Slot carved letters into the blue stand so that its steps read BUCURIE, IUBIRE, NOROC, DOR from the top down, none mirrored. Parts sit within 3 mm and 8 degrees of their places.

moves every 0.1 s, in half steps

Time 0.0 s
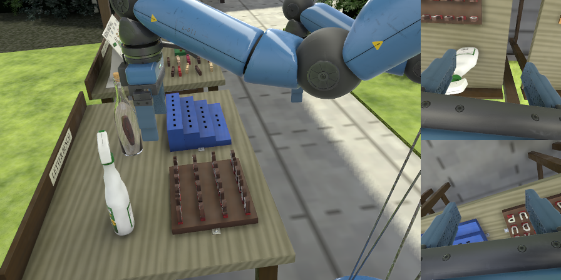C531 R550616488500600500496500400094e613582446 L466589406500600500496500400094e536551374

R500500500500500500460
R498504499500500500460 L504500498
R497510495500500500460 L511504493
R488510486500498500500 L528520484
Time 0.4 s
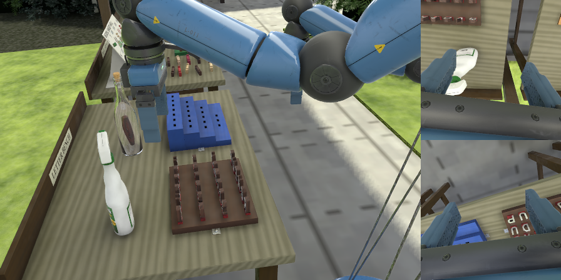C531 R549618487500600500496500400089e613582446 L468590405500600500496500400094e537553373

R476506476 L549540470
R466506468500496500460 L566556461
R463512466500496500460 L576564455
R462518465499496502471 L580562453
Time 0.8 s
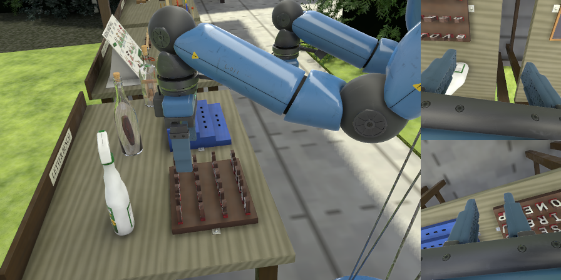C531 R541620480501600500499500400031e612583449 L483603396500600500496500400094e551566366

R463518463499496502500 L579556455
R461518462500496500500 L579548455
R462518465500496500500 L579540455
R462518465499496502500 L577534454
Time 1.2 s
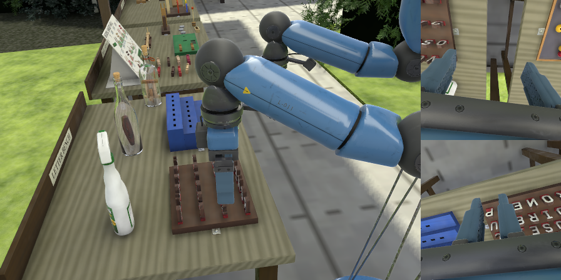C531 R534624473501600500502500400024e608583451 L498612387500600500496500400094e569577357

R460518464499494502500 L578530452
R460516464 L580524453
R463516463500496500500 L579518455
R463518463500496500500 L579512455
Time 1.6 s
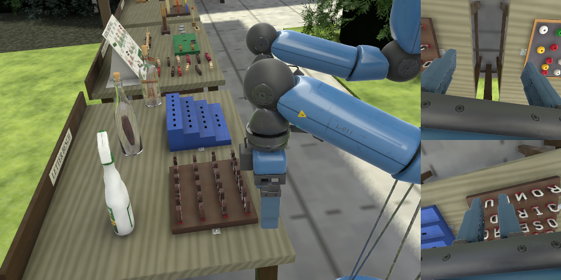C531 R524628464501600500506500400024e602583453 L518618375500600500496500400094e587582349

R462518465499496502500 L579506455
R462516465499496502500 L579502455
R460518464500496500500 L578498452
R462518465500496500500 L576502455
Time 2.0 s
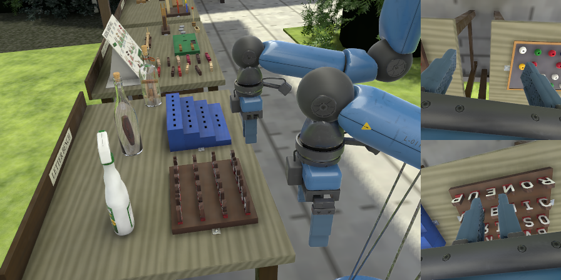C531 R515633456501600500509500400024e595583453 L535618364500600500496500400094e606583343

R466514468499496502500 L568512462
R476510476499496502500 L551516471
R487506487 L529510482
R494502495 L513504493
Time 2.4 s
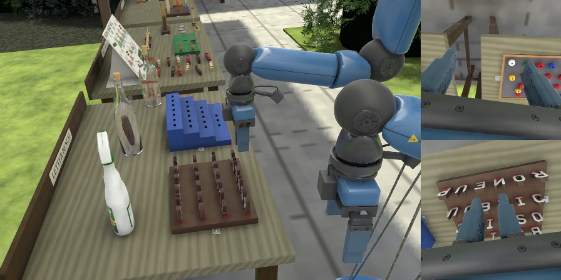C531 R510635452500600500511500401024e590582452 L545621359500600500496500400094e620581340

L504502498
hold
R500500500
R500500500
hold
B500499501
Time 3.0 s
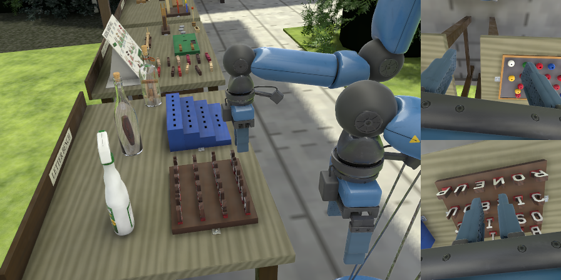C531 R510635451500600500511500401024e590582452 L545621359500600500496500400094e620581339

B500498503
R503500500500502500500 B500496504
B500495505
R506500499500502500500 B499494506
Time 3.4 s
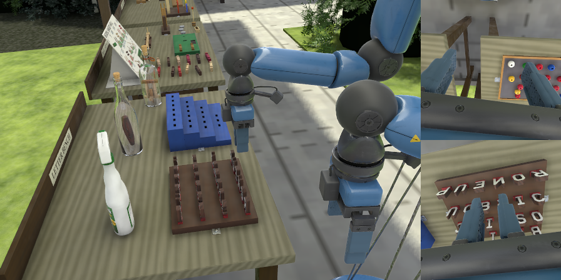C531 R510635451500600500511500401024e590582454 L545621359500600500497500400094e621581341

R506498499500504500500 B499493508
R507498498500504500500 B499492509
R507500498500504500500 B500492510
R505500497500504500500 B500491511
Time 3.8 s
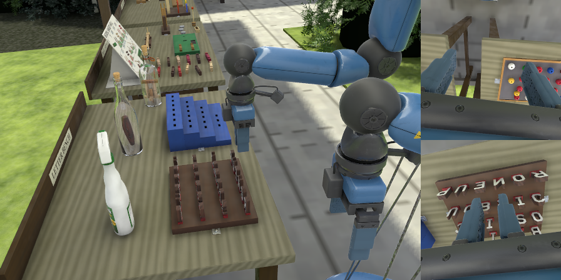C531 R510635451500600500511500401024e590582456 L547621360500600500500500400094e623581344

R505500497500504500500 B500490512
R507500498500506500500 B499488513
R508500499500506500500 B499488514
R508500499500506500500 B499487514
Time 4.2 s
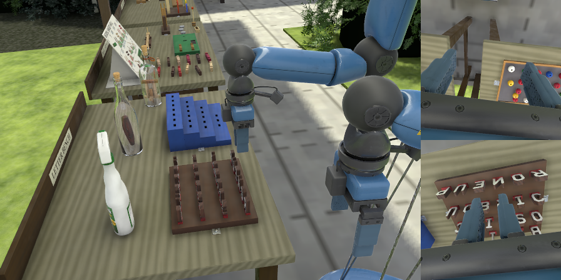C531 R510635451500600500511500401024e589583460 L549621362500600500504500400094e626581349

R510500497500506500500 B499486515
R510500497500506500500 B499486516
R510500497500506500500 B500486517
R508498496500508500500 B500485517
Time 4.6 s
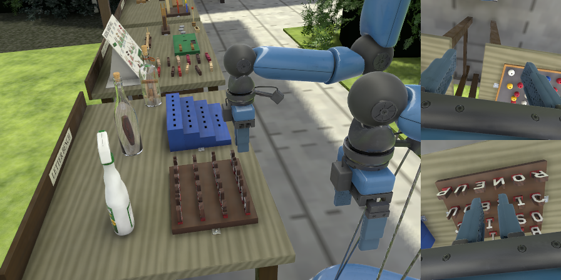C531 R510635451500600500511500401024e589583464 L551621365500600500509500400094e628581356

R509500495500508500500 B499484518
R511500496500506500500 B499484519
R512498497500508500500 B499483519
R510498497500508500500 B499483519
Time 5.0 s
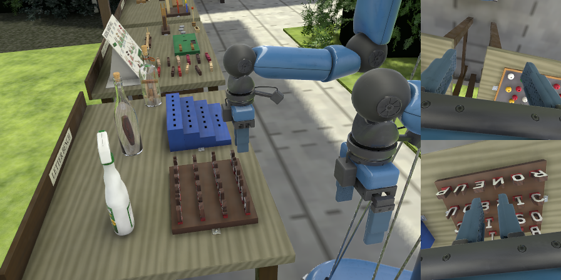C531 R510635451500600500510500401024e588583470 L554621368500600500514500401094e631581364

R510500497500508500500 B499483519
R511500496500508500500 B499484519
R511500496500506500500 B499484518
R509500495500506500500 B499484518
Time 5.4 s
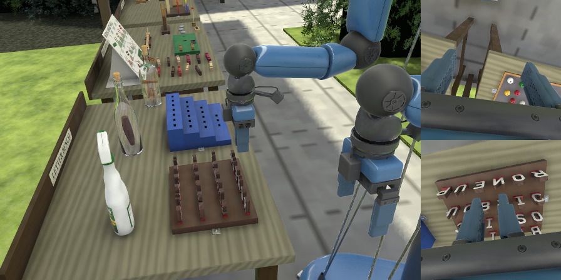C531 R510635451500600500511501401024e586583476 L556621372500600500520500402094e634581372

R509500495500508500500 B499483519
R511500496498508499500 B499484519
R510500497498508499500 B500484518
R510500497500506500500 B500485517
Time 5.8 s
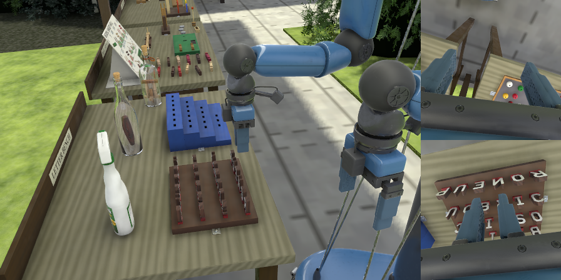C531 R510635451500600500510500401024e584583481 L559621375500600500526500403094e636581380

R509500495500506500500 B499485517
R508500496500506500500 B499486516
R510498497500506500500 B499486516
R510498497500506500500 B499487515
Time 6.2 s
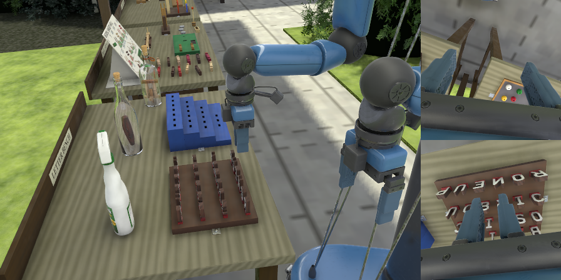C531 R510635451500600500511500401024e582583486 L560621379500600500531500405094e638581387

R508500496500506500500 B499488514
R507500498500506500500 B500488513
R505500497500504500500 B500489512
R505500497500504500500 B499490511
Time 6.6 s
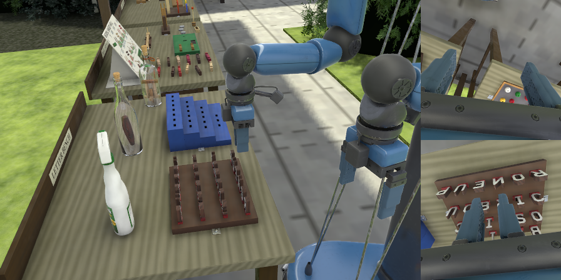C531 R510635451500600500511500401024e579583490 L561621381500600500534500406094e638581393

R507500498500504500500 B499492510
R507500498500504500500 B500492509
R506500499 B500493507
R503500500500502500500 B499494506
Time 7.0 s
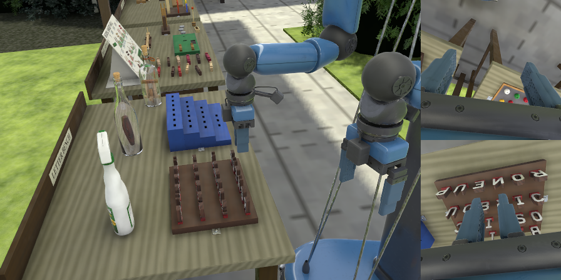C531 R510635451500600500511500401024e578583493 L562621383500600500537500407094e639581397

R501500498 B499496505
R502498497500502500500 B500497504
B500497503
hold
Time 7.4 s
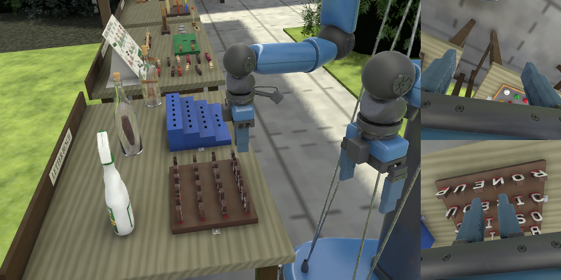C531 R510635451500600500511500401024e577583494 L563621384500600500538500408094e639581399

R500500500
hold
hold
R500498500 L500502500
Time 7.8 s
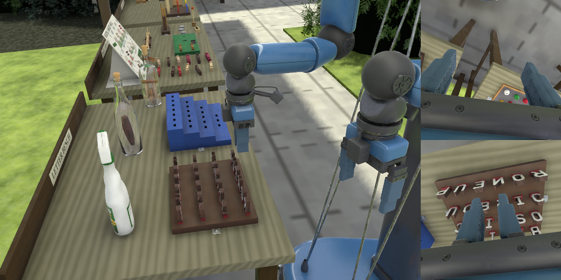C531 R510635451500600500511500401024e577583495 L563621384500600500538500408094e639581399

Re500508500 L500506500e500508500
R500498500e498516499 L500514500e500516500
Re497524498 L500522500e500524500
Re495530496 L500528500e500530500
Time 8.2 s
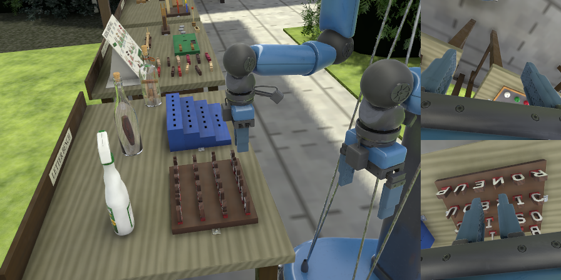C531 R510635451500600500511500401024e577586494 L563625384500600500538500408094e639584399

Re495536496 L500534500e500536500
Re494538495 L500536500e500538500
Re494536495 L500534500e500536500
Re492534494 L500532500e500534500
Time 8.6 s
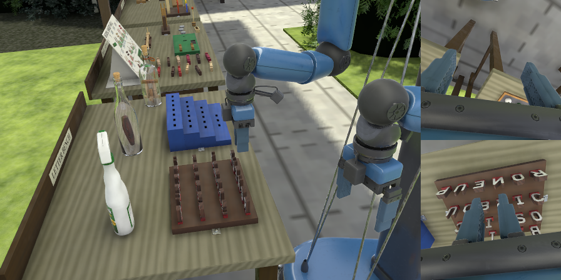C531 R510635451500600500511500401024e575594494 L563633384500600500538500408094e639592399

R500500500e492530494 L500530500e500530500
Re494524495 L500524500e500524500
R500502500 L500516500e500516500
Le500508500
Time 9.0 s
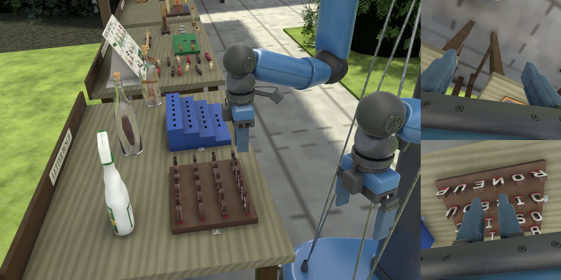C531 R510635451500600500511500401024e574600493 L563638384500600500538500408094e639597399

R500500500
hold
hold
R500500500499504502500
R499500502496512505500
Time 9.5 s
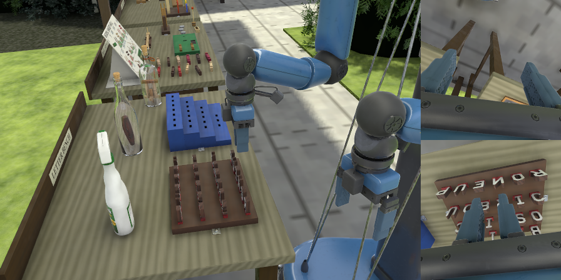C531 R510635451499600500510500400024e574600493 L563638384500600500538500408094e639597399

R498500503498528503500
R498500506497546500500
R495504509498558499500
R496508512500566497500
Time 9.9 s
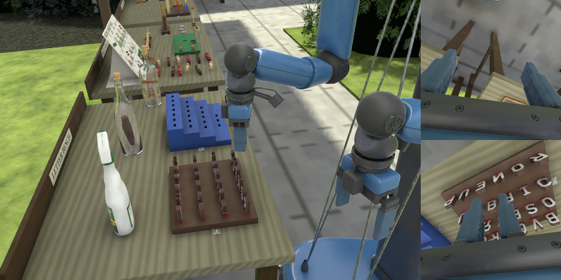C531 R510635452498600498484498401024e575600494 L563638384500600500538500408094e639597399

R497516510502570497500
R497526510502572497500
R495534509501572498500
R497540510500570500500
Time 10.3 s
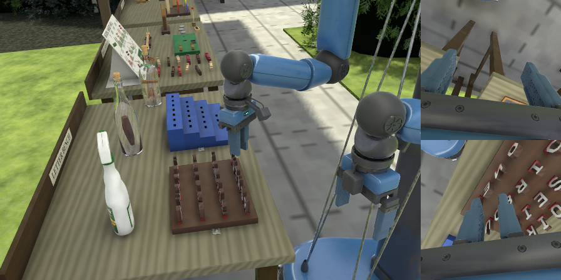C531 R508641455500600500430500428024e576600494 L563638384500600500538500408094e639597399

R497544510499570502500
R497544510499570502500
R495538509500562500500
R497532508500552500500
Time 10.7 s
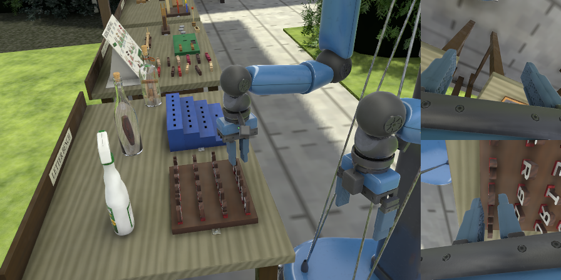C531 R508650457500600500404500472024e577600495 L563638384500600500538500408094e639597399

R496524505500534500500
R499514502500518500500
R500506500
hold
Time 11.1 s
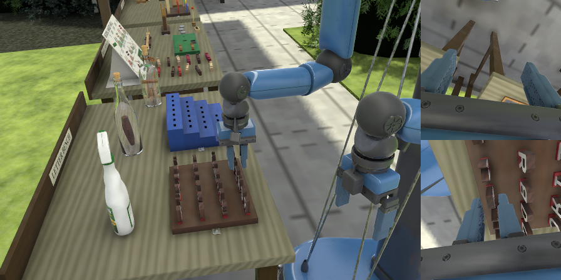C531 R507654458500600500401500490024e578600495 L563638384500600500538500408094e639597399

hold
hold
R499506502
R500516503
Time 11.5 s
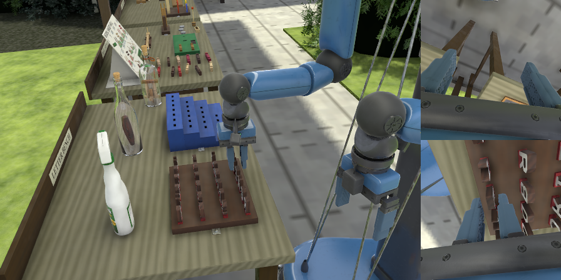C531 R507655458500600500401500489024e578600495 L563638384500600500538500408094e639597399

R502524501
R500528500
R500522500
R500514500
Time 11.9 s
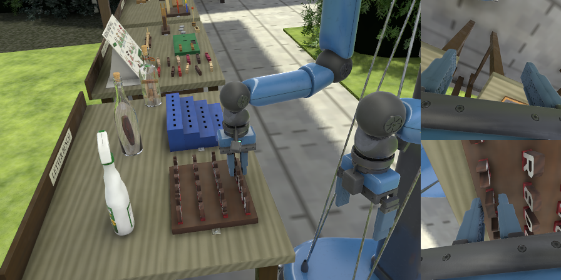C531 R507660458500600500401500489024e578600495 L563638384500600500538500408094e639597399

R500506500
hold
hold
R500500500500500500476
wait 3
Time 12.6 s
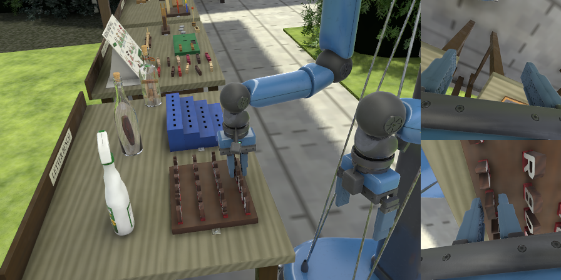C531 R507661458500600500401500489023e578600495 L563638384500600500538500408094e639597399

hold
hold
hold
hold
R500492500
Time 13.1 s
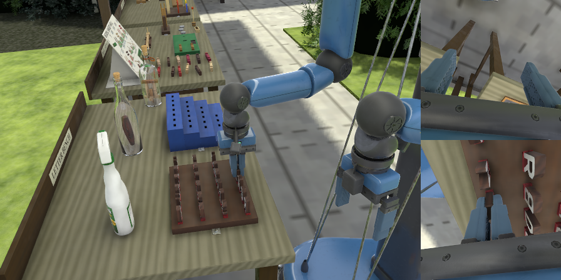C531 R507661458500600500401500489009e578600495 L563638384500600500538500408094e639597399

R500482500
R502464501
R502444501
R498432503
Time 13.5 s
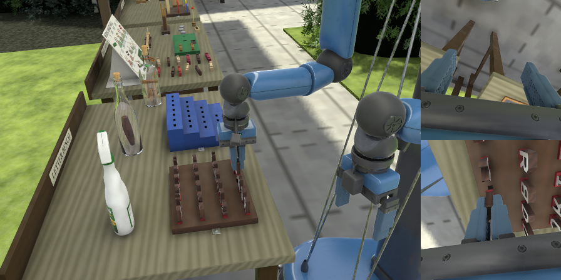C531 R507653458500600500401500489009e578600495 L563638384500600500538500408094e639597399

R495430509
R487440526
R476458550
R464476571
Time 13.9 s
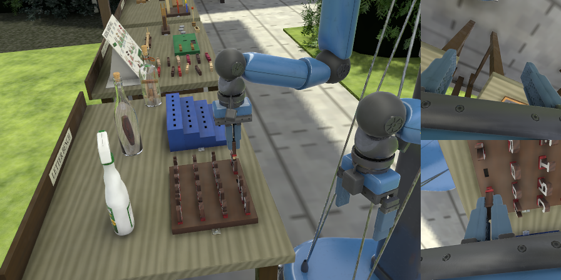C531 R504640464500600500401500489009e576600494 L563638384500600500538500408094e639597399

R458490586
R457498593
R456502595
R455502597
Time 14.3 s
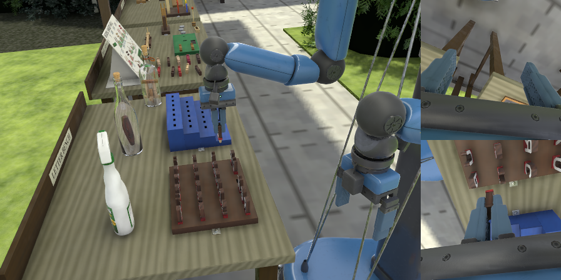C531 R495639484500600499401500489009e572600494 L563638384500600500538500408094e639597399

R455500597
R455500597
R452502597
R452502597
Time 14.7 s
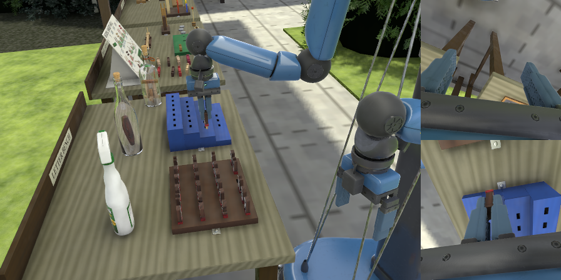C531 R485639506500600499401500489009e562599496 L563638384500600500538500408094e639597399

R453500595
R455500597
R455500597
R453500595
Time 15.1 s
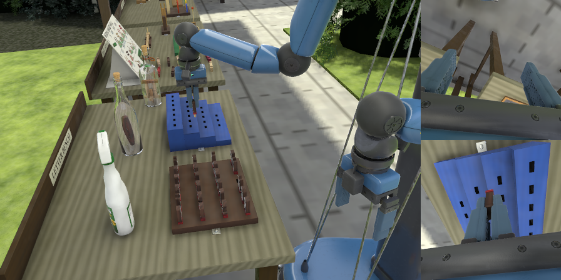C531 R475639527500600500401500489009e550596503 L563638384500600500538500408094e639597399

R453500595
R456500595
R456498595
R453498595
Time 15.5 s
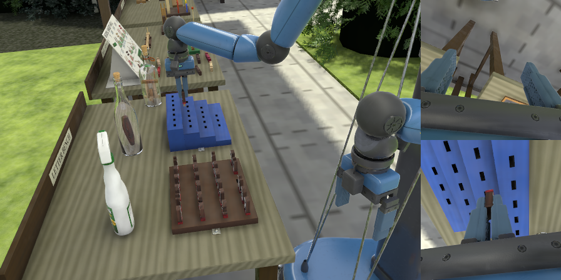C531 R466639548500600500401500489009e537589514 L563638384500600500538500408094e639597399

R453500595
R458500589
R462498577
R471498556
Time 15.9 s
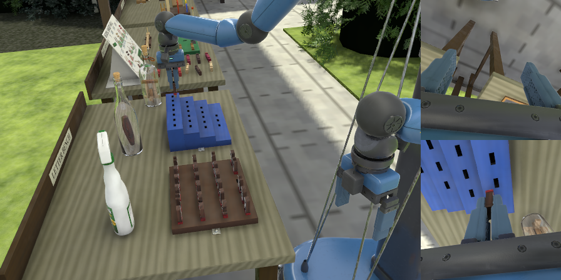C531 R457639566501600500401500489009e524576526 L563638384500600500538500408094e639597399

R484498533
R493498512
R498498503
hold
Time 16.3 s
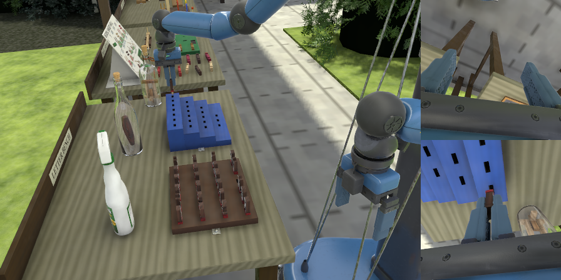C531 R454639573500600500401500489009e521572530 L563638384500600500538500408094e639597399

R500500500
hold
R500500497
R499500494
R499502494
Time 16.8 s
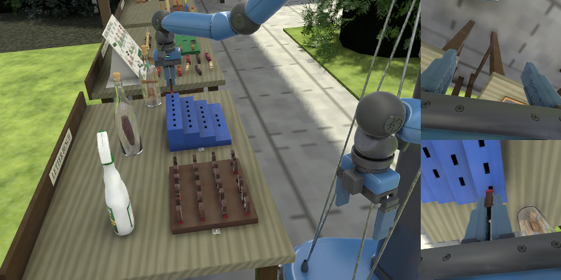C531 R454639572500600500401500489009e521572529 L563638384500600500538500408094e639597399

R500504497
R500510500
R500514500
R500518500
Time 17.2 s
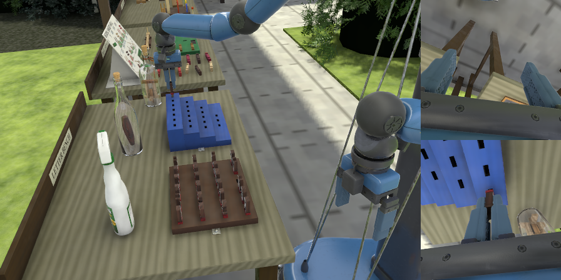C531 R454642572500600500401500489009e521572529 L563638384500600500538500408094e639597399

R500520500
R500520500
R500520500
R501514498
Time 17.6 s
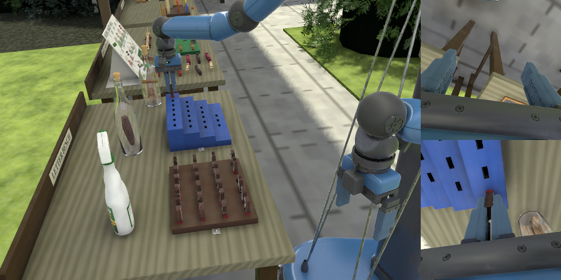C531 R454644572500600500401500489009e520570530 L563638384500600500538500408094e639597399

R501516498
hold
hold
R501510498
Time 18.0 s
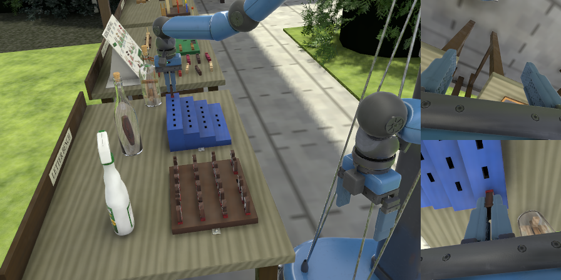C531 R454644572500600500401500489009e520570530 L563638384500600500538500408094e639597399

R501504498500500500514 L499500502
hold
hold
hold
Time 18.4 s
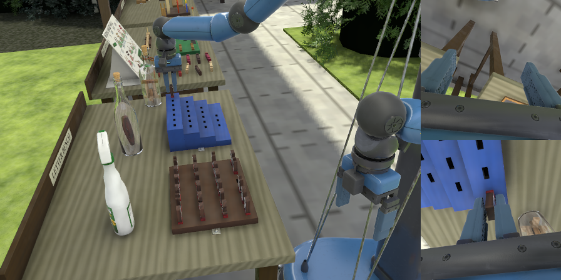C531 R454645572500600500401500489023e520571530 L563638384500600500538500408094e639597399

R500502500
hold
hold
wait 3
R500498500
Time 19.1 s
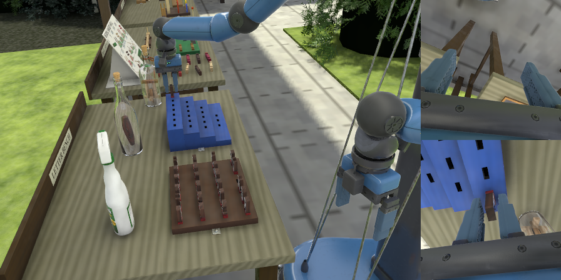C531 R454645572500600500401500489023e520571530 L563638384500600500538500408094e639597399

R500492500
R500484500
R500474500
R501468498
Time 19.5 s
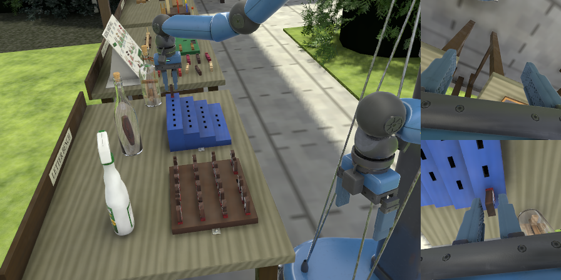C531 R454642572500600500401500489023e521572530 L563638384500600500538500408094e639597399

R502468494
R502474484
R505484458
R506494431
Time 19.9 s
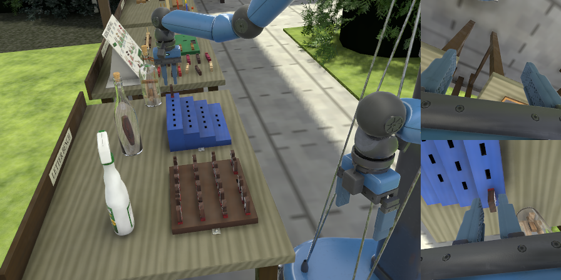C531 R454636567500600500401500489023e523576526 L563638384500600500538500408094e639597399

R508498412
R509498401
R512500397
R513502396
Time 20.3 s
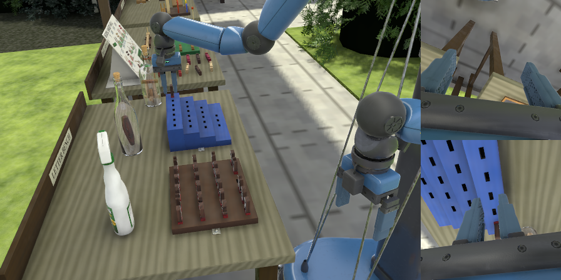C531 R456636546500600500401500489023e530584514 L563638384500600500538500408094e639597399

R510500396
R510500396
R510500396
R511500399
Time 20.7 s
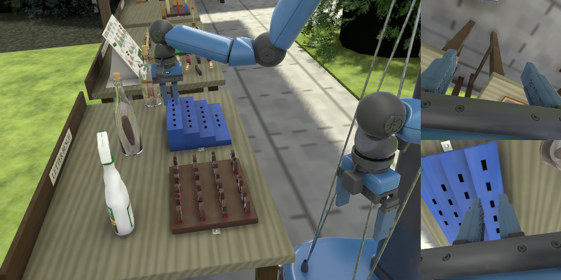C531 R458636523500600501401500489023e535590504 L563638384500600500538500408094e639597399

R511500399
R510500396
R510500396
R510504396
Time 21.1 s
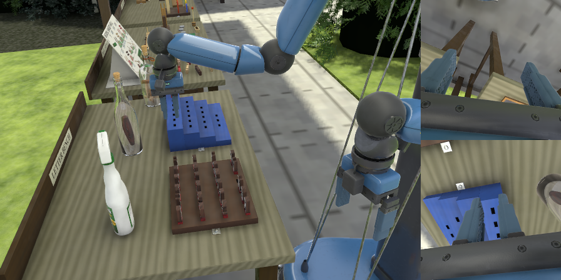C531 R460636503500600501401500489023e539592496 L563638384500600500538500408094e639597399

R510512396
R512520397
R512528397
R512536397
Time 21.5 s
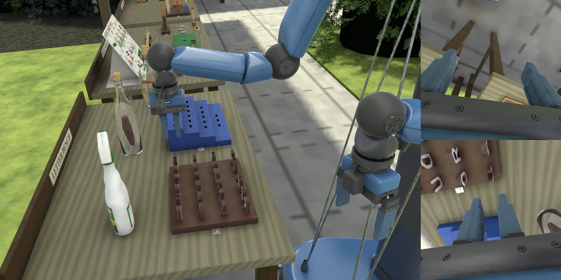C531 R463640477500600501401500489023e541593489 L563638384500600500538500408094e639597399

R509540401
R508542405
R507538427
R505532451
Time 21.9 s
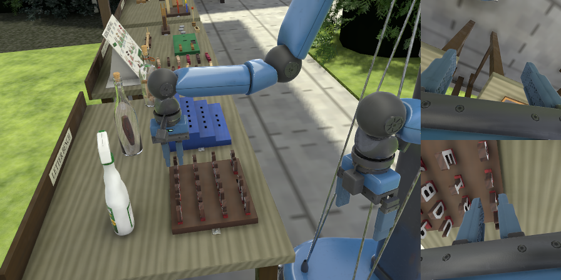C531 R465648458500600501401500489023e540592482 L563638384500600500538500408094e639597399

R503522474
R501514493
R500506500
hold
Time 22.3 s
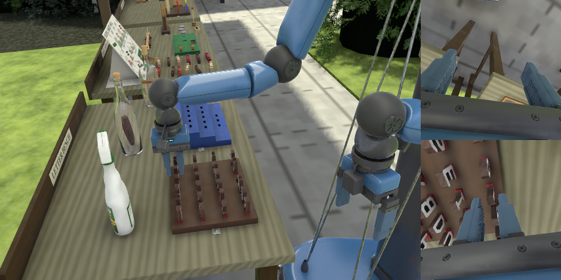C531 R465653453500600500401500489023e540591481 L563638384500600500538500408094e639597399

hold
R500500500
R500502500
R500508500
R500516500
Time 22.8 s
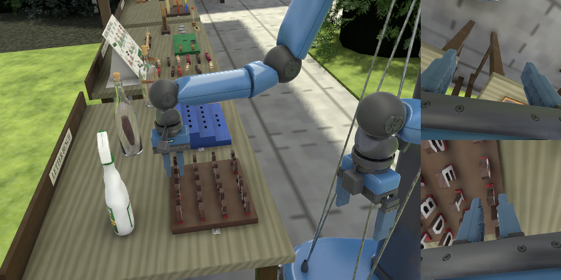C531 R465654453500600500401500489023e540591481 L563638384500600500538500408094e639597399

R500524500
R502530501
R500524500
R500516500
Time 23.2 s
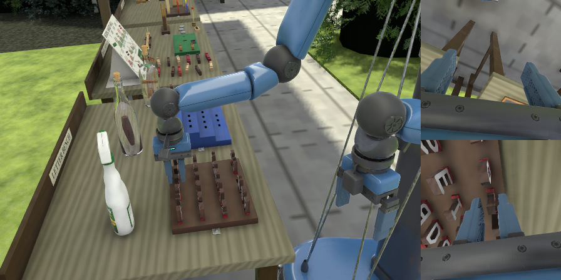C531 R465660453500600500401500489023e539591481 L563638384500600500538500408094e639597399

hold
hold
R500500500500500500477
hold
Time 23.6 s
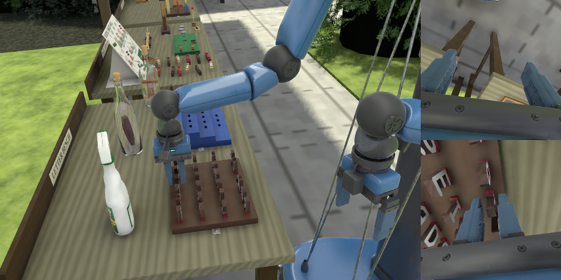C531 R465661453500600500401500489023e539591481 L563638384500600500538500408094e639597399

hold
hold
hold
hold
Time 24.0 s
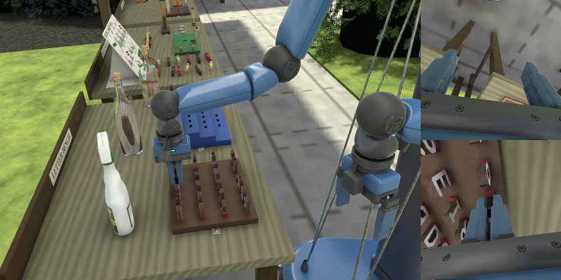C531 R465661453500600500401500489009e539591481 L563638384500600500538500408094e639597399

R500498500
R500492500
R500484500
R502472501
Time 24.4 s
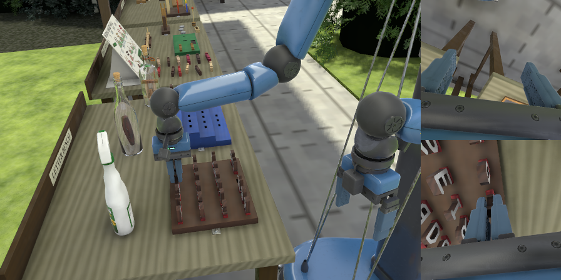C531 R465658453500600500401500489009e539591481 L563638384500600500538500408094e639597399

R502460501
R500450500
R499446504
R498446522
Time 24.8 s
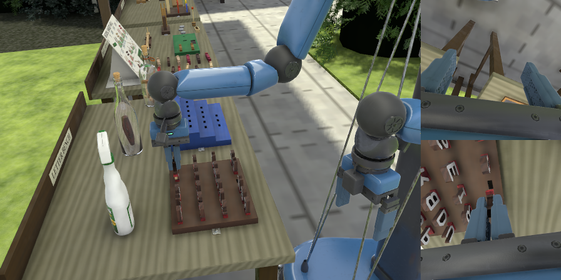C531 R465647454500600500401500489009e540591481 L563638384500600500538500408094e639597399

R496452540
R493462568
R491470589
R491484602
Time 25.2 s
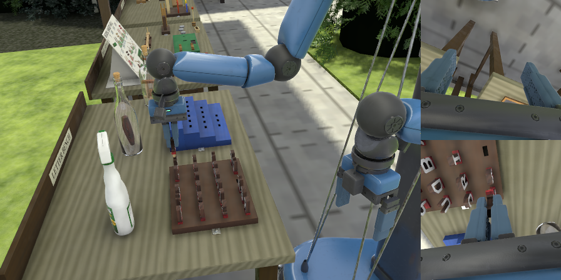C531 R463639471500600500401500489009e541592486 L563638384500600500538500408094e639597399

R490494607
R489500605
R489500605
R489500605
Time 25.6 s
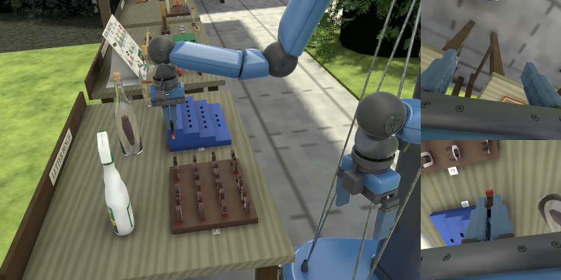C531 R461639494500600500401500489009e540593493 L563638384500600500538500408094e639597399

R490500607
R490500607
R489498605
R490498604
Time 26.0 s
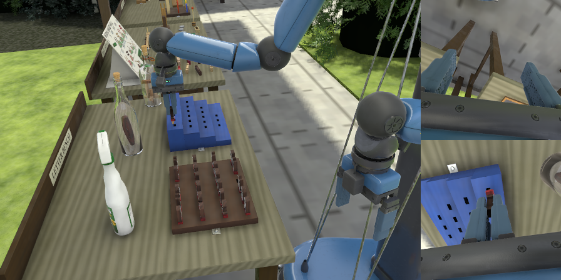C531 R459639518500600500401500489009e537591501 L563638384500600500538500408094e639597399

R491500605
R489498605
R489498605
R490500604
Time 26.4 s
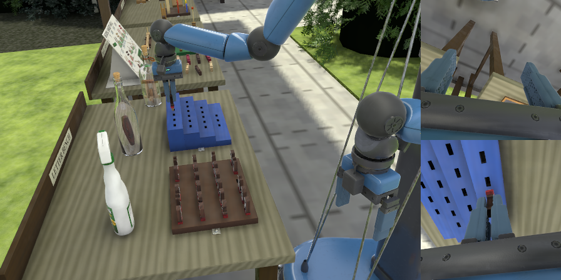C531 R457639542500600500401500489009e532586511 L563638384500600500538500408094e639597399

R490500604
R491498592
R494498576
R496498550
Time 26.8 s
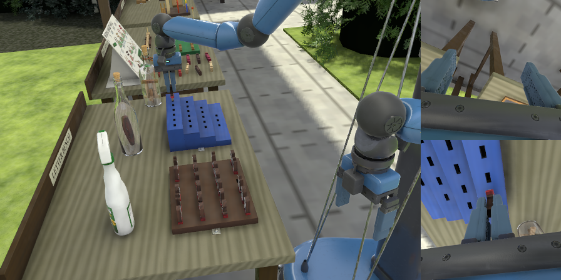C531 R455639559500600500401500489009e526579522 L563638384500600500538500408094e639597399

R497498526
hold
hold
hold
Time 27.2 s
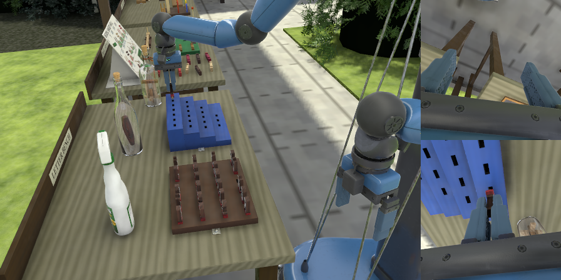C531 R455639563500600500401500489009e525578523 L563638384500600500538500408094e639597399

hold
R500504500
R500508500
R500512500
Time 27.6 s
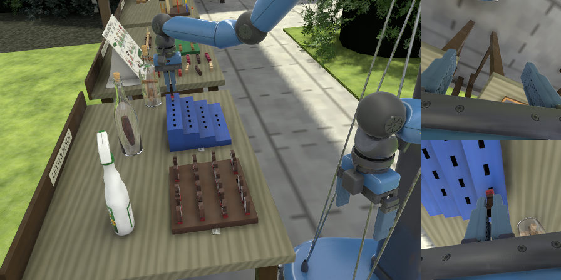C531 R455640562500600500401500489009e525578523 L563638384500600500538500408094e639597399

R500514500
R500518500
R500520500
R500520500
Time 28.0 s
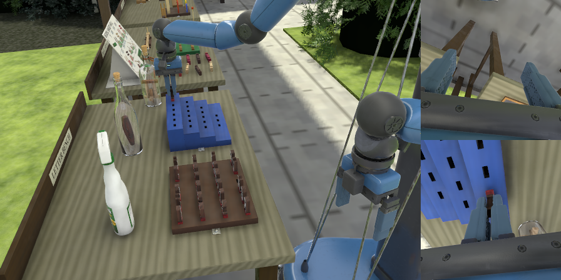C531 R455644563500600500401500489009e524578524 L563638384500600500538500408094e639597399

R500518500
hold
R500514500
hold
hold
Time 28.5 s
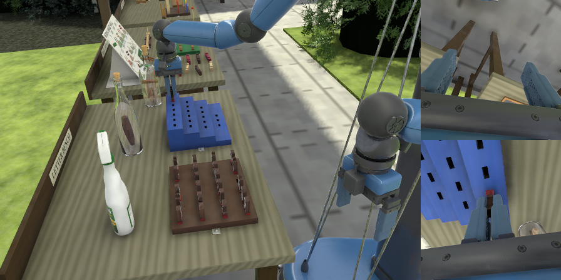C531 R455644563500600500401500489009e524577524 L563638384500600500538500408094e639597399

R501508498
R501504498500500500515
R500502500
hold
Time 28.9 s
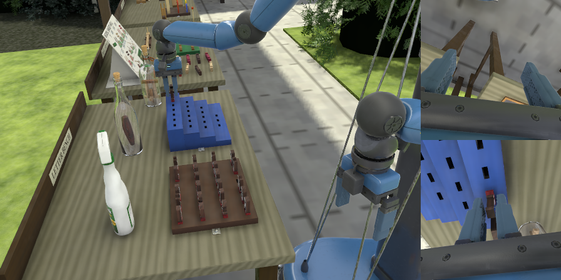C531 R455645563500600500401500489024e524578524 L563638384500600500538500408094e639597399

hold
R501496498
R501492498
R500486500
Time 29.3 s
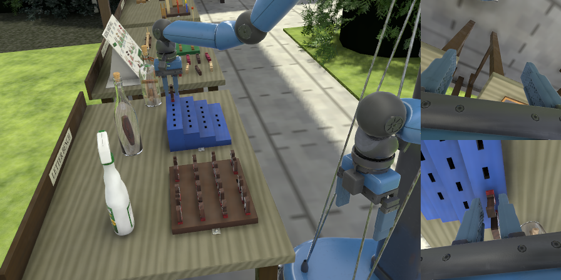C531 R455644562500600500401500489024e524578523 L563638384500600500538500408094e639597399

R500474500
R500468500
R502468494 L500500500
R502472484
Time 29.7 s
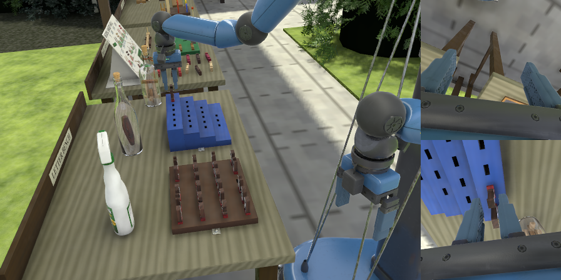C531 R455637561500600500401500489024e525578523 L563638384500600500538500408094e639597399

R504484460
R506494434
R508498415
R510500403
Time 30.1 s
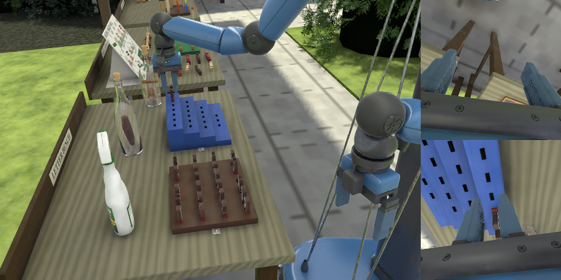C531 R456636549500600500401500489024e529584516 L563638384500600500538500408094e639597399

R511500399
R511500399
R509500401
R511500399
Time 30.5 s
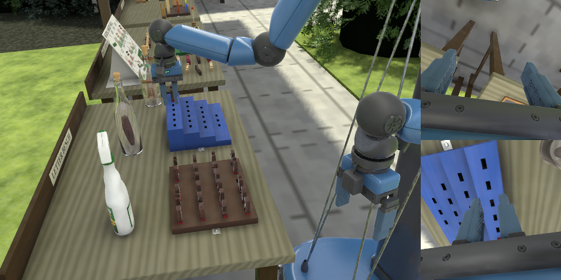C531 R458636523500600501401500489024e535589506 L563638384500600500538500408094e639597399

R511502399
R511504399
R509512401
R509520401
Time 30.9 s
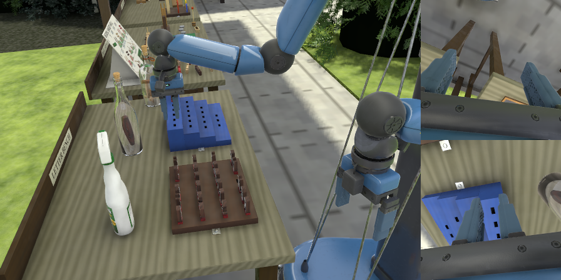C531 R460638501500600501401500489024e539592497 L563638384500600500538500408094e639597399

R509530401
R511536399
R511540399
R511542402
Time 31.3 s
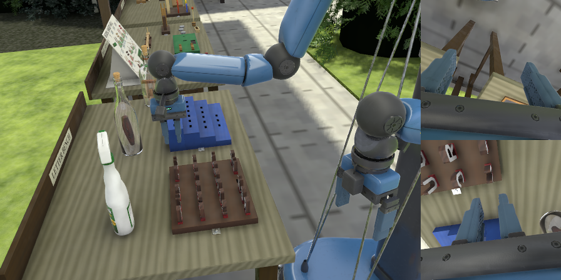C531 R462646478500600501401501489024e541593490 L563638384500600500538500408094e639597399

R509538411
R507532427
R504522452
R503514477
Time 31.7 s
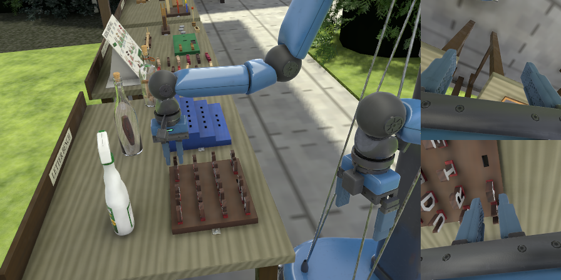C531 R464652464500600501401501489024e541592485 L563638384500600500538500408094e639597399

R501506493
hold
R500500500
hold
hold
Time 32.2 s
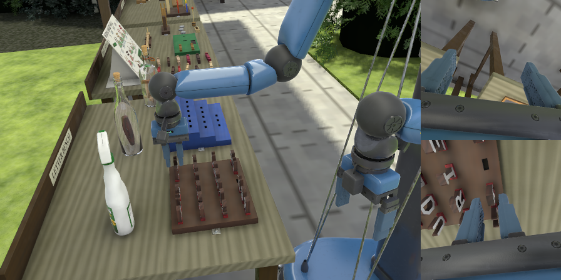C531 R464653464500600500401500489024e541592485 L563638384500600500538500408094e639597399

R500508500
R502518501
R502526501
R500530500
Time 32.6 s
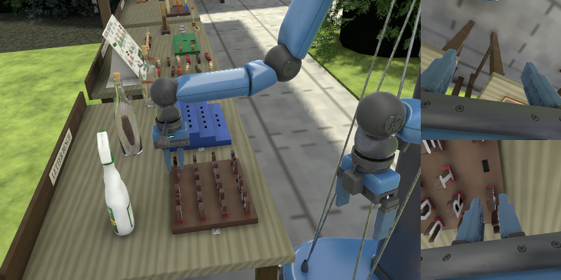C531 R464658464500600500401501489024e541592485 L563638384500600500538500408094e639597399

R500524500
R500514500
R500506500
hold
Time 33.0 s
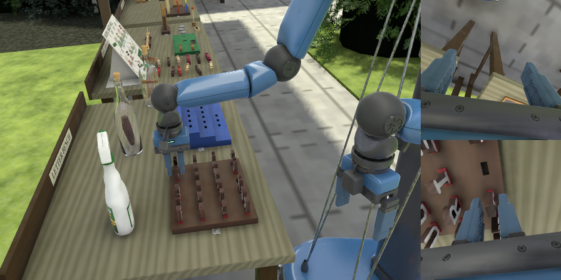C531 R464661464500600500401500489024e540592485 L563638384500600500538500408094e639597399

hold
R500500500500500500476
hold
hold
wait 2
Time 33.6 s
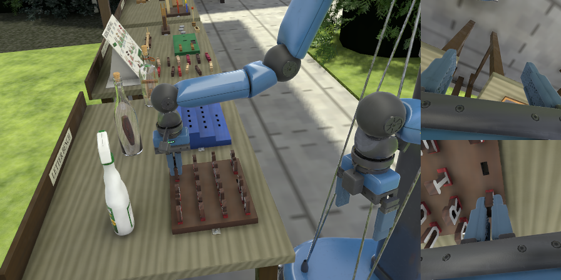C531 R464661464500600500401500489010e540592485 L563638384500600500538500408094e639597399

hold
R500496500
R500486500
R500474500
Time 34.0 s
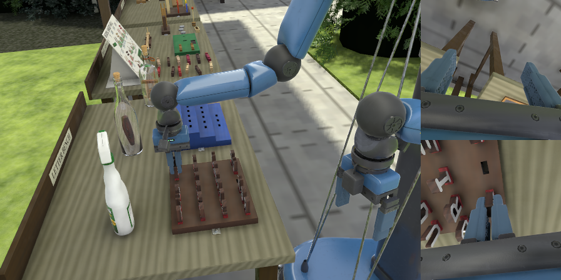C531 R464659464500600500401500489010e540592485 L563638384500600500538500408094e639597399

R500454500
R502438501
R501430506
R499434517
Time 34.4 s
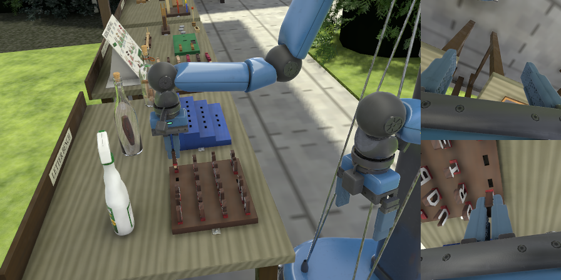C531 R464645465500600500401500489010e541592485 L563638384500600500538500408094e639597399

R495450542
R494468566
R492484588
R491496599
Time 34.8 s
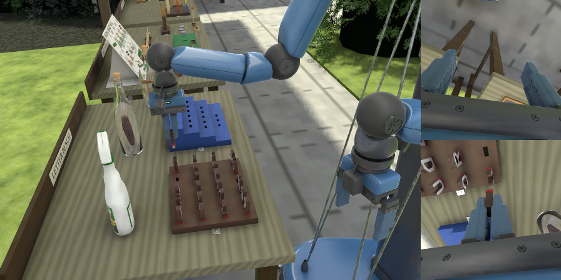C531 R462639481500600500401500489010e541593489 L563638384500600500538500408094e639597399

R491500602
R491500602
R488498603
R488500603
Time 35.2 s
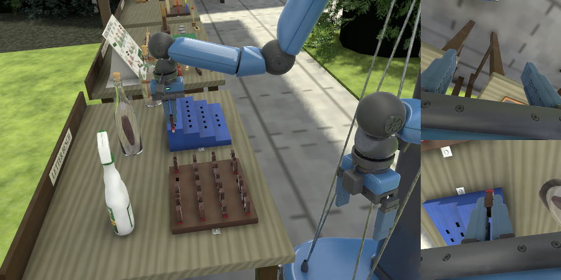C531 R460639504500600500401500489010e539592497 L563638384500600500538500408094e639597399

R490500604
R490498604
R491498602
R491500602
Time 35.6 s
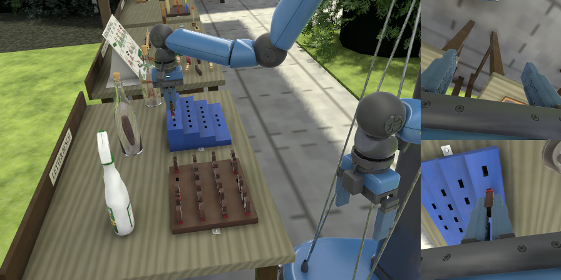C531 R458639527500600500401500489010e535589505 L563638384500600500538500408094e639597399

R491500602
R489498601
R491498589
R492498575
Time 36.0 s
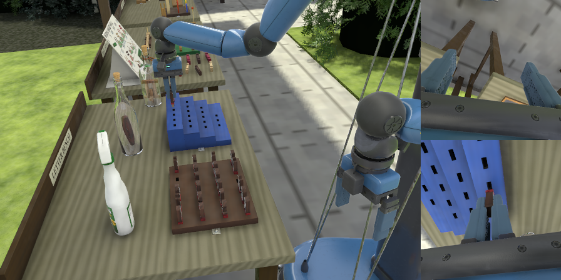C531 R456639548500600500401500489010e530584514 L563638384500600500538500408094e639597399

R495498549
R497500523
R499500507
hold
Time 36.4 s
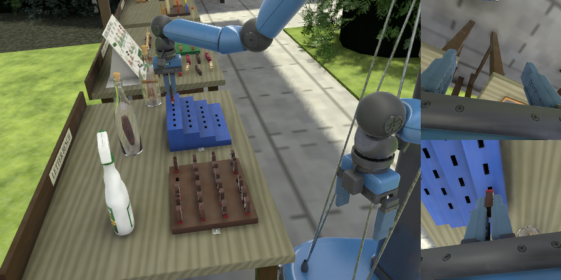C531 R456639553500600500401500489010e528582518 L563638384500600500538500408094e639597399

hold
hold
R502504501
R502508501
R500512500
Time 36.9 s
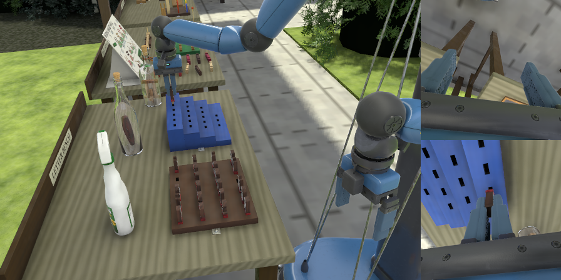C531 R456640553500600500401500489010e528582518 L563638384500600500538500408094e639597399

R501514498
R501518498
R500520500
R500520500
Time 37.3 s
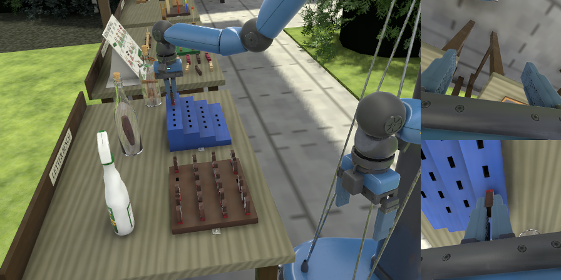C531 R456644553500600500401500489010e528582518 L563638384500600500538500408094e639597399

R500518500
R500512500
hold
hold
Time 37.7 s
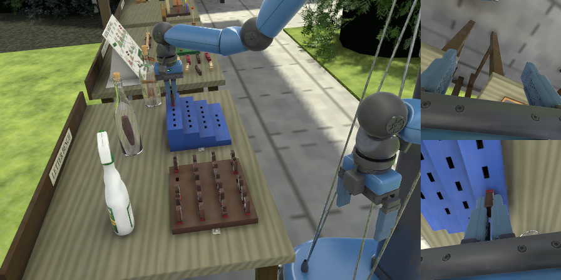C531 R456644553500600500401500489010e527582518 L563638384500600500538500408094e639597399

R500508500
R501502498500500500514
hold
hold
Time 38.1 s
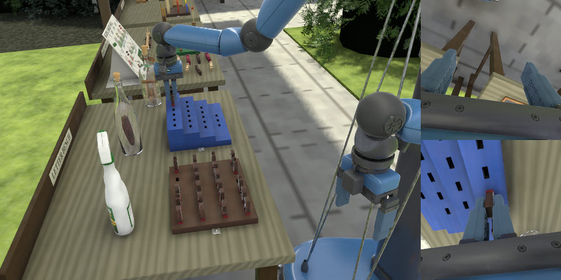C531 R456645553500600500401500489020e528582518 L563638384500600500538500408094e639597399

hold
R500496500
R500490500
R499484502
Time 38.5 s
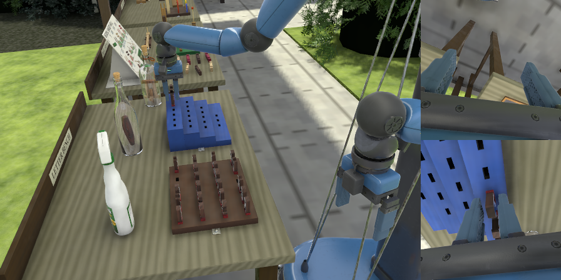C531 R456644553500600500401500489024e528582518 L563638384500600500538500408094e639597399

R500476500
R501466496
R502464481
R504470462
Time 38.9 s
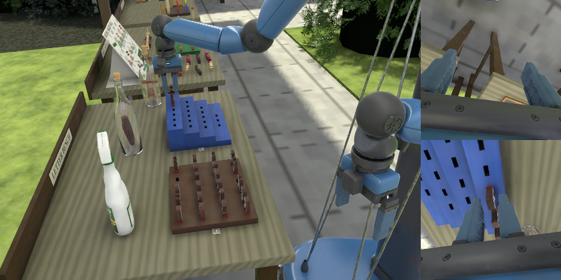C531 R456637551500600500401500489024e528583517 L563638384500600500538500408094e639597399

R507480437
R507490417
R509498408
R510500403
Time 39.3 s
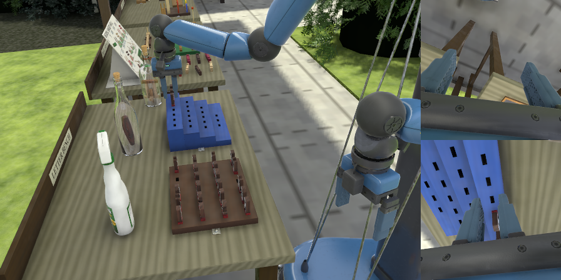C531 R457635534500600501401500489024e533587509 L563638384500600500538500408094e639597399

R510502403
R510506403
R510514403
R510524403
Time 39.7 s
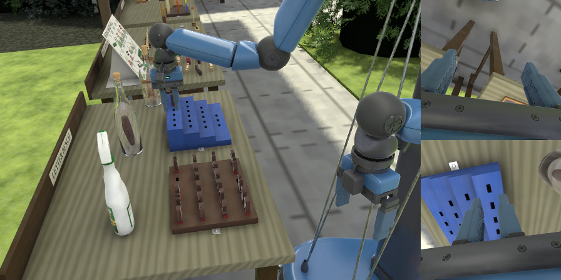C531 R459636513500600501401500489024e537591500 L563638384500600500538500408094e639597399

R508532405
R510540403
R510542403
R510542406
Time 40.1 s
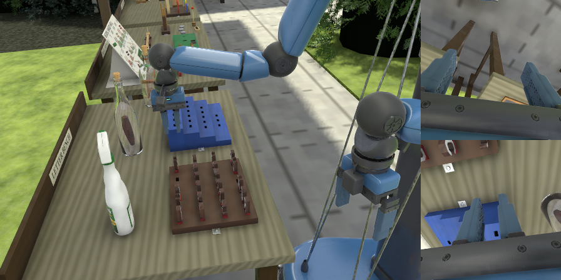C531 R461645491500600501401500489024e541593493 L563638384500600500538500408094e639597399

R508538415
R506534428
R503524454
R502514478
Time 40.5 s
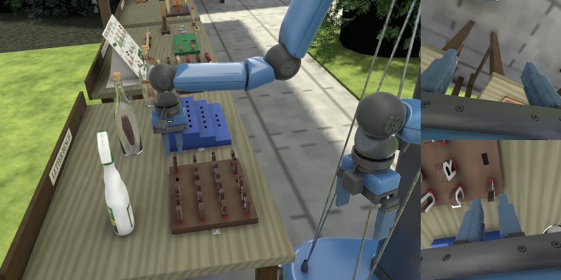C531 R462652476500600501401500489024e541593488 L563638384500600500538500408094e639597399

R501506493
hold
R500498500
hold
R500500500
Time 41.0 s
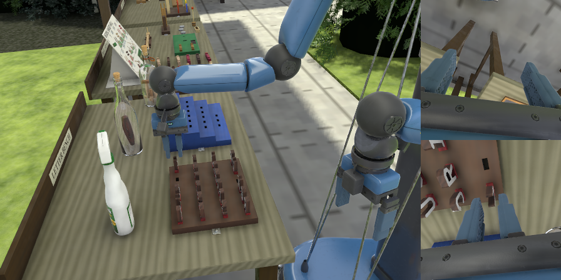C531 R463653475500600500401500489024e541593488 L563638384500600500538500408094e639597399

R500508500
R500516500
R500524500
R500530500
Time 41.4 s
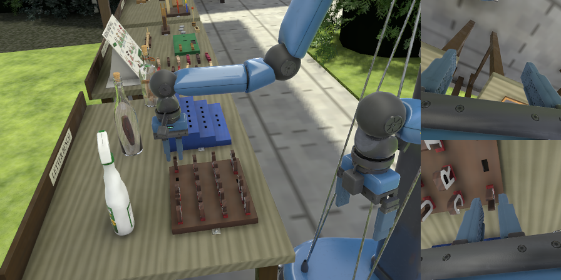C531 R462656475500600500401500489024e541593488 L563638384500600500538500408094e639597399

R500524500
R500516500
hold
hold
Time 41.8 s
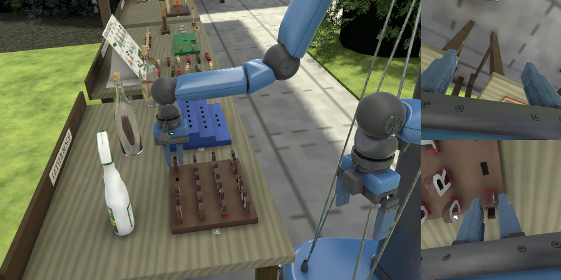C531 R462660475500600500401500489024e541592488 L563638384500600500538500408094e639597399

R503500500499500502476
R503500500
R500498500500500500500
hold
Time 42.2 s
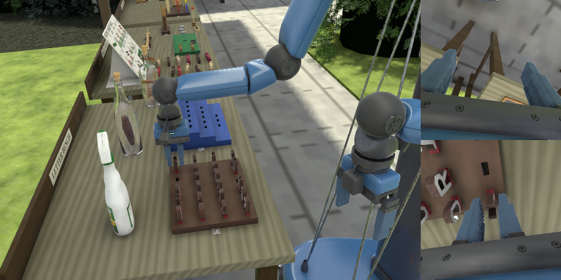C531 R463660475500600500401500489024e541593488 L563638384500600500538500408094e639597399

R500500500
hold
R500500500
R500494500
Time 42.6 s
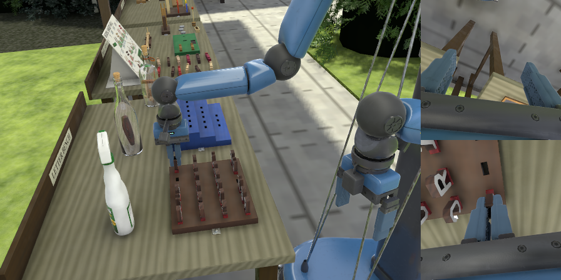C531 R463660475500600500401500489009e541593488 L563638384500600500538500408094e639597399

R500484500
R500472500
R502460501
R499450507
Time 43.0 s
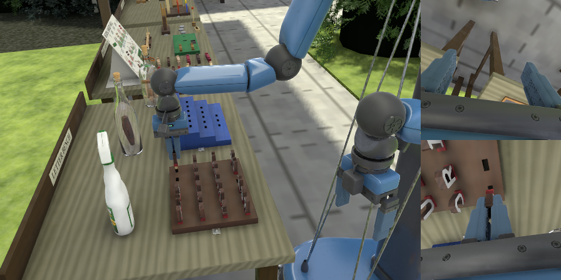C531 R463653475500600500401500489009e542593488 L563638384500600500538500408094e639597399

R498446519
R495446542
R494450569
R492460591
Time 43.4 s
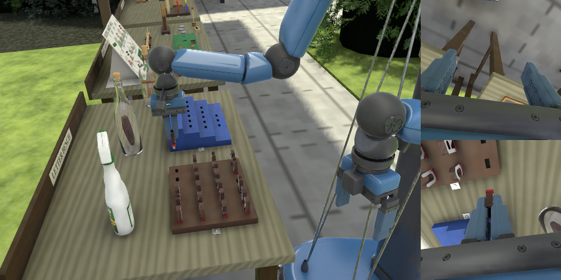C531 R462642486500600500401500489009e541593491 L563638384500600500538500408094e639597399

R490472604
R489484608
R490494607
R492500608
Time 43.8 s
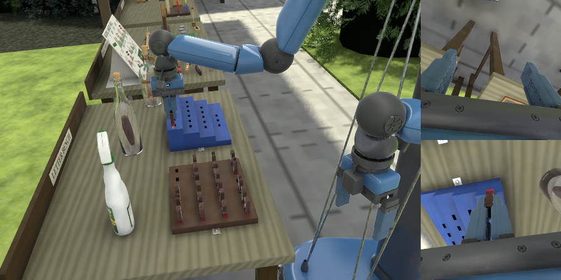C531 R460639510500600499401500489009e539592499 L563638384500600500538500408094e639597399

R490500607
R490500607
R491498605
R492498595
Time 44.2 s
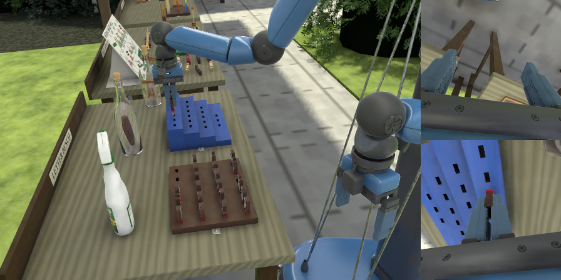C531 R458639534500600499401500489009e534588508 L563638384500600500538500408094e639597399

R493500581
R496500550
R499498524
R498498509
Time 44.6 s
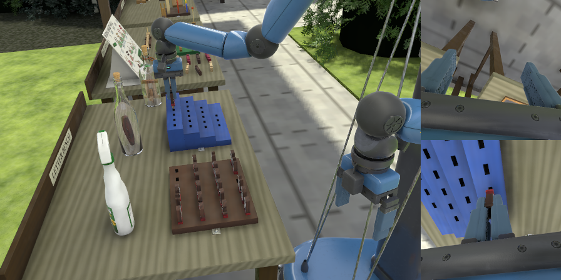C531 R457639544500600500401500489009e531586513 L563638384500600500538500408094e639597399

hold
hold
hold
R501504498
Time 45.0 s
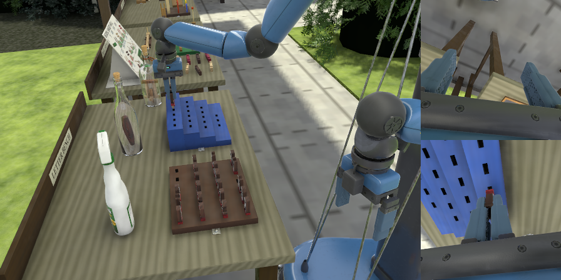C531 R457639544500600500401500489009e531585513 L563638384500600500538500408094e639597399

R503508500
R503512500
R500514500
R500516500
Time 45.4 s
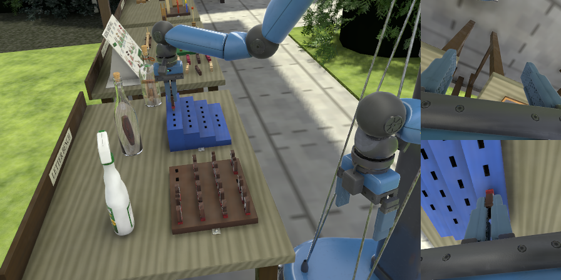C531 R457642544500600500401500489009e531586513 L563638384500600500538500408094e639597399

R500518500
R500520500
R500518500
R501514498
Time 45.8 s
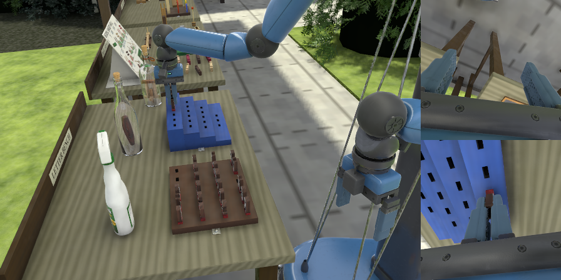C531 R457644544500600500401500489009e531585513 L563638384500600500538500408094e639597399

hold
hold
R500508500
R500504500501500498515
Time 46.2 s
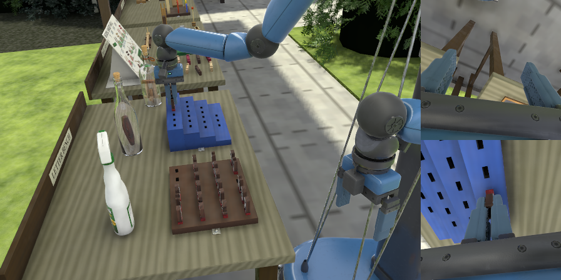C531 R457644544500600500401500489009e531585513 L563638384500600500538500408094e639597399

R500502500
R500502500500500500500
hold
hold
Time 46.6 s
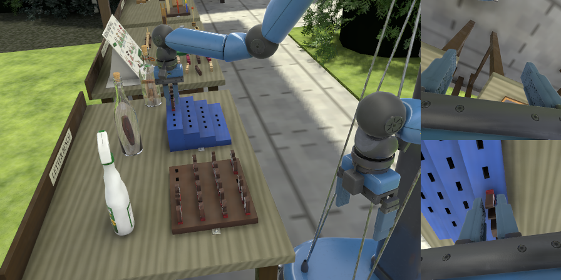C531 R457644544500600500401500489024e531585513 L563638384500600500538500408094e639597399

hold
R500498500
R501492498
R503484500
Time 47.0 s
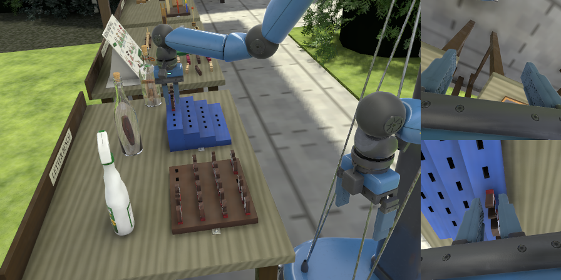C531 R457643544500600500401500489024e531586513 L563638384500600500538500408094e639597399

R501472498
R500464497
R505462481
R511466463
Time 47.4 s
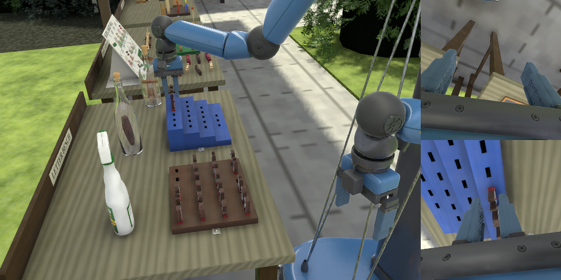C531 R458636541500600500401500489024e532586512 L563638384500600500538500408094e639597399

R520476439
R524488417
R527500407
R530508404
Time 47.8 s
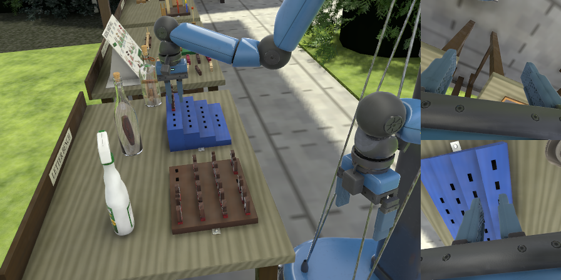C531 R463634522500600501401500489024e538591505 L563638384500600500538500408094e639597399

R530520404
R528530405
R530536404
R530542404
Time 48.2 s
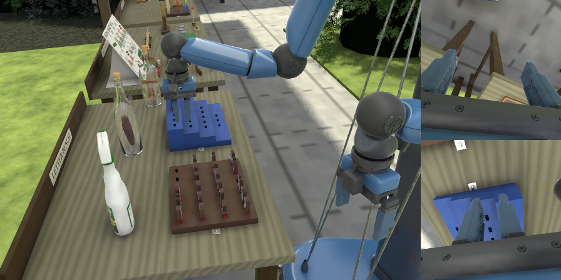C531 R469640503500600501401500489024e547595497 L563638384500600500538500408094e639597399

R530544404
R528544405
R525538416
R520532429
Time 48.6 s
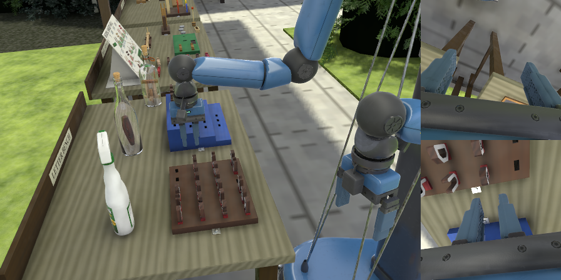C531 R475650481500600501401500489024e554597492 L563638384500600500538500408094e639597399

R514524453
R507514478
R503506492
hold
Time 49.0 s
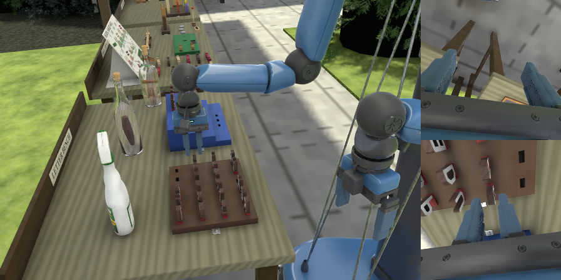C531 R477653476500600501401500489024e555597490 L563638384500600500538500408094e639597399

R500500500
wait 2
R499508502
R499518502
R500526500
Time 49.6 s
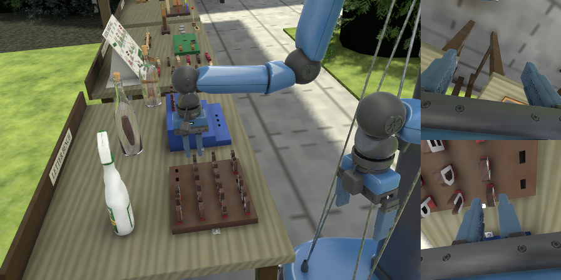C531 R477655476500600500401500489024e555597490 L563638384500600500538500408094e639597399

R500528500
R500524500
R500516500
hold
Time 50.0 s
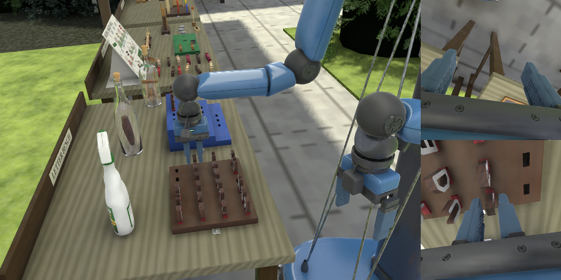C531 R477660476500600500401500489024e555597490 L563638384500600500538500408094e639597399

hold
R500500500499500502476
hold
hold
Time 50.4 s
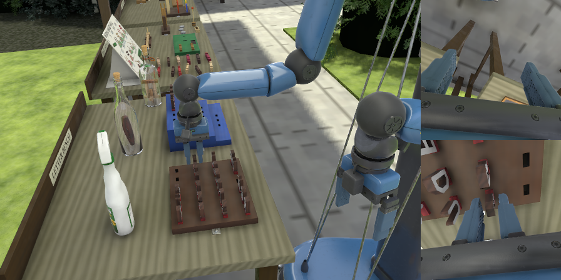C531 R477660476500600500401500489024e555597491 L563638384500600500538500408094e639597399

hold
hold
hold
hold
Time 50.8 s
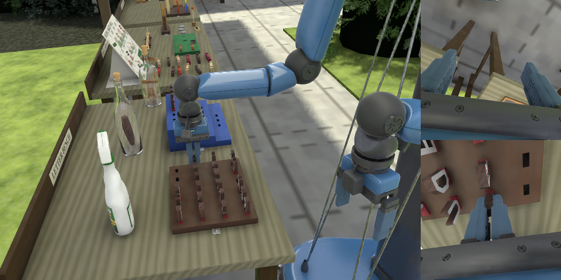C531 R477660476500600500401500489010e555597491 L563638384500600500538500408094e639597399

hold
R500498500
R500492500
R500484500
R500472500
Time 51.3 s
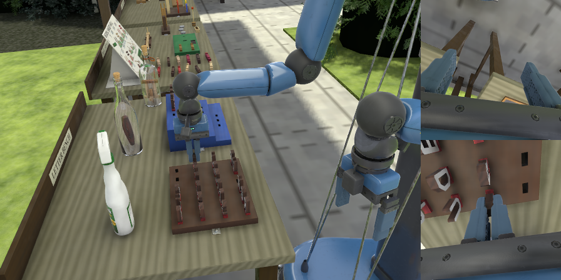C531 R477658476500600500401500489010e556597491 L563638384500600500538500408094e639597399

R499460504
R495450519
R488446539
R479446562
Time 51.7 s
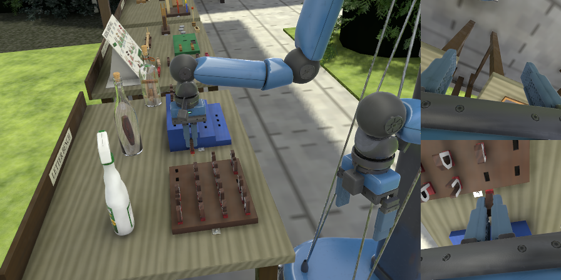C531 R475647482499600500401499489010e555597491 L563638384500600500538500408094e639597399

R472448585501500498500
R469458595
R466468598
R466480598
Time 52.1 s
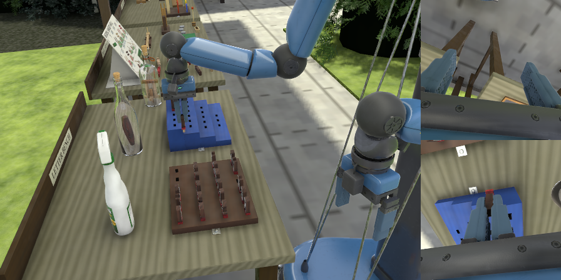C531 R468638504500600500401500489010e547595496 L563638384500600500538500408094e639597399

R468490599
R468498599
R468500597
R471502586
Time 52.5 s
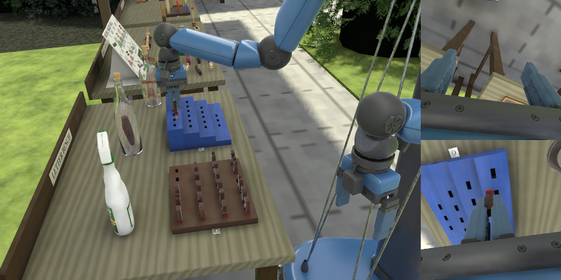C531 R461638525500600500401500489010e538591504 L563638384500600500538500408094e639597399

R476502573
R486502547
R493502522
R497502508
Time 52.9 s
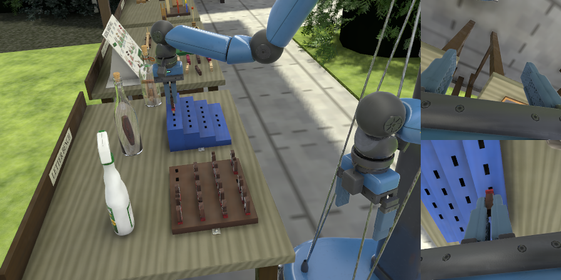C531 R458639534500600500401500489010e534588509 L563638384500600500538500408094e639597399

hold
hold
hold
R500504500
R500508500
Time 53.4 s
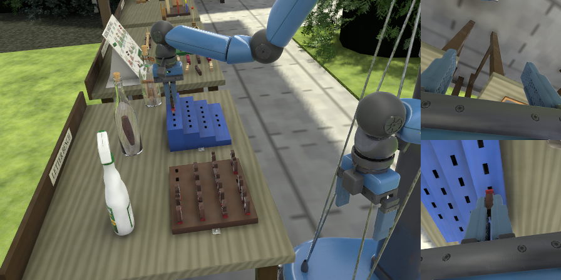C531 R458639534500600500401500489010e533588509 L563638384500600500538500408094e639597399

R501510498
R501514498
R500518500
R502520501
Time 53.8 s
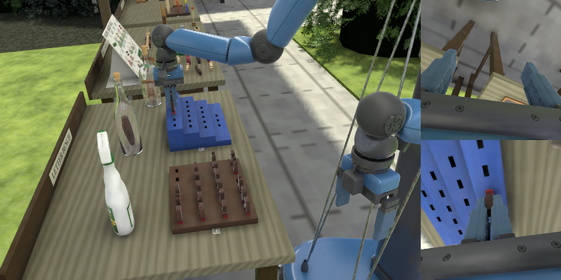C531 R458642534500600500401500489010e534588509 L563638384500600500538500408094e639597399

R500520500
R500520500
hold
hold
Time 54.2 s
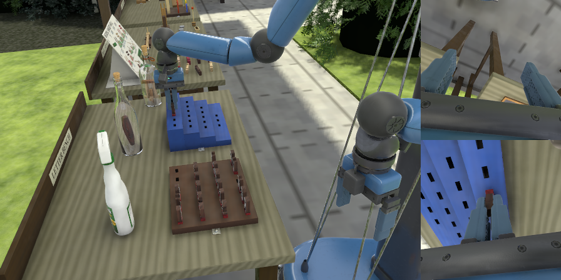C531 R458644534499600500401499489010e533588509 L563638384500600500538500408094e639597399

hold
R500508500
R501502498500500500514
hold
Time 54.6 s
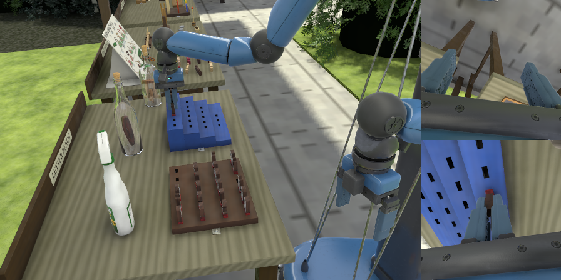C531 R458644534500600500401500489010e534588509 L563638384500600500538500408094e639597399

hold
R500500500
R500496500
R500490500
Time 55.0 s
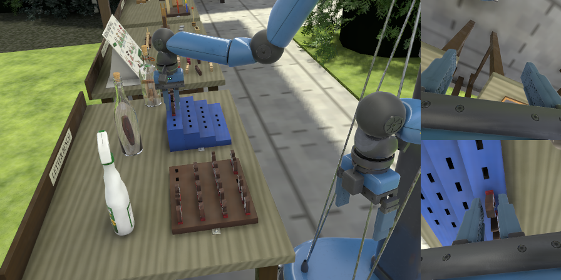C531 R458644534500600500401500489024e534588509 L563638384500600500538500408094e639597399

R500484500
R500476500
R500468500
R504468495
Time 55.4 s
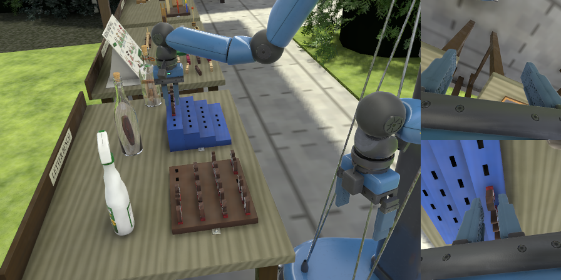C531 R458639534500600500401500489024e534588509 L563638384500600500538500408094e639597399

R508472486
R521484463
R534494443
R545500426
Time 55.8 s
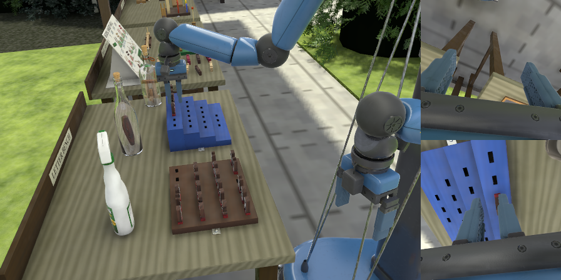C531 R462635527500600500401500489024e538591505 L563638384500600500538500408094e639597399

R550504417
R552512414
R552520411
R552530411
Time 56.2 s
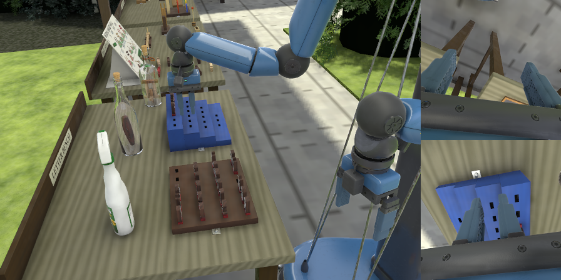C531 R474638507500600500401500489024e551596497 L563638384500600500538500408094e639597399

R552538414
R552542414
R549542414
R546540422
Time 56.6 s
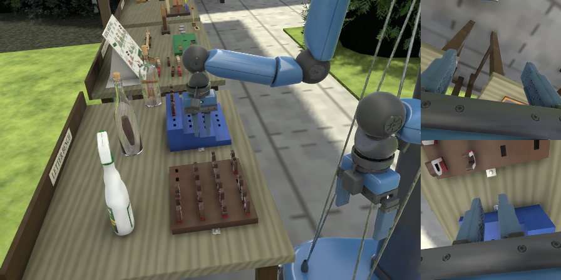C531 R485647488500600501401500489024e564599493 L563638384500600500538500408094e639597399

R538534436
R525524459
R513516480
hold
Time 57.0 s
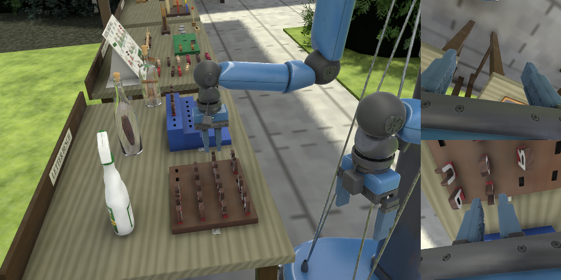C531 R491653478500600500401500489024e569600493 L563638384500600500538500408094e639597399

hold
hold
hold
R501508498
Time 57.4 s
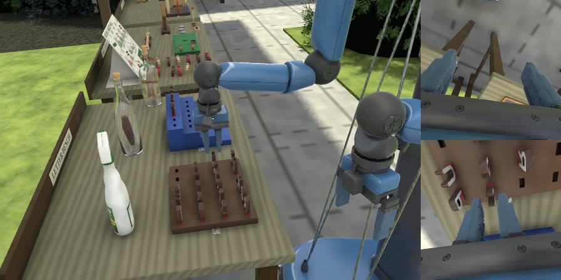C531 R491653478500600500401500489024e569600493 L563638384500600500538500408094e639597399

R501518498
R500526500
R500530500
R500524500
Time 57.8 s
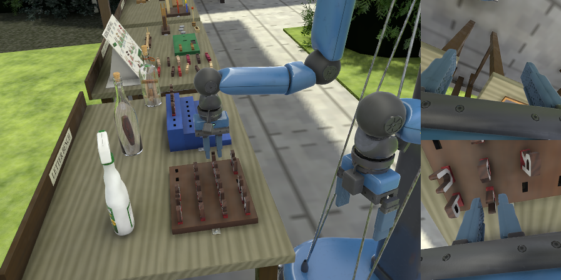C531 R491658478500600500401500489024e569600493 L563638384500600500538500408094e639597399

R500514500
R500506500
R500502500
hold
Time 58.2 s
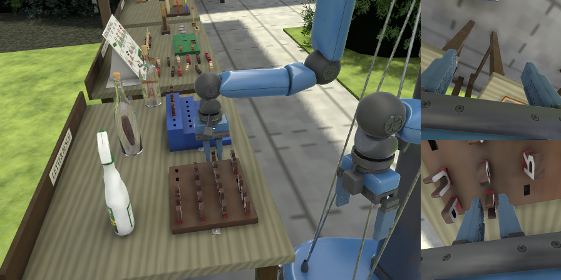C531 R491660478500600500401500489024e569600493 L563638384500600500538500408094e639597399

R500500500500500500476
hold
hold
hold
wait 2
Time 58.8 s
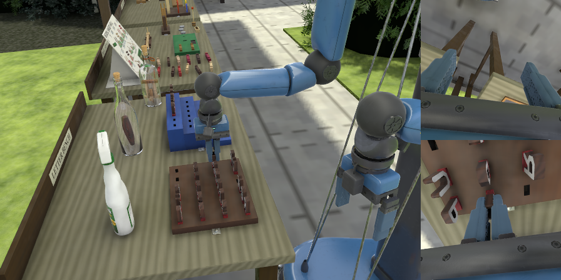C531 R491661478500600500401500489010e569600493 L563638384500600500538500408094e639597399

R500498500
R500492500
R500484500
R500472500
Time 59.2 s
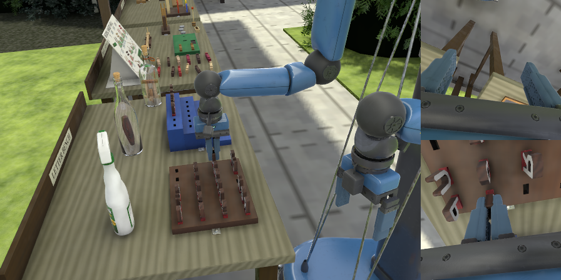C531 R491659478500600500401500489009e569600493 L563638384500600500538500408094e639597399

R498460503
R490450515
R478446531
R464446553
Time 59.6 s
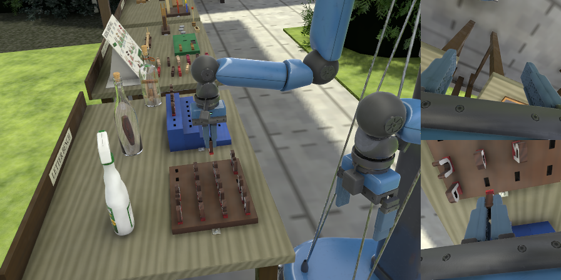C531 R488648481500600500401500489009e567600493 L563638384500600500538500408094e639597399

R453452570
R447460578
R445470579
R445484579
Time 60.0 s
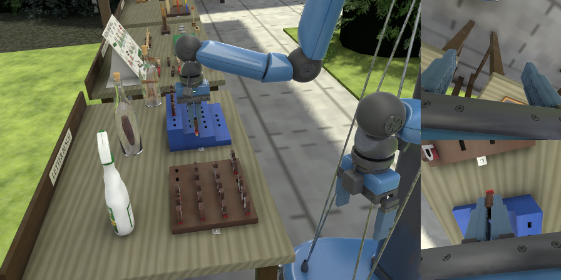C531 R479640496500600499401500489009e556598495 L563638384500600500538500408094e639597399

R445494579
R445498579
R447500578
R452500571
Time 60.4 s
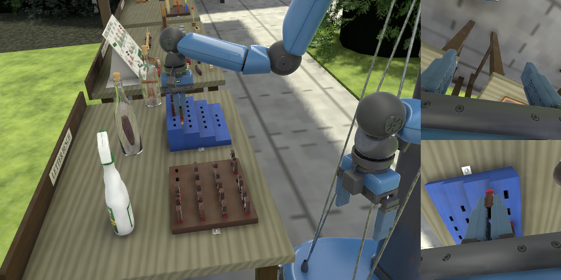C531 R465639516500600500401500489009e543593501 L563638384500600500538500408094e639597399

R459498559
R473498537
R488498519
hold
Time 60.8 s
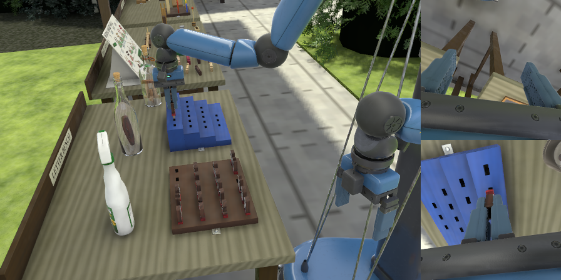C531 R459639525500600500401500489009e536590505 L563638384500600500538500408094e639597399

hold
R500500500
hold
hold
R501504498
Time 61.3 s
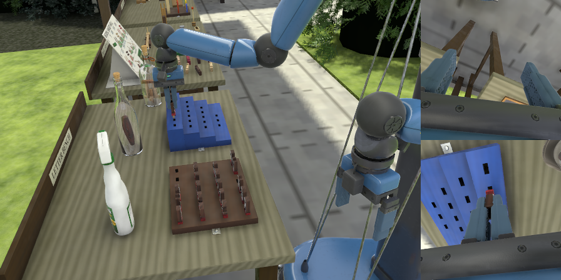C531 R459639525500600500401500489009e536590505 L563638384500600500538500408094e639597399

R501508498
R501512498
R500516500
R500518500
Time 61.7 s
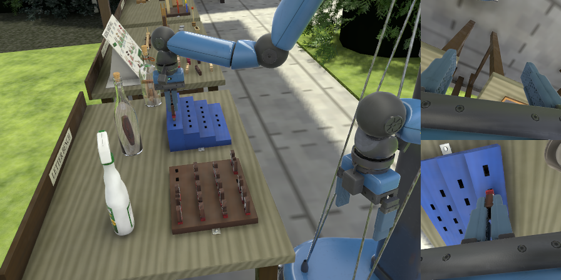C531 R459641525500600500401500489009e536590505 L563638384500600500538500408094e639597399

R500520500
R500520500
R500518500
R500514500
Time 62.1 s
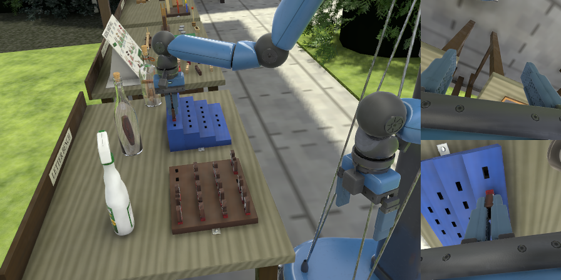C531 R459644525500600500401500489009e536590505 L563638384500600500538500408094e639597399

hold
hold
R500508500
R500504500500500500515
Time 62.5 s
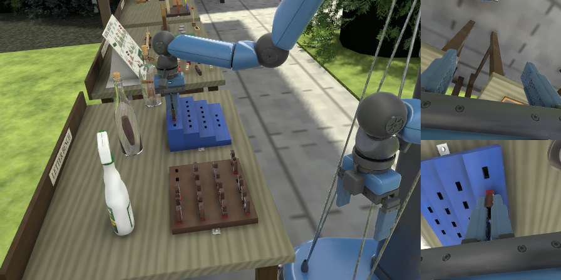C531 R459644525500600500401500489009e536590505 L563638384500600500538500408094e639597399

R500502500
hold
hold
hold
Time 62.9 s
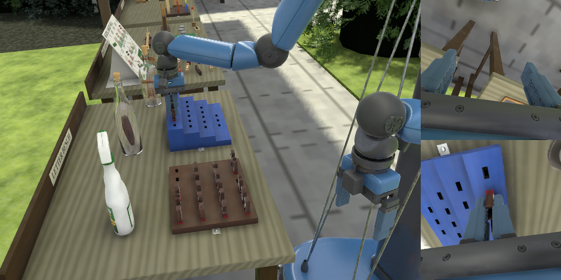C531 R459644525500600500401500489019e536590505 L563638384500600500538500408094e639597399

hold
hold
hold
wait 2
R500498500
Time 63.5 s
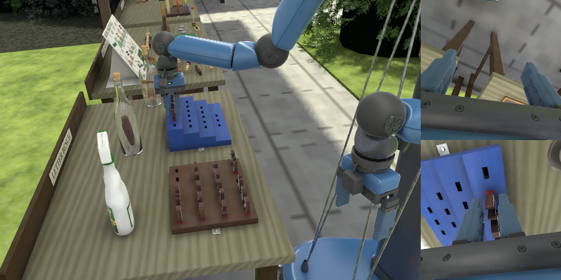C531 R459645525500600500401500489024e536590505 L563638384500600500538500408094e639597399

R500492500
R500486500
R500476500
R501468498
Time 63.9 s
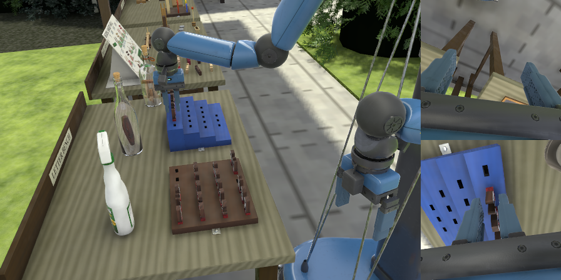C531 R459640525500600500401500489024e536590505 L563638384500600500538500408094e639597399

R502468497500496500500
R505472491500488500500
R513484477501470498500
R520494462501450498500
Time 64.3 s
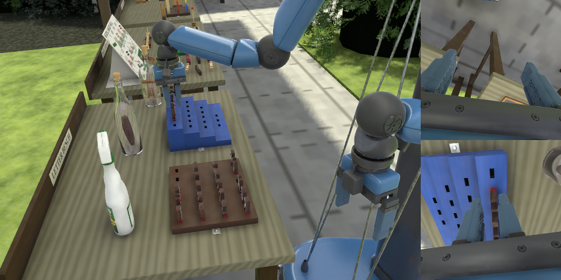C531 R461636521500600500404500473024e537591504 L563638384500600500538500408094e639597399

R524498453500436500500
R528498445500430500500
R530500442498426499500
R529500444498424499500
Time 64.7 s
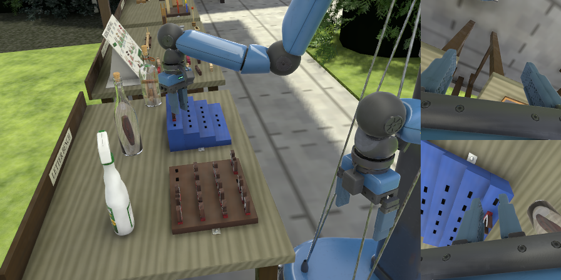C531 R467636509500600500432500426024e544594499 L563638384500600500538500408094e639597399

R529500444500424500500
R529500444500424500500
R529500444500424500500
R529500444500426500500
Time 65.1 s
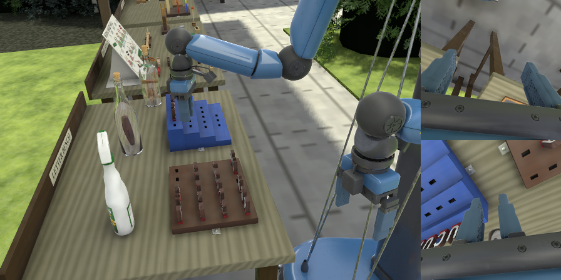C531 R472636498500600500477500403024e550596495 L563638384500600500538500408094e639597399

R529500444500426500500
R529500444501424498500
R529502444500424497500
R527504443498424499500
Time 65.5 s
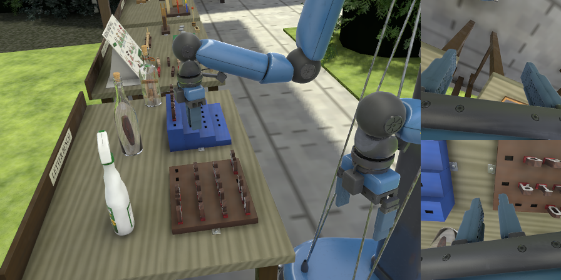C531 R479636484500600500542500409024e556598492 L563638384500600500538500408094e639597399

R529512444500426500500
R530520442500426500500
R530528442498424499500
R529536444498424499500
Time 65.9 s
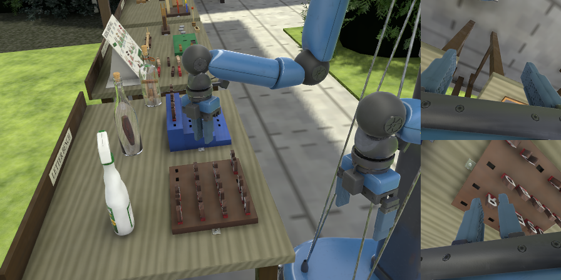C531 R486641471500600500585500447024e561599491 L563638384500600500538500408094e639597399

R529542444500424500500
R528542445500426500500
R525538451500434500500
R521532458499446502500
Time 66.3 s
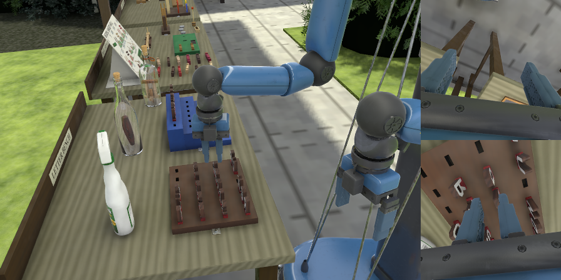C531 R492650459500600501600500498024e565599490 L563638384500600500538500408094e639597399

R514524473497464500500
R507516488498482499500
R504506495500494500500
hold
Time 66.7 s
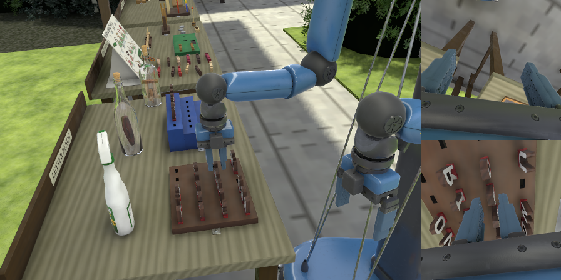C531 R493653456500600500599500511024e566599489 L563638384500600500538500408094e639597399

R500500500500500500500
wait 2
R500508500
R500518500
R500526500
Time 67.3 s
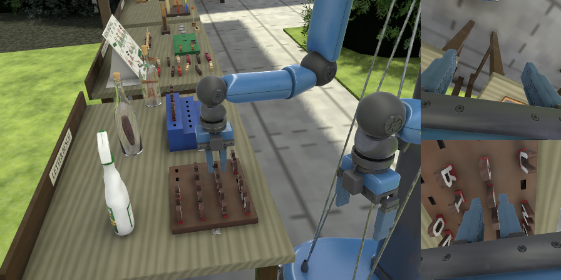C531 R493654456500600500599500511024e566599489 L563638384500600500538500408094e639597399

R500528500
R500524500
R502516501500500500476
hold
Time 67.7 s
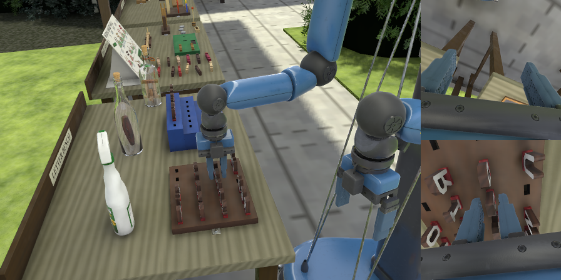C531 R493660456500600500599500511024e566599489 L563638384500600500538500408094e639597399

hold
R500500500
hold
hold
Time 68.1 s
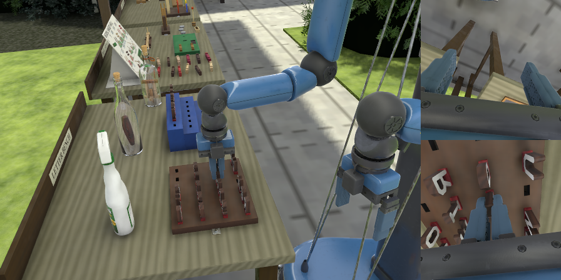C531 R493660456500600500599500511010e566599489 L563638384500600500538500408094e639597399

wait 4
R500498500
R500488500
R500472500
R498452503500504500500
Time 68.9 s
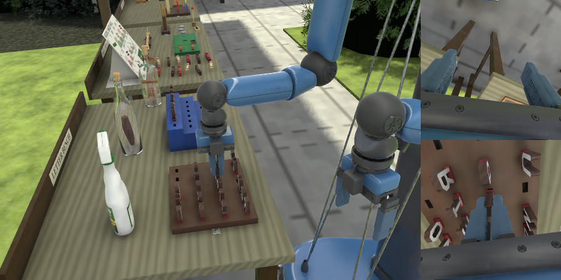C531 R493656456500600500599500510010e566599490 L563638384500600500538500408094e639597399

R495438509500512500500
R490432520500530500500
R481434531500548500500
R475448541500564500500
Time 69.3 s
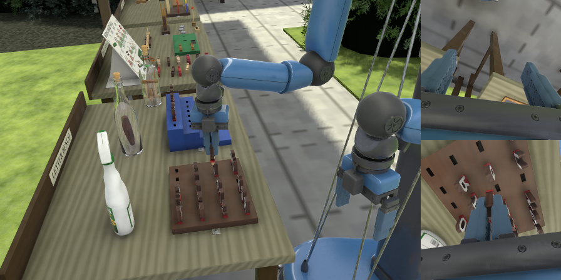C531 R490642462499600500598501482010e564599490 L563638384500600500538500408094e639597399

R473466547500572500500
R472484549500574500500
R472496549501576498500
R473500547500576500500
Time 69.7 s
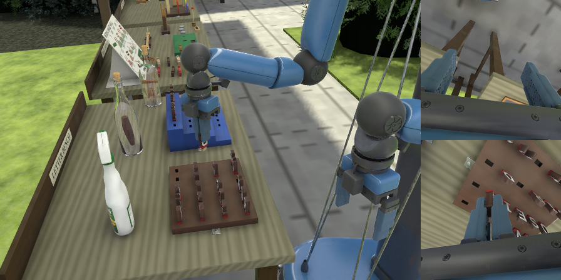C531 R484639473500600500572500431010e560598490 L563638384500600500538500408094e639597399

R472500549500576500500
R472500549500574500500
R472500549500574500500
R472500549502576501500
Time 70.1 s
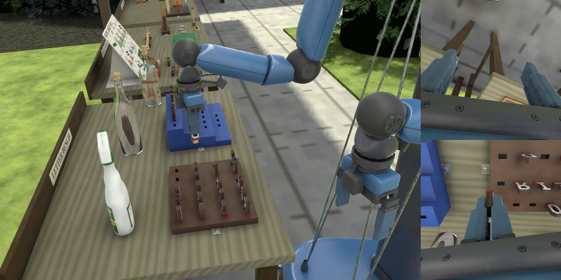C531 R478639482500600500530499405010e556598492 L563638384500600500538500408094e639597399

R475500549502576501500
R472498549500576500500
R472500549500576500500
R472500549500574500500
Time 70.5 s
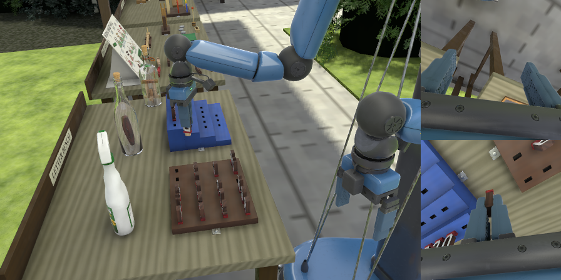C531 R472639495500600500465500406010e551596494 L563638384500600500538500408094e639597399

R472500549500574500500
R472498549502576501500
R475498549502576501500
R473498547500574500500
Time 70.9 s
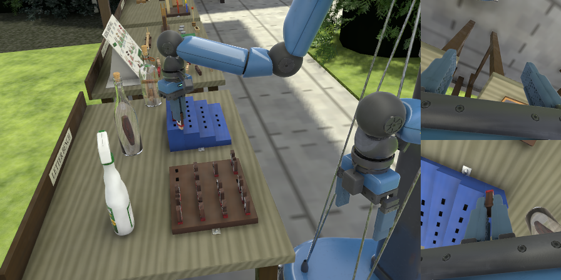C531 R466639506500600500419500441010e545594497 L563638384500600500538500408094e639597399

R473500547500574500500
R475500544502566501500
R479500537502556501500
R487498523500536500500
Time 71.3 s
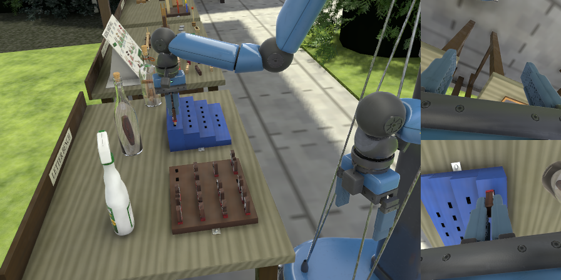C531 R461639514500600500402500481010e539592501 L563638384500600500538500408094e639597399

R494498511499518502500
hold
R500500500500502500500
hold
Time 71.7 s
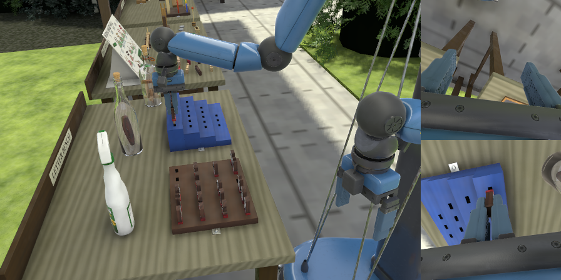C531 R460639515500600500401500489010e538591501 L563638384500600500538500408094e639597399

hold
R500502500
R501506498
R503512500
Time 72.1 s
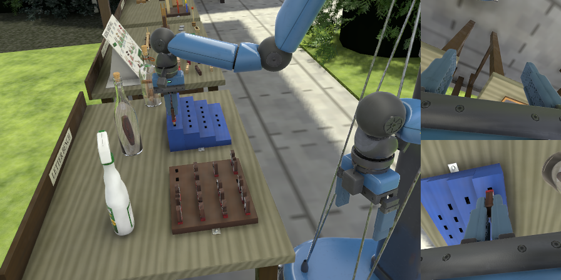C531 R460640515500600500401500489010e538591501 L563638384500600500538500408094e639597399

R502516501
R500518500
R500520500
R500520500
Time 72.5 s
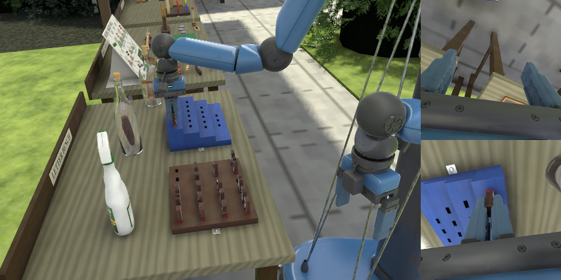C531 R460644515500600500401500489010e538591501 L563638384500600500538500408094e639597399

R500518500
R500514500
hold
hold
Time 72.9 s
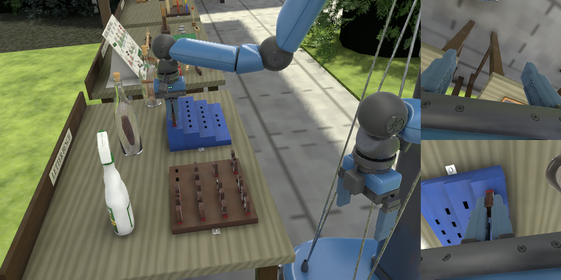C531 R460644515500600500401500489010e538591501 L563638384500600500538500408094e639597399

R500508500
R500502500500500500514
hold
hold
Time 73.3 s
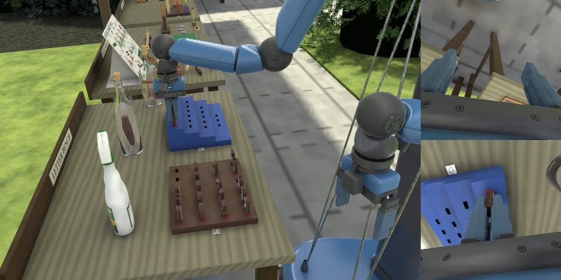C531 R460644515500600500401500489010e538591501 L563638384500600500538500408094e639597399

hold
hold
hold
hold
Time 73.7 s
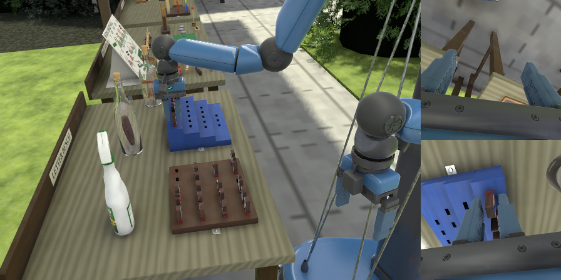C531 R460645515500600500401500489024e539591501 L563638384500600500538500408094e639597399

R500498500
hold
R500492500
R500484500
R500474500
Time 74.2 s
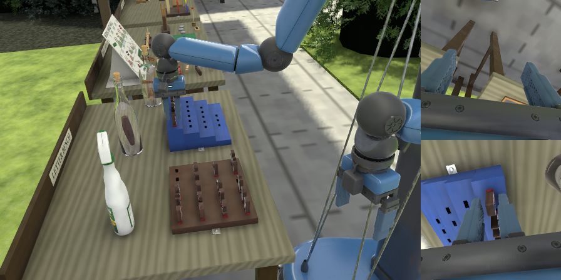C531 R460643515500600500401500489024e538591501 L563638384500600500538500408094e639597399

R501468498
R502468494
R504474485
R511484463
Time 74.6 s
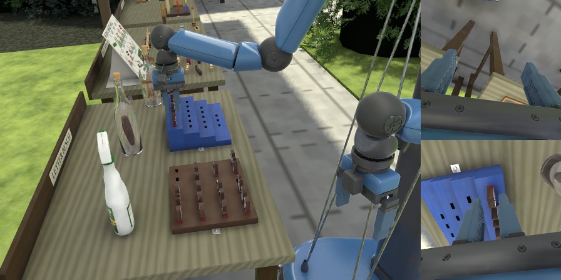C531 R460636514500600500401500489024e538591501 L563638384500600500538500408094e639597399

R518492438
R525498420
R528500410
R527502407
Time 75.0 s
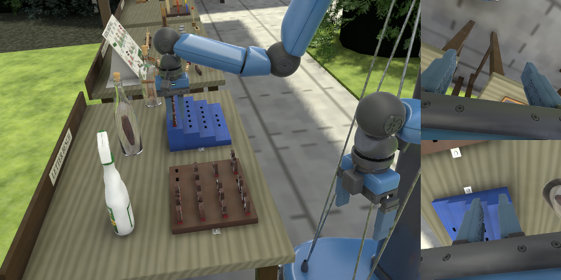C531 R464635500500600500401500489024e543594495 L563638384500600500538500408094e639597399

R527504407
R528512405
R528522405
R526530406
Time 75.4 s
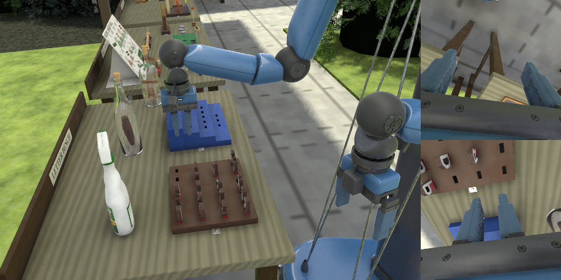C531 R471638476500600500401500489024e549595489 L563638384500600500538500408094e639597399

R527538407
R528542405
R527542407
R524538417
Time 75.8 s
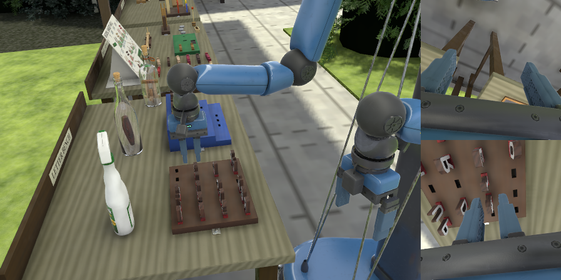C531 R476646458500600500401500489024e551596484 L563638384500600500538500408094e639597399

R519532431
R513522454
R507514478
hold
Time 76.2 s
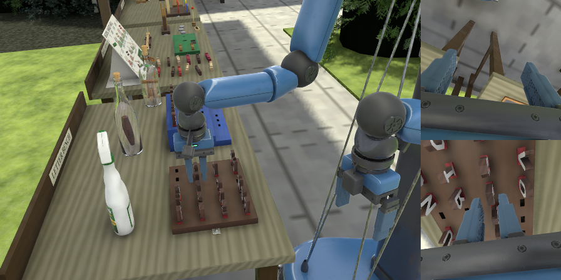C531 R480652445500600500401500489024e551595481 L563638384500600500538500408094e639597399

R500502500
R500500500
hold
R500500500
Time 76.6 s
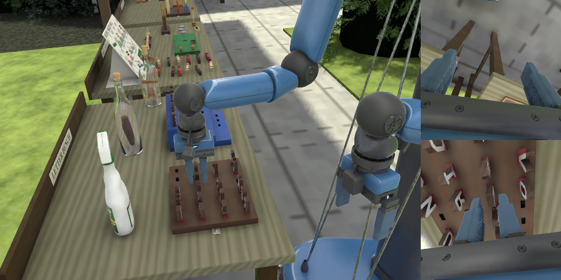C531 R480653444500600500401500489024e551595481 L563638384500600500538500408094e639597399

R500508500
R500516500
R500524500
R500530500
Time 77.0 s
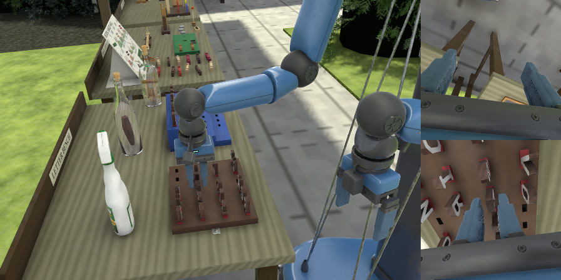C531 R480657444500600500401500489024e551595481 L563638384500600500538500408094e639597399

R500524500
R500516500
hold
hold
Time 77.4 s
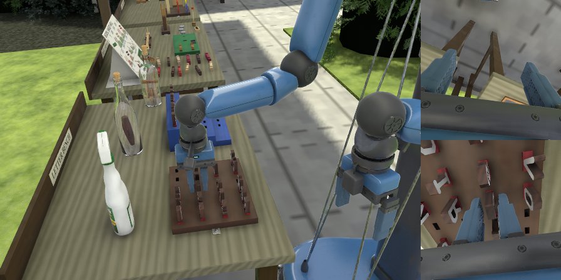C531 R480660444500600500401500489024e551595481 L563638384500600500538500408094e639597399

R500498500500500500476
hold
R500500500
hold
hold
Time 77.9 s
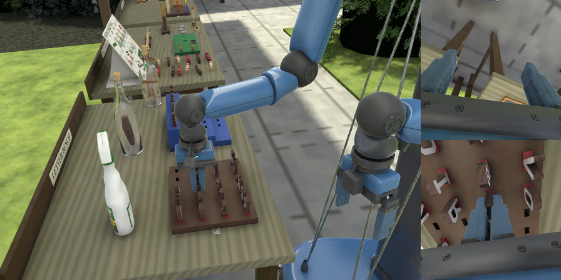C531 R480660444500600500401500489010e551595481 L563638384500600500538500408094e639597399

hold
R500498500
R500488500
R500474500
R502456501
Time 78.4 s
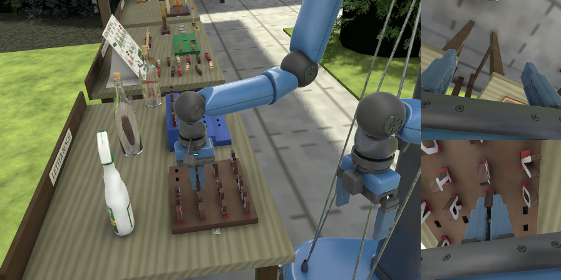C531 R480659444500600500401500489009e551595481 L563638384500600500538500408094e639597399

R502442501
R500440500
R499446504
R497464520
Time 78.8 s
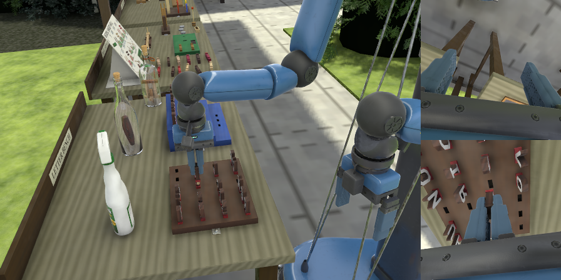C531 R480646444500600500401500489009e551595481 L563638384500600500538500408094e639597399

R495484542
R493496571
R490498594
R489498605
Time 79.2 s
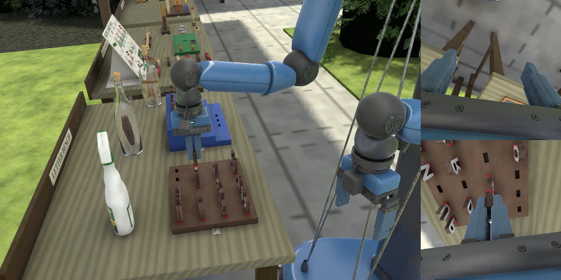C531 R479643459500600499401500489009e553597486 L563638384500600500538500408094e639597399

R489500608
R487500607
R489500608
R488500610
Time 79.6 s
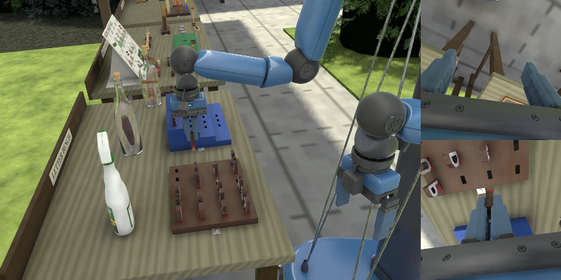C531 R476643483500600499401500489009e555597492 L563638384500600500538500408094e639597399

R488500610
R486500609
R486500609
R488500610
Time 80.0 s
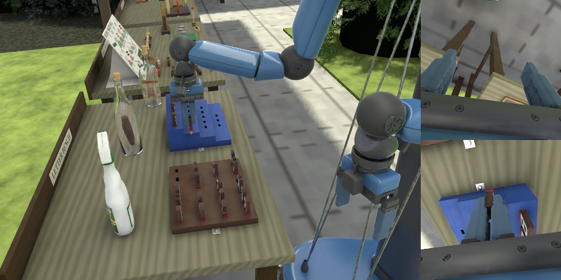C531 R474643508500600499401500489009e552597498 L563638384500600500538500408094e639597399

R488498610
R489500608
R486500609
R486498609
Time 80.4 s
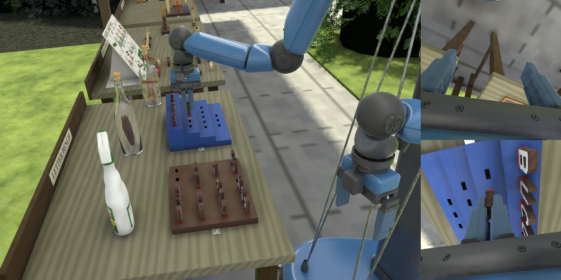C531 R471643532500600499401500489009e546594505 L563638384500600500538500408094e639597399

R487498607
R489500608
R489500605
R489500595
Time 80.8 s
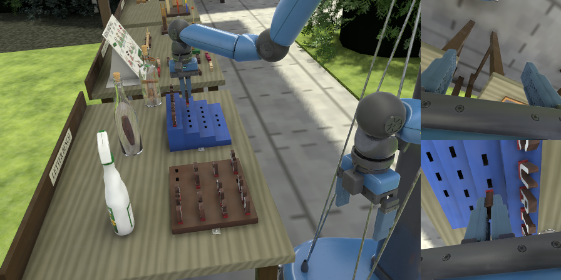C531 R469643556500600499401500489009e538588517 L563638384500600500538500408094e639597399

R491502579
R495502552
R497502526
R498502509
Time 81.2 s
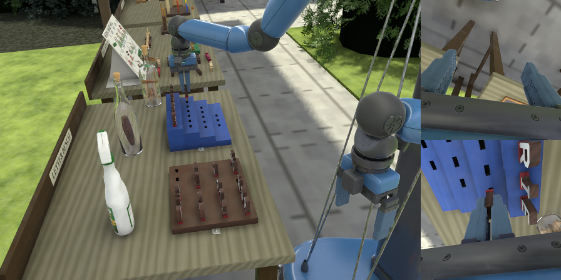C531 R467644568500600499401500489009e533584524 L563638384500600500538500408094e639597399

hold
hold
hold
R500502500
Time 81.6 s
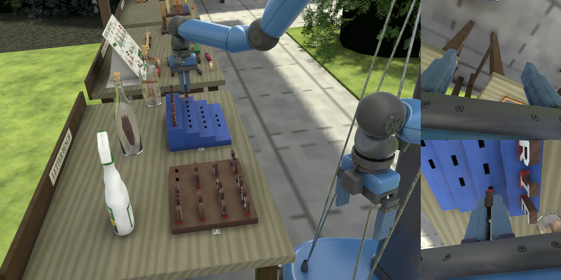C531 R467644569500600500401500489009e533583524 L563638384500600500538500408094e639597399

R500508500
R500512497
R500514497
R500516500
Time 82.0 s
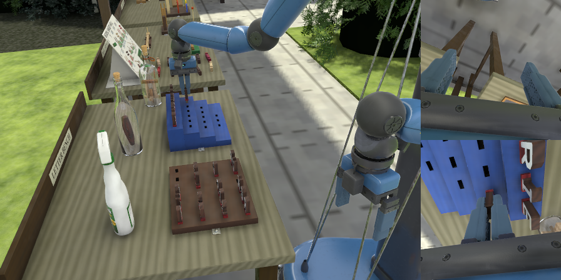C531 R467647568500600500401500489009e533583524 L563638384500600500538500408094e639597399

R502518501
R500520500
R500520500
hold
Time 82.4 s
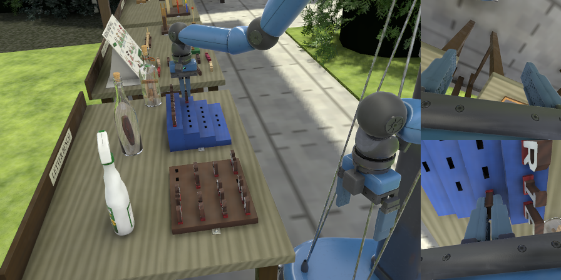C531 R467649569500600500401500489009e533583524 L563638384500600500538500408094e639597399

hold
hold
R500508500
R501502498500500500514
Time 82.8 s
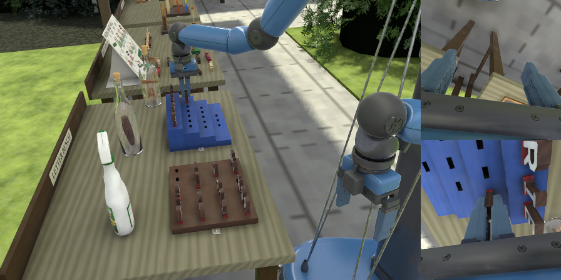C531 R467649569500600500401500489009e533583524 L563638384500600500538500408094e639597399

hold
hold
hold
R500498500
hold
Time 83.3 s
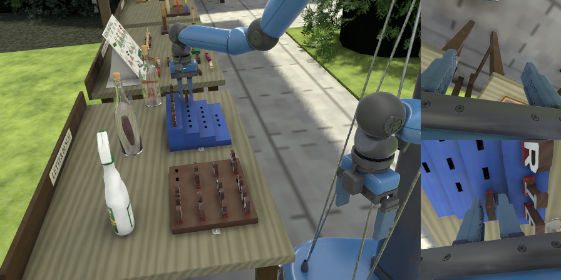C531 R467650568500600500401500489023e533583524 L563638384500600500538500408094e639597399

hold
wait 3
R500498500
R500492500
R500484500
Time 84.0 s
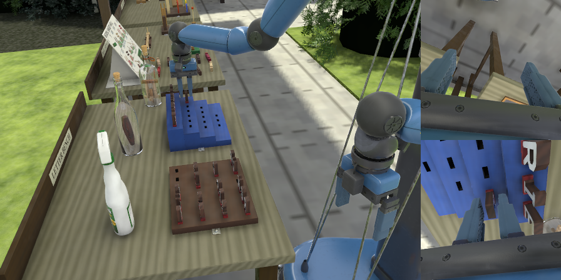C531 R467648569500600500401500489023e533583524 L563638384500600500538500408094e639597399

R500478500
R500472500
R502472494500496500500
R503476487500488500500
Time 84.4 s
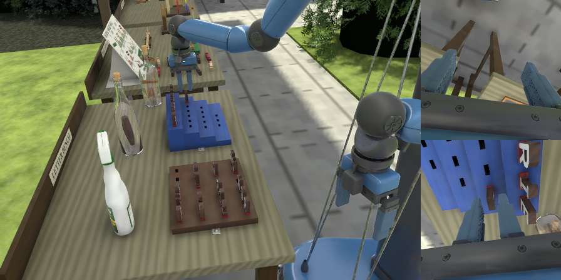C531 R467643568500600500401500488023e534584523 L563638384500600500538500408094e639597399

R504486465500470500500
R506496444501450498500
R507500427501436498500
R509500418500428500500
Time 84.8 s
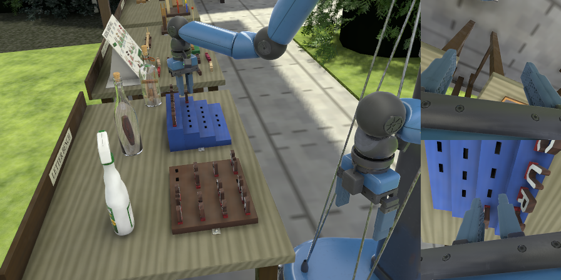C531 R468642557500600500411500455023e537588517 L563638384500600500538500408094e639597399

R511500415500426500500
R509500413500426500500
R509500413498426499500
R511500415498424499500
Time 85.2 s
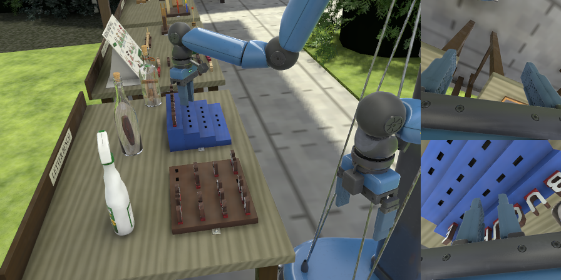C531 R471642535500600500456500410023e544593507 L563638384500600500538500408094e639597399

R510500416498424499500
R508500415500424500500
R509500413500424500500
R511500415498426499500
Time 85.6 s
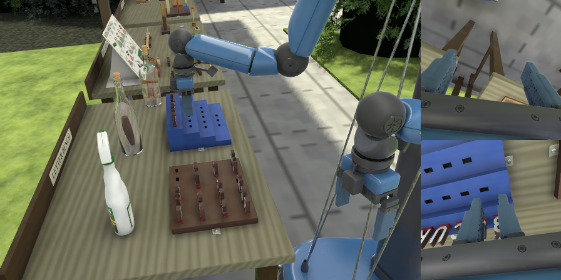C531 R473642516500600501514501401023e549596500 L563638384500600500538500408094e639597399

R511500415498426499500
R508500415500424500500
R508500415500424500500
R509502413498426499500
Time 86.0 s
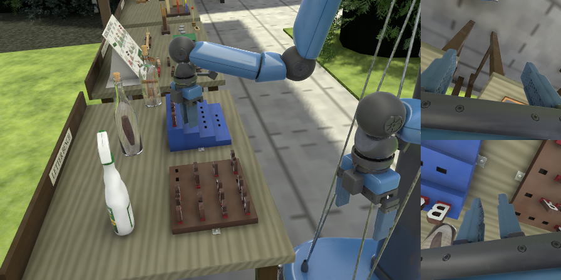C531 R474642499500600501560501420023e553597495 L563638384500600500538500408094e639597399

R509508413498426499500
R510516416500424500500
R510526416499424502500
R510532416497426500500
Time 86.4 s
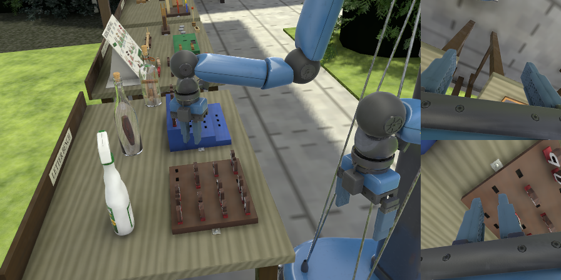C531 R477646478500600500597500474023e555597491 L563638384500600500538500408094e639597399

R508534425498434499500
R507530437500446500500
R505522458500464500500
R503514480499482502500
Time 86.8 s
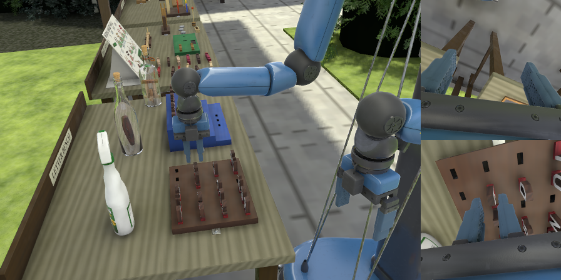C531 R478652466500600501600500509023e554597488 L563638384500600500538500408094e639597399

R502508494499494502500
hold
hold
hold
R498508499
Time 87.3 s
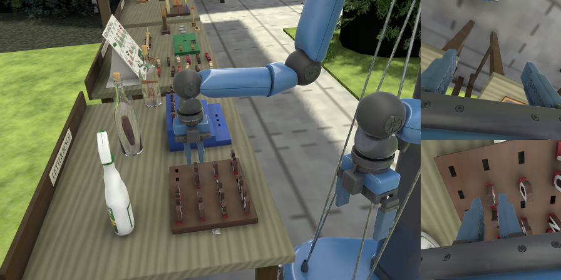C531 R478653465500600500599500511023e555597488 L563638384500600500538500408094e639597399

R498518499
R500524500
R500528500
R500524500
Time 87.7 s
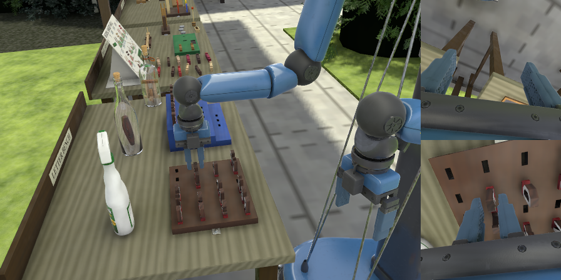C531 R478658465500600500599500511023e555597488 L563638384500600500538500408094e639597399

R500514500500500500477
R500508500
hold
hold
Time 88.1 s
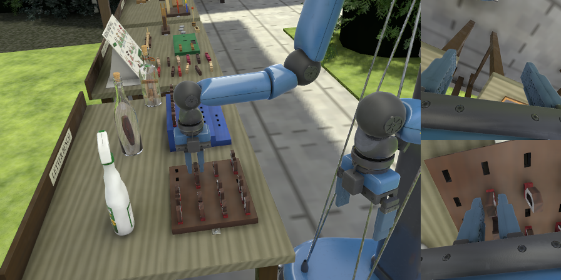C531 R478661465500600500599500511015e554597488 L563638384500600500538500408094e639597399

hold
hold
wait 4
R500496500
R500486500
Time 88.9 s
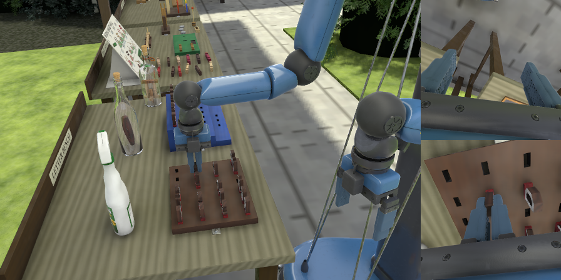C531 R478660465500600500599500511010e555597488 L563638384500600500538500408094e639597399

R500474503
R501458506500504500500
R499444512500512500500
R495442532500530500500
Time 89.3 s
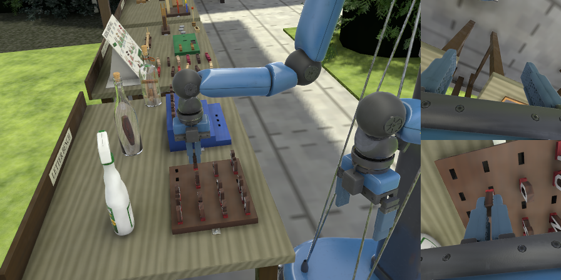C531 R478651467499600500600501506010e555597488 L563638384500600500538500408094e639597399

R493452551498548499500
R494470566498562499500
R492486575501572498500
R492496578501576498500
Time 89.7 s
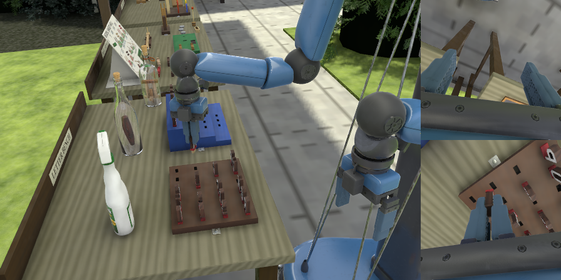C531 R477644478500600499595500469010e555597491 L563638384500600500538500408094e639597399

R490498578502576501500
R491498577502574501500
R492500578500574500500
R492500578500576500500
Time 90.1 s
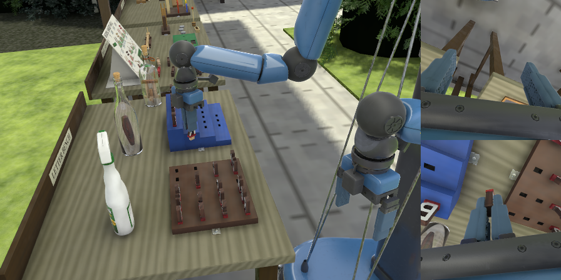C531 R475644496500600500562500421010e554597495 L563638384500600500538500408094e639597399

R492500578500576500500
R491500579500574500500
R490500578501574498500
R491498577503576500500
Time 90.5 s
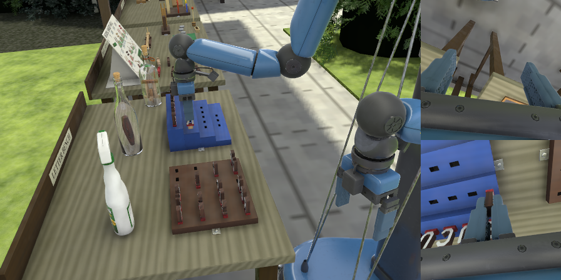C531 R473644513500600499508499400010e550596500 L563638384500600500538500408094e639597399

R492498578502576501500
R492498578500576500500
R492500578500574500500
R492500578502574501500
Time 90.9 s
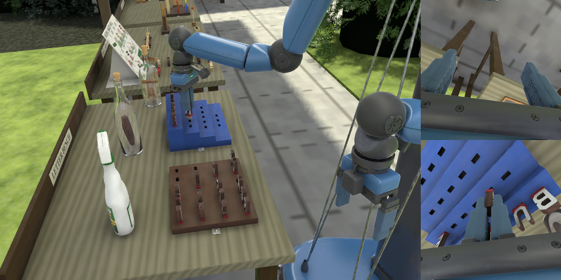C531 R471644533500600500445500416010e545594506 L563638384500600500538500408094e639597399

R491500577502576501500
R491500577500576500500
R491498577500574500500
R494498569500566500500
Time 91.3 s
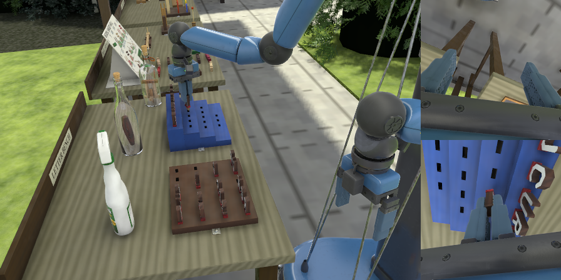C531 R469644548500600500411500454010e540590513 L563638384500600500538500408094e639597399

R496498558500554500500
R496498538502536501500
R498498519502518501500
R499498507500508500500
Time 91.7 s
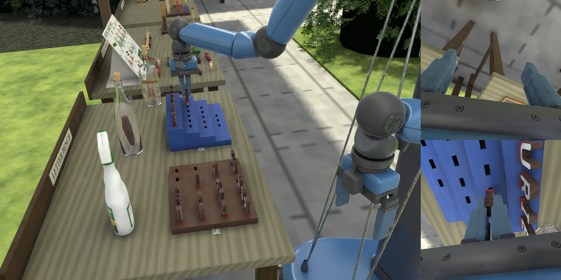C531 R468644559500600500401500488010e537588518 L563638384500600500538500408094e639597399

hold
hold
hold
R501504498
R501508498
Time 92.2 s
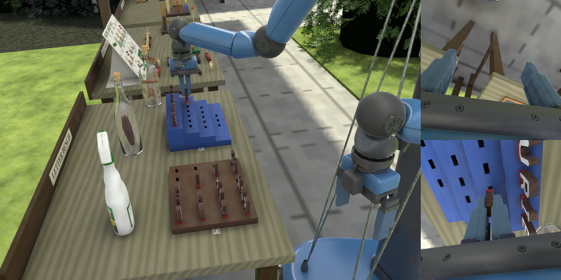C531 R468644559500600500401500490010e537587518 L563638384500600500538500408094e639597399

R500514500
R500516500
R500518500
R500520500
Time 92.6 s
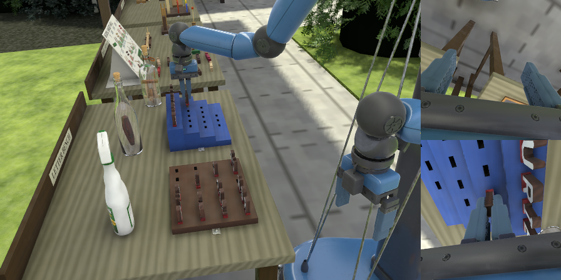C531 R468648559500600500401500489010e537587518 L563638384500600500538500408094e639597399

R500520500
R501518498
R501514498
hold
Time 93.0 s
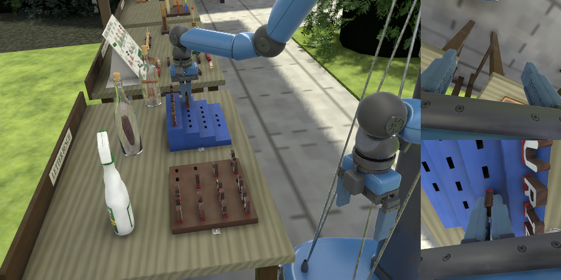C531 R468649559499600500401499489010e536587518 L563638384500600500538500408094e639597399

hold
R501508498
R501504498501500498514
R501502498
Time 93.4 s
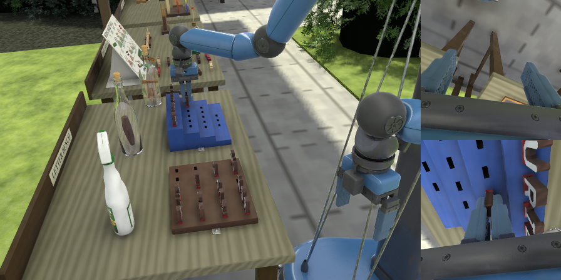C531 R468649559500600500401500489010e537587518 L563638384500600500538500408094e639597399

hold
hold
hold
hold
hold
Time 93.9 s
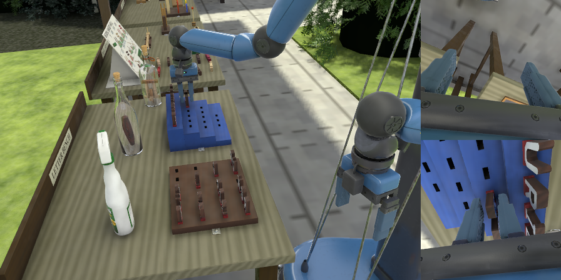C531 R468650559500600500401500489024e537587518 L563638384500600500538500408094e639597399

R499492502
R500484500
R500474500
R501466496
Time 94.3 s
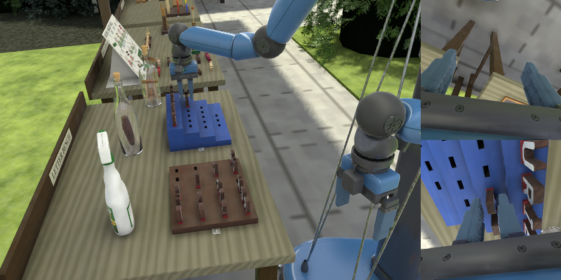C531 R468647559500600500401500489024e537587518 L563638384500600500538500408094e639597399

R502464481
R505470461
R508480435
R509490413
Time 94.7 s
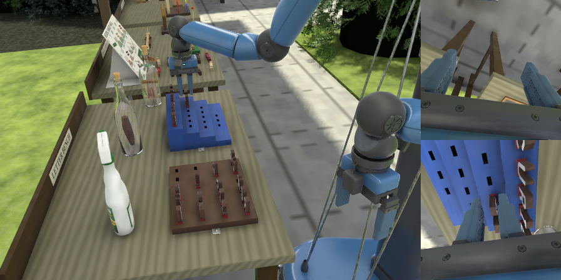C531 R469640553500600500401500489024e540590514 L563638384500600500538500408094e639597399

R511498402
R511500399
R511500399
R512500400
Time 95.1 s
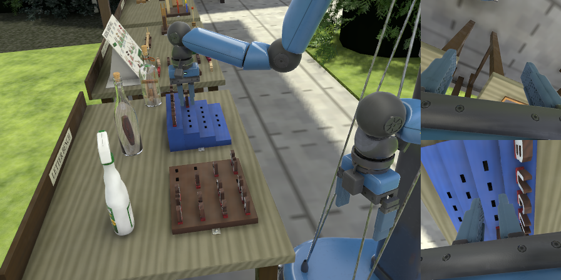C531 R471640531500600501401500489024e546594504 L563638384500600500538500408094e639597399

R512500400
R511500399
R512500397
R511500399
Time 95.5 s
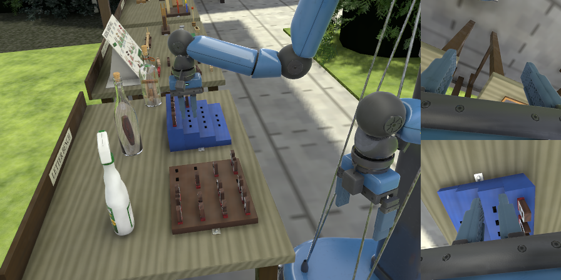C531 R473640509500600501401500489024e552596497 L563638384500600500538500408094e639597399

R512502400
R512506400
R511516399
R511524399
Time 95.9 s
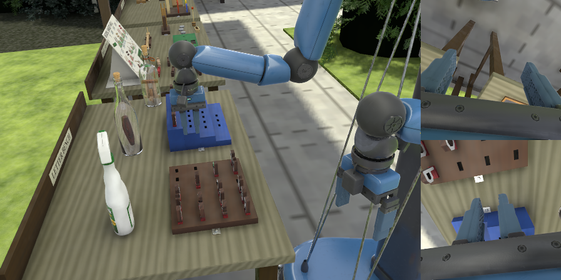C531 R476641486500600501401500489024e554597492 L563638384500600500538500408094e639597399

R512532400
R511536402
R509536411
R508532425
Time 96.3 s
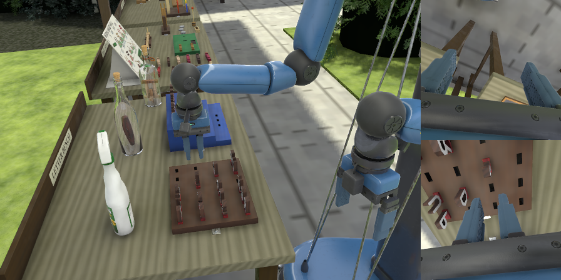C531 R478649462501600501401501489024e554597487 L563638384500600500538500408094e639597399

R504524452
R501514476
R501506493
R501502498
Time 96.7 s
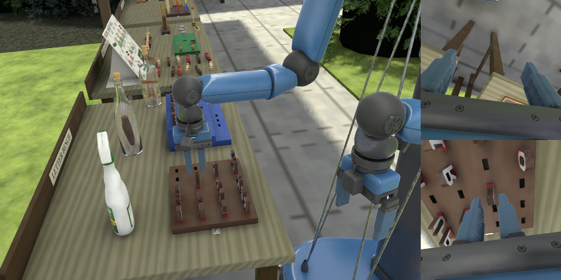C531 R479653455501600501401501490024e553596485 L563638384500600500538500408094e639597399

hold
hold
R500508500
R500518500499500502500
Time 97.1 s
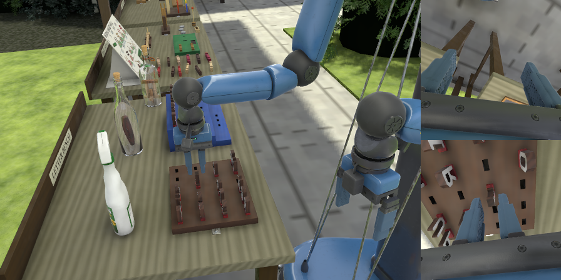C531 R479654455500600500401500489024e553596485 L563638384500600500538500408094e639597399

R500524500
R502528501
R500524500
R500516500
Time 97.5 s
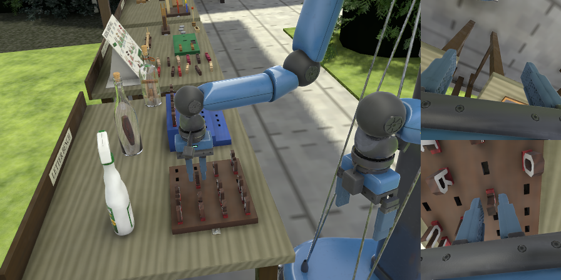C531 R479660455500600500401500490024e553596485 L563638384500600500538500408094e639597399

hold
hold
R500500500500500500476
hold
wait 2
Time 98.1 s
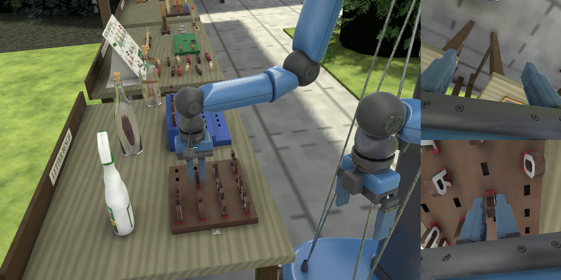C531 R479660455500600500401500490011e553596485 L563638384500600500538500408094e639597399

hold
hold
R500498500
R500492500
R500482500
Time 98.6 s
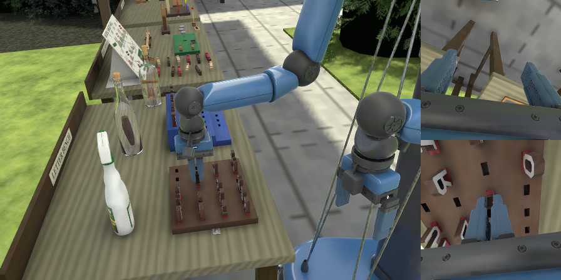C531 R479660455500600500401500490009e553596485 L563638384500600500538500408094e639597399

R502470501
R501462506
R497454520
R495452539
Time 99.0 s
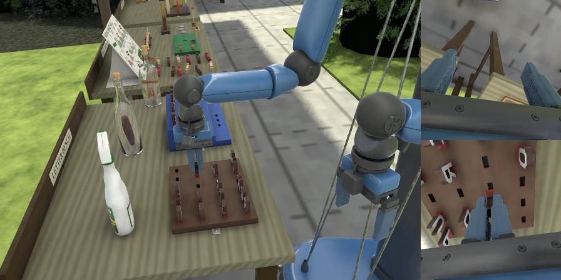C531 R479652457500600500401500489009e554597486 L563638384500600500538500408094e639597399

R494458566
R491468589
R488480600
R488490603
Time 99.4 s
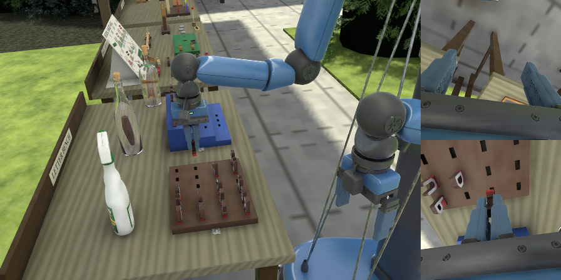C531 R477644475500600499401500490009e555597490 L563638384500600500538500408094e639597399

R490496604
R488500603
R488500603
R488500603
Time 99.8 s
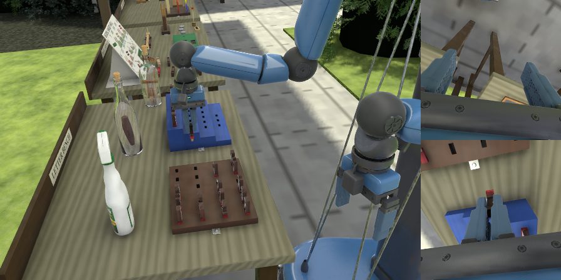C531 R475644498500600499401500489009e554597495 L563638384500600500538500408094e639597399

R488500603
R488500603
R487500604
R488500603
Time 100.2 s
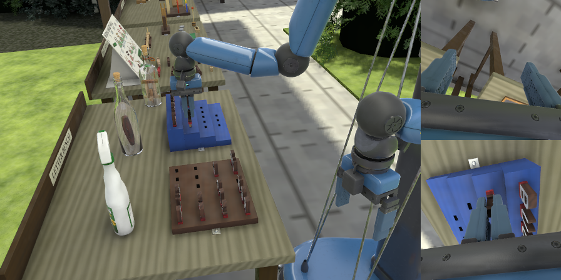C531 R473644518500600499401500489009e549596501 L563638384500600500538500408094e639597399

R488498603
R489498601
R490500591
R492500575
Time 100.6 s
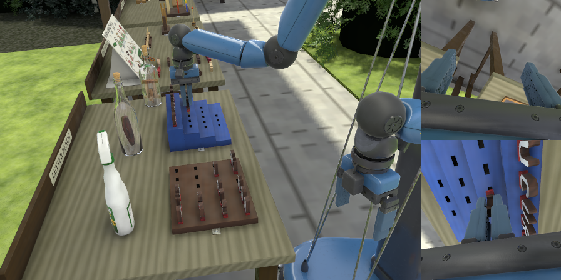C531 R470644543500600499401500490009e543592510 L563638384500600500538500408094e639597399

R496498548
R499498524
hold
R499498502
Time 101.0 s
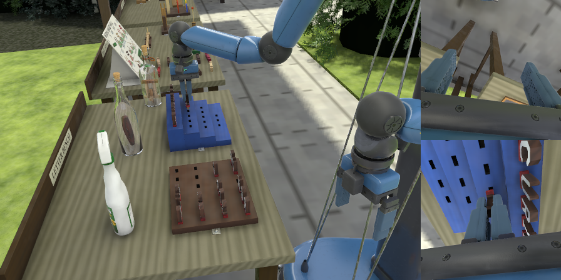C531 R469644550500600500401500489009e540590513 L563638384500600500538500408094e639597399

hold
hold
R500504500
R500508500
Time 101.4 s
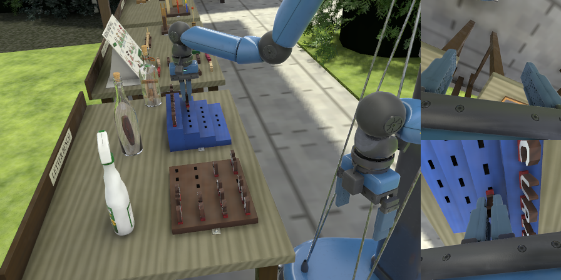C531 R469645550500600500401500489009e540590513 L563638384500600500538500408094e639597399

R501512498
R501514498
R500518500
R500520500
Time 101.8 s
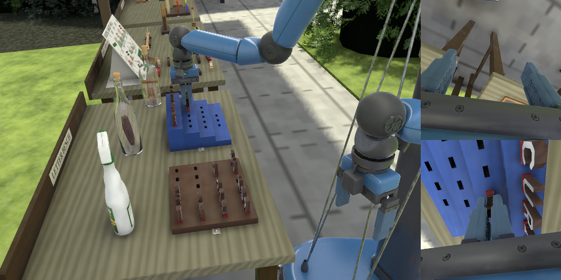C531 R469648550500600500401500489009e540590513 L563638384500600500538500408094e639597399

R500520500
R500518500
R500512500
hold
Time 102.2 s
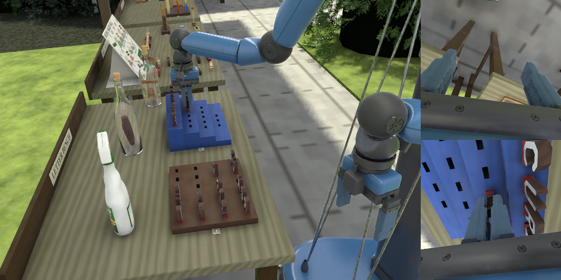C531 R469649550500600500401500490009e540590513 L563638384500600500538500408094e639597399

R500514500
hold
R500512500
R500508500
R500504500500500500515
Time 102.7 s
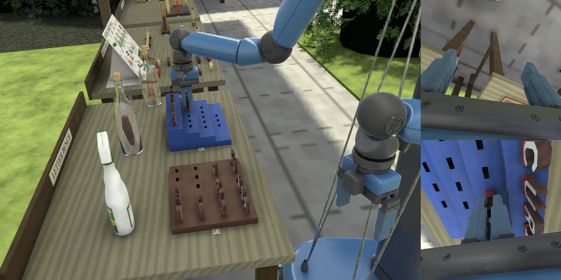C531 R469649550500600500401500490009e540590513 L563638384500600500538500408094e639597399

R500502500
hold
hold
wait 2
R500498500
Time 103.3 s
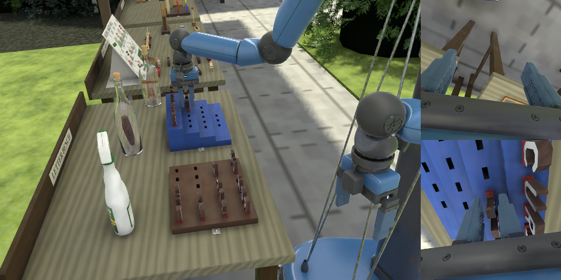C531 R469650550500600500401500489024e540590513 L563638384500600500538500408094e639597399

R500492500
R500484500
R501472498
R501462496
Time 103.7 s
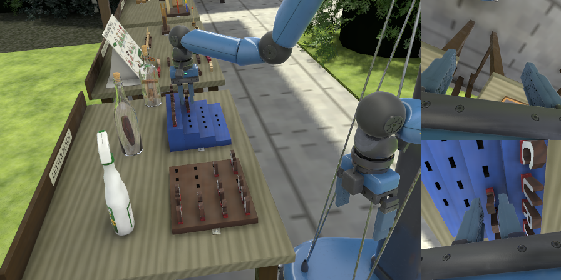C531 R469646550500600500401500489024e541590513 L563638384500600500538500408094e639597399

R500458480
R501460460
R501470434
R499480413
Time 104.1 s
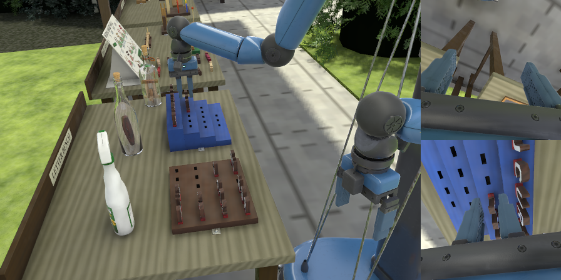C531 R469638541500600500401500490024e542592509 L563638384500600500538500408094e639597399

R499490400
R502498397
R501500399
R501500399
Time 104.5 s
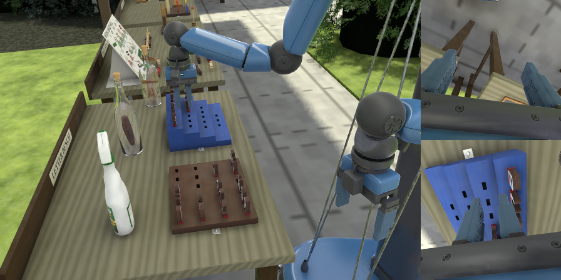C531 R469637519500600500401500490024e546594501 L563638384500600500538500408094e639597399

R499500398
R501500399
R501500399
R500500396
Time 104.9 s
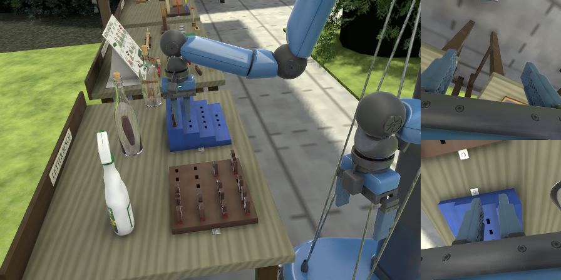C531 R469637496500600501401500490024e547595495 L563638384500600500538500408094e639597399

R500500396
R501498399
R499498400
R499502398
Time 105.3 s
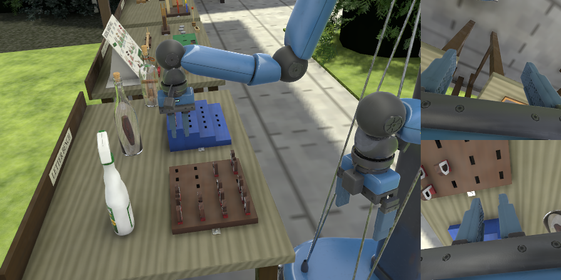C531 R469637473500600501401500489024e546594488 L563638384500600500538500408094e639597399

R499508398
R501516399
R501526399
R502532397
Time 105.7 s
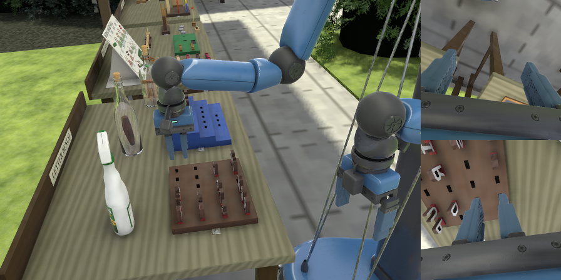C531 R469640450500600501401500490024e542592480 L563638384500600500538500408094e639597399

R502538397
R499540400
R499538410
R500532426
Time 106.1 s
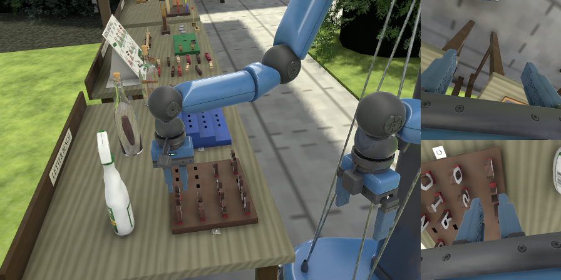C531 R469649428500600501401500490024e537587470 L563638384500600500538500408094e639597399

R500524452
R500514477
R501506493
hold
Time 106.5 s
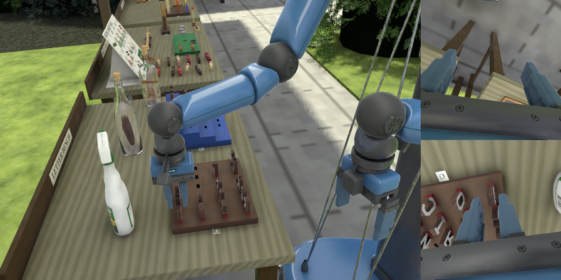C531 R469653421500600500401500490024e534584466 L563638384500600500538500408094e639597399

hold
hold
R500508500
R498518499
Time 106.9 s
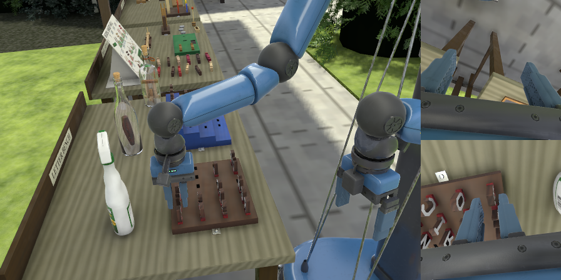C531 R469654421500600500401500490024e534584466 L563638384500600500538500408094e639597399

R497526500
R499528502
R502524501
R500516500
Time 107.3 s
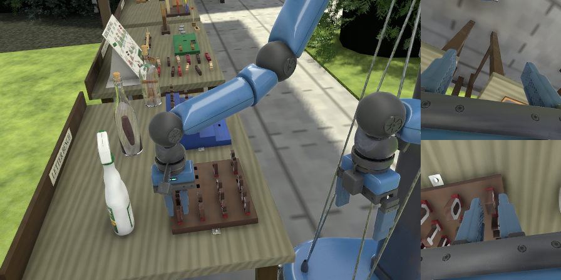C531 R468659421500600500401500490024e533583465 L563638384500600500538500408094e639597399

hold
R500500500
R500500500500500500476
hold
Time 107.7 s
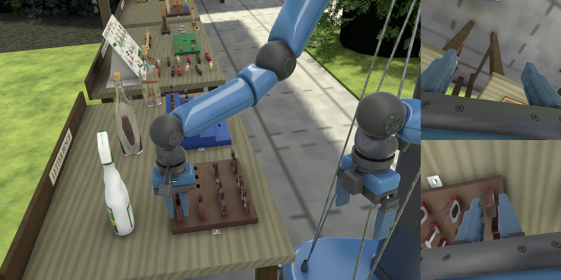C531 R468661421500600500401500490022e533583465 L563638384500600500538500408094e639597399

R500498500
hold
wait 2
R500498500
R500488500
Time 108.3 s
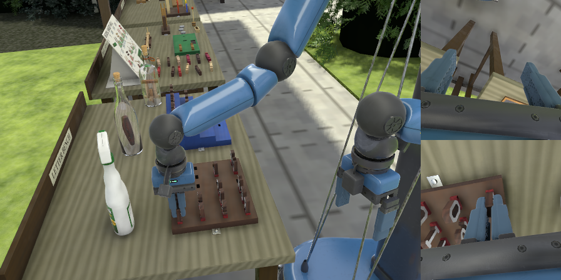C531 R468660421500600500401500490010e533583465 L563638384500600500538500408094e639597399

R500472500
R500452500
R502438501
R502432507
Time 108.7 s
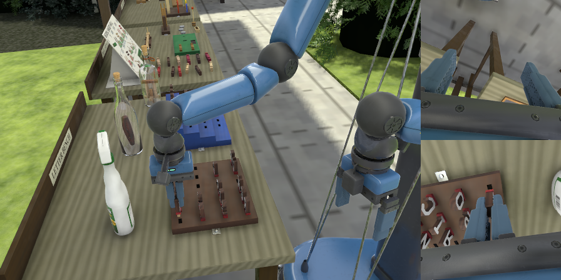C531 R468651421500600500401500490010e535585466 L563638384500600500538500408094e639597399

R501434518
R500450546
R500470571
R501486592
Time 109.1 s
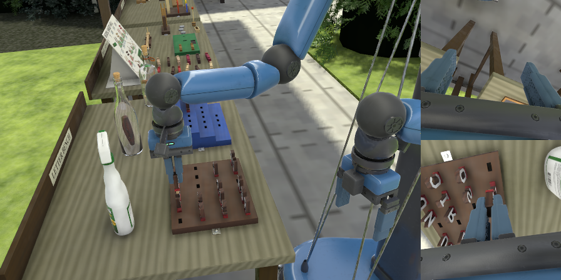C531 R468639431500600500401500489010e537588471 L563638384500600500538500408094e639597399

R501496605
R500500610
R500502610
R500502610
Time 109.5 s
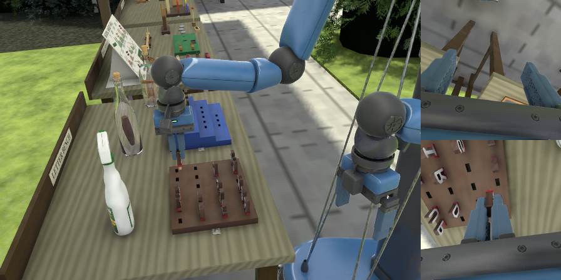C531 R469639455500600500401500489010e543593482 L563638384500600500538500408094e639597399

R502500608
R502500608
R500500610
R502500611
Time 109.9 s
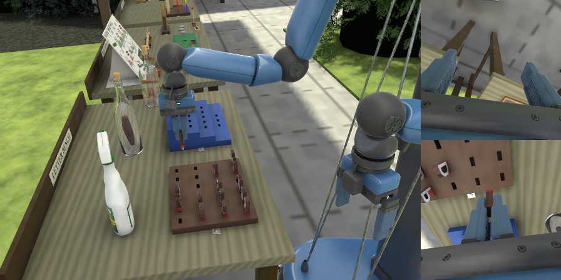C531 R469639479500600500401500489010e547595490 L563638384500600500538500408094e639597399

R500500610
R500500610
R500500610
R502500608
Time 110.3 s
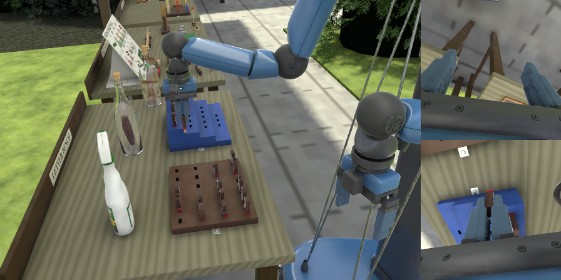C531 R470639503500600499401500489010e548595497 L563638384500600500538500408094e639597399

R500500610
R500500610
R500504607
R502512595
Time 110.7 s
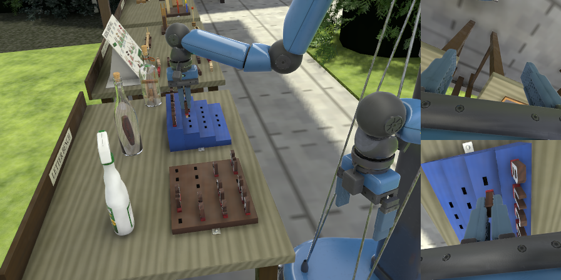C531 R470640528500600499401500489010e545594504 L563638384500600500538500408094e639597399

R500520581
R499520553
R500514526
R501508508
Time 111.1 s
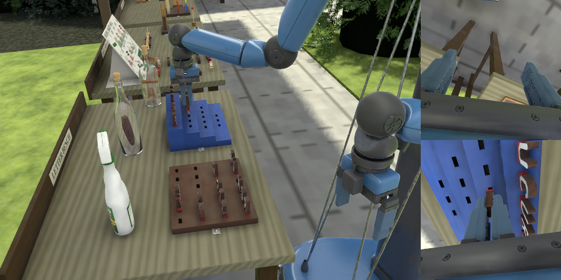C531 R470644540500600500401500489010e543593509 L563638384500600500538500408094e639597399

hold
hold
hold
R498502499
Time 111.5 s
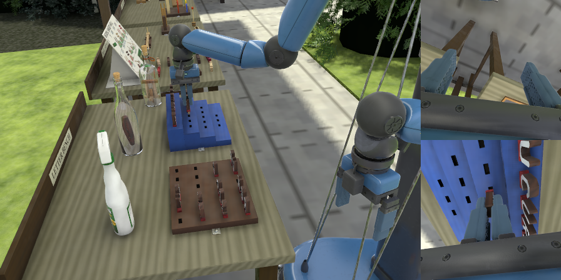C531 R470644540500600500401500489010e544593509 L563638384500600500538500408094e639597399

R498508499
R500512500
R500514500
R500518500
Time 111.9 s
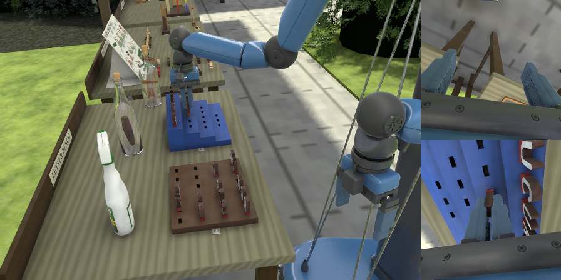C531 R470647540500600500401500489010e543593509 L563638384500600500538500408094e639597399

R500520500
R500520500
R500518500
hold
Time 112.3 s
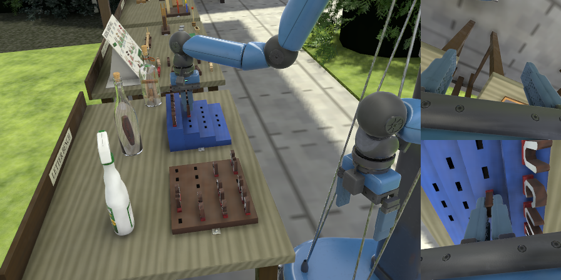C531 R470650540500600500401500490010e543592509 L563638384500600500538500408094e639597399

hold
hold
R500508500
R500502500500500500514
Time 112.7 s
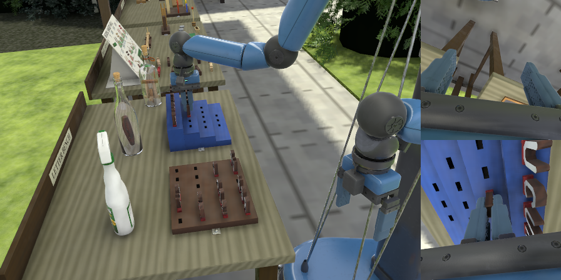C531 R470650540500600500401500489010e543593509 L563638384500600500538500408094e639597399

hold
hold
hold
R500498500
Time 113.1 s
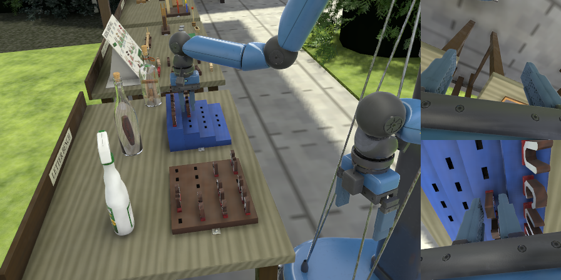C531 R470650540500600500401500489024e543593509 L563638384500600500538500408094e639597399

R501490498
R501482498
R500474500
R501464496
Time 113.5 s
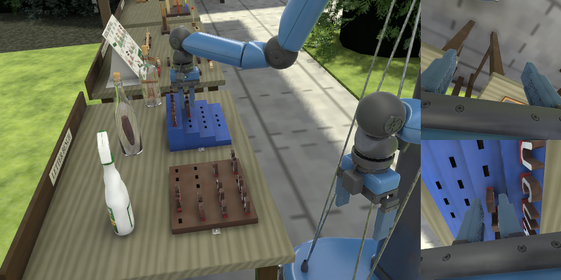C531 R470645540500600500401500490024e544593509 L563638384500600500538500408094e639597399

R508462483
R519466466
R529476444
R539488424
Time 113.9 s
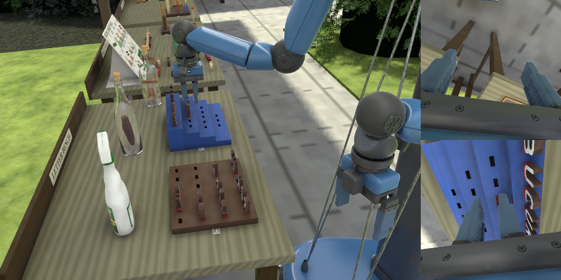C531 R474639533500600500401500490024e548595505 L563638384500600500538500408094e639597399

R544496415
R545500413
R544500412
R545500411
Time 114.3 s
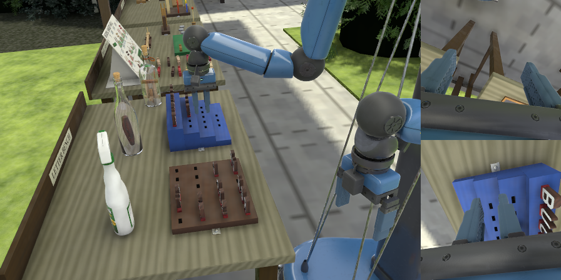C531 R485639511500600501401500489024e560598498 L563638384500600500538500408094e639597399

R546504412
R546510412
R545520411
R544528412
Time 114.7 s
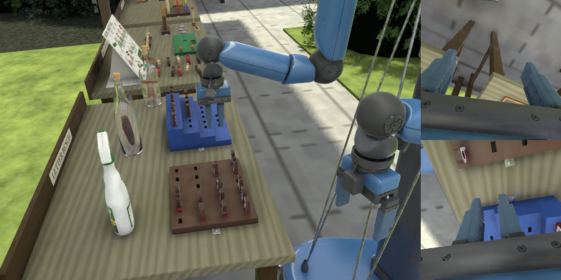C531 R494641493500600501401500489024e572600494 L563638384500600500538500408094e639597399

R545534413
R545540413
R539540421
R533534435
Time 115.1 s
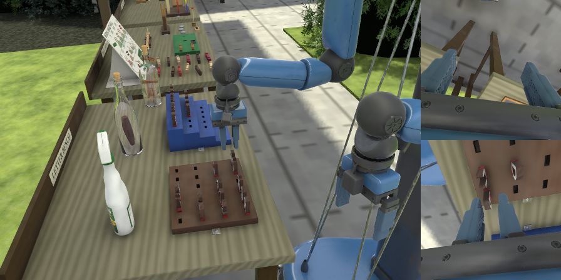C531 R504650473500600501401500489024e580600495 L563638384500600500538500408094e639597399

R521524458
R509516479
R503508492
hold
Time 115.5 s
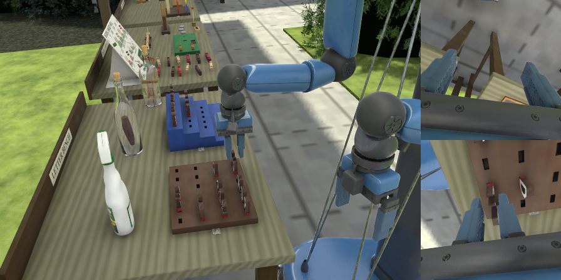C531 R506653469500600500401500490024e581600496 L563638384500600500538500408094e639597399

hold
R500510500
R500520500
R500526500
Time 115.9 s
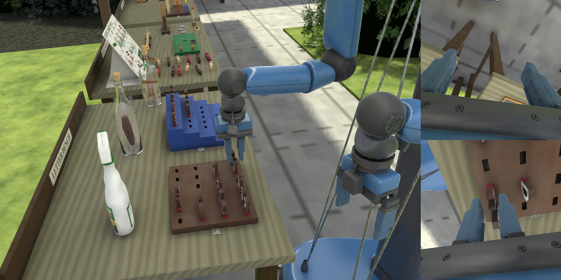C531 R506656469500600500401500490024e581600496 L563638384500600500538500408094e639597399

R498528499
R500524500
R500516500
hold
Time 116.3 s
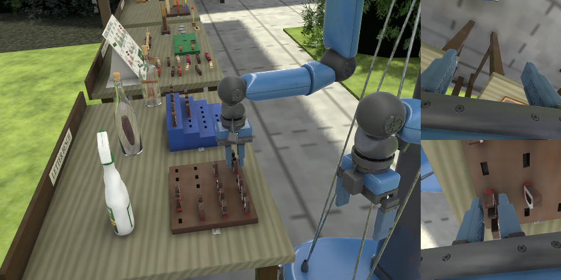C531 R506660469500600500401500490024e581600496 L563638384500600500538500408094e639597399

R500502500
R500500500500500500476
hold
hold
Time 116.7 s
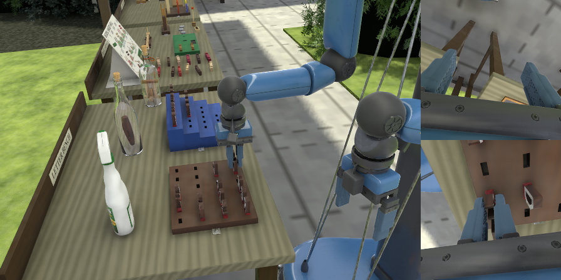C531 R506661469500600500401500490010e581600496 L563638384500600500538500408094e639597399

hold
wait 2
R500498500
R500492500
R500484500
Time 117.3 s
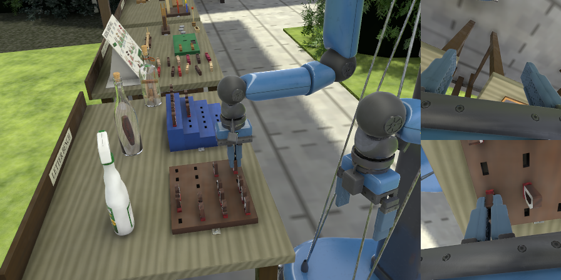C531 R506660469500600500401500490009e581600496 L563638384500600500538500408094e639597399

R500472500
R502460501
R500452500
R498448503
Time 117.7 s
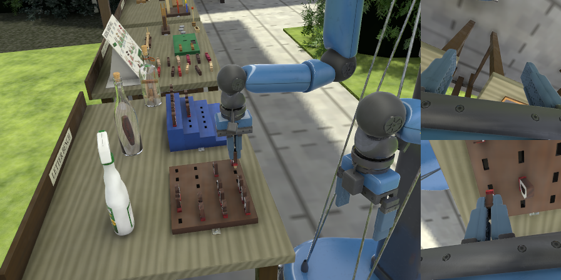C531 R506652469500600500401500489009e581600496 L563638384500600500538500408094e639597399

R489448517
R480452535
R468464557
R456476575
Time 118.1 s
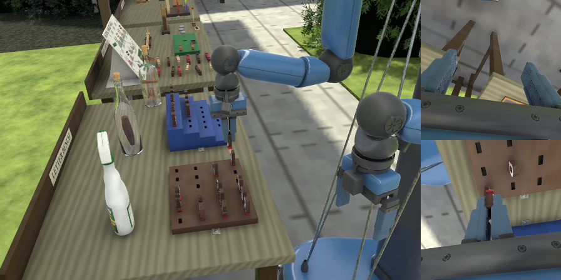C531 R502642476500600500401500489009e578600495 L563638384500600500538500408094e639597399

R451488586
R450496590
R450500590
R448500589
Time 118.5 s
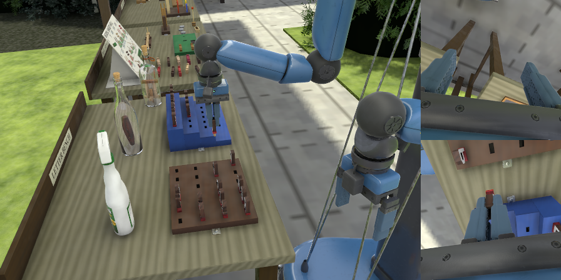C531 R491640496500600499401500490009e569600494 L563638384500600500538500408094e639597399

R448500589
R448502589
R450504590
R450506590
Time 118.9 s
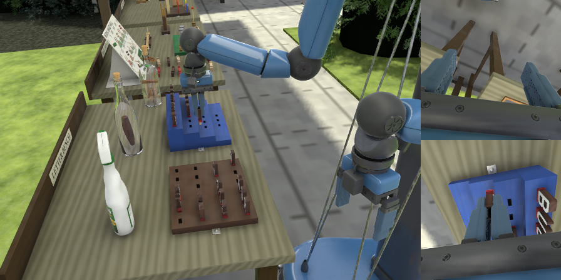C531 R481640513500600500401500489009e556598499 L563638384500600500538500408094e639597399

R454512578
R462516564
R477514543
R488510521
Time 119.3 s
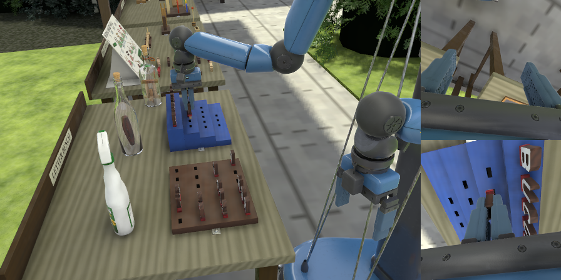C531 R472643530500600500401500490009e547594504 L563638384500600500538500408094e639597399

hold
hold
R500500500
hold
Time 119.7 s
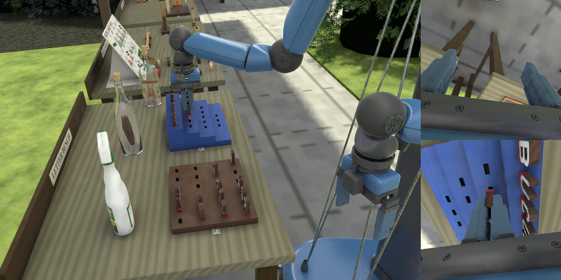C531 R471644531500600500401500489009e546594505 L563638384500600500538500408094e639597399

hold
R498502499
R498508499
R500512500
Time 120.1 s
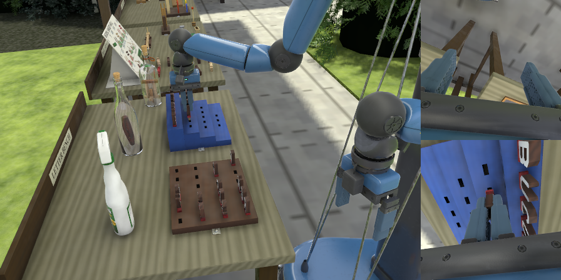C531 R471645531500600500401500490009e546594505 L563638384500600500538500408094e639597399

R501516498
R501520498
R500520500
R500520500
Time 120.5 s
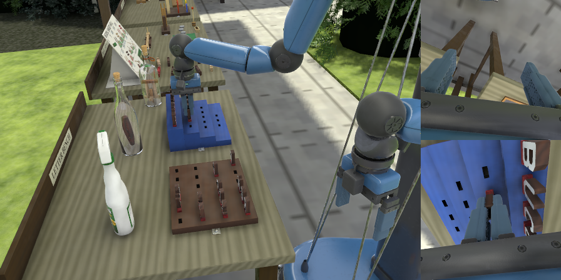C531 R471649531500600500401500490009e547594505 L563638384500600500538500408094e639597399

R500518500
R500514500
hold
hold
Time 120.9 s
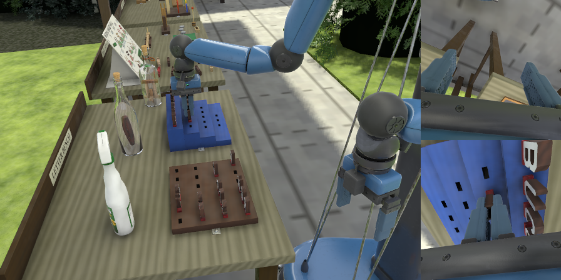C531 R471650531500600500401500490009e546594505 L563638384500600500538500408094e639597399

R500508500
R500504500500500500515
R500502500
hold
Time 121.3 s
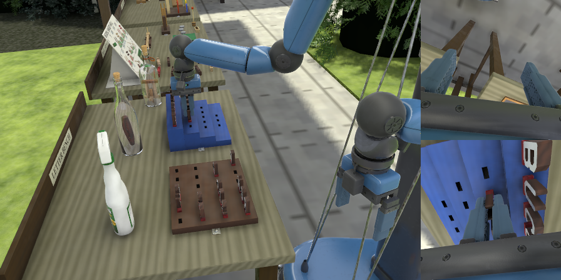C531 R471650531500600500401500490019e547594505 L563638384500600500538500408094e639597399

hold
R500498500
R500492500
R500484500
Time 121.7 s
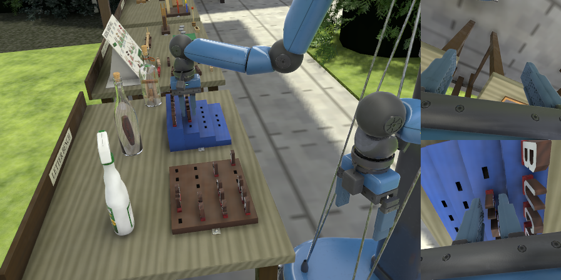C531 R471649531500600500401500490024e547594505 L563638384500600500538500408094e639597399

R500474500
R501468498
R502468494
R505474484
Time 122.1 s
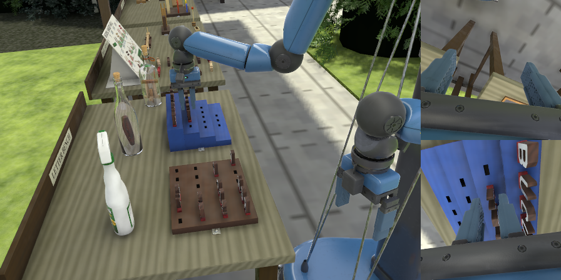C531 R471642530500600500401500490024e547594505 L563638384500600500538500408094e639597399

R511484460
R517492437
R521498418
R524500407
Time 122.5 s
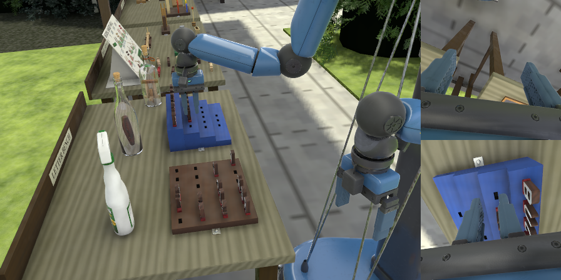C531 R475641515500600501401500489024e551596500 L563638384500600500538500408094e639597399

R525500403
R527500401
R527500401
R525500403
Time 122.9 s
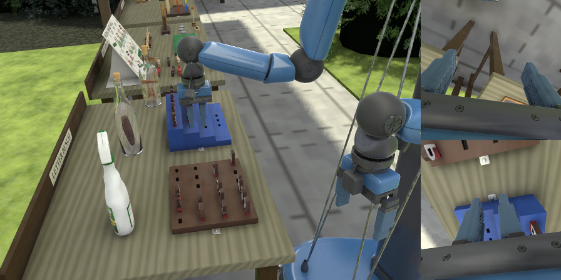C531 R481641493500600501401500489024e559598494 L563638384500600500538500408094e639597399

R525500403
R525500403
R524500402
R525502400
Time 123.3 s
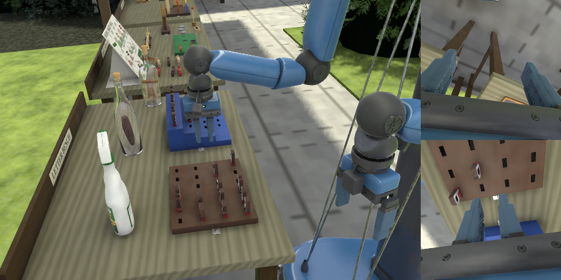C531 R486641474500600501401500489024e562599491 L563638384500600500538500408094e639597399

R527512401
R525520403
R525528403
R525534403
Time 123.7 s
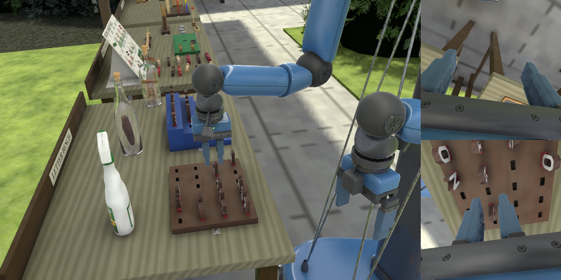C531 R491645452500600501401500490024e562599487 L563638384500600500538500408094e639597399

R521536412
R517532427
R511524453
R506516477
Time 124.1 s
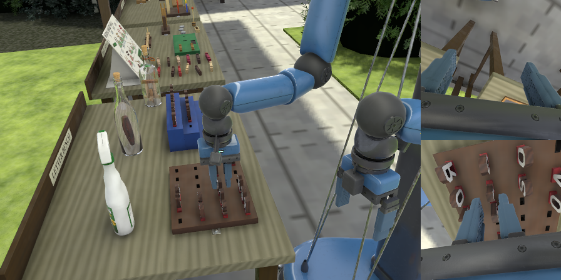C531 R495652435500600501401500489024e560598482 L563638384500600500538500408094e639597399

hold
hold
hold
hold
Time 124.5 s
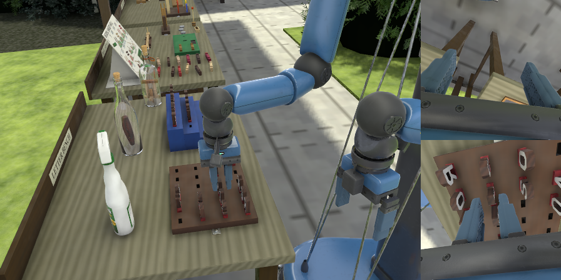C531 R496653435500600500401500490024e560598482 L563638384500600500538500408094e639597399

R498508499
R498518499
R500526500
R500530500
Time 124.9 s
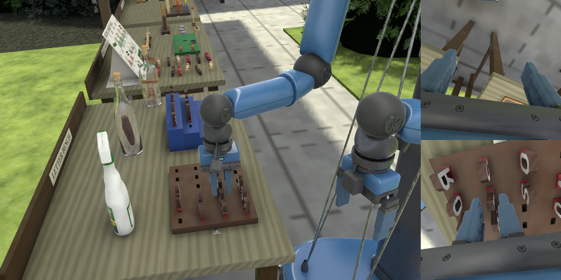C531 R495657435500600500401500490024e560598482 L563638384500600500538500408094e639597399

R502524501
R500516500
hold
hold
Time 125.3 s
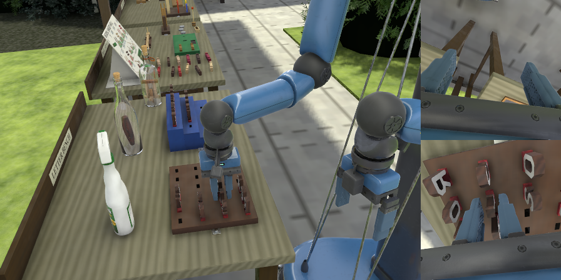C531 R495661435500600500401500490024e560598482 L563638384500600500538500408094e639597399

R500500500499500502476
hold
hold
hold
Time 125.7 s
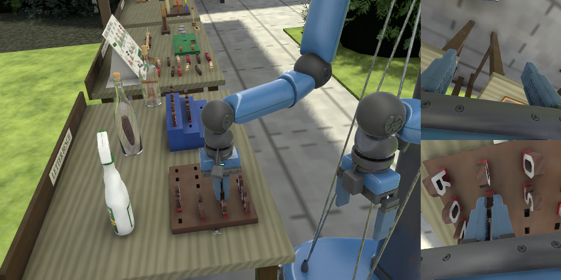C531 R495661435500600500401500490010e560598482 L563638384500600500538500408094e639597399

hold
hold
R500496500
R500486500
R500474500
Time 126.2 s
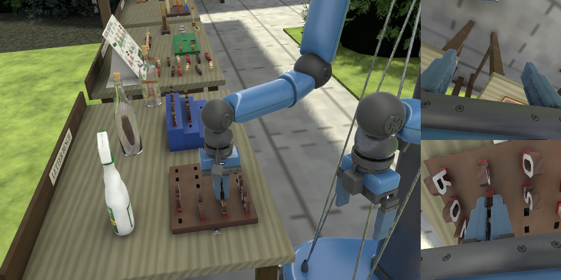C531 R495659435500600500401500490009e560598482 L563638384500600500538500408094e639597399

R500456500
R502440501
R499434507
R495440516
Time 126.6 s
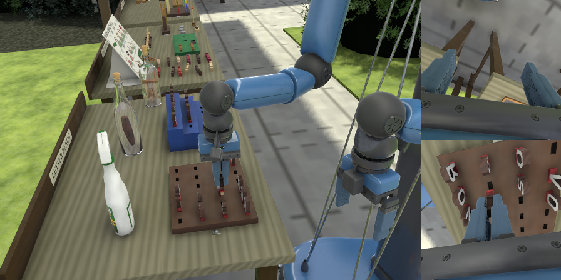C531 R496649435499600500401499489009e560598482 L563638384500600500538500408094e639597399

R489458540
R482476565
R477490584
R473496596
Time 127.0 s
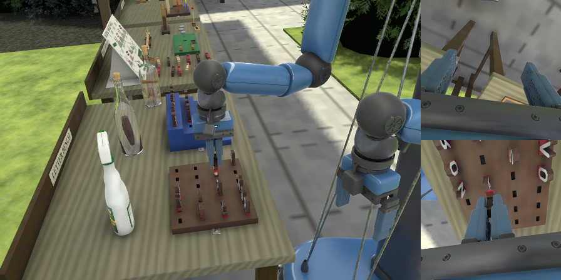C531 R492641449500600499401500489009e561598486 L563638384500600500538500408094e639597399

R472500600
R472500600
R472500600
R472500600
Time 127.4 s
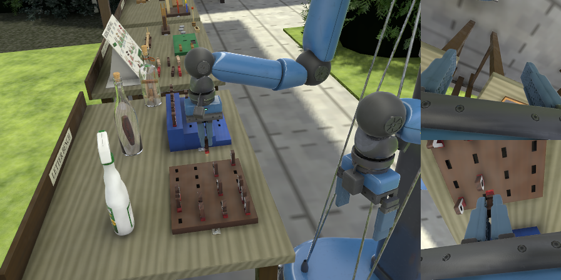C531 R486641471500600499401500490009e562599491 L563638384500600500538500408094e639597399

R471500599
R471500599
R472500600
R471500602
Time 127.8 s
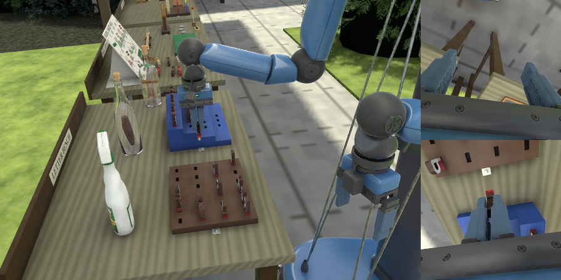C531 R480641493500600499401500490009e559598494 L563638384500600500538500408094e639597399

R471500602503500500500
R472502597
R475508587
R479512572
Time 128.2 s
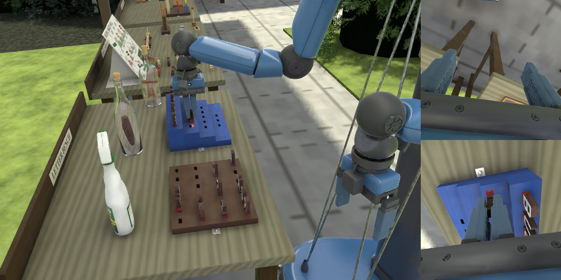C531 R474642515500600500401500489009e552596499 L563638384500600500538500408094e639597399

R486512547
R494508523
R498504509
hold
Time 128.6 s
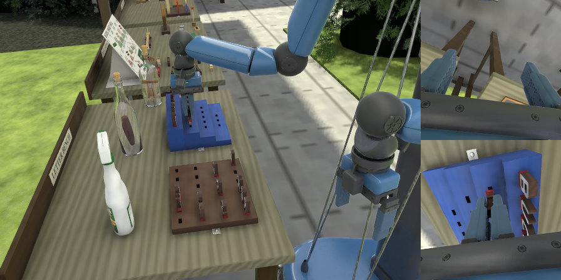C531 R472644522500600500401500489009e549596501 L563638384500600500538500408094e639597399

hold
R500504500
R498508499
R500512500
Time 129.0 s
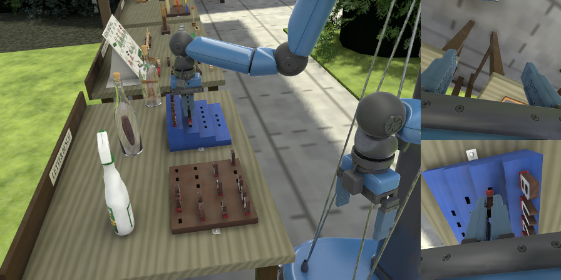C531 R472645521500600500401500490009e549596501 L563638384500600500538500408094e639597399

R501516498
R501518498
R500520500
R500520500
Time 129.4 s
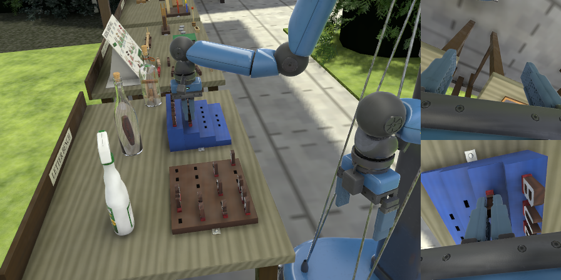C531 R472649521500600500401500490009e550596501 L563638384500600500538500408094e639597399

R500518500
hold
R500514500
hold
hold
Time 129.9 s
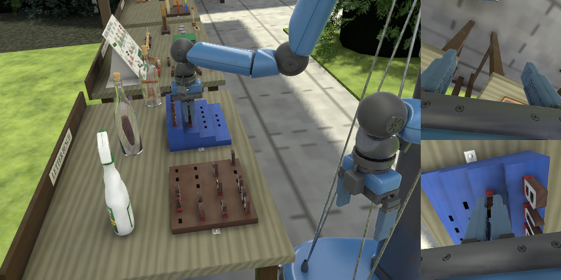C531 R472650521500600500401500490009e549596501 L563638384500600500538500408094e639597399

R500508500
R500502500500500500515
hold
hold
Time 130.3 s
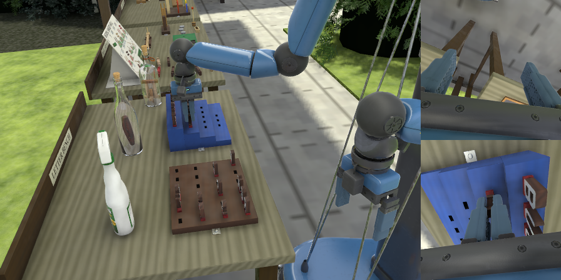C531 R472650521500600500401500489009e549596501 L563638384500600500538500408094e639597399

hold
hold
hold
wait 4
R500498500
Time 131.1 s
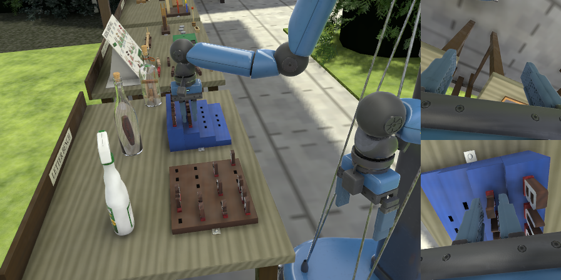C531 R472650521500600500401500489024e550596501 L563638384500600500538500408094e639597399

R500492500
R500484500
R500474500
R501468498500498500500
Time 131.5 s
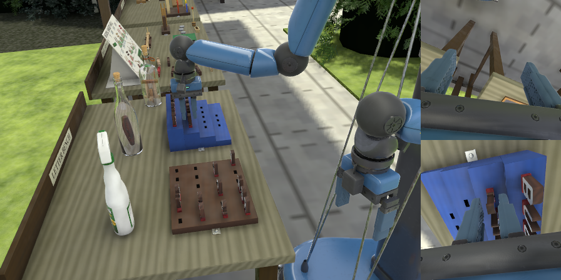C531 R472647521500600500401500489024e550596501 L563638384500600500538500408094e639597399

R502468494500494500500
R503474487500488500500
R507484468500470500500
R514494447500452500500
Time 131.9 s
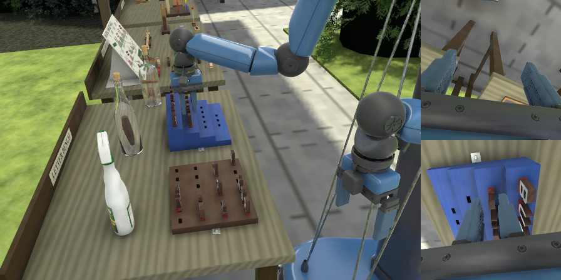C531 R473641518500600500403500477024e550596500 L563638384500600500538500408094e639597399

R517498432500438500500
R520500422501428498500
R522500420501424498500
R522500420498426499500
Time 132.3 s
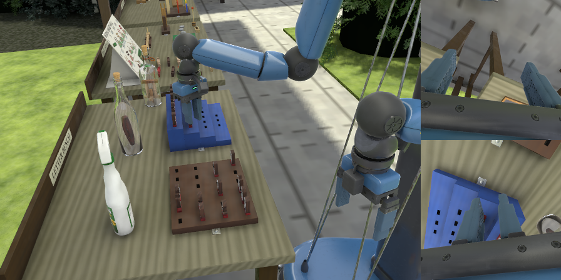C531 R477641501500600501428501431024e556598496 L563638384500600500538500408094e639597399

R520500419498426499500
R520500419498424499500
R522500420500424500500
R522500420500426500500
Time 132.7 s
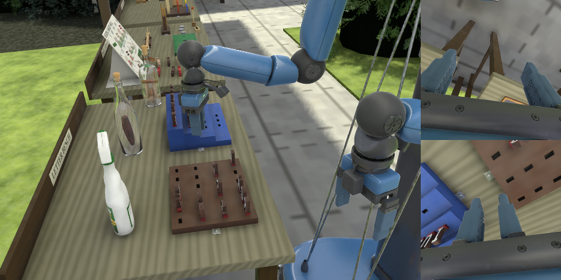C531 R482641483500600501477501403024e560598492 L563638384500600500538500408094e639597399

R521500418498426499500
R520500419498424499500
R520500419498424499500
R520500419500426500500
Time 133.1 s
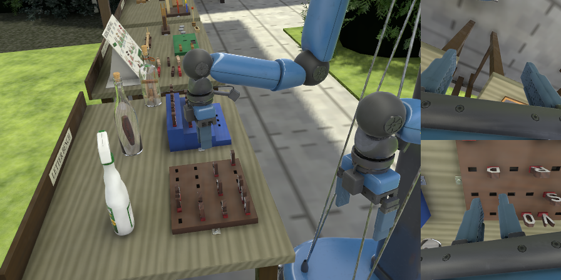C531 R486641465500600501535500406024e561598489 L563638384500600500538500408094e639597399

R520500419499426502500
R522502420498424499500
R522510420498424499500
R520520419500426500500
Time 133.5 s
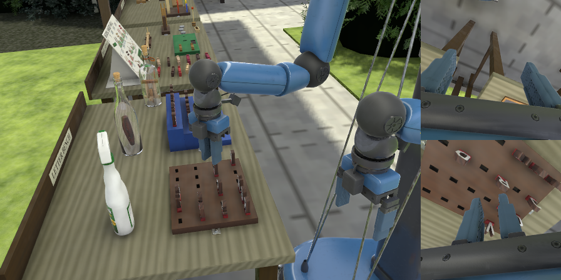C531 R491642447500600500581500441024e560598485 L563638384500600500538500408094e639597399

R520528419500426500500
R520532422498426499500
R519534431498434499500
R516532441499444502500
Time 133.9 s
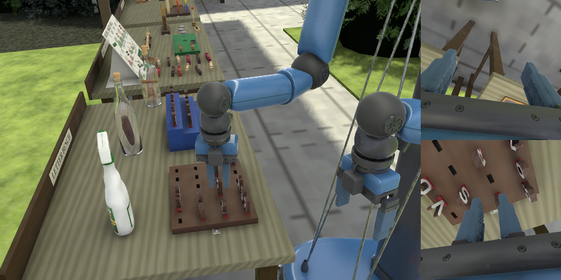C531 R495649430500600501600500492024e557597479 L563638384500600500538500408094e639597399

R510524462499464502500
R505514481498482499500
R502506494
hold
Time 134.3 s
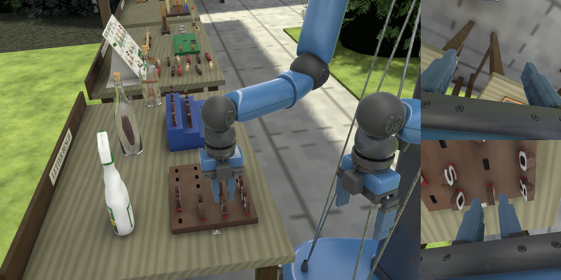C531 R497653424500600500599500511024e557596477 L563638384500600500538500408094e639597399

hold
R500508500
R503518500
R502526501
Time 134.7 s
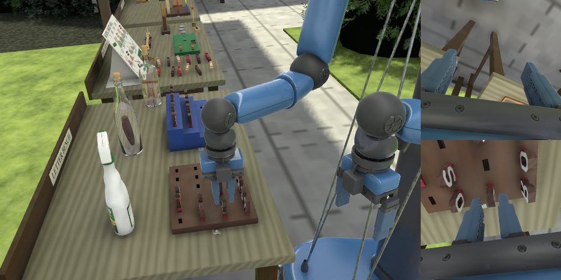C531 R497655424500600500599500511024e557596477 L563638384500600500538500408094e639597399

R502530501
R500524500
R500516500500500500476
hold
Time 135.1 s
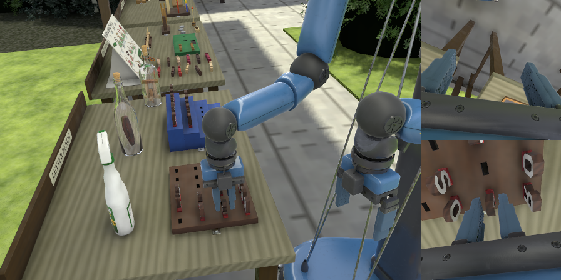C531 R497660424500600500599500511024e557596477 L563638384500600500538500408094e639597399

hold
hold
hold
hold
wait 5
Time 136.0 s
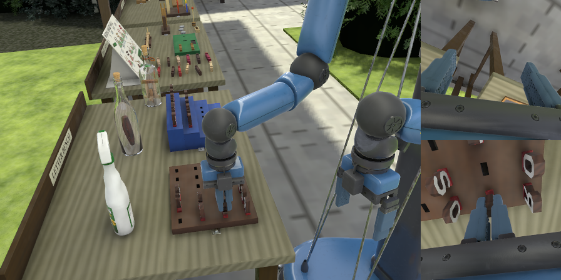C531 R497660424500600500599500511010e557596477 L563638384500600500538500408094e639597399

R500492500
R500484500
R500472500
R500460500
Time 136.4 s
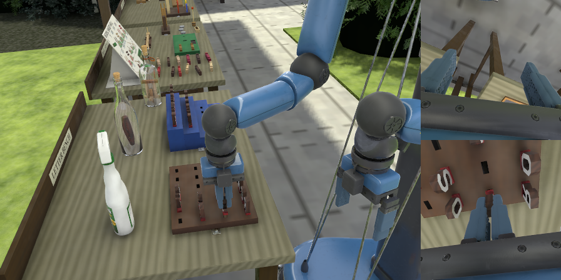C531 R497657424500600500599500511010e557596477 L563638384500600500538500408094e639597399

R499452507500504500500
R498450519500510500500
R494454543500528500500
R491460569500544500500
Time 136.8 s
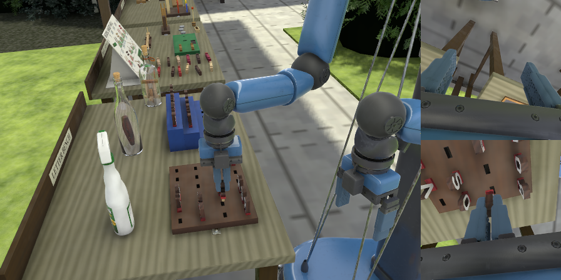C531 R496646429500600500600500500010e558597479 L563638384500600500538500408094e639597399

R490472591500558500500
R488484603501566498500
R487494607501568498500
R487500607503568500500
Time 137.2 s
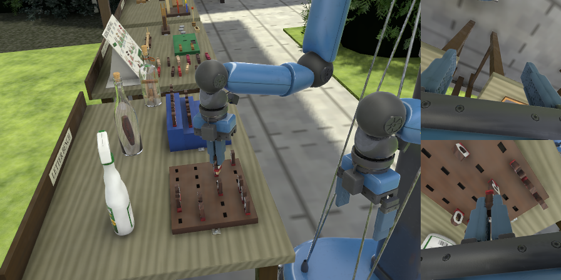C531 R494642451500600499588499453010e563599487 L563638384500600500538500408094e639597399

R486502609503568500500
R486500609502570501500
R486500609502570501500
R486500609502568501500
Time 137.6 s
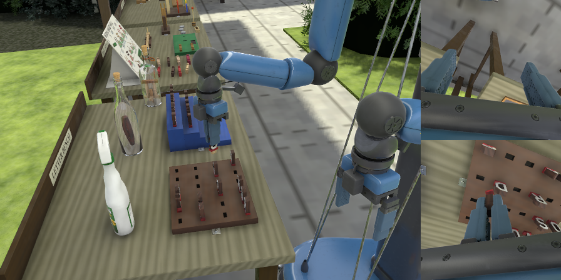C531 R491642472500600499558499418010e567600492 L563638384500600500538500408094e639597399

R486500609500568500500
R484500607501570498500
R484502607503570500500
R486502609502568501500
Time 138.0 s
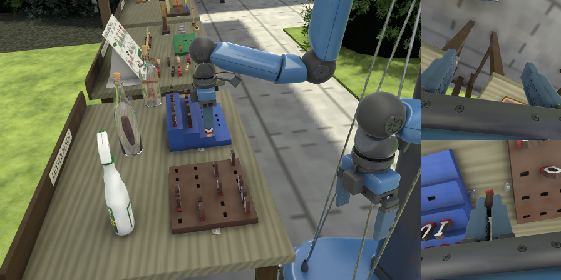C531 R488642499500600499502499400010e566599495 L563638384500600500538500408094e639597399

R486500609502568501500
R485500610503570500500
R483500609503570500500
R483500609500570500500
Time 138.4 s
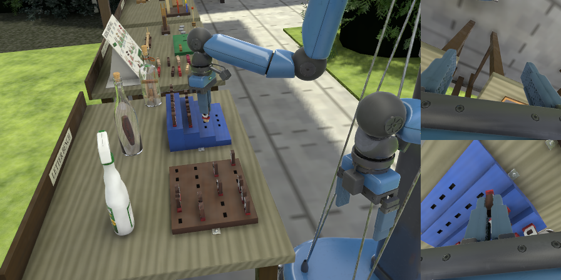C531 R485642523500600500450500413010e560598499 L563638384500600500538500408094e639597399

R486500609500568500500
R486502609503568500500
R484510607503568500500
R486516606502568501500
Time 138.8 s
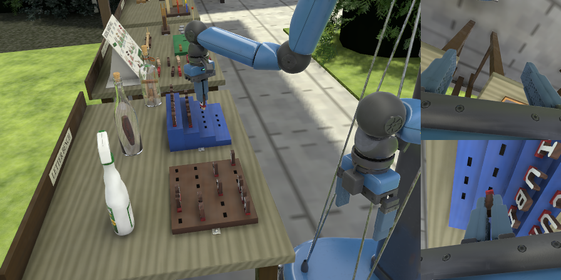C531 R483643547501600500413500450010e552595508 L563638384500600500538500408094e639597399

R486522596502560501500
R488524580502550501500
R493520551502534501500
R497514526500516500500
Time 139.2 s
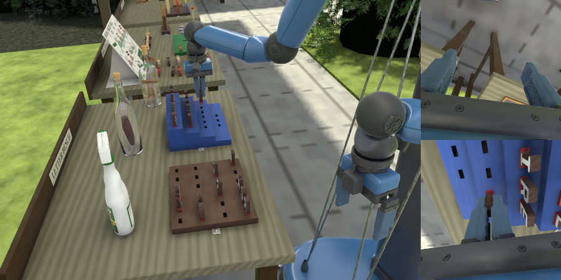C531 R481648564500600500401500487010e546592517 L563638384500600500538500408094e639597399

R498506509500506500500
hold
hold
hold
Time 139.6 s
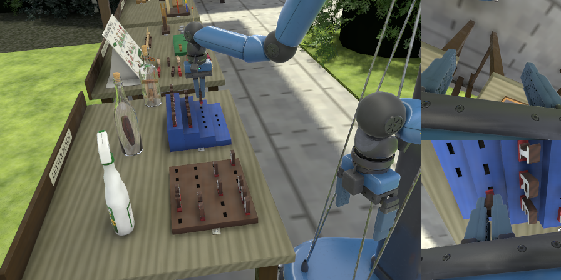C531 R481649565500600500401500490010e545591518 L563638384500600500538500408094e639597399

R500504500
R500508500
R498512499
R498516499
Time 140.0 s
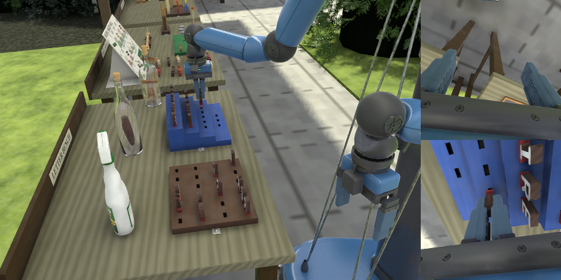C531 R480651565500600500401500489010e545591518 L563638384500600500538500408094e639597399

R500518500
R502518501
R500520500
R500518500
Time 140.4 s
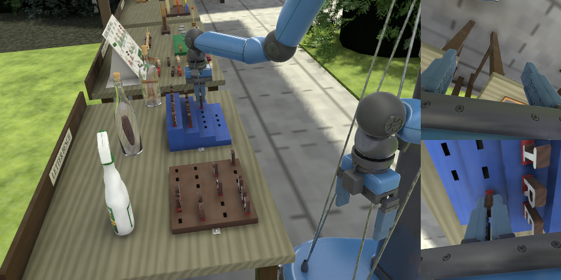C531 R480654565500600500401500489010e544591518 L563638384500600500538500408094e639597399

R500514500
hold
hold
R500508500
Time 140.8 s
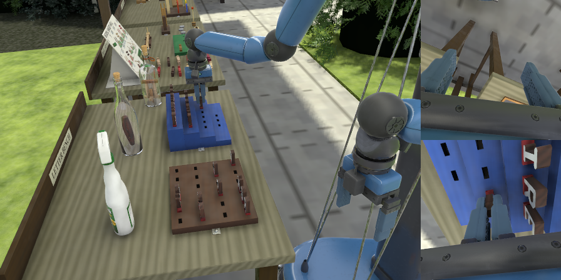C531 R480655565500600500401500489010e544591518 L563638384500600500538500408094e639597399

R500504500500500500514
R500502500
hold
hold
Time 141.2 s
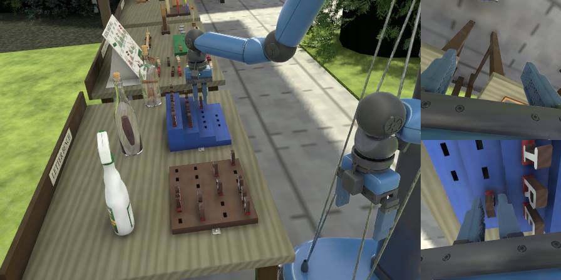C531 R480655565500600500401500489024e545591518 L563638384500600500538500408094e639597399

R500496500
R500486500
R501474498
R501460493
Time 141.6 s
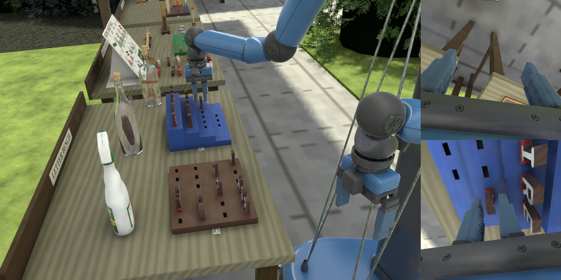C531 R480652565500600500401500489024e545591518 L563638384500600500538500408094e639597399

R498450483
R495450458
R493460434
R491476414
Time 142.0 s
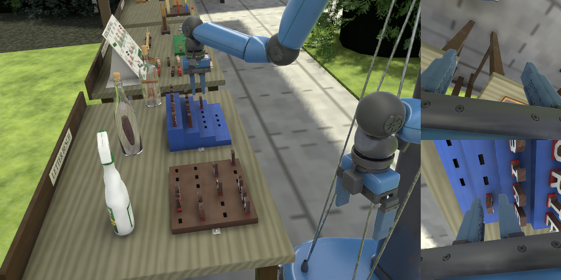C531 R479642556500600500401500489024e547593513 L563638384500600500538500408094e639597399

R488492402
R489498397
R489500397
R489500397
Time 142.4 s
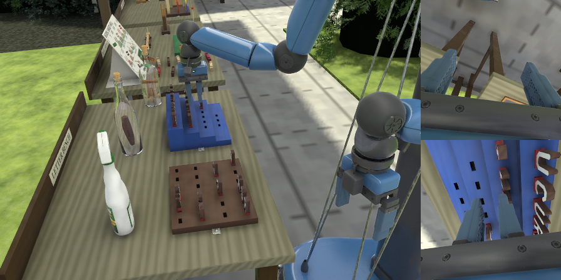C531 R477641534500600500401500489024e550595505 L563638384500600500538500408094e639597399

R491500399
R489500397
R489500397
R488500399
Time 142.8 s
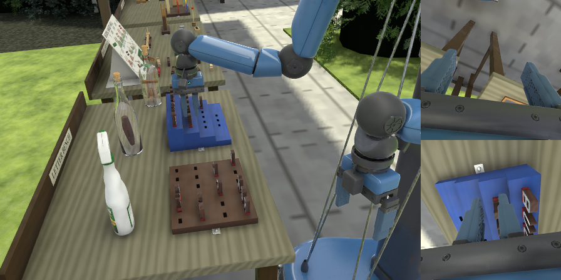C531 R474641511500600500401500489024e552597498 L563638384500600500538500408094e639597399

R488500399
R488500399
R489500397
R489500397
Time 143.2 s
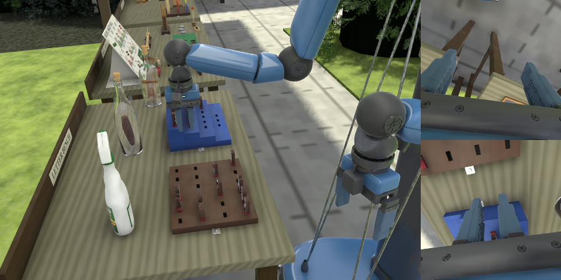C531 R472641491500600500401500489024e550596493 L563638384500600500538500408094e639597399

R489500397
R489500397
R491502399
R489512400
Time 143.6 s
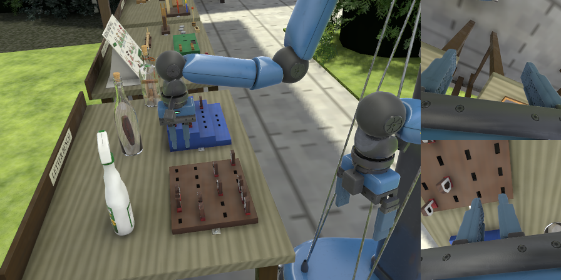C531 R469641465500600501401500489024e545594486 L563638384500600500538500408094e639597399

R488526402
R489538410
R492544425
R495538451
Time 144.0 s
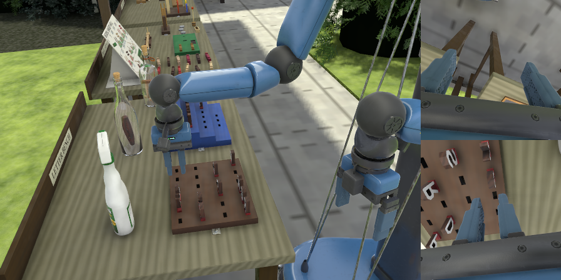C531 R467649446500600501401500489024e540591478 L563638384500600500538500408094e639597399

R499528476
R498514493
hold
hold
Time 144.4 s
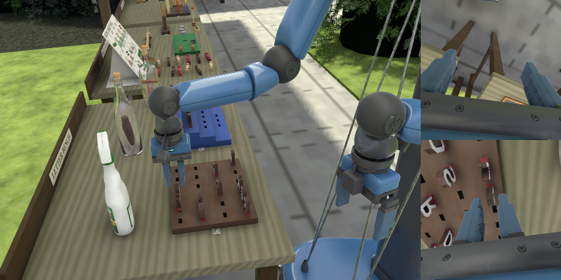C531 R466653442500600500401500489024e538590476 L563638384500600500538500408094e639597399

hold
R502508501
R502518501
R502526501
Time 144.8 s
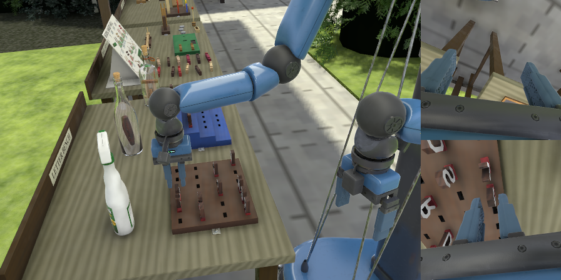C531 R466655443500600500401500489024e538590476 L563638384500600500538500408094e639597399

R500528500
R500524500
R500516500500500500476
hold
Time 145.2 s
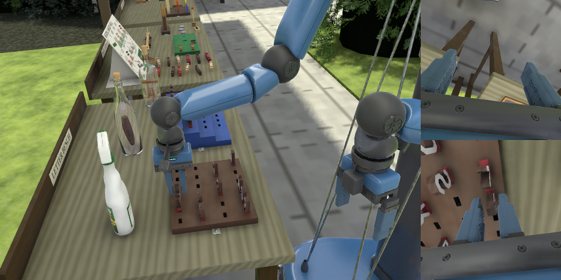C531 R466660443500600500401500489024e538589476 L563638384500600500538500408094e639597399

hold
hold
hold
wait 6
R500494500
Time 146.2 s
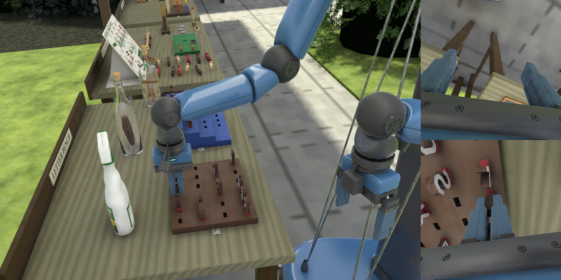C531 R466660443500600500401500489010e538589476 L563638384500600500538500408094e639597399

R500484500
R500472500
R500462503
R502452520
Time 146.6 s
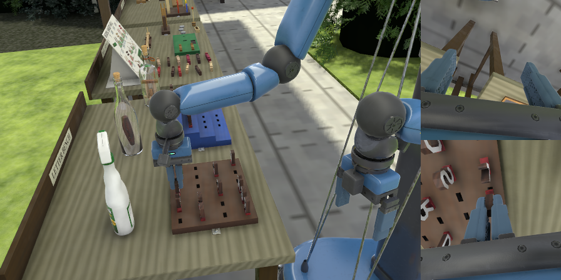C531 R466655443500600500401500489010e539590477 L563638384500600500538500408094e639597399

R505444539
R509440563
R512440585
R513444597
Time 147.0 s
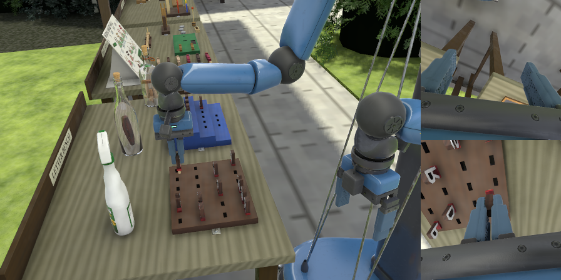C531 R468642456500600500401500489010e543593483 L563638384500600500538500408094e639597399

R513450600
R512462601
R511474600
R512486601
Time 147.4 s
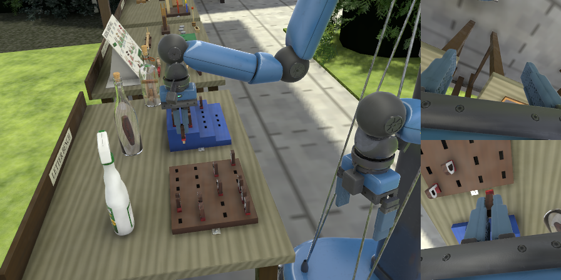C531 R471633478500600499401500489010e547595490 L563638384500600500538500408094e639597399

R512494601
R513500600502500501500
R513500600
R513500600
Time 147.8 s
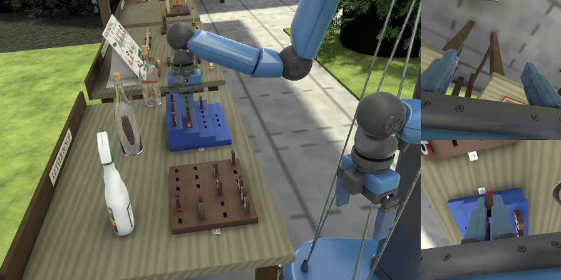C531 R474632500499600499401499489010e551596496 L563638384500600500538500408094e639597399

R511500600
R512500598
R512502598501500498500
R513510600
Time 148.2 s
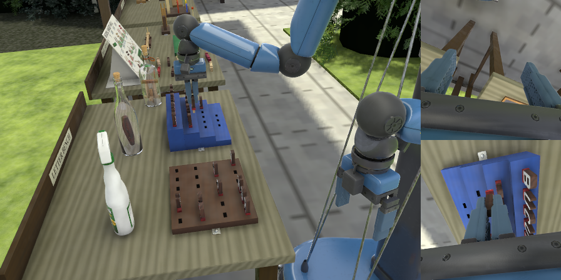C531 R477632522500600499401499489010e551596502 L563638384500600500538500408094e639597399

R513520600
R512528598
R510536597
R511540587
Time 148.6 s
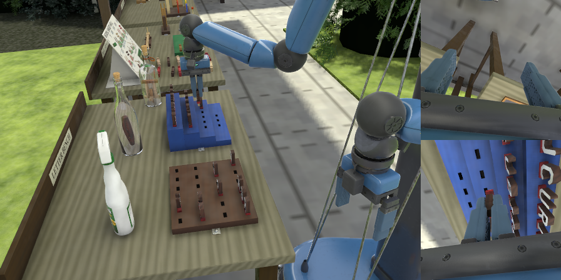C531 R480639544500600499401500489010e550595508 L563638384500600500538500408094e639597399

R509540573
R506538548
R503534522
R501524508
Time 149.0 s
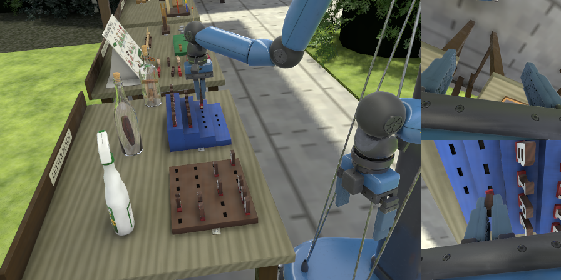C531 R481647556500600500401500489010e549594512 L563638384500600500538500408094e639597399

R502514501
hold
hold
R498500499
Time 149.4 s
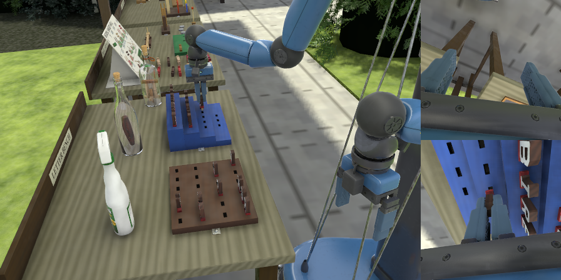C531 R482649556500600500401500489010e549594512 L563638384500600500538500408094e639597399

hold
R500500500
R500502500
R500506500
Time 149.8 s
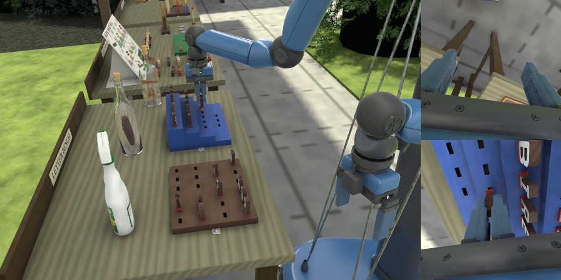C531 R481650556500600500401500489010e549594512 L563638384500600500538500408094e639597399

R500512500
R500516500
R500518500
R500520500
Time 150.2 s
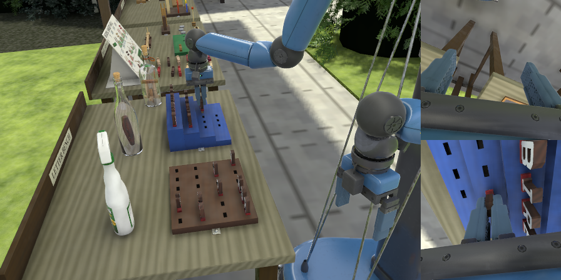C531 R481653556500600500401500489010e549594512 L563638384500600500538500408094e639597399

R500520500
R500518500
R500514500
hold
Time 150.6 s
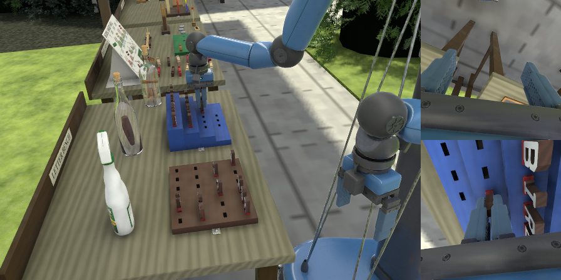C531 R481655556500600500401500489010e548593513 L563638384500600500538500408094e639597399

hold
R500508500
R500504500500500500514
R500502500
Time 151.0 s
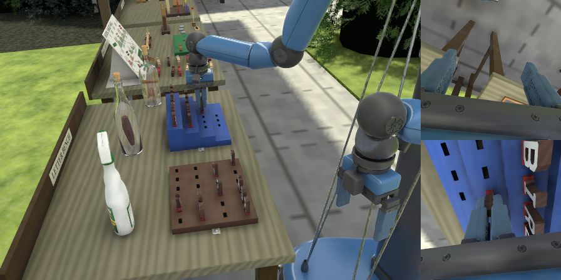C531 R481655556500600500401500489010e549594513 L563638384500600500538500408094e639597399

hold
hold
hold
hold
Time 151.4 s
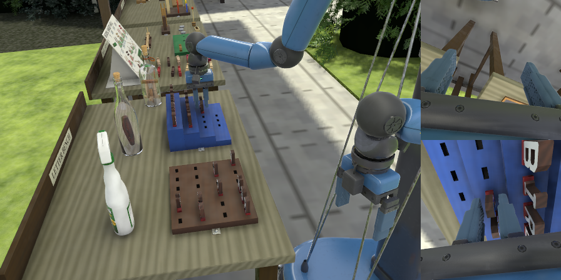C531 R481655556500600500401500489024e549594512 L563638384500600500538500408094e639597399

R500498500
R500492500
R500484500
R501472498
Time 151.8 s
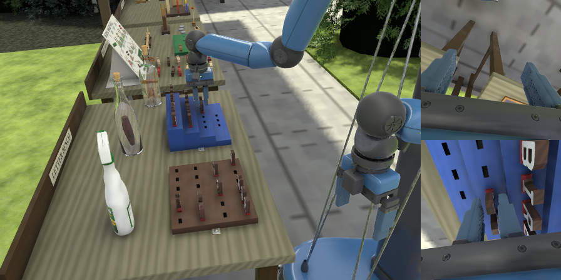C531 R481653556500600500401500489024e549594512 L563638384500600500538500408094e639597399

R501464496
R503462480
R505466458
R509476431
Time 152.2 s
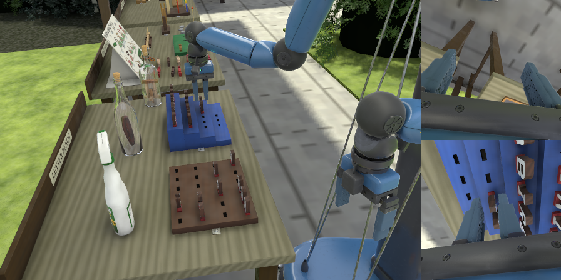C531 R482645549499600500401499489024e550595510 L563638384500600500538500408094e639597399

R513488409
R513496399
R514498394
R513500393
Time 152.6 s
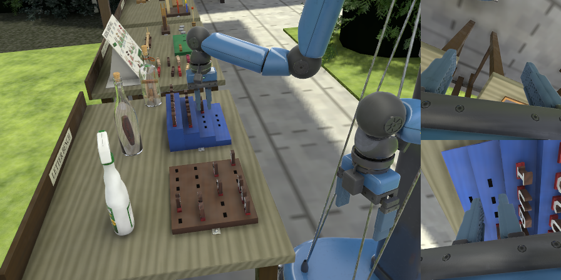C531 R485644526500600500401500489024e559598501 L563638384500600500538500408094e639597399

R513500393
R513500393
R513502393
R513502393
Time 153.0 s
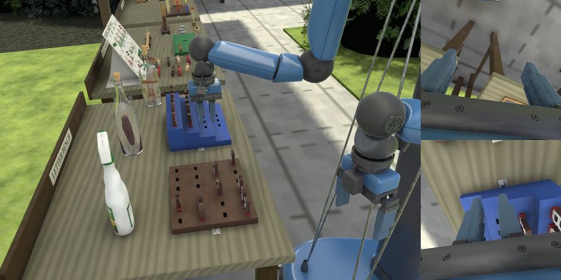C531 R488644503500600501401500489024e566599496 L563638384500600500538500408094e639597399

R514500394
R513500393
R513502393
R513504393
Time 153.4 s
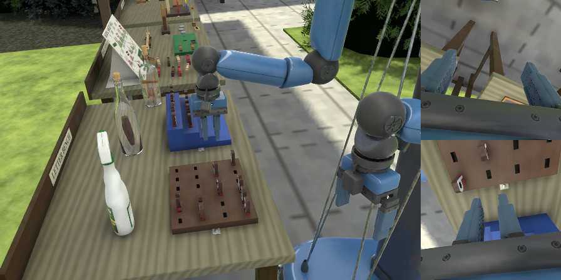C531 R491644479500600501401500489024e568600493 L563638384500600500538500408094e639597399

R513508393
R511516392
R511526395
R510530403
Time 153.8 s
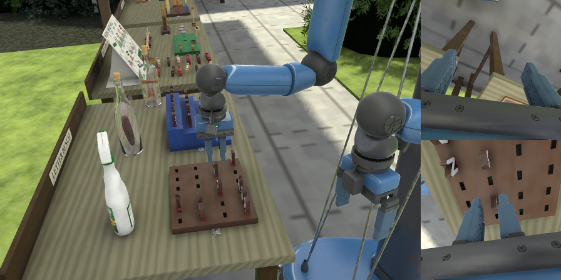C531 R493648458500600501401500489024e566599490 L563638384500600500538500408094e639597399

R507528419
R505522448
R503516474
R500508490
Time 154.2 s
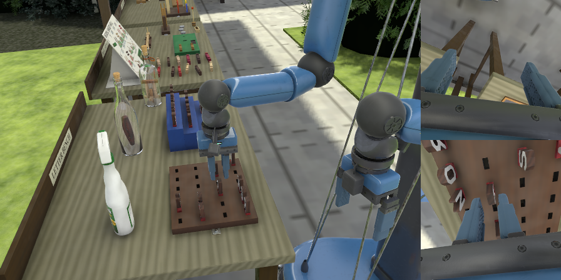C531 R494653446500600501401500489024e563599486 L563638384500600500538500408094e639597399

hold
hold
R500508500
R500518500
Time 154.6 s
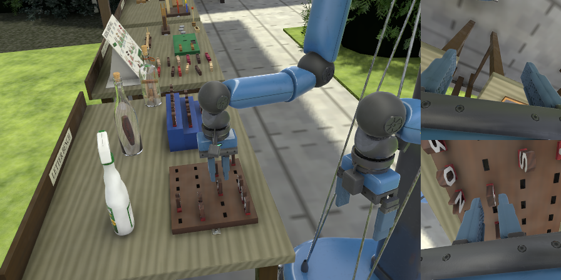C531 R494654446500600500401500489024e563599486 L563638384500600500538500408094e639597399

R500526500
R500530500
R500524500
R500516500
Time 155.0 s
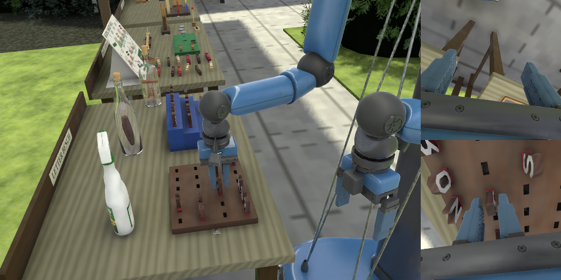C531 R494660446500600500401500489024e563599486 L563638384500600500538500408094e639597399

hold
hold
R500500500500500500476
hold
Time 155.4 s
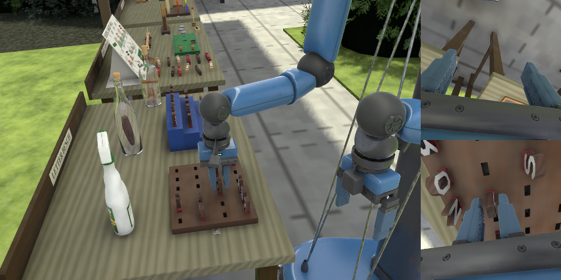C531 R494661446500600500401500489022e563599486 L563638384500600500538500408094e639597399

hold
hold
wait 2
R500498500
R500492500
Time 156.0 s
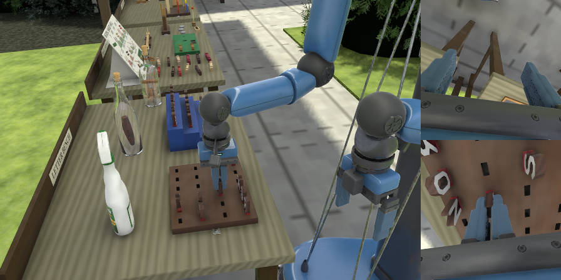C531 R494661446500600500401500489010e563599486 L563638384500600500538500408094e639597399

R500482500
R500470500
R500460503
R499454507
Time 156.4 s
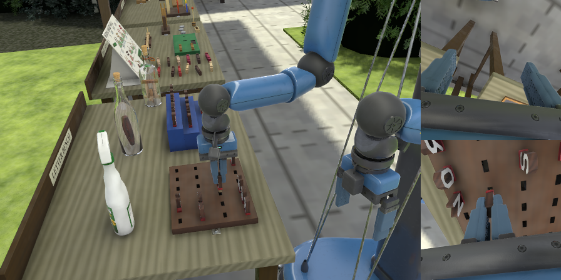C531 R494656446500600500401500489010e563599486 L563638384500600500538500408094e639597399

R499450517
R495454542
R491460567
R489472585
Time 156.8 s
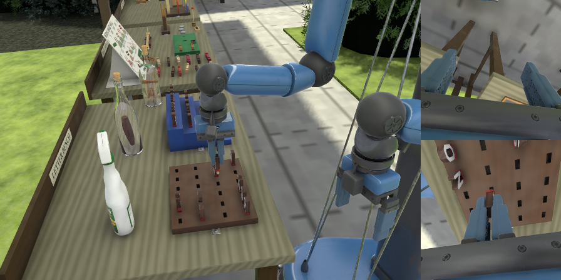C531 R494645452500600500401500489010e565599489 L563638384500600500538500408094e639597399

R488484600
R487494604
R487500604
R487502604
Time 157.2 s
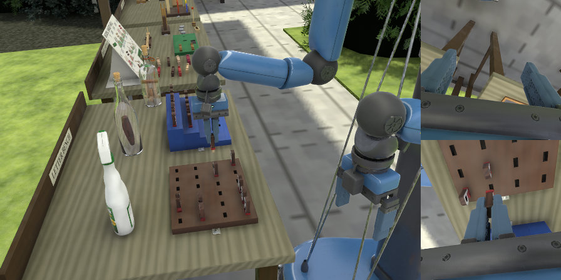C531 R491642477500600499401500489010e567600493 L563638384500600500538500408094e639597399

R487500604
R487500604
R485500603
R485500603
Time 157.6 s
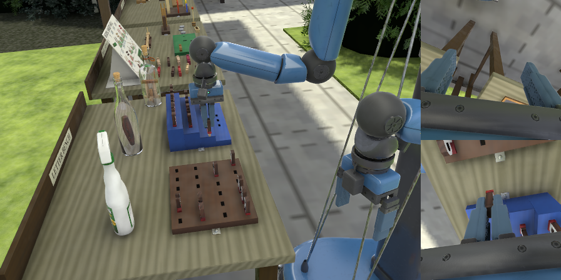C531 R488642500500600499401500489010e566599495 L563638384500600500538500408094e639597399

R487500604
R486502606
R484504604
R485510603
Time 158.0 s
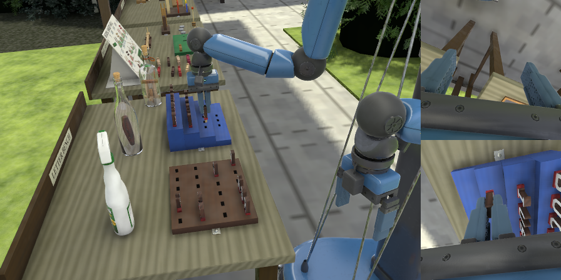C531 R486642520500600499401500489010e560598500 L563638384500600500538500408094e639597399

R487518601
R488524593
R490524578
R493520551
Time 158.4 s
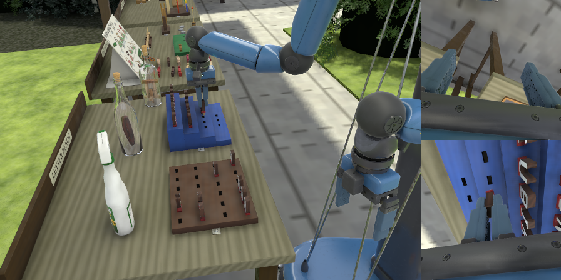C531 R483647543500600499401500489010e554596506 L563638384500600500538500408094e639597399

R496514525
R497506508
R499500502
hold
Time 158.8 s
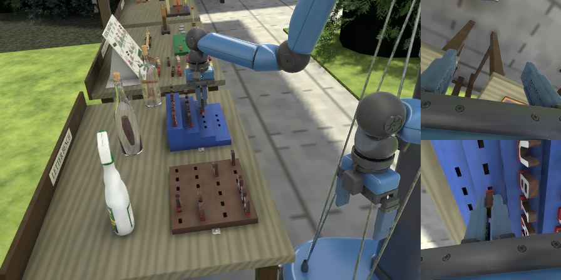C531 R482649546500600500401500489010e552596508 L563638384500600500538500408094e639597399

hold
R500504500
R501508498
R501512498
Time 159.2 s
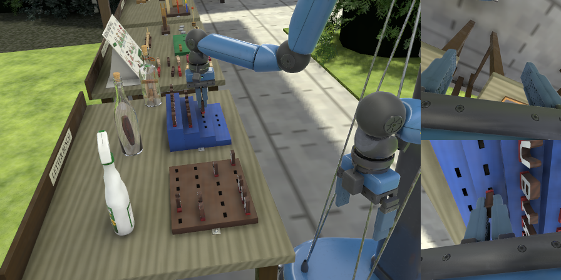C531 R483650546500600500401500489010e553596508 L563638384500600500538500408094e639597399

R500516500
R500520500
R500520500
R500520500
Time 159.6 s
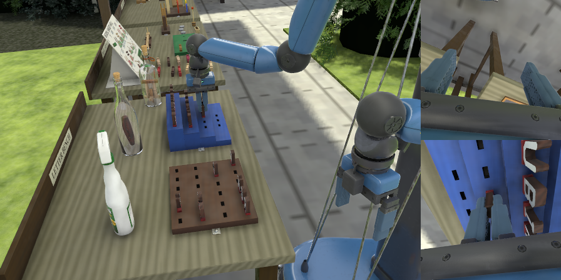C531 R483655546500600500401500489010e553596508 L563638384500600500538500408094e639597399

R500518500
hold
R500514500
hold
hold
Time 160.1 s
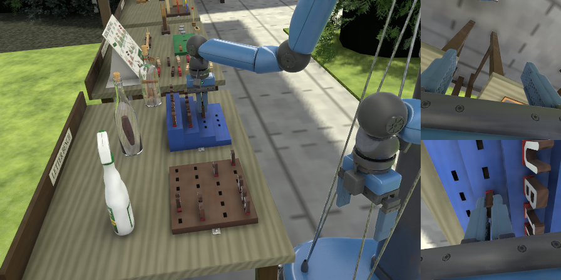C531 R483655546500600500401500489010e552596508 L563638384500600500538500408094e639597399

R500508500
R500504500500500500514
R500502500
hold
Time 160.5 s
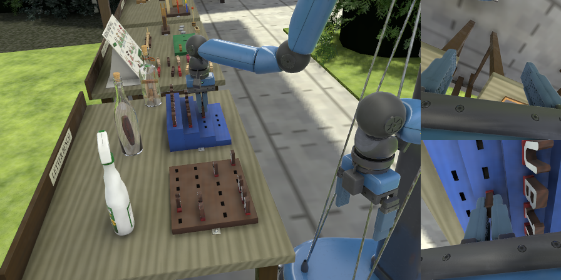C531 R482655546500600500401500489010e552596508 L563638384500600500538500408094e639597399

hold
hold
hold
R500498500
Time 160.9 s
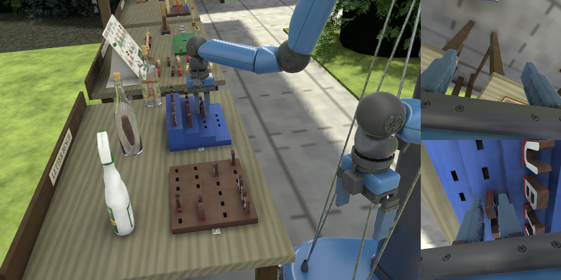C531 R482655546500600500401500489024e552596508 L563638384500600500538500408094e639597399

R500490500
R501478498
R501466498
R501462496
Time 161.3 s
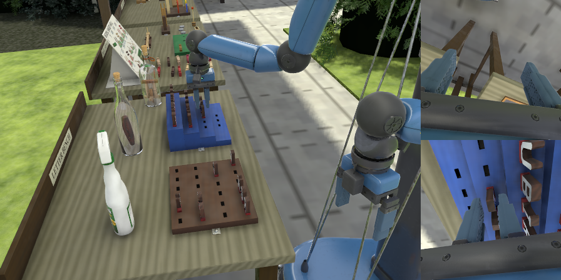C531 R483650546500600500401500489024e553596508 L563638384500600500538500408094e639597399

R505468481
R509480459
R519492431
R523498409
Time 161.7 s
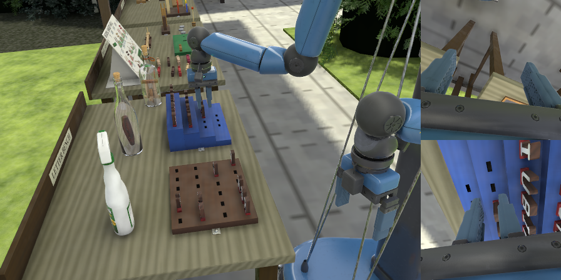C531 R485646537500600500401500489024e557597503 L563638384500600500538500408094e639597399

R526500399
R527500394
R527500394
R527500394
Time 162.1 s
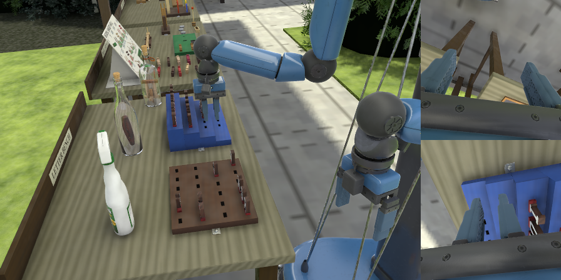C531 R491646511500600501401500489024e568600496 L563638384500600500538500408094e639597399

R527500394
R527500394
R527500394
R528500393
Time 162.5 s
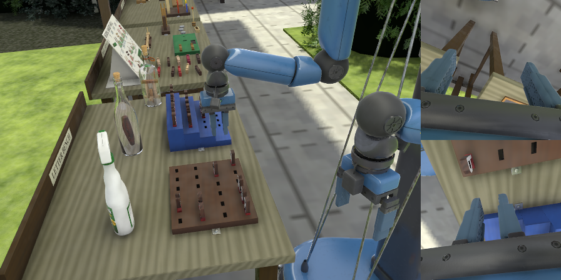C531 R497646487500600501401500489024e575600494 L563638384500600500538500408094e639597399

R526500393
R526502393
R526500393
R526500393
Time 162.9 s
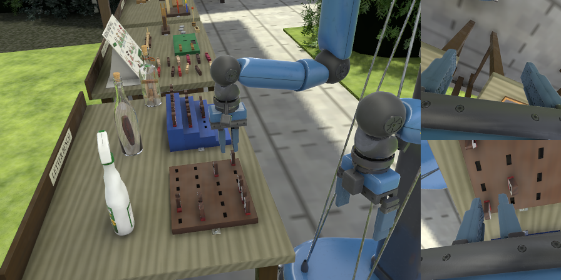C531 R503646464500600501401500489024e576600494 L563638384500600500538500408094e639597399

R527504391
R527510394
R522520403
R519530421
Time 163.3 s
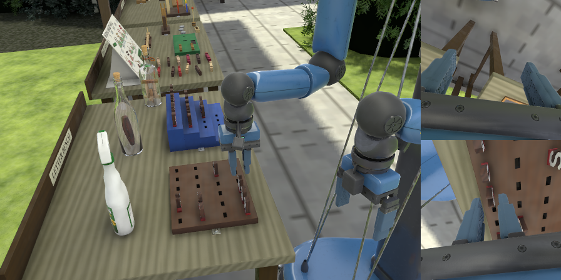C531 R508649442500600501401500489024e572600491 L563638384500600500538500408094e639597399

R511528447
R504520472
R501510488
hold
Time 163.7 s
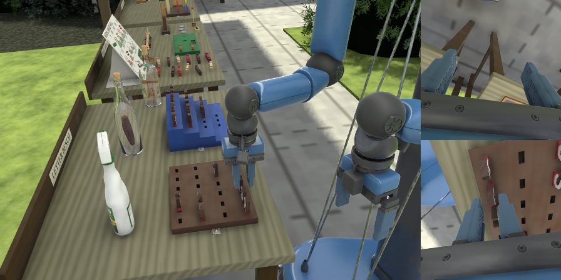C531 R510653436500600501401500489024e570600489 L563638384500600500538500408094e639597399

hold
R499508502
R499518502
R500526500
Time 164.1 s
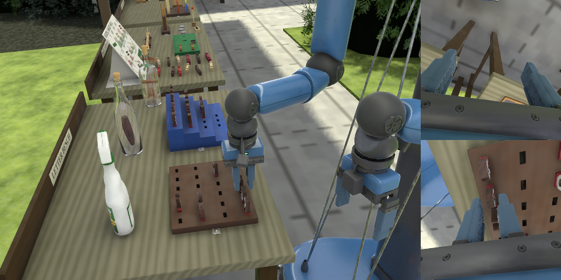C531 R510655437500600500401500489024e570600489 L563638384500600500538500408094e639597399

R500530500
R500524500
R500514500
R500506500
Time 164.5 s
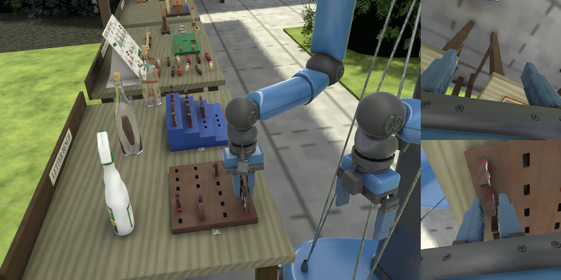C531 R510660437500600500401500489024e570600489 L563638384500600500538500408094e639597399

hold
hold
R500500500500500500476
hold
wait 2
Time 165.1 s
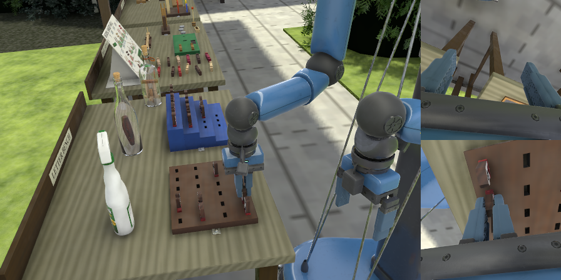C531 R510661437500600500401500489010e570600489 L563638384500600500538500408094e639597399

hold
hold
R500492500
R500480500
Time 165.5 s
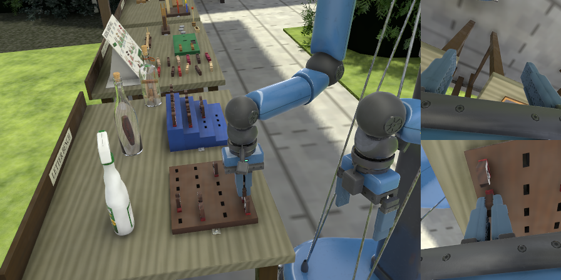C531 R510659437500600500401500489010e570600489 L563638384500600500538500408094e639597399

R500464500
R502448501
R499438504
R497438510
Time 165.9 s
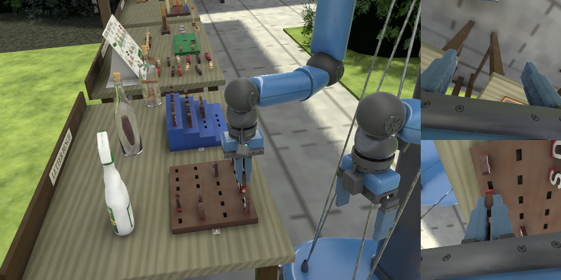C531 R509648437500600500401500489010e570600489 L563638384500600500538500408094e639597399

R492448527
R486468553
R480484578
R474494594
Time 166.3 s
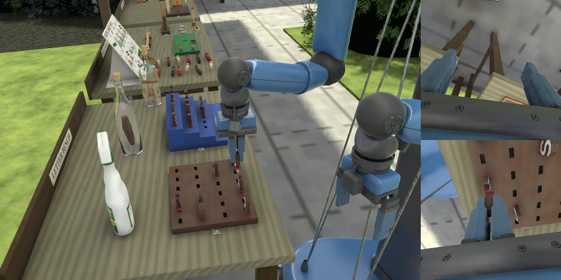C531 R506641451500600500401500489010e572600491 L563638384500600500538500408094e639597399

R474500601
R473500603
R473500603
R473500603
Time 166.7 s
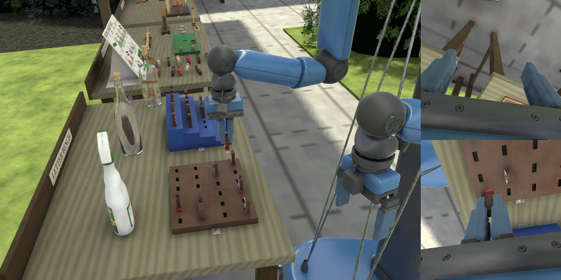C531 R501641471500600499401500489010e575600494 L563638384500600500538500408094e639597399

R473502603
R471502605
R471500605
R470500603
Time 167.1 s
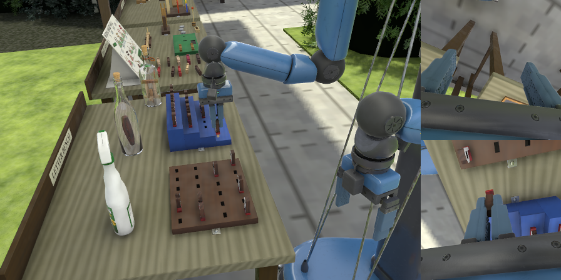C531 R494641496500600499401500489010e573600494 L563638384500600500538500408094e639597399

R471500605
R471500605
R473504603
R470508603
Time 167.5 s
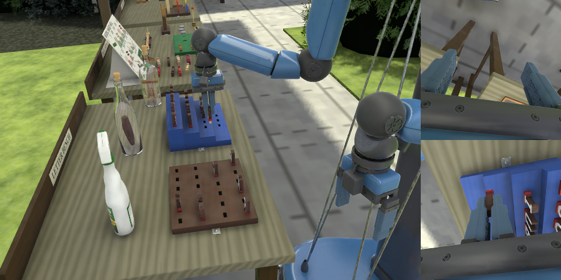C531 R488642519500600499401500489010e565599497 L563638384500600500538500408094e639597399

R472518597
R476528586
R481532564
R489526537
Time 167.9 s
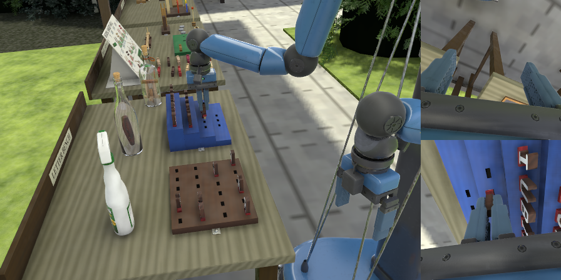C531 R484647535500600499401500489010e557597503 L563638384500600500538500408094e639597399

R495516516
hold
R500502500
hold
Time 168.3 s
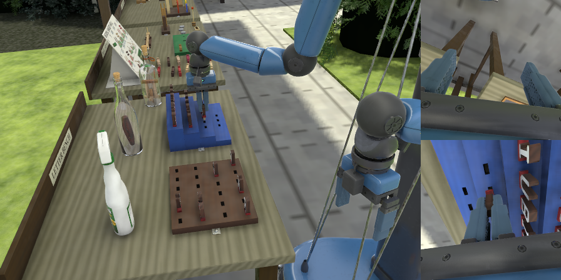C531 R484649537500600500401500489010e556597504 L563638384500600500538500408094e639597399

R500500500
R500502500
R498504499
R498510499
R500514500
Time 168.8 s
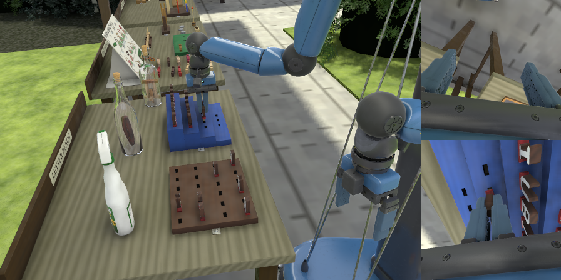C531 R483651537500600500401500489010e556597504 L563638384500600500538500408094e639597399

R500516500
R500520500
R500520500
R500520500
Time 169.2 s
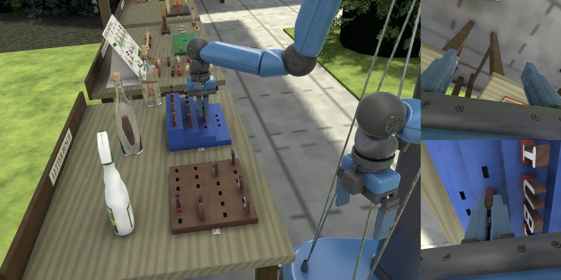C531 R483655537500600500401500489010e556597504 L563638384500600500538500408094e639597399

R501516498
hold
hold
hold
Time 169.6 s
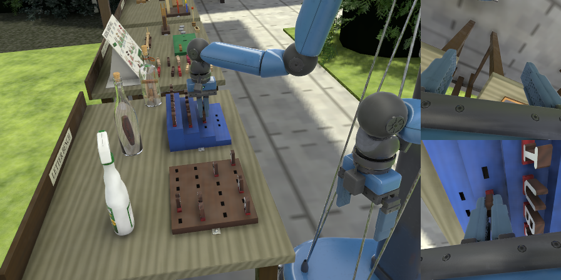C531 R483655537500600500401500489010e556597504 L563638384500600500538500408094e639597399

R500508500
R500504500500500500514
R500502500
hold
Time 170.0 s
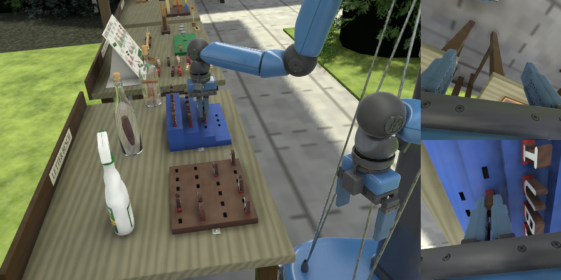C531 R483655537500600500401500489010e556597504 L563638384500600500538500408094e639597399

hold
hold
hold
hold
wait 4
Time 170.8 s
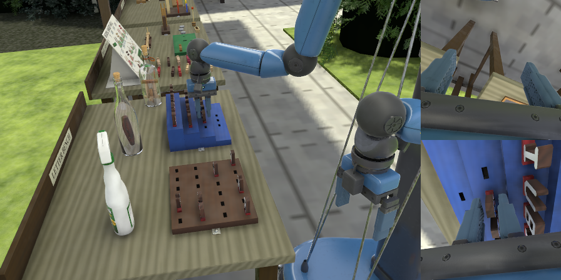C531 R483655537500600500401500489024e556597504 L563638384500600500538500408094e639597399

R500492500
R501484498
R500476500
R500470500
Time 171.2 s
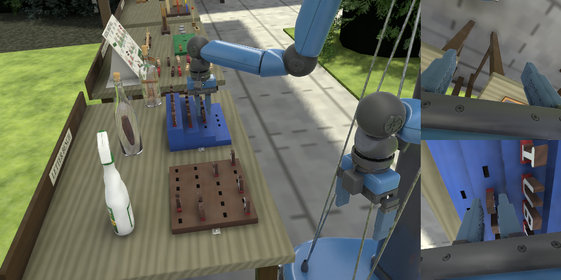C531 R484653537500600500401500489024e556597504 L563638384500600500538500408094e639597399

R501472496500494500500
R504478488500488500500
R509486469500470500500
R514494450500452500500
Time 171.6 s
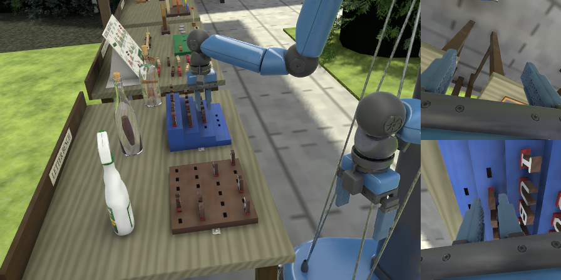C531 R484647534499600500403500477024e558598502 L563638384500600500538500408094e639597399

R518500438501438498500
R520500429501428498500
R522500426498426499500
R522500426498426499500
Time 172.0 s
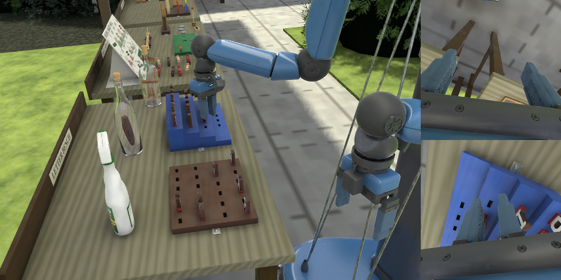C531 R488647520500600501423500437024e565599497 L563638384500600500538500408094e639597399

R521500425500424500500
R521500425500424500500
R522500426498424499500
R522500426498426499500
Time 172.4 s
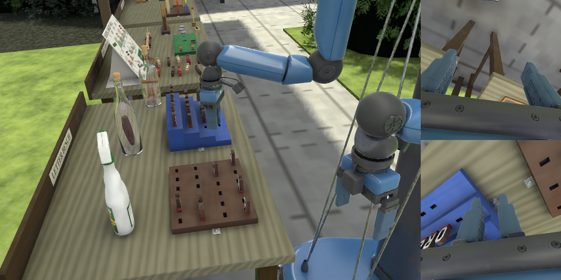C531 R493647502500600501478501403024e572600495 L563638384500600500538500408094e639597399

R520500426498426499500
R521500425498424499500
R521500425500424500500
R522500426499426502500
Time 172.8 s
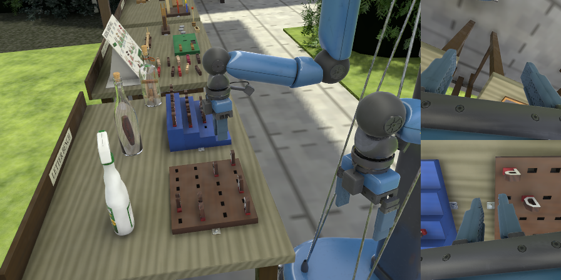C531 R498647485500600501535501406024e576600494 L563638384500600500538500408094e639597399

R522500426498426499500
R520500426498424499500
R520500426498424499500
R522502426500426500500
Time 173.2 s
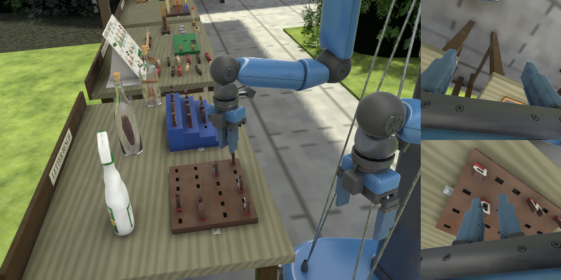C531 R502647470500600500576500436024e577600495 L563638384500600500538500408094e639597399

R521506425500426500500
R520512426498426499500
R519520434498434499500
R516524447498446499500
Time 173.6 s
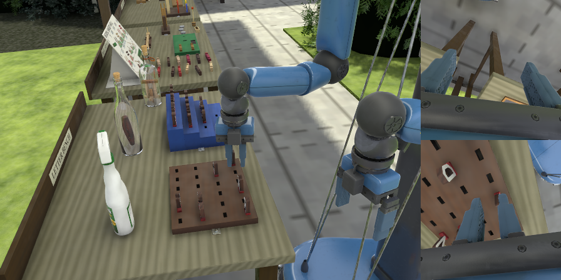C531 R507650452500600501600500493024e575600493 L563638384500600500538500408094e639597399

R510518465497464500500
R506512482499482502500
R502506494500494500500
hold
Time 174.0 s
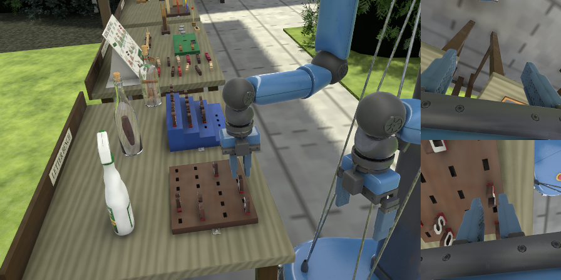C531 R508653447500600500599500511024e574600493 L563638384500600500538500408094e639597399

hold
hold
R502508501
R502518501
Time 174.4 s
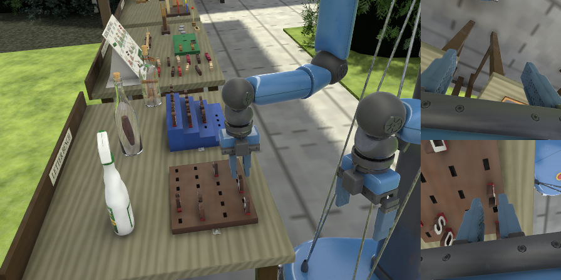C531 R508654447500600500599500511024e574600493 L563638384500600500538500408094e639597399

R502526501
R500530500
R500524500
R498516499500500500476
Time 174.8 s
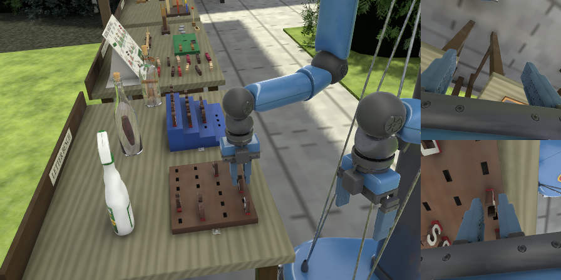C531 R508660447500600500599500510024e574600493 L563638384500600500538500408094e639597399

hold
hold
hold
R502500501
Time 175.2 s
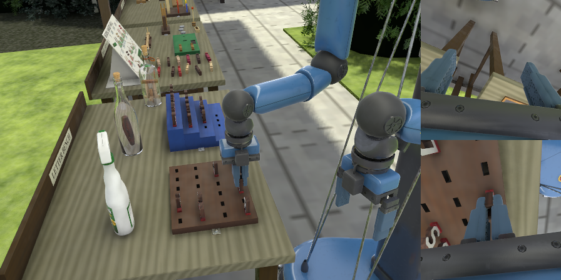C531 R508661447500600500599500510010e574600493 L563638384500600500538500408094e639597399

hold
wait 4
R500498500
R500488500
R500474500
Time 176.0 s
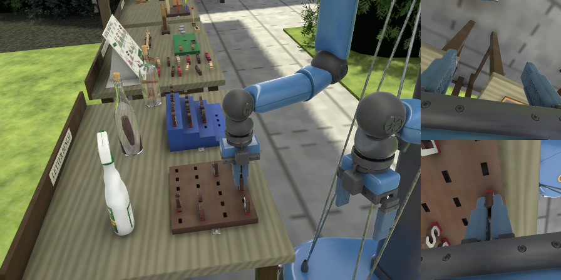C531 R508660447500600500599500510009e574600493 L563638384500600500538500408094e639597399

R499458504500504500500
R497444510500512500500
R492444527500530500500
R487452543500548500500
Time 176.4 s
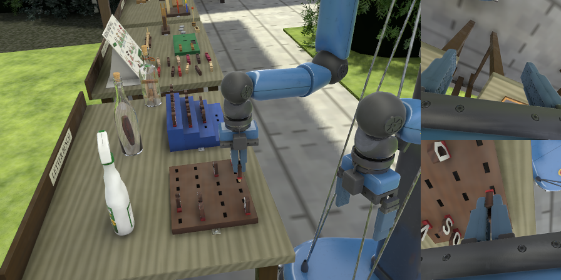C531 R508649450500600500600500499009e575600493 L563638384500600500538500408094e639597399

R483468558500562500500
R479486565500572500500
R479496565500576500500
R479500565500576500500
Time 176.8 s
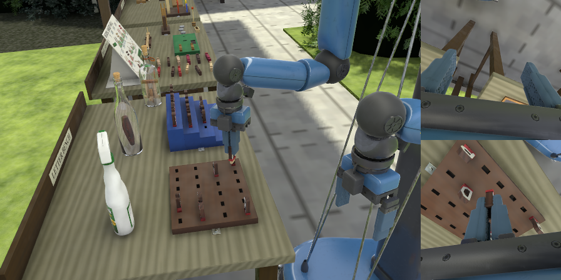C531 R503644464500600499586500448009e576600494 L563638384500600500538500408094e639597399

R480500568503574500500
R480500568503574500500
R479500565500576500500
R479500565500576500500
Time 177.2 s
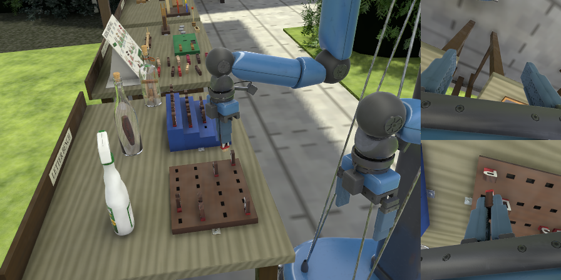C531 R499644479500600499543499410009e576600494 L563638384500600500538500408094e639597399

R480500568502574501500
R480500568502574501500
R479498565500576500500
R479498565500576500500
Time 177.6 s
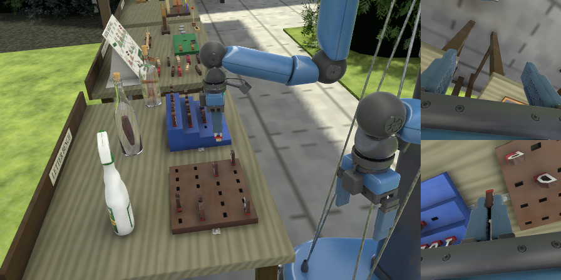C531 R495644494500600499486499401009e573600494 L563638384500600500538500408094e639597399

R480500568503574500500
R480500568503574500500
R478500567500576500500
R479500565500576500500
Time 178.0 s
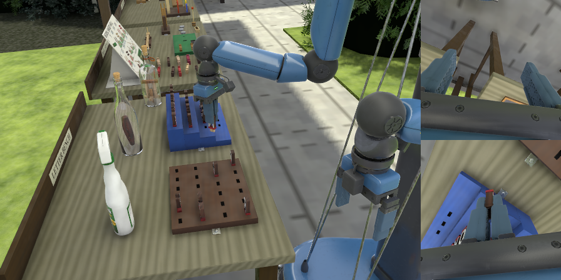C531 R490645509500600500434500425009e568600496 L563638384500600500538500408094e639597399

R481500566502574501500
R481504566502574501500
R482512559500566500500
R485518549500556500500
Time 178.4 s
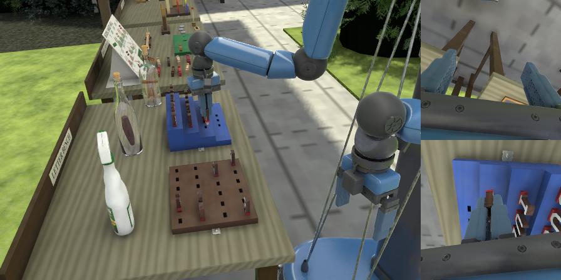C531 R486646523500600499404500471009e561599499 L563638384500600500538500408094e639597399

R491520531502536501500
R496516515502518501500
R499508504
hold
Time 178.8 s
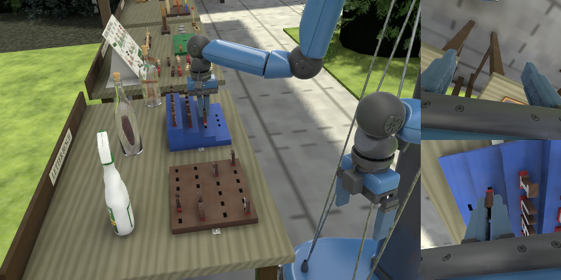C531 R484649528500600500401500489009e560598500 L563638384500600500538500408094e639597399

R500500500500500500500
hold
hold
R500502500
R502506501
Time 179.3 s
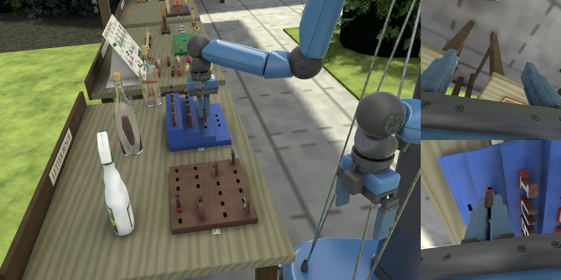C531 R484650528500600500401500489009e560598501 L563638384500600500538500408094e639597399

R503512500
R501516498
R500518500
R500520500
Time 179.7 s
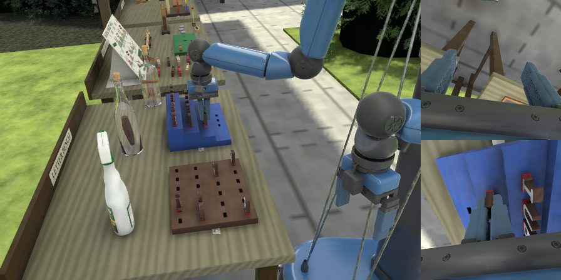C531 R485653528500600500401500489009e560598500 L563638384500600500538500408094e639597399

R500520500
R500518500
R500514500
hold
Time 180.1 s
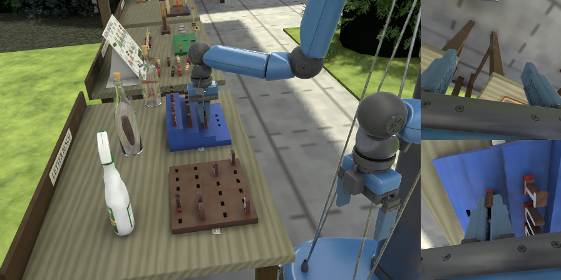C531 R485655528500600500401500489009e559598501 L563638384500600500538500408094e639597399

hold
R500508500
R500504500500500500514
R500502500
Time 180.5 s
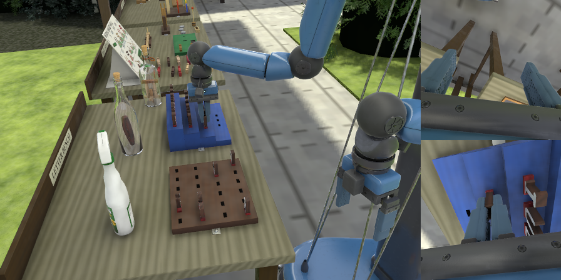C531 R485655528500600500401500489009e560598500 L563638384500600500538500408094e639597399

hold
hold
hold
hold
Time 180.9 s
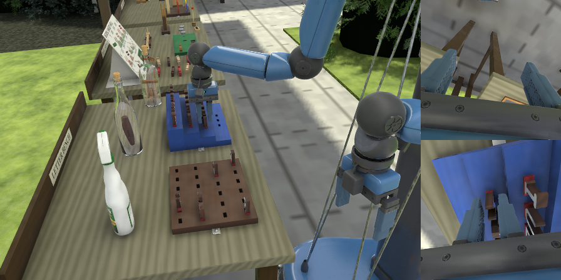C531 R485655528500600500401500489023e560598500 L563638384500600500538500408094e639597399

R500498500
R500492500
R500484500
R500474500
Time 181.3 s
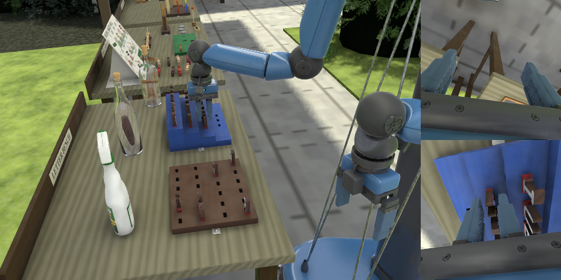C531 R485653528500600500401500489023e560598500 L563638384500600500538500408094e639597399

R501468498
R502468494
R505474484
R512484459
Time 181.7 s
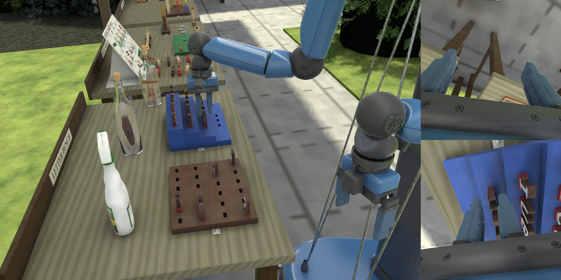C531 R485647525500600500401500489023e560598500 L563638384500600500538500408094e639597399

R517494432
R524498412
R526500399
R527500397
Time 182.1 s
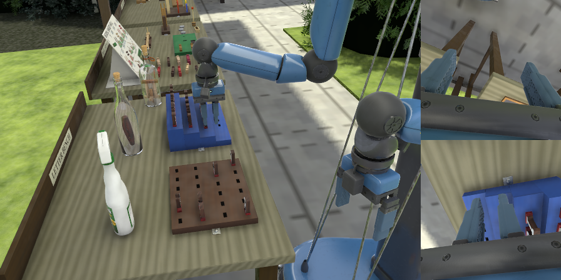C531 R490646508500600500401500489023e568600496 L563638384500600500538500408094e639597399

R527500397
R529500395
R529500395
R529500395
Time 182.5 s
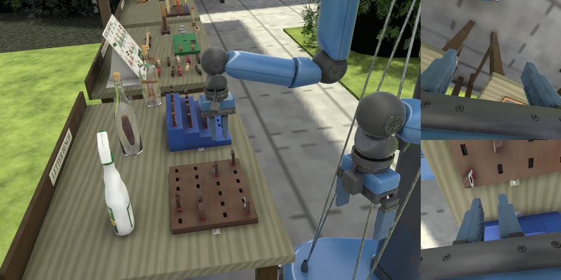C531 R497646482500600501401500489023e574600494 L563638384500600500538500408094e639597399

R527500394
R526500396
R526500396
R527500394
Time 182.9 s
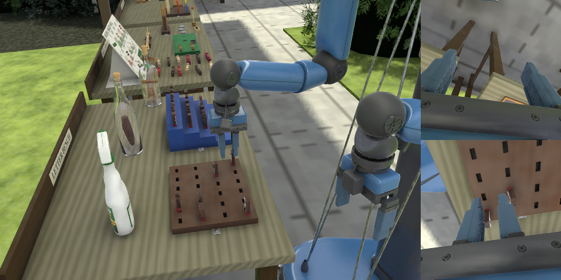C531 R503646458500600501401500489023e574600493 L563638384500600500538500408094e639597399

R527502394
R527510394
R526518396
R523524406
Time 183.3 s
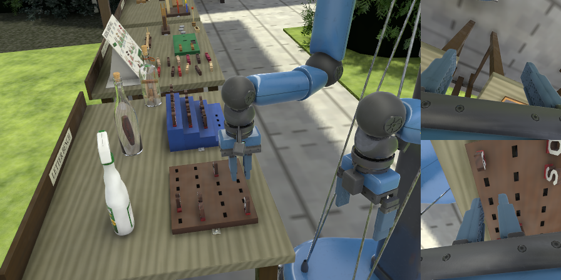C531 R508648438500600501401500489023e569600488 L563638384500600500538500408094e639597399

R519524421
R511520447
R505514474
R502506491
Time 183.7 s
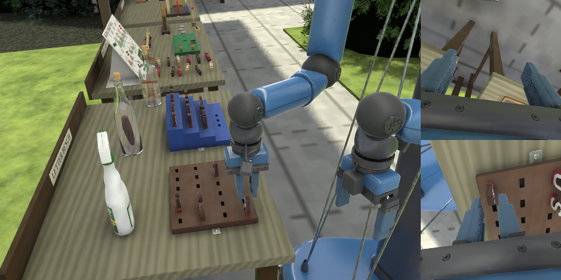C531 R511653426500600501401500489023e566599483 L563638384500600500538500408094e639597399

hold
R500500500
hold
R500502500
R500508500
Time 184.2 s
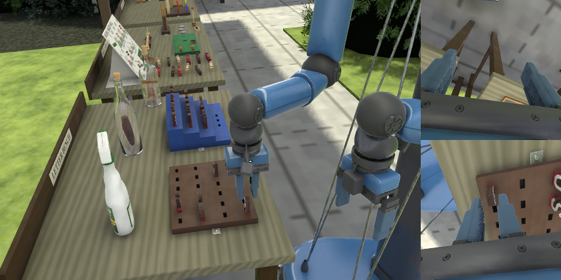C531 R511653426500600500401500489023e566599483 L563638384500600500538500408094e639597399

R500518500
R500526500
R500528500
R500522500
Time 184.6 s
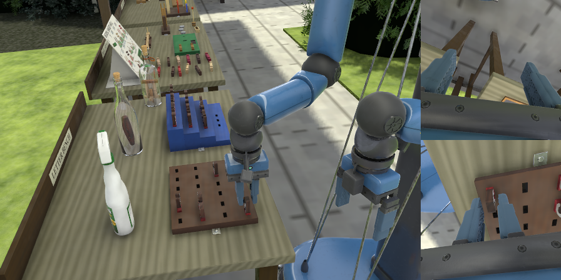C531 R511658426500600500401500489023e566599483 L563638384500600500538500408094e639597399

R500516500
hold
hold
R500500500500500500477
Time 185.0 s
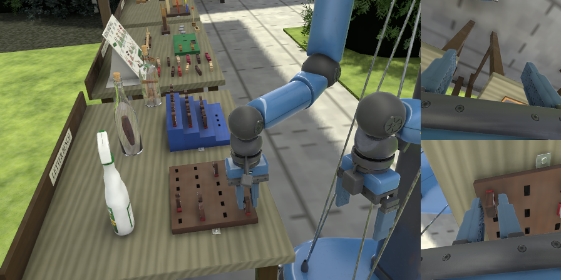C531 R511661426500600500401500489023e566599483 L563638384500600500538500408094e639597399

hold
hold
hold
hold
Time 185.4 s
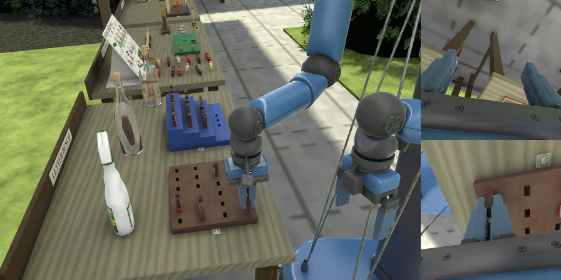C531 R511661426500600500401500489010e566599483 L563638384500600500538500408094e639597399

hold
R500498500
R500492500
R500484500
R500472503
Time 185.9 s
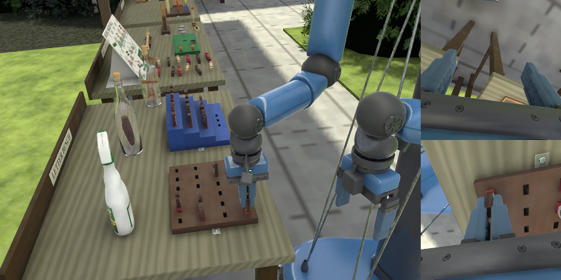C531 R511659426500600500401500489010e566599483 L563638384500600500538500408094e639597399

R501460506
R497452520
R494452541
R491456567
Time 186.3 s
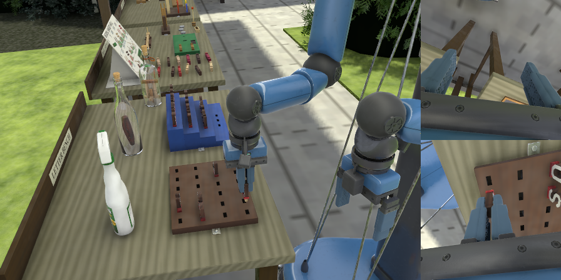C531 R510649430500600500401500489010e568599486 L563638384500600500538500408094e639597399

R489464588
R488478600
R486490606
R486496606
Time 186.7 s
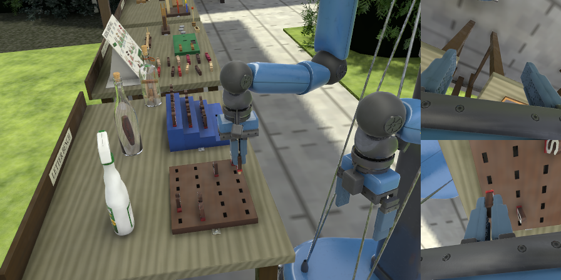C531 R508644449500600499401500489010e574600493 L563638384500600500538500408094e639597399

R486500606
R486502606
R486500606
R487500607
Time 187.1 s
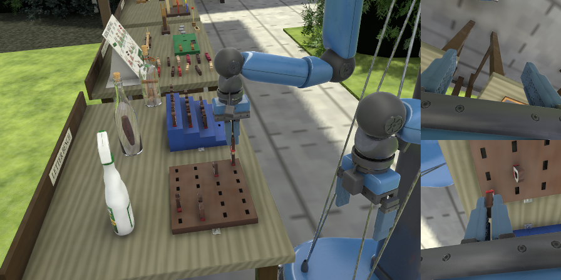C531 R505643475500600499401500489010e581600495 L563638384500600500538500408094e639597399

R486502606
R486502606
R484500607
R484500607
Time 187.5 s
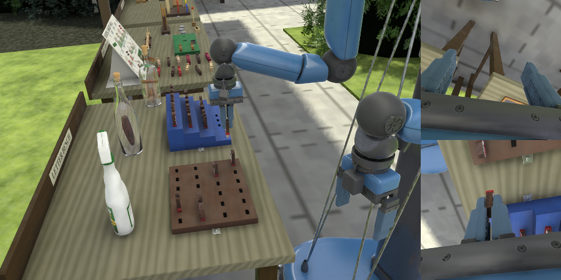C531 R502643498500600499401500489010e580600494 L563638384500600500538500408094e639597399

R484502607
R486502606
R486502606
R484508607
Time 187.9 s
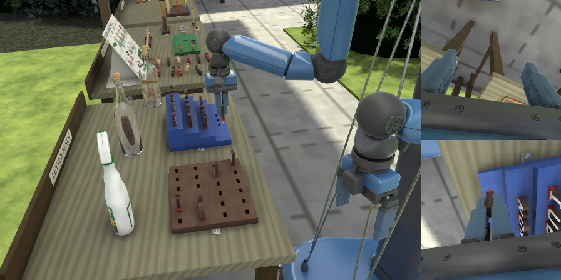C531 R499644522500600499401500489010e573600496 L563638384500600500538500408094e639597399

R484516607
R483526606
R484532604
R486534596
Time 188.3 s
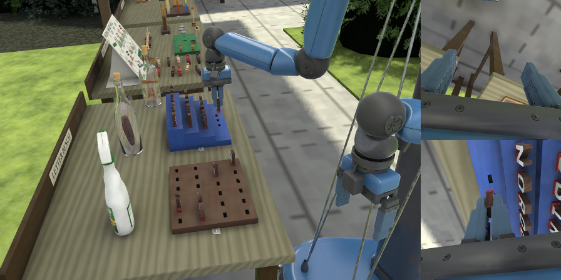C531 R496649545500600499401500489010e563599503 L563638384500600500538500408094e639597399

R488532580
R492524552
R495516526
R497506510
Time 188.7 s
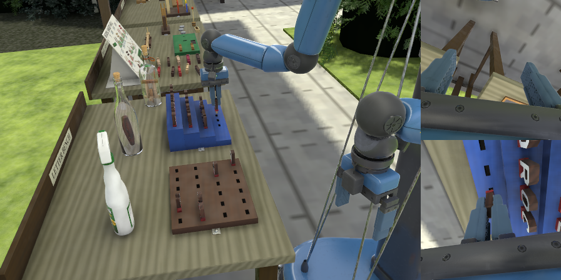C531 R494654557500600500401500489010e558597508 L563638384500600500538500408094e639597399

hold
hold
hold
R500504500
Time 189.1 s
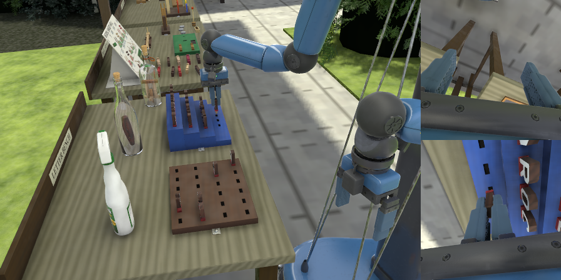C531 R494655557500600500401500489010e558597509 L563638384500600500538500408094e639597399

R500510500
R500514500
R500516497
R498518499
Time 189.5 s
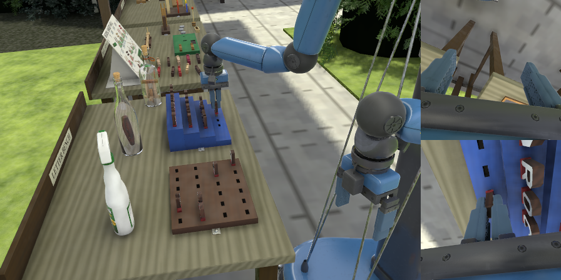C531 R494658557500600500401500489010e558597509 L563638384500600500538500408094e639597399

R500520500
R500520500
R500518500
R500514500
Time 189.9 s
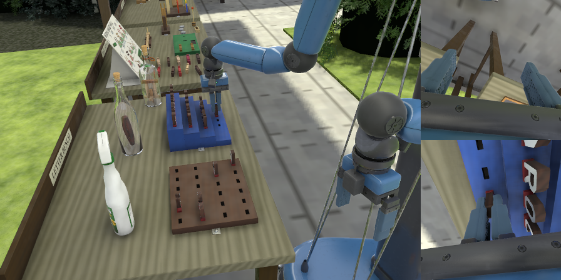C531 R494660557500600500401500489010e557597509 L563638384500600500538500408094e639597399

hold
hold
R500508500
R500504500500500500514
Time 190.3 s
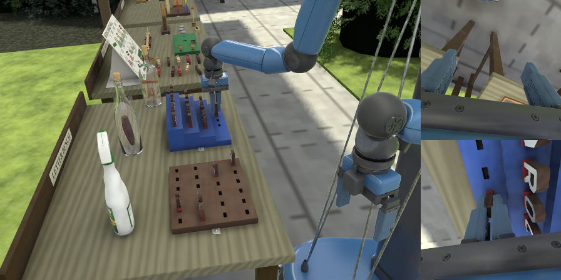C531 R494660557500600500401500489010e557597509 L563638384500600500538500408094e639597399

R500502500
hold
hold
hold
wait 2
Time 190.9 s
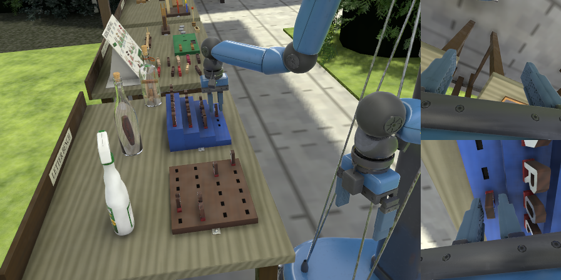C531 R494661557500600500401500489024e558597509 L563638384500600500538500408094e639597399

R501492498
R501484498
R500472500
R500462497
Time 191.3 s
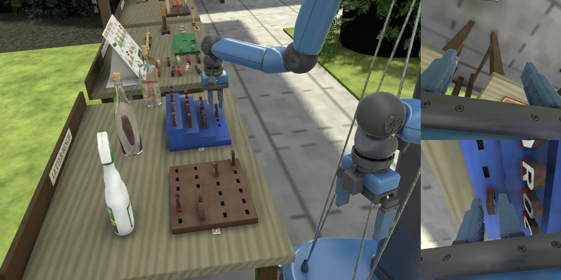C531 R494658557500600500401500489024e558597508 L563638384500600500538500408094e639597399

R499458479
R498460458
R495468432
R492476410
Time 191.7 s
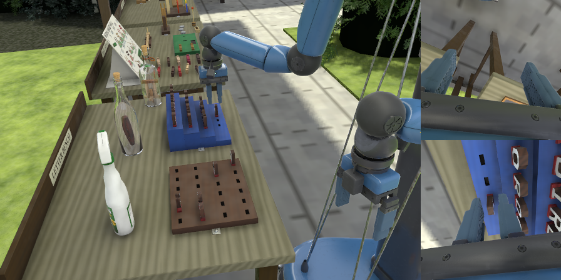C531 R494649551500600500401500489024e561598505 L563638384500600500538500408094e639597399

R492488397
R493498393
R493500393
R490500393
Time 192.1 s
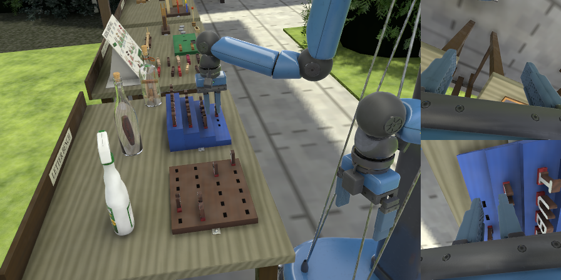C531 R492647528500600501401500489024e566599498 L563638384500600500538500408094e639597399

R490500393
R491502394
R493502393
R491500391
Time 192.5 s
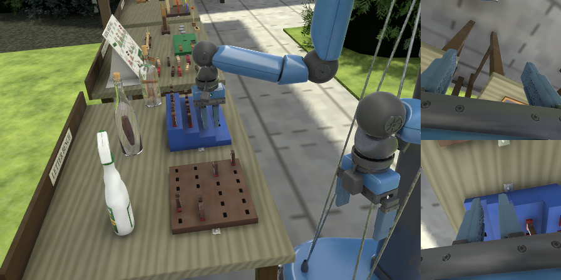C531 R490647501500600501401500489024e569600495 L563638384500600500538500408094e639597399

R490500390
R488500392
R490500393
R490500393
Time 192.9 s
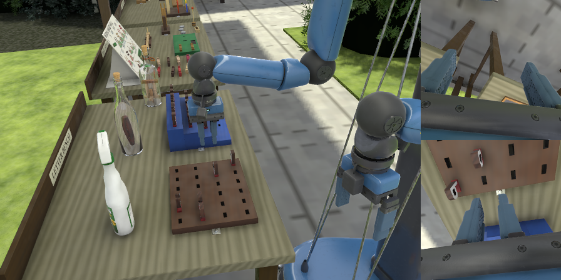C531 R488647477500600501401500489024e565599492 L563638384500600500538500408094e639597399

R488500392
R490500390
R491500391
R491502391
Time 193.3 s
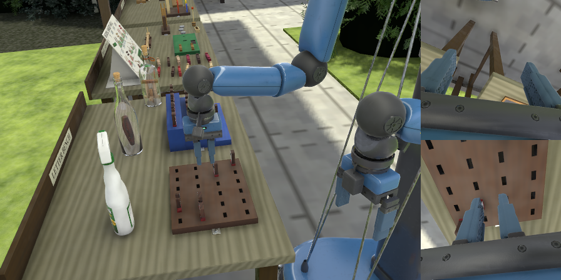C531 R486647453500600501401500489024e558598486 L563638384500600500538500408094e639597399

R488506392
R489512395
R491520404
R493522421
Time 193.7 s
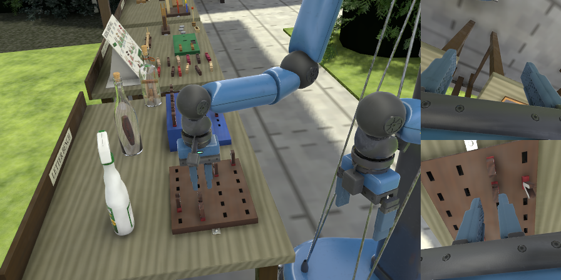C531 R483650430500600501401500489024e549594475 L563638384500600500538500408094e639597399

R495518448
R497512475
R499506492
hold
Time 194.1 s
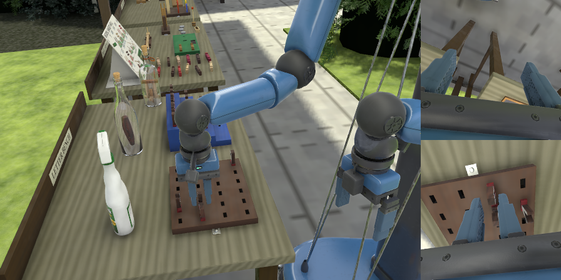C531 R483653423500600501401500489024e546592471 L563638384500600500538500408094e639597399

hold
hold
R500508500
R500518500
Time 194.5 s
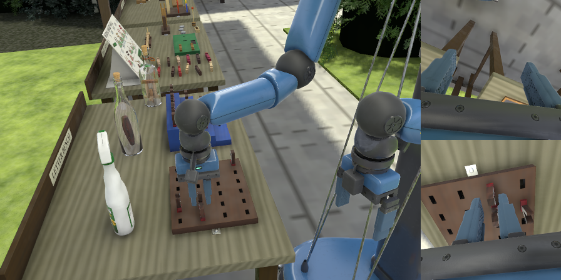C531 R483653423500600500401500489024e546592471 L563638384500600500538500408094e639597399

R500526500
R500528500
R500524500
R500516500
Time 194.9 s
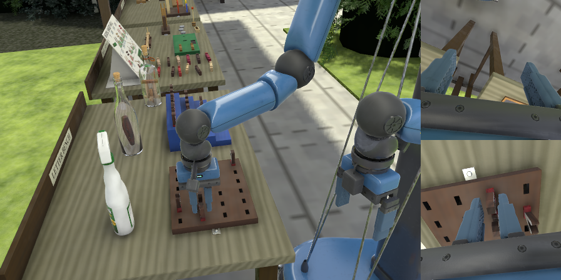C531 R483660423500600500401500489024e546591471 L563638384500600500538500408094e639597399

hold
hold
R500500500500500500476
hold
hold
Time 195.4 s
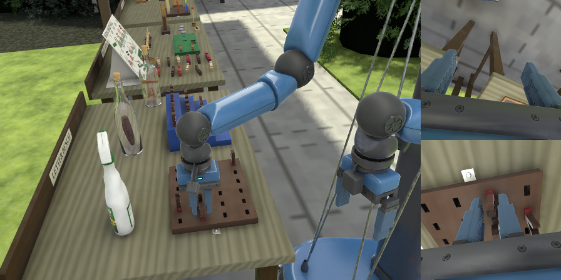C531 R483661423500600500401500489021e545591471 L563638384500600500538500408094e639597399

hold
hold
hold
R502498501
R500488500
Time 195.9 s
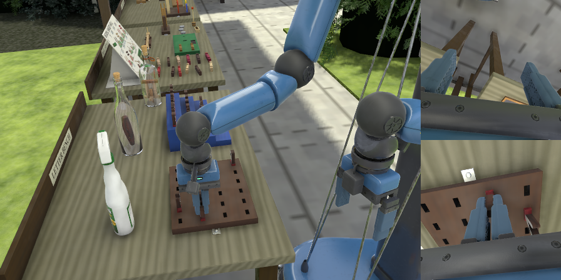C531 R483660423500600500401500489010e546591471 L563638384500600500538500408094e639597399

R500474500
R500454500
R500440503
R499436507
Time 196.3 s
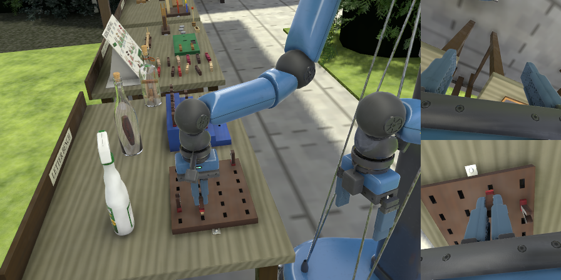C531 R483653423500600500401500489010e546592471 L563638384500600500538500408094e639597399

R502442517
R505460542
R507478566
R508492587
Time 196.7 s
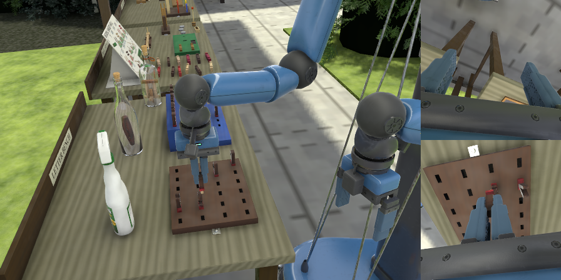C531 R483642429500600500401500489010e549594476 L563638384500600500538500408094e639597399

R509498601
R511500605
R510500604
R510500604
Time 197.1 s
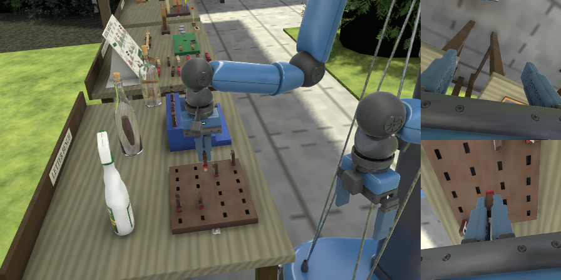C531 R486642455500600500401500489010e558598486 L563638384500600500538500408094e639597399

R510500604
R510500604
R510500604
R510502604
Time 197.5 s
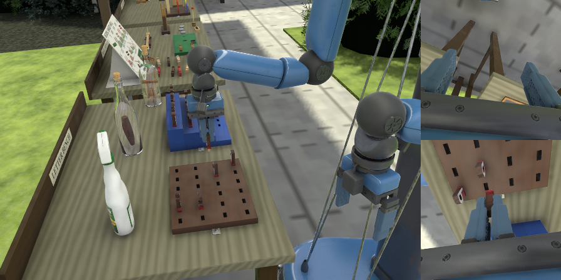C531 R488641475500600500401500489010e565599492 L563638384500600500538500408094e639597399

R510502604
R509500606
R509500606
R509500606
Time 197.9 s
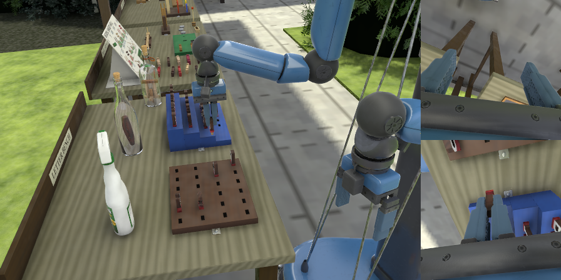C531 R491642501500600499401500489010e569600495 L563638384500600500538500408094e639597399

R507500605
R507500605
R509504606
R509518606
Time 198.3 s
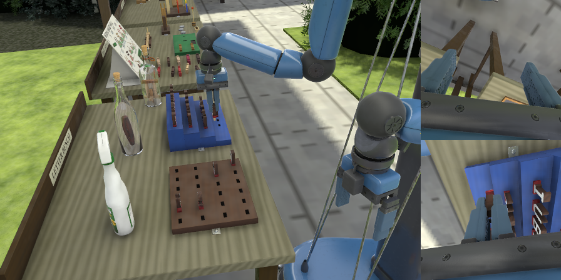C531 R493642524500600499401500489010e567599498 L563638384500600500538500408094e639597399

R508532603
R506542593
R505548578
R503540551
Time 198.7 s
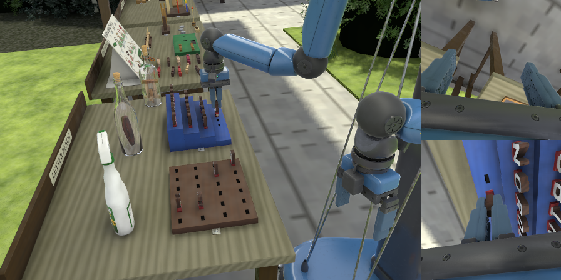C531 R495651544500600499401500489010e563599503 L563638384500600500538500408094e639597399

R502528527
R499514512
hold
hold
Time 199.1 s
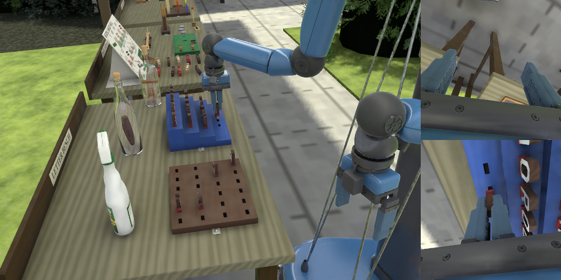C531 R495655548500600500401500489010e562598504 L563638384500600500538500408094e639597399

hold
R501504498
R500508497
R498512499
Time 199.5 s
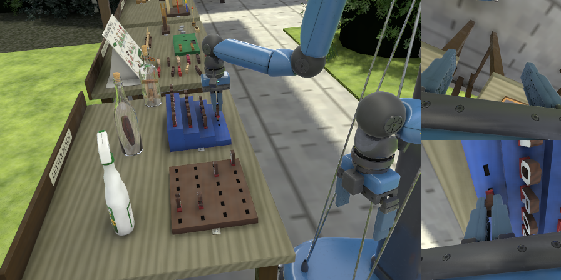C531 R495656548500600500401500489010e562598504 L563638384500600500538500408094e639597399

R500516500
R500518500
R500520500
R500520500
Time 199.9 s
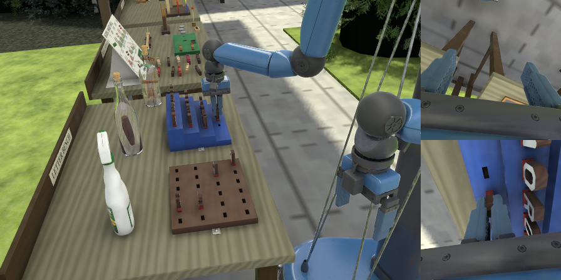C531 R495660548500600500401500489010e562598504 L563638384500600500538500408094e639597399

R500518500
hold
hold
R501514498
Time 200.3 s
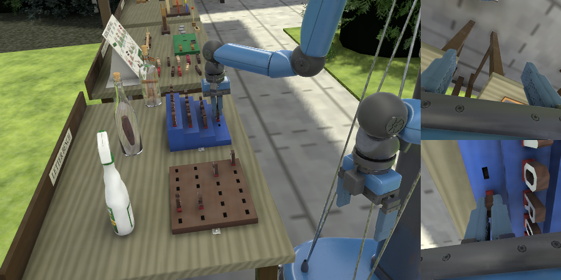C531 R495660548500600500401500489010e562598504 L563638384500600500538500408094e639597399

hold
hold
R500508500
R500504500500500500514
R500502500
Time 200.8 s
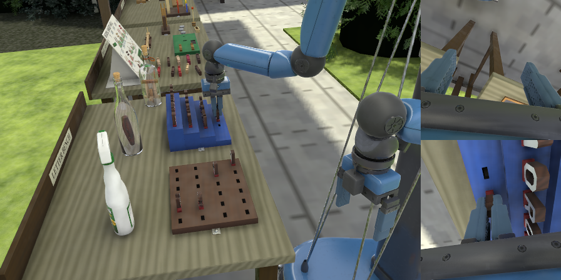C531 R495660548500600500401500489010e562598504 L563638384500600500538500408094e639597399

hold
hold
hold
hold
R500498500
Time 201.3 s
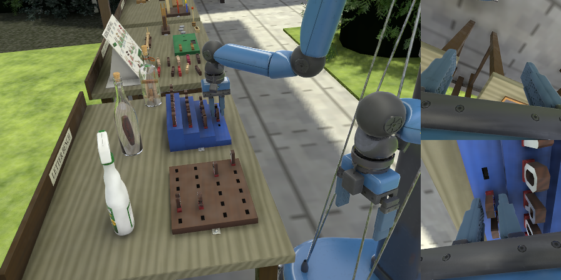C531 R495660548500600500401500489024e562598504 L563638384500600500538500408094e639597399

R501488498
R501476498
R501462493
R498452483
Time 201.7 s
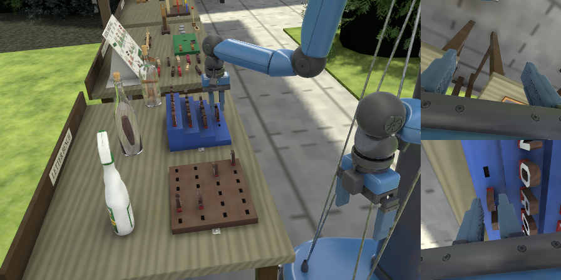C531 R495654547500600500401500489024e563599503 L563638384500600500538500408094e639597399

R498456458
R497468432
R498482409
R496494398
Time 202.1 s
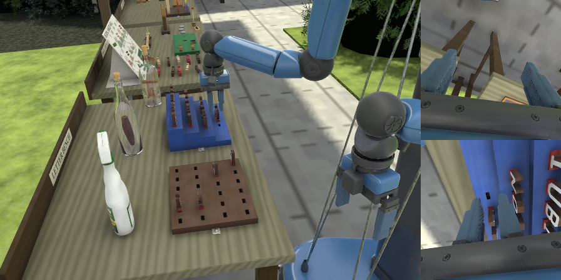C531 R494648530500600501401500489024e567599499 L563638384500600500538500408094e639597399

R497500394
R498500392
R497500394
R497502394
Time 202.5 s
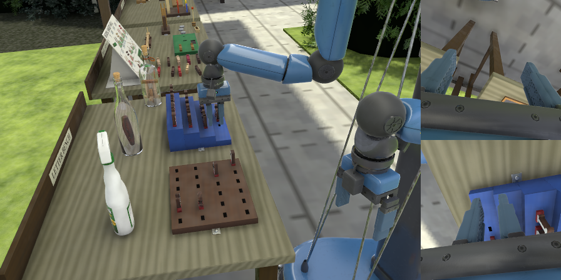C531 R494648509500600501401500489024e572600495 L563638384500600500538500408094e639597399

R496502392
R496502392
R497502391
R496504392
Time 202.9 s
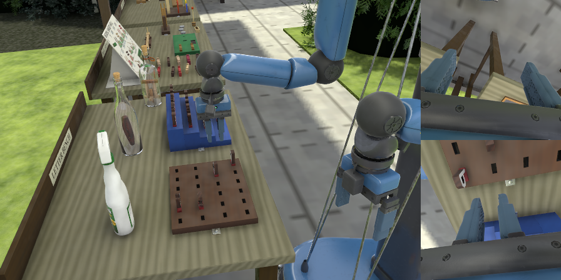C531 R493648482500600501401500489024e572600494 L563638384500600500538500408094e639597399

R496514405
R496522421
R498522448
R498516473
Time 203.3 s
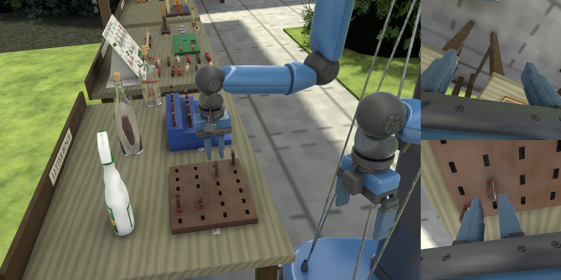C531 R492652468500600501401500489024e568600492 L563638384500600500538500408094e639597399

R497508490
hold
hold
hold
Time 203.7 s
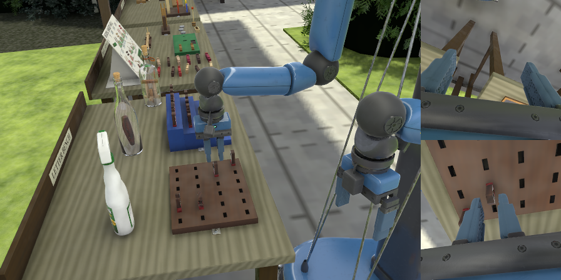C531 R492653467500600500401500489024e568600491 L563638384500600500538500408094e639597399

R502510501
R502518501
R500526500
R500530500
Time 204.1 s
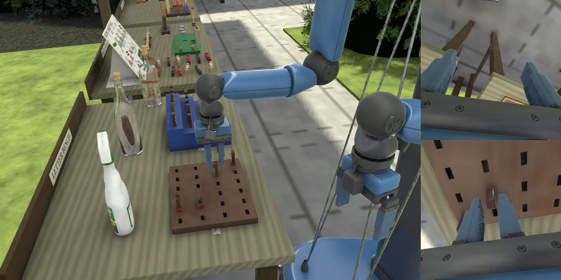C531 R492658467500600500401500489024e568600492 L563638384500600500538500408094e639597399

R500524500
R500516500
hold
hold
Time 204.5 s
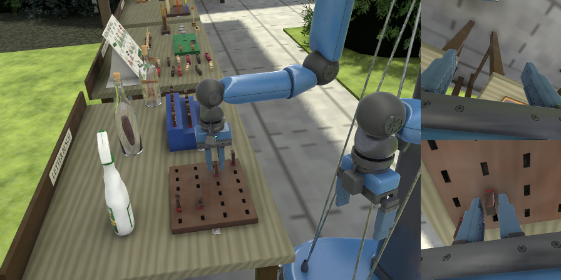C531 R492661467500600500401500489024e568600492 L563638384500600500538500408094e639597399

R500500500500500500476
hold
hold
hold
hold
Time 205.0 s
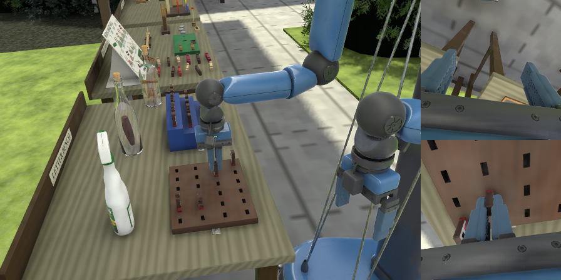C531 R492661467500600500401500489010e568600492 L563638384500600500538500408094e639597399

hold
R502498501
R502492501
R500484500
R500472500
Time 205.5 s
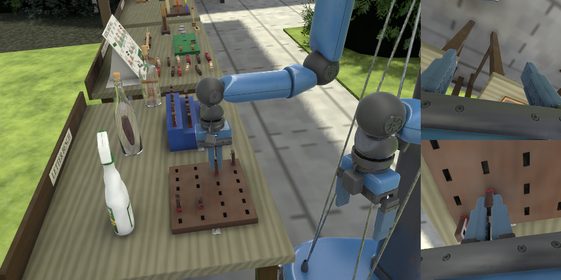C531 R492659467500600500401500489010e568600492 L563638384500600500538500408094e639597399

R500464503
R502464520
R502466540
R502476565
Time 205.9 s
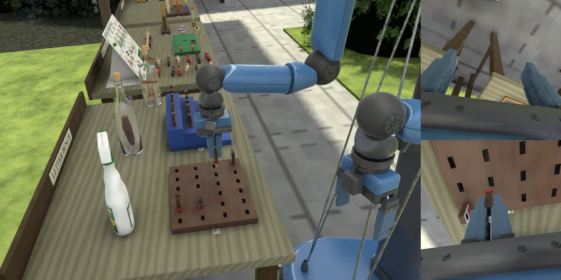C531 R492651472500600500401500489010e569600492 L563638384500600500538500408094e639597399

R505488588
R506496599
R505498601
R505500603
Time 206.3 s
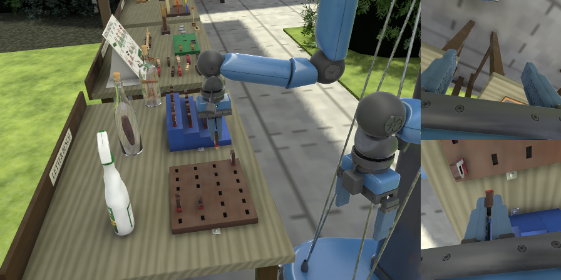C531 R494650492500600499401500489010e573600494 L563638384500600500538500408094e639597399

R505500603
R505500603
R505502603
R504506605
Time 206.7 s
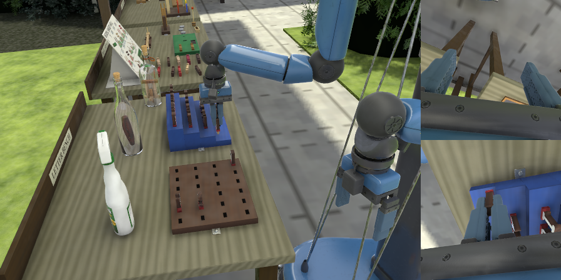C531 R495650515500600499401500489010e572600495 L563638384500600500538500408094e639597399

R504510602
R502516591
R504520576
R500516551
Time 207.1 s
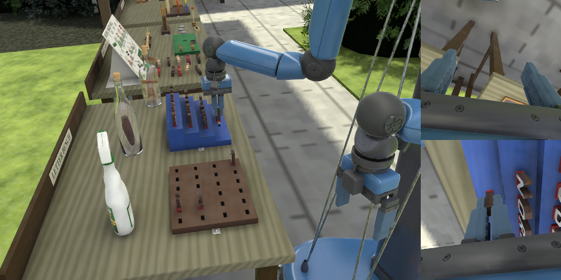C531 R496653535500600500401500489010e567599499 L563638384500600500538500408094e639597399

R500512526
hold
hold
R500500500
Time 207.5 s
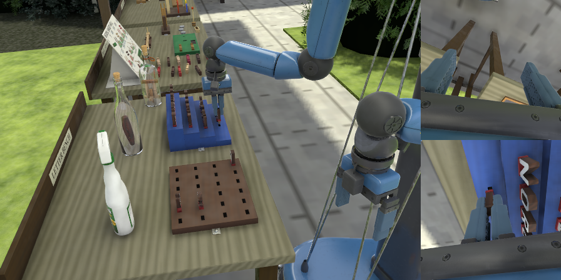C531 R496655538500600500401500489010e566599500 L563638384500600500538500408094e639597399

hold
hold
R500502500
R500506500
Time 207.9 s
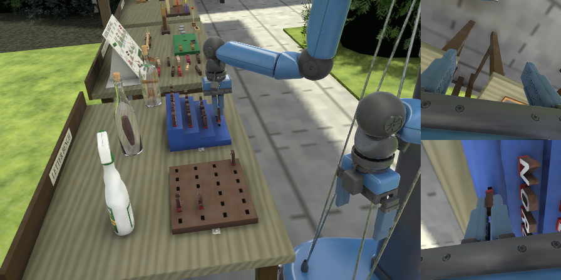C531 R496655539500600500401500489010e566599500 L563638384500600500538500408094e639597399

R500512500
R500516500
R500520500
R500520500
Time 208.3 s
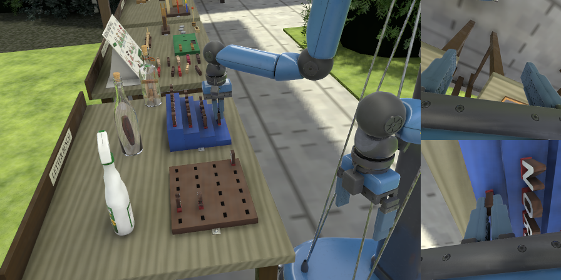C531 R496658539500600500401500489010e566599500 L563638384500600500538500408094e639597399

R501520498
R500518500
R500514500
hold
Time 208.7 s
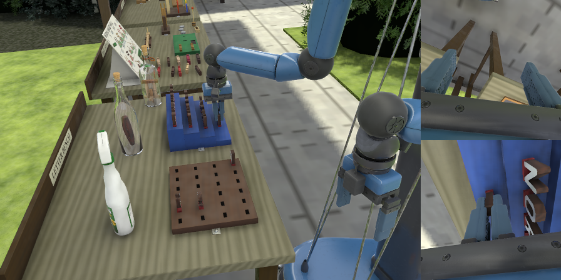C531 R496660539500600500401500489010e566599500 L563638384500600500538500408094e639597399

hold
R500508500
R500504500500500500514
R500502500
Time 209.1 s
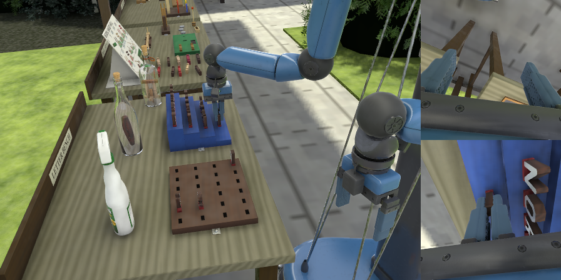C531 R496660539500600500401500489010e566599500 L563638384500600500538500408094e639597399

hold
hold
hold
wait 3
R500498500
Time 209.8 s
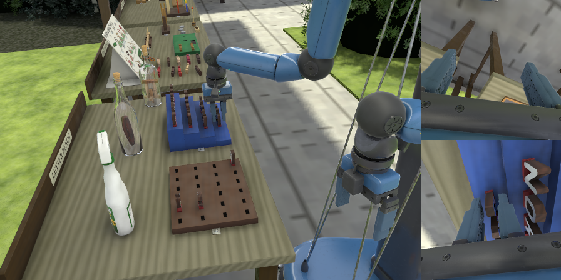C531 R496661539500600500401500489024e566599500 L563638384500600500538500408094e639597399

R500492500
R501484498
R503472500500496500500
R503460502500488500500
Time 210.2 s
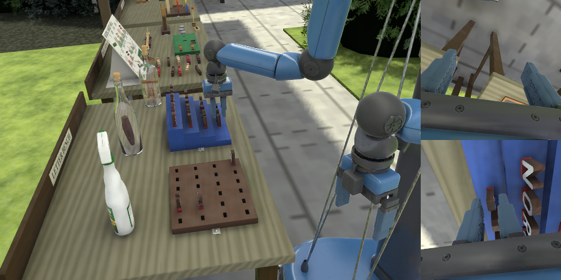C531 R497656539500600500401500487024e567599500 L563638384500600500538500408094e639597399

R508450503500470500500
R512446504498454499500
R515448507500440497500
R517452508501430498540
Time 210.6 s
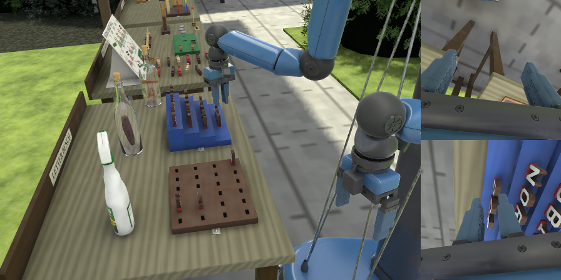C531 R499644540500600500413500450024e567599500 L563638384500600500538500408094e639597399

R518462506500428500540
R518474506500428500540
R518486506500428500540
R518496506501428498540
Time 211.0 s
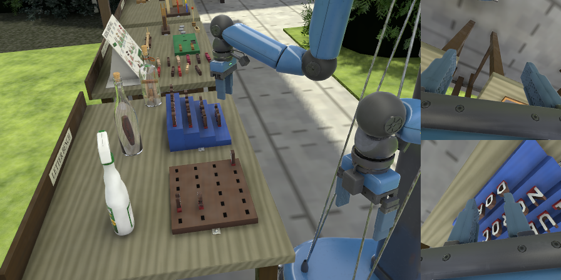C531 R503639541500600500453500412045e569600499 L563638384500600500538500408094e639597399

R515500507501434498540
R513500505500446500540
R510500503500464500530
R504500501500482500500
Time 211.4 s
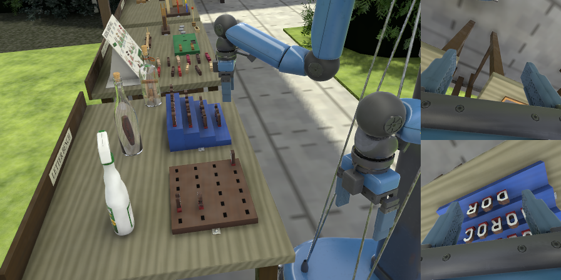C531 R506639542500600500486500401092e571600498 L563638384500600500538500408094e639597399

hold
hold
hold
hold
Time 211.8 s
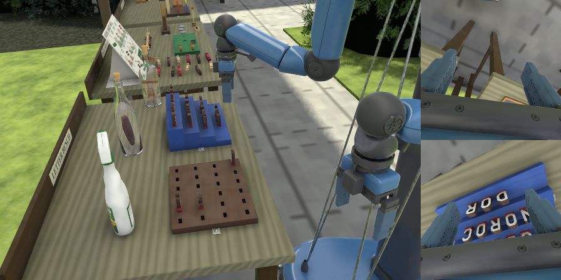C531 R506639542500600500487500401094e571600498 L563638384500600500538500408094e639597399

hold
hold
hold
hold
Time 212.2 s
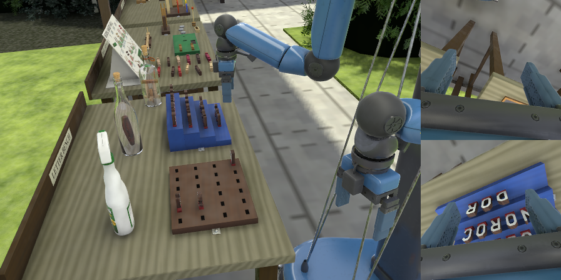C531 R506639542500600500487500401094e571600498 L563638384500600500538500408094e639597399

done
